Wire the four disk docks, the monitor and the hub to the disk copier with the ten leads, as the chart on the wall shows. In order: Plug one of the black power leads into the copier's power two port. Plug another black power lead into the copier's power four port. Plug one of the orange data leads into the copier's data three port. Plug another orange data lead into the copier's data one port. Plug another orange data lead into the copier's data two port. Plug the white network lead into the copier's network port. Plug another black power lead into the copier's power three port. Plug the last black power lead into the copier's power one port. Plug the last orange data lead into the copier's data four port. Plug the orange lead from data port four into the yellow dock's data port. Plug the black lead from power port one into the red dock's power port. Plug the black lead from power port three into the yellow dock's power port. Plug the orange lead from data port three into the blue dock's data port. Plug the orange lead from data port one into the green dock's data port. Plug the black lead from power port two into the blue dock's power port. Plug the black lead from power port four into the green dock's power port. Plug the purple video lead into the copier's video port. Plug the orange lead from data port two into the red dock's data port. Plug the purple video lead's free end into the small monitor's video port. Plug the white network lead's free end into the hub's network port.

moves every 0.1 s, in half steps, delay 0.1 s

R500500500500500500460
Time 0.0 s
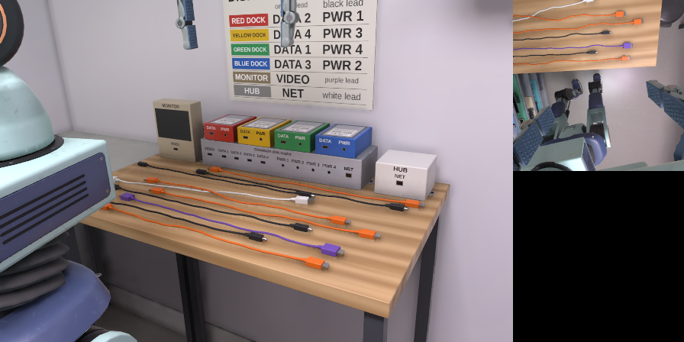C520 R492511414500600500595500468138e424407370

R507508505500506500460
R519522512503514499460
R533538519505524498460
R544550525506532496460
R548556529506536496460
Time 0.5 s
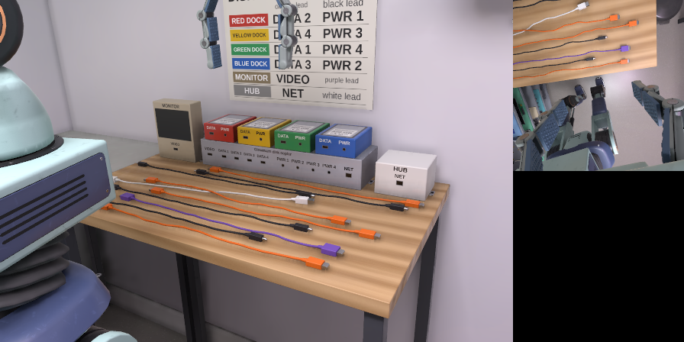C520 R497517417501600502590500456098e429407373

R550558530509536495460
R550558530509536495460
R549554527507536494460
R548556529506536492500
R548556529506536492500
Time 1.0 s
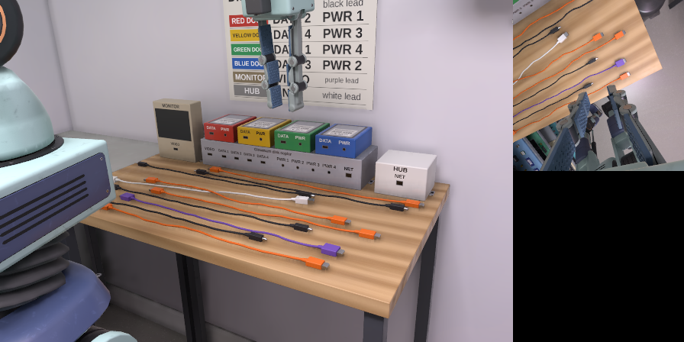C520 R510533425506600506570501428025e443410384

R548556529506536492500
R550556530506536492500
R548554529506536492500
R548554529504536491500
R548554529504536491500
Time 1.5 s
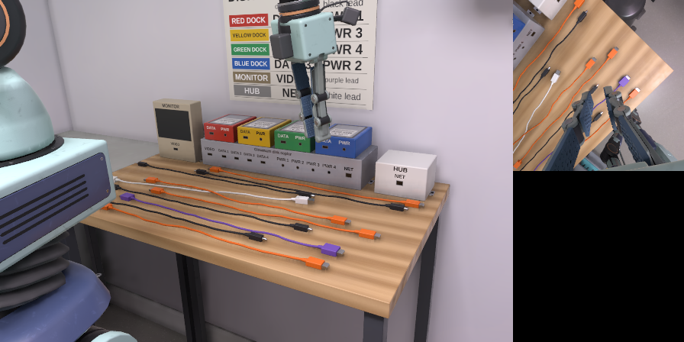C520 R523548433514599507542500409022e456418397

R548556529503536493500
R548556529501536492500
R550556530502536490500
R548554531502534490500
R548556529502536490500
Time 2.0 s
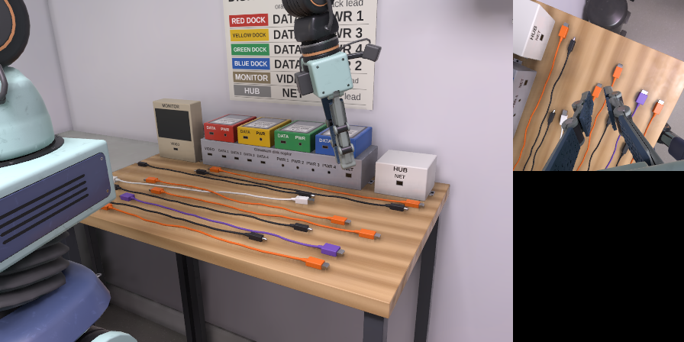C520 R537564441523597502509500400022e465430414

R548556529499536491500
R550554530499536491500
R551550533499536491500
R554548532499536491500
R556542532498534490500
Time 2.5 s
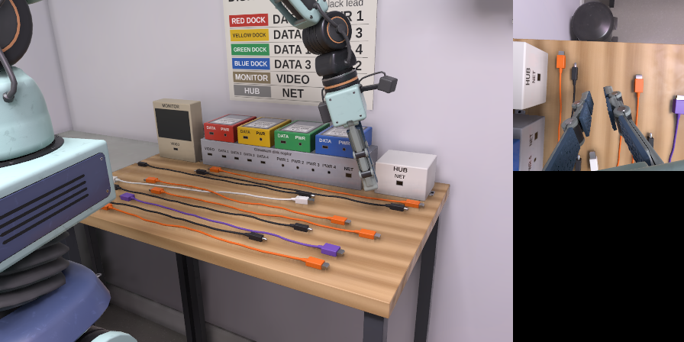C520 R550578449528596492475500403022e469450432

R557536535498532490500
R550526532499528493500
R538518523500522494500
R523510512500512496500
hold
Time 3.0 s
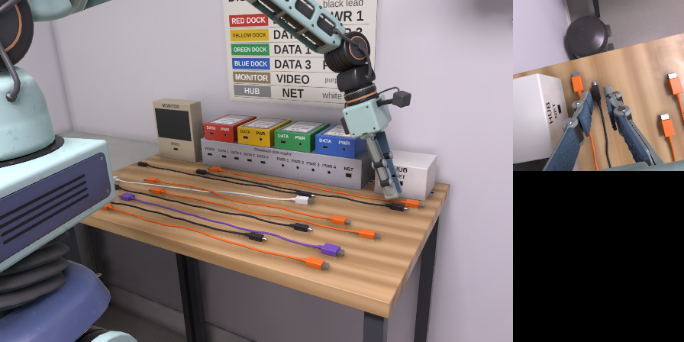C520 R563586456530594482450500413022e473472441

R502498501501500498500
hold
R499500502
R500504500
R500508496500502500500
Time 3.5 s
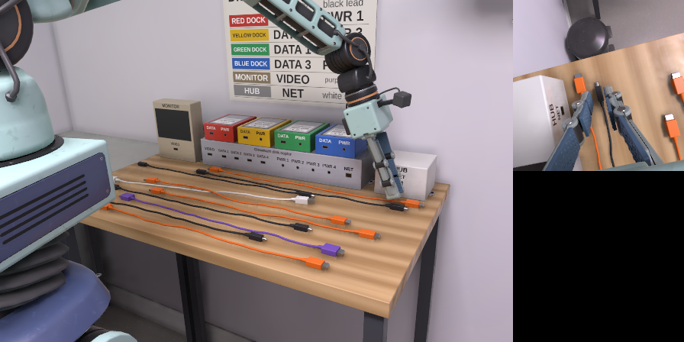C520 R564586456531593482450500413022e473474441

R501512492
R501518492
R500522496
R500524500
R502520501
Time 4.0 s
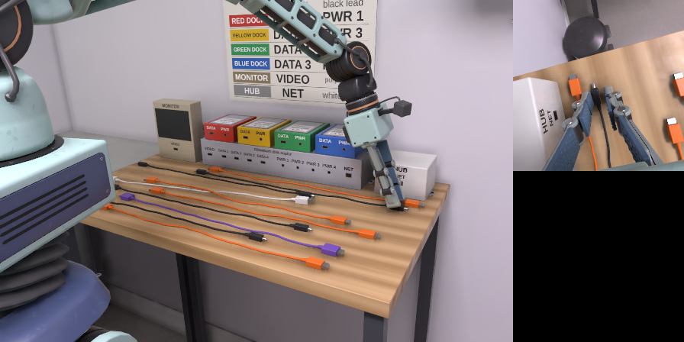C520 R564591455531593482449500414022e474476442

R500514500
hold
R500504500
R500504500500500500479
hold
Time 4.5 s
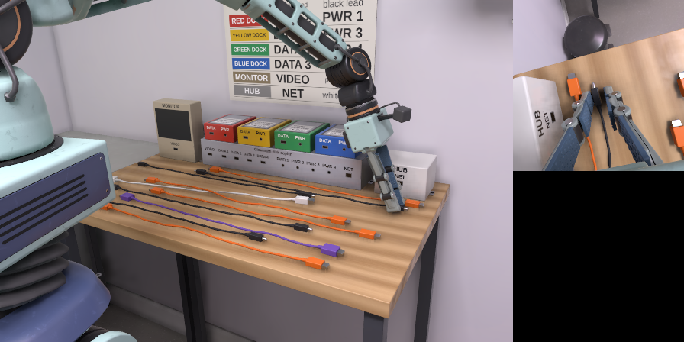C520 R564593455531593482449500414022e474478442

hold
hold
hold
hold
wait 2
R480490511
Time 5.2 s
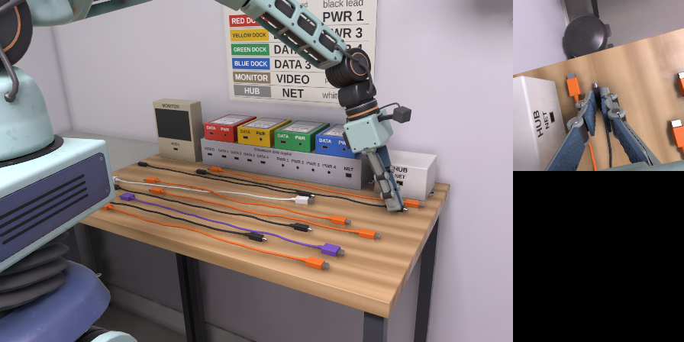C520 R564593455531593482449500414010e474478442

R459478526
R433476541
R415484551
R407494556
R404498557
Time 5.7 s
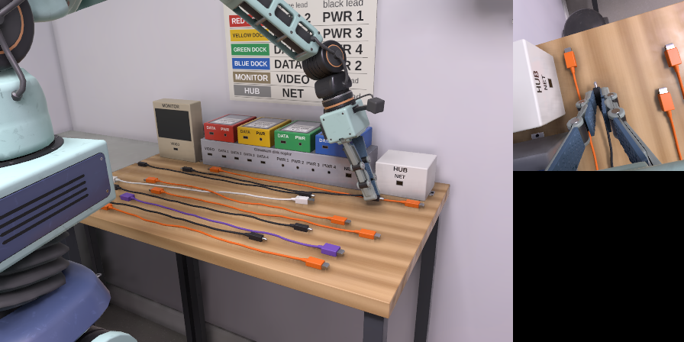C520 R551589463532593482449501414010e464472447

R418498546499492502500
R435498535499482502500
R452498521499472502500
R464500513500464500500
R467498510500462500500
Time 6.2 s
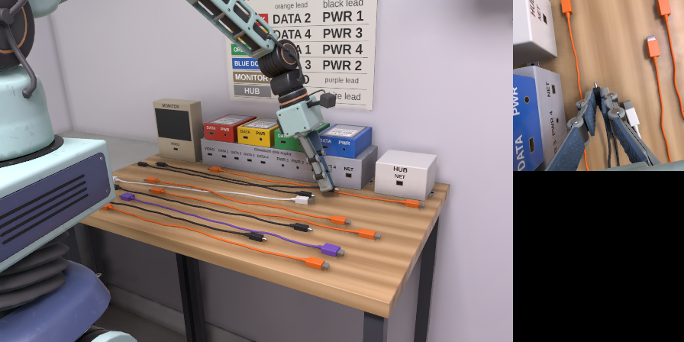C520 R531589474533593485460500408010e449467451

R467496510499462502500
R469496511499462502500
R472496510499462502500
R472494510500462500500
R472492510500462500500
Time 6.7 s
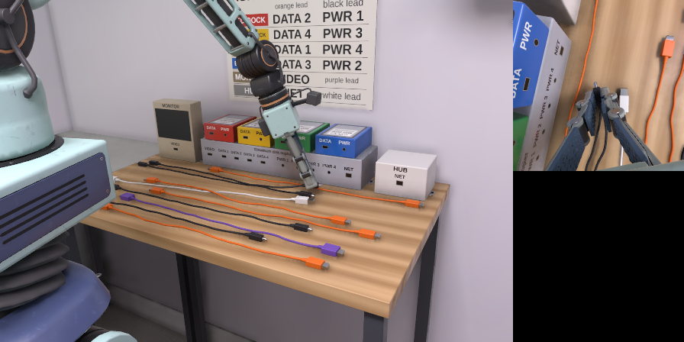C520 R522588477536593498496500400010e447457447

R472492510500462500500
R475492509499464502500
R475492509499462502500
R476490511500462500500
R477488512502462501500
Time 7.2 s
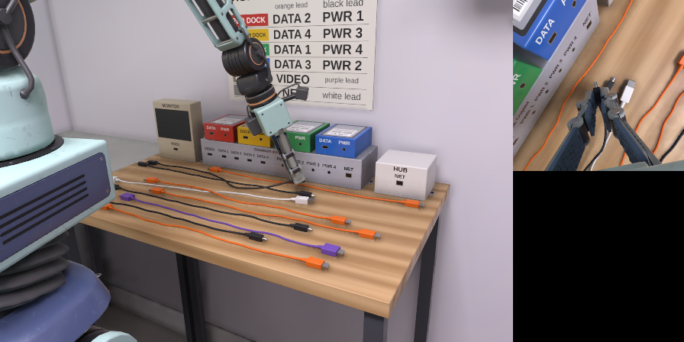C520 R515586480534593511531500405010e450449441

R477490512501462503500
R481492514499462502500
R483494519500462500500
R492498525500462500500
R501504524500462500500
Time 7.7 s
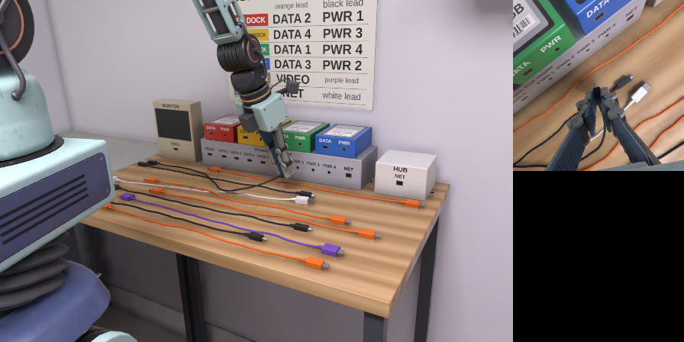C520 R509583484528593522563500422010e457443434

R510510524499464502500
R513510525501466503500
R516508524502474501500
R515508521502484501500
R507506514
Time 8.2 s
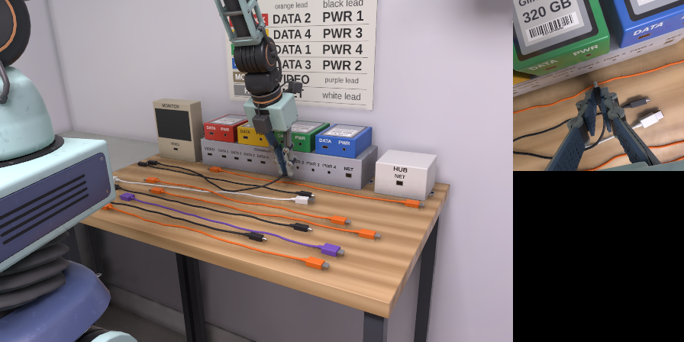C520 R512585490519593530584500446010e472447427

R503502503500498500500
hold
hold
R507498509
R512496518501500498500
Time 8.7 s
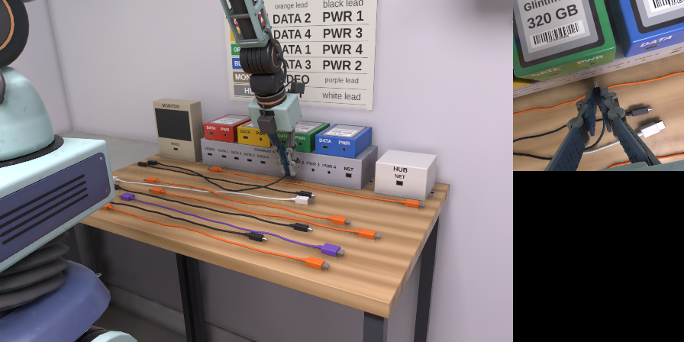C520 R513585492518593531586500449010e474449426

R512498518
R509500515
R508500512
R510498517
R512496518
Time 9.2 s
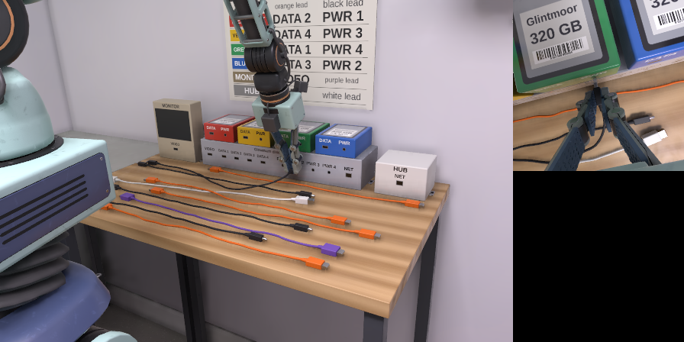C520 R515585496518594530586500449010e475451428

R512496518
R512496518
hold
R506496507503500497500
R503496503
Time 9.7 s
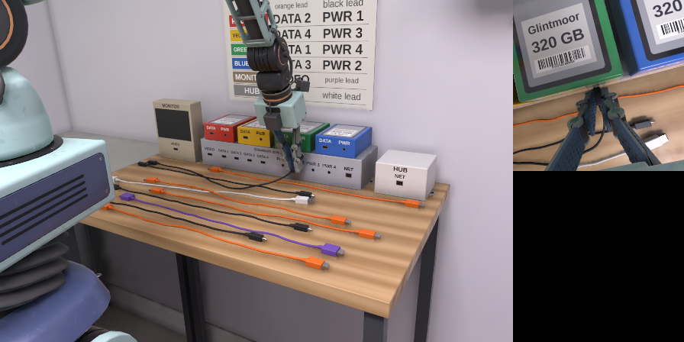C520 R516585497518594530586500449010e475452428

R500496500
R499496497
hold
hold
R499496497500500500515
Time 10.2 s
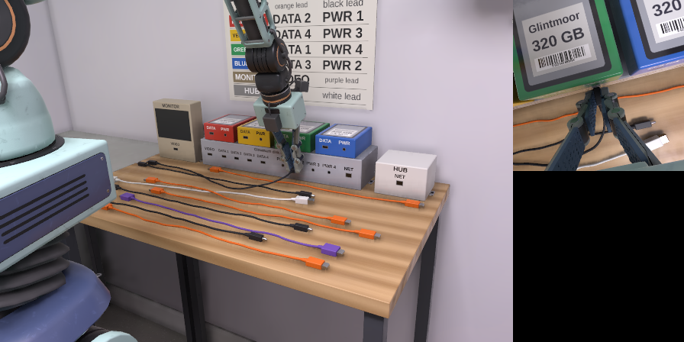C520 R516586497519593531586499449010e474451428

R499496497500500500511
hold
hold
R499496497
R498476490
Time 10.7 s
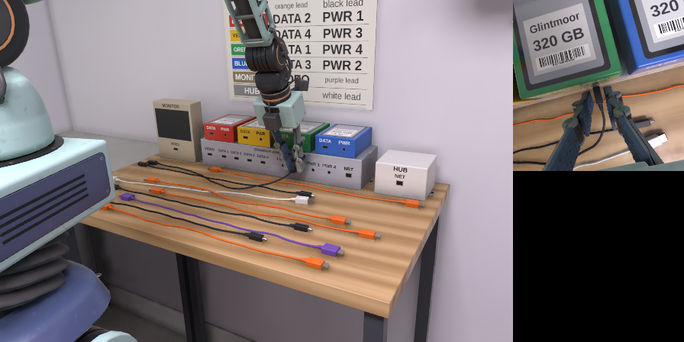C520 R516585497519593531586499449021e474451428

R495456485500502500500
R497462481500514500500
R499478482500528500500
R502492486500536500500
R504494486500538500500
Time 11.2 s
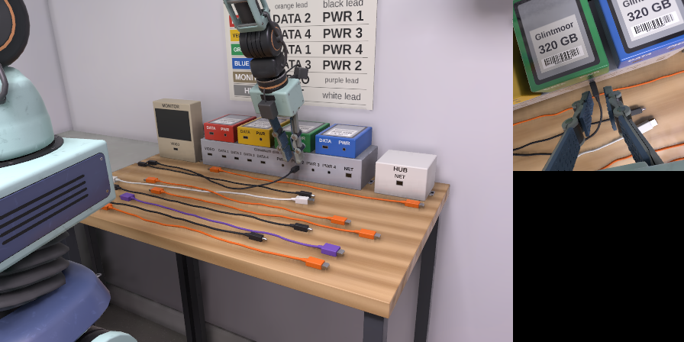C520 R515578493522593529580500440021e469444427

R504496484500536500500
R504498484500536500500
R504500486500538500500
R504502486498538499500
R504500486498536499500
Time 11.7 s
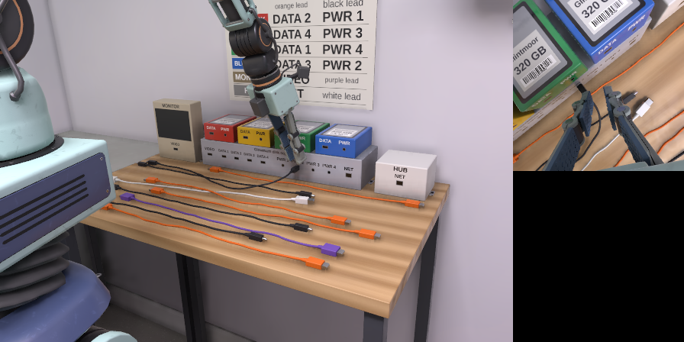C520 R516577489530593520554500416021e457443434

R504498486500536500500
R504498486500536500500
R504502486500536500500
R504504486500536500500
R504502484500538500500
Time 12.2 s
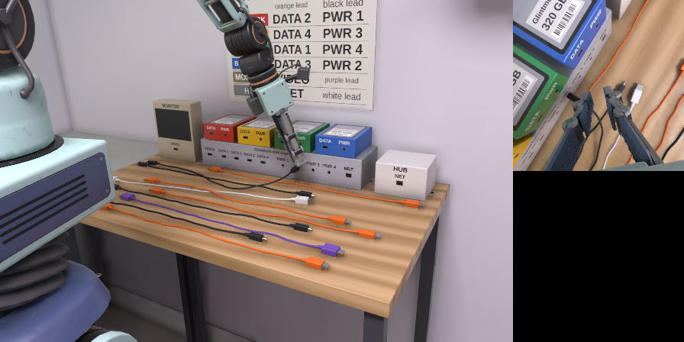C520 R517577485535593508523500403021e448446441

R504504486500538500500e481520518
R504508486500536500500e484522517
R504514486498536499500e484528522
R504518486498538499500
R503524488501536498500
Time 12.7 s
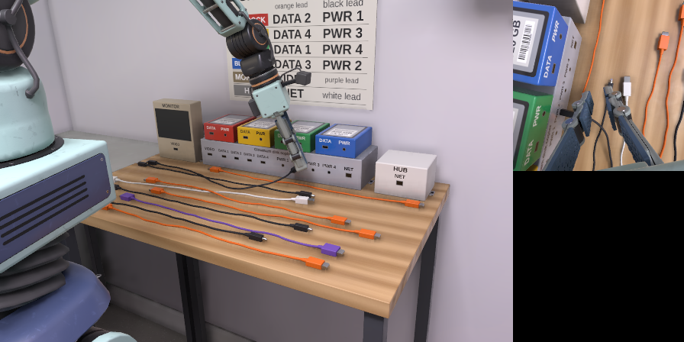C520 R518579481535593496488500401021e443452446

R503526488501536498500
R502524490500534500500
R500522494500534500500
R502516494500526500500
R501510498500518500500
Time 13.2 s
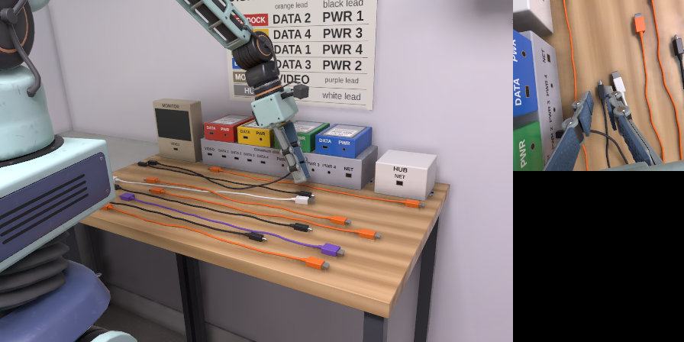C520 R519585478532593484456500410021e441462451

hold
hold
R500500500500500500500
hold
R500502500
R501508498
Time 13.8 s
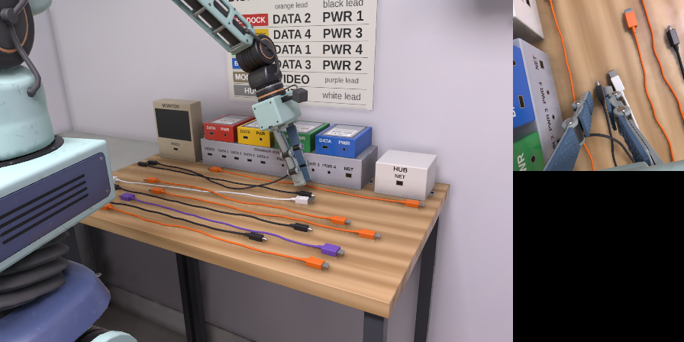C520 R519586478531593481448500414021e442465452

R502516496502502501500
R502522496
R502524496500500500500
R500518500
R500510500
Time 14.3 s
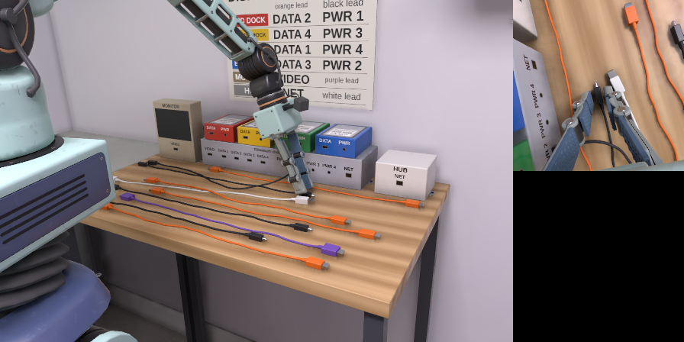C520 R519591477531593481448500415021e443467453

hold
R498502499
R497500501500500500479
R499500502
hold
hold
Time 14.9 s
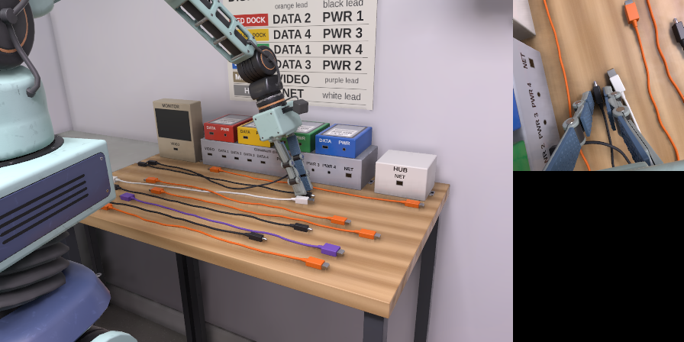C520 R519592477531593481448500415015e443468453

hold
hold
hold
hold
R502474501
R503452503500496500500
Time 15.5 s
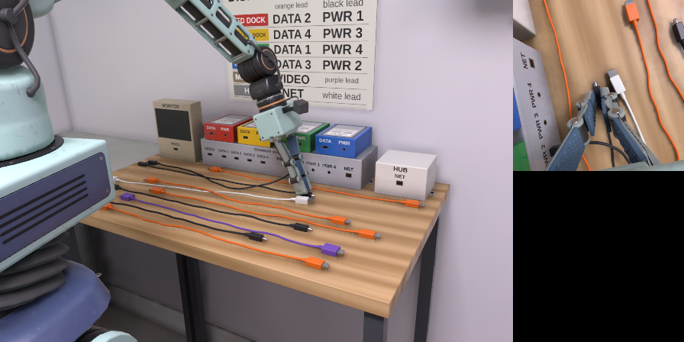C520 R519591477531593481448500415010e443469453

R504456502500484500500
R503478497500472500500
R503490497500464500500
R503490499500462500500
R504490500500462500500
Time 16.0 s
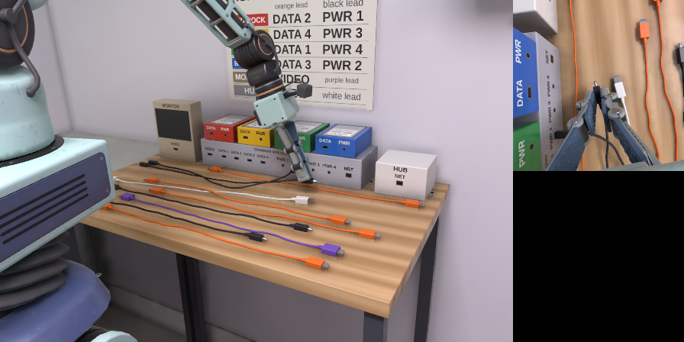C520 R520583477534593489468501405010e443459450

R504492500497464501500
R506494500497464501500
R508494501500464500500
R508496501502464501500
R508498501500462500500
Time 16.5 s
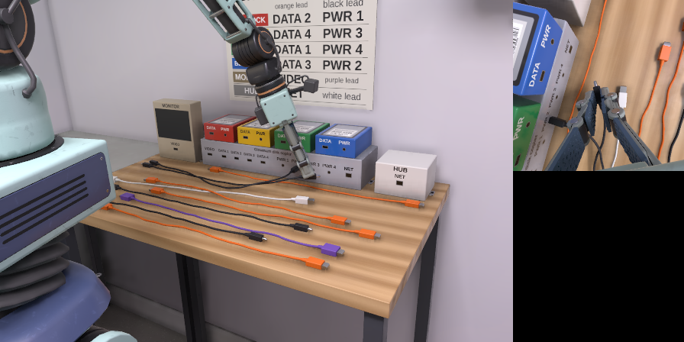C520 R521581477536593501502500400010e447452444

R510500502500462500500
R509502504500464500500
R509502504500464500500
R510502502500462500500
R510504502501462503500
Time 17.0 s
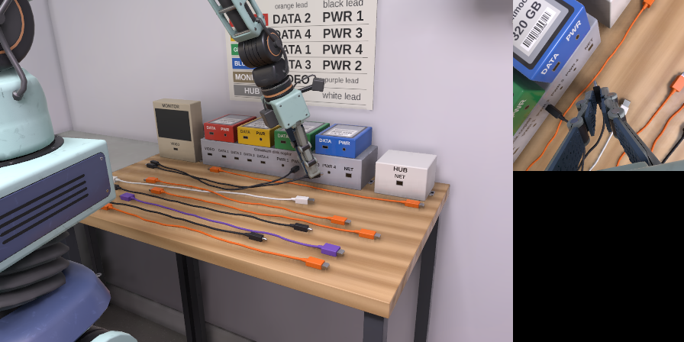C520 R524582478534593513537499407010e457447437

R512504503501464503500
R513504505500464500500
R511504505500462500500
R511504505500462500500
R514504504502462501500
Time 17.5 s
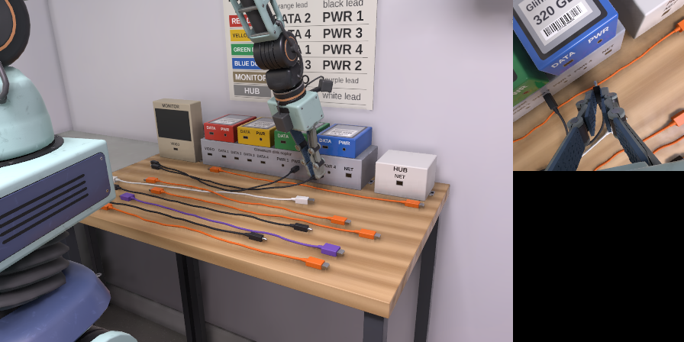C520 R527583479527593523566499425010e471446427

R513504505501464503500
R513504505500468500500
R511506509500476500500
R512506514502486501500
R509504510500494500500
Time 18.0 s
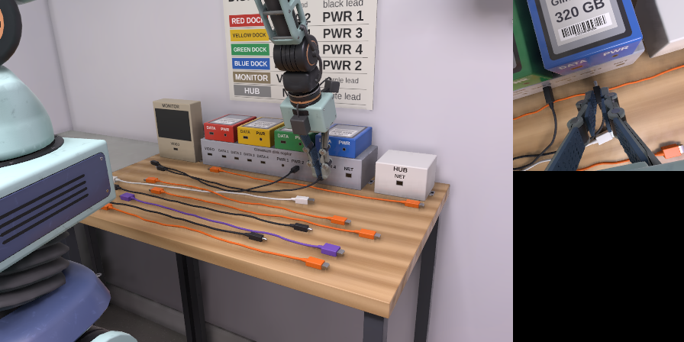C520 R530584482519593530585500447010e485450415

hold
hold
hold
R502500505
R505500513
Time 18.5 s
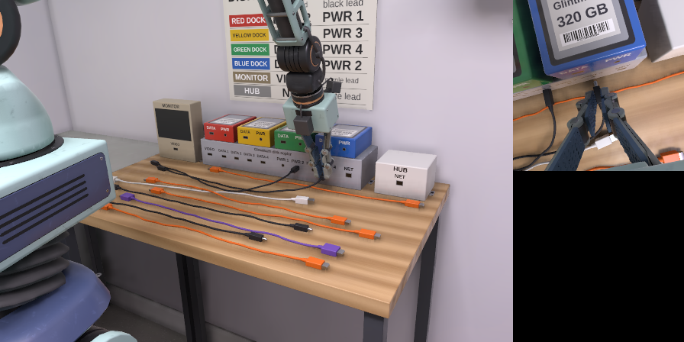C520 R531584482519593530586500448010e486451415

R506500516500498500500
R505500513
R505500513
R508500517
R511500520
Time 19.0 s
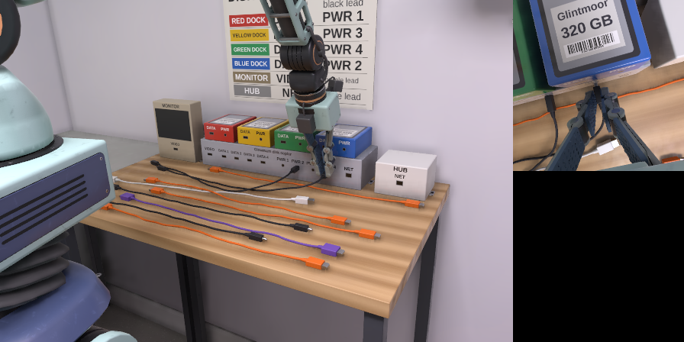C520 R532584485518594530586500449010e487453416

R511500520
R509500519
hold
R504498510
R502498505
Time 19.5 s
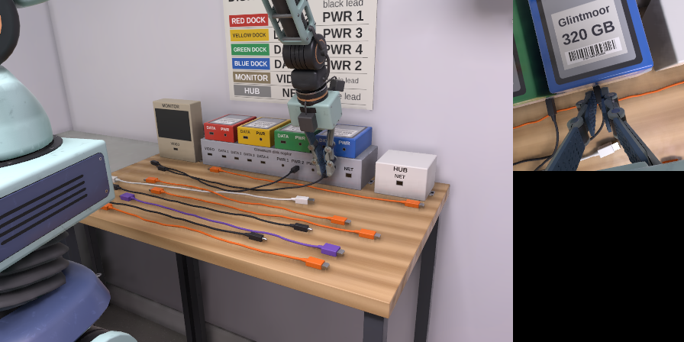C520 R533584486518594529586500449010e487454417

R499498502
R498498499503500499500
R498498499
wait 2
R498498499500500500515
R498498499500500500511
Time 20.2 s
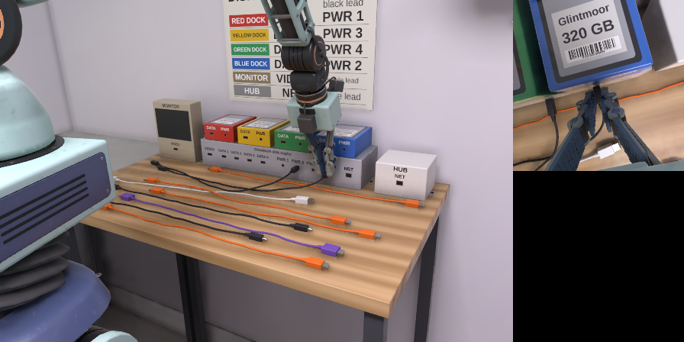C520 R533584486519593530586500449010e487453416

hold
hold
R497488497
R489464491
R473456486500490500500
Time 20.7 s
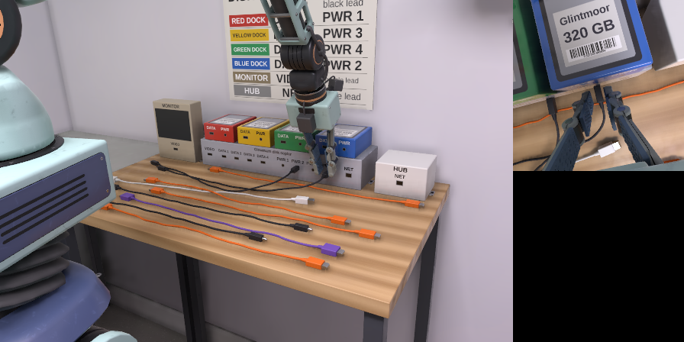C520 R533583486519593530586500449021e486452416

R455470488496476498500
R443490496495466496505
R437498506495462496500
R435500514497460497500
R440502523497462497497
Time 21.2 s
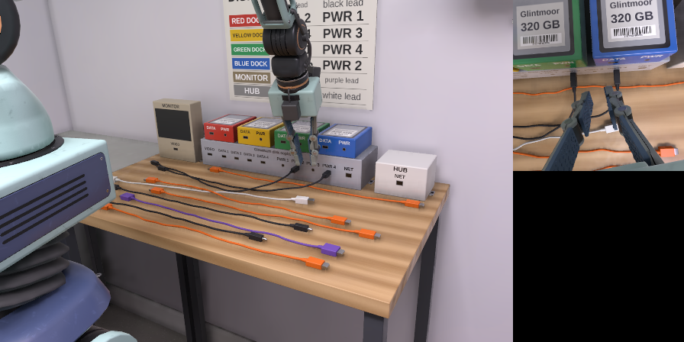C520 R520577484514594532595496469026e483444411

R444502530497462497500
R444500535497462497500
R446500536498462495500
R447500538498464495500
R448500541498464495500
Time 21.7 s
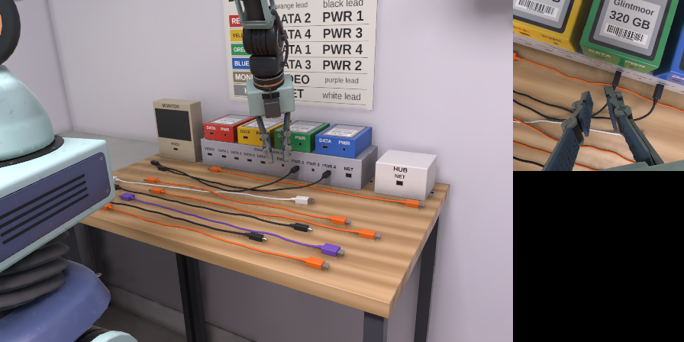C520 R505577492506594533599491505023e482445413

R451500540498462495500
R448500541500462496500
R446502540500462494500
R449500539502464494500e505520513
R449500539502462496500
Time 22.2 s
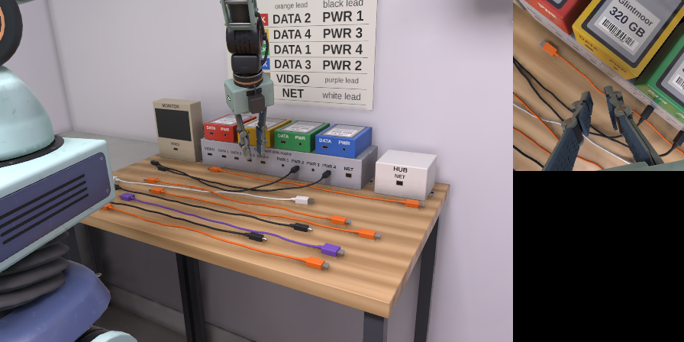C520 R491577503500594533591486540023e482449418

R451500538502462494500
R449500539502464494500
R449500539502464494500
R449502537502462496500
R453508534502464496500
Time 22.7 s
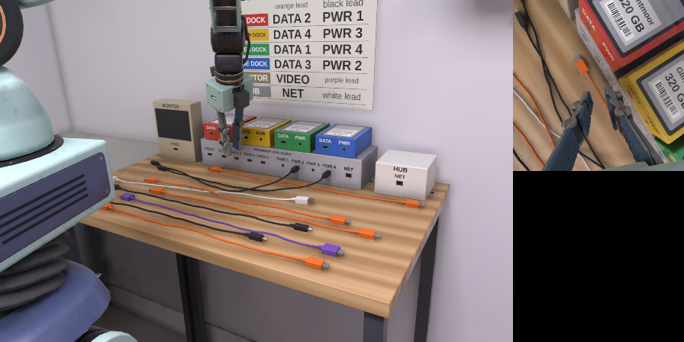C520 R477577514493594533571481568023e483455423

R455522533504466495500
R462536527504472495500
R475544518503482499500
R489534511503490499500
R497516503
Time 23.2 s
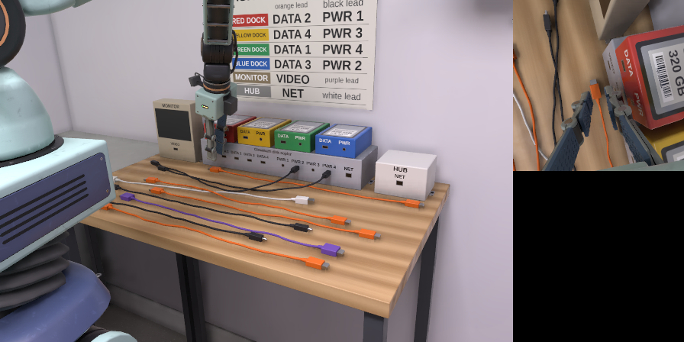C520 R466584522487594532548478585023e483465429

hold
hold
hold
hold
R501502498499502502500
R501506498499504502500
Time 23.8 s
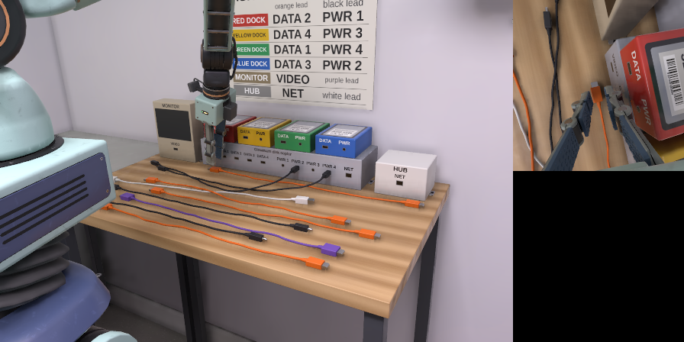C520 R466586522487594533547477585023e483467430

R501512498
R501516498500502500500
R500516500
R499516502
R500512500
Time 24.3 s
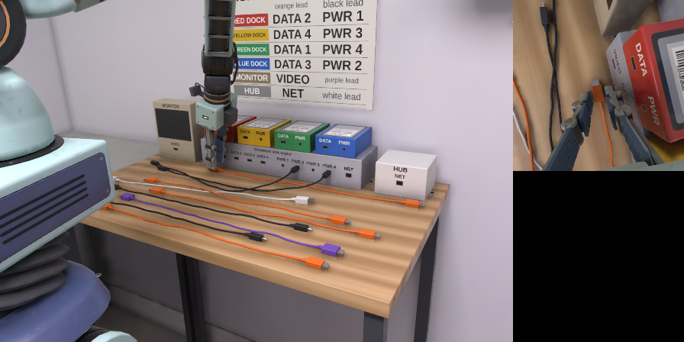C520 R466589522487594533549478584023e483468431

R500508500
hold
R498502499
R501502498500500500477
hold
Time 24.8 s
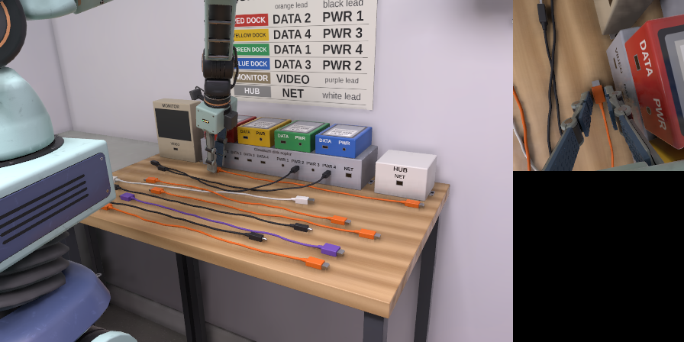C520 R466591522487594533549478584023e483469431

R500500500
hold
hold
hold
hold
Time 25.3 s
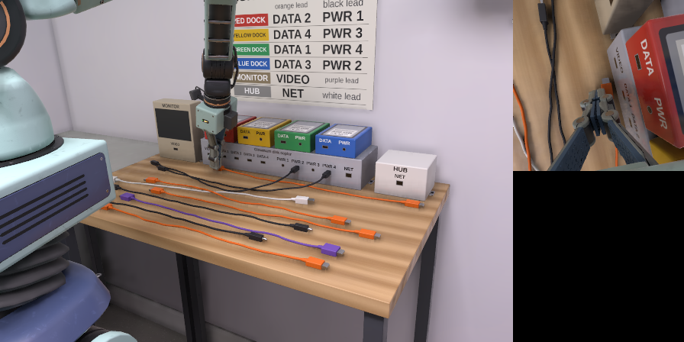C520 R466591522487594533549478584000e483469431

hold
R498494499
R499488497499502497515
R498490504494506489500
R498496510491508481500
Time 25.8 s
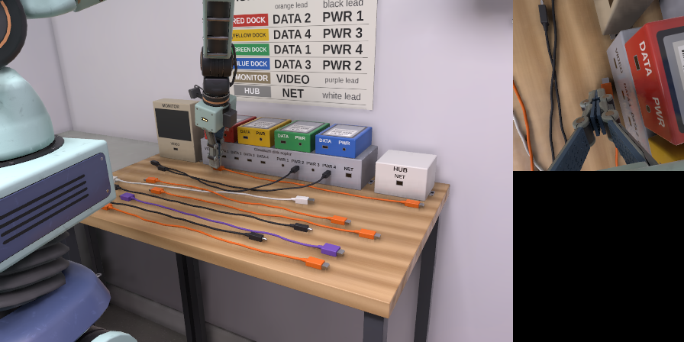C520 R466589521488594532550478584001e482468431

R496500514488510477500
R499500513489512476500
R498500510489510480500
R497498507494508484500
R500500504497504492500
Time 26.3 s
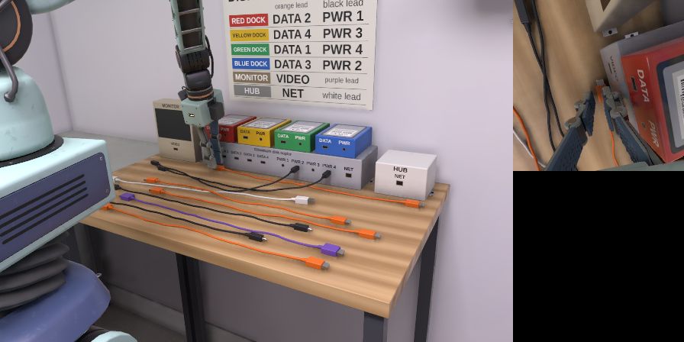C520 R465589524509597522553477582015e465463442

hold
R501500498
hold
R500500500
R499506502
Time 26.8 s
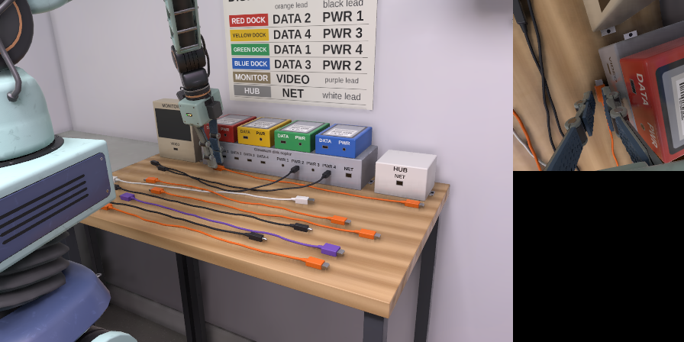C520 R465589525511597521553476581015e462463444

R499512502
R500512500
R500510500
R500506500
R500504500
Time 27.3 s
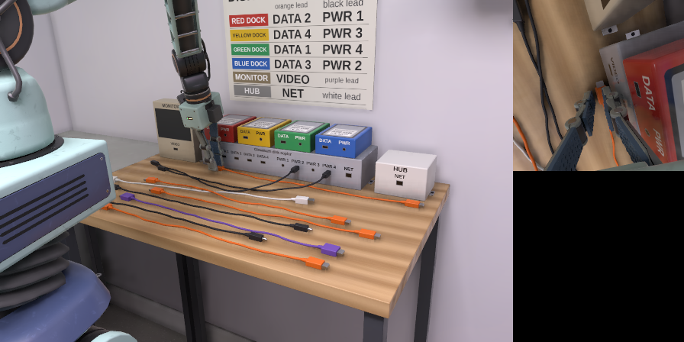C520 R465592525511597522553476581015e462465445

R499504497
R496504494
R495504491
R495504491498500499500
R496504494
hold
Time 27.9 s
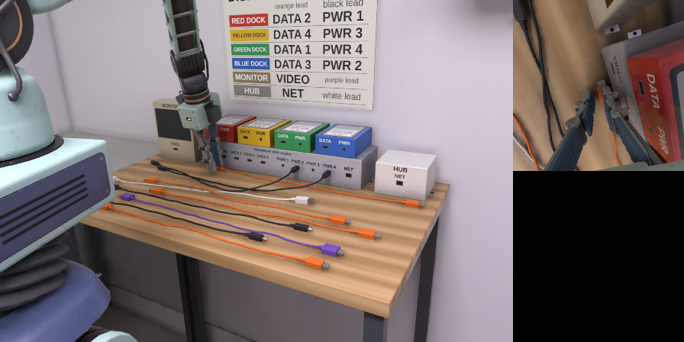C520 R465592524512597522553475581016e461464445

hold
R499496497
R503490499499500502496
R513490499e522502490
R524496495498502504500e530506486
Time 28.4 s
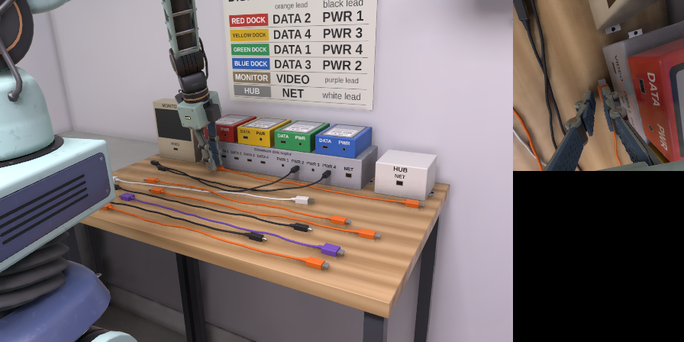C520 R465590523511597521553476581012e461463444

R529500493498502506500
R526500496498502506500
R520500493
R510500496
R505500498
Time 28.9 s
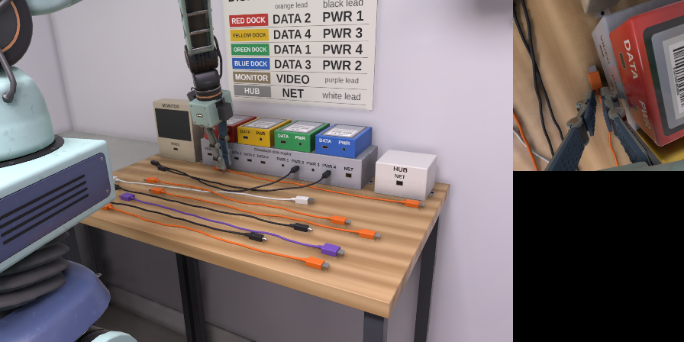C520 R471590522508598519555479581012e468465441

hold
hold
hold
R501502503
R502504505
R501508503
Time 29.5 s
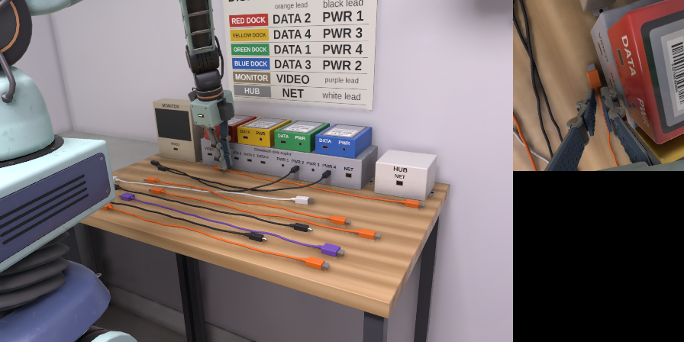C520 R472590522509598520555479581012e468465441

R500512500
R500510500
R500508500
R500504500
hold
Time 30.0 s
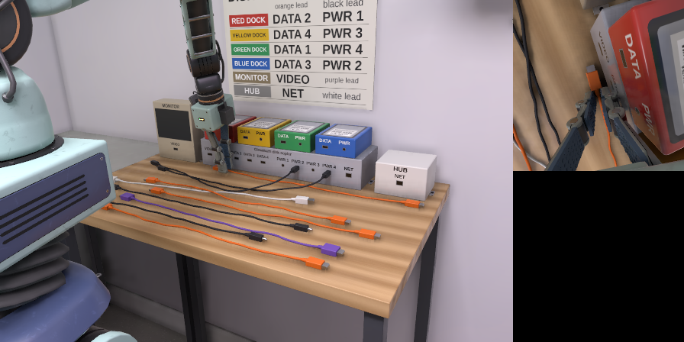C520 R472593522508598520555479581011e468467442

R500502500500500500489
hold
hold
hold
hold
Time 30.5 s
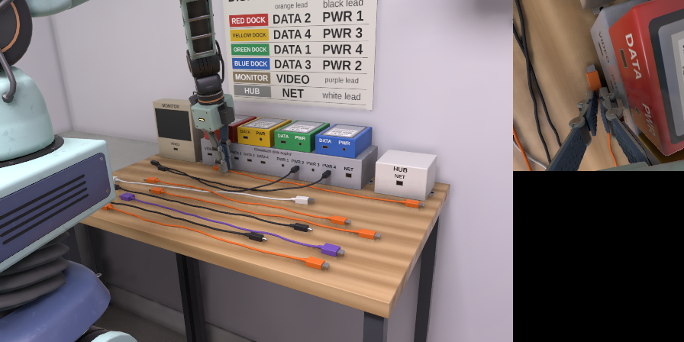C520 R472593522508598520555479581006e468467442

hold
R493498491
R489496480498496499500
R484496471500494500500
R482498471499492502500
R484502471
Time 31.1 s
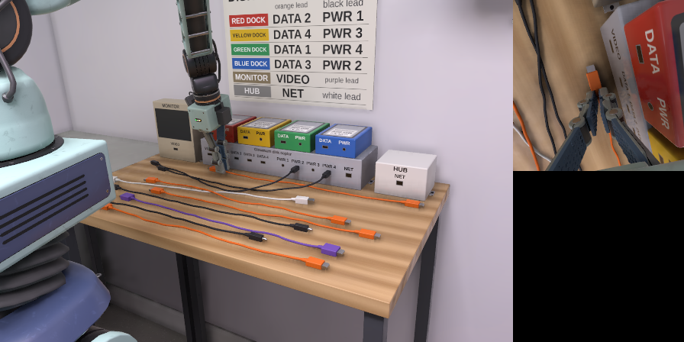C520 R470592519508598520553479582006e467463441

R489502480500496500514
R493502491500498500508
hold
hold
hold
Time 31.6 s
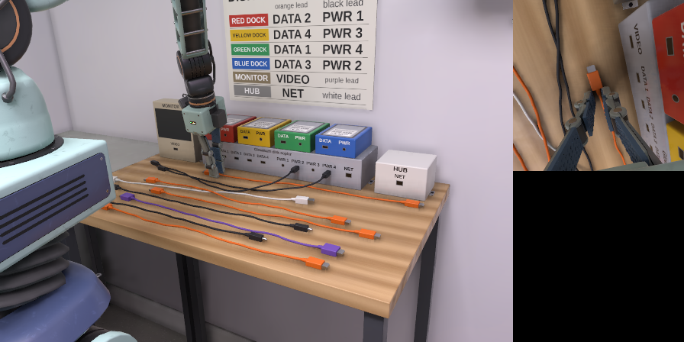C520 R467592514507598520550479584014e467460440

hold
R499482497499500502500
R494464498498500506500
R494460504497498516500
R491470511495496526513
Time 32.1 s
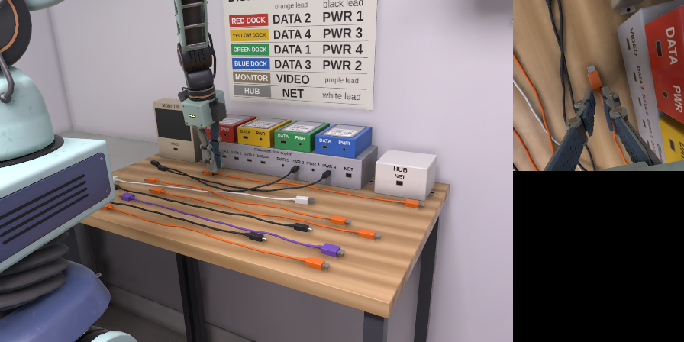C520 R466587514504598519551482584014e468459438

R492486518493498532500
R491498522495498533500
R494508515495498526500
R498512506497500516500
R497508501501500509500
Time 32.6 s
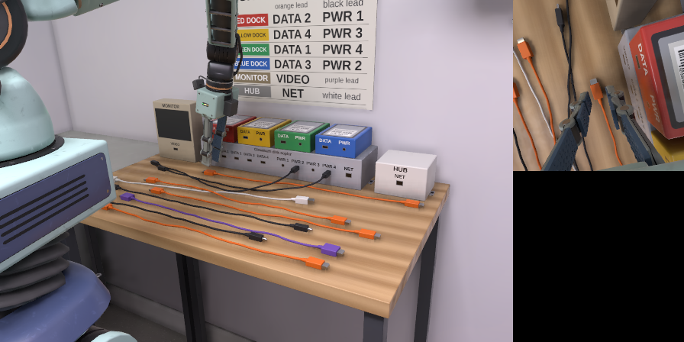C520 R464585518479597514551499586027e482471433

hold
hold
hold
R498504499500496500500
R496508498497492501500
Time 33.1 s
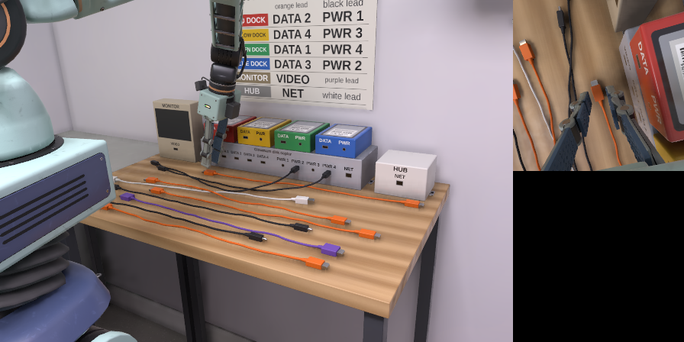C520 R464586518477596515551499586027e483473433

R496512498497490501500
R496516498500492500500
R498518499
R500518500500498500500
R502514501
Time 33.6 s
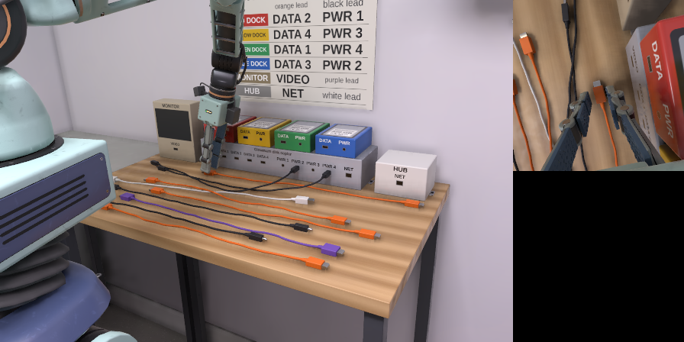C520 R463590518475596512546500589027e483477434

R501508498
R500502500
hold
R500500500500500500473
hold
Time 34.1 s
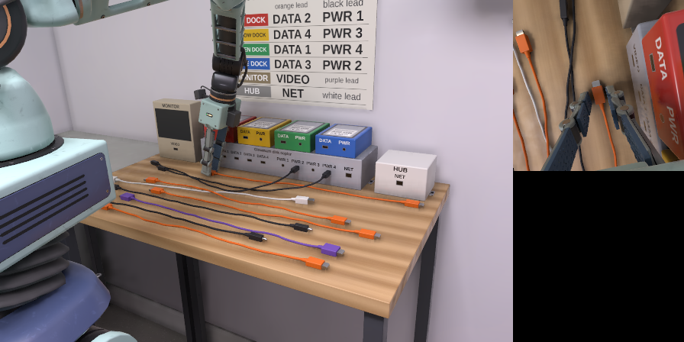C520 R463591518475596512545501589027e483478434

hold
hold
hold
hold
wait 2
R516484494
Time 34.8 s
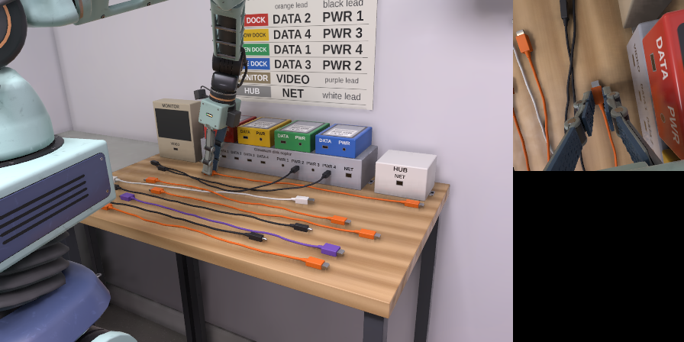C520 R463591518475596512545501589016e483478434

R529470484500502500500
R530472480500516500500
R520488483500528500500
R515494485500534500500
R513492484500536500500
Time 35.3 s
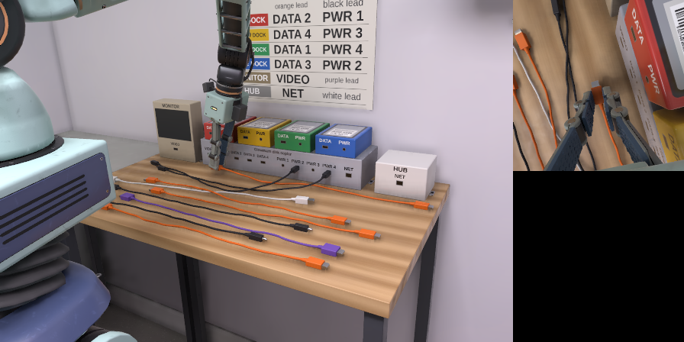C520 R469587514477596516557500582016e486472430

R513492484500536500500e500468485
R513492484500536500500
R513494486499534502500
R512492488500536500500
R510492487498534499500
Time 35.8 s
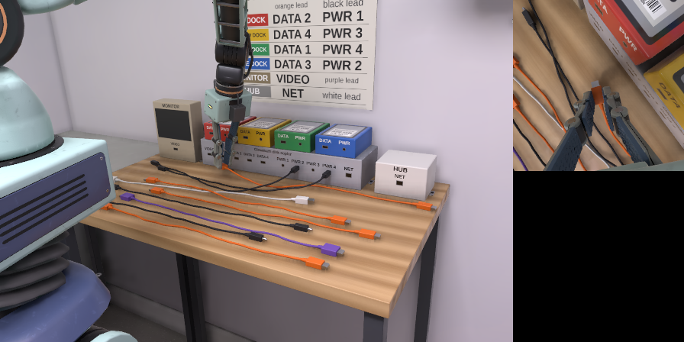C520 R473585510483596523581501558016e485463426

R510492487498536499500
R512492488500536500500
R514492488500536500500
R511494489500536500500
R511494489500536500500
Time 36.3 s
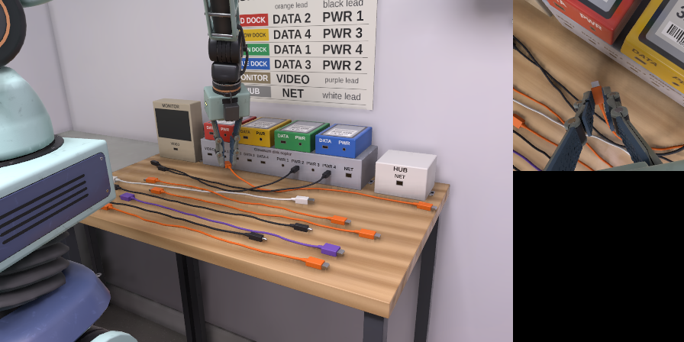C520 R476583506492596527596501527016e479454426

R512494492500534500500
R514494493500534500500
R514496497498536499500
R513498499499536497500
R513500505501536498500
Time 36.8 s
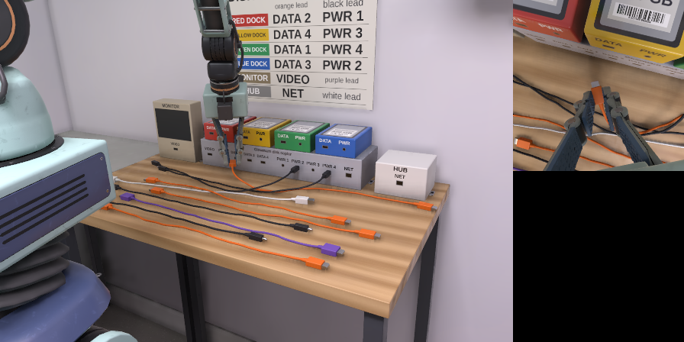C520 R479581505501596527600501495016e471448428

R511502509500536500500
R512504514500536500500
R509508515500536500500
R506508516501534498500
R506506518501530498500
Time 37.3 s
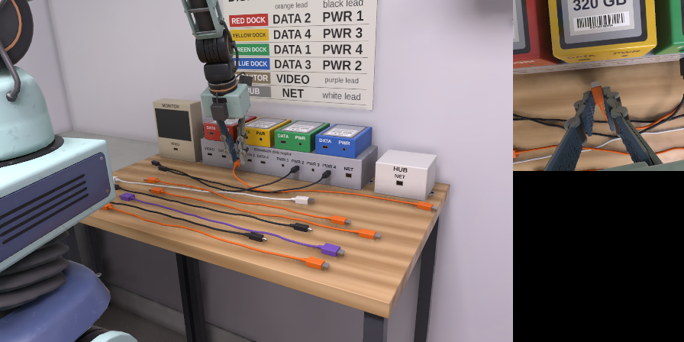C520 R482583508510596526593501462016e461447435

R507506518500522500500
R510504517500514500500
R506504511
hold
R500500500
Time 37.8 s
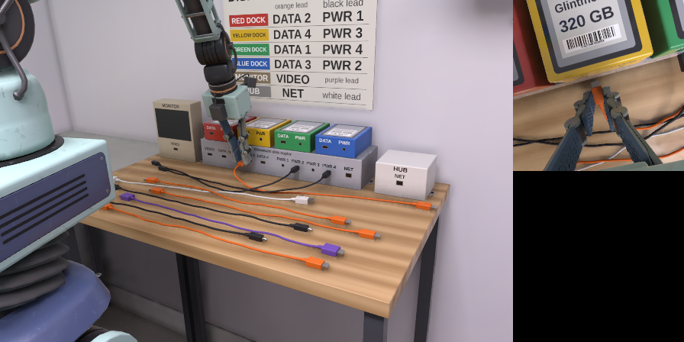C520 R484584511514596524586500448016e455450440

hold
hold
R503500503
R506500507
R507500509
R508500512
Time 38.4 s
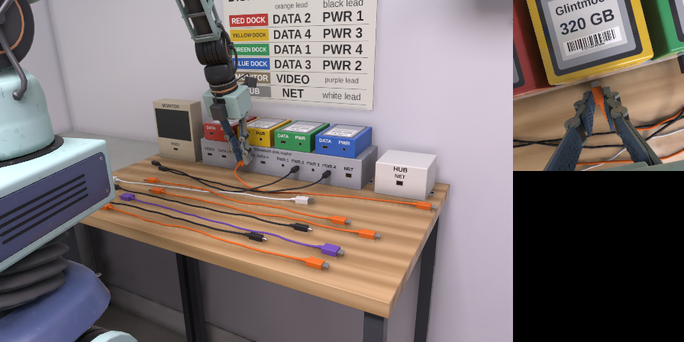C520 R484584512514596524586500449016e455451440

R507500514
R508498517
R510500517
R511500520
R510500517
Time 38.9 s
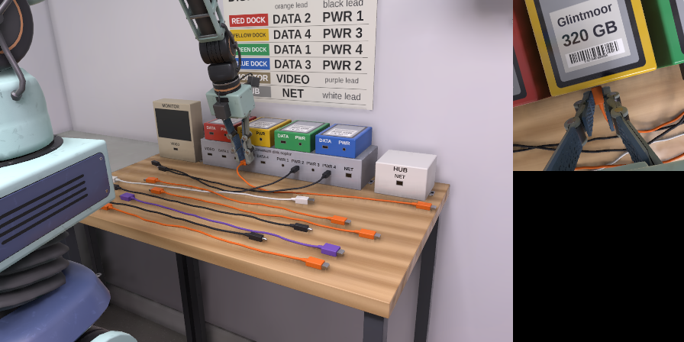C520 R485584514513596523586500449016e457453441

hold
R505498509
R501498503
R500498500
R499498497
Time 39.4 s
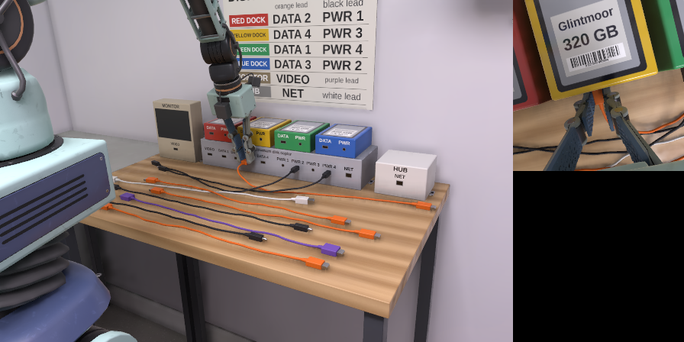C520 R486584515513596523586500449016e457453441

R497498497
hold
hold
R499498497500500500515
R499498497500500500511
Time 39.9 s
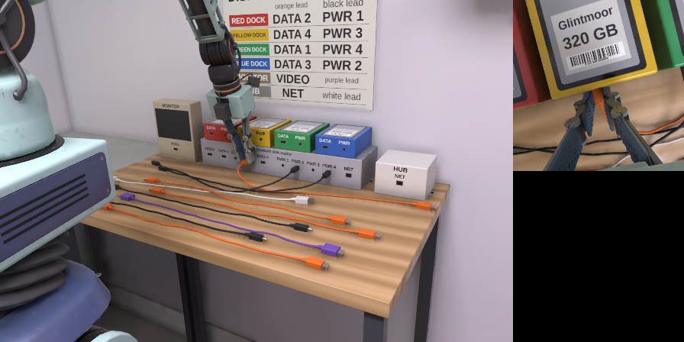C520 R486584515514596524586500449016e456453441

hold
hold
R495490496
R489466491
R481458490500492500500
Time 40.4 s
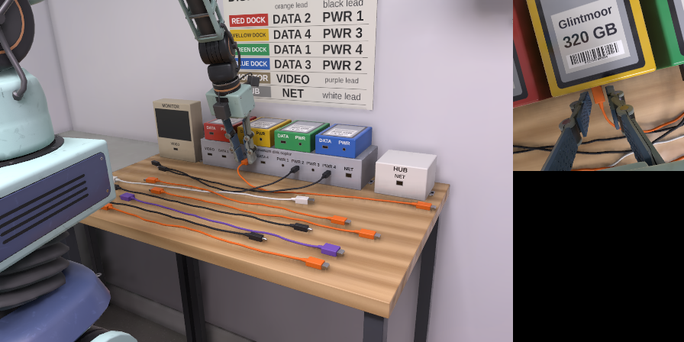C520 R485583514514596524586500449027e456452441

R472470490500476500500
R465488490500466500500
R460496492500464500500
R457500493502464501500
R457500495503464499500
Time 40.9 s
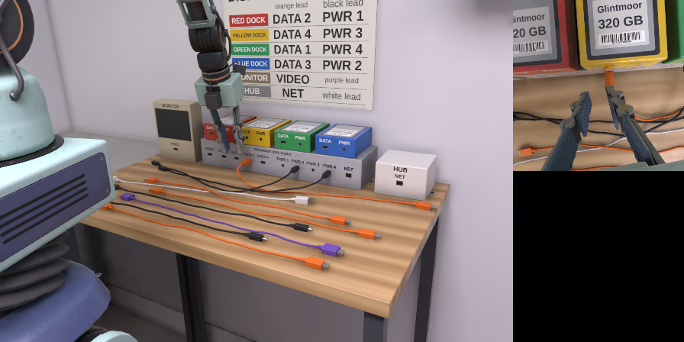C520 R477577511509596527595500468027e457445435

R457500495503464499500
R456500497502464501500
R458500497500464500500
R458500497500464500500
R454500500502464501500
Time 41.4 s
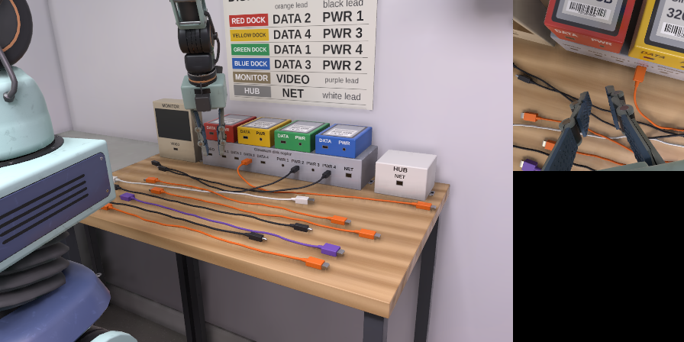C520 R466577510500595531600500502027e461443432

R457502499501464503500
R457502499501464503500
R457500499502464501500
R455500498502464501500
R455500498502464501500
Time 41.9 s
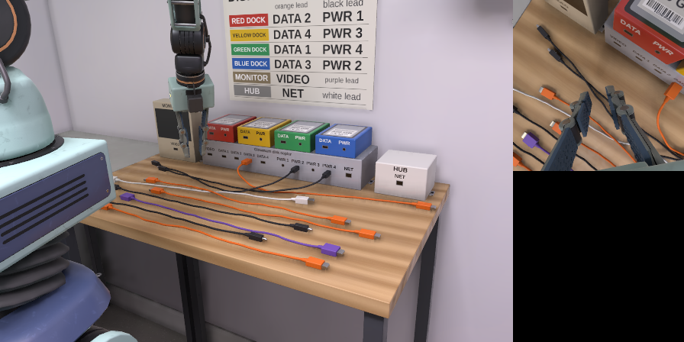C520 R453577510489595530593500536027e467446430

R457504499501464503500e529524497
R455506498501464503500e530530500
R460510498501464503500
R458516497502464501500
R460522498502464501500
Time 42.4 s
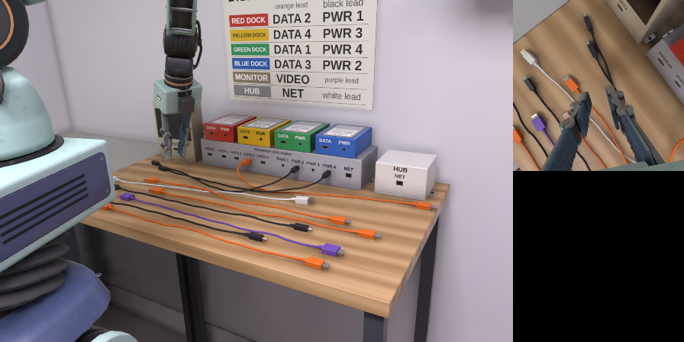C520 R442578510478594525576500565027e473452430

R458524497501464503500
R461524499501466503500
R462522497501466503500
R468520498502470501500
R477516497500478500500
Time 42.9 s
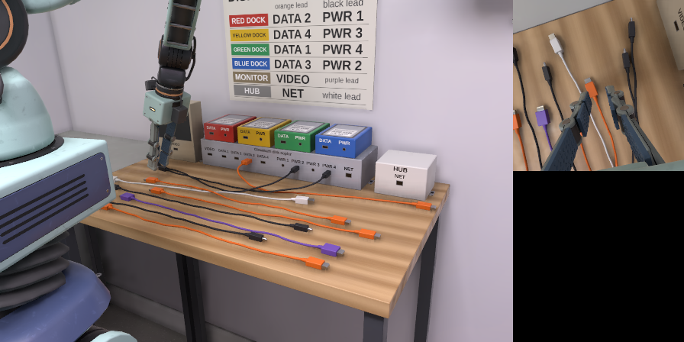C520 R431584509470594518550500586027e477462433

R486510498499486502500
hold
hold
R500500500
hold
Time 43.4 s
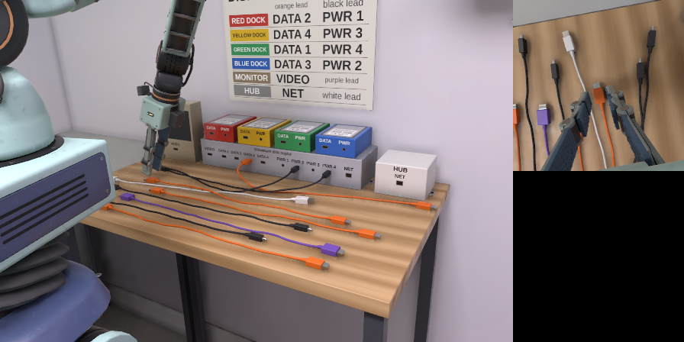C520 R427586509467593514540500592027e478467435

R501506498
R502514496501498498500
R502522496
R501526498
R500522500
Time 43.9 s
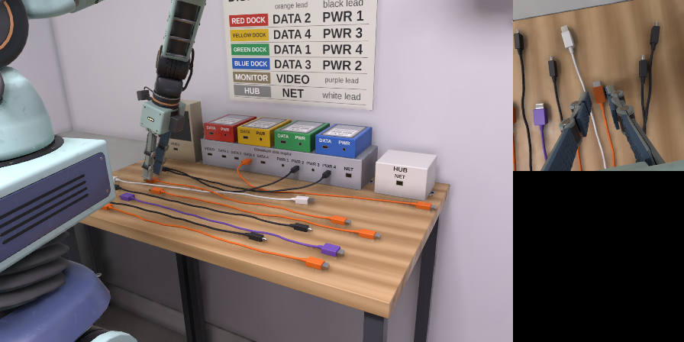C520 R428589508468594514539500592027e478468436

R500516500
R502510501
R502510501500500500473
hold
hold
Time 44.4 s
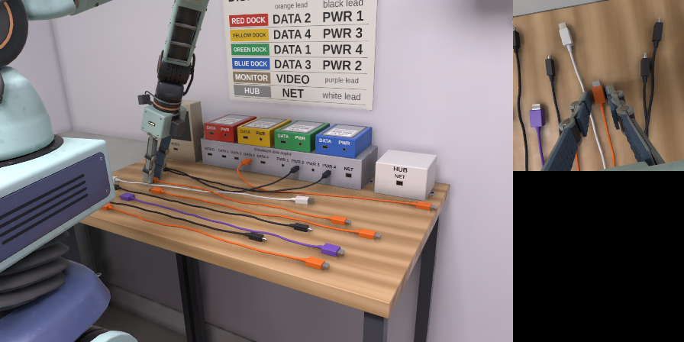C520 R427591508467593514539500592025e478470436

hold
hold
hold
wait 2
R518490499
R532474492503504499500
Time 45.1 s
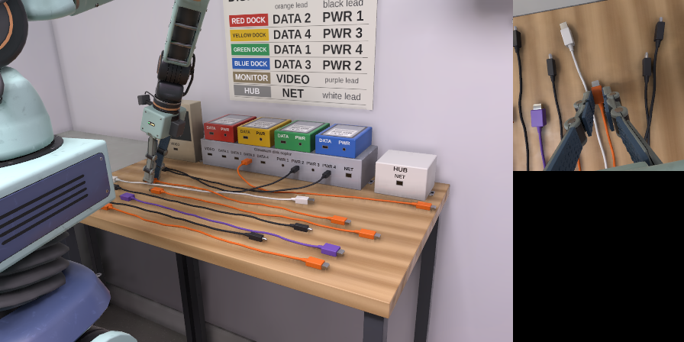C520 R427592508467593513539501592016e478470436

R534470491502516501500
R529476493500530500500
R527482498498536499500
R528484501500536500500
R529484504500536500500
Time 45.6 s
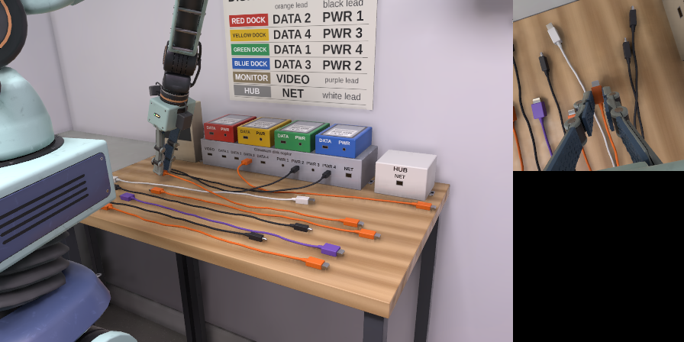C520 R435586506471593520556500583016e479461431

R527486503500536500500
R526488505500536500500
R528490505500538500500
R528492505500538500500
R526494505498536499500
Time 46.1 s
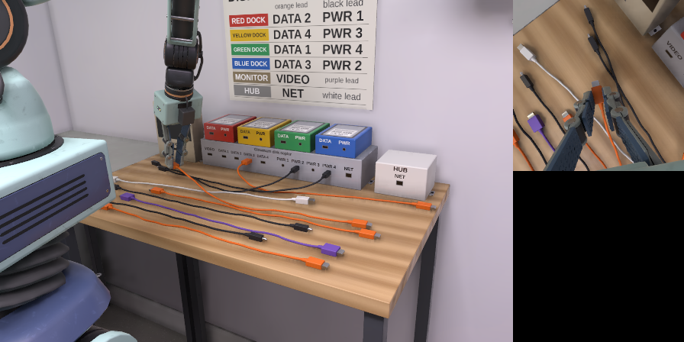C520 R443582507479593529581500559016e473451430

R528496505499536497500
R527498507501536498500
R527498507501538498500
R530498506500538500500
R528498510500536500500
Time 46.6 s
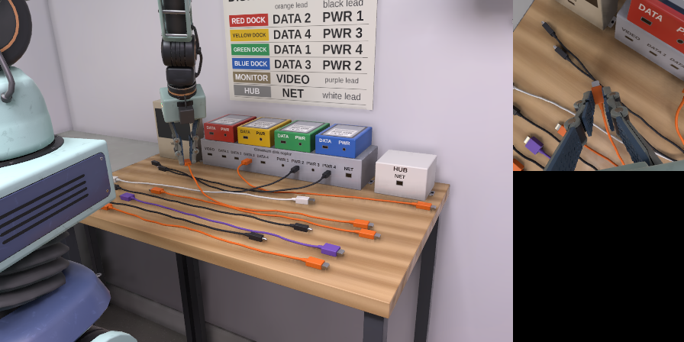C520 R450581509491593534596500528016e462445433

R528500510500536500500
R528502512501536498500
R525502513501536498500
R524502515501538498500
R525502519500538500500
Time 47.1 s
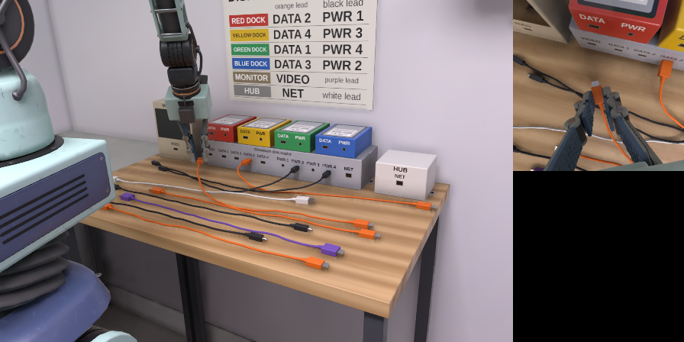C520 R458582511502593536600500494016e451444437

R521506522500536500500
R520508524501536498500
R516510524499536497500
R512508527501532498500
R512508527500524500500
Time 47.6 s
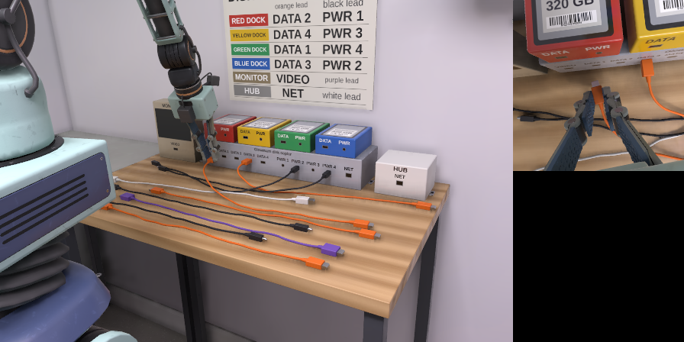C520 R464583517515593533592500460016e438448444

R512508523500514500500
R508506512
hold
hold
hold
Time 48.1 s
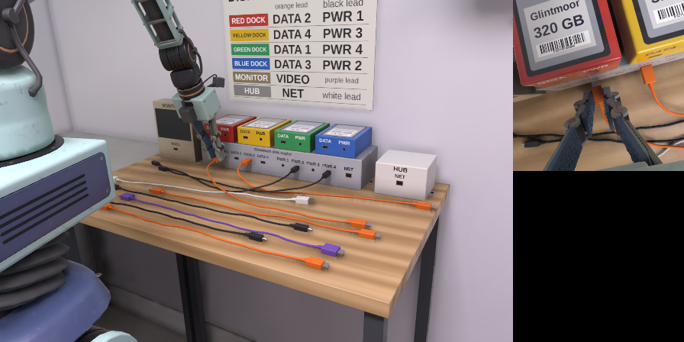C520 R466585522519593530586500449016e435452447

R503500503
R506502507500502500500
R508502508
R507500509
R510502513
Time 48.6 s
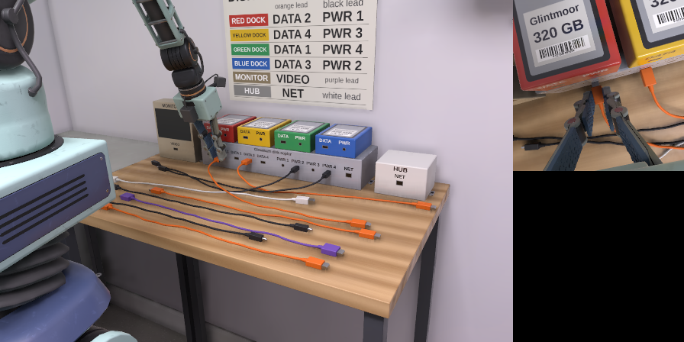C520 R467585523519593530586500448016e435453448

R512502518
R514502519
R513502521
R510502517
hold
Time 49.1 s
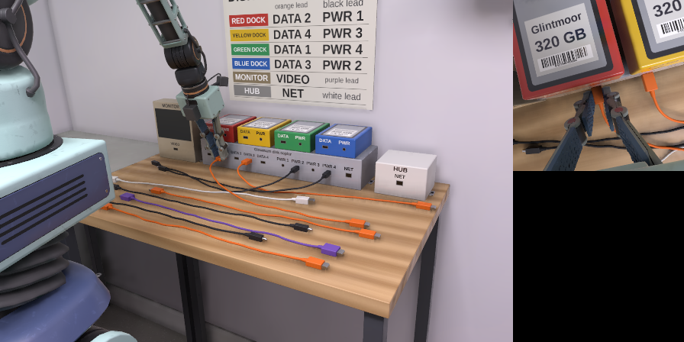C520 R468585525518594529586499448016e437455448

R508502512
R506502507
R504502502
R502500501
R502500501
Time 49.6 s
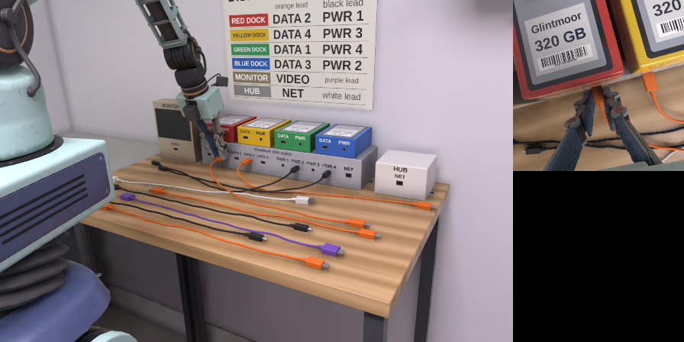C520 R468585525519594530586500448016e436454448

hold
hold
R502500501500500500515
R502500501500500500511
hold
hold
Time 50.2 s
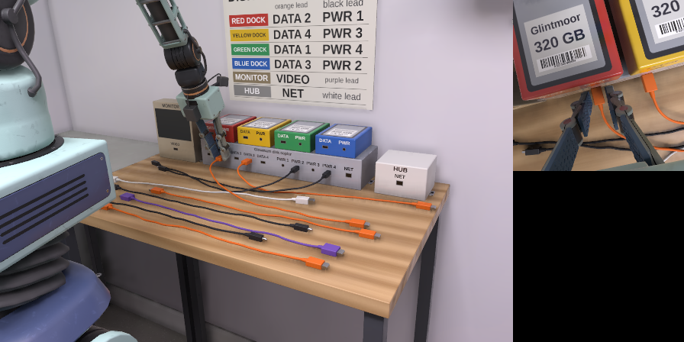C520 R468585525519594530586500448027e436454448

R497488497
R492464488
R486454481500492500500
R482466477500478500500
R478484475500466500500
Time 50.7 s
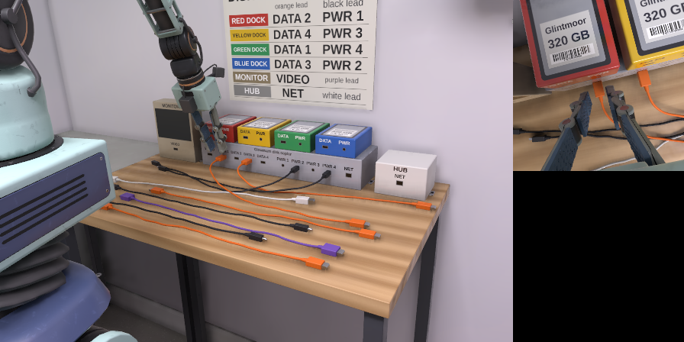C520 R466578522517593531588500452027e435448445

R474494474500462500500
R472498473500462500500
R472500473499462502500
R473502471499464502500
R475500472500464500500
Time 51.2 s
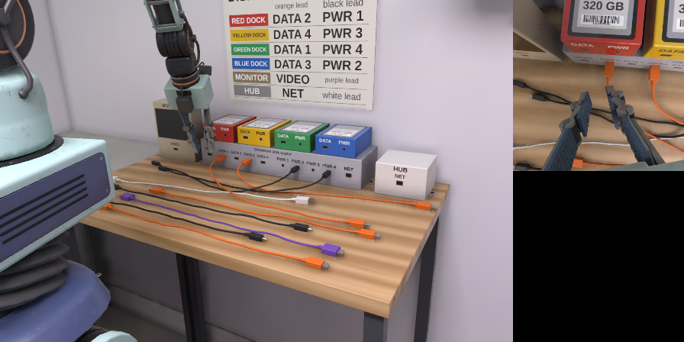C520 R459577515506593536599500485027e445442438

R473500471500462500500
R472502473499462502500
R474502474499464502500
R473502471497462501500
R473500471499462502500
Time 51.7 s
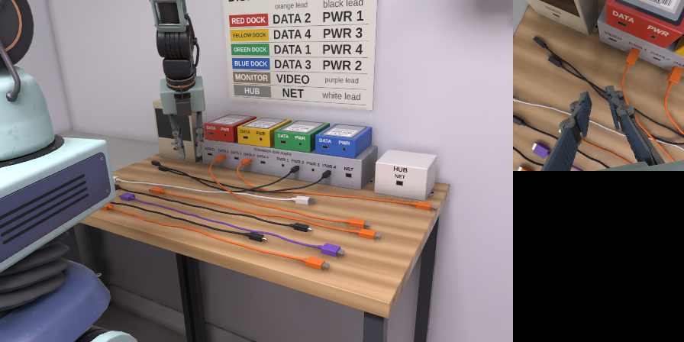C520 R452577507494593536598499520027e457440431

R473502471499464502500
R473504471500464500500
R472504473500462500500
R475506472499462502500
R477510473499462502500e549526482
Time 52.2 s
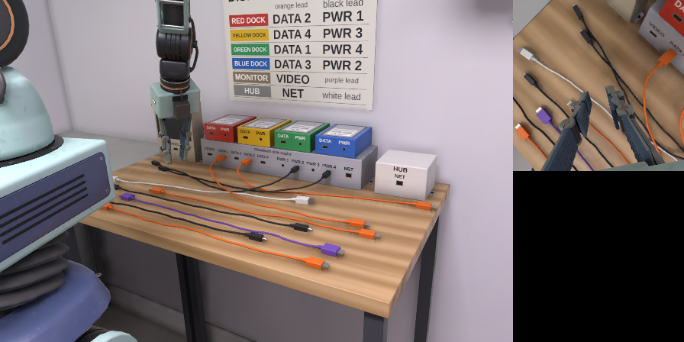C520 R444577500482593531585499553027e468442426

R476514475499464502500e544528488
R474516474499464502500e538530492
R476518475500464500500e532532496
R478524475500464500500
R481528479500470500500
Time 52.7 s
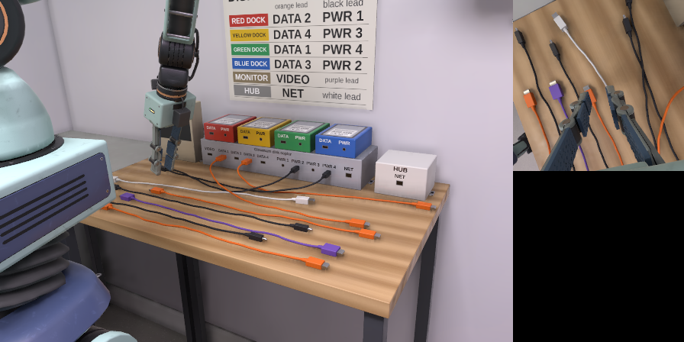C520 R438581493472593523562499578027e478449423

R487528486500478500500
R491520492498486499500
hold
hold
hold
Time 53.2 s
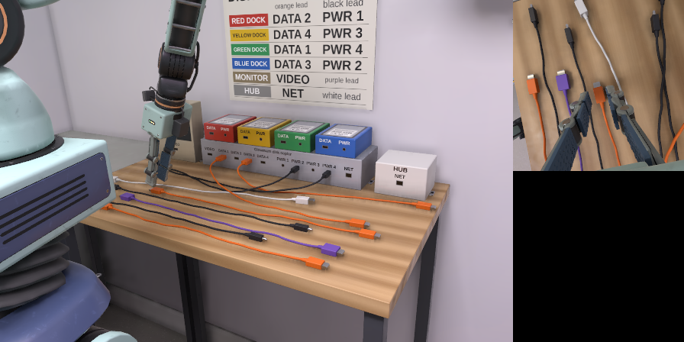C520 R435586490469594518550500587027e482455424

R501508498501500503500
R502516496501498503500
R503520497
R503518499
R501514498
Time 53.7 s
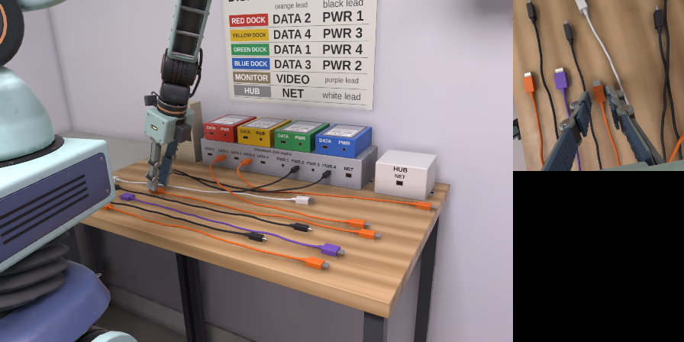C520 R436589489468593518549500587027e483458424

R501508498
R500504500
R500502500
hold
R500500500500500500473
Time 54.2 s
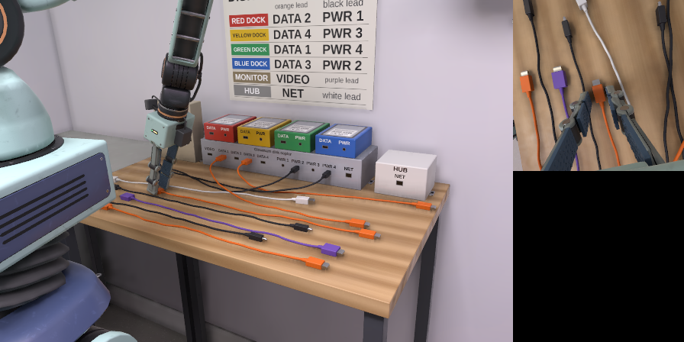C520 R436591489468593518549500587027e483459425

hold
hold
hold
hold
hold
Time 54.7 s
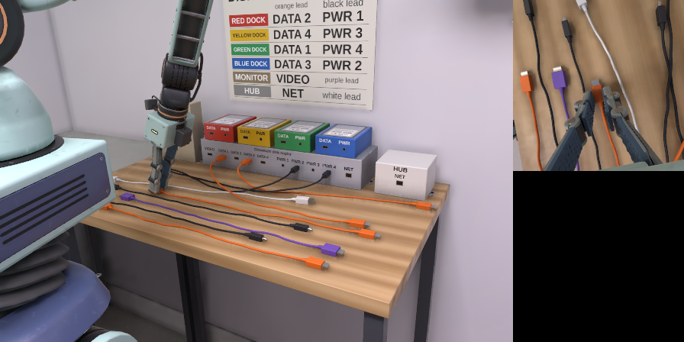C520 R436591489468593518549500587016e483459425

R509476504
R518456508500504500500
R527458509500516500500
R528476510500530500500
R530486511500536500500
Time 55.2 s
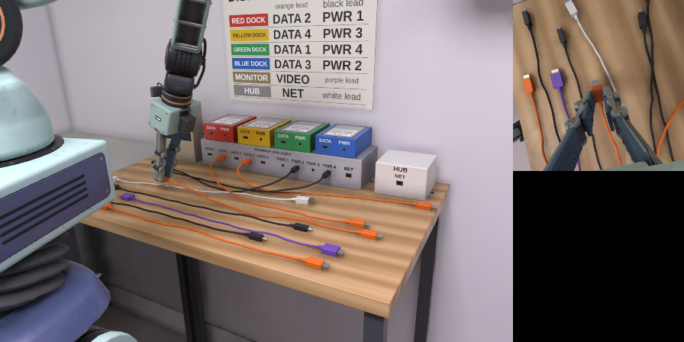C520 R440584491470593521556500583016e484455422

R531488513500538500500
R533490514500538500500
R533492514500538500500
R533494514500538500500
R532494516501536498500
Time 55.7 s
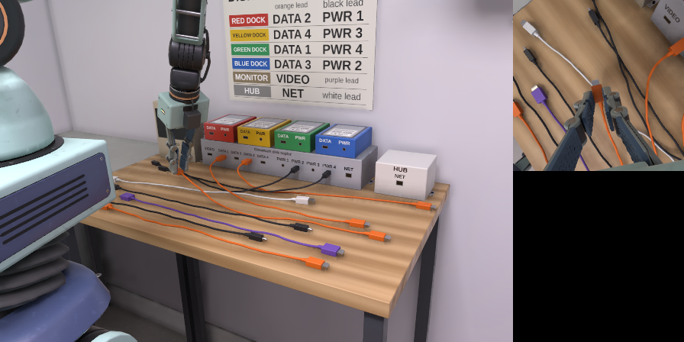C520 R449581494479593530582500558016e478447421

R532496516501536498500
R532498516501538498500
R532498516500538500500
R532498518500538500500
R532498518500538500500
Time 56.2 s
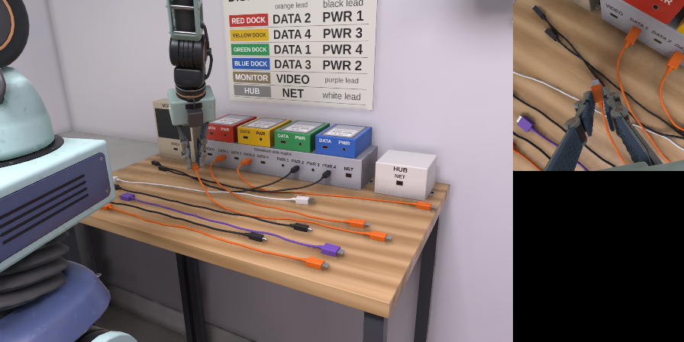C520 R457580498490593535597500526016e469442425

R531500520501538498500
R531500520501538498500
R530500521501538498500
R530502521500538500500
R528504525500536500500
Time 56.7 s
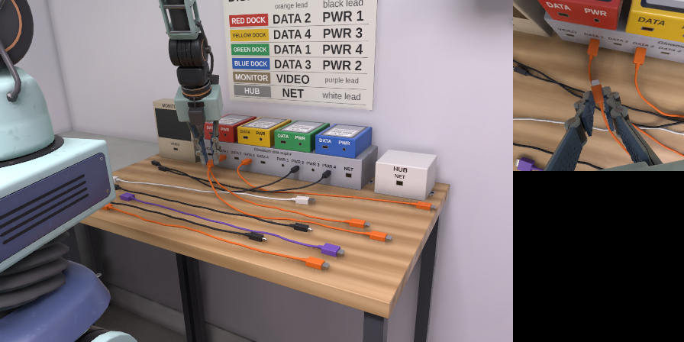C520 R466581504503593537600500490016e457441432

R528506527499536497500
R524506530499538497500
R519508532501536498500
R516512533500534500500
R515510532501524498500
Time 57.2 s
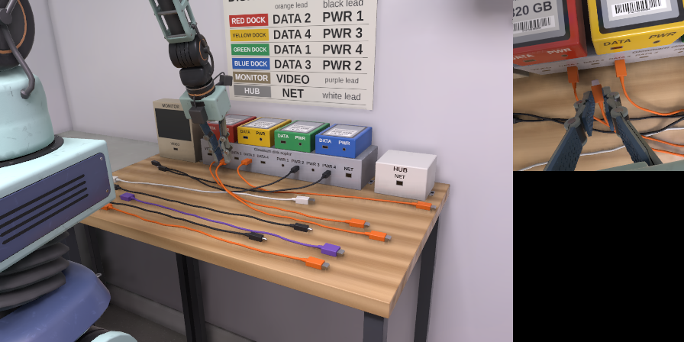C520 R472583512515593533591500458016e445445440

R513508525501514498500
R508504512
hold
R500500500
R500500500500500500500
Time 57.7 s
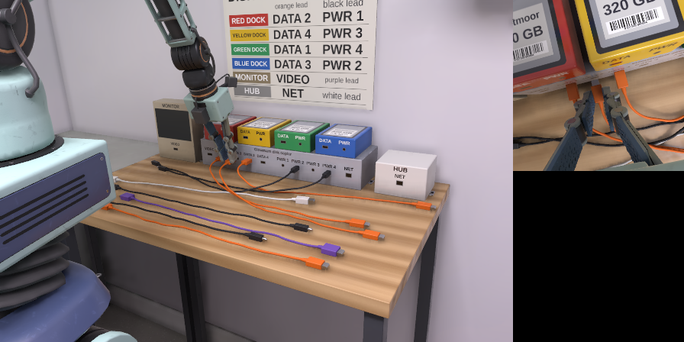C520 R475584516519593531586500449016e440449445

hold
R503502503
R506502507499502502500
R508502508
R507500509
R508500512
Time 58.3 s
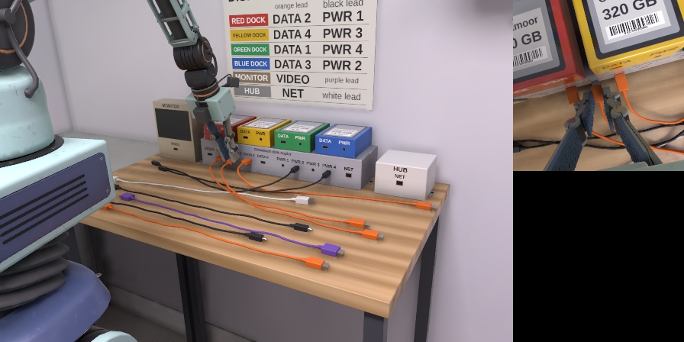C520 R476584517518593531586500448016e441450445

R510500517
R514500519
R513500521
R510500517
hold
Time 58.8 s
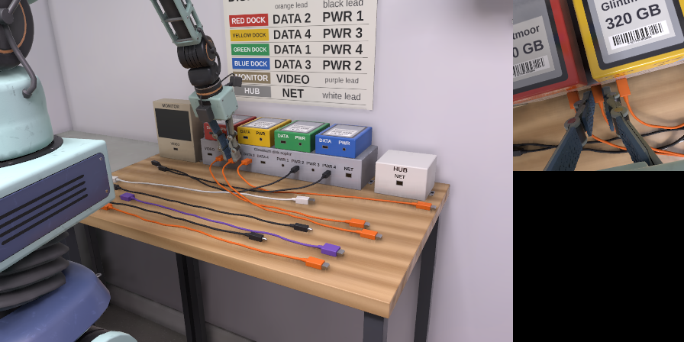C520 R476584519517594529586500448016e443452446

R507500509
R505500504
R502500501
R501500498
hold
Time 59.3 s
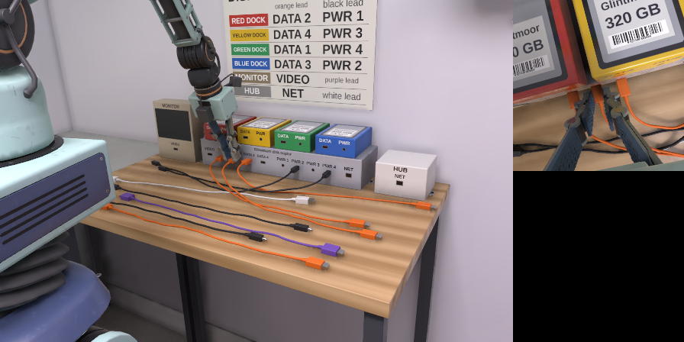C520 R476585519518594530586500448016e442452446

hold
R501498498501500498515
R501498498501500498511
hold
hold
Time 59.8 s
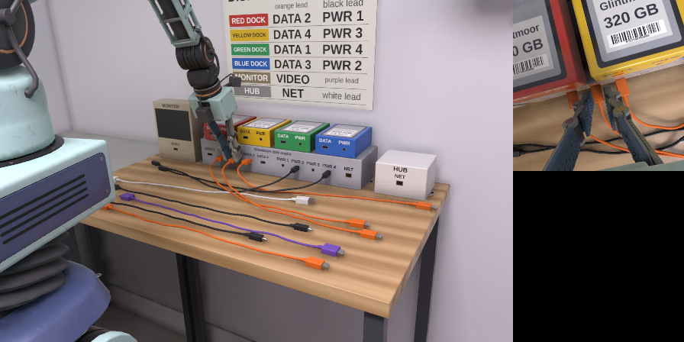C520 R477584519519593531586500448025e441451446

R500498500
R499478493
R498460484500502500500
R504460469500514500500
R515476454499528502500
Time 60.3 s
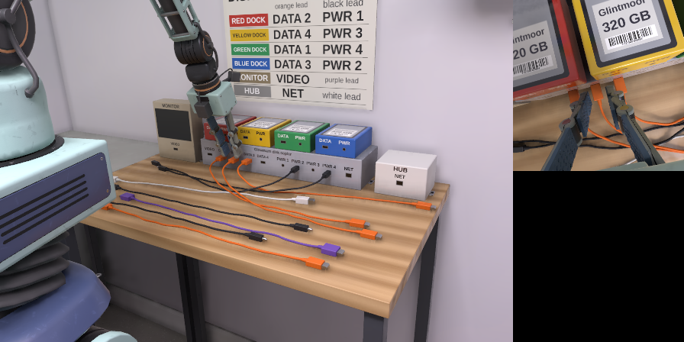C520 R476580517519593531585500448027e441447443

R522490448499534502500
R531498448500536500500
R533500453500534500500
R537500455498534499500
R541500454498536499500
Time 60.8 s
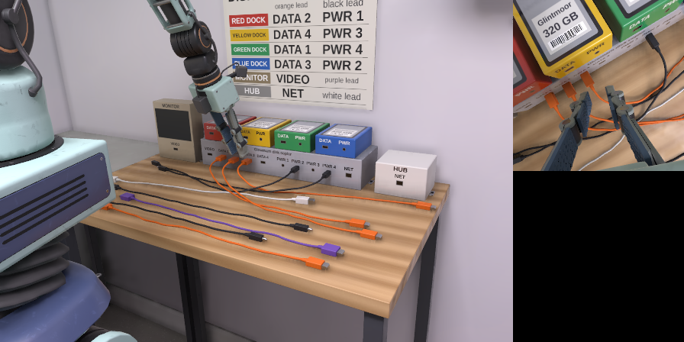C520 R483577504527593525567501426027e434443441

R541502454500536500500
R542502457500536500500
R543500460498534499500
R543500460498536499500
R543498460500536500500
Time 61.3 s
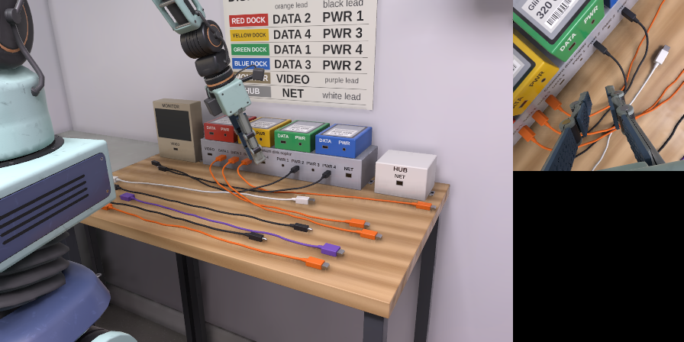C520 R494577492533593514539500408027e431444442

R544500458500534500500
R544500458500534500500
R544500458500536500500
R539500458498536499500
R537502459498534499500
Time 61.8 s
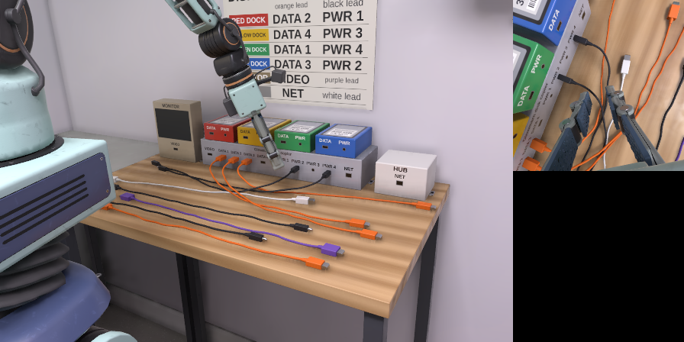C520 R506577481536593503506501400027e433447444

R536504461500534500500
R535520463500534500500
R529538467500528500500
R520542478501520498500
R513538484500512500500
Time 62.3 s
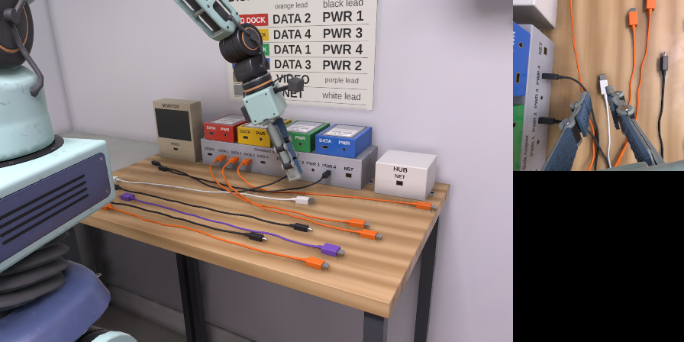C520 R515581471534594491475500403027e436453448

R505522493500506500500
hold
hold
R500500500
hold
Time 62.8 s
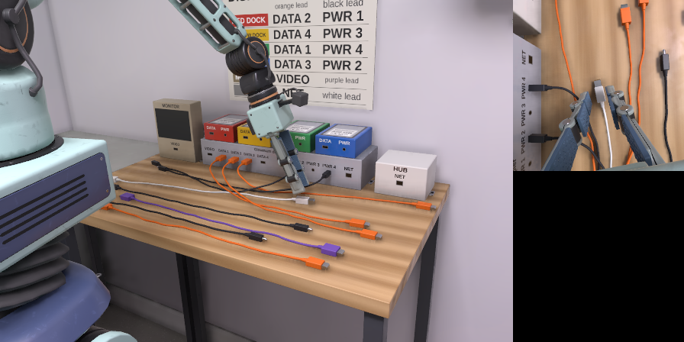C520 R516586469534593489469500405027e438458450

R505504498500502500500
R509506495498506499500
R509512493498508499500
R507516494500506500500
R503518497
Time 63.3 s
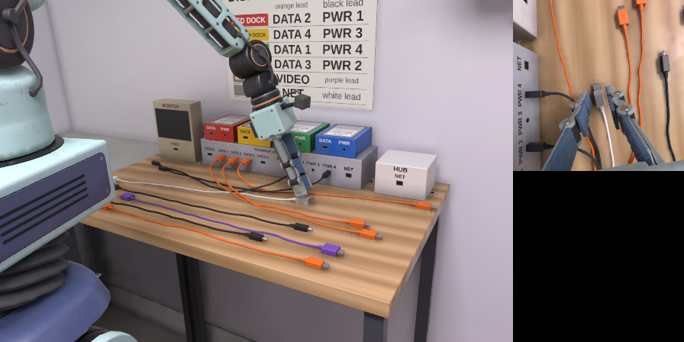C520 R518588467534593487465499406027e438460451

R501518498
R500514500
R500508500
R500504500
hold
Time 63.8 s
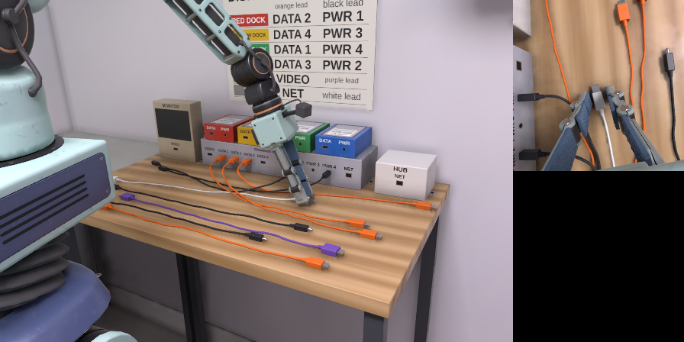C520 R518592467534593487465500406027e440463452

R500500500500500500473
hold
hold
hold
hold
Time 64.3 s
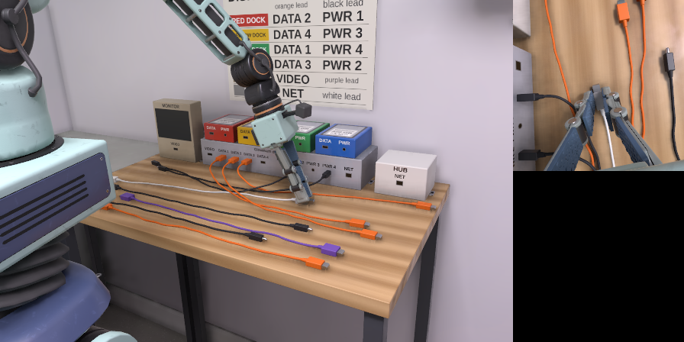C520 R518592467534593487465500406014e440463452

hold
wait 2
R507476503
R513456505500498500500
R516460504500486500500
R516480503500472500500
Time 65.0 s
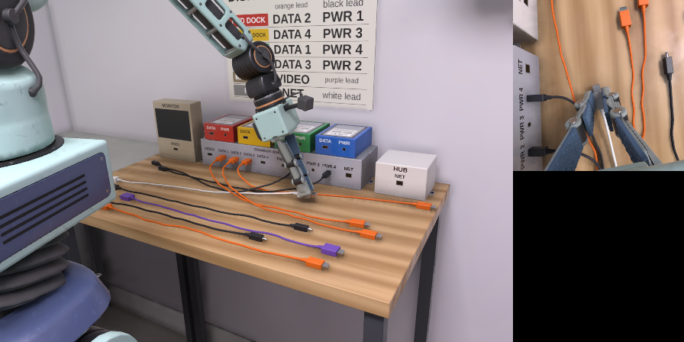C520 R520587468534593488466500406014e440460451

R517488501498466499500
R517490501500464500500
R517492501500464500500
R518494499500464500500
R517494501500464500500
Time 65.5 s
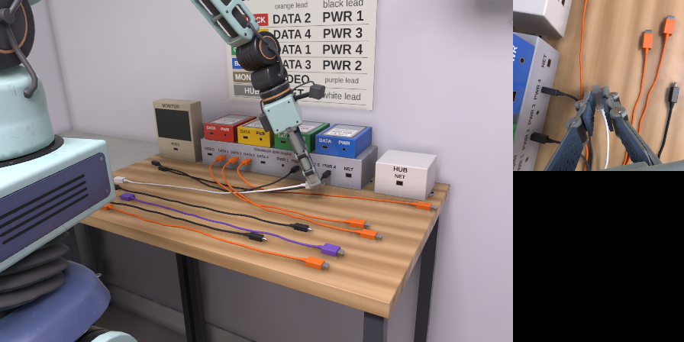C520 R524583468536593498495500400014e447452444

R519496501500464500500
R519496501499464502500
R521496502499464502500
R520496504502464501500
R519498506502464501500
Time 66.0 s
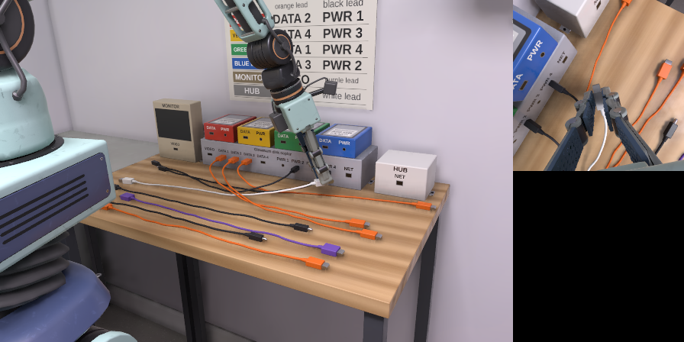C520 R529582469535593509529499404014e459446435

R519500506500464500500
R519502506500464500500
R518504508502464501500
R518506508502464501500
R518508510500464500500
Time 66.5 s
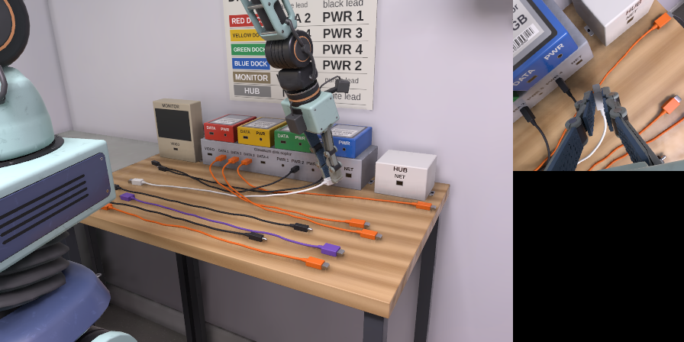C520 R534582471530593521559499420014e474445423

R517508511500464500500
R517506511500464500500
R515506511501468503500
R516504513502478501500
R513504514500486500500
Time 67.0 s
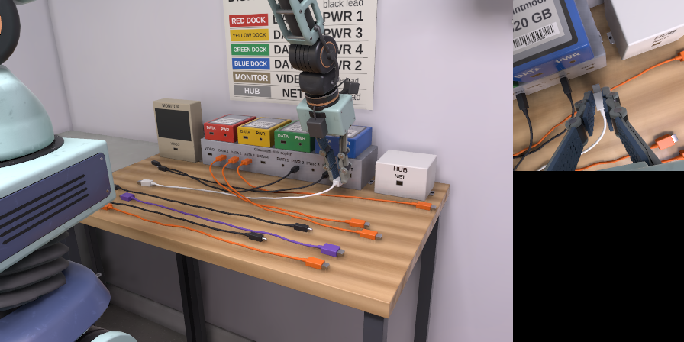C520 R539584474521593529582499443014e488450411

R509504510
hold
R500500500
hold
hold
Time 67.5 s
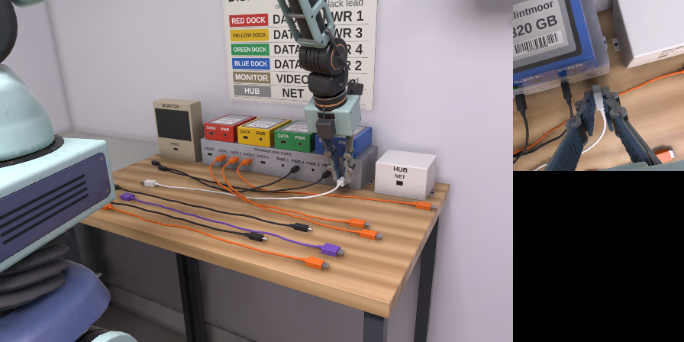C520 R541584476519593531586500449014e491453410

hold
R503500508
R505498513502500501500
R505498515
R506500511
R509500515
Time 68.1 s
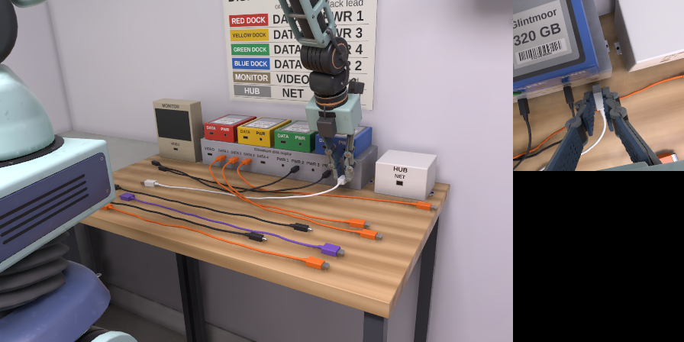C520 R542584478518593531586500449014e491454410

R510500517
R510500517
R509498515
R508498512
hold
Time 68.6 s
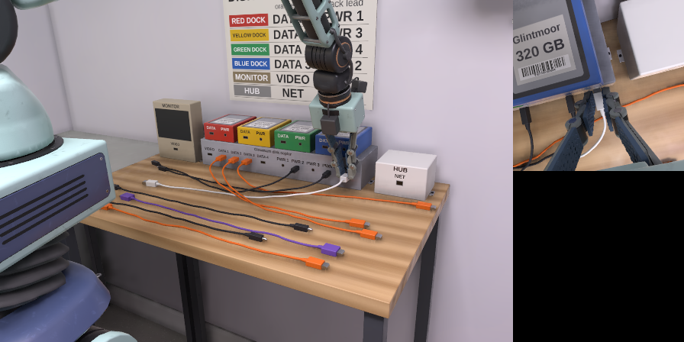C520 R544584481518594531586500449014e492457412

R501498503
R499498497
R496498494
R495498491
hold
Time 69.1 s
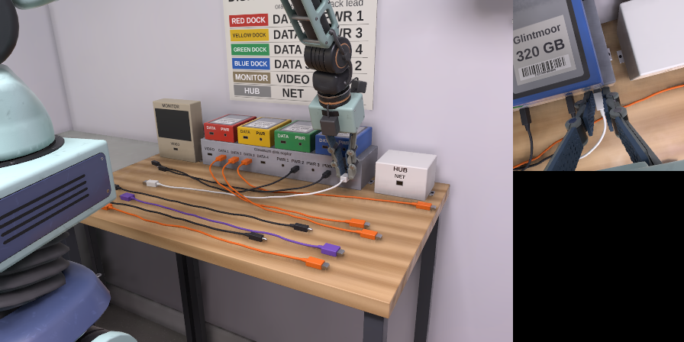C520 R544584481519593532586500449014e491456412

hold
hold
R502498501
R503498503
R504498506
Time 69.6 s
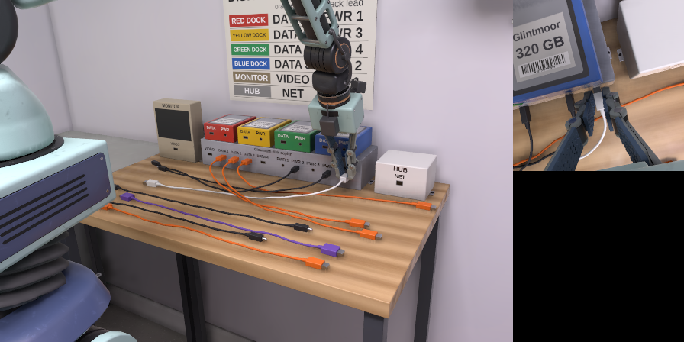C520 R543584480518593531586500449014e492456412

R504498506501500498514
R503498503501500498507
hold
hold
R500500500
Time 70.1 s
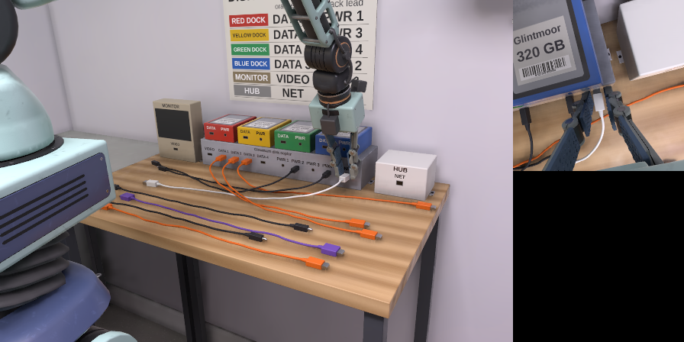C520 R544584481519593531586500449021e491456412

R497500497
R495500491
R494500489
R495502491
R496502494
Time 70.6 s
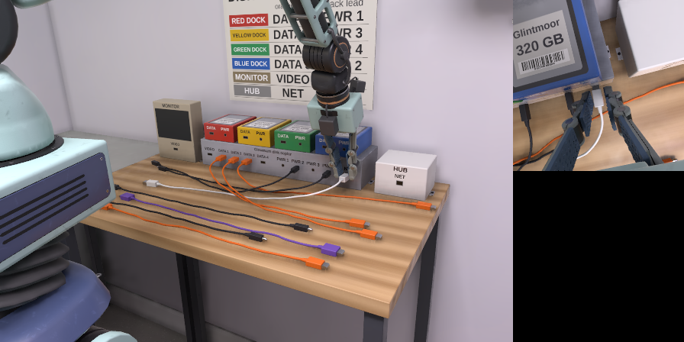C520 R543584479519593531586500449021e491455411

R499500497
hold
R499500502500500500479
hold
hold
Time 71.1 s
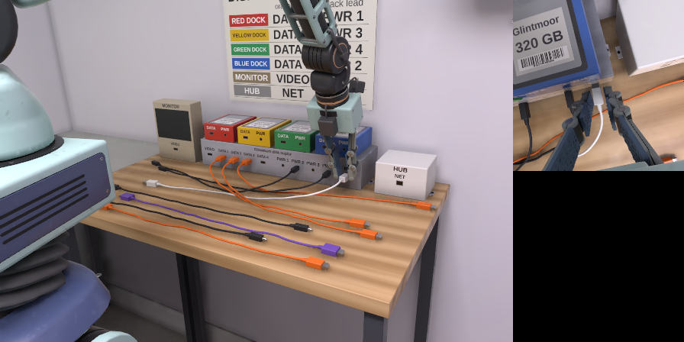C520 R543584479519593531586500449020e491455411

hold
hold
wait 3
R502500501
R505500504
R505500509
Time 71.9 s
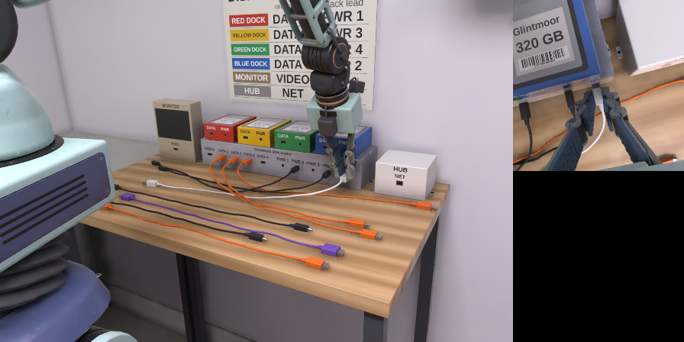C520 R543584479519593531586500449014e491455411

R508500512500500500500
R509500515
R510502517
R512502518
hold
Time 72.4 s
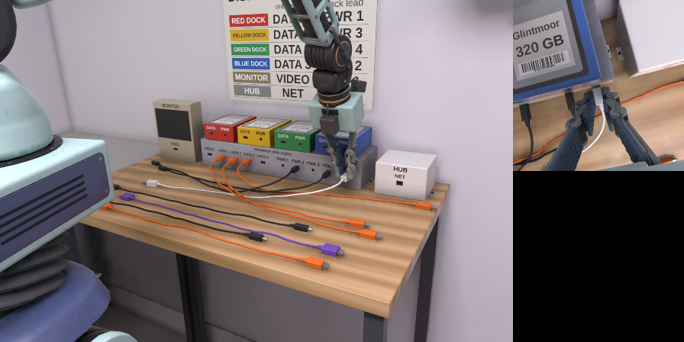C520 R543584480518594530586500449014e491456412

R504500506
R500500500
R499500497
R498500495
hold
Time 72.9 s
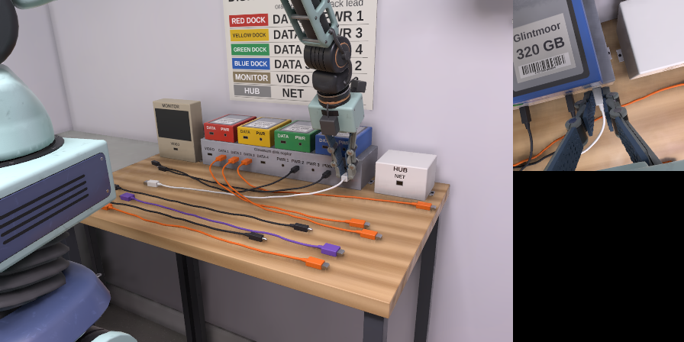C520 R544584480519593531586500449014e491456412

hold
R498500495500500500514
R498500495500500500511
hold
hold
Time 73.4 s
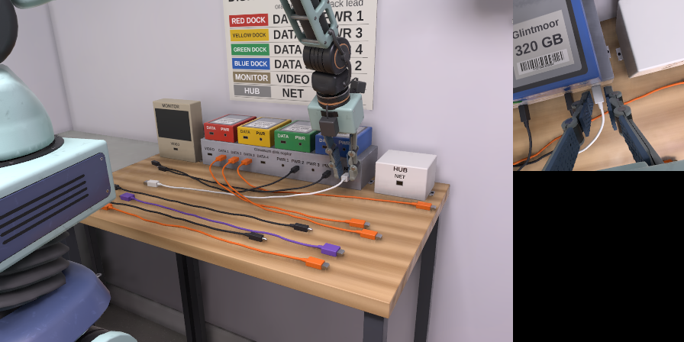C520 R543584480519593532586500449025e491455411

R498496499
R494476493
R491458485500502500500
R485462479500514500500
R481480473499528502496
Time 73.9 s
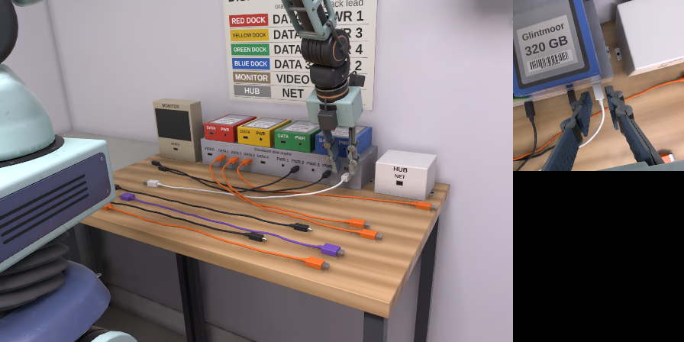C520 R542579478519593532586500448025e490451409

R478492471499534502500
R477498466500536500500
R476500464500536500500
R477500466498536499500
R477500466497536501500
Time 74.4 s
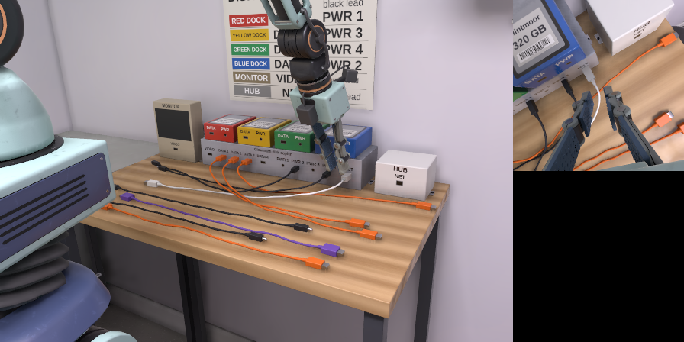C520 R536577470527593525566501425021e478442415

R476500468500536500500
R475500466500536500500
R475500468498536499500
R475500466497538501500
R477502466497536501500
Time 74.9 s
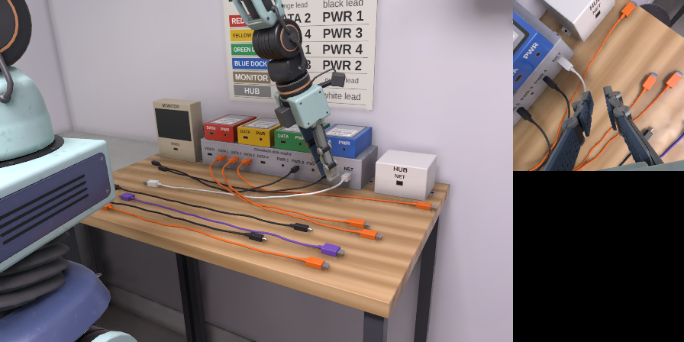C520 R530577460534593514537501407021e464439425

R477504466500536500500
R476508468500536500500
R477510466498536499500
R477512466498536499500
R476512468500536500500
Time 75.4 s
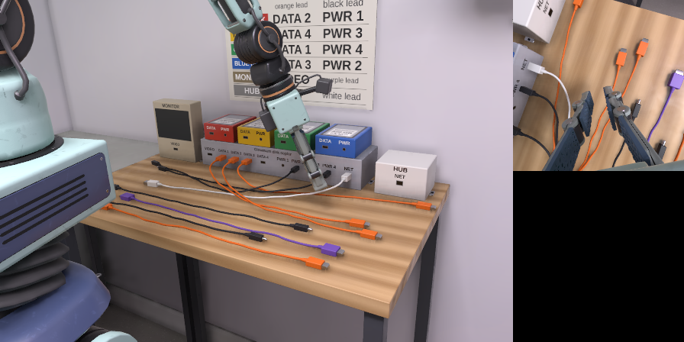C520 R523578451536593502504501400021e452440433

R476512468500536500500
R476514468500536500500
R476514468497536501500
R479516472497534501500e481520520
R480518474500532500500e486520518
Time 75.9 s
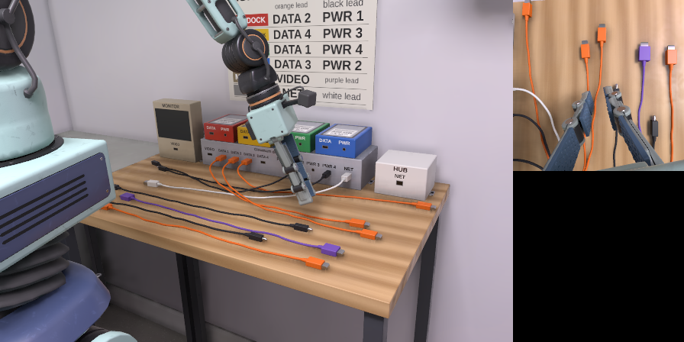C520 R517581443534593490470500405021e444444440

R485520479500526500500
R488520486500518500500
R495514491
R499504497500502500500
hold
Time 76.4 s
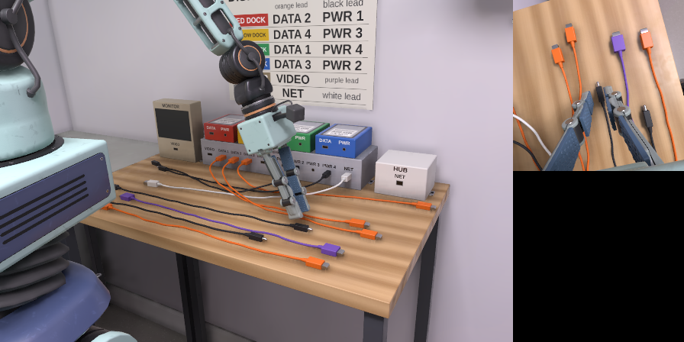C520 R513586438532593483451500413021e442449444

hold
R500510500500502500500
R499520497
R498526499499502502500
R498526499
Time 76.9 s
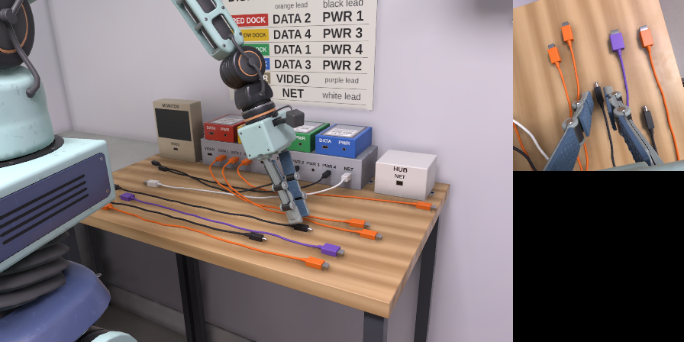C520 R513589437531593482450500413021e442450445

R498520499
R500512500
hold
hold
hold
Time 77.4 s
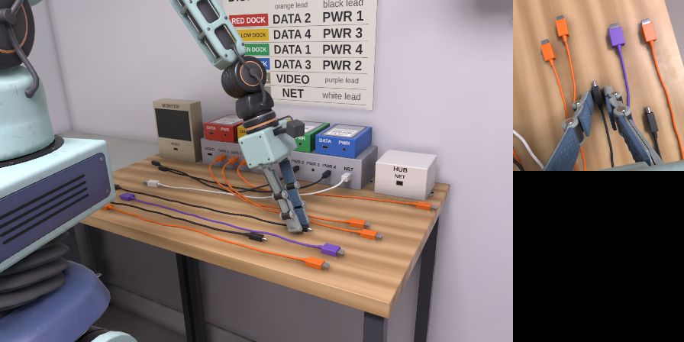C520 R513593437531593482450500414021e444454446

R500500500500500500479
hold
hold
hold
hold
hold
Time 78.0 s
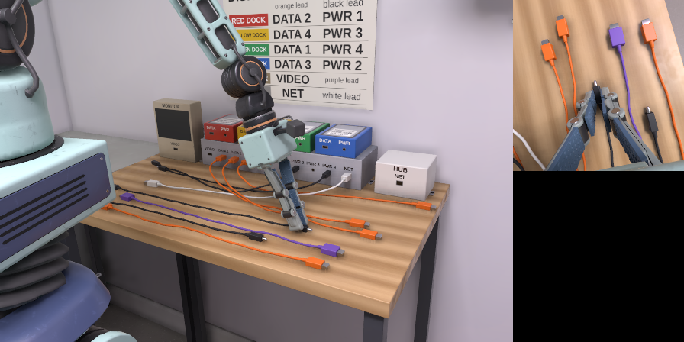C520 R513593437531593482450500414010e444454446

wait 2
R501476509
R499454517500498500500
R498454525500486500500
R498472532498472499500
R500482537498464499500
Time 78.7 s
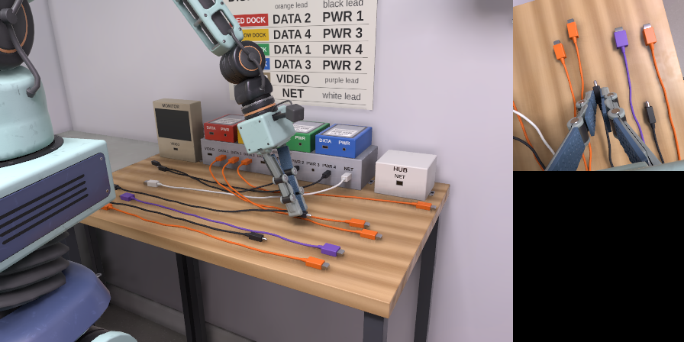C520 R513586441531594483454500411010e441449444

R500486537500462500500
R500490537500464500500
R500494537500464500500
R500496541500462500500
R501496538502462501500
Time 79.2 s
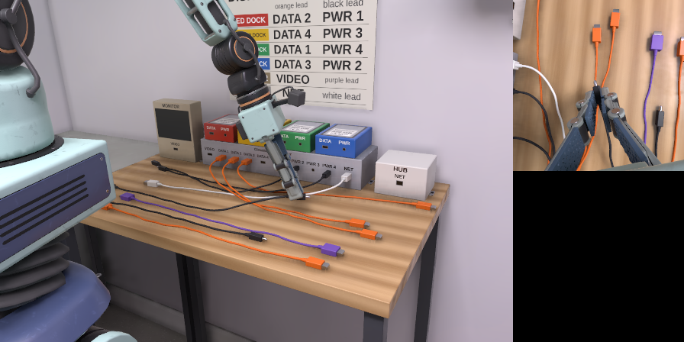C520 R513582451536593494486499401010e441444441

R501496538502464501500
R501498538500464500500
R503498538500464500500
R505498539502464501500
R505500539502464501500
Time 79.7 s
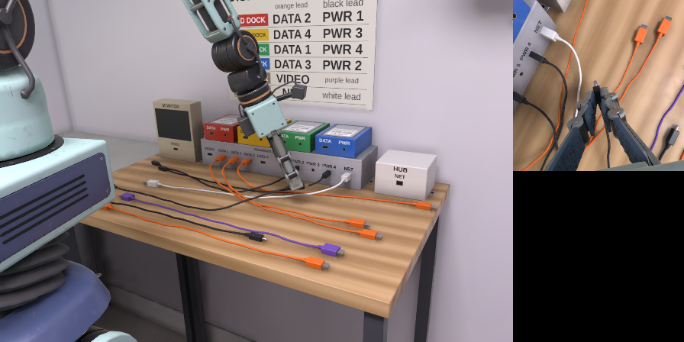C520 R513581461535593507521499402010e448441436

R503500538500462500500
R503502538500462500500
R507502540500462500500
R508504538500464500500
R510504539502464501500
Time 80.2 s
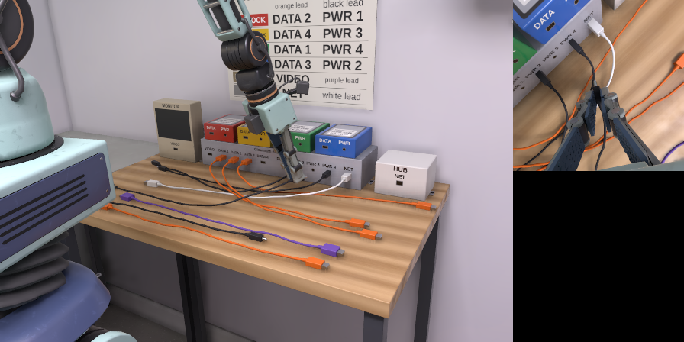C520 R515582472531593518553499415010e458441431

R512506538502462501500
R517506537500462500500
R519510536500464500500
R521512533502468501500
R521510528502476501500
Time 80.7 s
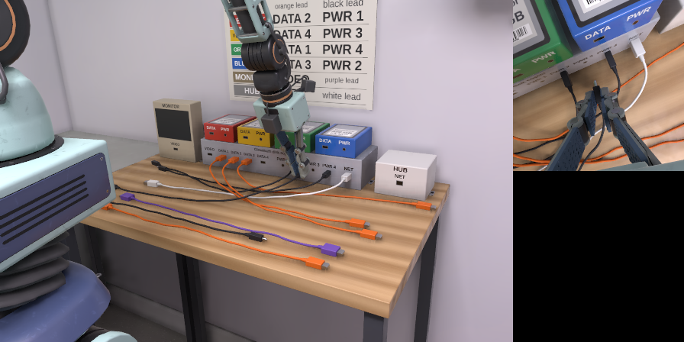C520 R519583483523593527579499439010e472445425

R518508525502486501500
R509504515500494500500
hold
hold
hold
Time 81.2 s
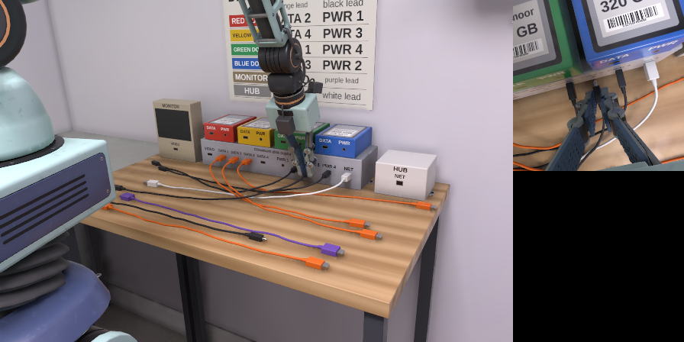C520 R522585488519593531586499449010e480450422

R502502505
R504500510
R506500511
R506500511
R507500514
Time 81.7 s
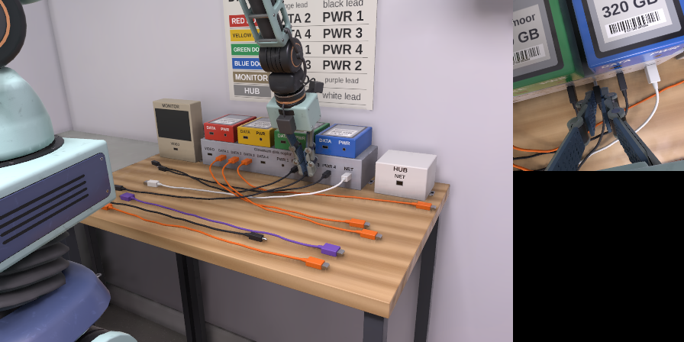C520 R523585489519593530586499449010e480451422

R509498515
R510498517
R511498520
R511498520
hold
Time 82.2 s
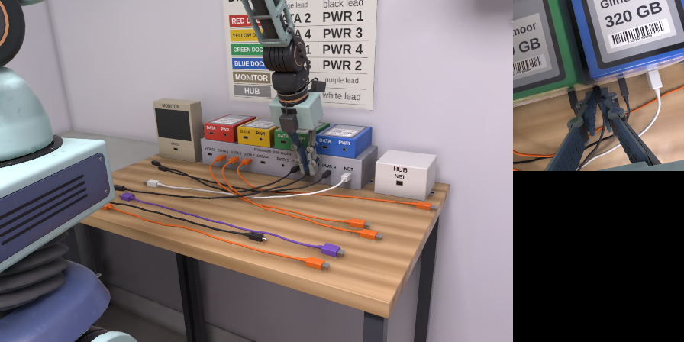C520 R524585491518594529586499449010e480453423

R505498509
R501498503
R500498500
R499498497
R499498497
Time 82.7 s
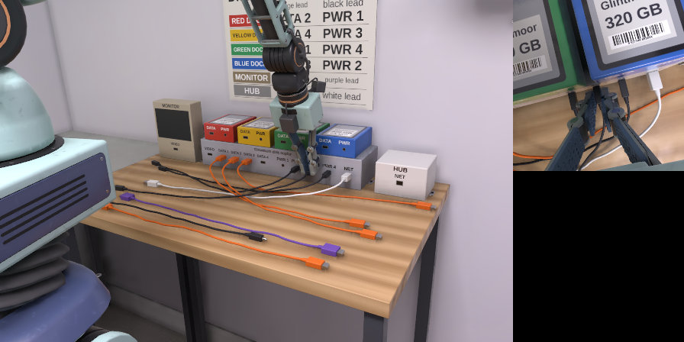C520 R524585491519593530586499449010e480452423

hold
hold
R499498497500500500515
R499498497500500500511
hold
hold
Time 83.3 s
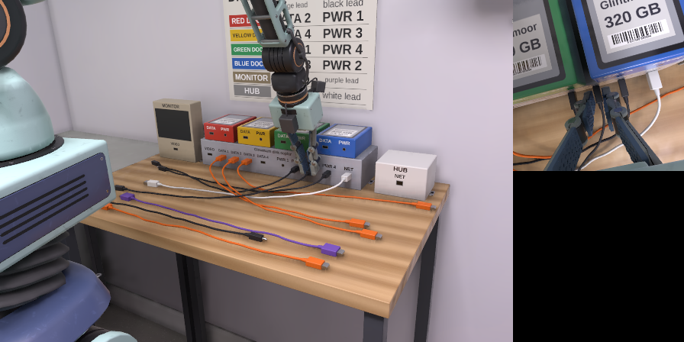C520 R524585491519593531586499449020e480452423

R497488497
R494464489
R488454477500508500500
R480466465500522500500
R476482459500530500500
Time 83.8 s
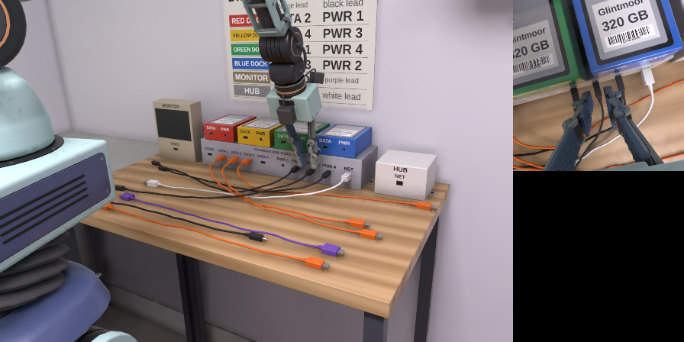C520 R523579488520593530585499447021e477446421

R476494455500534500500
R475500450499538502500
R475500450499536502500
R476498453498536499500
R475500450498536499500
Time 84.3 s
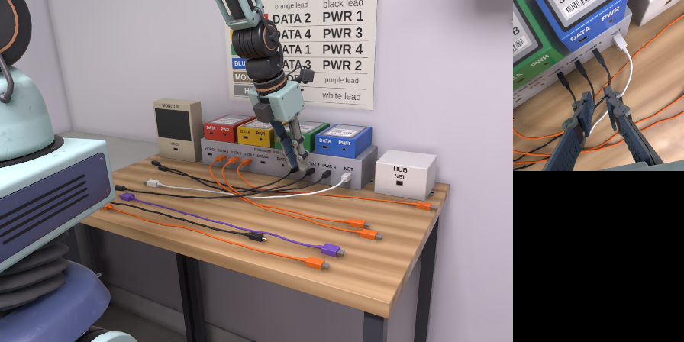C520 R516577476528593523564500423021e463438425

R475500452500536500500
R475502450500538500500
R475500450498536499500
R475500452498536499500
R474500450500538500500
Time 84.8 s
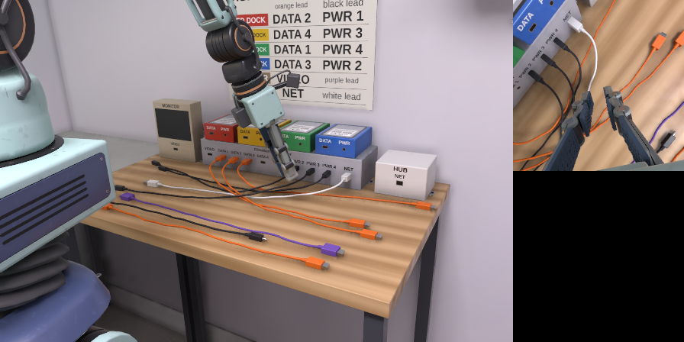C520 R509577463534593513534500406021e448435431

R475500450500536500500
R475502450500536500500
R475506450497536501500
R475514452497536501500
R475520452500536500500
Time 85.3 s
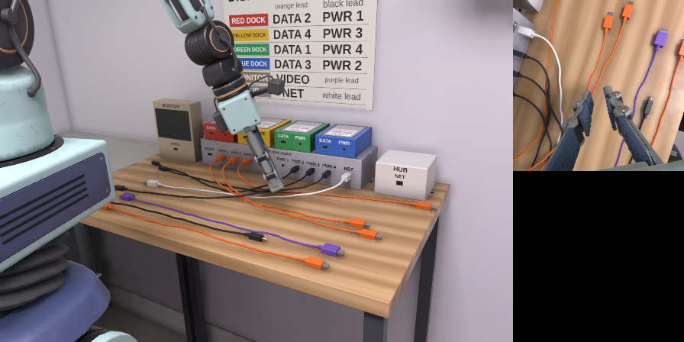C520 R502577449536593501500500400021e436435434

R475522452500536500500
R476520453500536500500
R476522453498536499500
R477522456500534500500
R480520465500528500500
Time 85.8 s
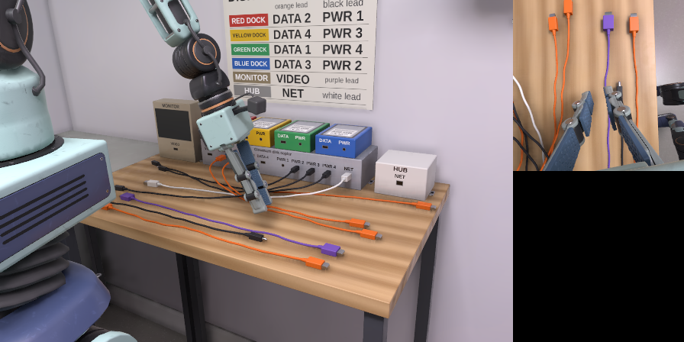C520 R495583436534593488467500406021e430440440

R485516474499522502500
R492510483499514502500
hold
hold
hold
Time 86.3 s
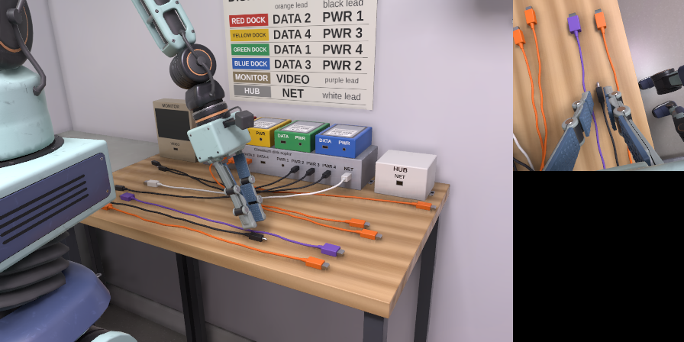C520 R492586430531593483451500413021e430443442

R498510499498504499500
R497518497498506499500
R497522497
R499522497500502500500
R499518497
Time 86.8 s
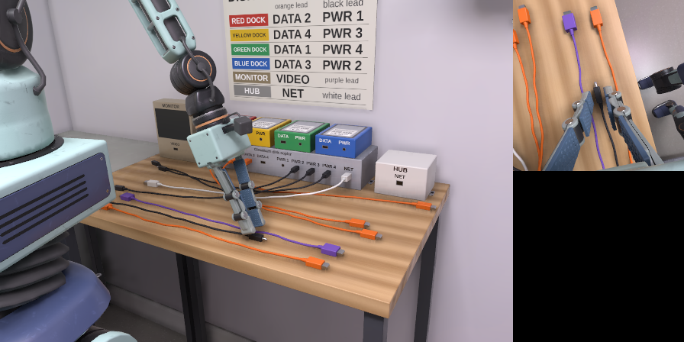C520 R492589430531593481448500414021e430446444

R500510500
hold
hold
R499500502500500500479
hold
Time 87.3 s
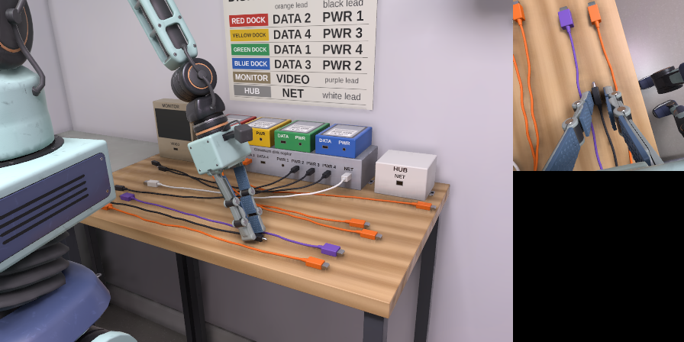C520 R492592429531593481448499415021e431448445

R500500500
hold
hold
hold
hold
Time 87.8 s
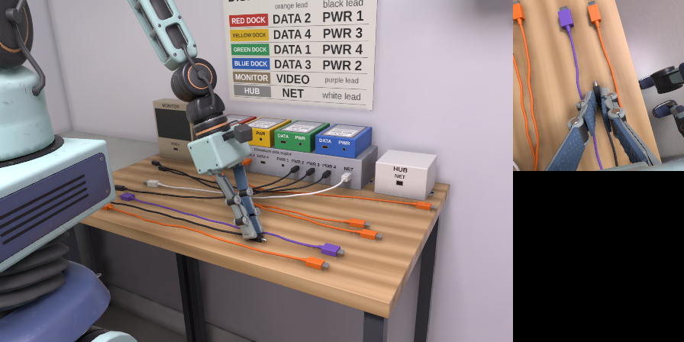C520 R491592429531593481448499415010e431448445

hold
R501476509
R501454518500498500500
R499454532500486500500
R501468544500470500500
R501480548500464500500
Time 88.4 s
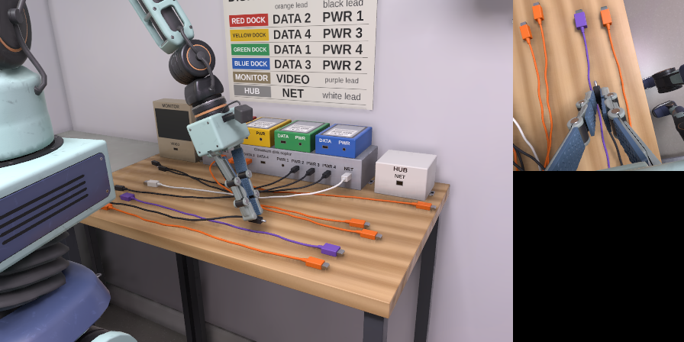C520 R492584435532593483454500411010e426443442

R502486553500462500500
R502492553500464500500
R503494555500462500500
R505496554500462500500
R505496554500462500500
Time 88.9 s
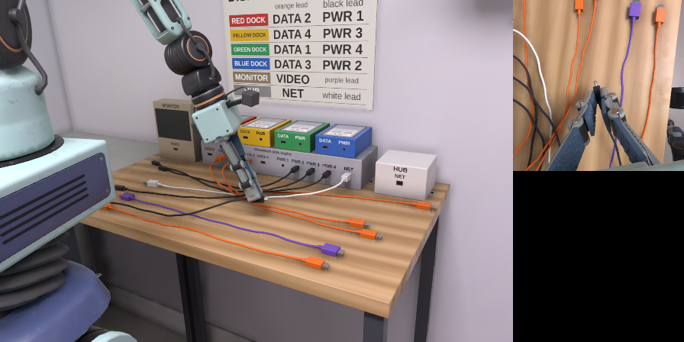C520 R492581449536593495489499401010e425439439

R505498554502462501500
R505500554502464501500
R506500552502464501500
R505500554500462500500
R506500552500462500500
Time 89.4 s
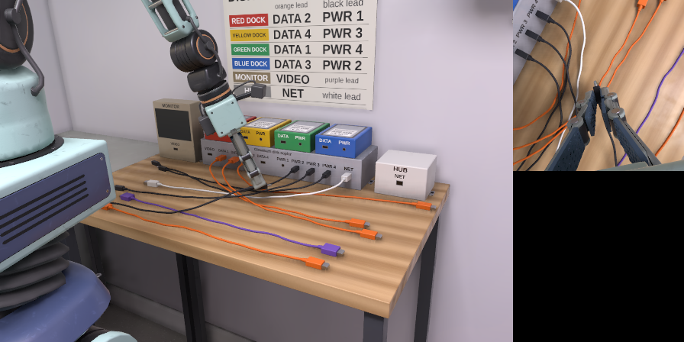C520 R494580464535593508523500403010e432438438

R508500553500464500500
R510500554502462501500
R508500553502462501500
R510500554502462501500
R512502555500464500500
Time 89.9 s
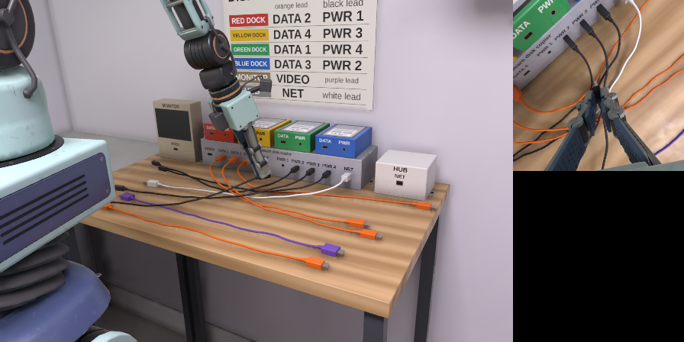C520 R496580478530593520556500417010e442438436

R514504554500462500500
R517506553502462501500
R522510551502464501500
R526514546500466500500
R525512539502476501500
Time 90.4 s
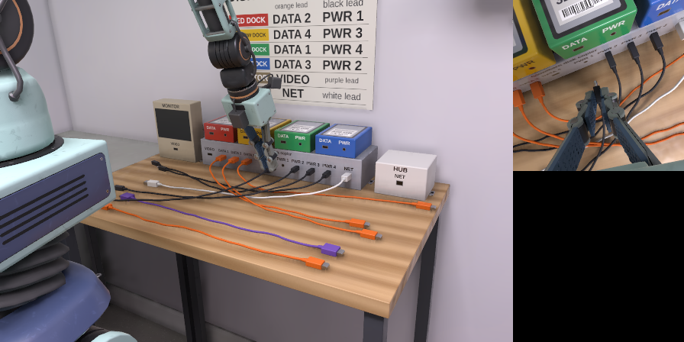C520 R501582493522593529581499441010e458443433

R520510530502486501500
R510506517
hold
hold
hold
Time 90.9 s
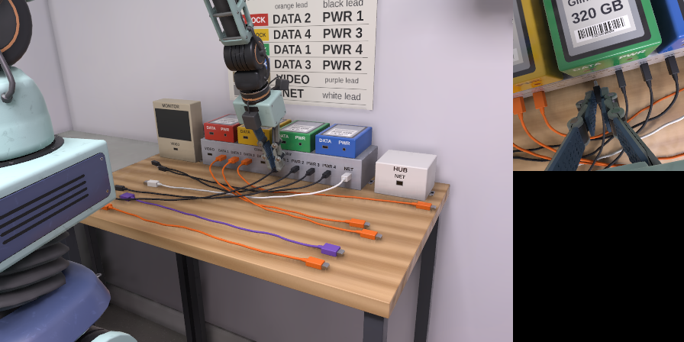C520 R505584498519593531586500449010e466448432

R502500505
R504500510
R506500511500498500500
R506500511
R508500512501500498500
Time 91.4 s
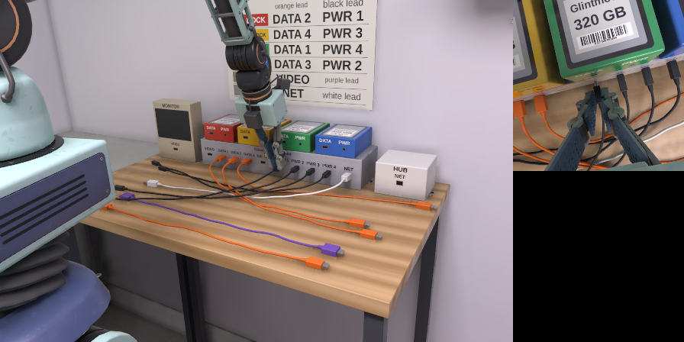C520 R505584500518593531586500449010e467449432

R509500515
R510500517
R511500520
R511500520
hold
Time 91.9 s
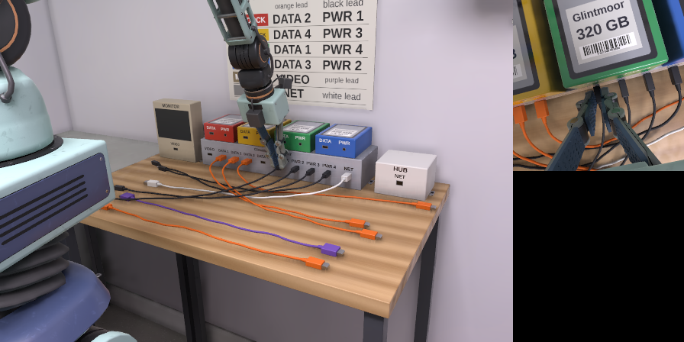C520 R507584502518594529586499449010e467450433

R505498509
R501498503
R500498500
R499498497
R497498497
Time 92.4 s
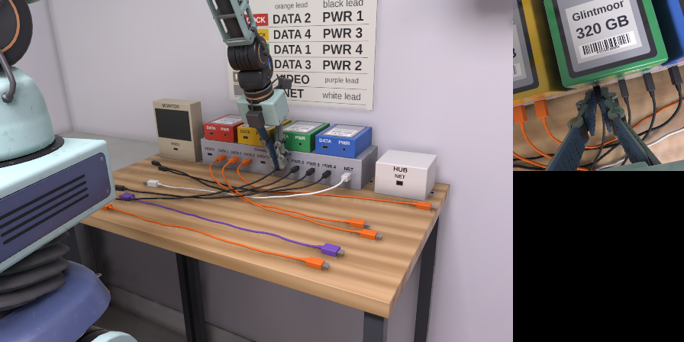C520 R507584502519593531586499449010e467450433

hold
hold
R499498497499500502515
R499498497499500502511
hold
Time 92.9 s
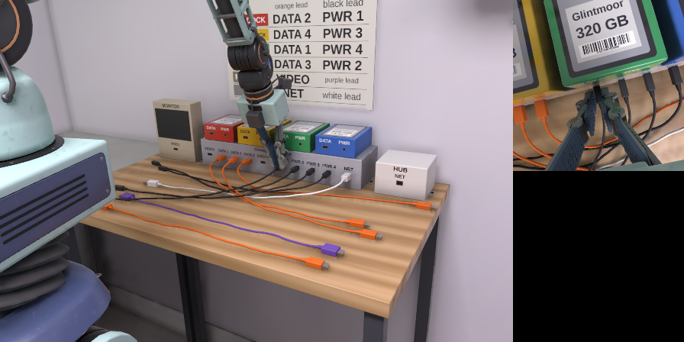C520 R506584501519593531586500449015e467450433

R498500499
R495488496
R491464490
R475456483500492500500
R451470477500478500500
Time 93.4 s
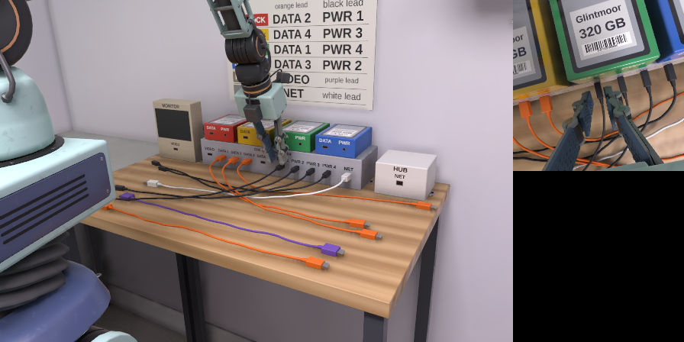C520 R505579500519593531586500450021e466446431

R432488476500468500506
R423498476500464500500
R423500476498464499500
R421500475497462501500
R421500475499462502500
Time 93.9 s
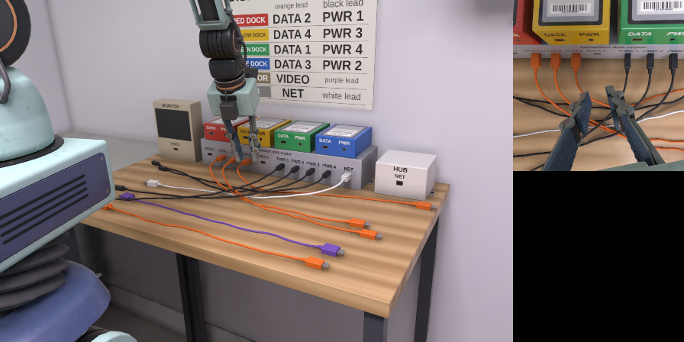C520 R486577493509593535598499478027e465438424

R423500476499464502500
R423502476499464502500
R421502475499462502500
R421502475499464502500
R423500476499466502500
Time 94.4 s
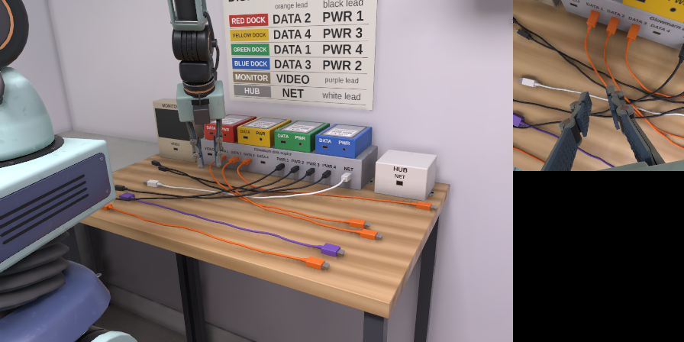C520 R465577487496593536599499513027e466435419

R421504475499464502500
R421508475500462500500
R423516476500464500500
R421522475499464502500
R422520474499464502500
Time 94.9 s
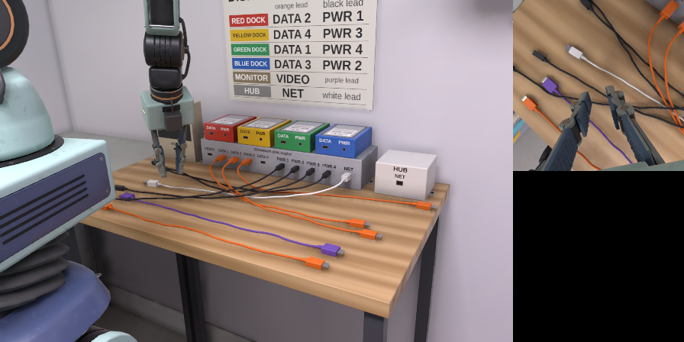C520 R443579480485593533589499545027e464434420

R423512476499464502500
R421510475497462501500
R424512474498464499500
R426514475500464500500
R428518476500466500500
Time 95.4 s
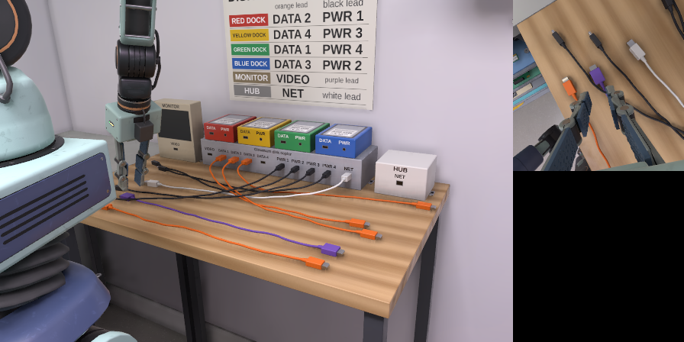C520 R423583473475594525569499572027e461437425

R437518480499470502500
R456514486499478502500
R473508491500486500500
R488504497500494500500
hold
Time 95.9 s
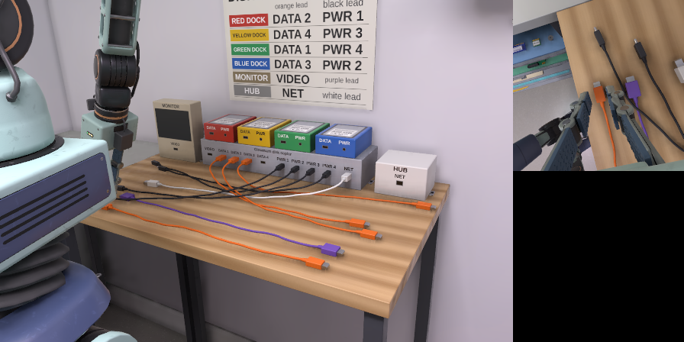C520 R410586469470593519552500585027e456440431

hold
hold
R503510499
R505518498
R503522497
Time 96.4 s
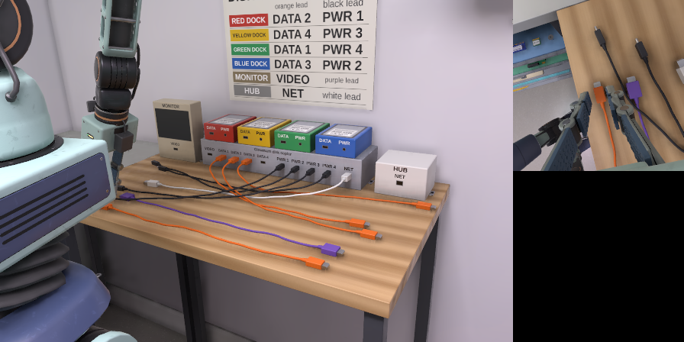C520 R411588469469593519552500585027e457441432

R503522499
R502518501
R502512501
hold
hold
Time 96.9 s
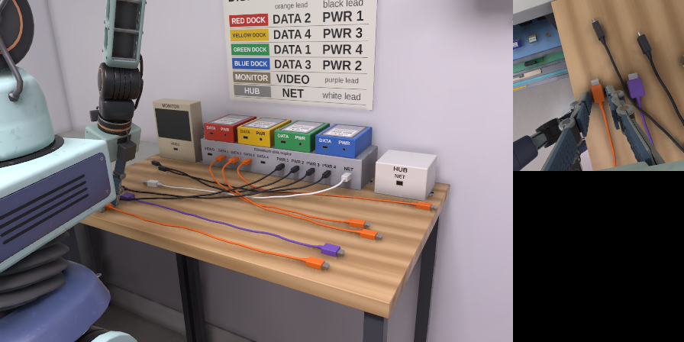C520 R411592469469593519552500585027e456444436

hold
R500500500500500500473
hold
hold
hold
hold
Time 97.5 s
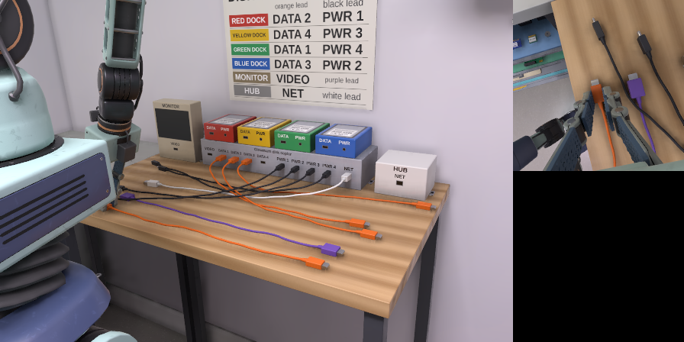C520 R411592469469593519552500585017e455444436

hold
hold
hold
R516484494
R533468488500504500500
R548462494500518500500
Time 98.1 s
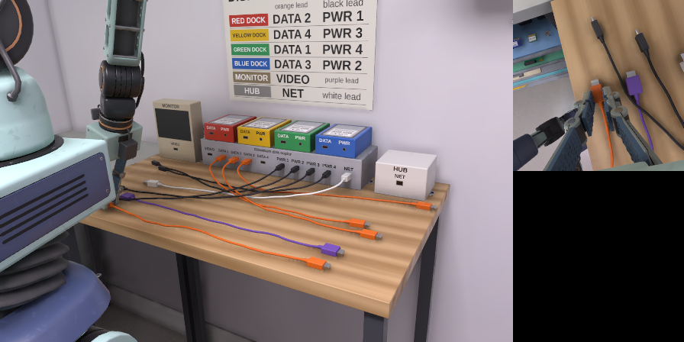C520 R413590469470593519553500585016e457443434

R558468507499530502500
R562474518499534502500
R565478521500536500500
R565486521500536500500
R566490524500538500500
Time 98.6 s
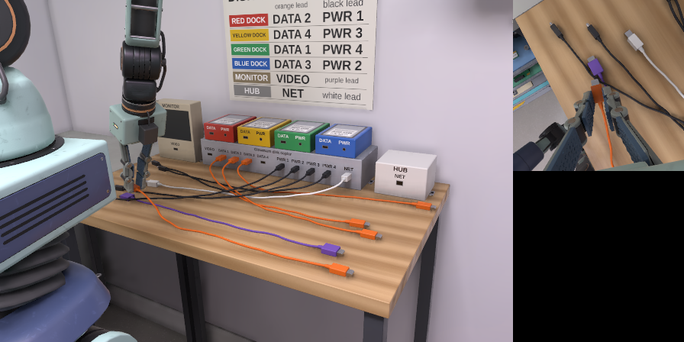C520 R429582471476593527574500567016e464437423

R568494524501538498500
R567498526501536498500
R564500527501536498500
R567500526500538500500
R564498527500536500500
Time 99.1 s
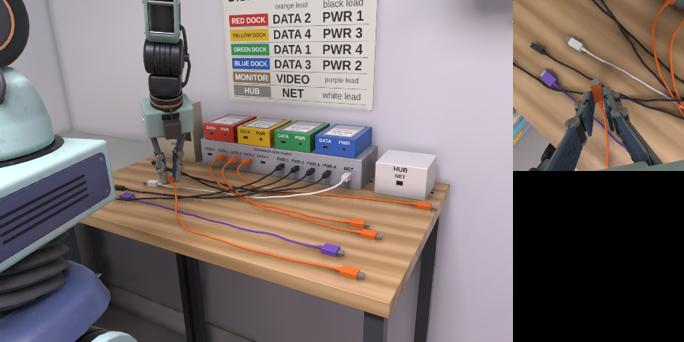C520 R447581478486593533593500537016e465435421

R565498525501536498500
R566500528501538498500
R564500529501536498500
R564500529500536500500
R564498529500536500500
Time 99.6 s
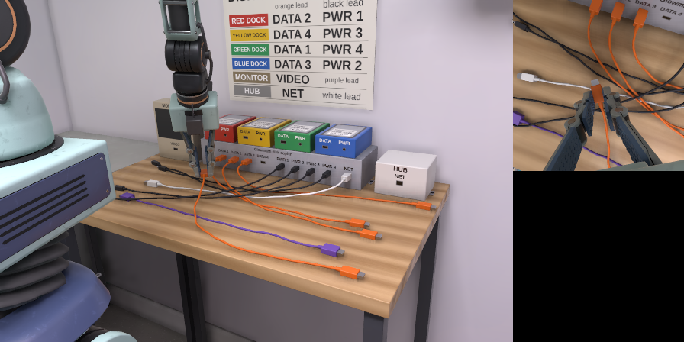C520 R465581486498593536600500504016e464436423

R564500529501536498500
R563500531501536498500
R564502534501538498500
R561504537500536500500
R554510547501536498500
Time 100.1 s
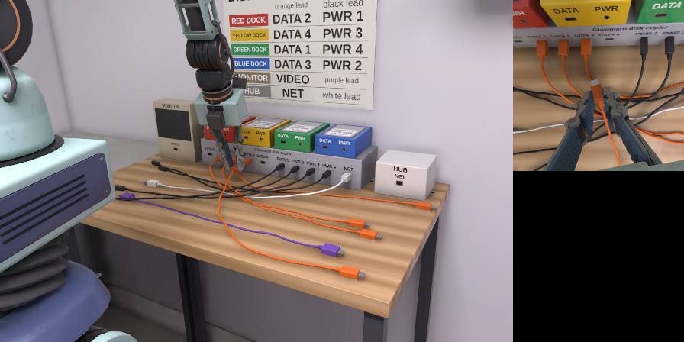C520 R482582494510593534595501470016e461439428

R544514549501534498500
R531514544501524498500
R522510535501514498500
R510506517
R502502505
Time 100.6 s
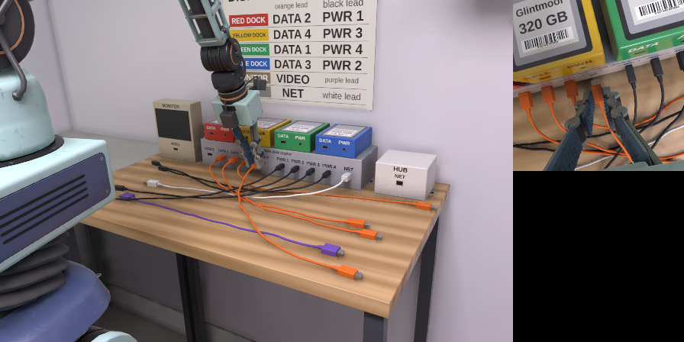C520 R492585505518593531586500449016e456448438

hold
hold
R503500503
R505500509
R507500509e513506499
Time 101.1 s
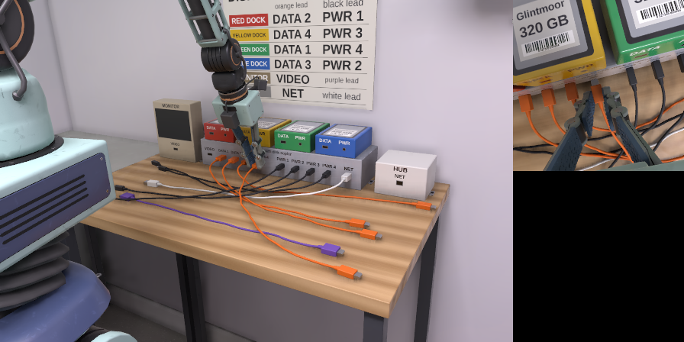C520 R492585506519593531586500449016e456448438

R507500509e513506499
R507500514e508508501
R508498517502502501500e503508503
R510500517
R513500521503500499500
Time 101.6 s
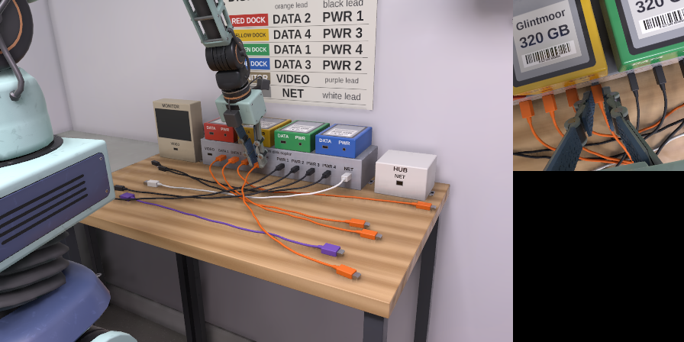C520 R494585508518594530586500448016e458450439

R510500517
hold
R505500509
R503500503
R500500500
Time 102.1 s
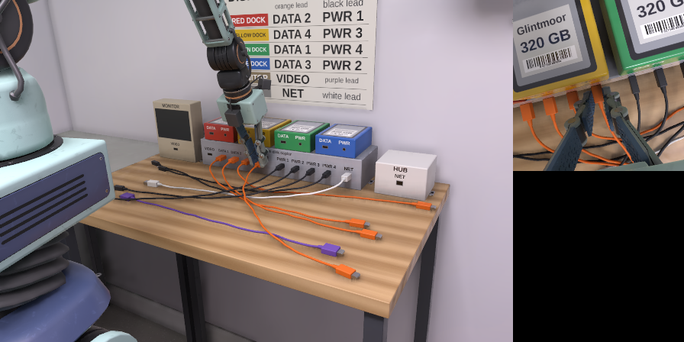C520 R494585509518594530586500449016e458451439

R499498497
hold
hold
R499498497500500500515
R499498497500500500511
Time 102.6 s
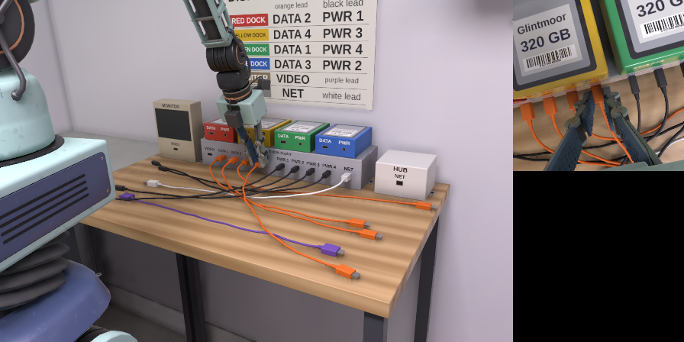C520 R494585509518593531586500449016e458450439

hold
hold
R501498498
R497478492
R497458481500502500500
R505456458500514500500
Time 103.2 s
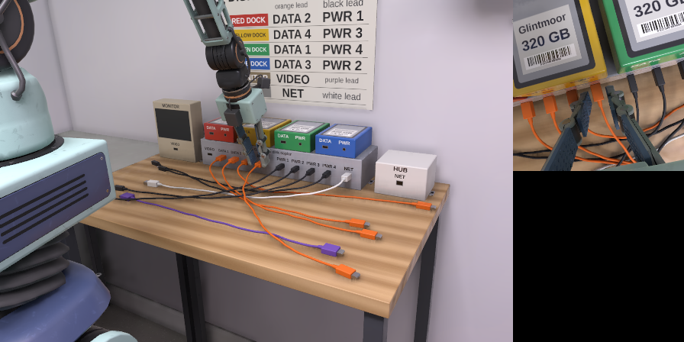C520 R494583508518593531586500449027e457448438

R516472437500528500500
R523488425500534500500
R526496424500536500500
R527500420498536499500
R529500421498536499500
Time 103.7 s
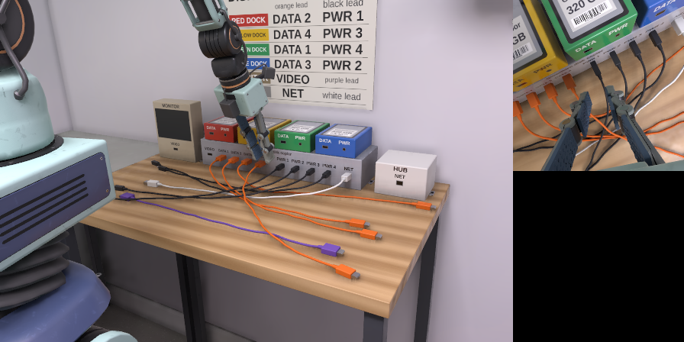C520 R498577491525593527571501430027e451439433

R527502420500536500500
R530500419500538500500
R527500420497536501500
R526500422497536501500
R527500420500536500500
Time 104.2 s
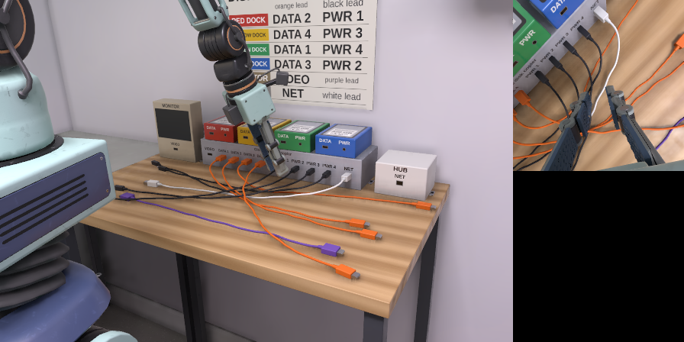C520 R505577469532593516544501410027e447435431

R527502420500536500500
R528508418498536499500
R527516420498536499500
R527518420498536499500
R530516419500536500500
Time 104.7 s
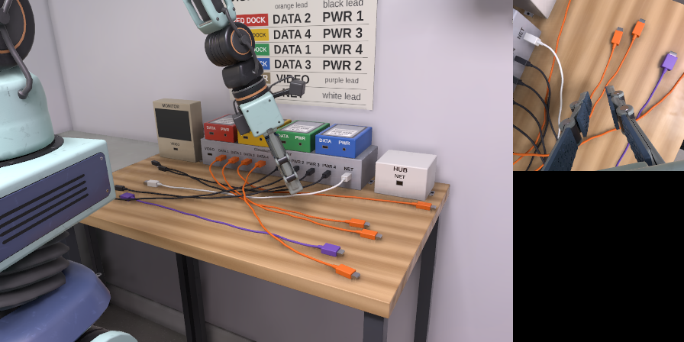C520 R512578448536593505511501401027e449435431

R527512420500536500500
R528506418498536499500
R525504420498536499500
R526506422500536500500
R527510420500536500500
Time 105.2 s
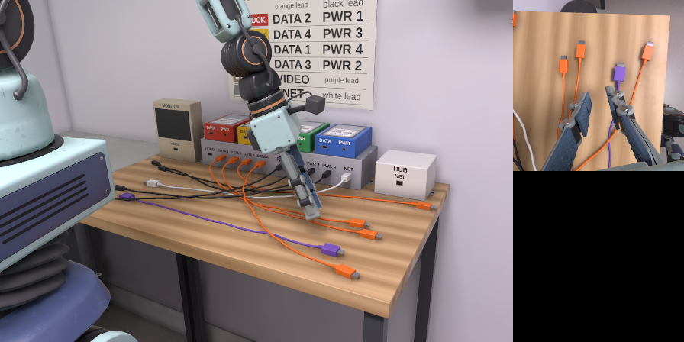C520 R520581426535593492478500403027e455437430

R527512420500536500500
R526514424499536502500
R524516428499534502500
R520516443498526499500
R511512463498516499500
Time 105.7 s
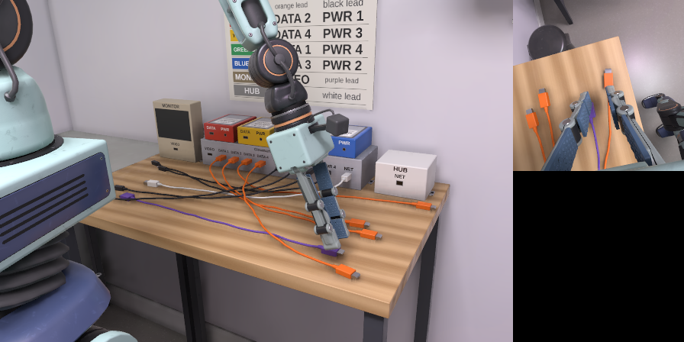C520 R527585405530594481447500415027e466441427

R505506483500508500500
R502502494
hold
hold
R500504500498508499500
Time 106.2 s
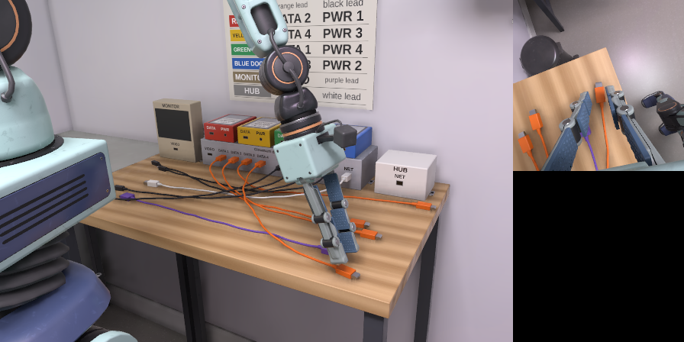C520 R528586400529594479440500420027e469443426

R500508500498514499500
R499514502498514499500
R498518499500512500500
R500522500500508500500
R501522498
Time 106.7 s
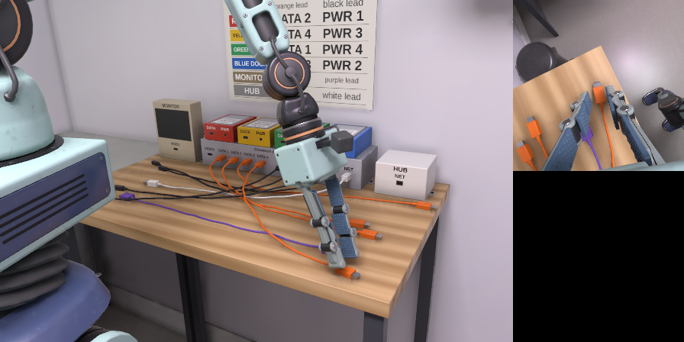C520 R528589400527593475433500426027e468448431

R500516500
R500510500
hold
hold
R500500500500500500473
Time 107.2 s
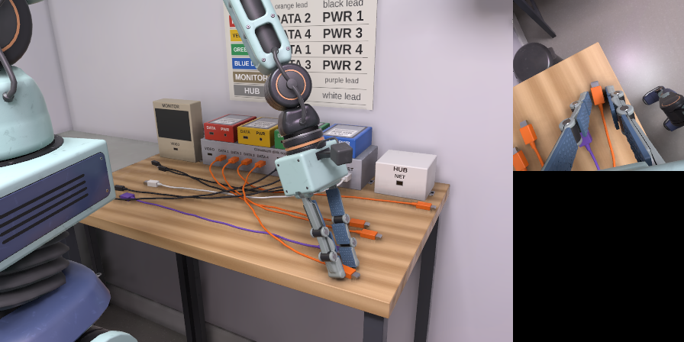C520 R528593400526593475432500427027e470451432

hold
hold
hold
hold
hold
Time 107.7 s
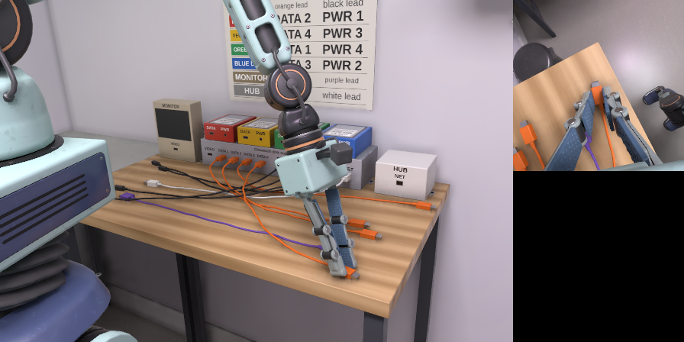C520 R528593400526593475431499427016e470451432

R498476506
R491450516500498500500
R477442540500492500500
R463450561500484500500
R456460573498474499500
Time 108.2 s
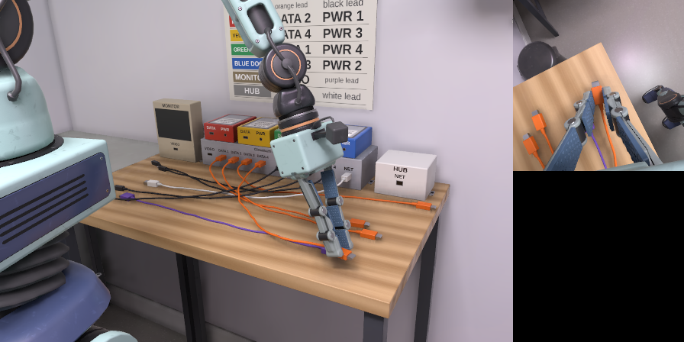C520 R526584404527593476434500425016e462444432

R454470572498466499500
R453472576500462500500
R454474574500462500500
R456476573499464502500
R456476573499464502500
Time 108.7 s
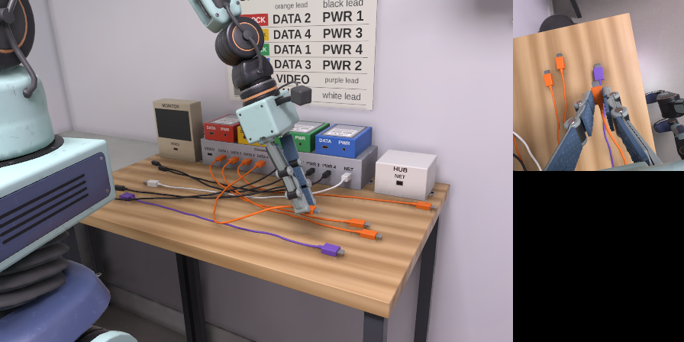C520 R513575424534593485459500409016e443436433

R456474573500464500500
R455474574502462501500
R457478571500462500500
R458482573500462500500
R455484576500462500500
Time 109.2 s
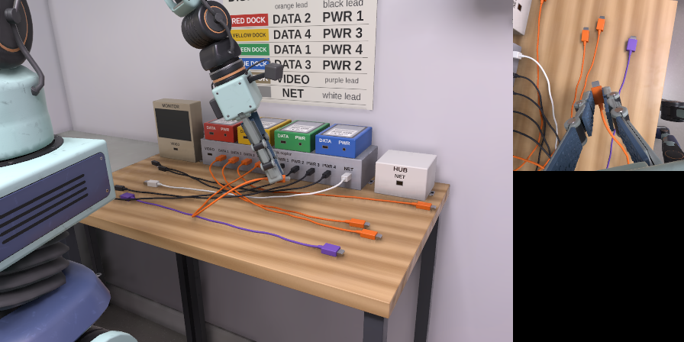C520 R502569444537593497493499400016e430430430

R457488575502464501500
R457492575502464501500
R459494576500462500500
R458496578499462502500
R458496578499462502500
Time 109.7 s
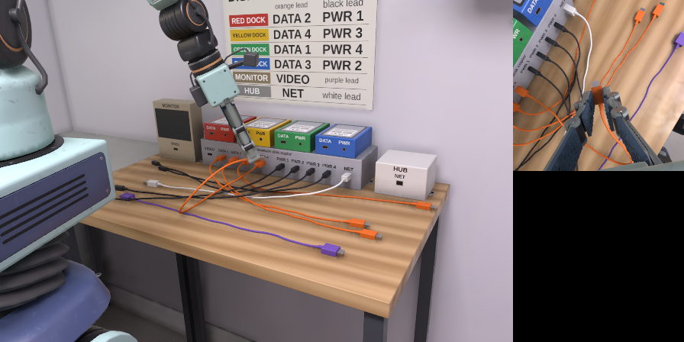C520 R490566464536593510528499404016e425428429

R460498574502464501500
R459498576502462501500
R461496577500462500500
R465496578502464501500
R469500583502462501500
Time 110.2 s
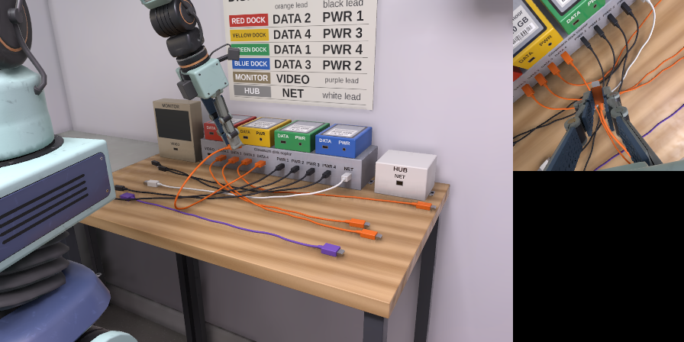C520 R480565485530593521559499419016e426429429

R483506582500462500500
R506516578500464500500
R526522572502466501500
R531522554504476502500
R526516537502488501500
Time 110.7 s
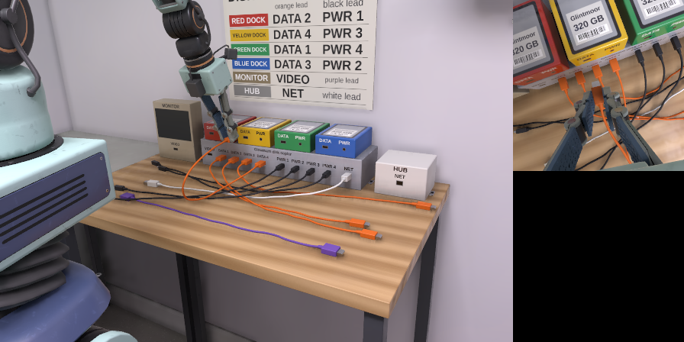C520 R478568506521593529583499444016e437436435

R513508521502494501500
hold
R503500499
hold
R502500501
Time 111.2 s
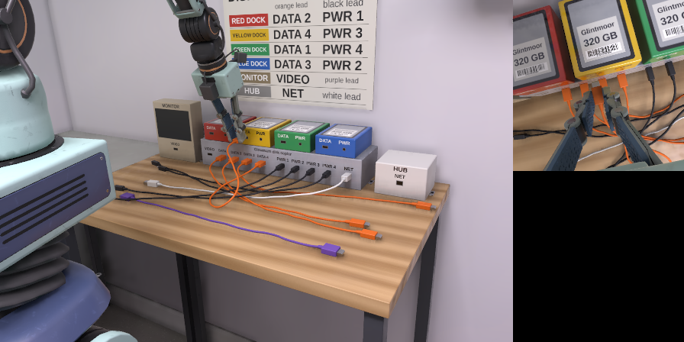C520 R481570512519593532586500449016e444439436

R504500506
R509500510
R509500510
R507500509
R506500511
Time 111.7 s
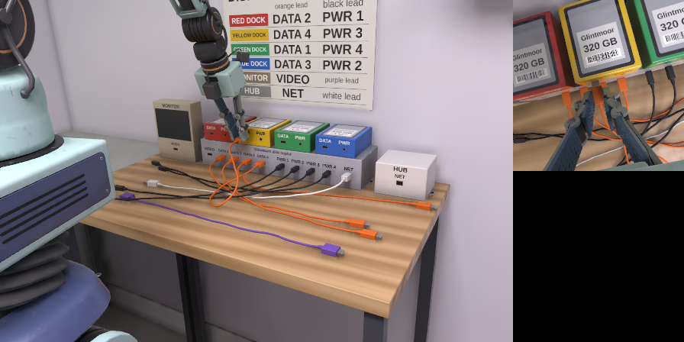C520 R483570513519593531586500449016e445440437

R510498517501502498500
R512498518
R512498518
R512498518
hold
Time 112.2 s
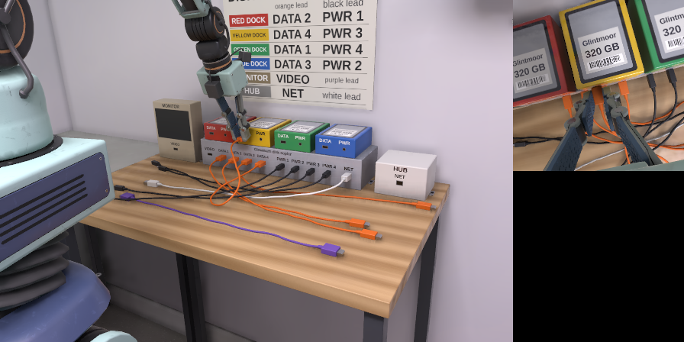C520 R484570515519594530586499449016e445442438

R506498507
R504498502
R501498498
R500498496
hold
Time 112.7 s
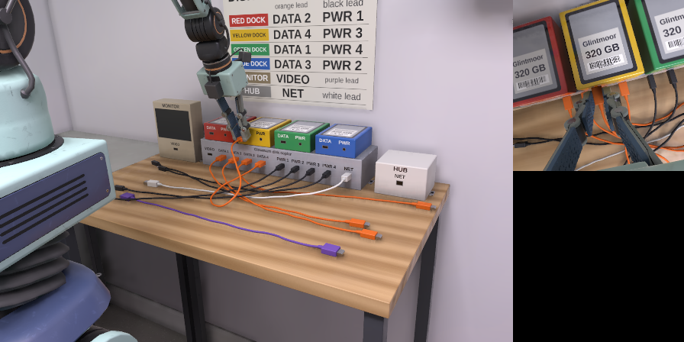C520 R484570515519593531586500449016e445442438

hold
R500498496500500500514
R500498496500500500511
hold
hold
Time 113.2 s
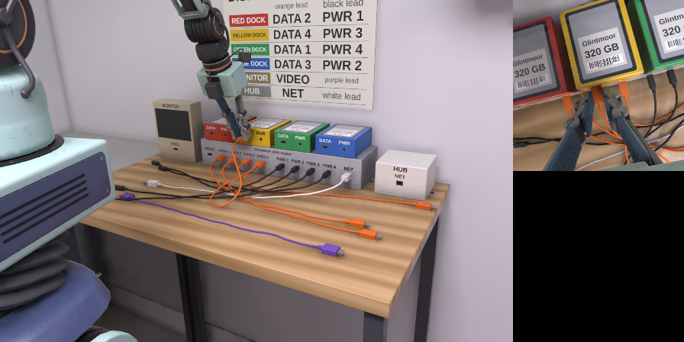C520 R484570515519593532586500449022e445441438

R498496499
R493474495
R487450490500498500500
R468440482500486500500
R450446479498472499494
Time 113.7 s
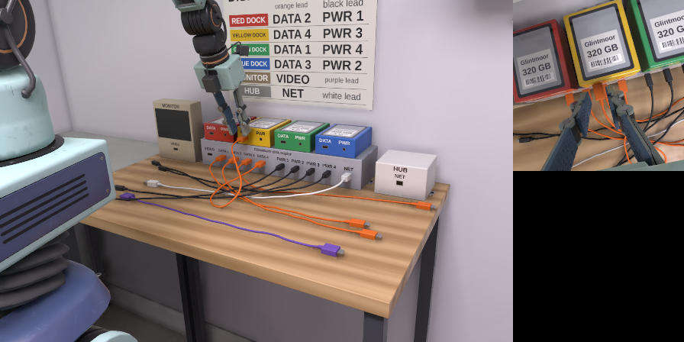C520 R482564514519593532586500449027e443437435

R439468481498466499500
R430488481499462502500
R430500481499462502500
R432502482499462502500
R429502483499462502500
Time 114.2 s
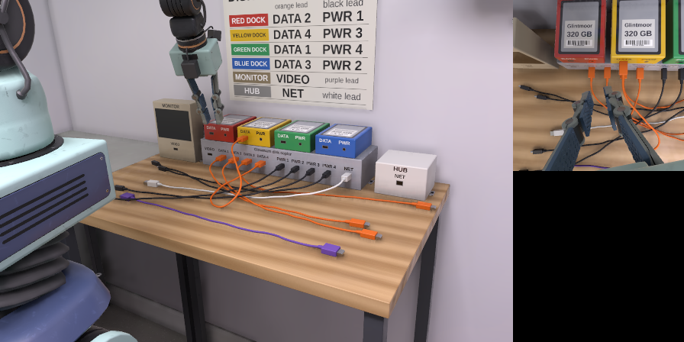C520 R466556508509593536598499478021e444428424

R430504481500462500500
R432516482500462500500
R432536482497462501500
R437564484497464501500
R439580485499466502500
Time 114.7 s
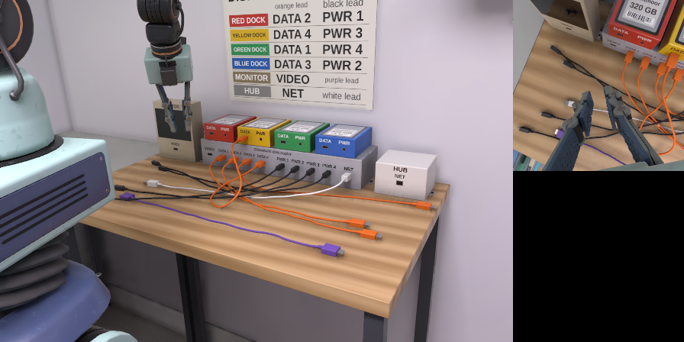C520 R447560503496593536599499513021e448428422

R438566482499464502500
R434540481500462500500
R434526481500464500500
R432522482499464502500
R432522482499462502500
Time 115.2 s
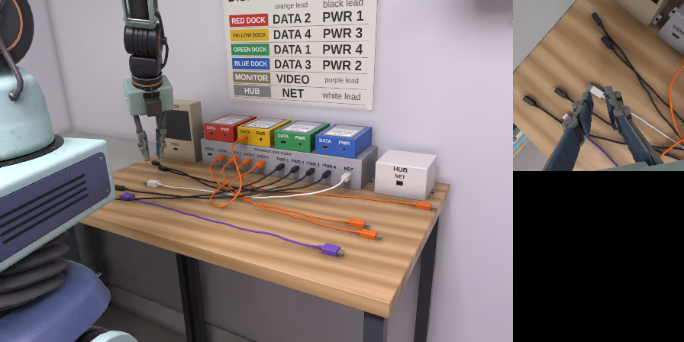C520 R430575499484593532589499546021e452436430

R434520481500462500500
R431522479500460500500
R432520482500462500500
R432520482499462502500
R432520480499462502500
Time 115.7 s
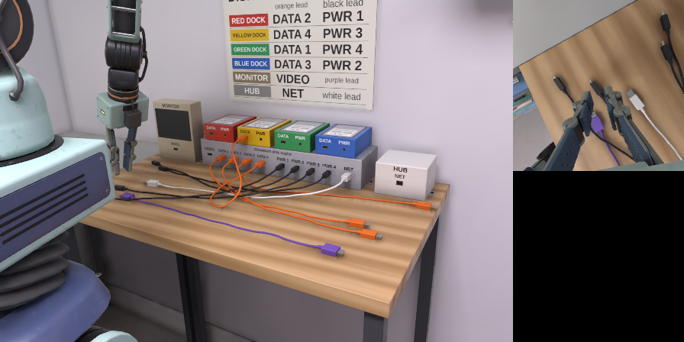C520 R411581494474593524567499574021e453442435

R434520481500464500500
R436518482500466500500
R449514487500472500500
R467510490500480500500
R483504495
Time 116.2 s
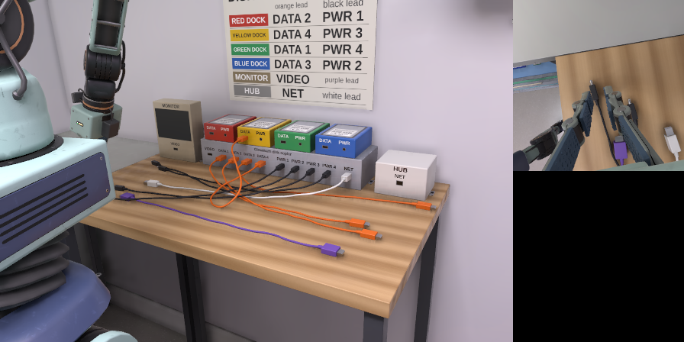C520 R394586489468593514540500592021e450448441

hold
R500500500
hold
hold
R503508499499502502500
R506514496499504502500
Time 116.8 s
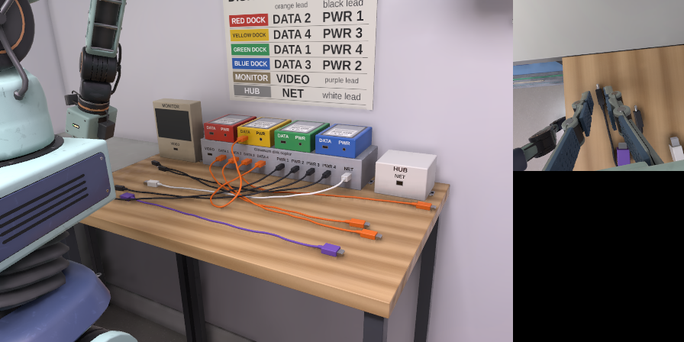C520 R392586489467593513536500593021e450449442

R505518498
R501518498
R500516500
R502510501
R502504501
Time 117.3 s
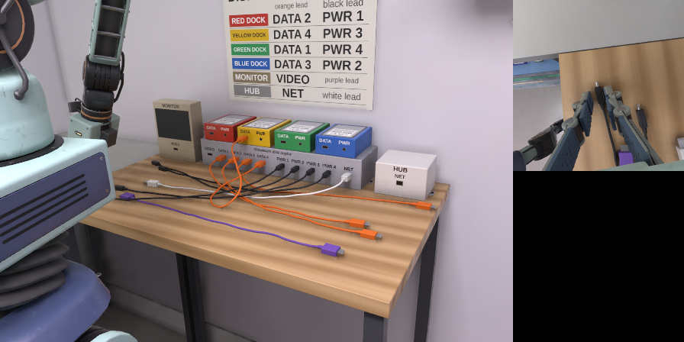C520 R393591488466593513537500593021e450452443

hold
R500500500500502500479
hold
hold
hold
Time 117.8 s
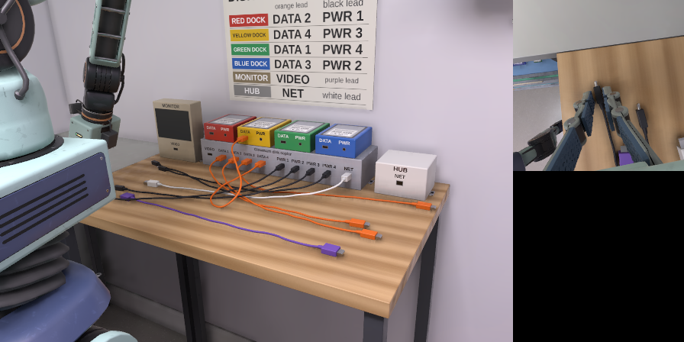C520 R393591488466593514538500592012e450452444

hold
hold
hold
hold
R506476500
R516452504
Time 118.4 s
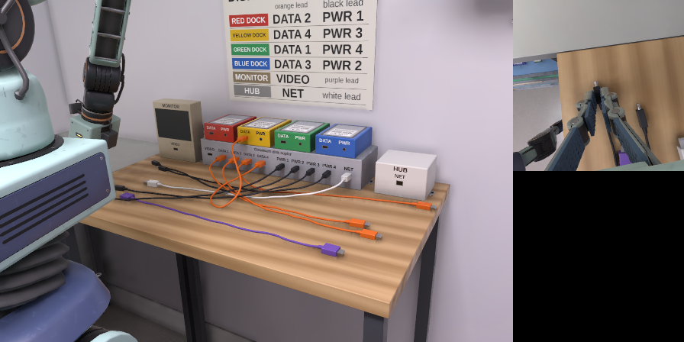C520 R393591488466593514538500592010e450452444

R534444508500508500500
R548450510498518499500
R556458511499528502500
R554466510499534502500
R554472510500536500500
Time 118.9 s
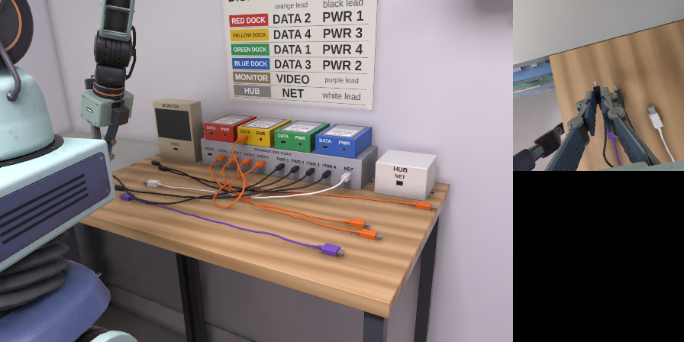C520 R404577490469593519552500585010e455443434

R553474509500536500500
R553474509500536500500
R554472510500536500500
R551474513500536500500
R553478514499536497500
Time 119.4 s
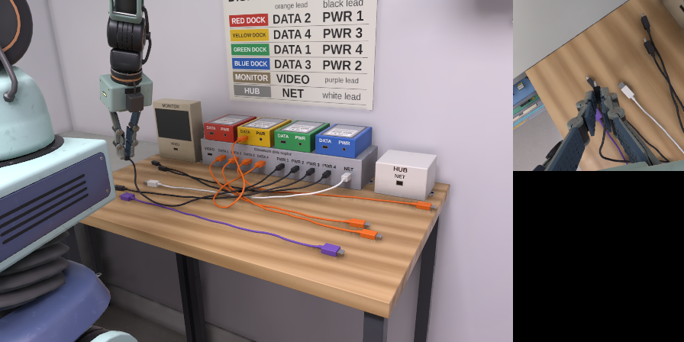C520 R419570493476593528578501563010e455434426

R553482514499536497500
R555484514500536500500
R557486515500536500500
R557488515500536500500
R554492516501536498500
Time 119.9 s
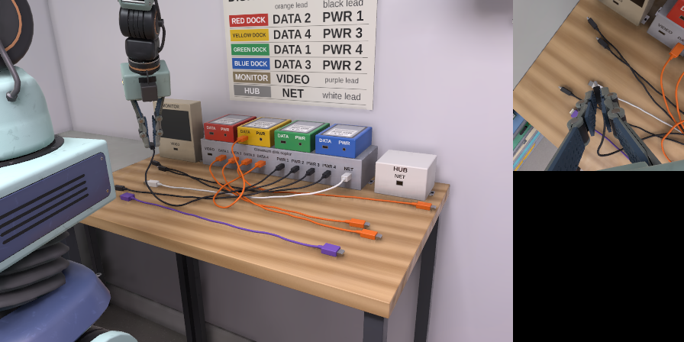C520 R434566497487593534594501533010e451429423

R557490520501536498500
R555474519501536498500
R553458518500536500500
R553460518500536500500
R556474522500536500500
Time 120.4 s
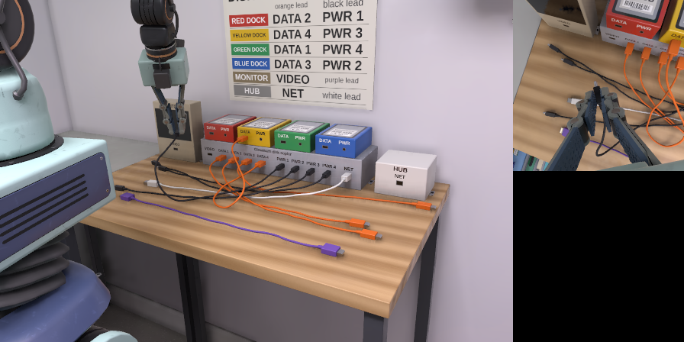C520 R449559502500593536600501499010e445426421

R554488527501536498500
R552496531501536498500
R546504539501536498500
R540514543500536500500e478530543
R529540545501532498500e477546555
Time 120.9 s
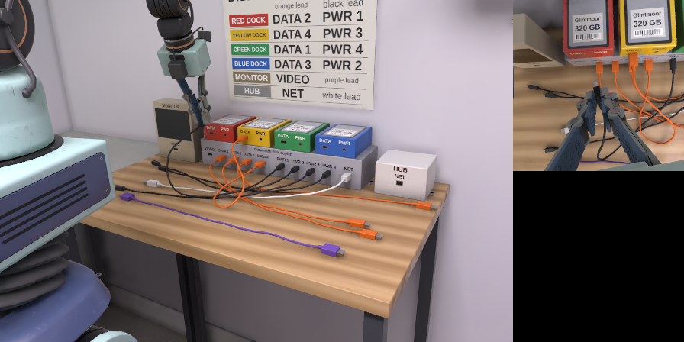C520 R462557510511593534594501466010e438428426

R521564542501528498500
R516556535501518498500
R514534530501510498500
R510514517
hold
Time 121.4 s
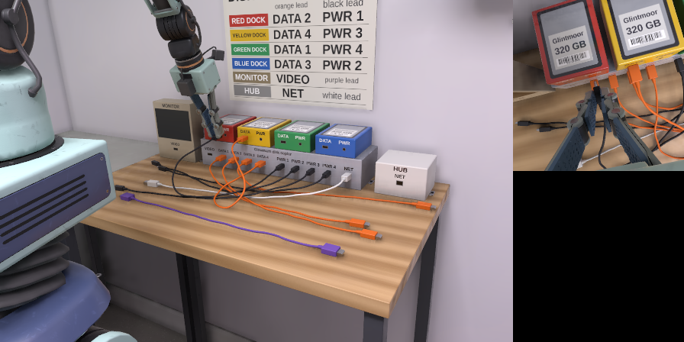C520 R468569520518593531586500449010e434440439

hold
hold
R503500503
R507502509499500502500
R508502512
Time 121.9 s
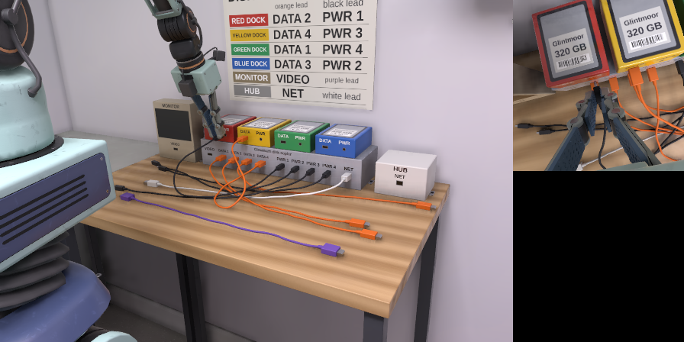C520 R468569520518593531586500449010e434441440

R508500512
R508498512
R511500515
R512500518503500499500
R511500520
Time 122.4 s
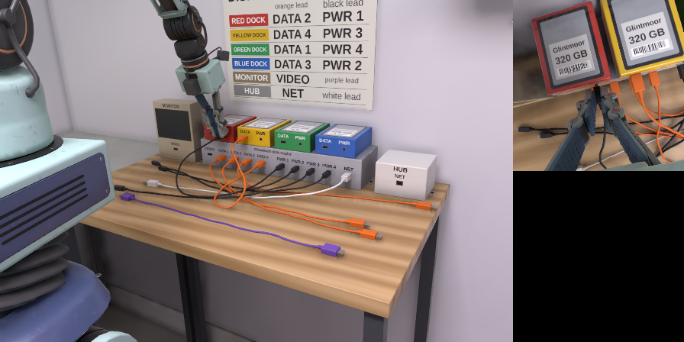C520 R470569523517594530586500449010e437443441

R510500517
hold
R505498509
R503498503
R500498500
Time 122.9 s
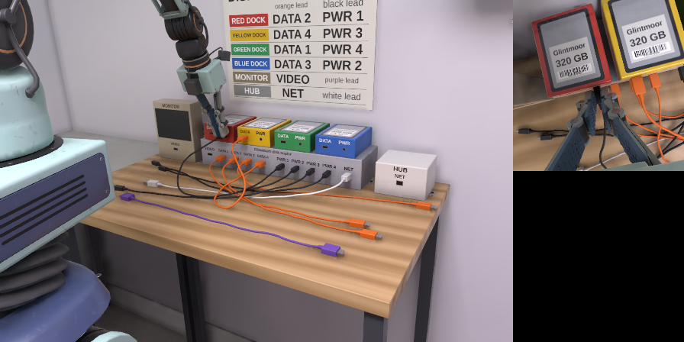C520 R470569523517594530586500449010e437444442

R499498497
R499498497
hold
hold
R499498497500500500514
R499498497500500500511
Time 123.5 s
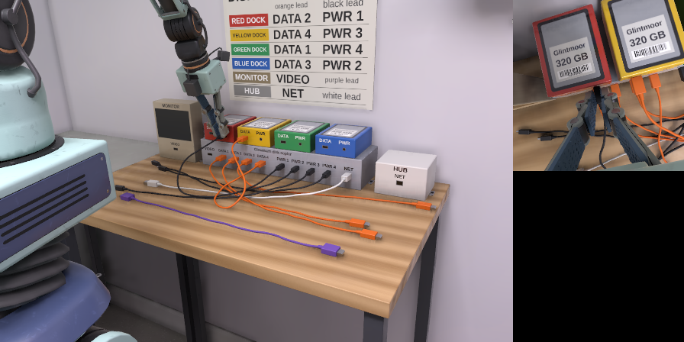C520 R470569523518593531586501449010e437443441

hold
hold
R497488497
R493464491
R485446485500494500500
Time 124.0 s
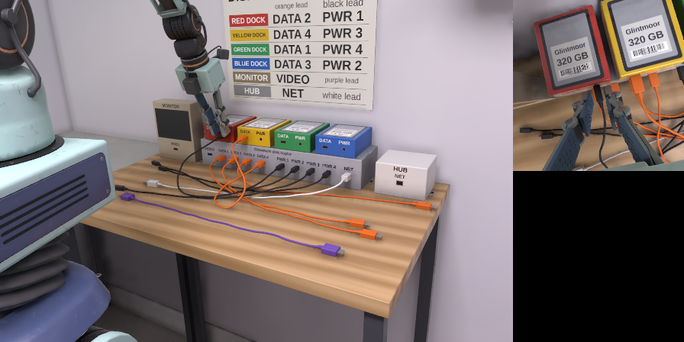C520 R469567522518593531586501449021e436442441

R471444481500480500500
R461460479500470500500
R457480479500466500500
R454496480498464499500
R453504482497462501500
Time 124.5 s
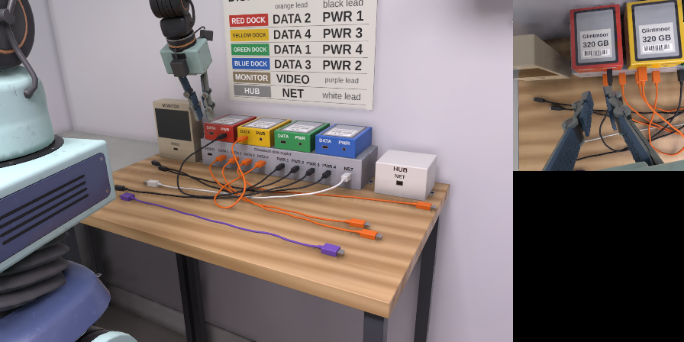C520 R460557517511593535595500470021e438432431

R453518482499462502500
R456538481500464500500
R454554480500462500500
R455554483499462502500
R459546483499464502500
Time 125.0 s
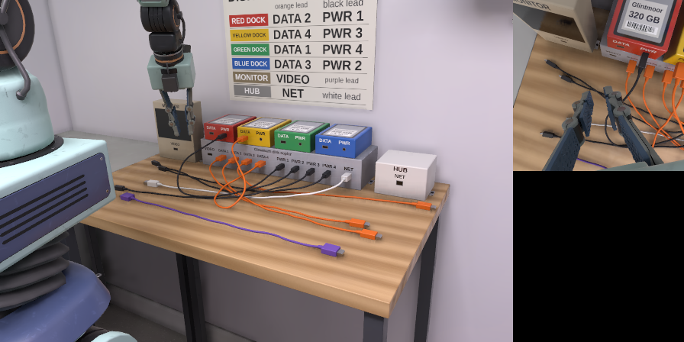C520 R448565512498593536600500505021e445433429

R458536482500464500500
R455528483500464500500
R458526482500464500500
R459524483500462500500
R458524482499462502500
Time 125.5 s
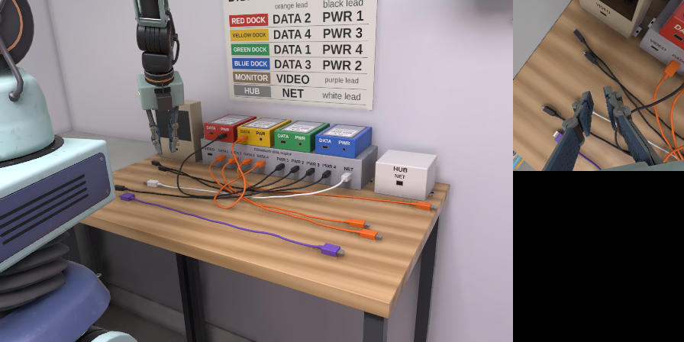C520 R436574508487593534592500538021e453438432

R456524481499464502500
R457524479500464500500
R456522481500462500500
R456520481500464500500
R456520481500464500500
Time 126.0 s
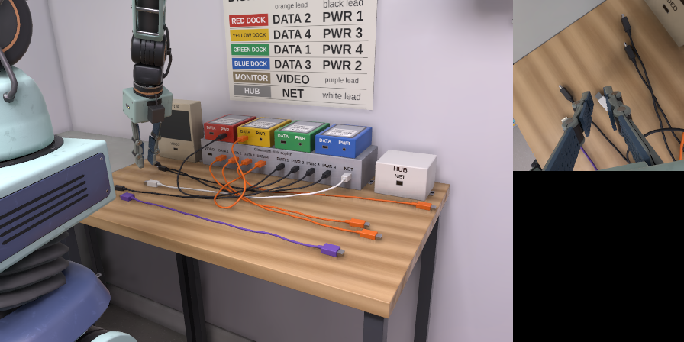C520 R424580503476593527573500568021e460445433

R454520480500464500500
R456518481500464500500
R458516482498464499500
R463514484500470500500
R471510488499478502500
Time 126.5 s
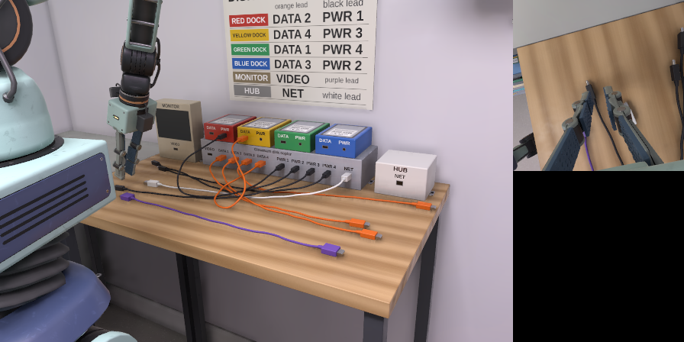C520 R412585498469594517547500588021e462451437

R484506491499486502500
R493502497
hold
hold
hold
R504508500
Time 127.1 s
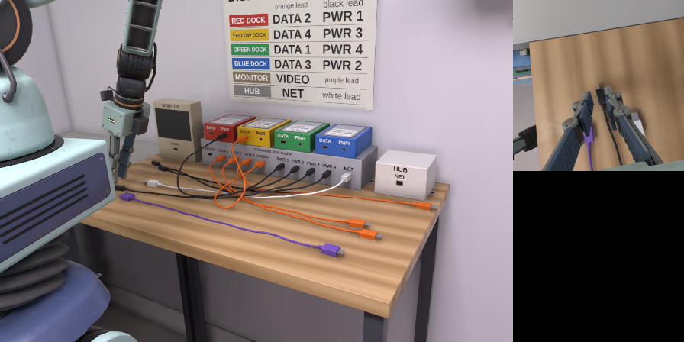C520 R409586497467593514539500592021e463454438

R505516498
R505520498
R503518499
R500514500
R500510500
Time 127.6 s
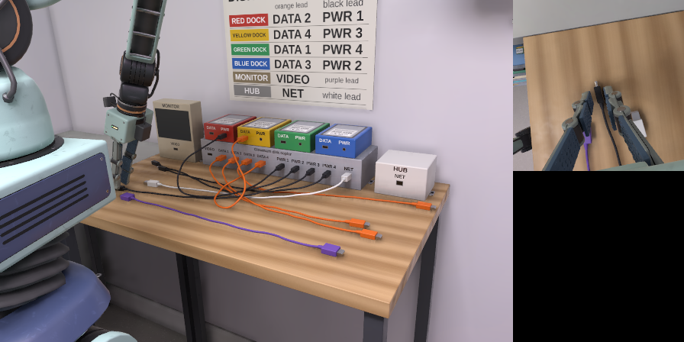C520 R410590496467593514539500592021e464457439

hold
hold
R500500500501500498479
hold
R498500499500500500500
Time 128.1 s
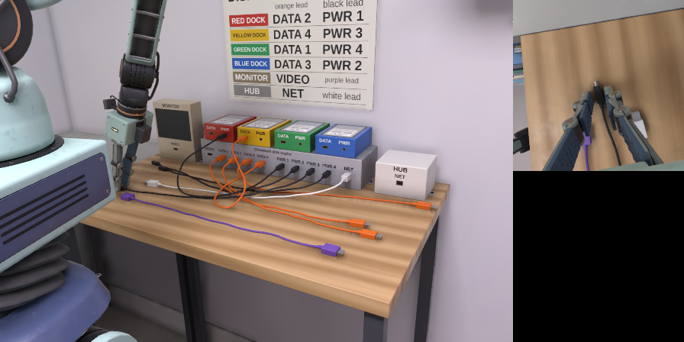C520 R410591496467593514539500592019e464457440

R500500500
hold
hold
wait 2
R505476498
R514452497500502500500
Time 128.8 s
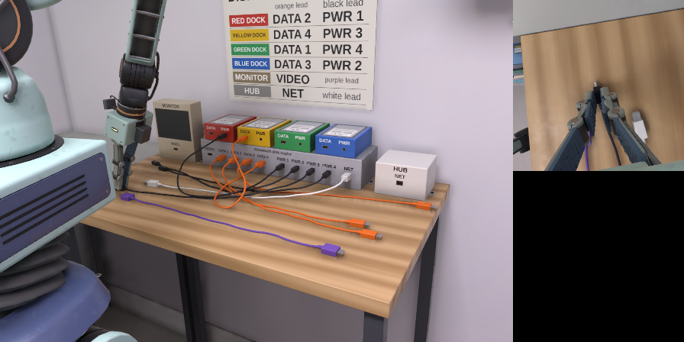C520 R410591496467593514539500592010e464457440

R534444491500510500500
R550448484500518500500
R558456481499526502500
R559464479499534502500
R556472480498536499500
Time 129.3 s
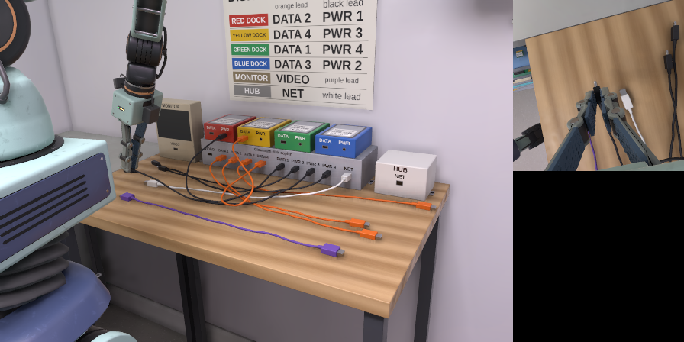C520 R420578493469593519551499586010e467446429

R558470481498536499500
R557470483500536500500
R557472483500536500500
R558476486500536500500
R559476490500534500500
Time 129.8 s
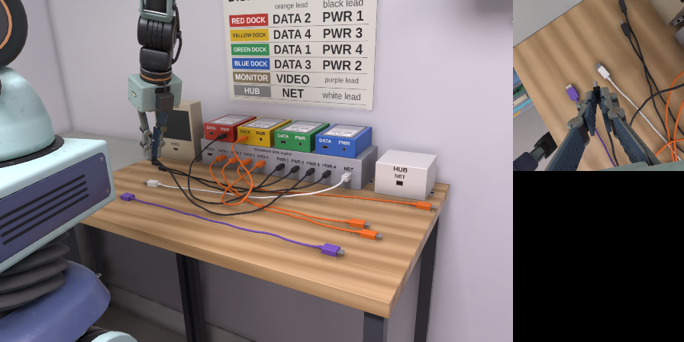C520 R436570488477593528577500564010e466434418

R561462493500534500500
R562448498498536499500
R561448500498536499500
R559462503500536500500
R561480509500536500500
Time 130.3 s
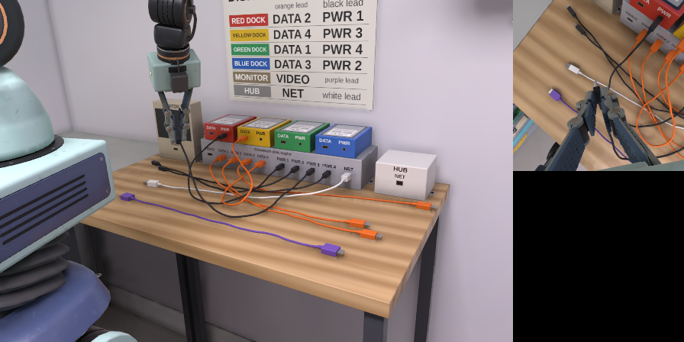C520 R452559486488593534594500535010e462425408

R563492511500536500500
R561498511500536500500
R563500509501536498500
R561498511501536498500
R561500515500536500500
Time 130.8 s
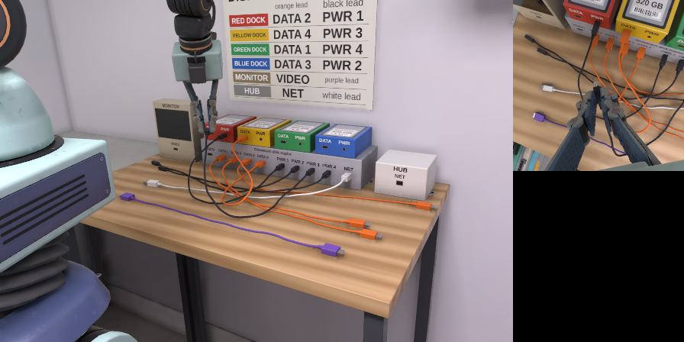C520 R469556489499593536600500502010e459424408

R559500519500536500500
R558500522501536498500
R551504533501536498500
R543512542499536497500
R531540544499532497500
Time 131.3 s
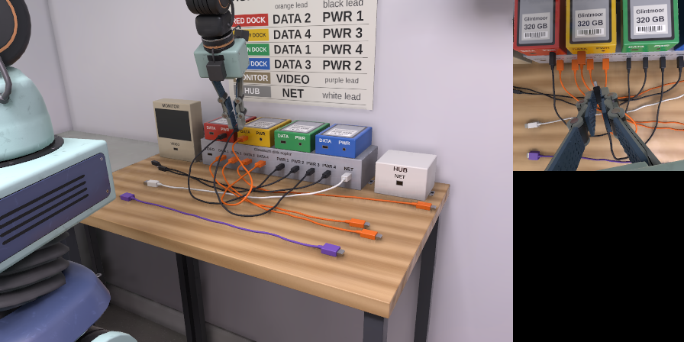C520 R484557495511593534595501468010e455426416

R523564542501526498500
R519558538501516498500
R515534530501510498500
R508514517
hold
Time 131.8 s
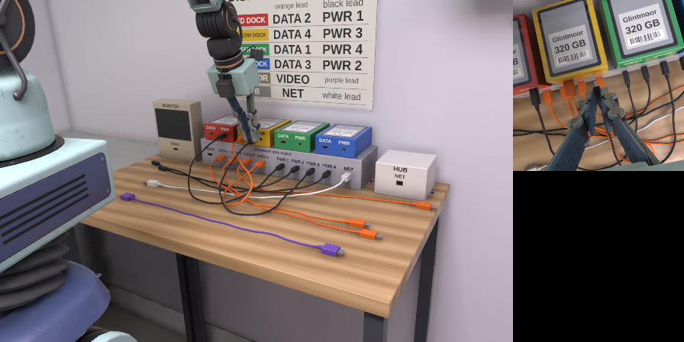C520 R491568505518593530586500449010e452438431

hold
hold
R502500505
R507500509499500502500
R508500512
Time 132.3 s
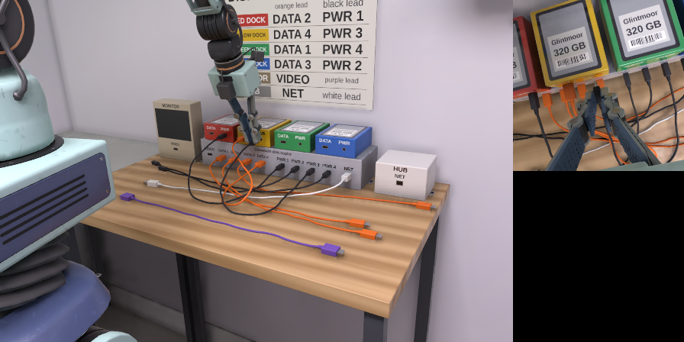C520 R492569506519593531586500449010e452438432

R506502511
R507500514
R509500515
R510500517503498499500
R511500520
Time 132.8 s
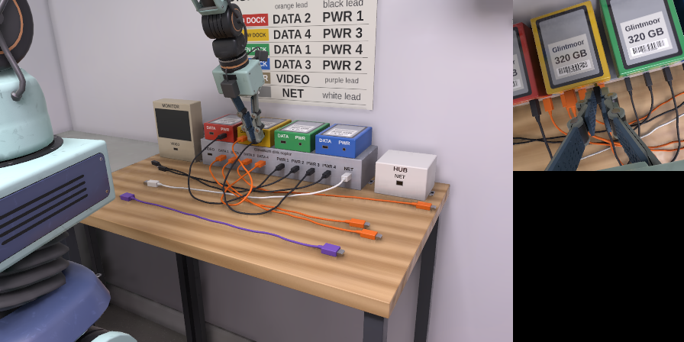C520 R493569508518594529586500449010e454440433

R509500519
hold
R505498509
R501498503
R500498500
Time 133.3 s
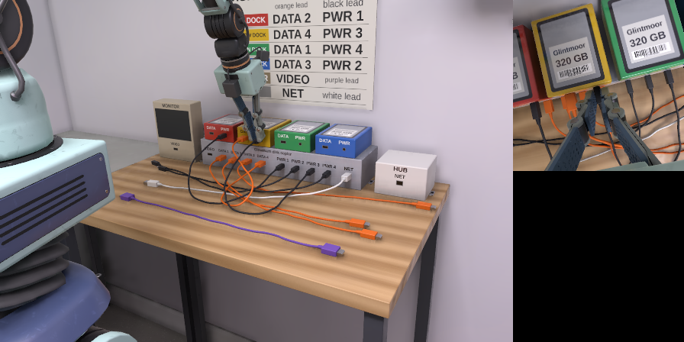C520 R494569509517594530586500449010e454441433

R499498497
R497498497
hold
hold
R499498497500500500514
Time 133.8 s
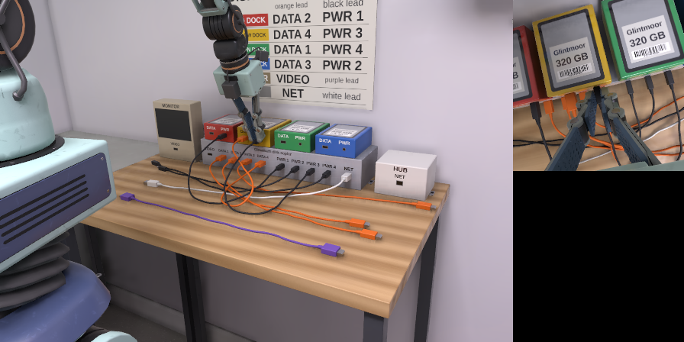C520 R494569509518593531586500449010e454440433

R499498497500500500511
hold
hold
R497488497
R496464490
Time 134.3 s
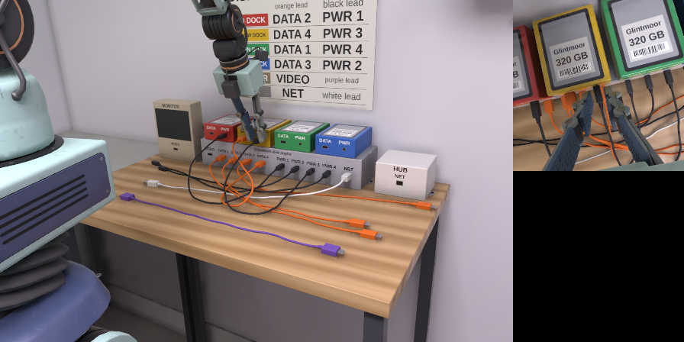C520 R493569509518593531586500449021e454440433

R502446475499508502500
R513444453498518504500
R528458440498528504505
R543480435498534504500
R555496443498536504500
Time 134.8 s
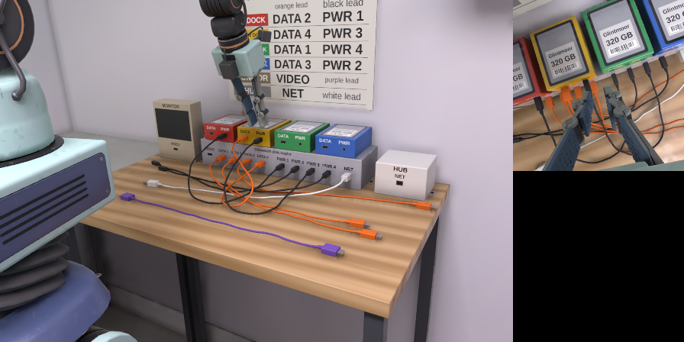C520 R496557500520594529579501439024e450431425

R568502448498536506497
R571502456498536506500
R571500461498536504500
R572500463498536504500
R573500466500534504500
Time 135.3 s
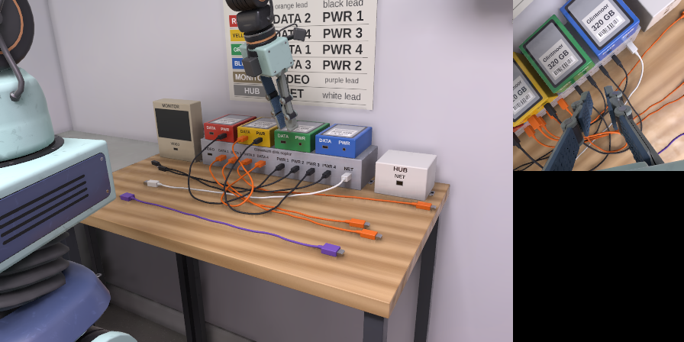C520 R513557486524595520554504416023e453431424

R576500465501536503500
R573502466501536503500
R568516468501534503500
R563542468501530503500
R557566474501528503500
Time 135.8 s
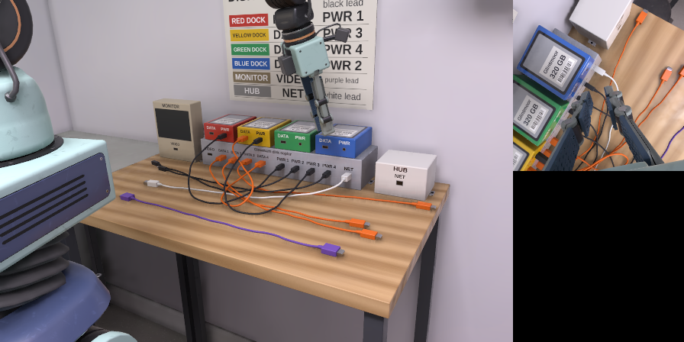C520 R533558477526596512524506403023e461437425

R549582477502524501500
R551574476502524501500
R561546469502530501500
R569524466504534502500
R571520465504534502500
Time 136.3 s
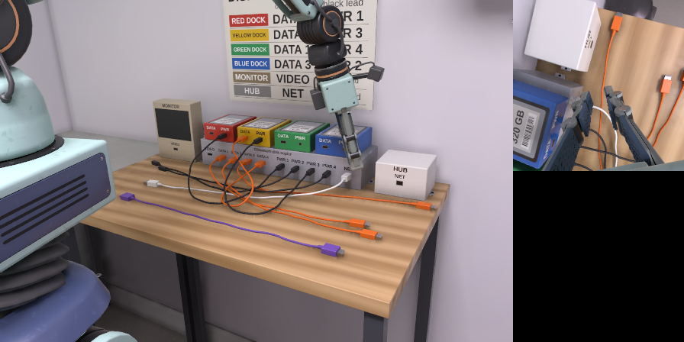C520 R548575470526596506498507400023e472452431

R573522466504536502500
R571526467504536502500
R571526465504534502500
R565528469506532502500
R558524470504530502500
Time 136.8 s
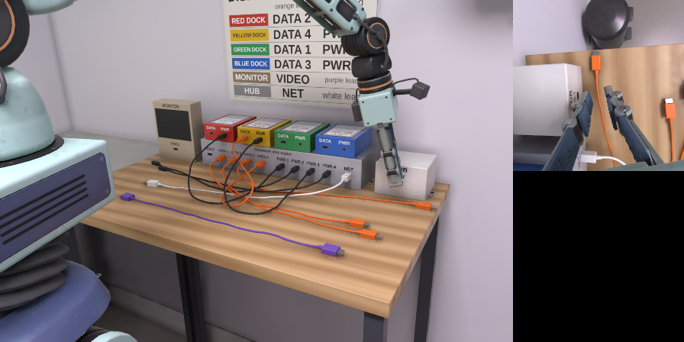C520 R567582460524597500465509407023e483466430

R541518480502522501500
R524510489503512499500
R510504496
R503502499
hold
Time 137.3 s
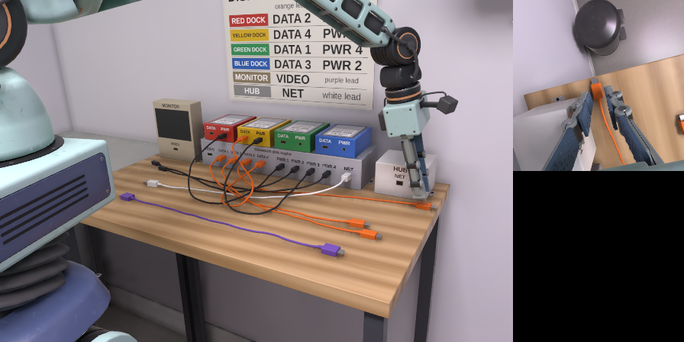C520 R577586455523597499450511414023e489476427

R500500500
R502500501498502499500
R504504502
R505510504
R506516502500502500500
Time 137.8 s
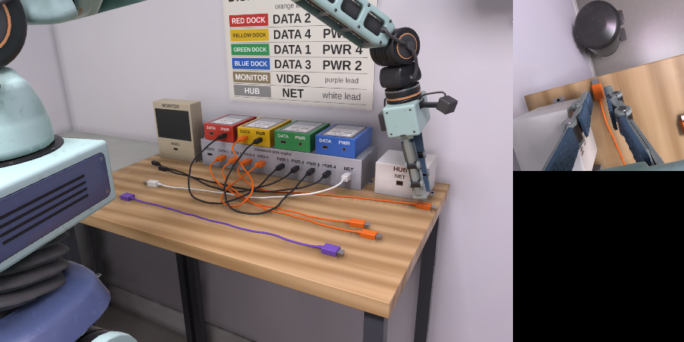C520 R577586456523597498449510415023e489477428

R504518502
R500520500
R501514503
R500512500
R500508500
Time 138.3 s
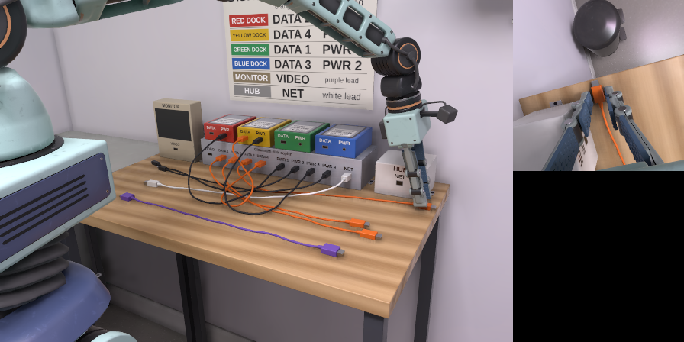C520 R578591456523597497448510415023e490481428

hold
hold
R500498500500500500477
hold
R500500500
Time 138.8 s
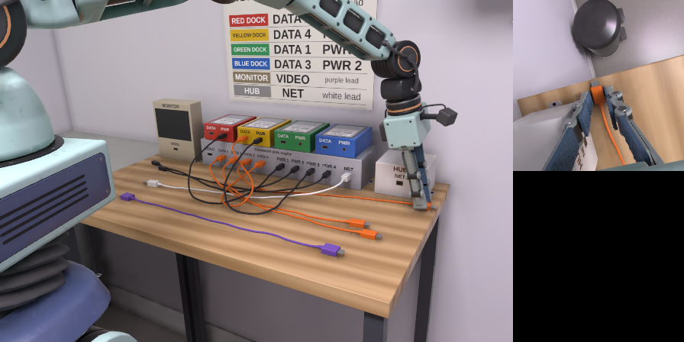C520 R578592456523597498448510415023e491482428

hold
hold
hold
hold
hold
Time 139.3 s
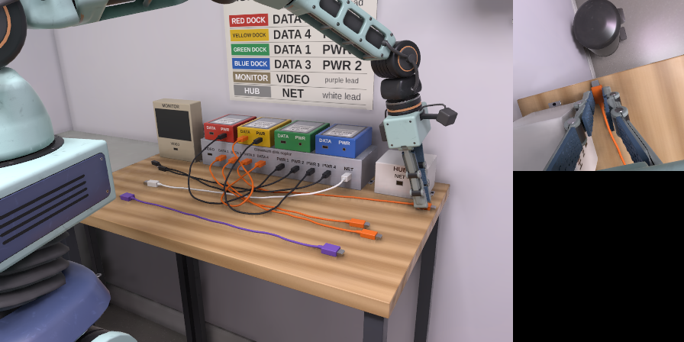C520 R578592456523597497448510415016e491482428

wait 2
R494476498
R485450494
R463438484500492500500
R442446473498482499500
R430458466497474501500
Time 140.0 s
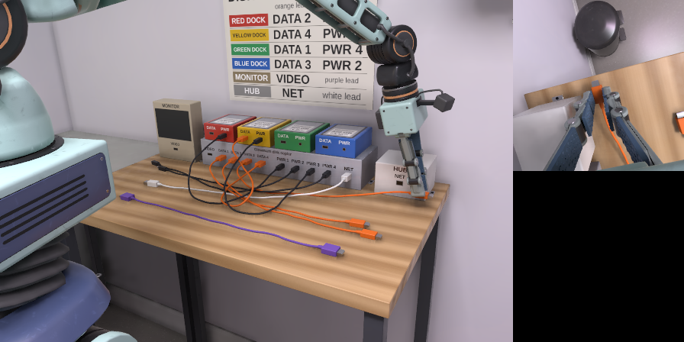C520 R574583454524597498450511414016e487471428

R429466463499468502500
R429472463499462502500
R429474463498462504500
R428476465498464504500
R430476466499464502500
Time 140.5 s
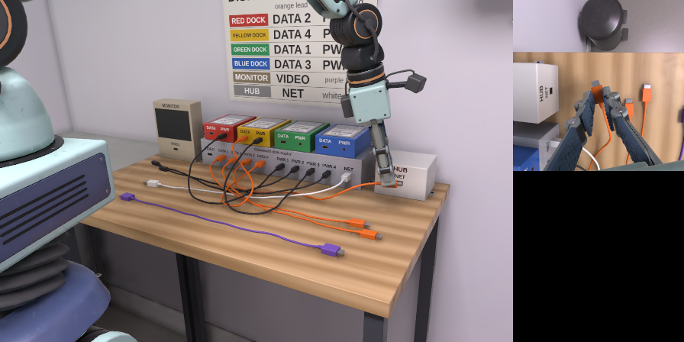C520 R555574445524597506479511403016e479446419

R430476466499462502500
R430474470499462502500
R431476488499464502500
R435478509499464502500
R446484536497462501500
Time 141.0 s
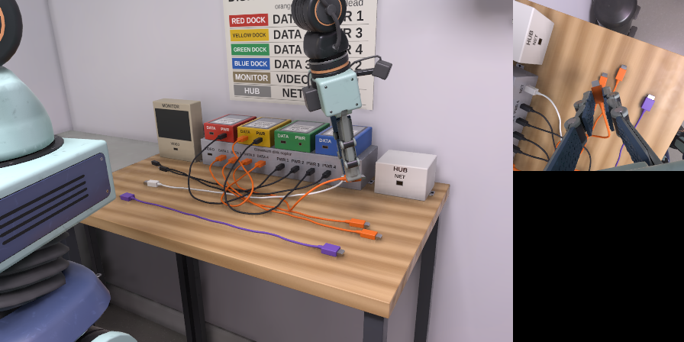C520 R536567438521597513513511401016e473430404

R458488554499462502500
R469492567499464502500
R479490569499464502500
R481470570500464500500
R485450567502466501500
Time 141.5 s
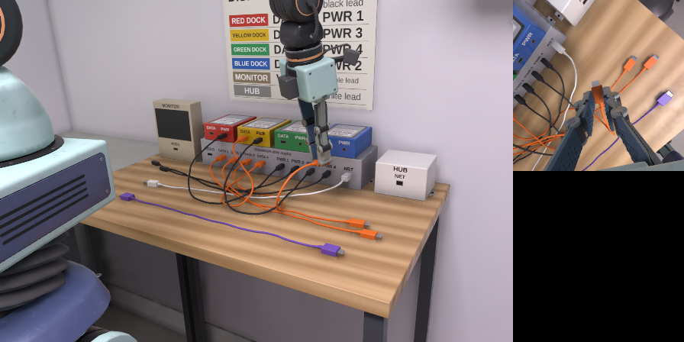C520 R525563452514597518546510412016e470428405

R486458568502464501500
R494484571500464500500
R504502573500464500500
R514512569502464501500
R522538555502470501500
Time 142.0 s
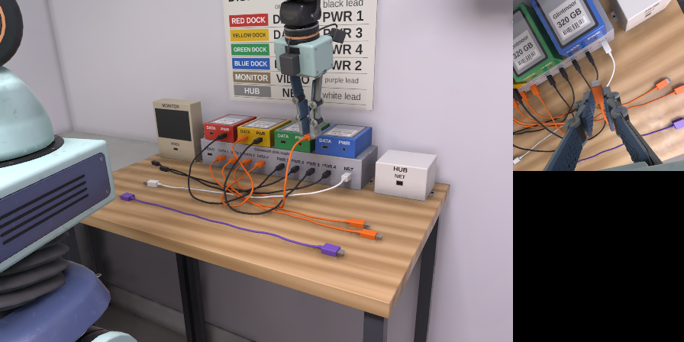C520 R523556471507597522573510433016e472431407

R525564543502476501500
R523560538501482498500
R520536530501490498500
R510514517
hold
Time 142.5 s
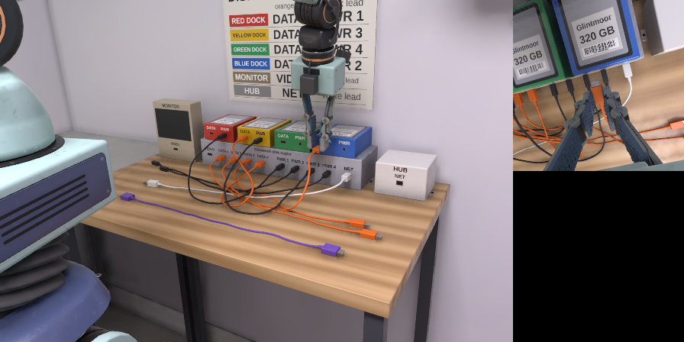C520 R529568483502597523585510449016e482446414

hold
hold
R505500504
R507500509
R506500511
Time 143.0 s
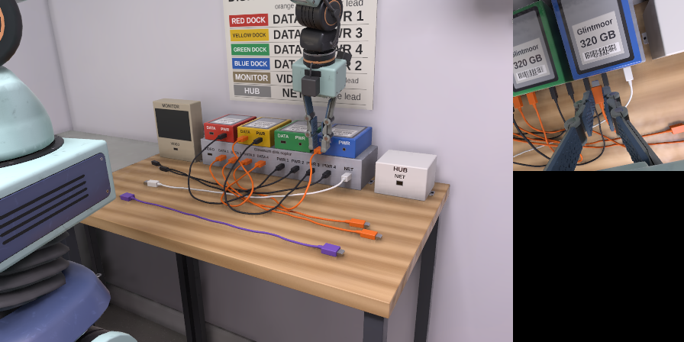C520 R530568484502597523586510449016e483447415

R506500511
R507500514
R509500515503500499500
R510500517
R509500519
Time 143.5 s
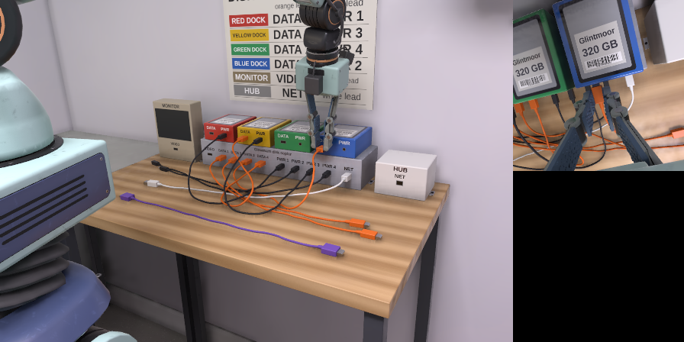C520 R531568487502597523586510449016e483449417

R509500519
hold
R503500508
R501500503
R498500499
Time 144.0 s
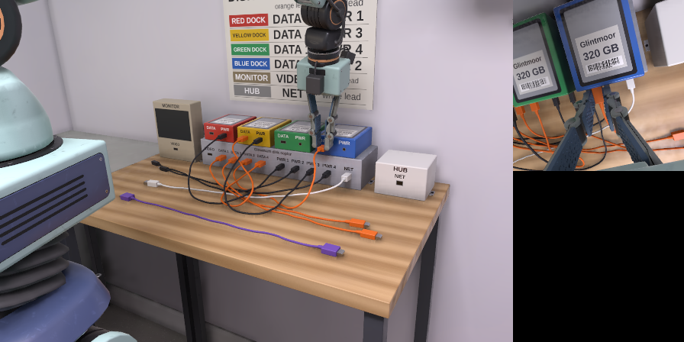C520 R532569488502597523585510449016e484450417

R497500497
hold
R497498497
hold
hold
R497498497497498501514
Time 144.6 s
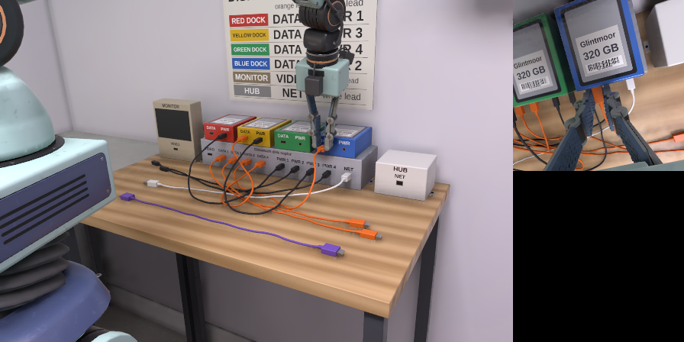C520 R532569488503597524586510449016e483449416

R497498497497498501511
hold
hold
R500488496
R500462489
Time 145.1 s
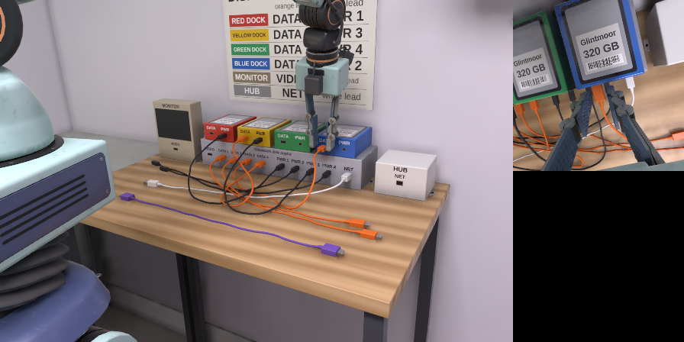C520 R531568487502597523586510450027e483449417

R503446477501510498500
R506448466502526496500
R505464457502536496500
R507482453502538496500
R510506452502538496500
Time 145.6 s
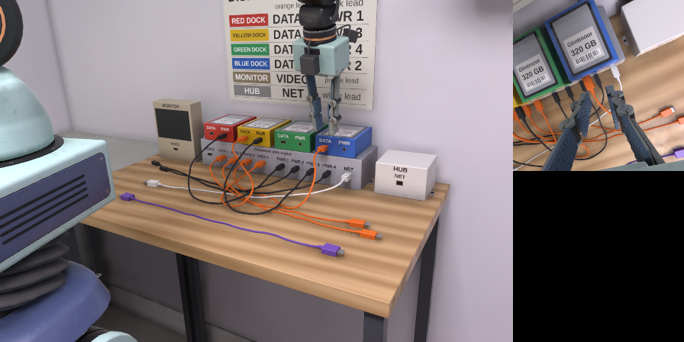C520 R532557479510597523575509434027e477438412

R510524450502538496500
R510530452500538496500
R511522455500538496500
R511518453498538495500
R511516453497538497500
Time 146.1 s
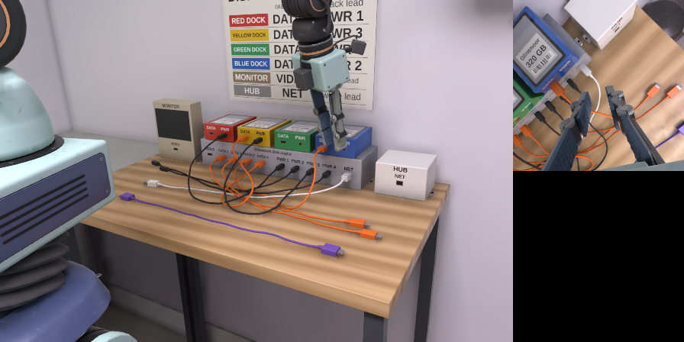C520 R535562466521596519547507412027e472434413

R508520456497538497500
R509526458498538495500
R507530462498536495500
R507532464498538495500
R508534466498538495500
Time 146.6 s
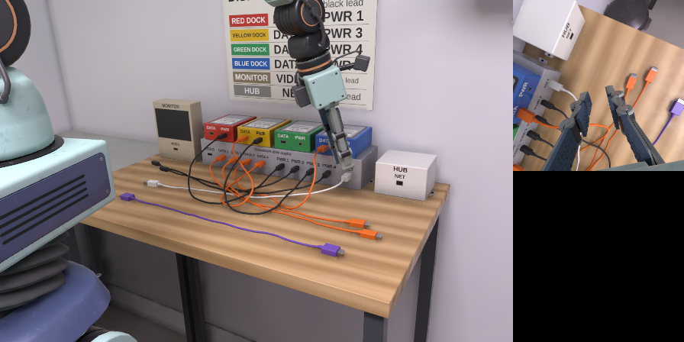C520 R537569454529595508513504401027e466436420

R507536468497538497500
R506538470497536497500
R505538472495536496500
R505538472495538496500
R505538472497538497500
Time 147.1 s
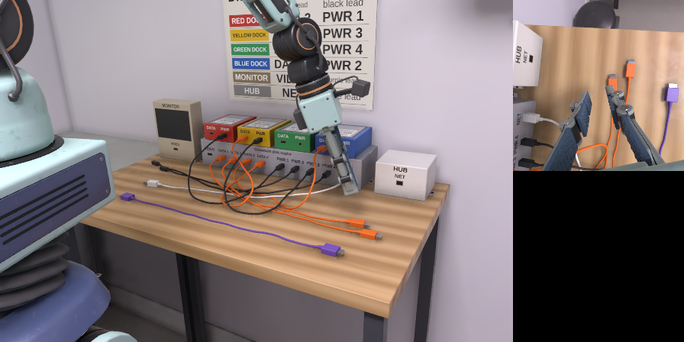C520 R539579446533594494478502402027e462445432

R505534474497532497500
R503526482497522497500
R502516490498514499500
hold
hold
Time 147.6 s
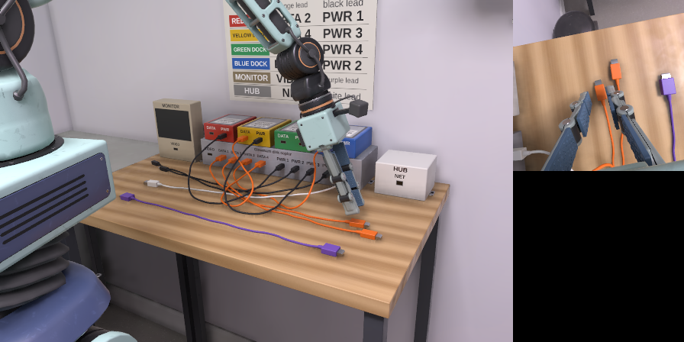C520 R540586441532593485457500410027e461455440

hold
R499510497
R500518494498500499500
R500522494
R501522498
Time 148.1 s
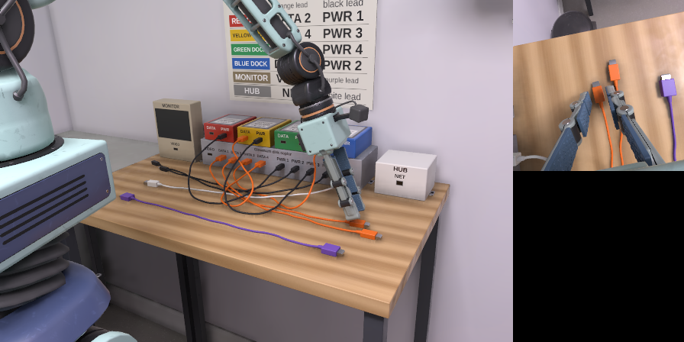C520 R540589440532593484457500410027e461456441

R501518498
R500510500
hold
R498502499
R500502500500500500473
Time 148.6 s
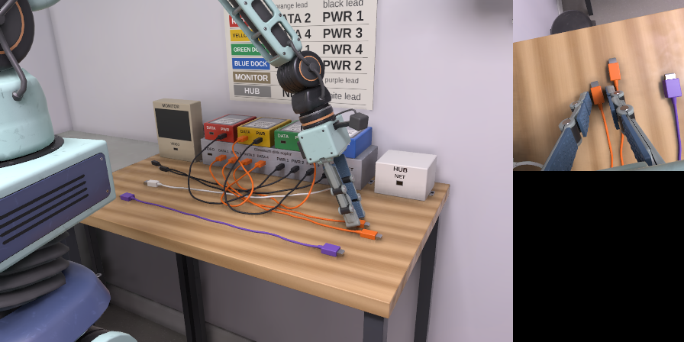C520 R540592440533593484457500410027e462459442

hold
hold
hold
hold
hold
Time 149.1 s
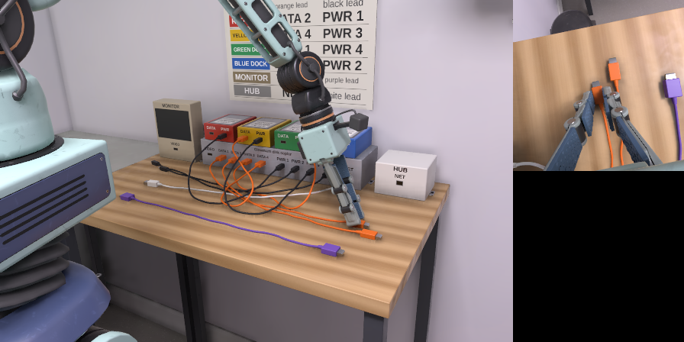C520 R540592440533593484457500410016e462459442

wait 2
R493474501
R485448505e478456486
R466436509500492500500
R446440514500480500500
R435450514500472500500
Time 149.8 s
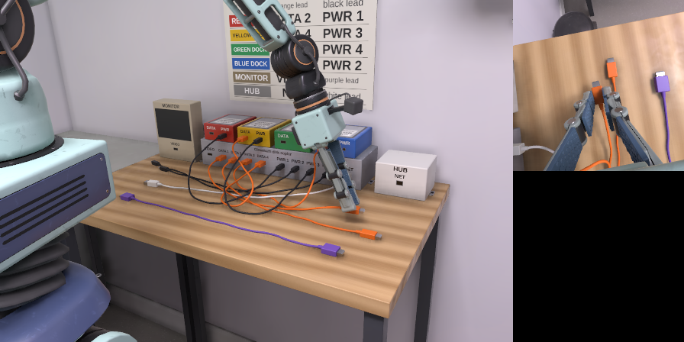C520 R536583441533593485459500409016e458451439

R434460513497466501500
R435466514497464501500
R432464517499462502500
R437466521500464500500
R442464530500464500500
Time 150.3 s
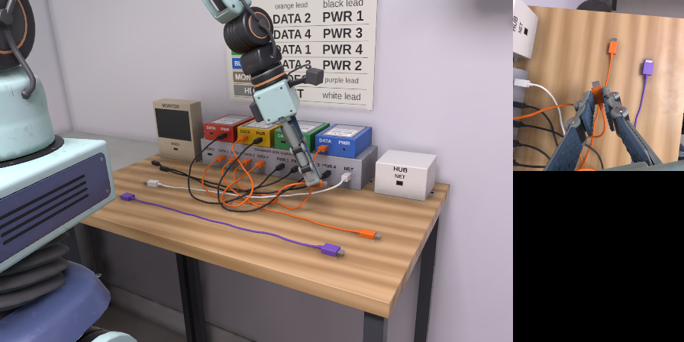C520 R519571445536593496490500401016e445434431

R448446541499462502500
R454432546499464502500
R463446552499464502500
R471474559500464500500
R476492566500462500500
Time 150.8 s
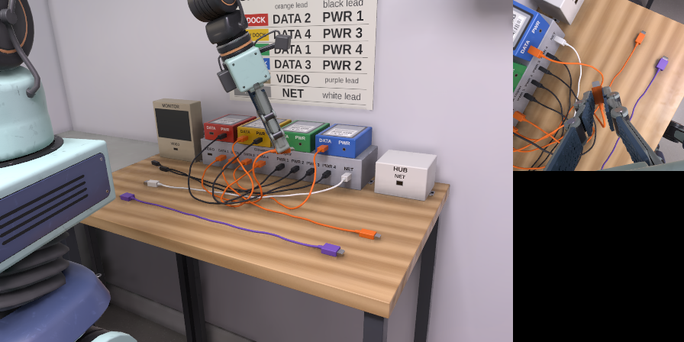C520 R505557456535593509524500403016e436423420

R477498569500462500500
R481500566500464500500
R483500567500462500500
R485500567502462501500
R491500568502462501500
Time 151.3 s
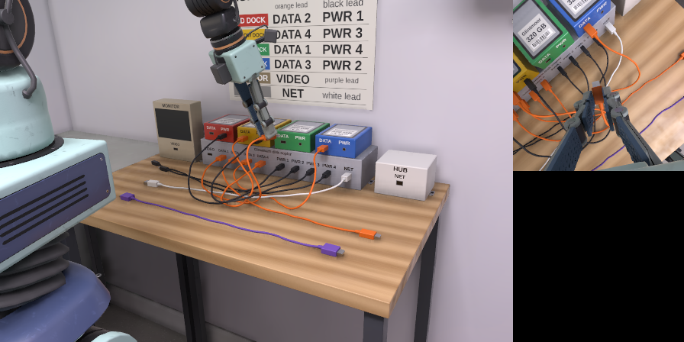C520 R499556474531593520557499418016e440423419

R501502570502462501500
R511510566499464502500
R522538555502468501500
R527564544502474501500
R526560537502482501500
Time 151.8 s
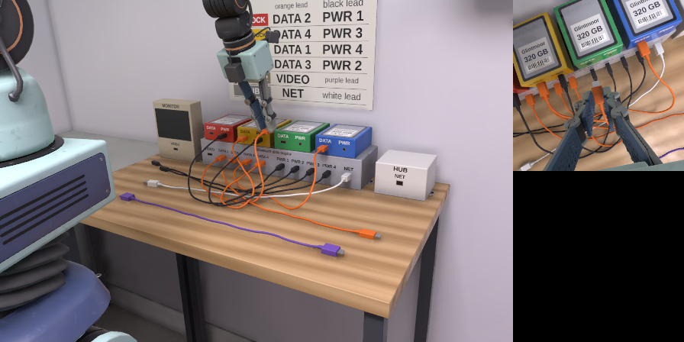C520 R501560491522593528581499441016e454430421

R521536528502490501500
R512516514
R503504503501498498500
R500500500
hold
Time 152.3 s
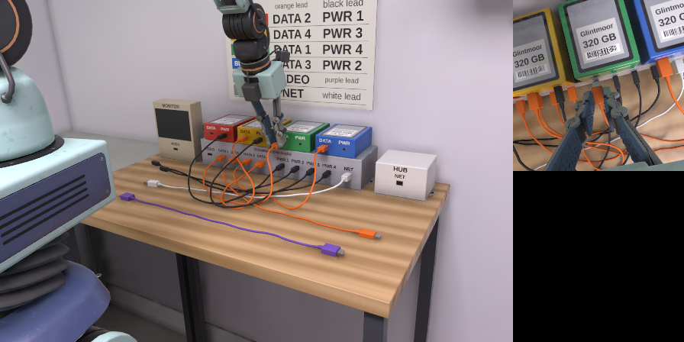C520 R505569498519593531586500449016e463438425

R500500500
R502500505
R506498511
R508500512
R506500511
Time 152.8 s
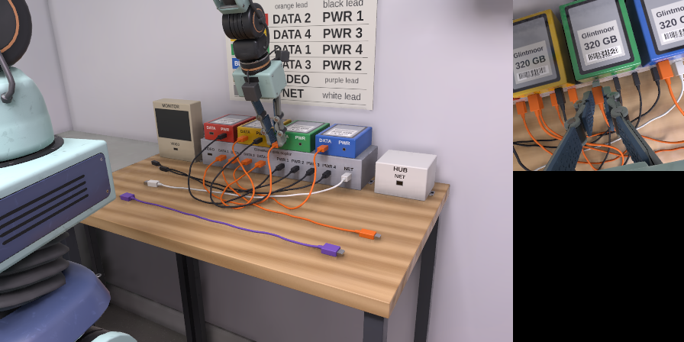C520 R506569499519593531586499449016e462439426

R506500511
R508498517
R509498519
R511500520
R510500517
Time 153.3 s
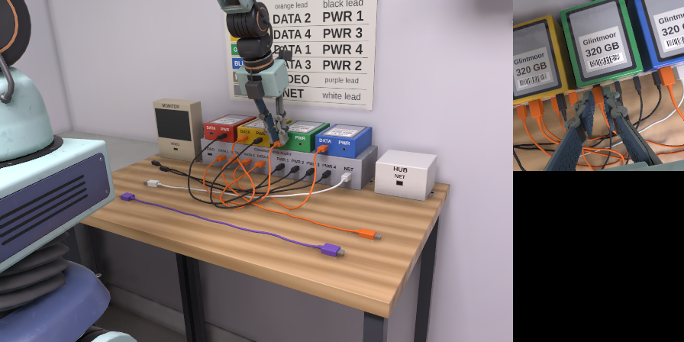C520 R507569501518594530586499449016e463441427

hold
R505498509
R501498503
R500498500
R497498497
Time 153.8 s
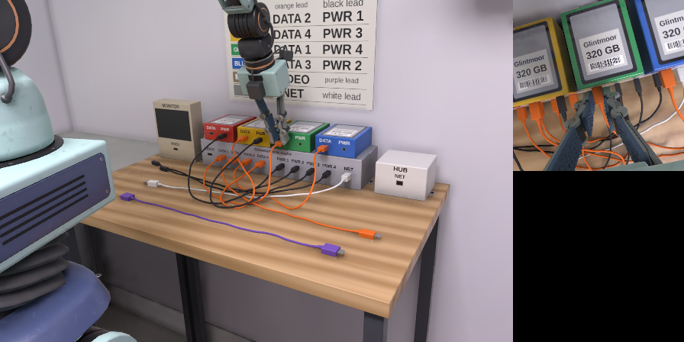C520 R507569501518593530586499449016e463441427

hold
hold
R499498497500500500515
R499498497500500500511
hold
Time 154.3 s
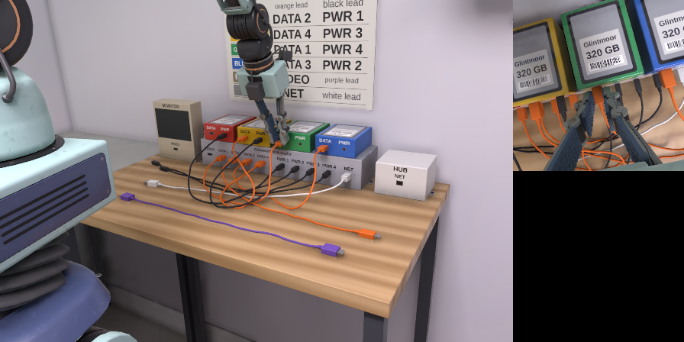C520 R507569501519593531586499449017e463440427

hold
R498496499
R493476495
R486454492500498500500
R462444488500488500500
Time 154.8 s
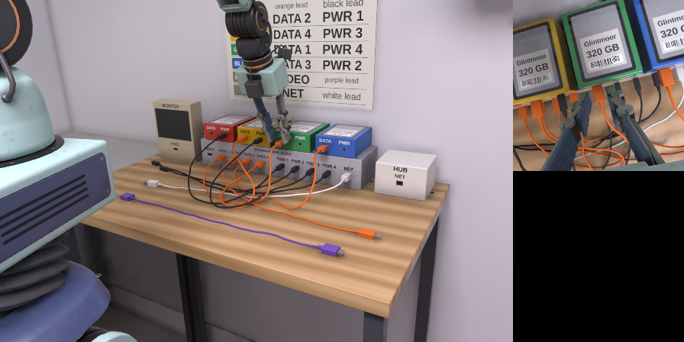C520 R507567501519593531586499449027e462438426

R437448491500478500494
R417470502499470502500
R410490518497466501500
R412502534497464501500
R411502545499462502500
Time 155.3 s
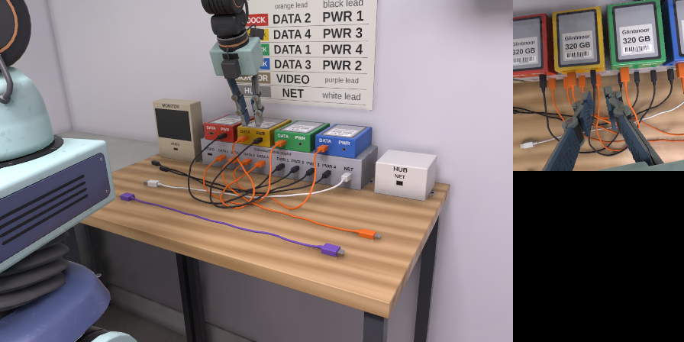C520 R490557501512593534595499468021e457430419

R416500549500462500500
R420500551500464500500
R419500553499464502500
R422504552499466502500
R426526547502468501500
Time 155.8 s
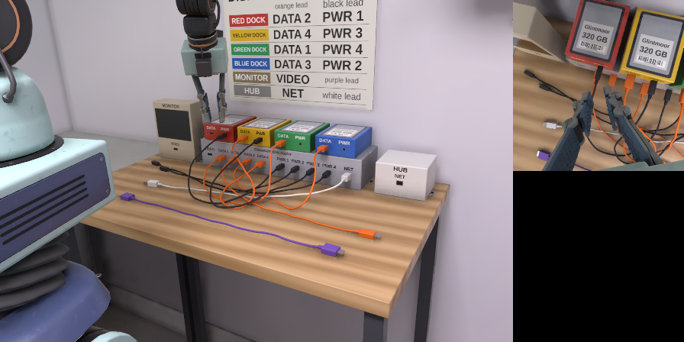C520 R467557514500593536600499503021e456433424

R435548542502470501500
R442564539502472501500
R446568536500476500500
R433556539500472500500
R424538546502466501500
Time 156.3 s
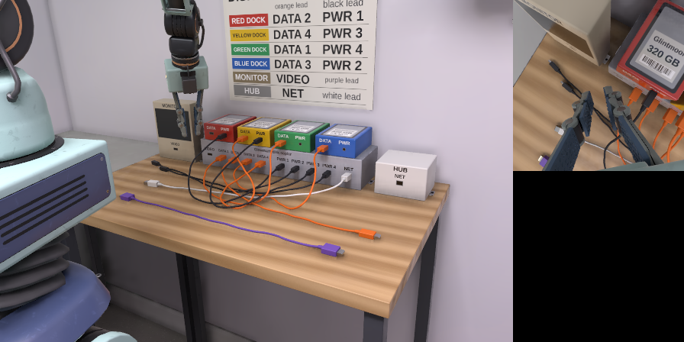C520 R450569525490593534596500529021e457446435

R424532546502464501500
R423536543500464500500
R425544540500466500500
R434546533502468501500
R448540526502474501500
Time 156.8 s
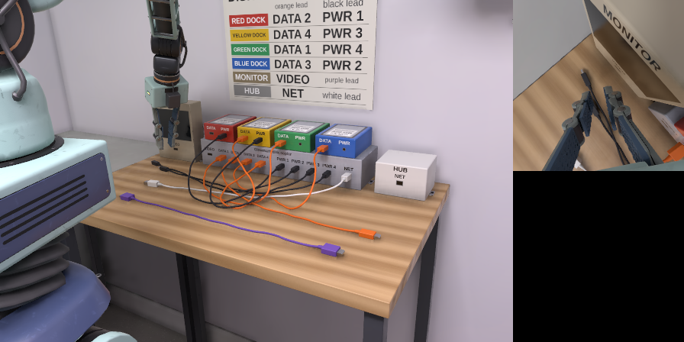C520 R429580537479594528581500558021e455462447

R466526518502482501500
R483514508
R495504502
hold
R500500500500500500500
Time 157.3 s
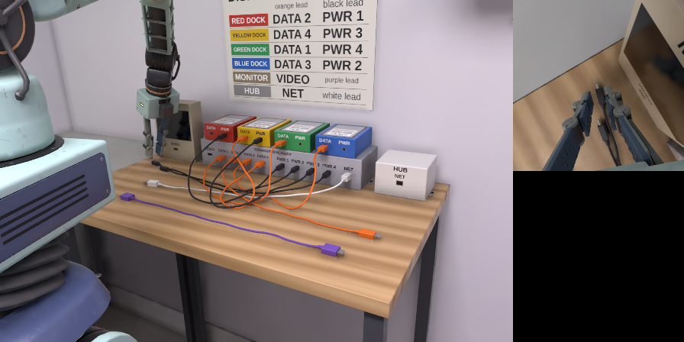C520 R421586541475593526572500570021e453472451

hold
hold
R503502497
R504506495
R506510496
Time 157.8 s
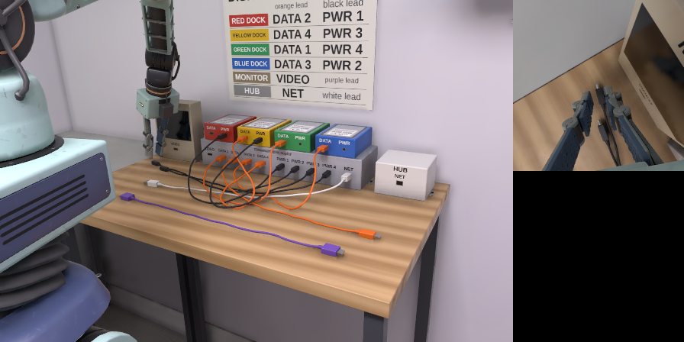C520 R421586541475593526572500570021e453472451

R505514498
R503516499
R502516501
R500512500
R500508500
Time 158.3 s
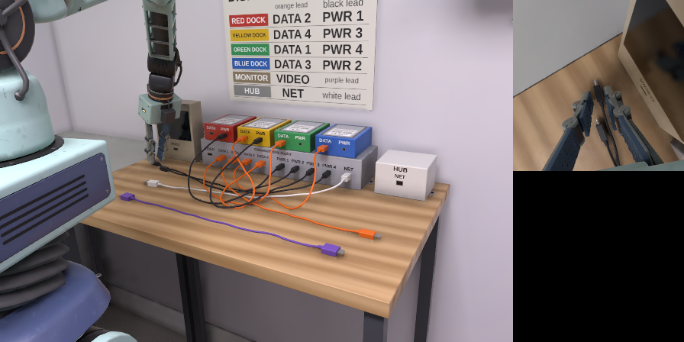C520 R422590541475593526572500570021e454474452

hold
hold
R500500500500498500479
hold
hold
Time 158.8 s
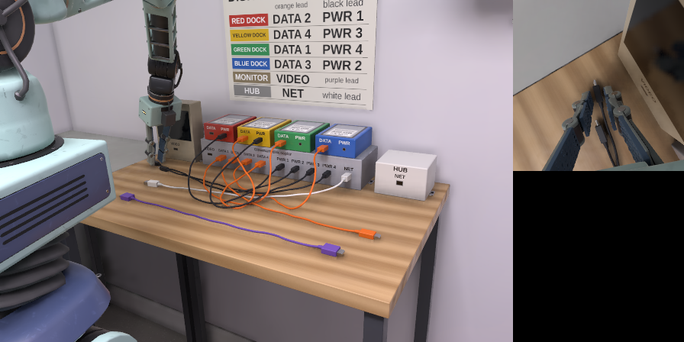C520 R422591541475593526571500570019e454475452

hold
hold
hold
R503476493
R512452481500502500500
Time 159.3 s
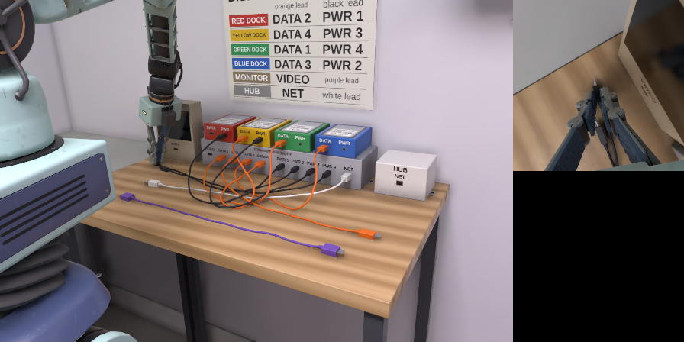C520 R422591541475593526571500570010e454475452

R530444454500508500500
R544454427498512499500
R552464413500518500500
R554472408497524501500
R554476408497526501500
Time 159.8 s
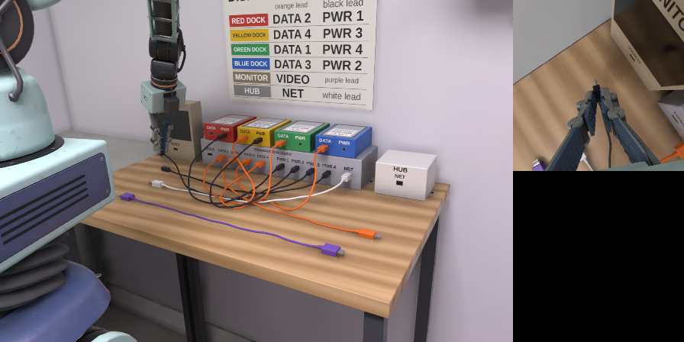C520 R430579526478593529577499563010e459456441

R552476409497524501500
R550468413497524501500
R548458418498522499500
R541442428498520499500
R540432432498518499500
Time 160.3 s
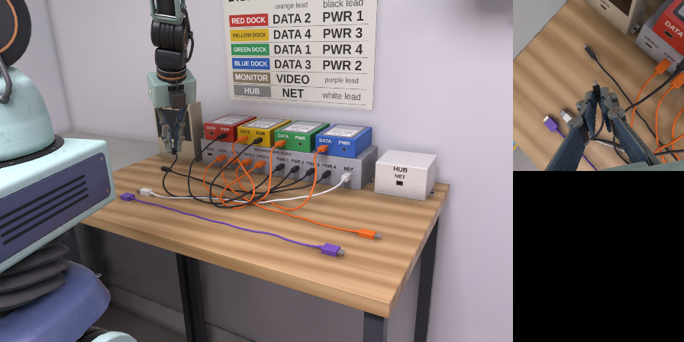C520 R444571502485593533590499543010e462437424

R544436427497520501500
R550452419499524502500
R562472420499526502500
R572490426499526502500
R587498443497526501500
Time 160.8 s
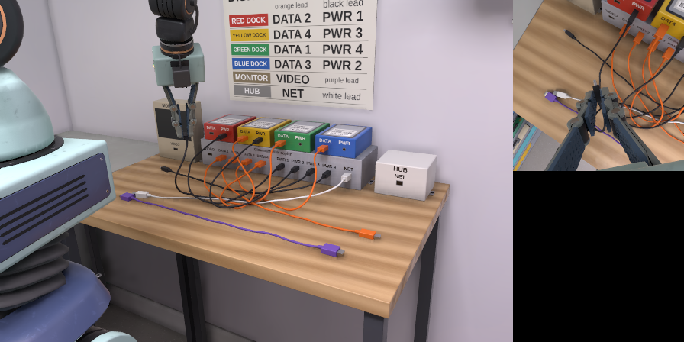C520 R457557481492593536597499523010e460422403

R600500458498526499500
R606500471498528499500
R608502481500528500500
R610500486501528498500
R610500486499528497500
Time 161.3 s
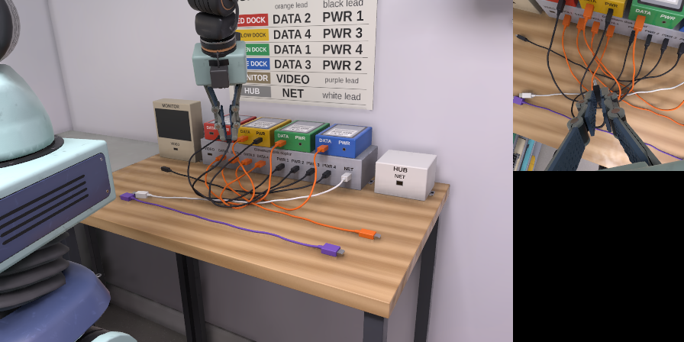C520 R483556470500593536600501498010e467422393

R608500487498528499500
R609500488501528498500
R610500486501528498500
R607500489501526498500
R605510499501526498500
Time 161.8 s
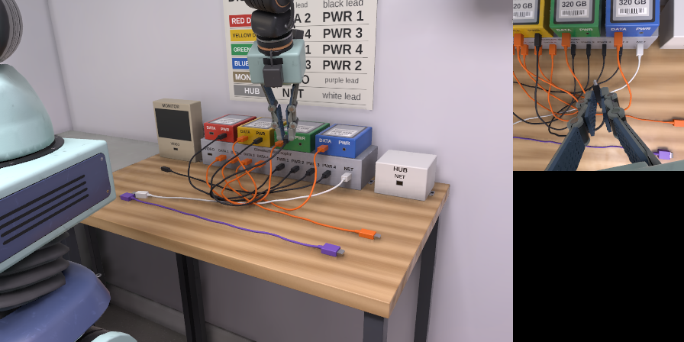C520 R513557467509593535596501473010e474426393

R597524513501526498500
R575546534499522497500
R550558552499518497500
R532548553501514498500
R521526544501510498500
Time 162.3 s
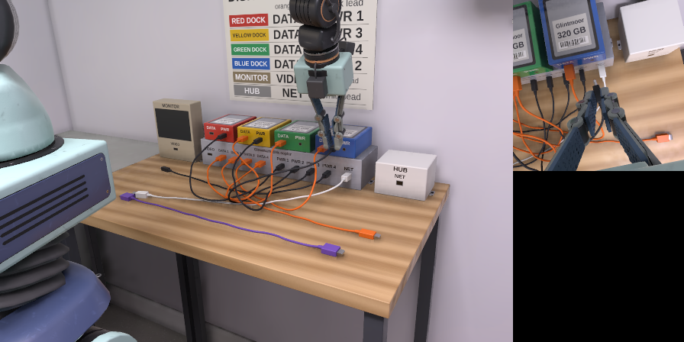C520 R536565472516594531588501453010e483439403

R510510524
R501502509
hold
hold
hold
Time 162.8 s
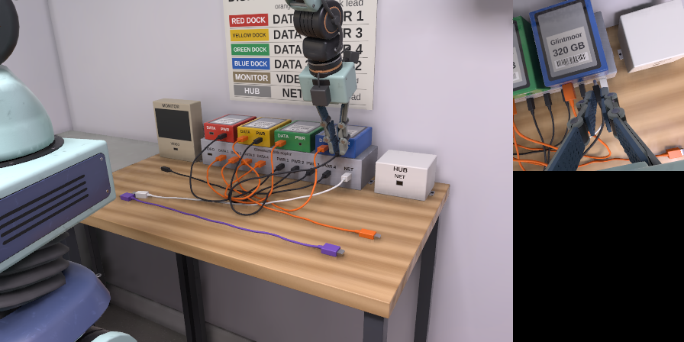C520 R539569478518593531586500449010e484443409

R502500505
R504500510
R504500510
R506500511
R507500514501498498500
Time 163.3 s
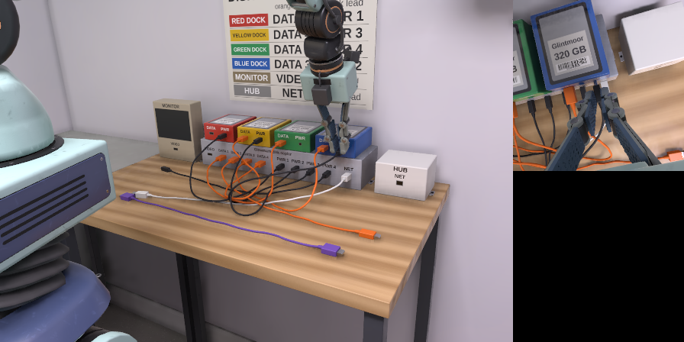C520 R540569479518593531586500449010e484444410

R508500517
R509500519
R510500522
R509500519
hold
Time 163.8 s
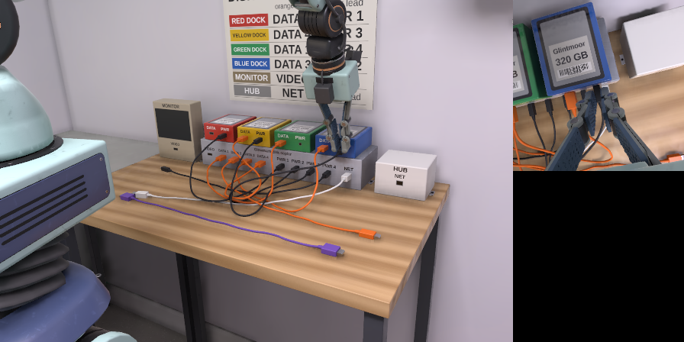C520 R541569481517594529586500449010e484446411

R504498510
R502498505
R499498502
R498498499
hold
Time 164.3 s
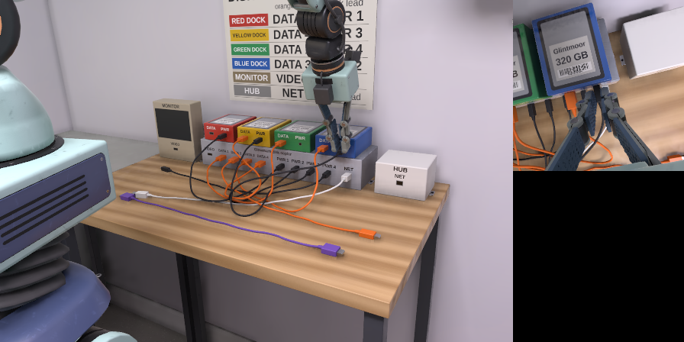C520 R541569481518593531586500449010e484445411

hold
R498498499500500500514
R498498499500500500511
hold
hold
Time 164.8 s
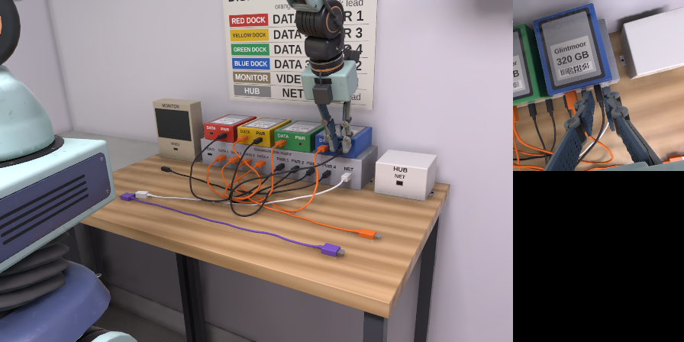C520 R540569481519593531586499449021e484445411

R499488497
R492462492
R472444488500494500500
R440444488500484500500
R414462498499474502500
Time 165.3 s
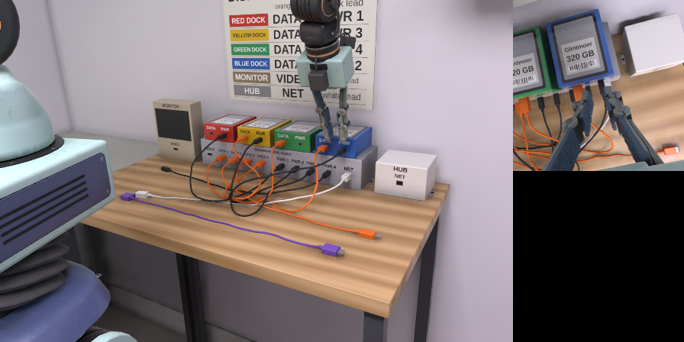C520 R536560479518593532588499452021e481439408

R402484517499468502500
R402498532499466502500
R401500545500464500500
R401500549500464500500e493500510
R402502552499466502500
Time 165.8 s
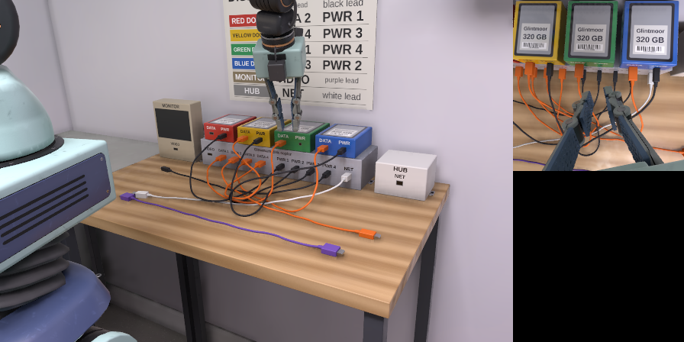C520 R510557486508593536598499481021e474432405

R404502553499466502500
R401500554499464502500
R404500553500464500500
R405500551500466500500
R405500551502466501500
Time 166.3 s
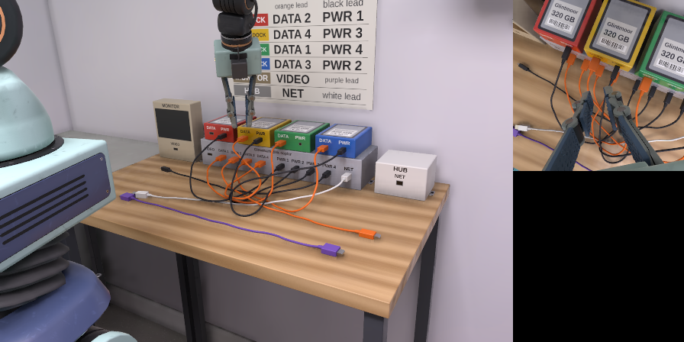C520 R484557501496593535599499514021e471433411

R402500552501464503500
R406502552499466502500
R404504553500466500500
R410522549500468500500
R423552539500472500500
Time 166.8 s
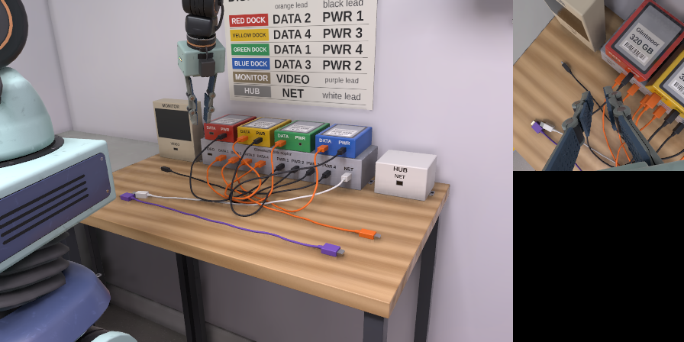C520 R458557515484593532589500545021e468438421

R431572534502472501500
R429572535502470501500
R429570533502468501500
R436576529500468500500
R449570522500472500500
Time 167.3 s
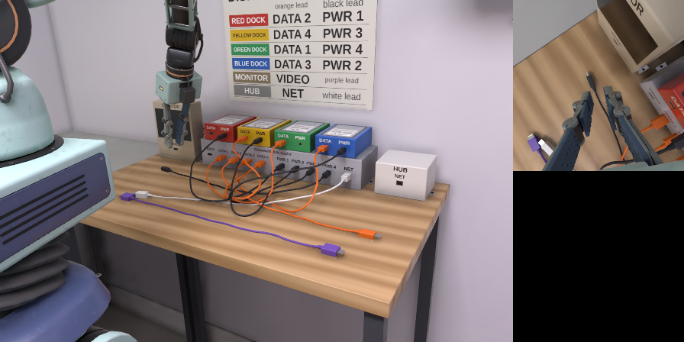C520 R438576524476593526573500568021e467454436

R465554516502480501500
R479532508502488501500
R492512503503494499500
R497502501
hold
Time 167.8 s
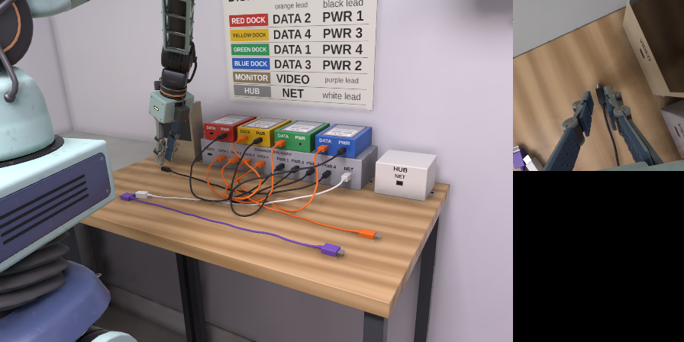C520 R431586528472593523563500578021e465467444

hold
R503508499499502502500
R505516498499504502500
R503520497
R501516498500502500500
R500514500
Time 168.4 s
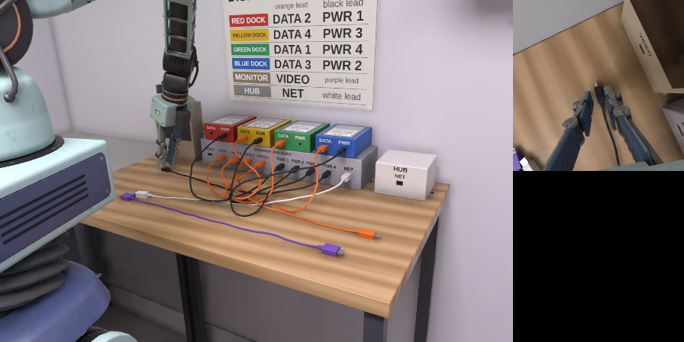C520 R432589527472593523564500577021e466469444

R502510501
hold
hold
R500500500500500500479
hold
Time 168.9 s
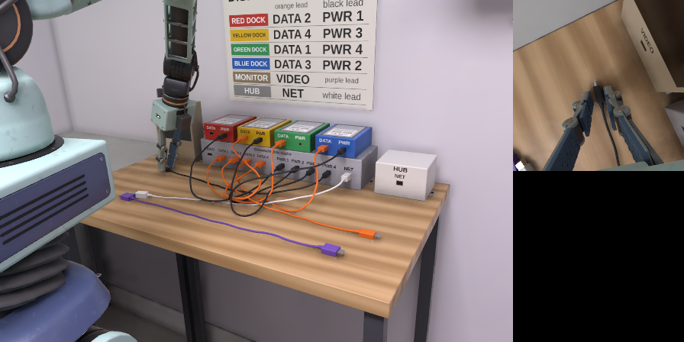C520 R432591527472593523564500577021e466470445

hold
hold
hold
hold
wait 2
R505474493
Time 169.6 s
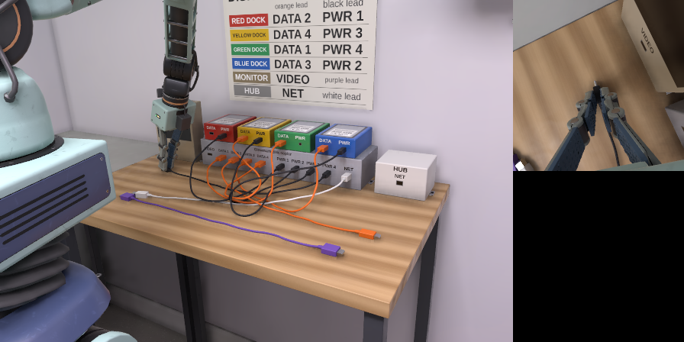C520 R432591527472593523564500577010e466470445

R512450481500502500500
R529440458500510500500
R545446434500520500500
R555454421500530500500
R553458420497534501500
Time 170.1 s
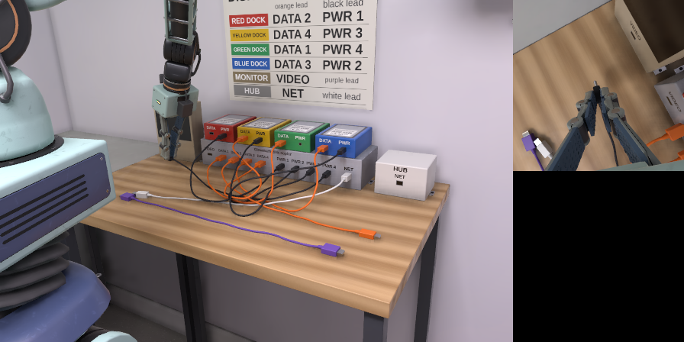C520 R438580519475593526570499571010e469456436

R546442433497530501500
R537422444497526501500
R534418445497524501500
R539428443497526501500
R553452436500532500500
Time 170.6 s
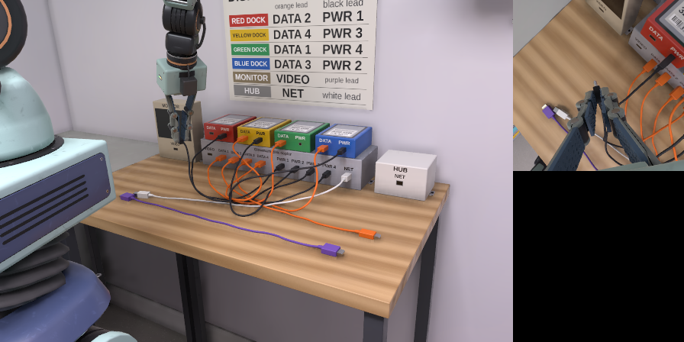C520 R450563500482593532587500549010e467434417

R562480435500536500500
R574498444499538502500
R585500453497538501500
R592500467498538499500
R594500479498538499500
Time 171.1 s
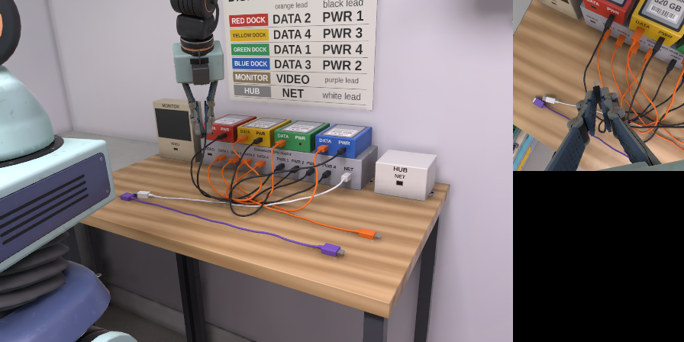C520 R468556484493593536598501517010e465424403

R598500485500538500500
R599500488500538500500
R595500490501538498500
R596500495499538497500
R594500509499538497500
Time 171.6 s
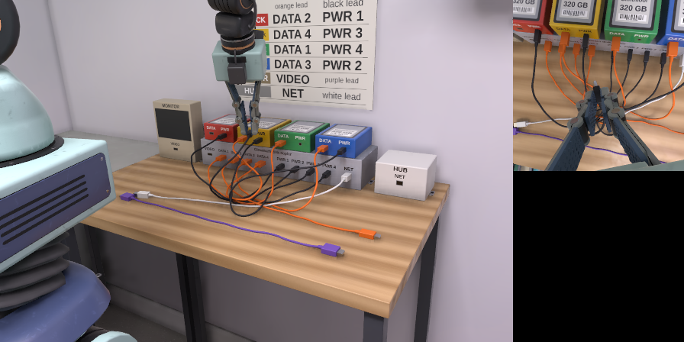C520 R494556480505593536598501482010e467425402

R584508527501538498500
R561538541501532498500
R537564546501524498500
R521558544501516498500
R515538537501508498500
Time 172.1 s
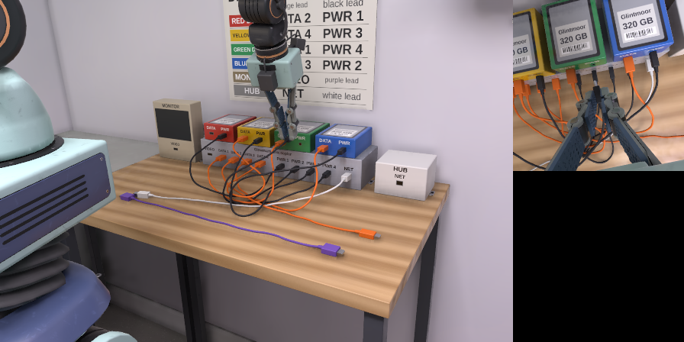C520 R513564487516593532588501453010e469434415

R508518521501504498500
hold
hold
hold
R502500505
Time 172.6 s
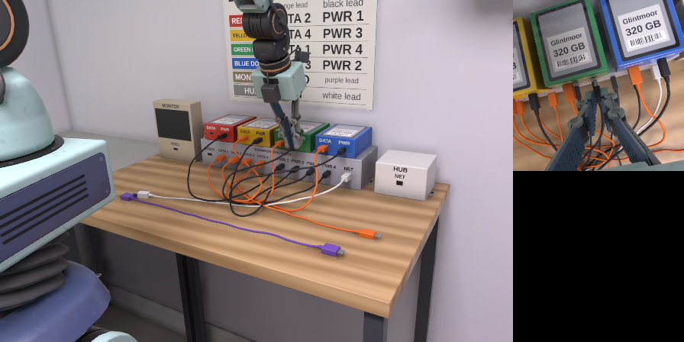C520 R515569492518593532586501449010e469439421

R504500510
R503500512
R506500511
R507500514500498500500
R508500517
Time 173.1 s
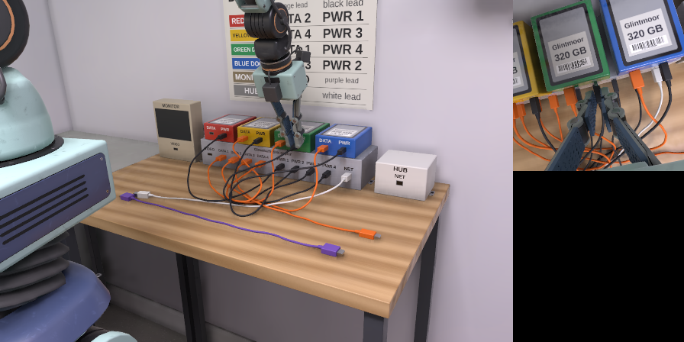C520 R516569494518593531586500449010e469440422

R509500519
R511500520
R509500519
hold
R502498510
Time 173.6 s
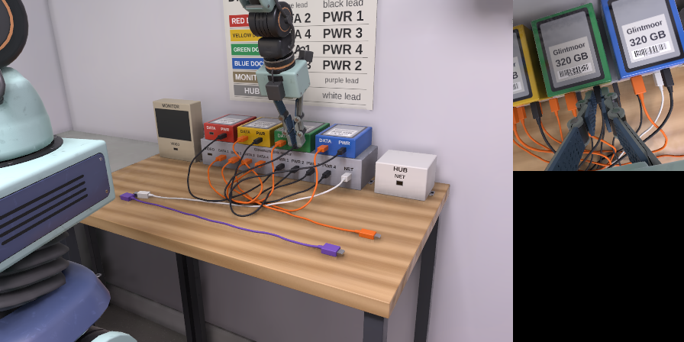C520 R517569495517594530586500449010e470442423

R500498504
R498498499
R496498498
hold
hold
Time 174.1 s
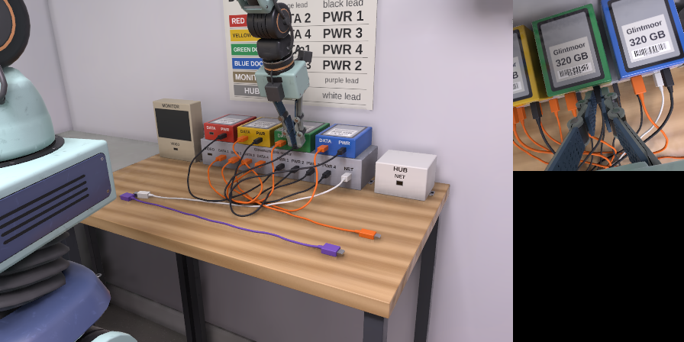C520 R517569495518593531586500449010e470441423

R496498498500500500514
R496498498500500500511
hold
hold
R500488496
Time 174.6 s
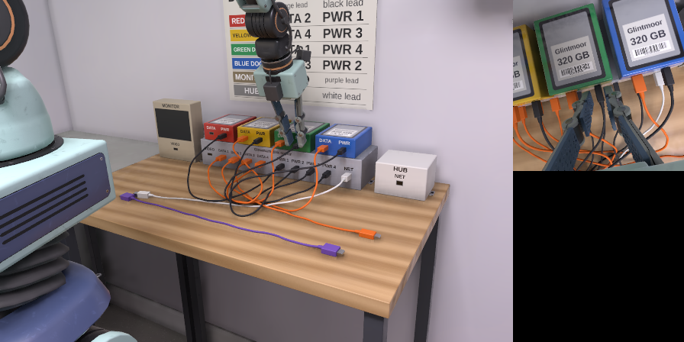C520 R517569495518593531586500449021e469441423

R493462491
R475446487500492500500
R452444486500480500500
R431460484500470500510
R419480485500464500500
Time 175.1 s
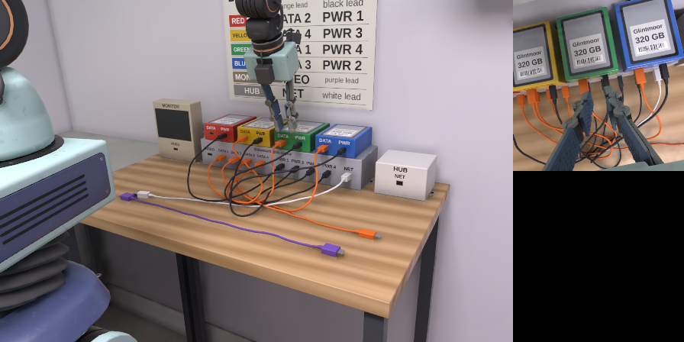C520 R509558492516593533591500458021e466433417

R413496489499462502500
R417502491497462501500
R415502490499462502500
R417500491499464502500
R415500490500462500500
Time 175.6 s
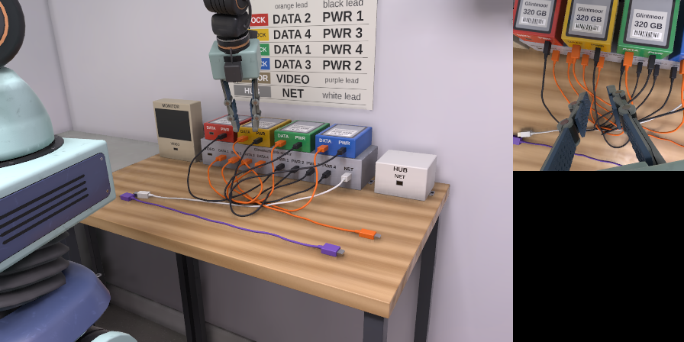C520 R486557489503593536600500491031e465427409

R414500492500462500500
R417500491499464502500
R415500490499462502500
R413504489499462502500
R415510490499462502500
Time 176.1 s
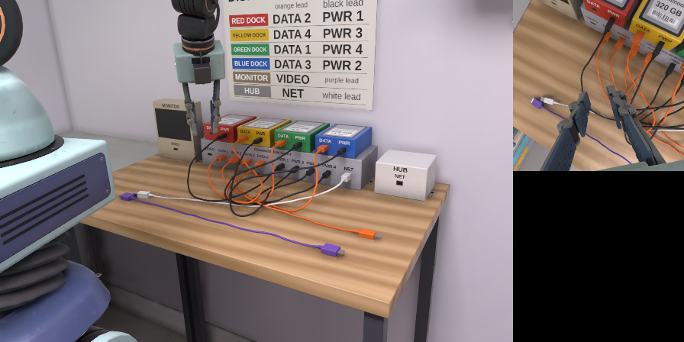C520 R463557487491593535596499526031e464425405

R421530492499464502500
R425558492500466500500
R428572491500468500500
R428570491499468502500
R429560489499466502500
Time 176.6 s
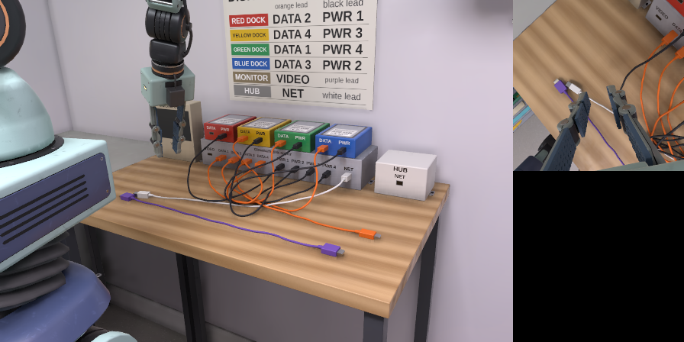C520 R442569484480593530583500556031e466430413

R428548491500464500500
R428544491500464500500
R432546491500464500500
R443542491500470500500
R458530495500478500500
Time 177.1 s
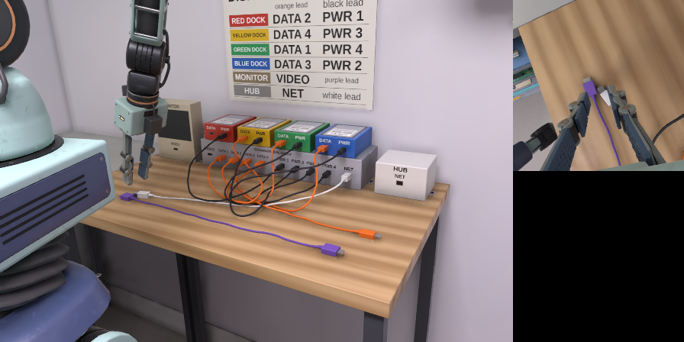C520 R423583482471593521560500580031e466441426

R476520496500486500500
hold
hold
R500498500
hold
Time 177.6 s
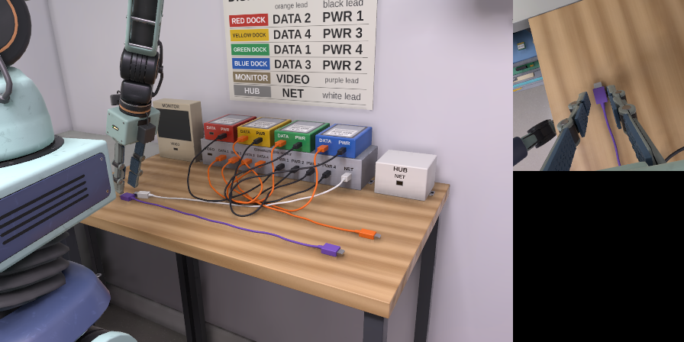C520 R419586481470593519553500585031e465445431

R496502505
R488504512
R485510515
R486516513502500501500
R492518508
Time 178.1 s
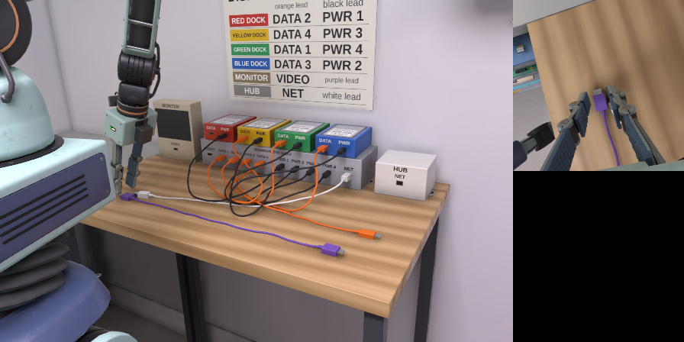C520 R417588484470593519553500585031e463446433

R499518502
R505514498
R514506493
R518502488
R518500488
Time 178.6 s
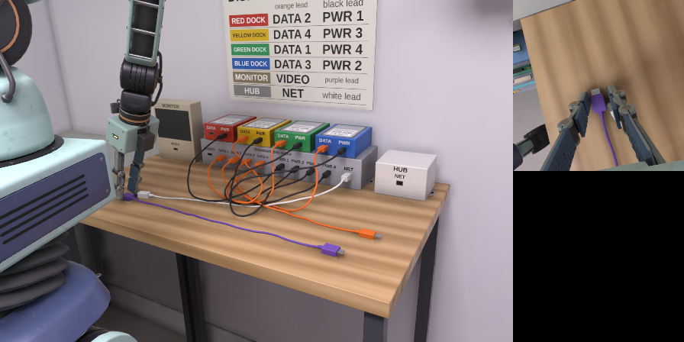C520 R418591483469593520553500585031e464449435

R513500490
hold
hold
R500500500500500500469
hold
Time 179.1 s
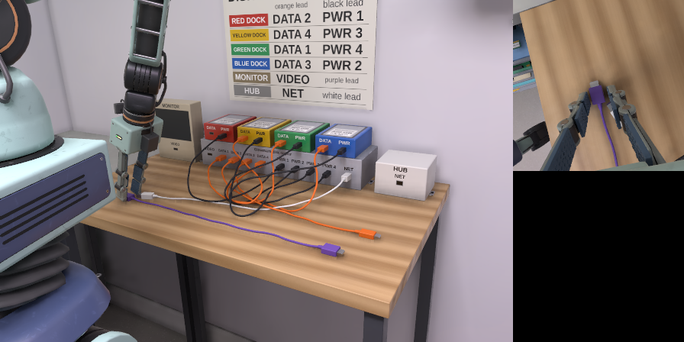C520 R420591482469593520553500585031e466449433

hold
hold
hold
hold
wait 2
R502474501
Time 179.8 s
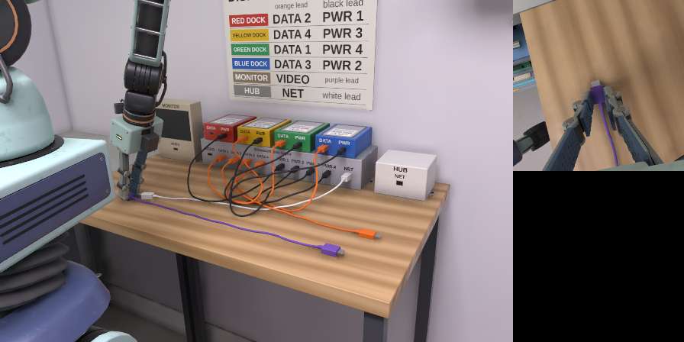C520 R420591482469593520553500585020e466449433

R501446503
R506420507
R511412511498504499500
R517422516499516502500
R518444519499528502500
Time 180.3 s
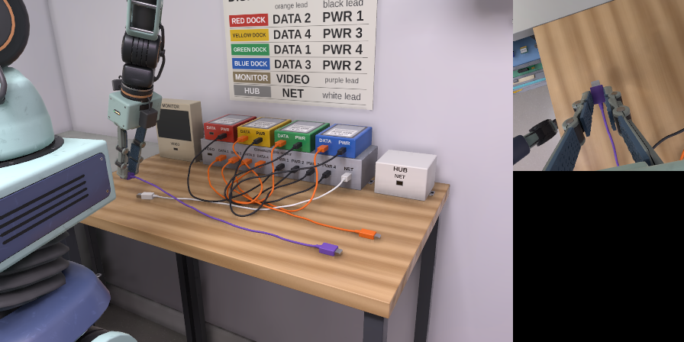C520 R421576483470593520554499584020e466439424

R524464525499536502500
R528474531500538500500
R530484532500536500500
R533490536501536498500
R533498536501536498500
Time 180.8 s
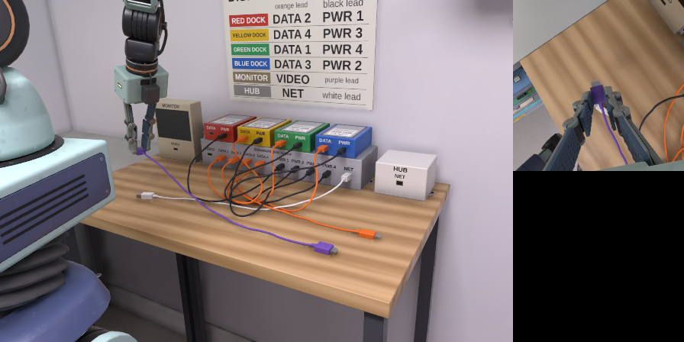C520 R428566490477593528577500563020e460431419

R534502538503536499500
R533506536502536501500
R533508536500538500500
R530510537501536498500
R529512538501536498500
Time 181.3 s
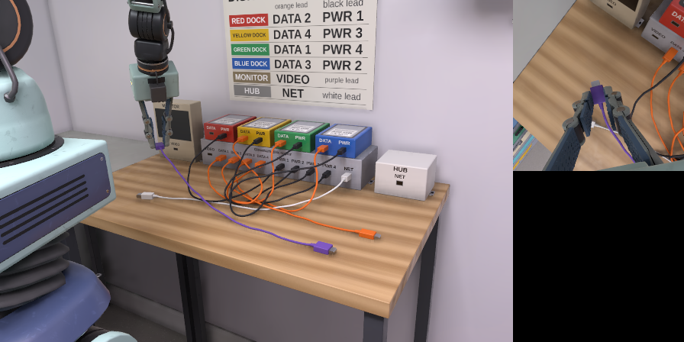C520 R437567500487593534594501534020e452431424

R530512537500536500500
R530514537500538500500
R529516538501536498500
R529516540501536498500
R527520538501536498500
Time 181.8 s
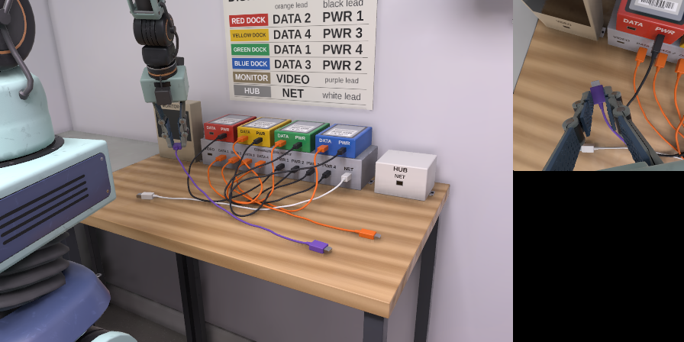C520 R445571510500593536600500500020e442435432

R526522537501536498500
R521522537501538498500
R519522536501536498500
R516532535501536498500
R515542532500532500500
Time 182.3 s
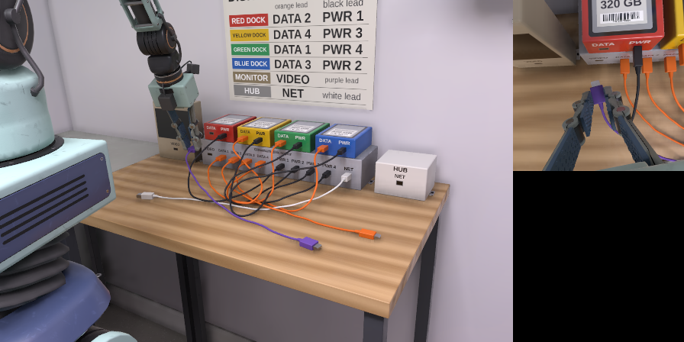C520 R452577520512593534594500466020e429444443

R513538531500524500500
R511522524503512499500
R507508514
hold
R502500501500500500500
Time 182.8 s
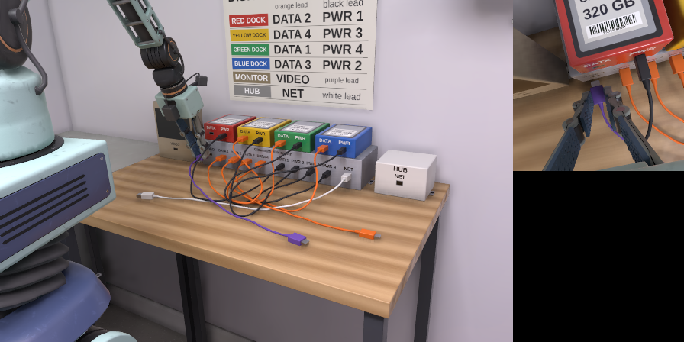C520 R455584527519593531586500449020e422454449

hold
hold
R503502503500502500500
R508502508
R509502510
R509500510
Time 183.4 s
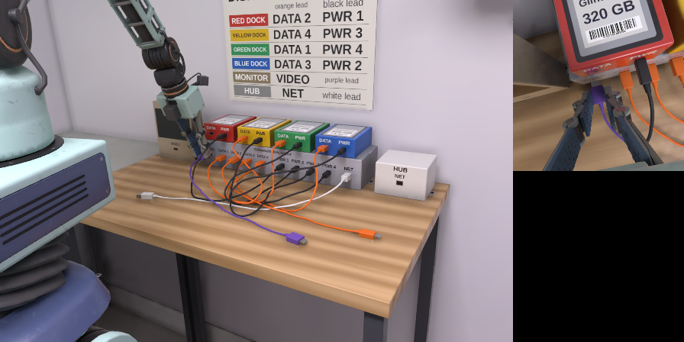C520 R456584528519593531586500449020e423455450

R508500512
R509500515500500500500
R511500520
R513500521
R510500517
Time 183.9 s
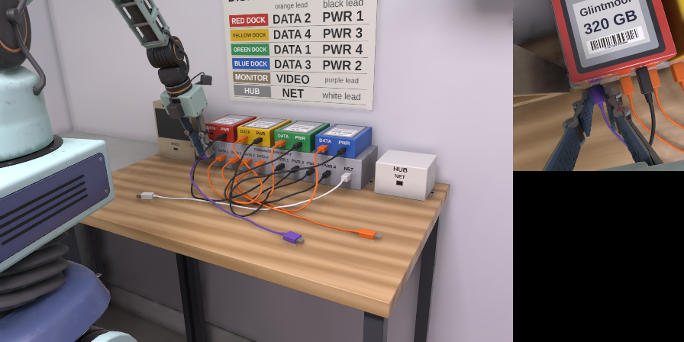C520 R458584530518594530586500449020e424457451

hold
R507500509
R503500503
R502500501
R500500500
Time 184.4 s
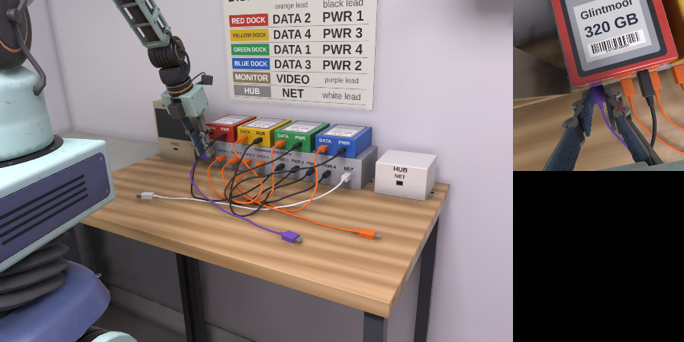C520 R458584531518594530586500449020e425457451

R501498498
hold
hold
R500498500500500500515
R500498500500500500511
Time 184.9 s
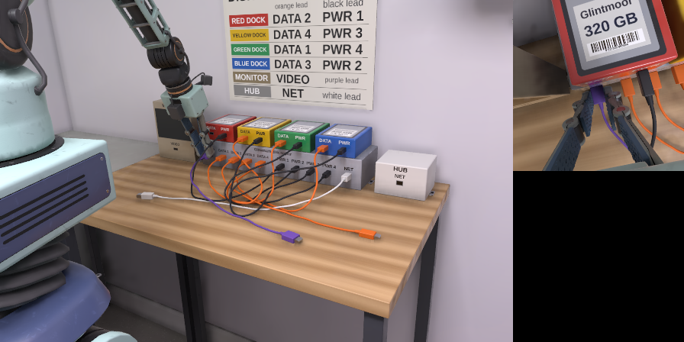C520 R458585531518593531586500449020e424457451

R498500499
hold
R498488495
R498462490
R499434482500504500500
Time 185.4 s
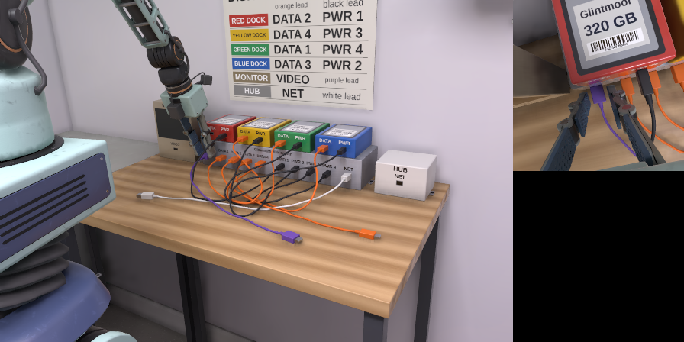C520 R457584530518593531586500449031e424456450

R504416471500512500500
R512408462500518500496
R521412450500524500500
R535432437498530499500
R552462424497534501500
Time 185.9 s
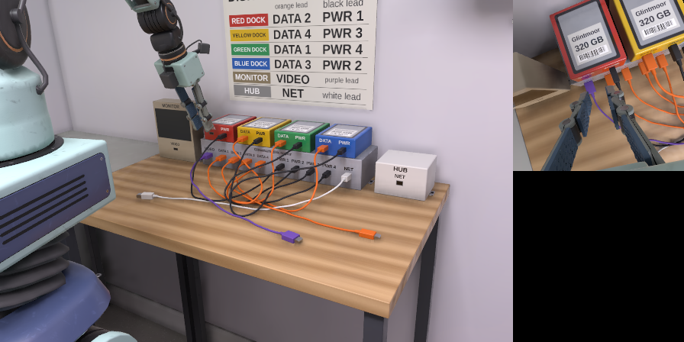C520 R460562521522593529579501439027e419439439

R564486421497536501500
R576496419498538499500
R575498421498536499500
R574500423500534500500
R576500424500534500500
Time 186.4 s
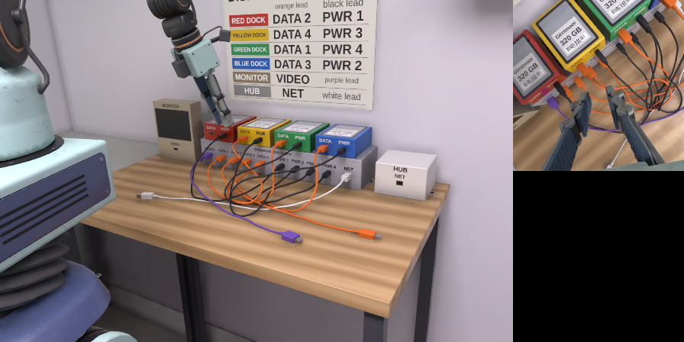C520 R476557500530593520555500416027e419432433

R577502422498536499500
R573500425498536499500
R574500423498536499500
R577500422500536500500
R577500422500534500500
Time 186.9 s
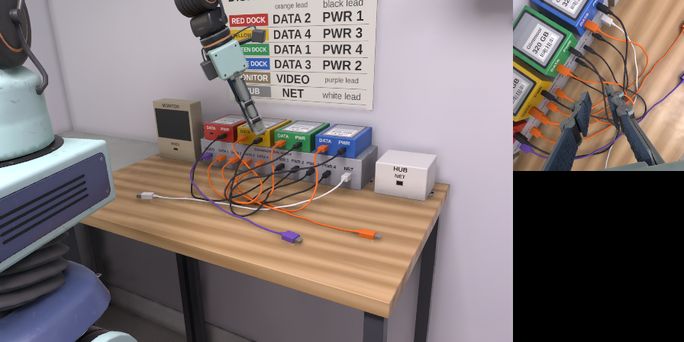C520 R496557480535593509525500403027e424431431

R574500423498534499500
R575502421498536499500
R572516428500534500500
R564542436500530500500
R555566443498526499500
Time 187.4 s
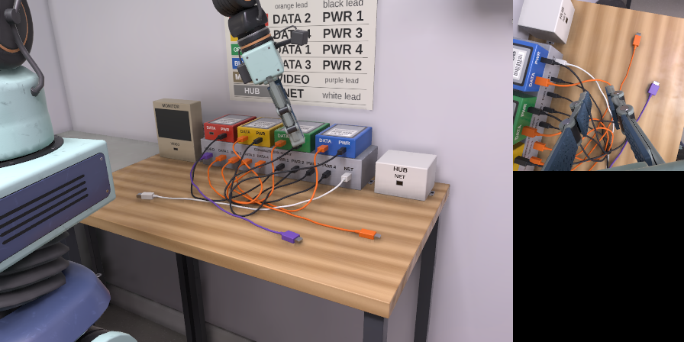C520 R516558459535594498493501400027e434433432

R547580450499522497500
R550574448501522498500
R557558437500528500500
R561546433500532500500
R560546434501532498500
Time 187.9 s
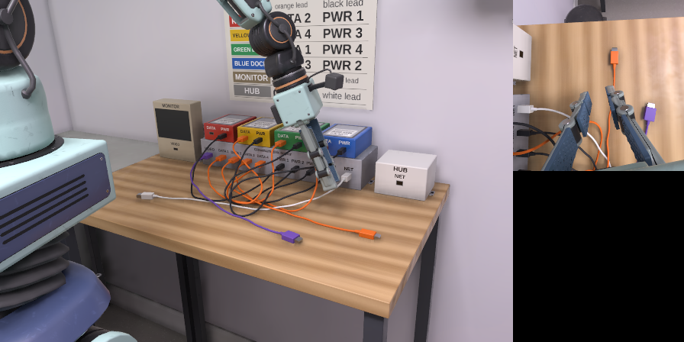C520 R531576443534593488469500405027e450446439

R549542445501528498500
R537534459500520500500
R521520476500512500500
hold
R501500498
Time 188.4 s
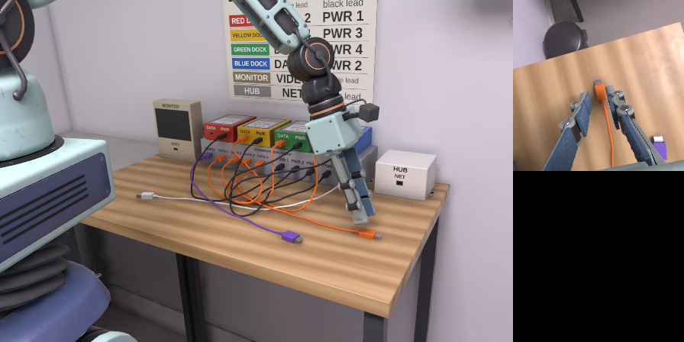C520 R543586430530593481448499415027e462456440

hold
hold
R501508498501502498500
R500518496501504498500
R500524496500504500500
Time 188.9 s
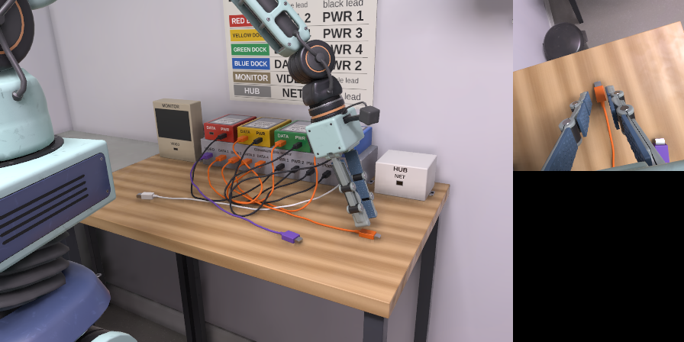C520 R543587429531593481447500415027e462457440

R500522500
R498516499
R498510499
R500504500
hold
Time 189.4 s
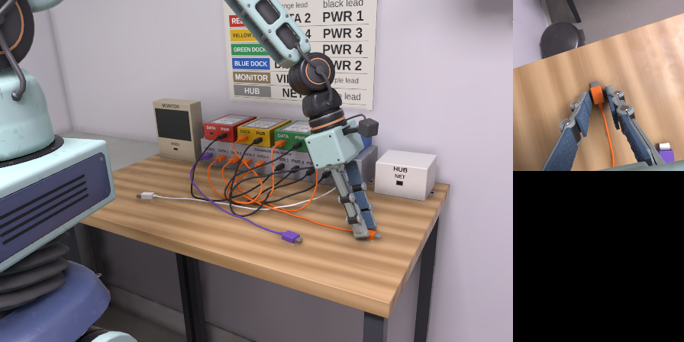C520 R543592429530593480446500416027e464460441

R500500500500500500473
hold
R500500500
hold
hold
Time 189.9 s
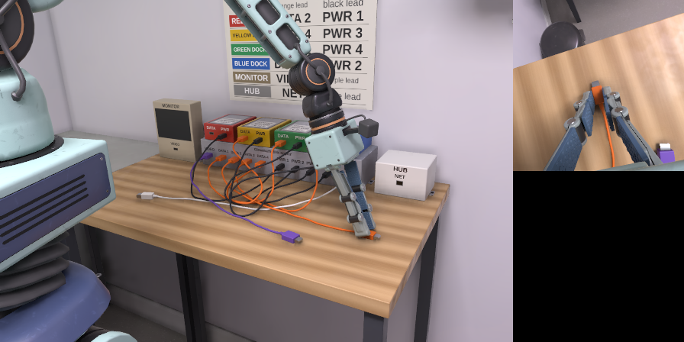C520 R543592429530593480446500416017e464460441

hold
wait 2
R495474502
R485450509
R458442523500494500500
R432450538500486500500
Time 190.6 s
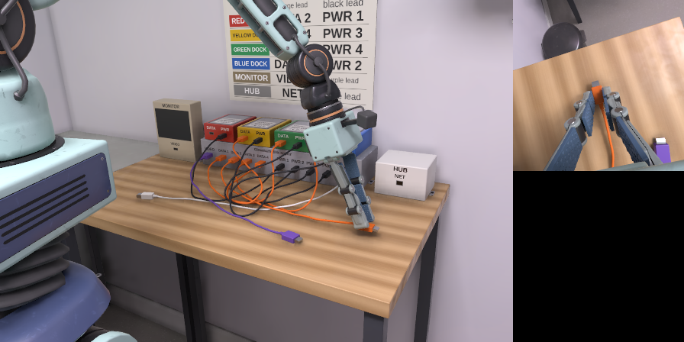C520 R541587430531593481446500416016e461456441

R418458546500476500500
R411468545499468502500
R408472548499464502500
R408470548498466499500
R416458545498470499500
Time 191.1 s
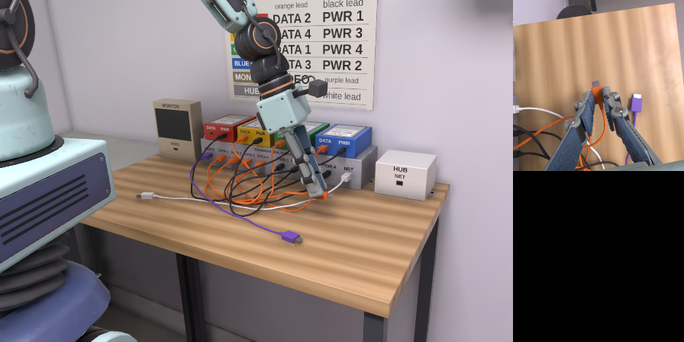C520 R520576442534593489468501405016e442442438

R425444540499472502500
R427434539499472502500
R430436538499472502500
R427450545500470500500
R423468554500468500500
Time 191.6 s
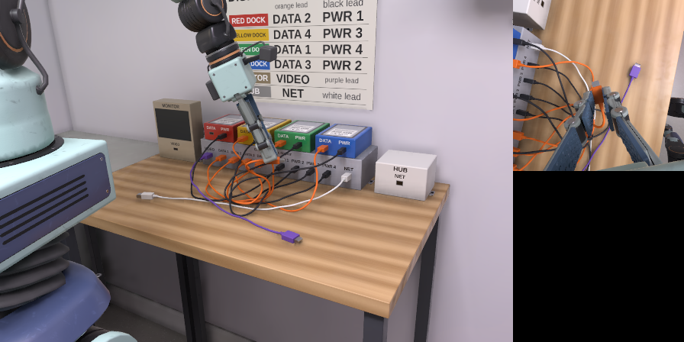C520 R499561453536593499495501400016e423428429

R423486565498466499500
R425496575497464501500
R429500581499462502500
R435500581502462501500
R437500586502462501500
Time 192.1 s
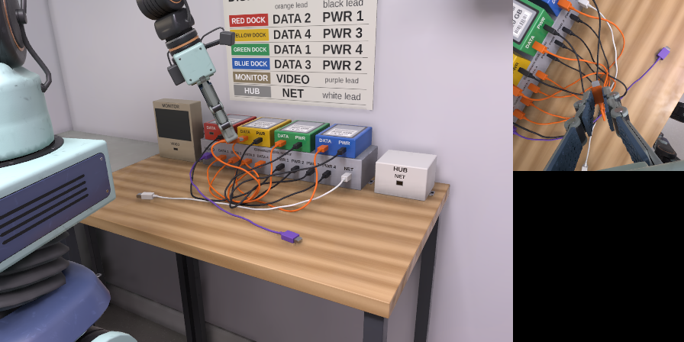C520 R479556471535593509527499404016e412426424

R437500586500464500500
R440500585499464502500
R437500586501464503500
R442500586502464501500
R444502585502464501500
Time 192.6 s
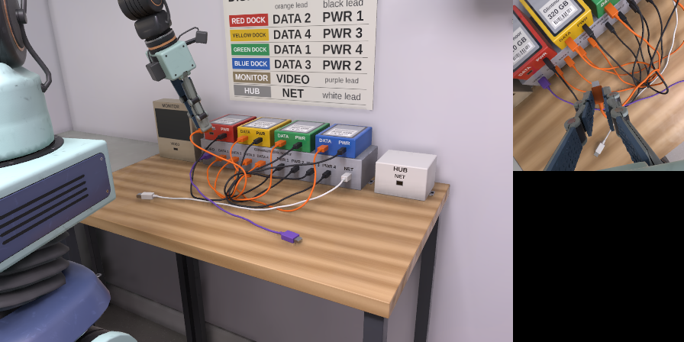C520 R462556494529593520559499419016e410428427

R454512589502464501500
R471528588502466501500
R499546580502470501500
R522556566502474501500
R529544549504482502500
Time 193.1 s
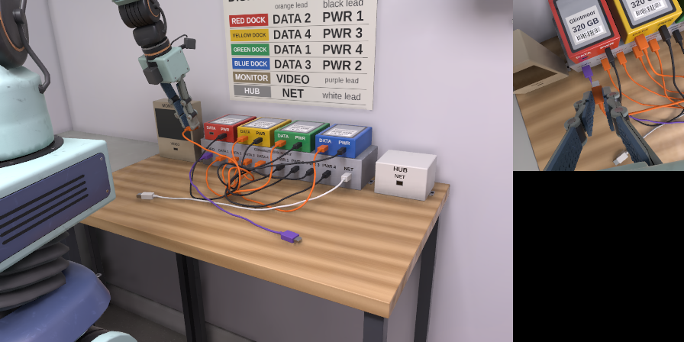C520 R453562517522593528581499441016e415437437

R526526537504490502500
R515510521502496501500
hold
hold
hold
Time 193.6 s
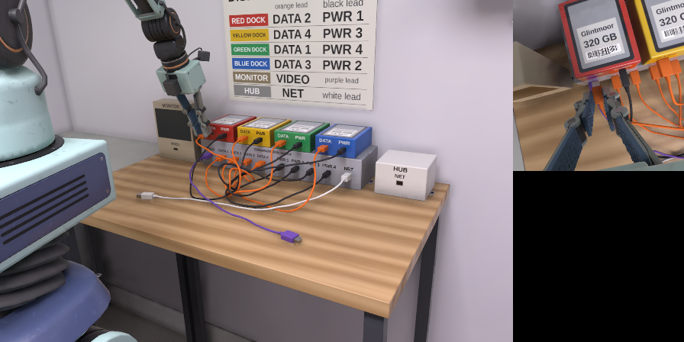C520 R458569526518593531586500449016e424444443

R504500506
R507500509
R508500512
R506500511
R506502511
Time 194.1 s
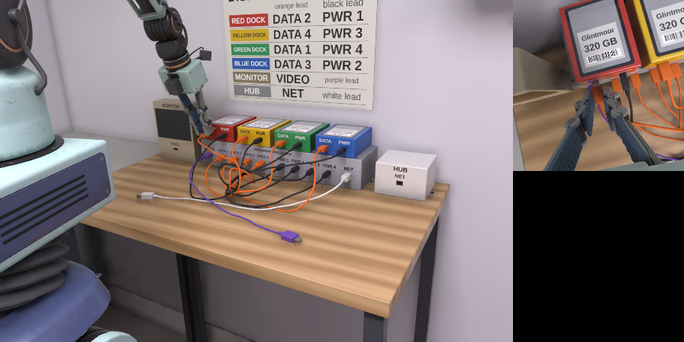C520 R459569527519593531586500449016e424445444

R509500515
R510500517
R511500520
R511500520
hold
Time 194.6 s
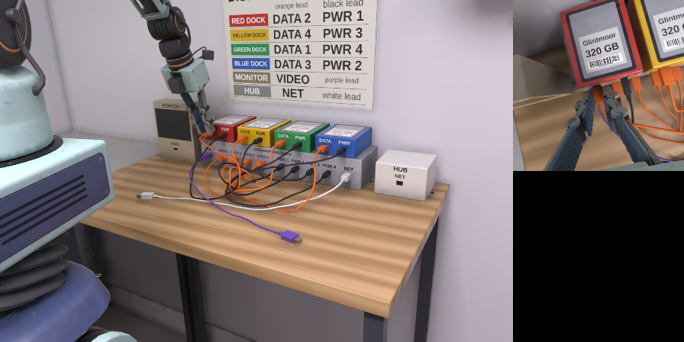C520 R460569529518594530586500449016e426447445

R505500509
R501500503
R500500500
R499500497
hold
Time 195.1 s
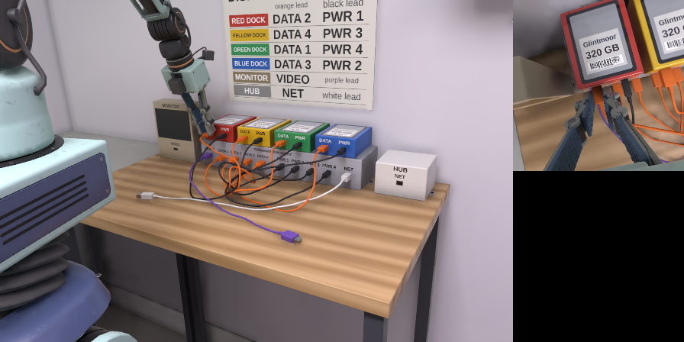C520 R460569529518593531586500449016e425446445

hold
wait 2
R499500497500500500515
R499500497500500500511
R498498499
hold
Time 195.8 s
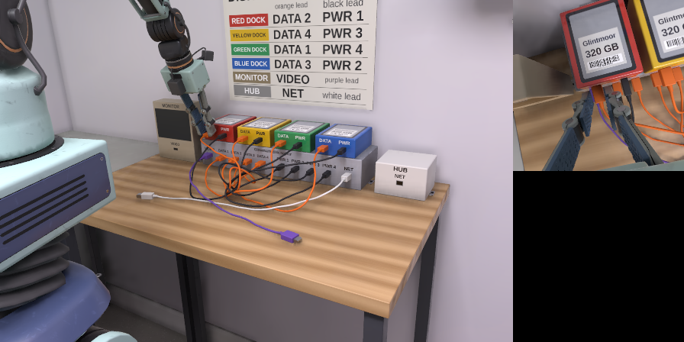C520 R460569529519593531586500449026e425446444

R499486497
R498464490
R500446474500506500500
R510444452499518502500
R520458437499528502504
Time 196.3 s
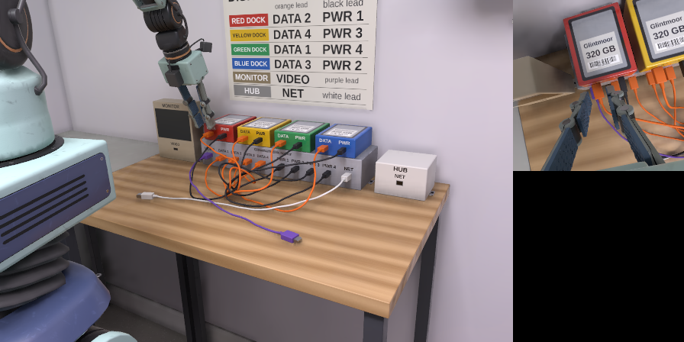C520 R460562526519593531585500447027e424441441

R530480428500534500500
R536496424498536499500
R538500425498536499500
R540500426498538499500
R539500428500538500500
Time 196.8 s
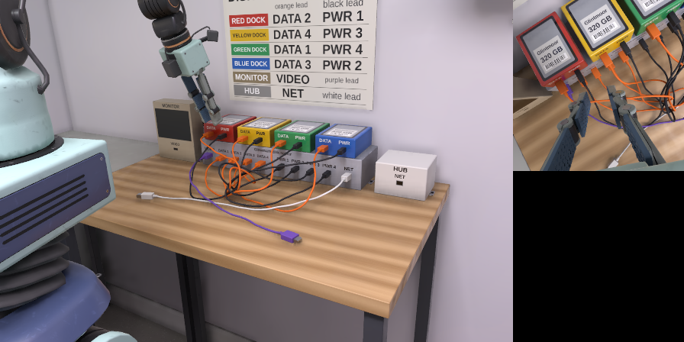C520 R468557507527593524566501425031e418432433

R540502426498538499500
R539500428498536499500
R539500429500536500500
R540500426500536500500
R540500426498536499500
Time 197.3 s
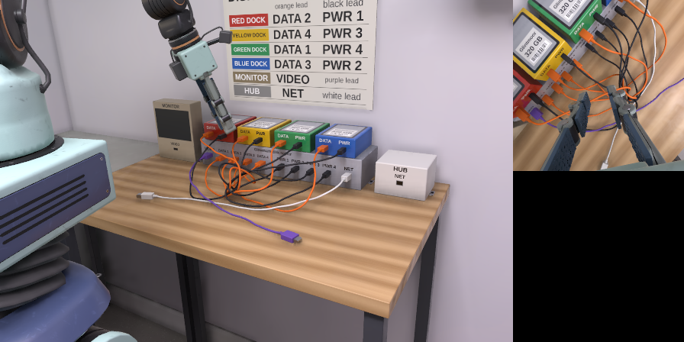C520 R478557487534593514536501407031e414430430

R539500428497536501500
R540502426497536501500
R541502424498536499500
R538502425498536499500
R538502425500536500500
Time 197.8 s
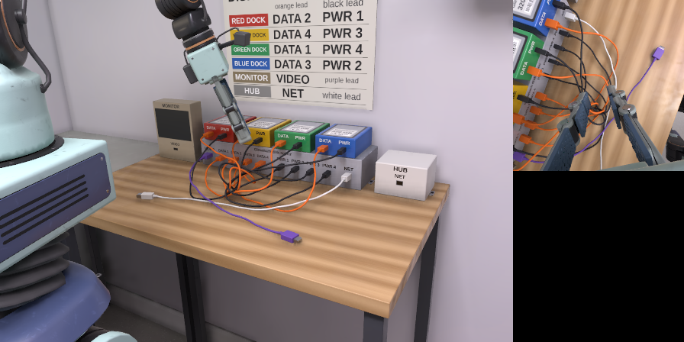C520 R489557467536593502503500400031e415429429

R539518429500536500500
R538544431498536499500
R536560435498534499500
R535556437500534500500
R531552437500536500500
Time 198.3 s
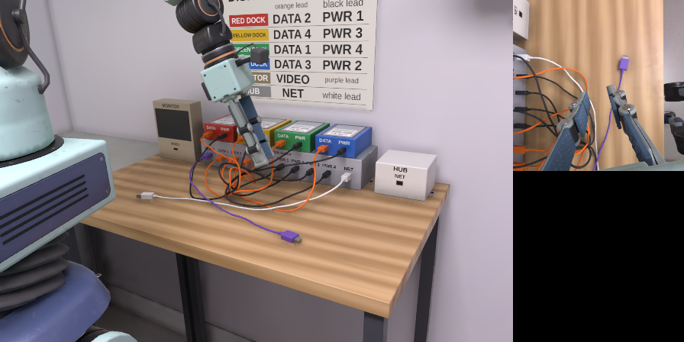C520 R499565448534593489470500405031e421433434

R528554444500536500500
R525560452500534500500
R523562456500534500500
R517552464500528500500
R511538474500522500500
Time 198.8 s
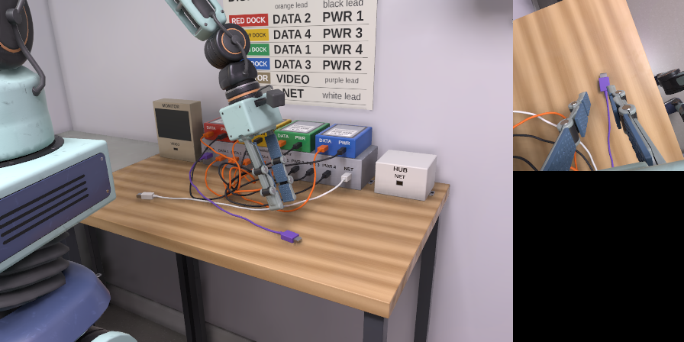C520 R506580433529593478440500420031e433445443

R508522486501514498500
R503510493
hold
hold
hold
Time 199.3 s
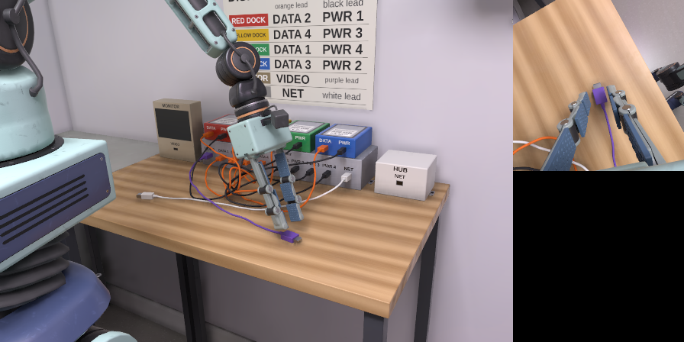C520 R508586429526593475431500427031e437451446

R497508501500498500500
R496516500
R496522498499498502500
R498522499
R500516500
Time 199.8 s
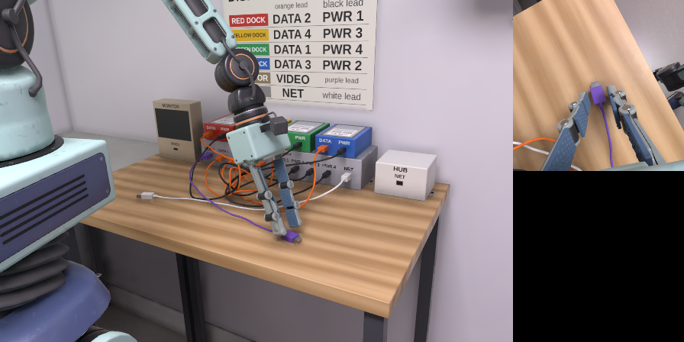C520 R507590429526593475432499426031e438452447

R502508501
R500504500
hold
hold
R499500502502500501469
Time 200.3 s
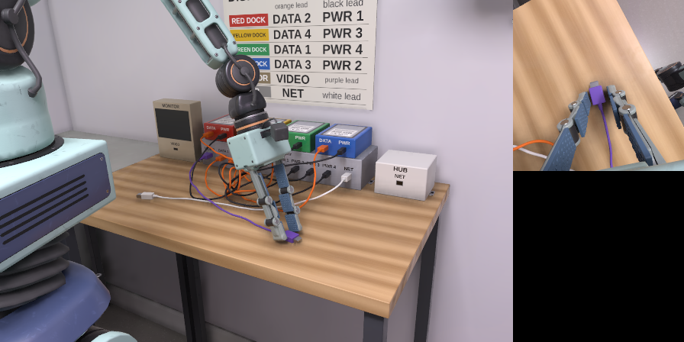C520 R507592429526593475433500426031e440454447

hold
R500500500500500500500
hold
hold
hold
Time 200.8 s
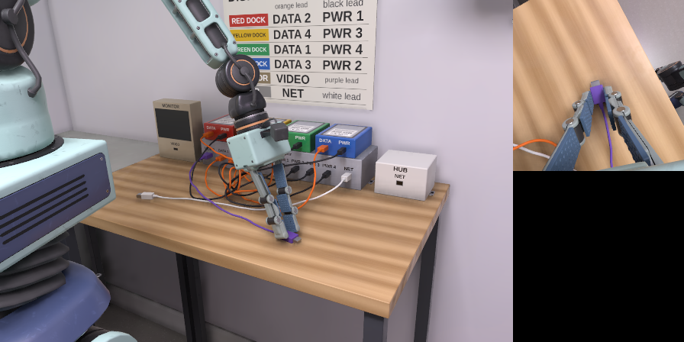C520 R507592429526593476433500426020e440453447

hold
hold
R491476501
R477450503
R451434508
R430430512
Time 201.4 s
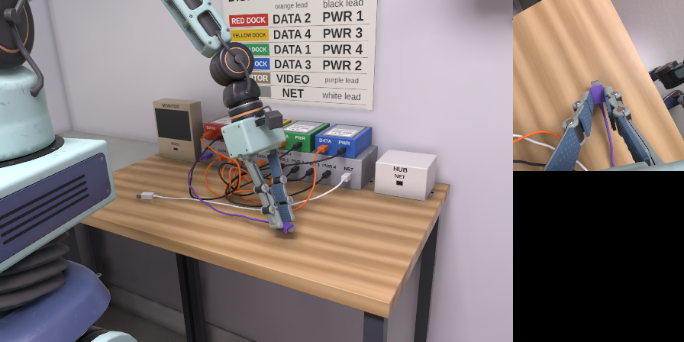C520 R504585430526594476433500426020e436449445

R418432515
R415434516
R414434518
R414434522
R416436525
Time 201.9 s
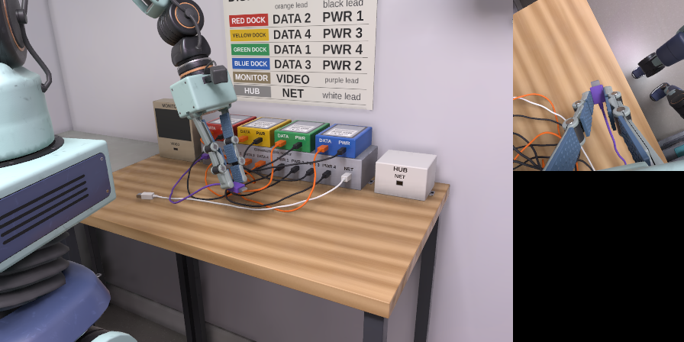C520 R482566434526594477433500426020e410436435

R416436529
R417436532500498500500
R416436534500492500500
R418438530497484501500
R416438534497474501500
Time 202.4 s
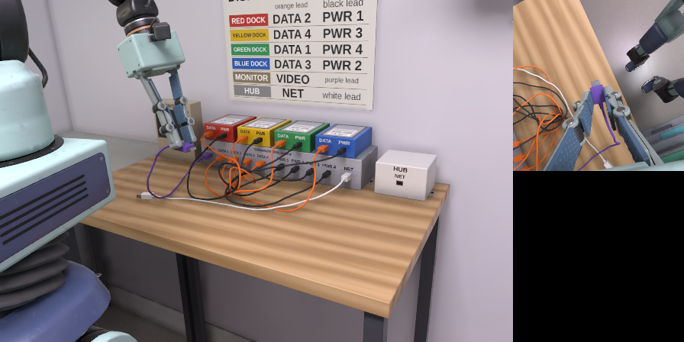C520 R459549442528594478436501423020e389428417

R415444536498470499500
R414448539500470500500
R411454547500470500500
R410458553497470501500
R409464557497468501500
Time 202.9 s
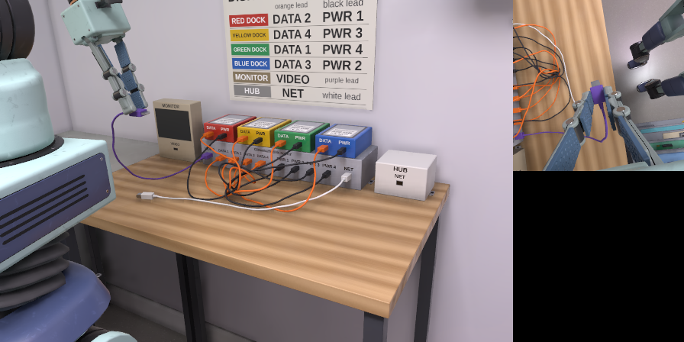C520 R436535453533593486460500408020e381422398

R412470558500468500500
R413476561500468500500
R414482564500468500500
R415494573501468503500
R420508575501468503500
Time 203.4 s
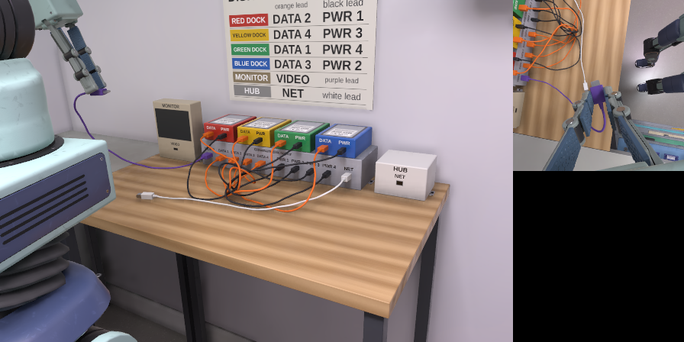C520 R413528470536593495489499401020e376424394

R427520580502468501500
R429526581502468501500
R431530581502466501500
R435532581501466503500
R445540583501466503500
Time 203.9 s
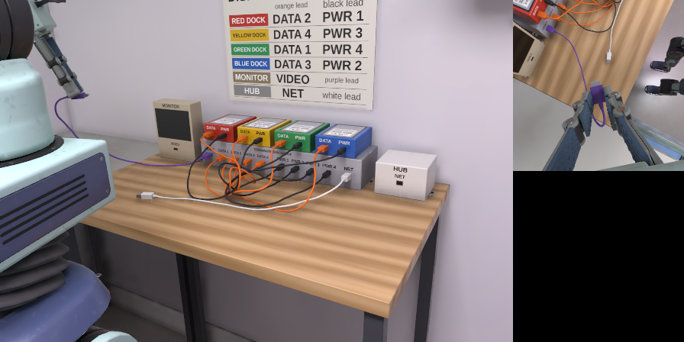C520 R393534491536593506519499402020e369434405

R458548584502468501500
R481560585502466501500
R507570581502466501500
R532576572503468503500
R547578563503468503500
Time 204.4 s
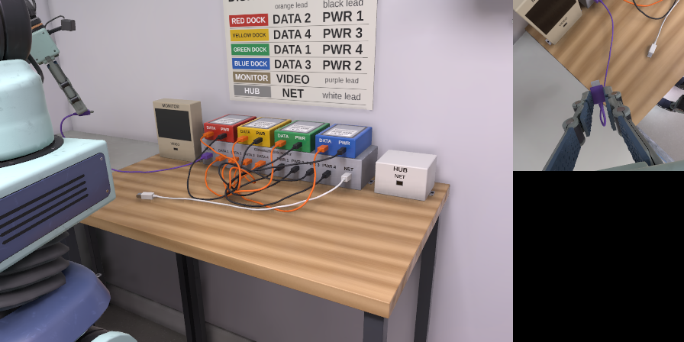C520 R388549513532593515547498412020e368446421

R556574556504468502500e528528551
R567572552502468501500
R577566544502470501500
R587560537502470501500
R590556534502470501500
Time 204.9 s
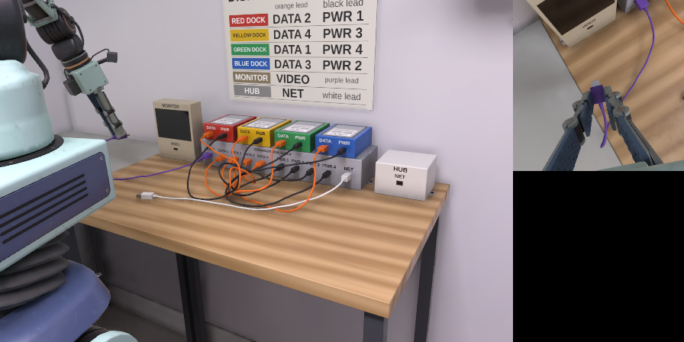C520 R404569527526594524570499429020e378454436

R588552537500470500500
R582550548500472500500
R570546556502476501500
R552534552502486501500
R533522540
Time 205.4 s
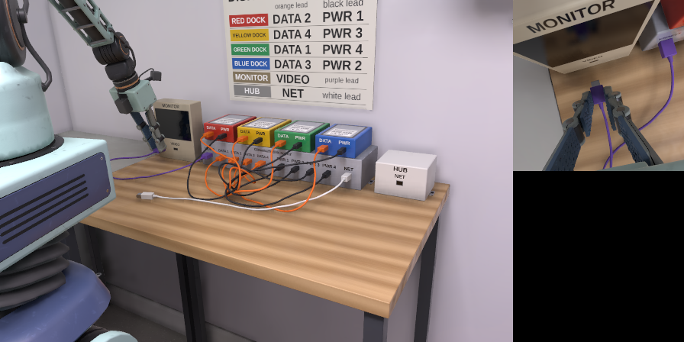C520 R425582539519594530586499448020e398461449

R517510520
hold
R500498500
hold
hold
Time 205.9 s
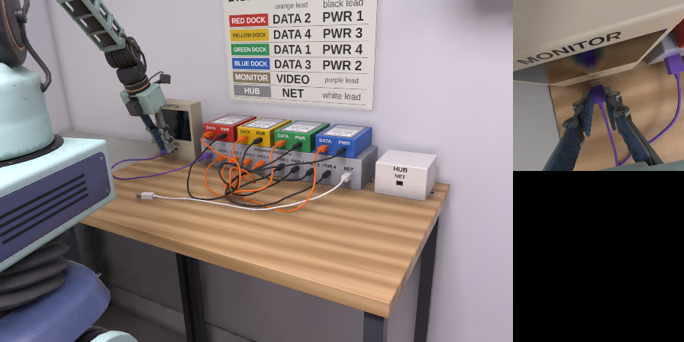C520 R428584543518593531586500449020e403466453

R505500504
R509500508
R511502511
R506502511501500498500
R505500513
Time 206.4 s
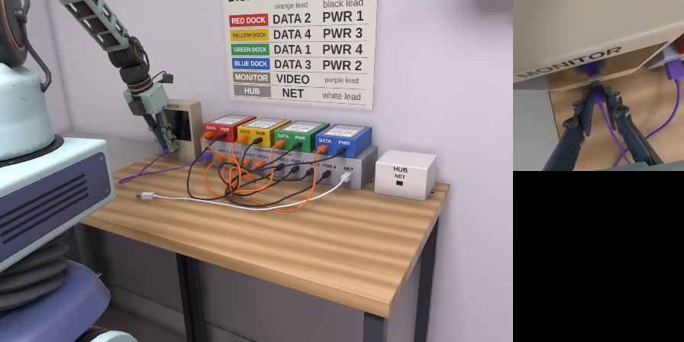C520 R430584545518594530586500449020e404467453

R506500516
R510500517
R511500520
R511500520
hold
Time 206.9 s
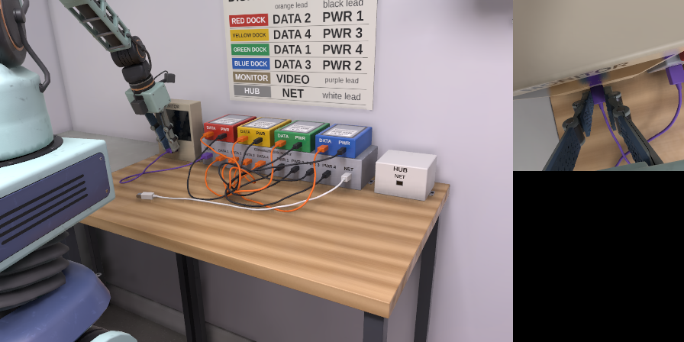C520 R431584547518594529586499449020e405470454

R503500508
R501500503
R498500499
R499498497
R499498497
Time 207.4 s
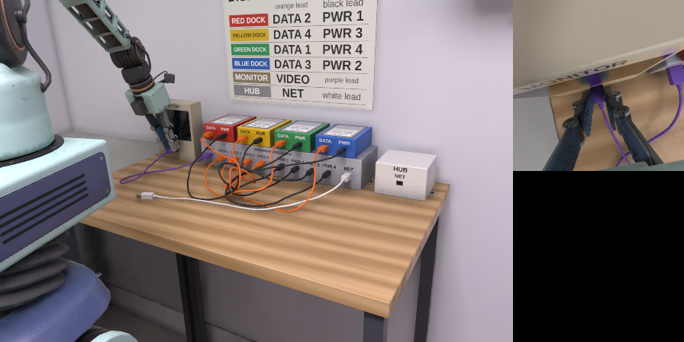C520 R431584546519593531586499449020e405469454

hold
hold
R499498497500500500514
R497498497500500500511
hold
R500500500
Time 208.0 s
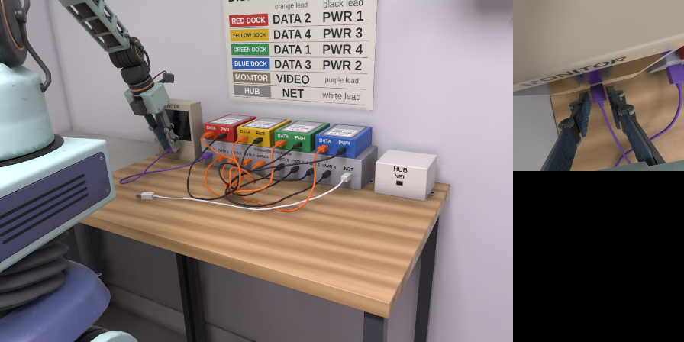C520 R430584546519593531586499449031e404469454

R499486497
R496460490
R494442482500492500500
R497440477498480499500
R499454471497470501494
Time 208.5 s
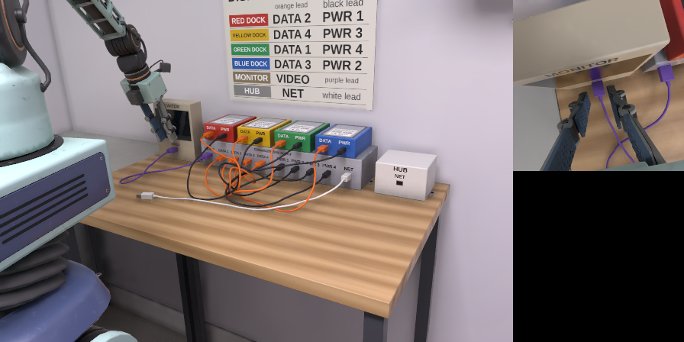C520 R429575543518593532588499453031e404462451

R499472471499464502500
R502482468500462500500
R502482464498462499500
R502482460498462499500
R502486455499462502500
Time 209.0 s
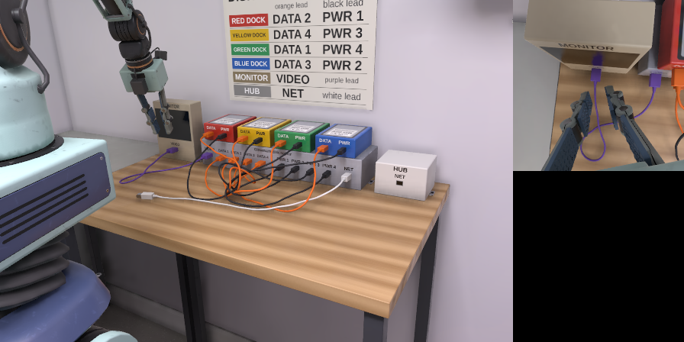C520 R429568535506593536599499485025e415446444

R502494453499462502500
R503500451497460501500
R503506451497462501500
R502508453499462502500
R501512451500462500500
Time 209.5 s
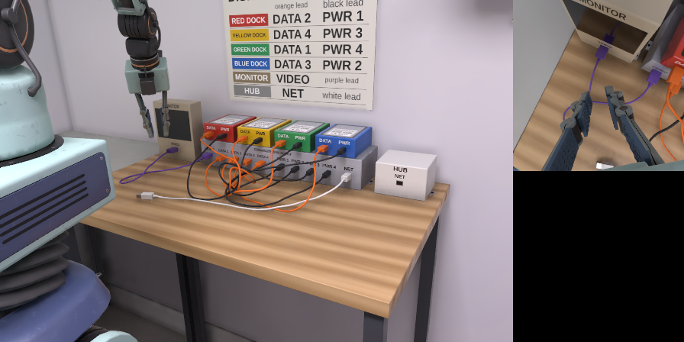C520 R430567522493593535598499521025e432438438

R503512451500462500500
R503510451497460501500
R504506454497462501500
R502502453499462502500
R501502452499462502500
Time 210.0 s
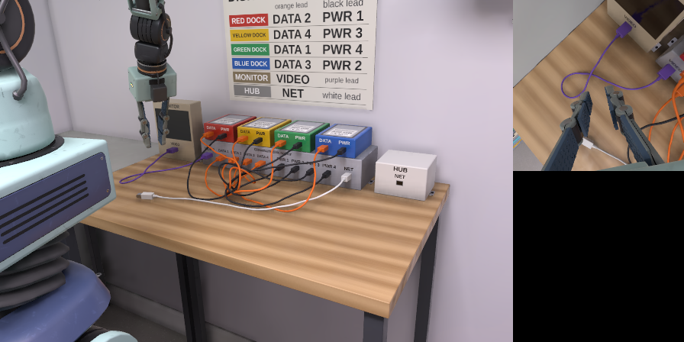C520 R431569509481593531584499554025e449437432

R502502453499462502500
R502504455498462499500
R503512456498462499500
R502526455497460501500
R503538456499460502500
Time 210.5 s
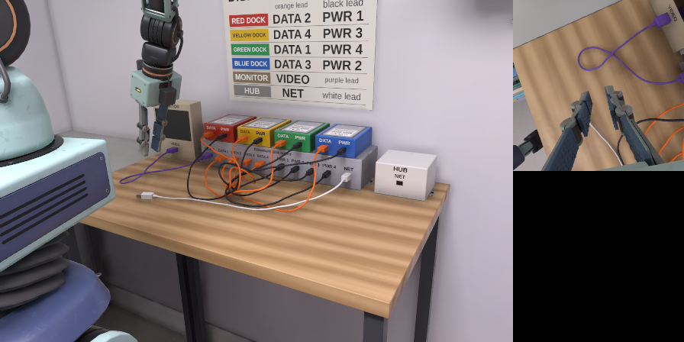C520 R431571497472594522559499581025e462438426

R503546458500462500500
R502548460500464500500
R501546461499464502500
R503538467500468500500e518530508
R503530473498476499500
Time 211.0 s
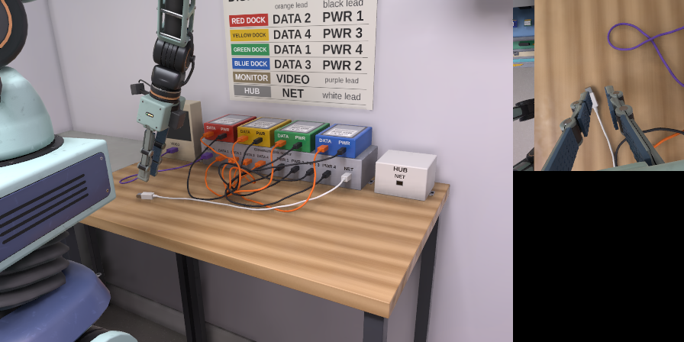C520 R432583486465593510527500596025e473448426

R499518482498486499500
R500508494
hold
hold
R501508498
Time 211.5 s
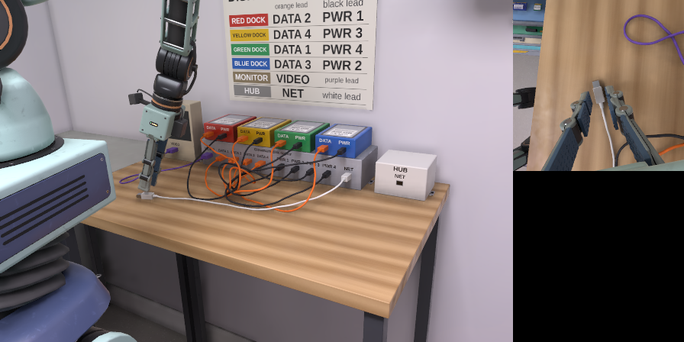C520 R432586482465593507519500598025e475451428

R502516496
R499520497
R501518498
R501514498500502500500
R500508500
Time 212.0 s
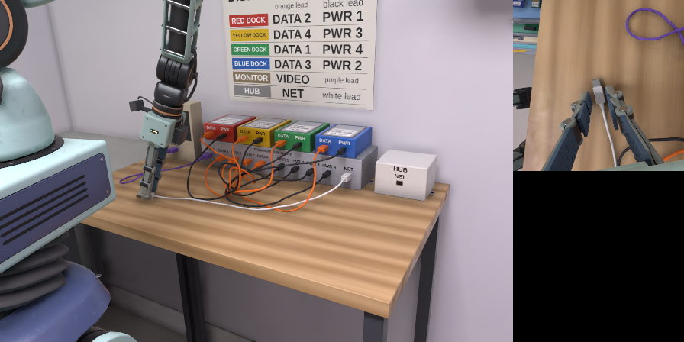C520 R432590482465593507519500598025e475454429

R500504500
hold
R500500500500500500475
hold
hold
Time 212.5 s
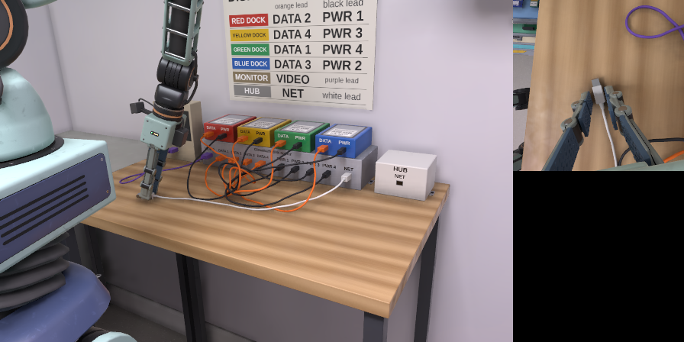C520 R432591482465593507519500598020e476454429

hold
hold
hold
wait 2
R507484483
R516470463
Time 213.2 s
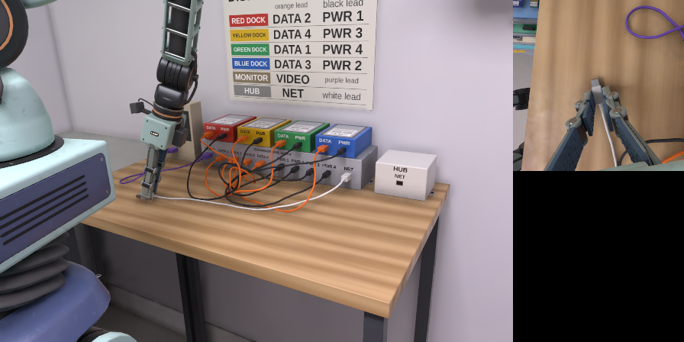C520 R432591482465593507519500598014e475454429

R530472434
R539484412
R547492405
R556494404
R563496412
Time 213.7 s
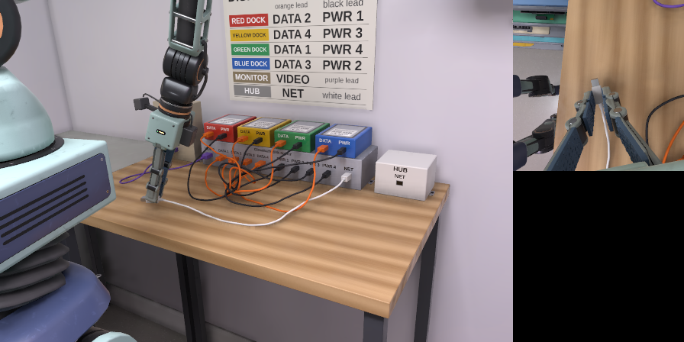C520 R442586461465593508520499598014e482446415

R571496419
R576498428497508501500
R582496430498518499500
R582496435500528500500
R580498440500534500500
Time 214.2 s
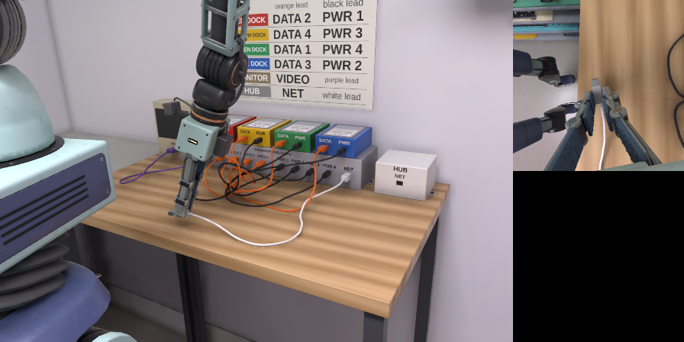C520 R462584440465593511529500596014e491443393

R580498445498536499500
R581496447498538499500
R585496449500538500500
R583496453500536500500
R582496454498538499500
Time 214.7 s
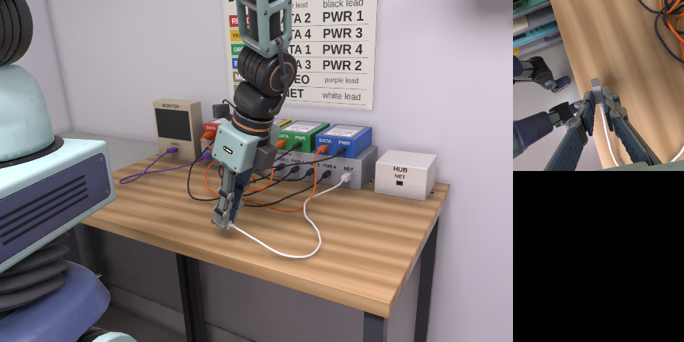C520 R484583426471593522560500580014e494442370

R582496454498538499500
R581496456500538500500
R586494461501538498500
R588492472501538498500
R586490487500538500500
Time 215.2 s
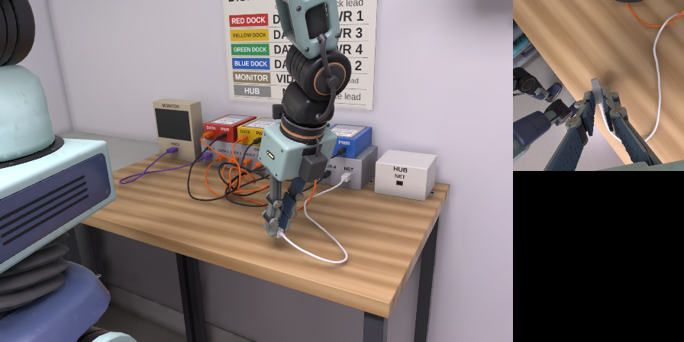C520 R507582414480593531584500554014e493442355

R588490503500538500500
R588488513498538499500
R584486523498536499500
R583484529501538498500
R582486537501538498500
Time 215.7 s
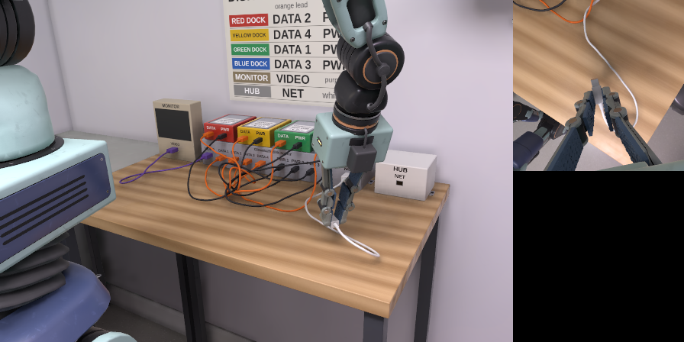C520 R530579417491593535598501522014e494444356

R579490544501538498500
R572496555499538497500
R564500564499538497500
R554504573501538498500
R548508581501538498500
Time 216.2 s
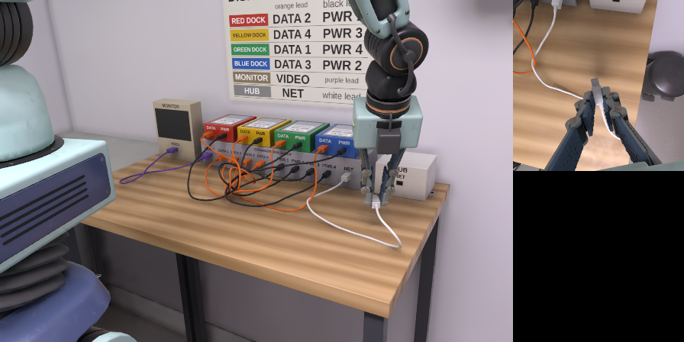C520 R550577431504593536599501486014e498447369

R543512583501536498500
R540516584501536498500
R540522584501536498500
R538524579499532497500
R530520563499518497500
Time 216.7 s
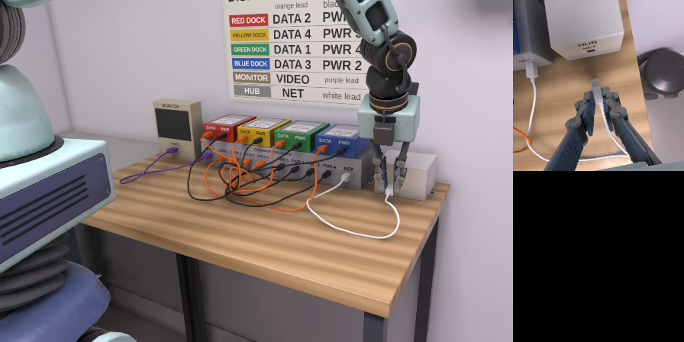C520 R561582453516593532589501454014e499454392

R523514544
R513508521
hold
R500500500
hold
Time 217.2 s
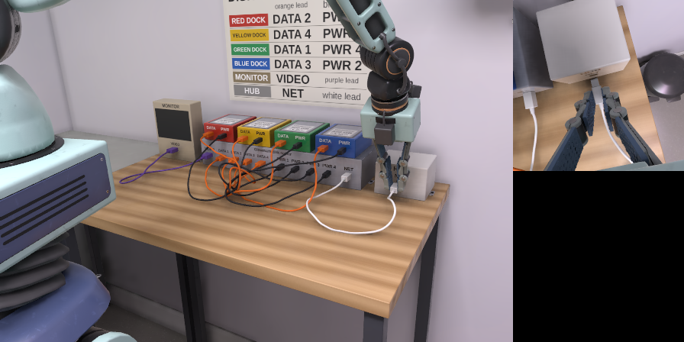C520 R566584461519593531586500449014e499461403

hold
R502500505502502501500
R505500509501502503500
R506500511
R506500511
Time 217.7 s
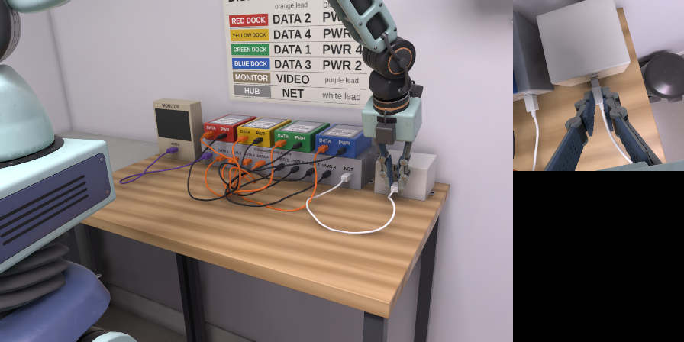C520 R566584462518593531586501449014e499461403

R509500515
R511498520
R511498520
R511498520
hold
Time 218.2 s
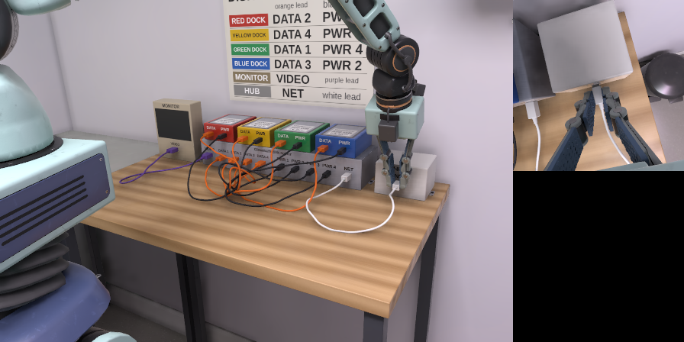C520 R568584465517594530586501449014e499464405

hold
R503498508
R501498503
R498498499
R497498497
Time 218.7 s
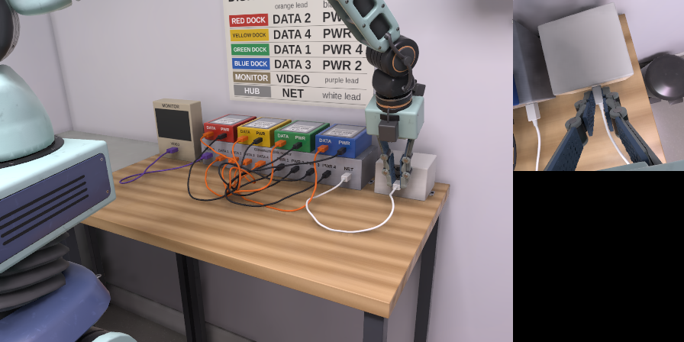C520 R568584465517593531586501449014e499464406

hold
hold
R497498497500500500514
R497498497500500500511
hold
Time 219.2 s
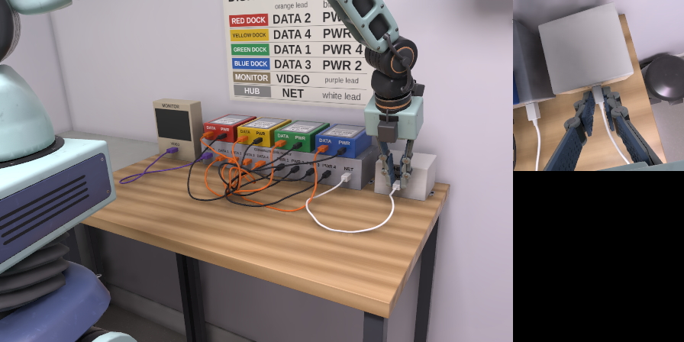C520 R568584465518593531586501448021e499464405

hold
R501496498
R496476494
R492450488
R487426475
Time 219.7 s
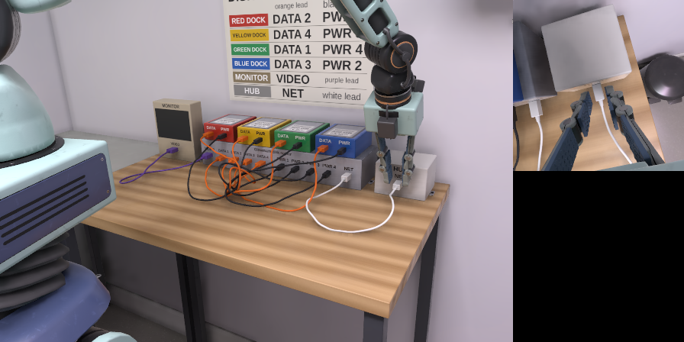C520 R567581464518593531586501449025e498462404

R478416465
R458420467502500501500
R437426475e447416476
R418444483500500500500
R406460491500498500540
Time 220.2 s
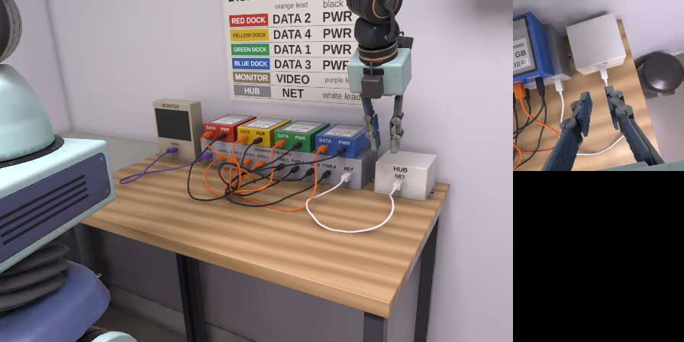C520 R556560457519593533586501448025e488441396

R400472495500498500540
R399474496500500500540
R397476498502500501540
R399476498502500501535
R401478497
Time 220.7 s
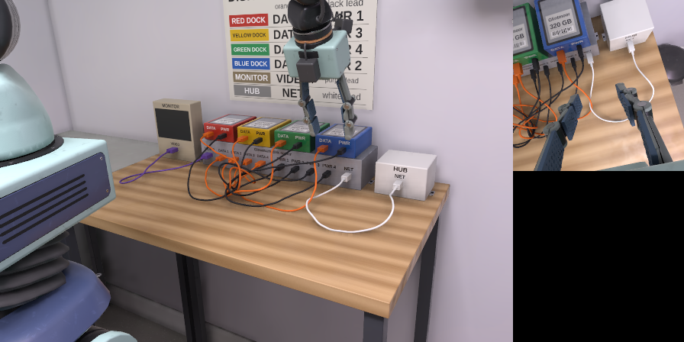C520 R529552455520592534586500449066e471425393

R397478498
R395476497500498500500
R401476497
R404478496502500501500
R410480497
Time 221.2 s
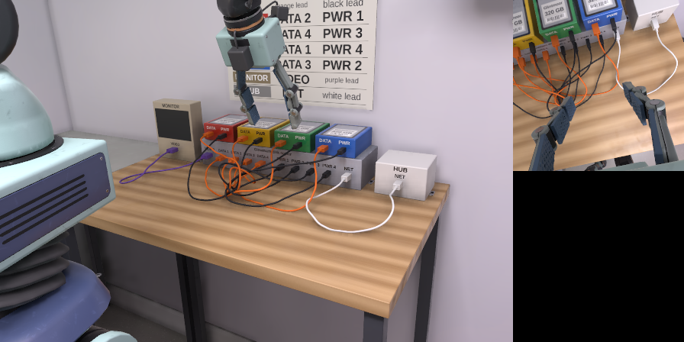C520 R501546454521591535586499449080e452414390

R429482498
R450488500
R476496501
hold
hold
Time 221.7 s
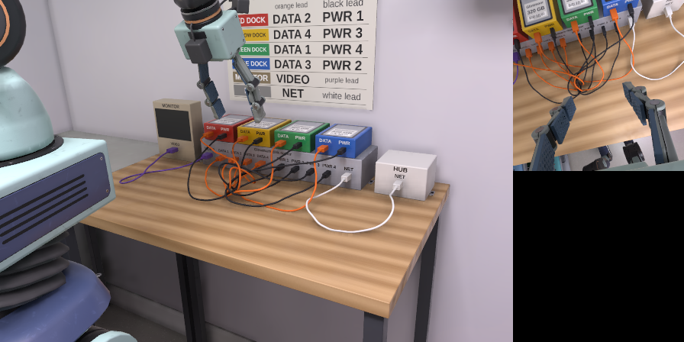C520 R487543454521591535586500449080e439410386

hold
hold
hold
hold
hold
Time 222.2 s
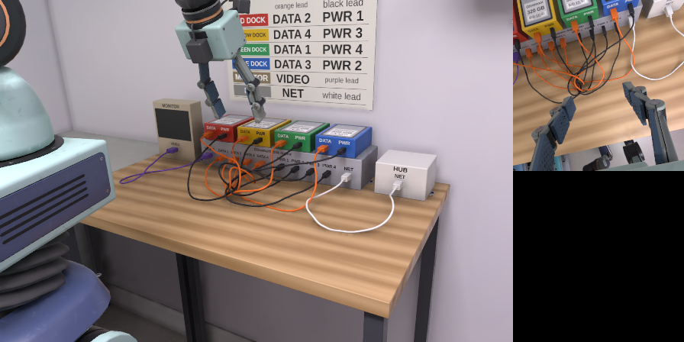C520 R487543454521591535586500449080e439410386

hold
hold
hold
hold
hold
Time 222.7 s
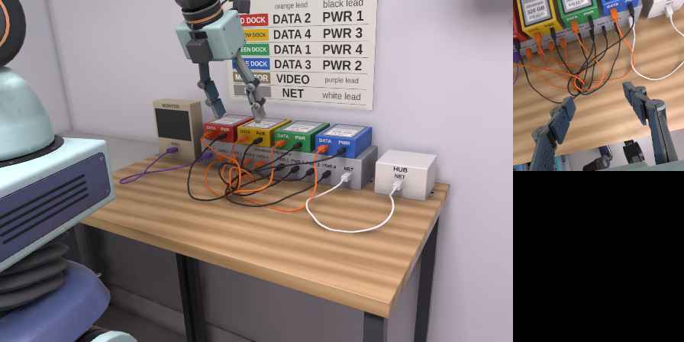C520 R487543454521591535586500449080e439410386

done
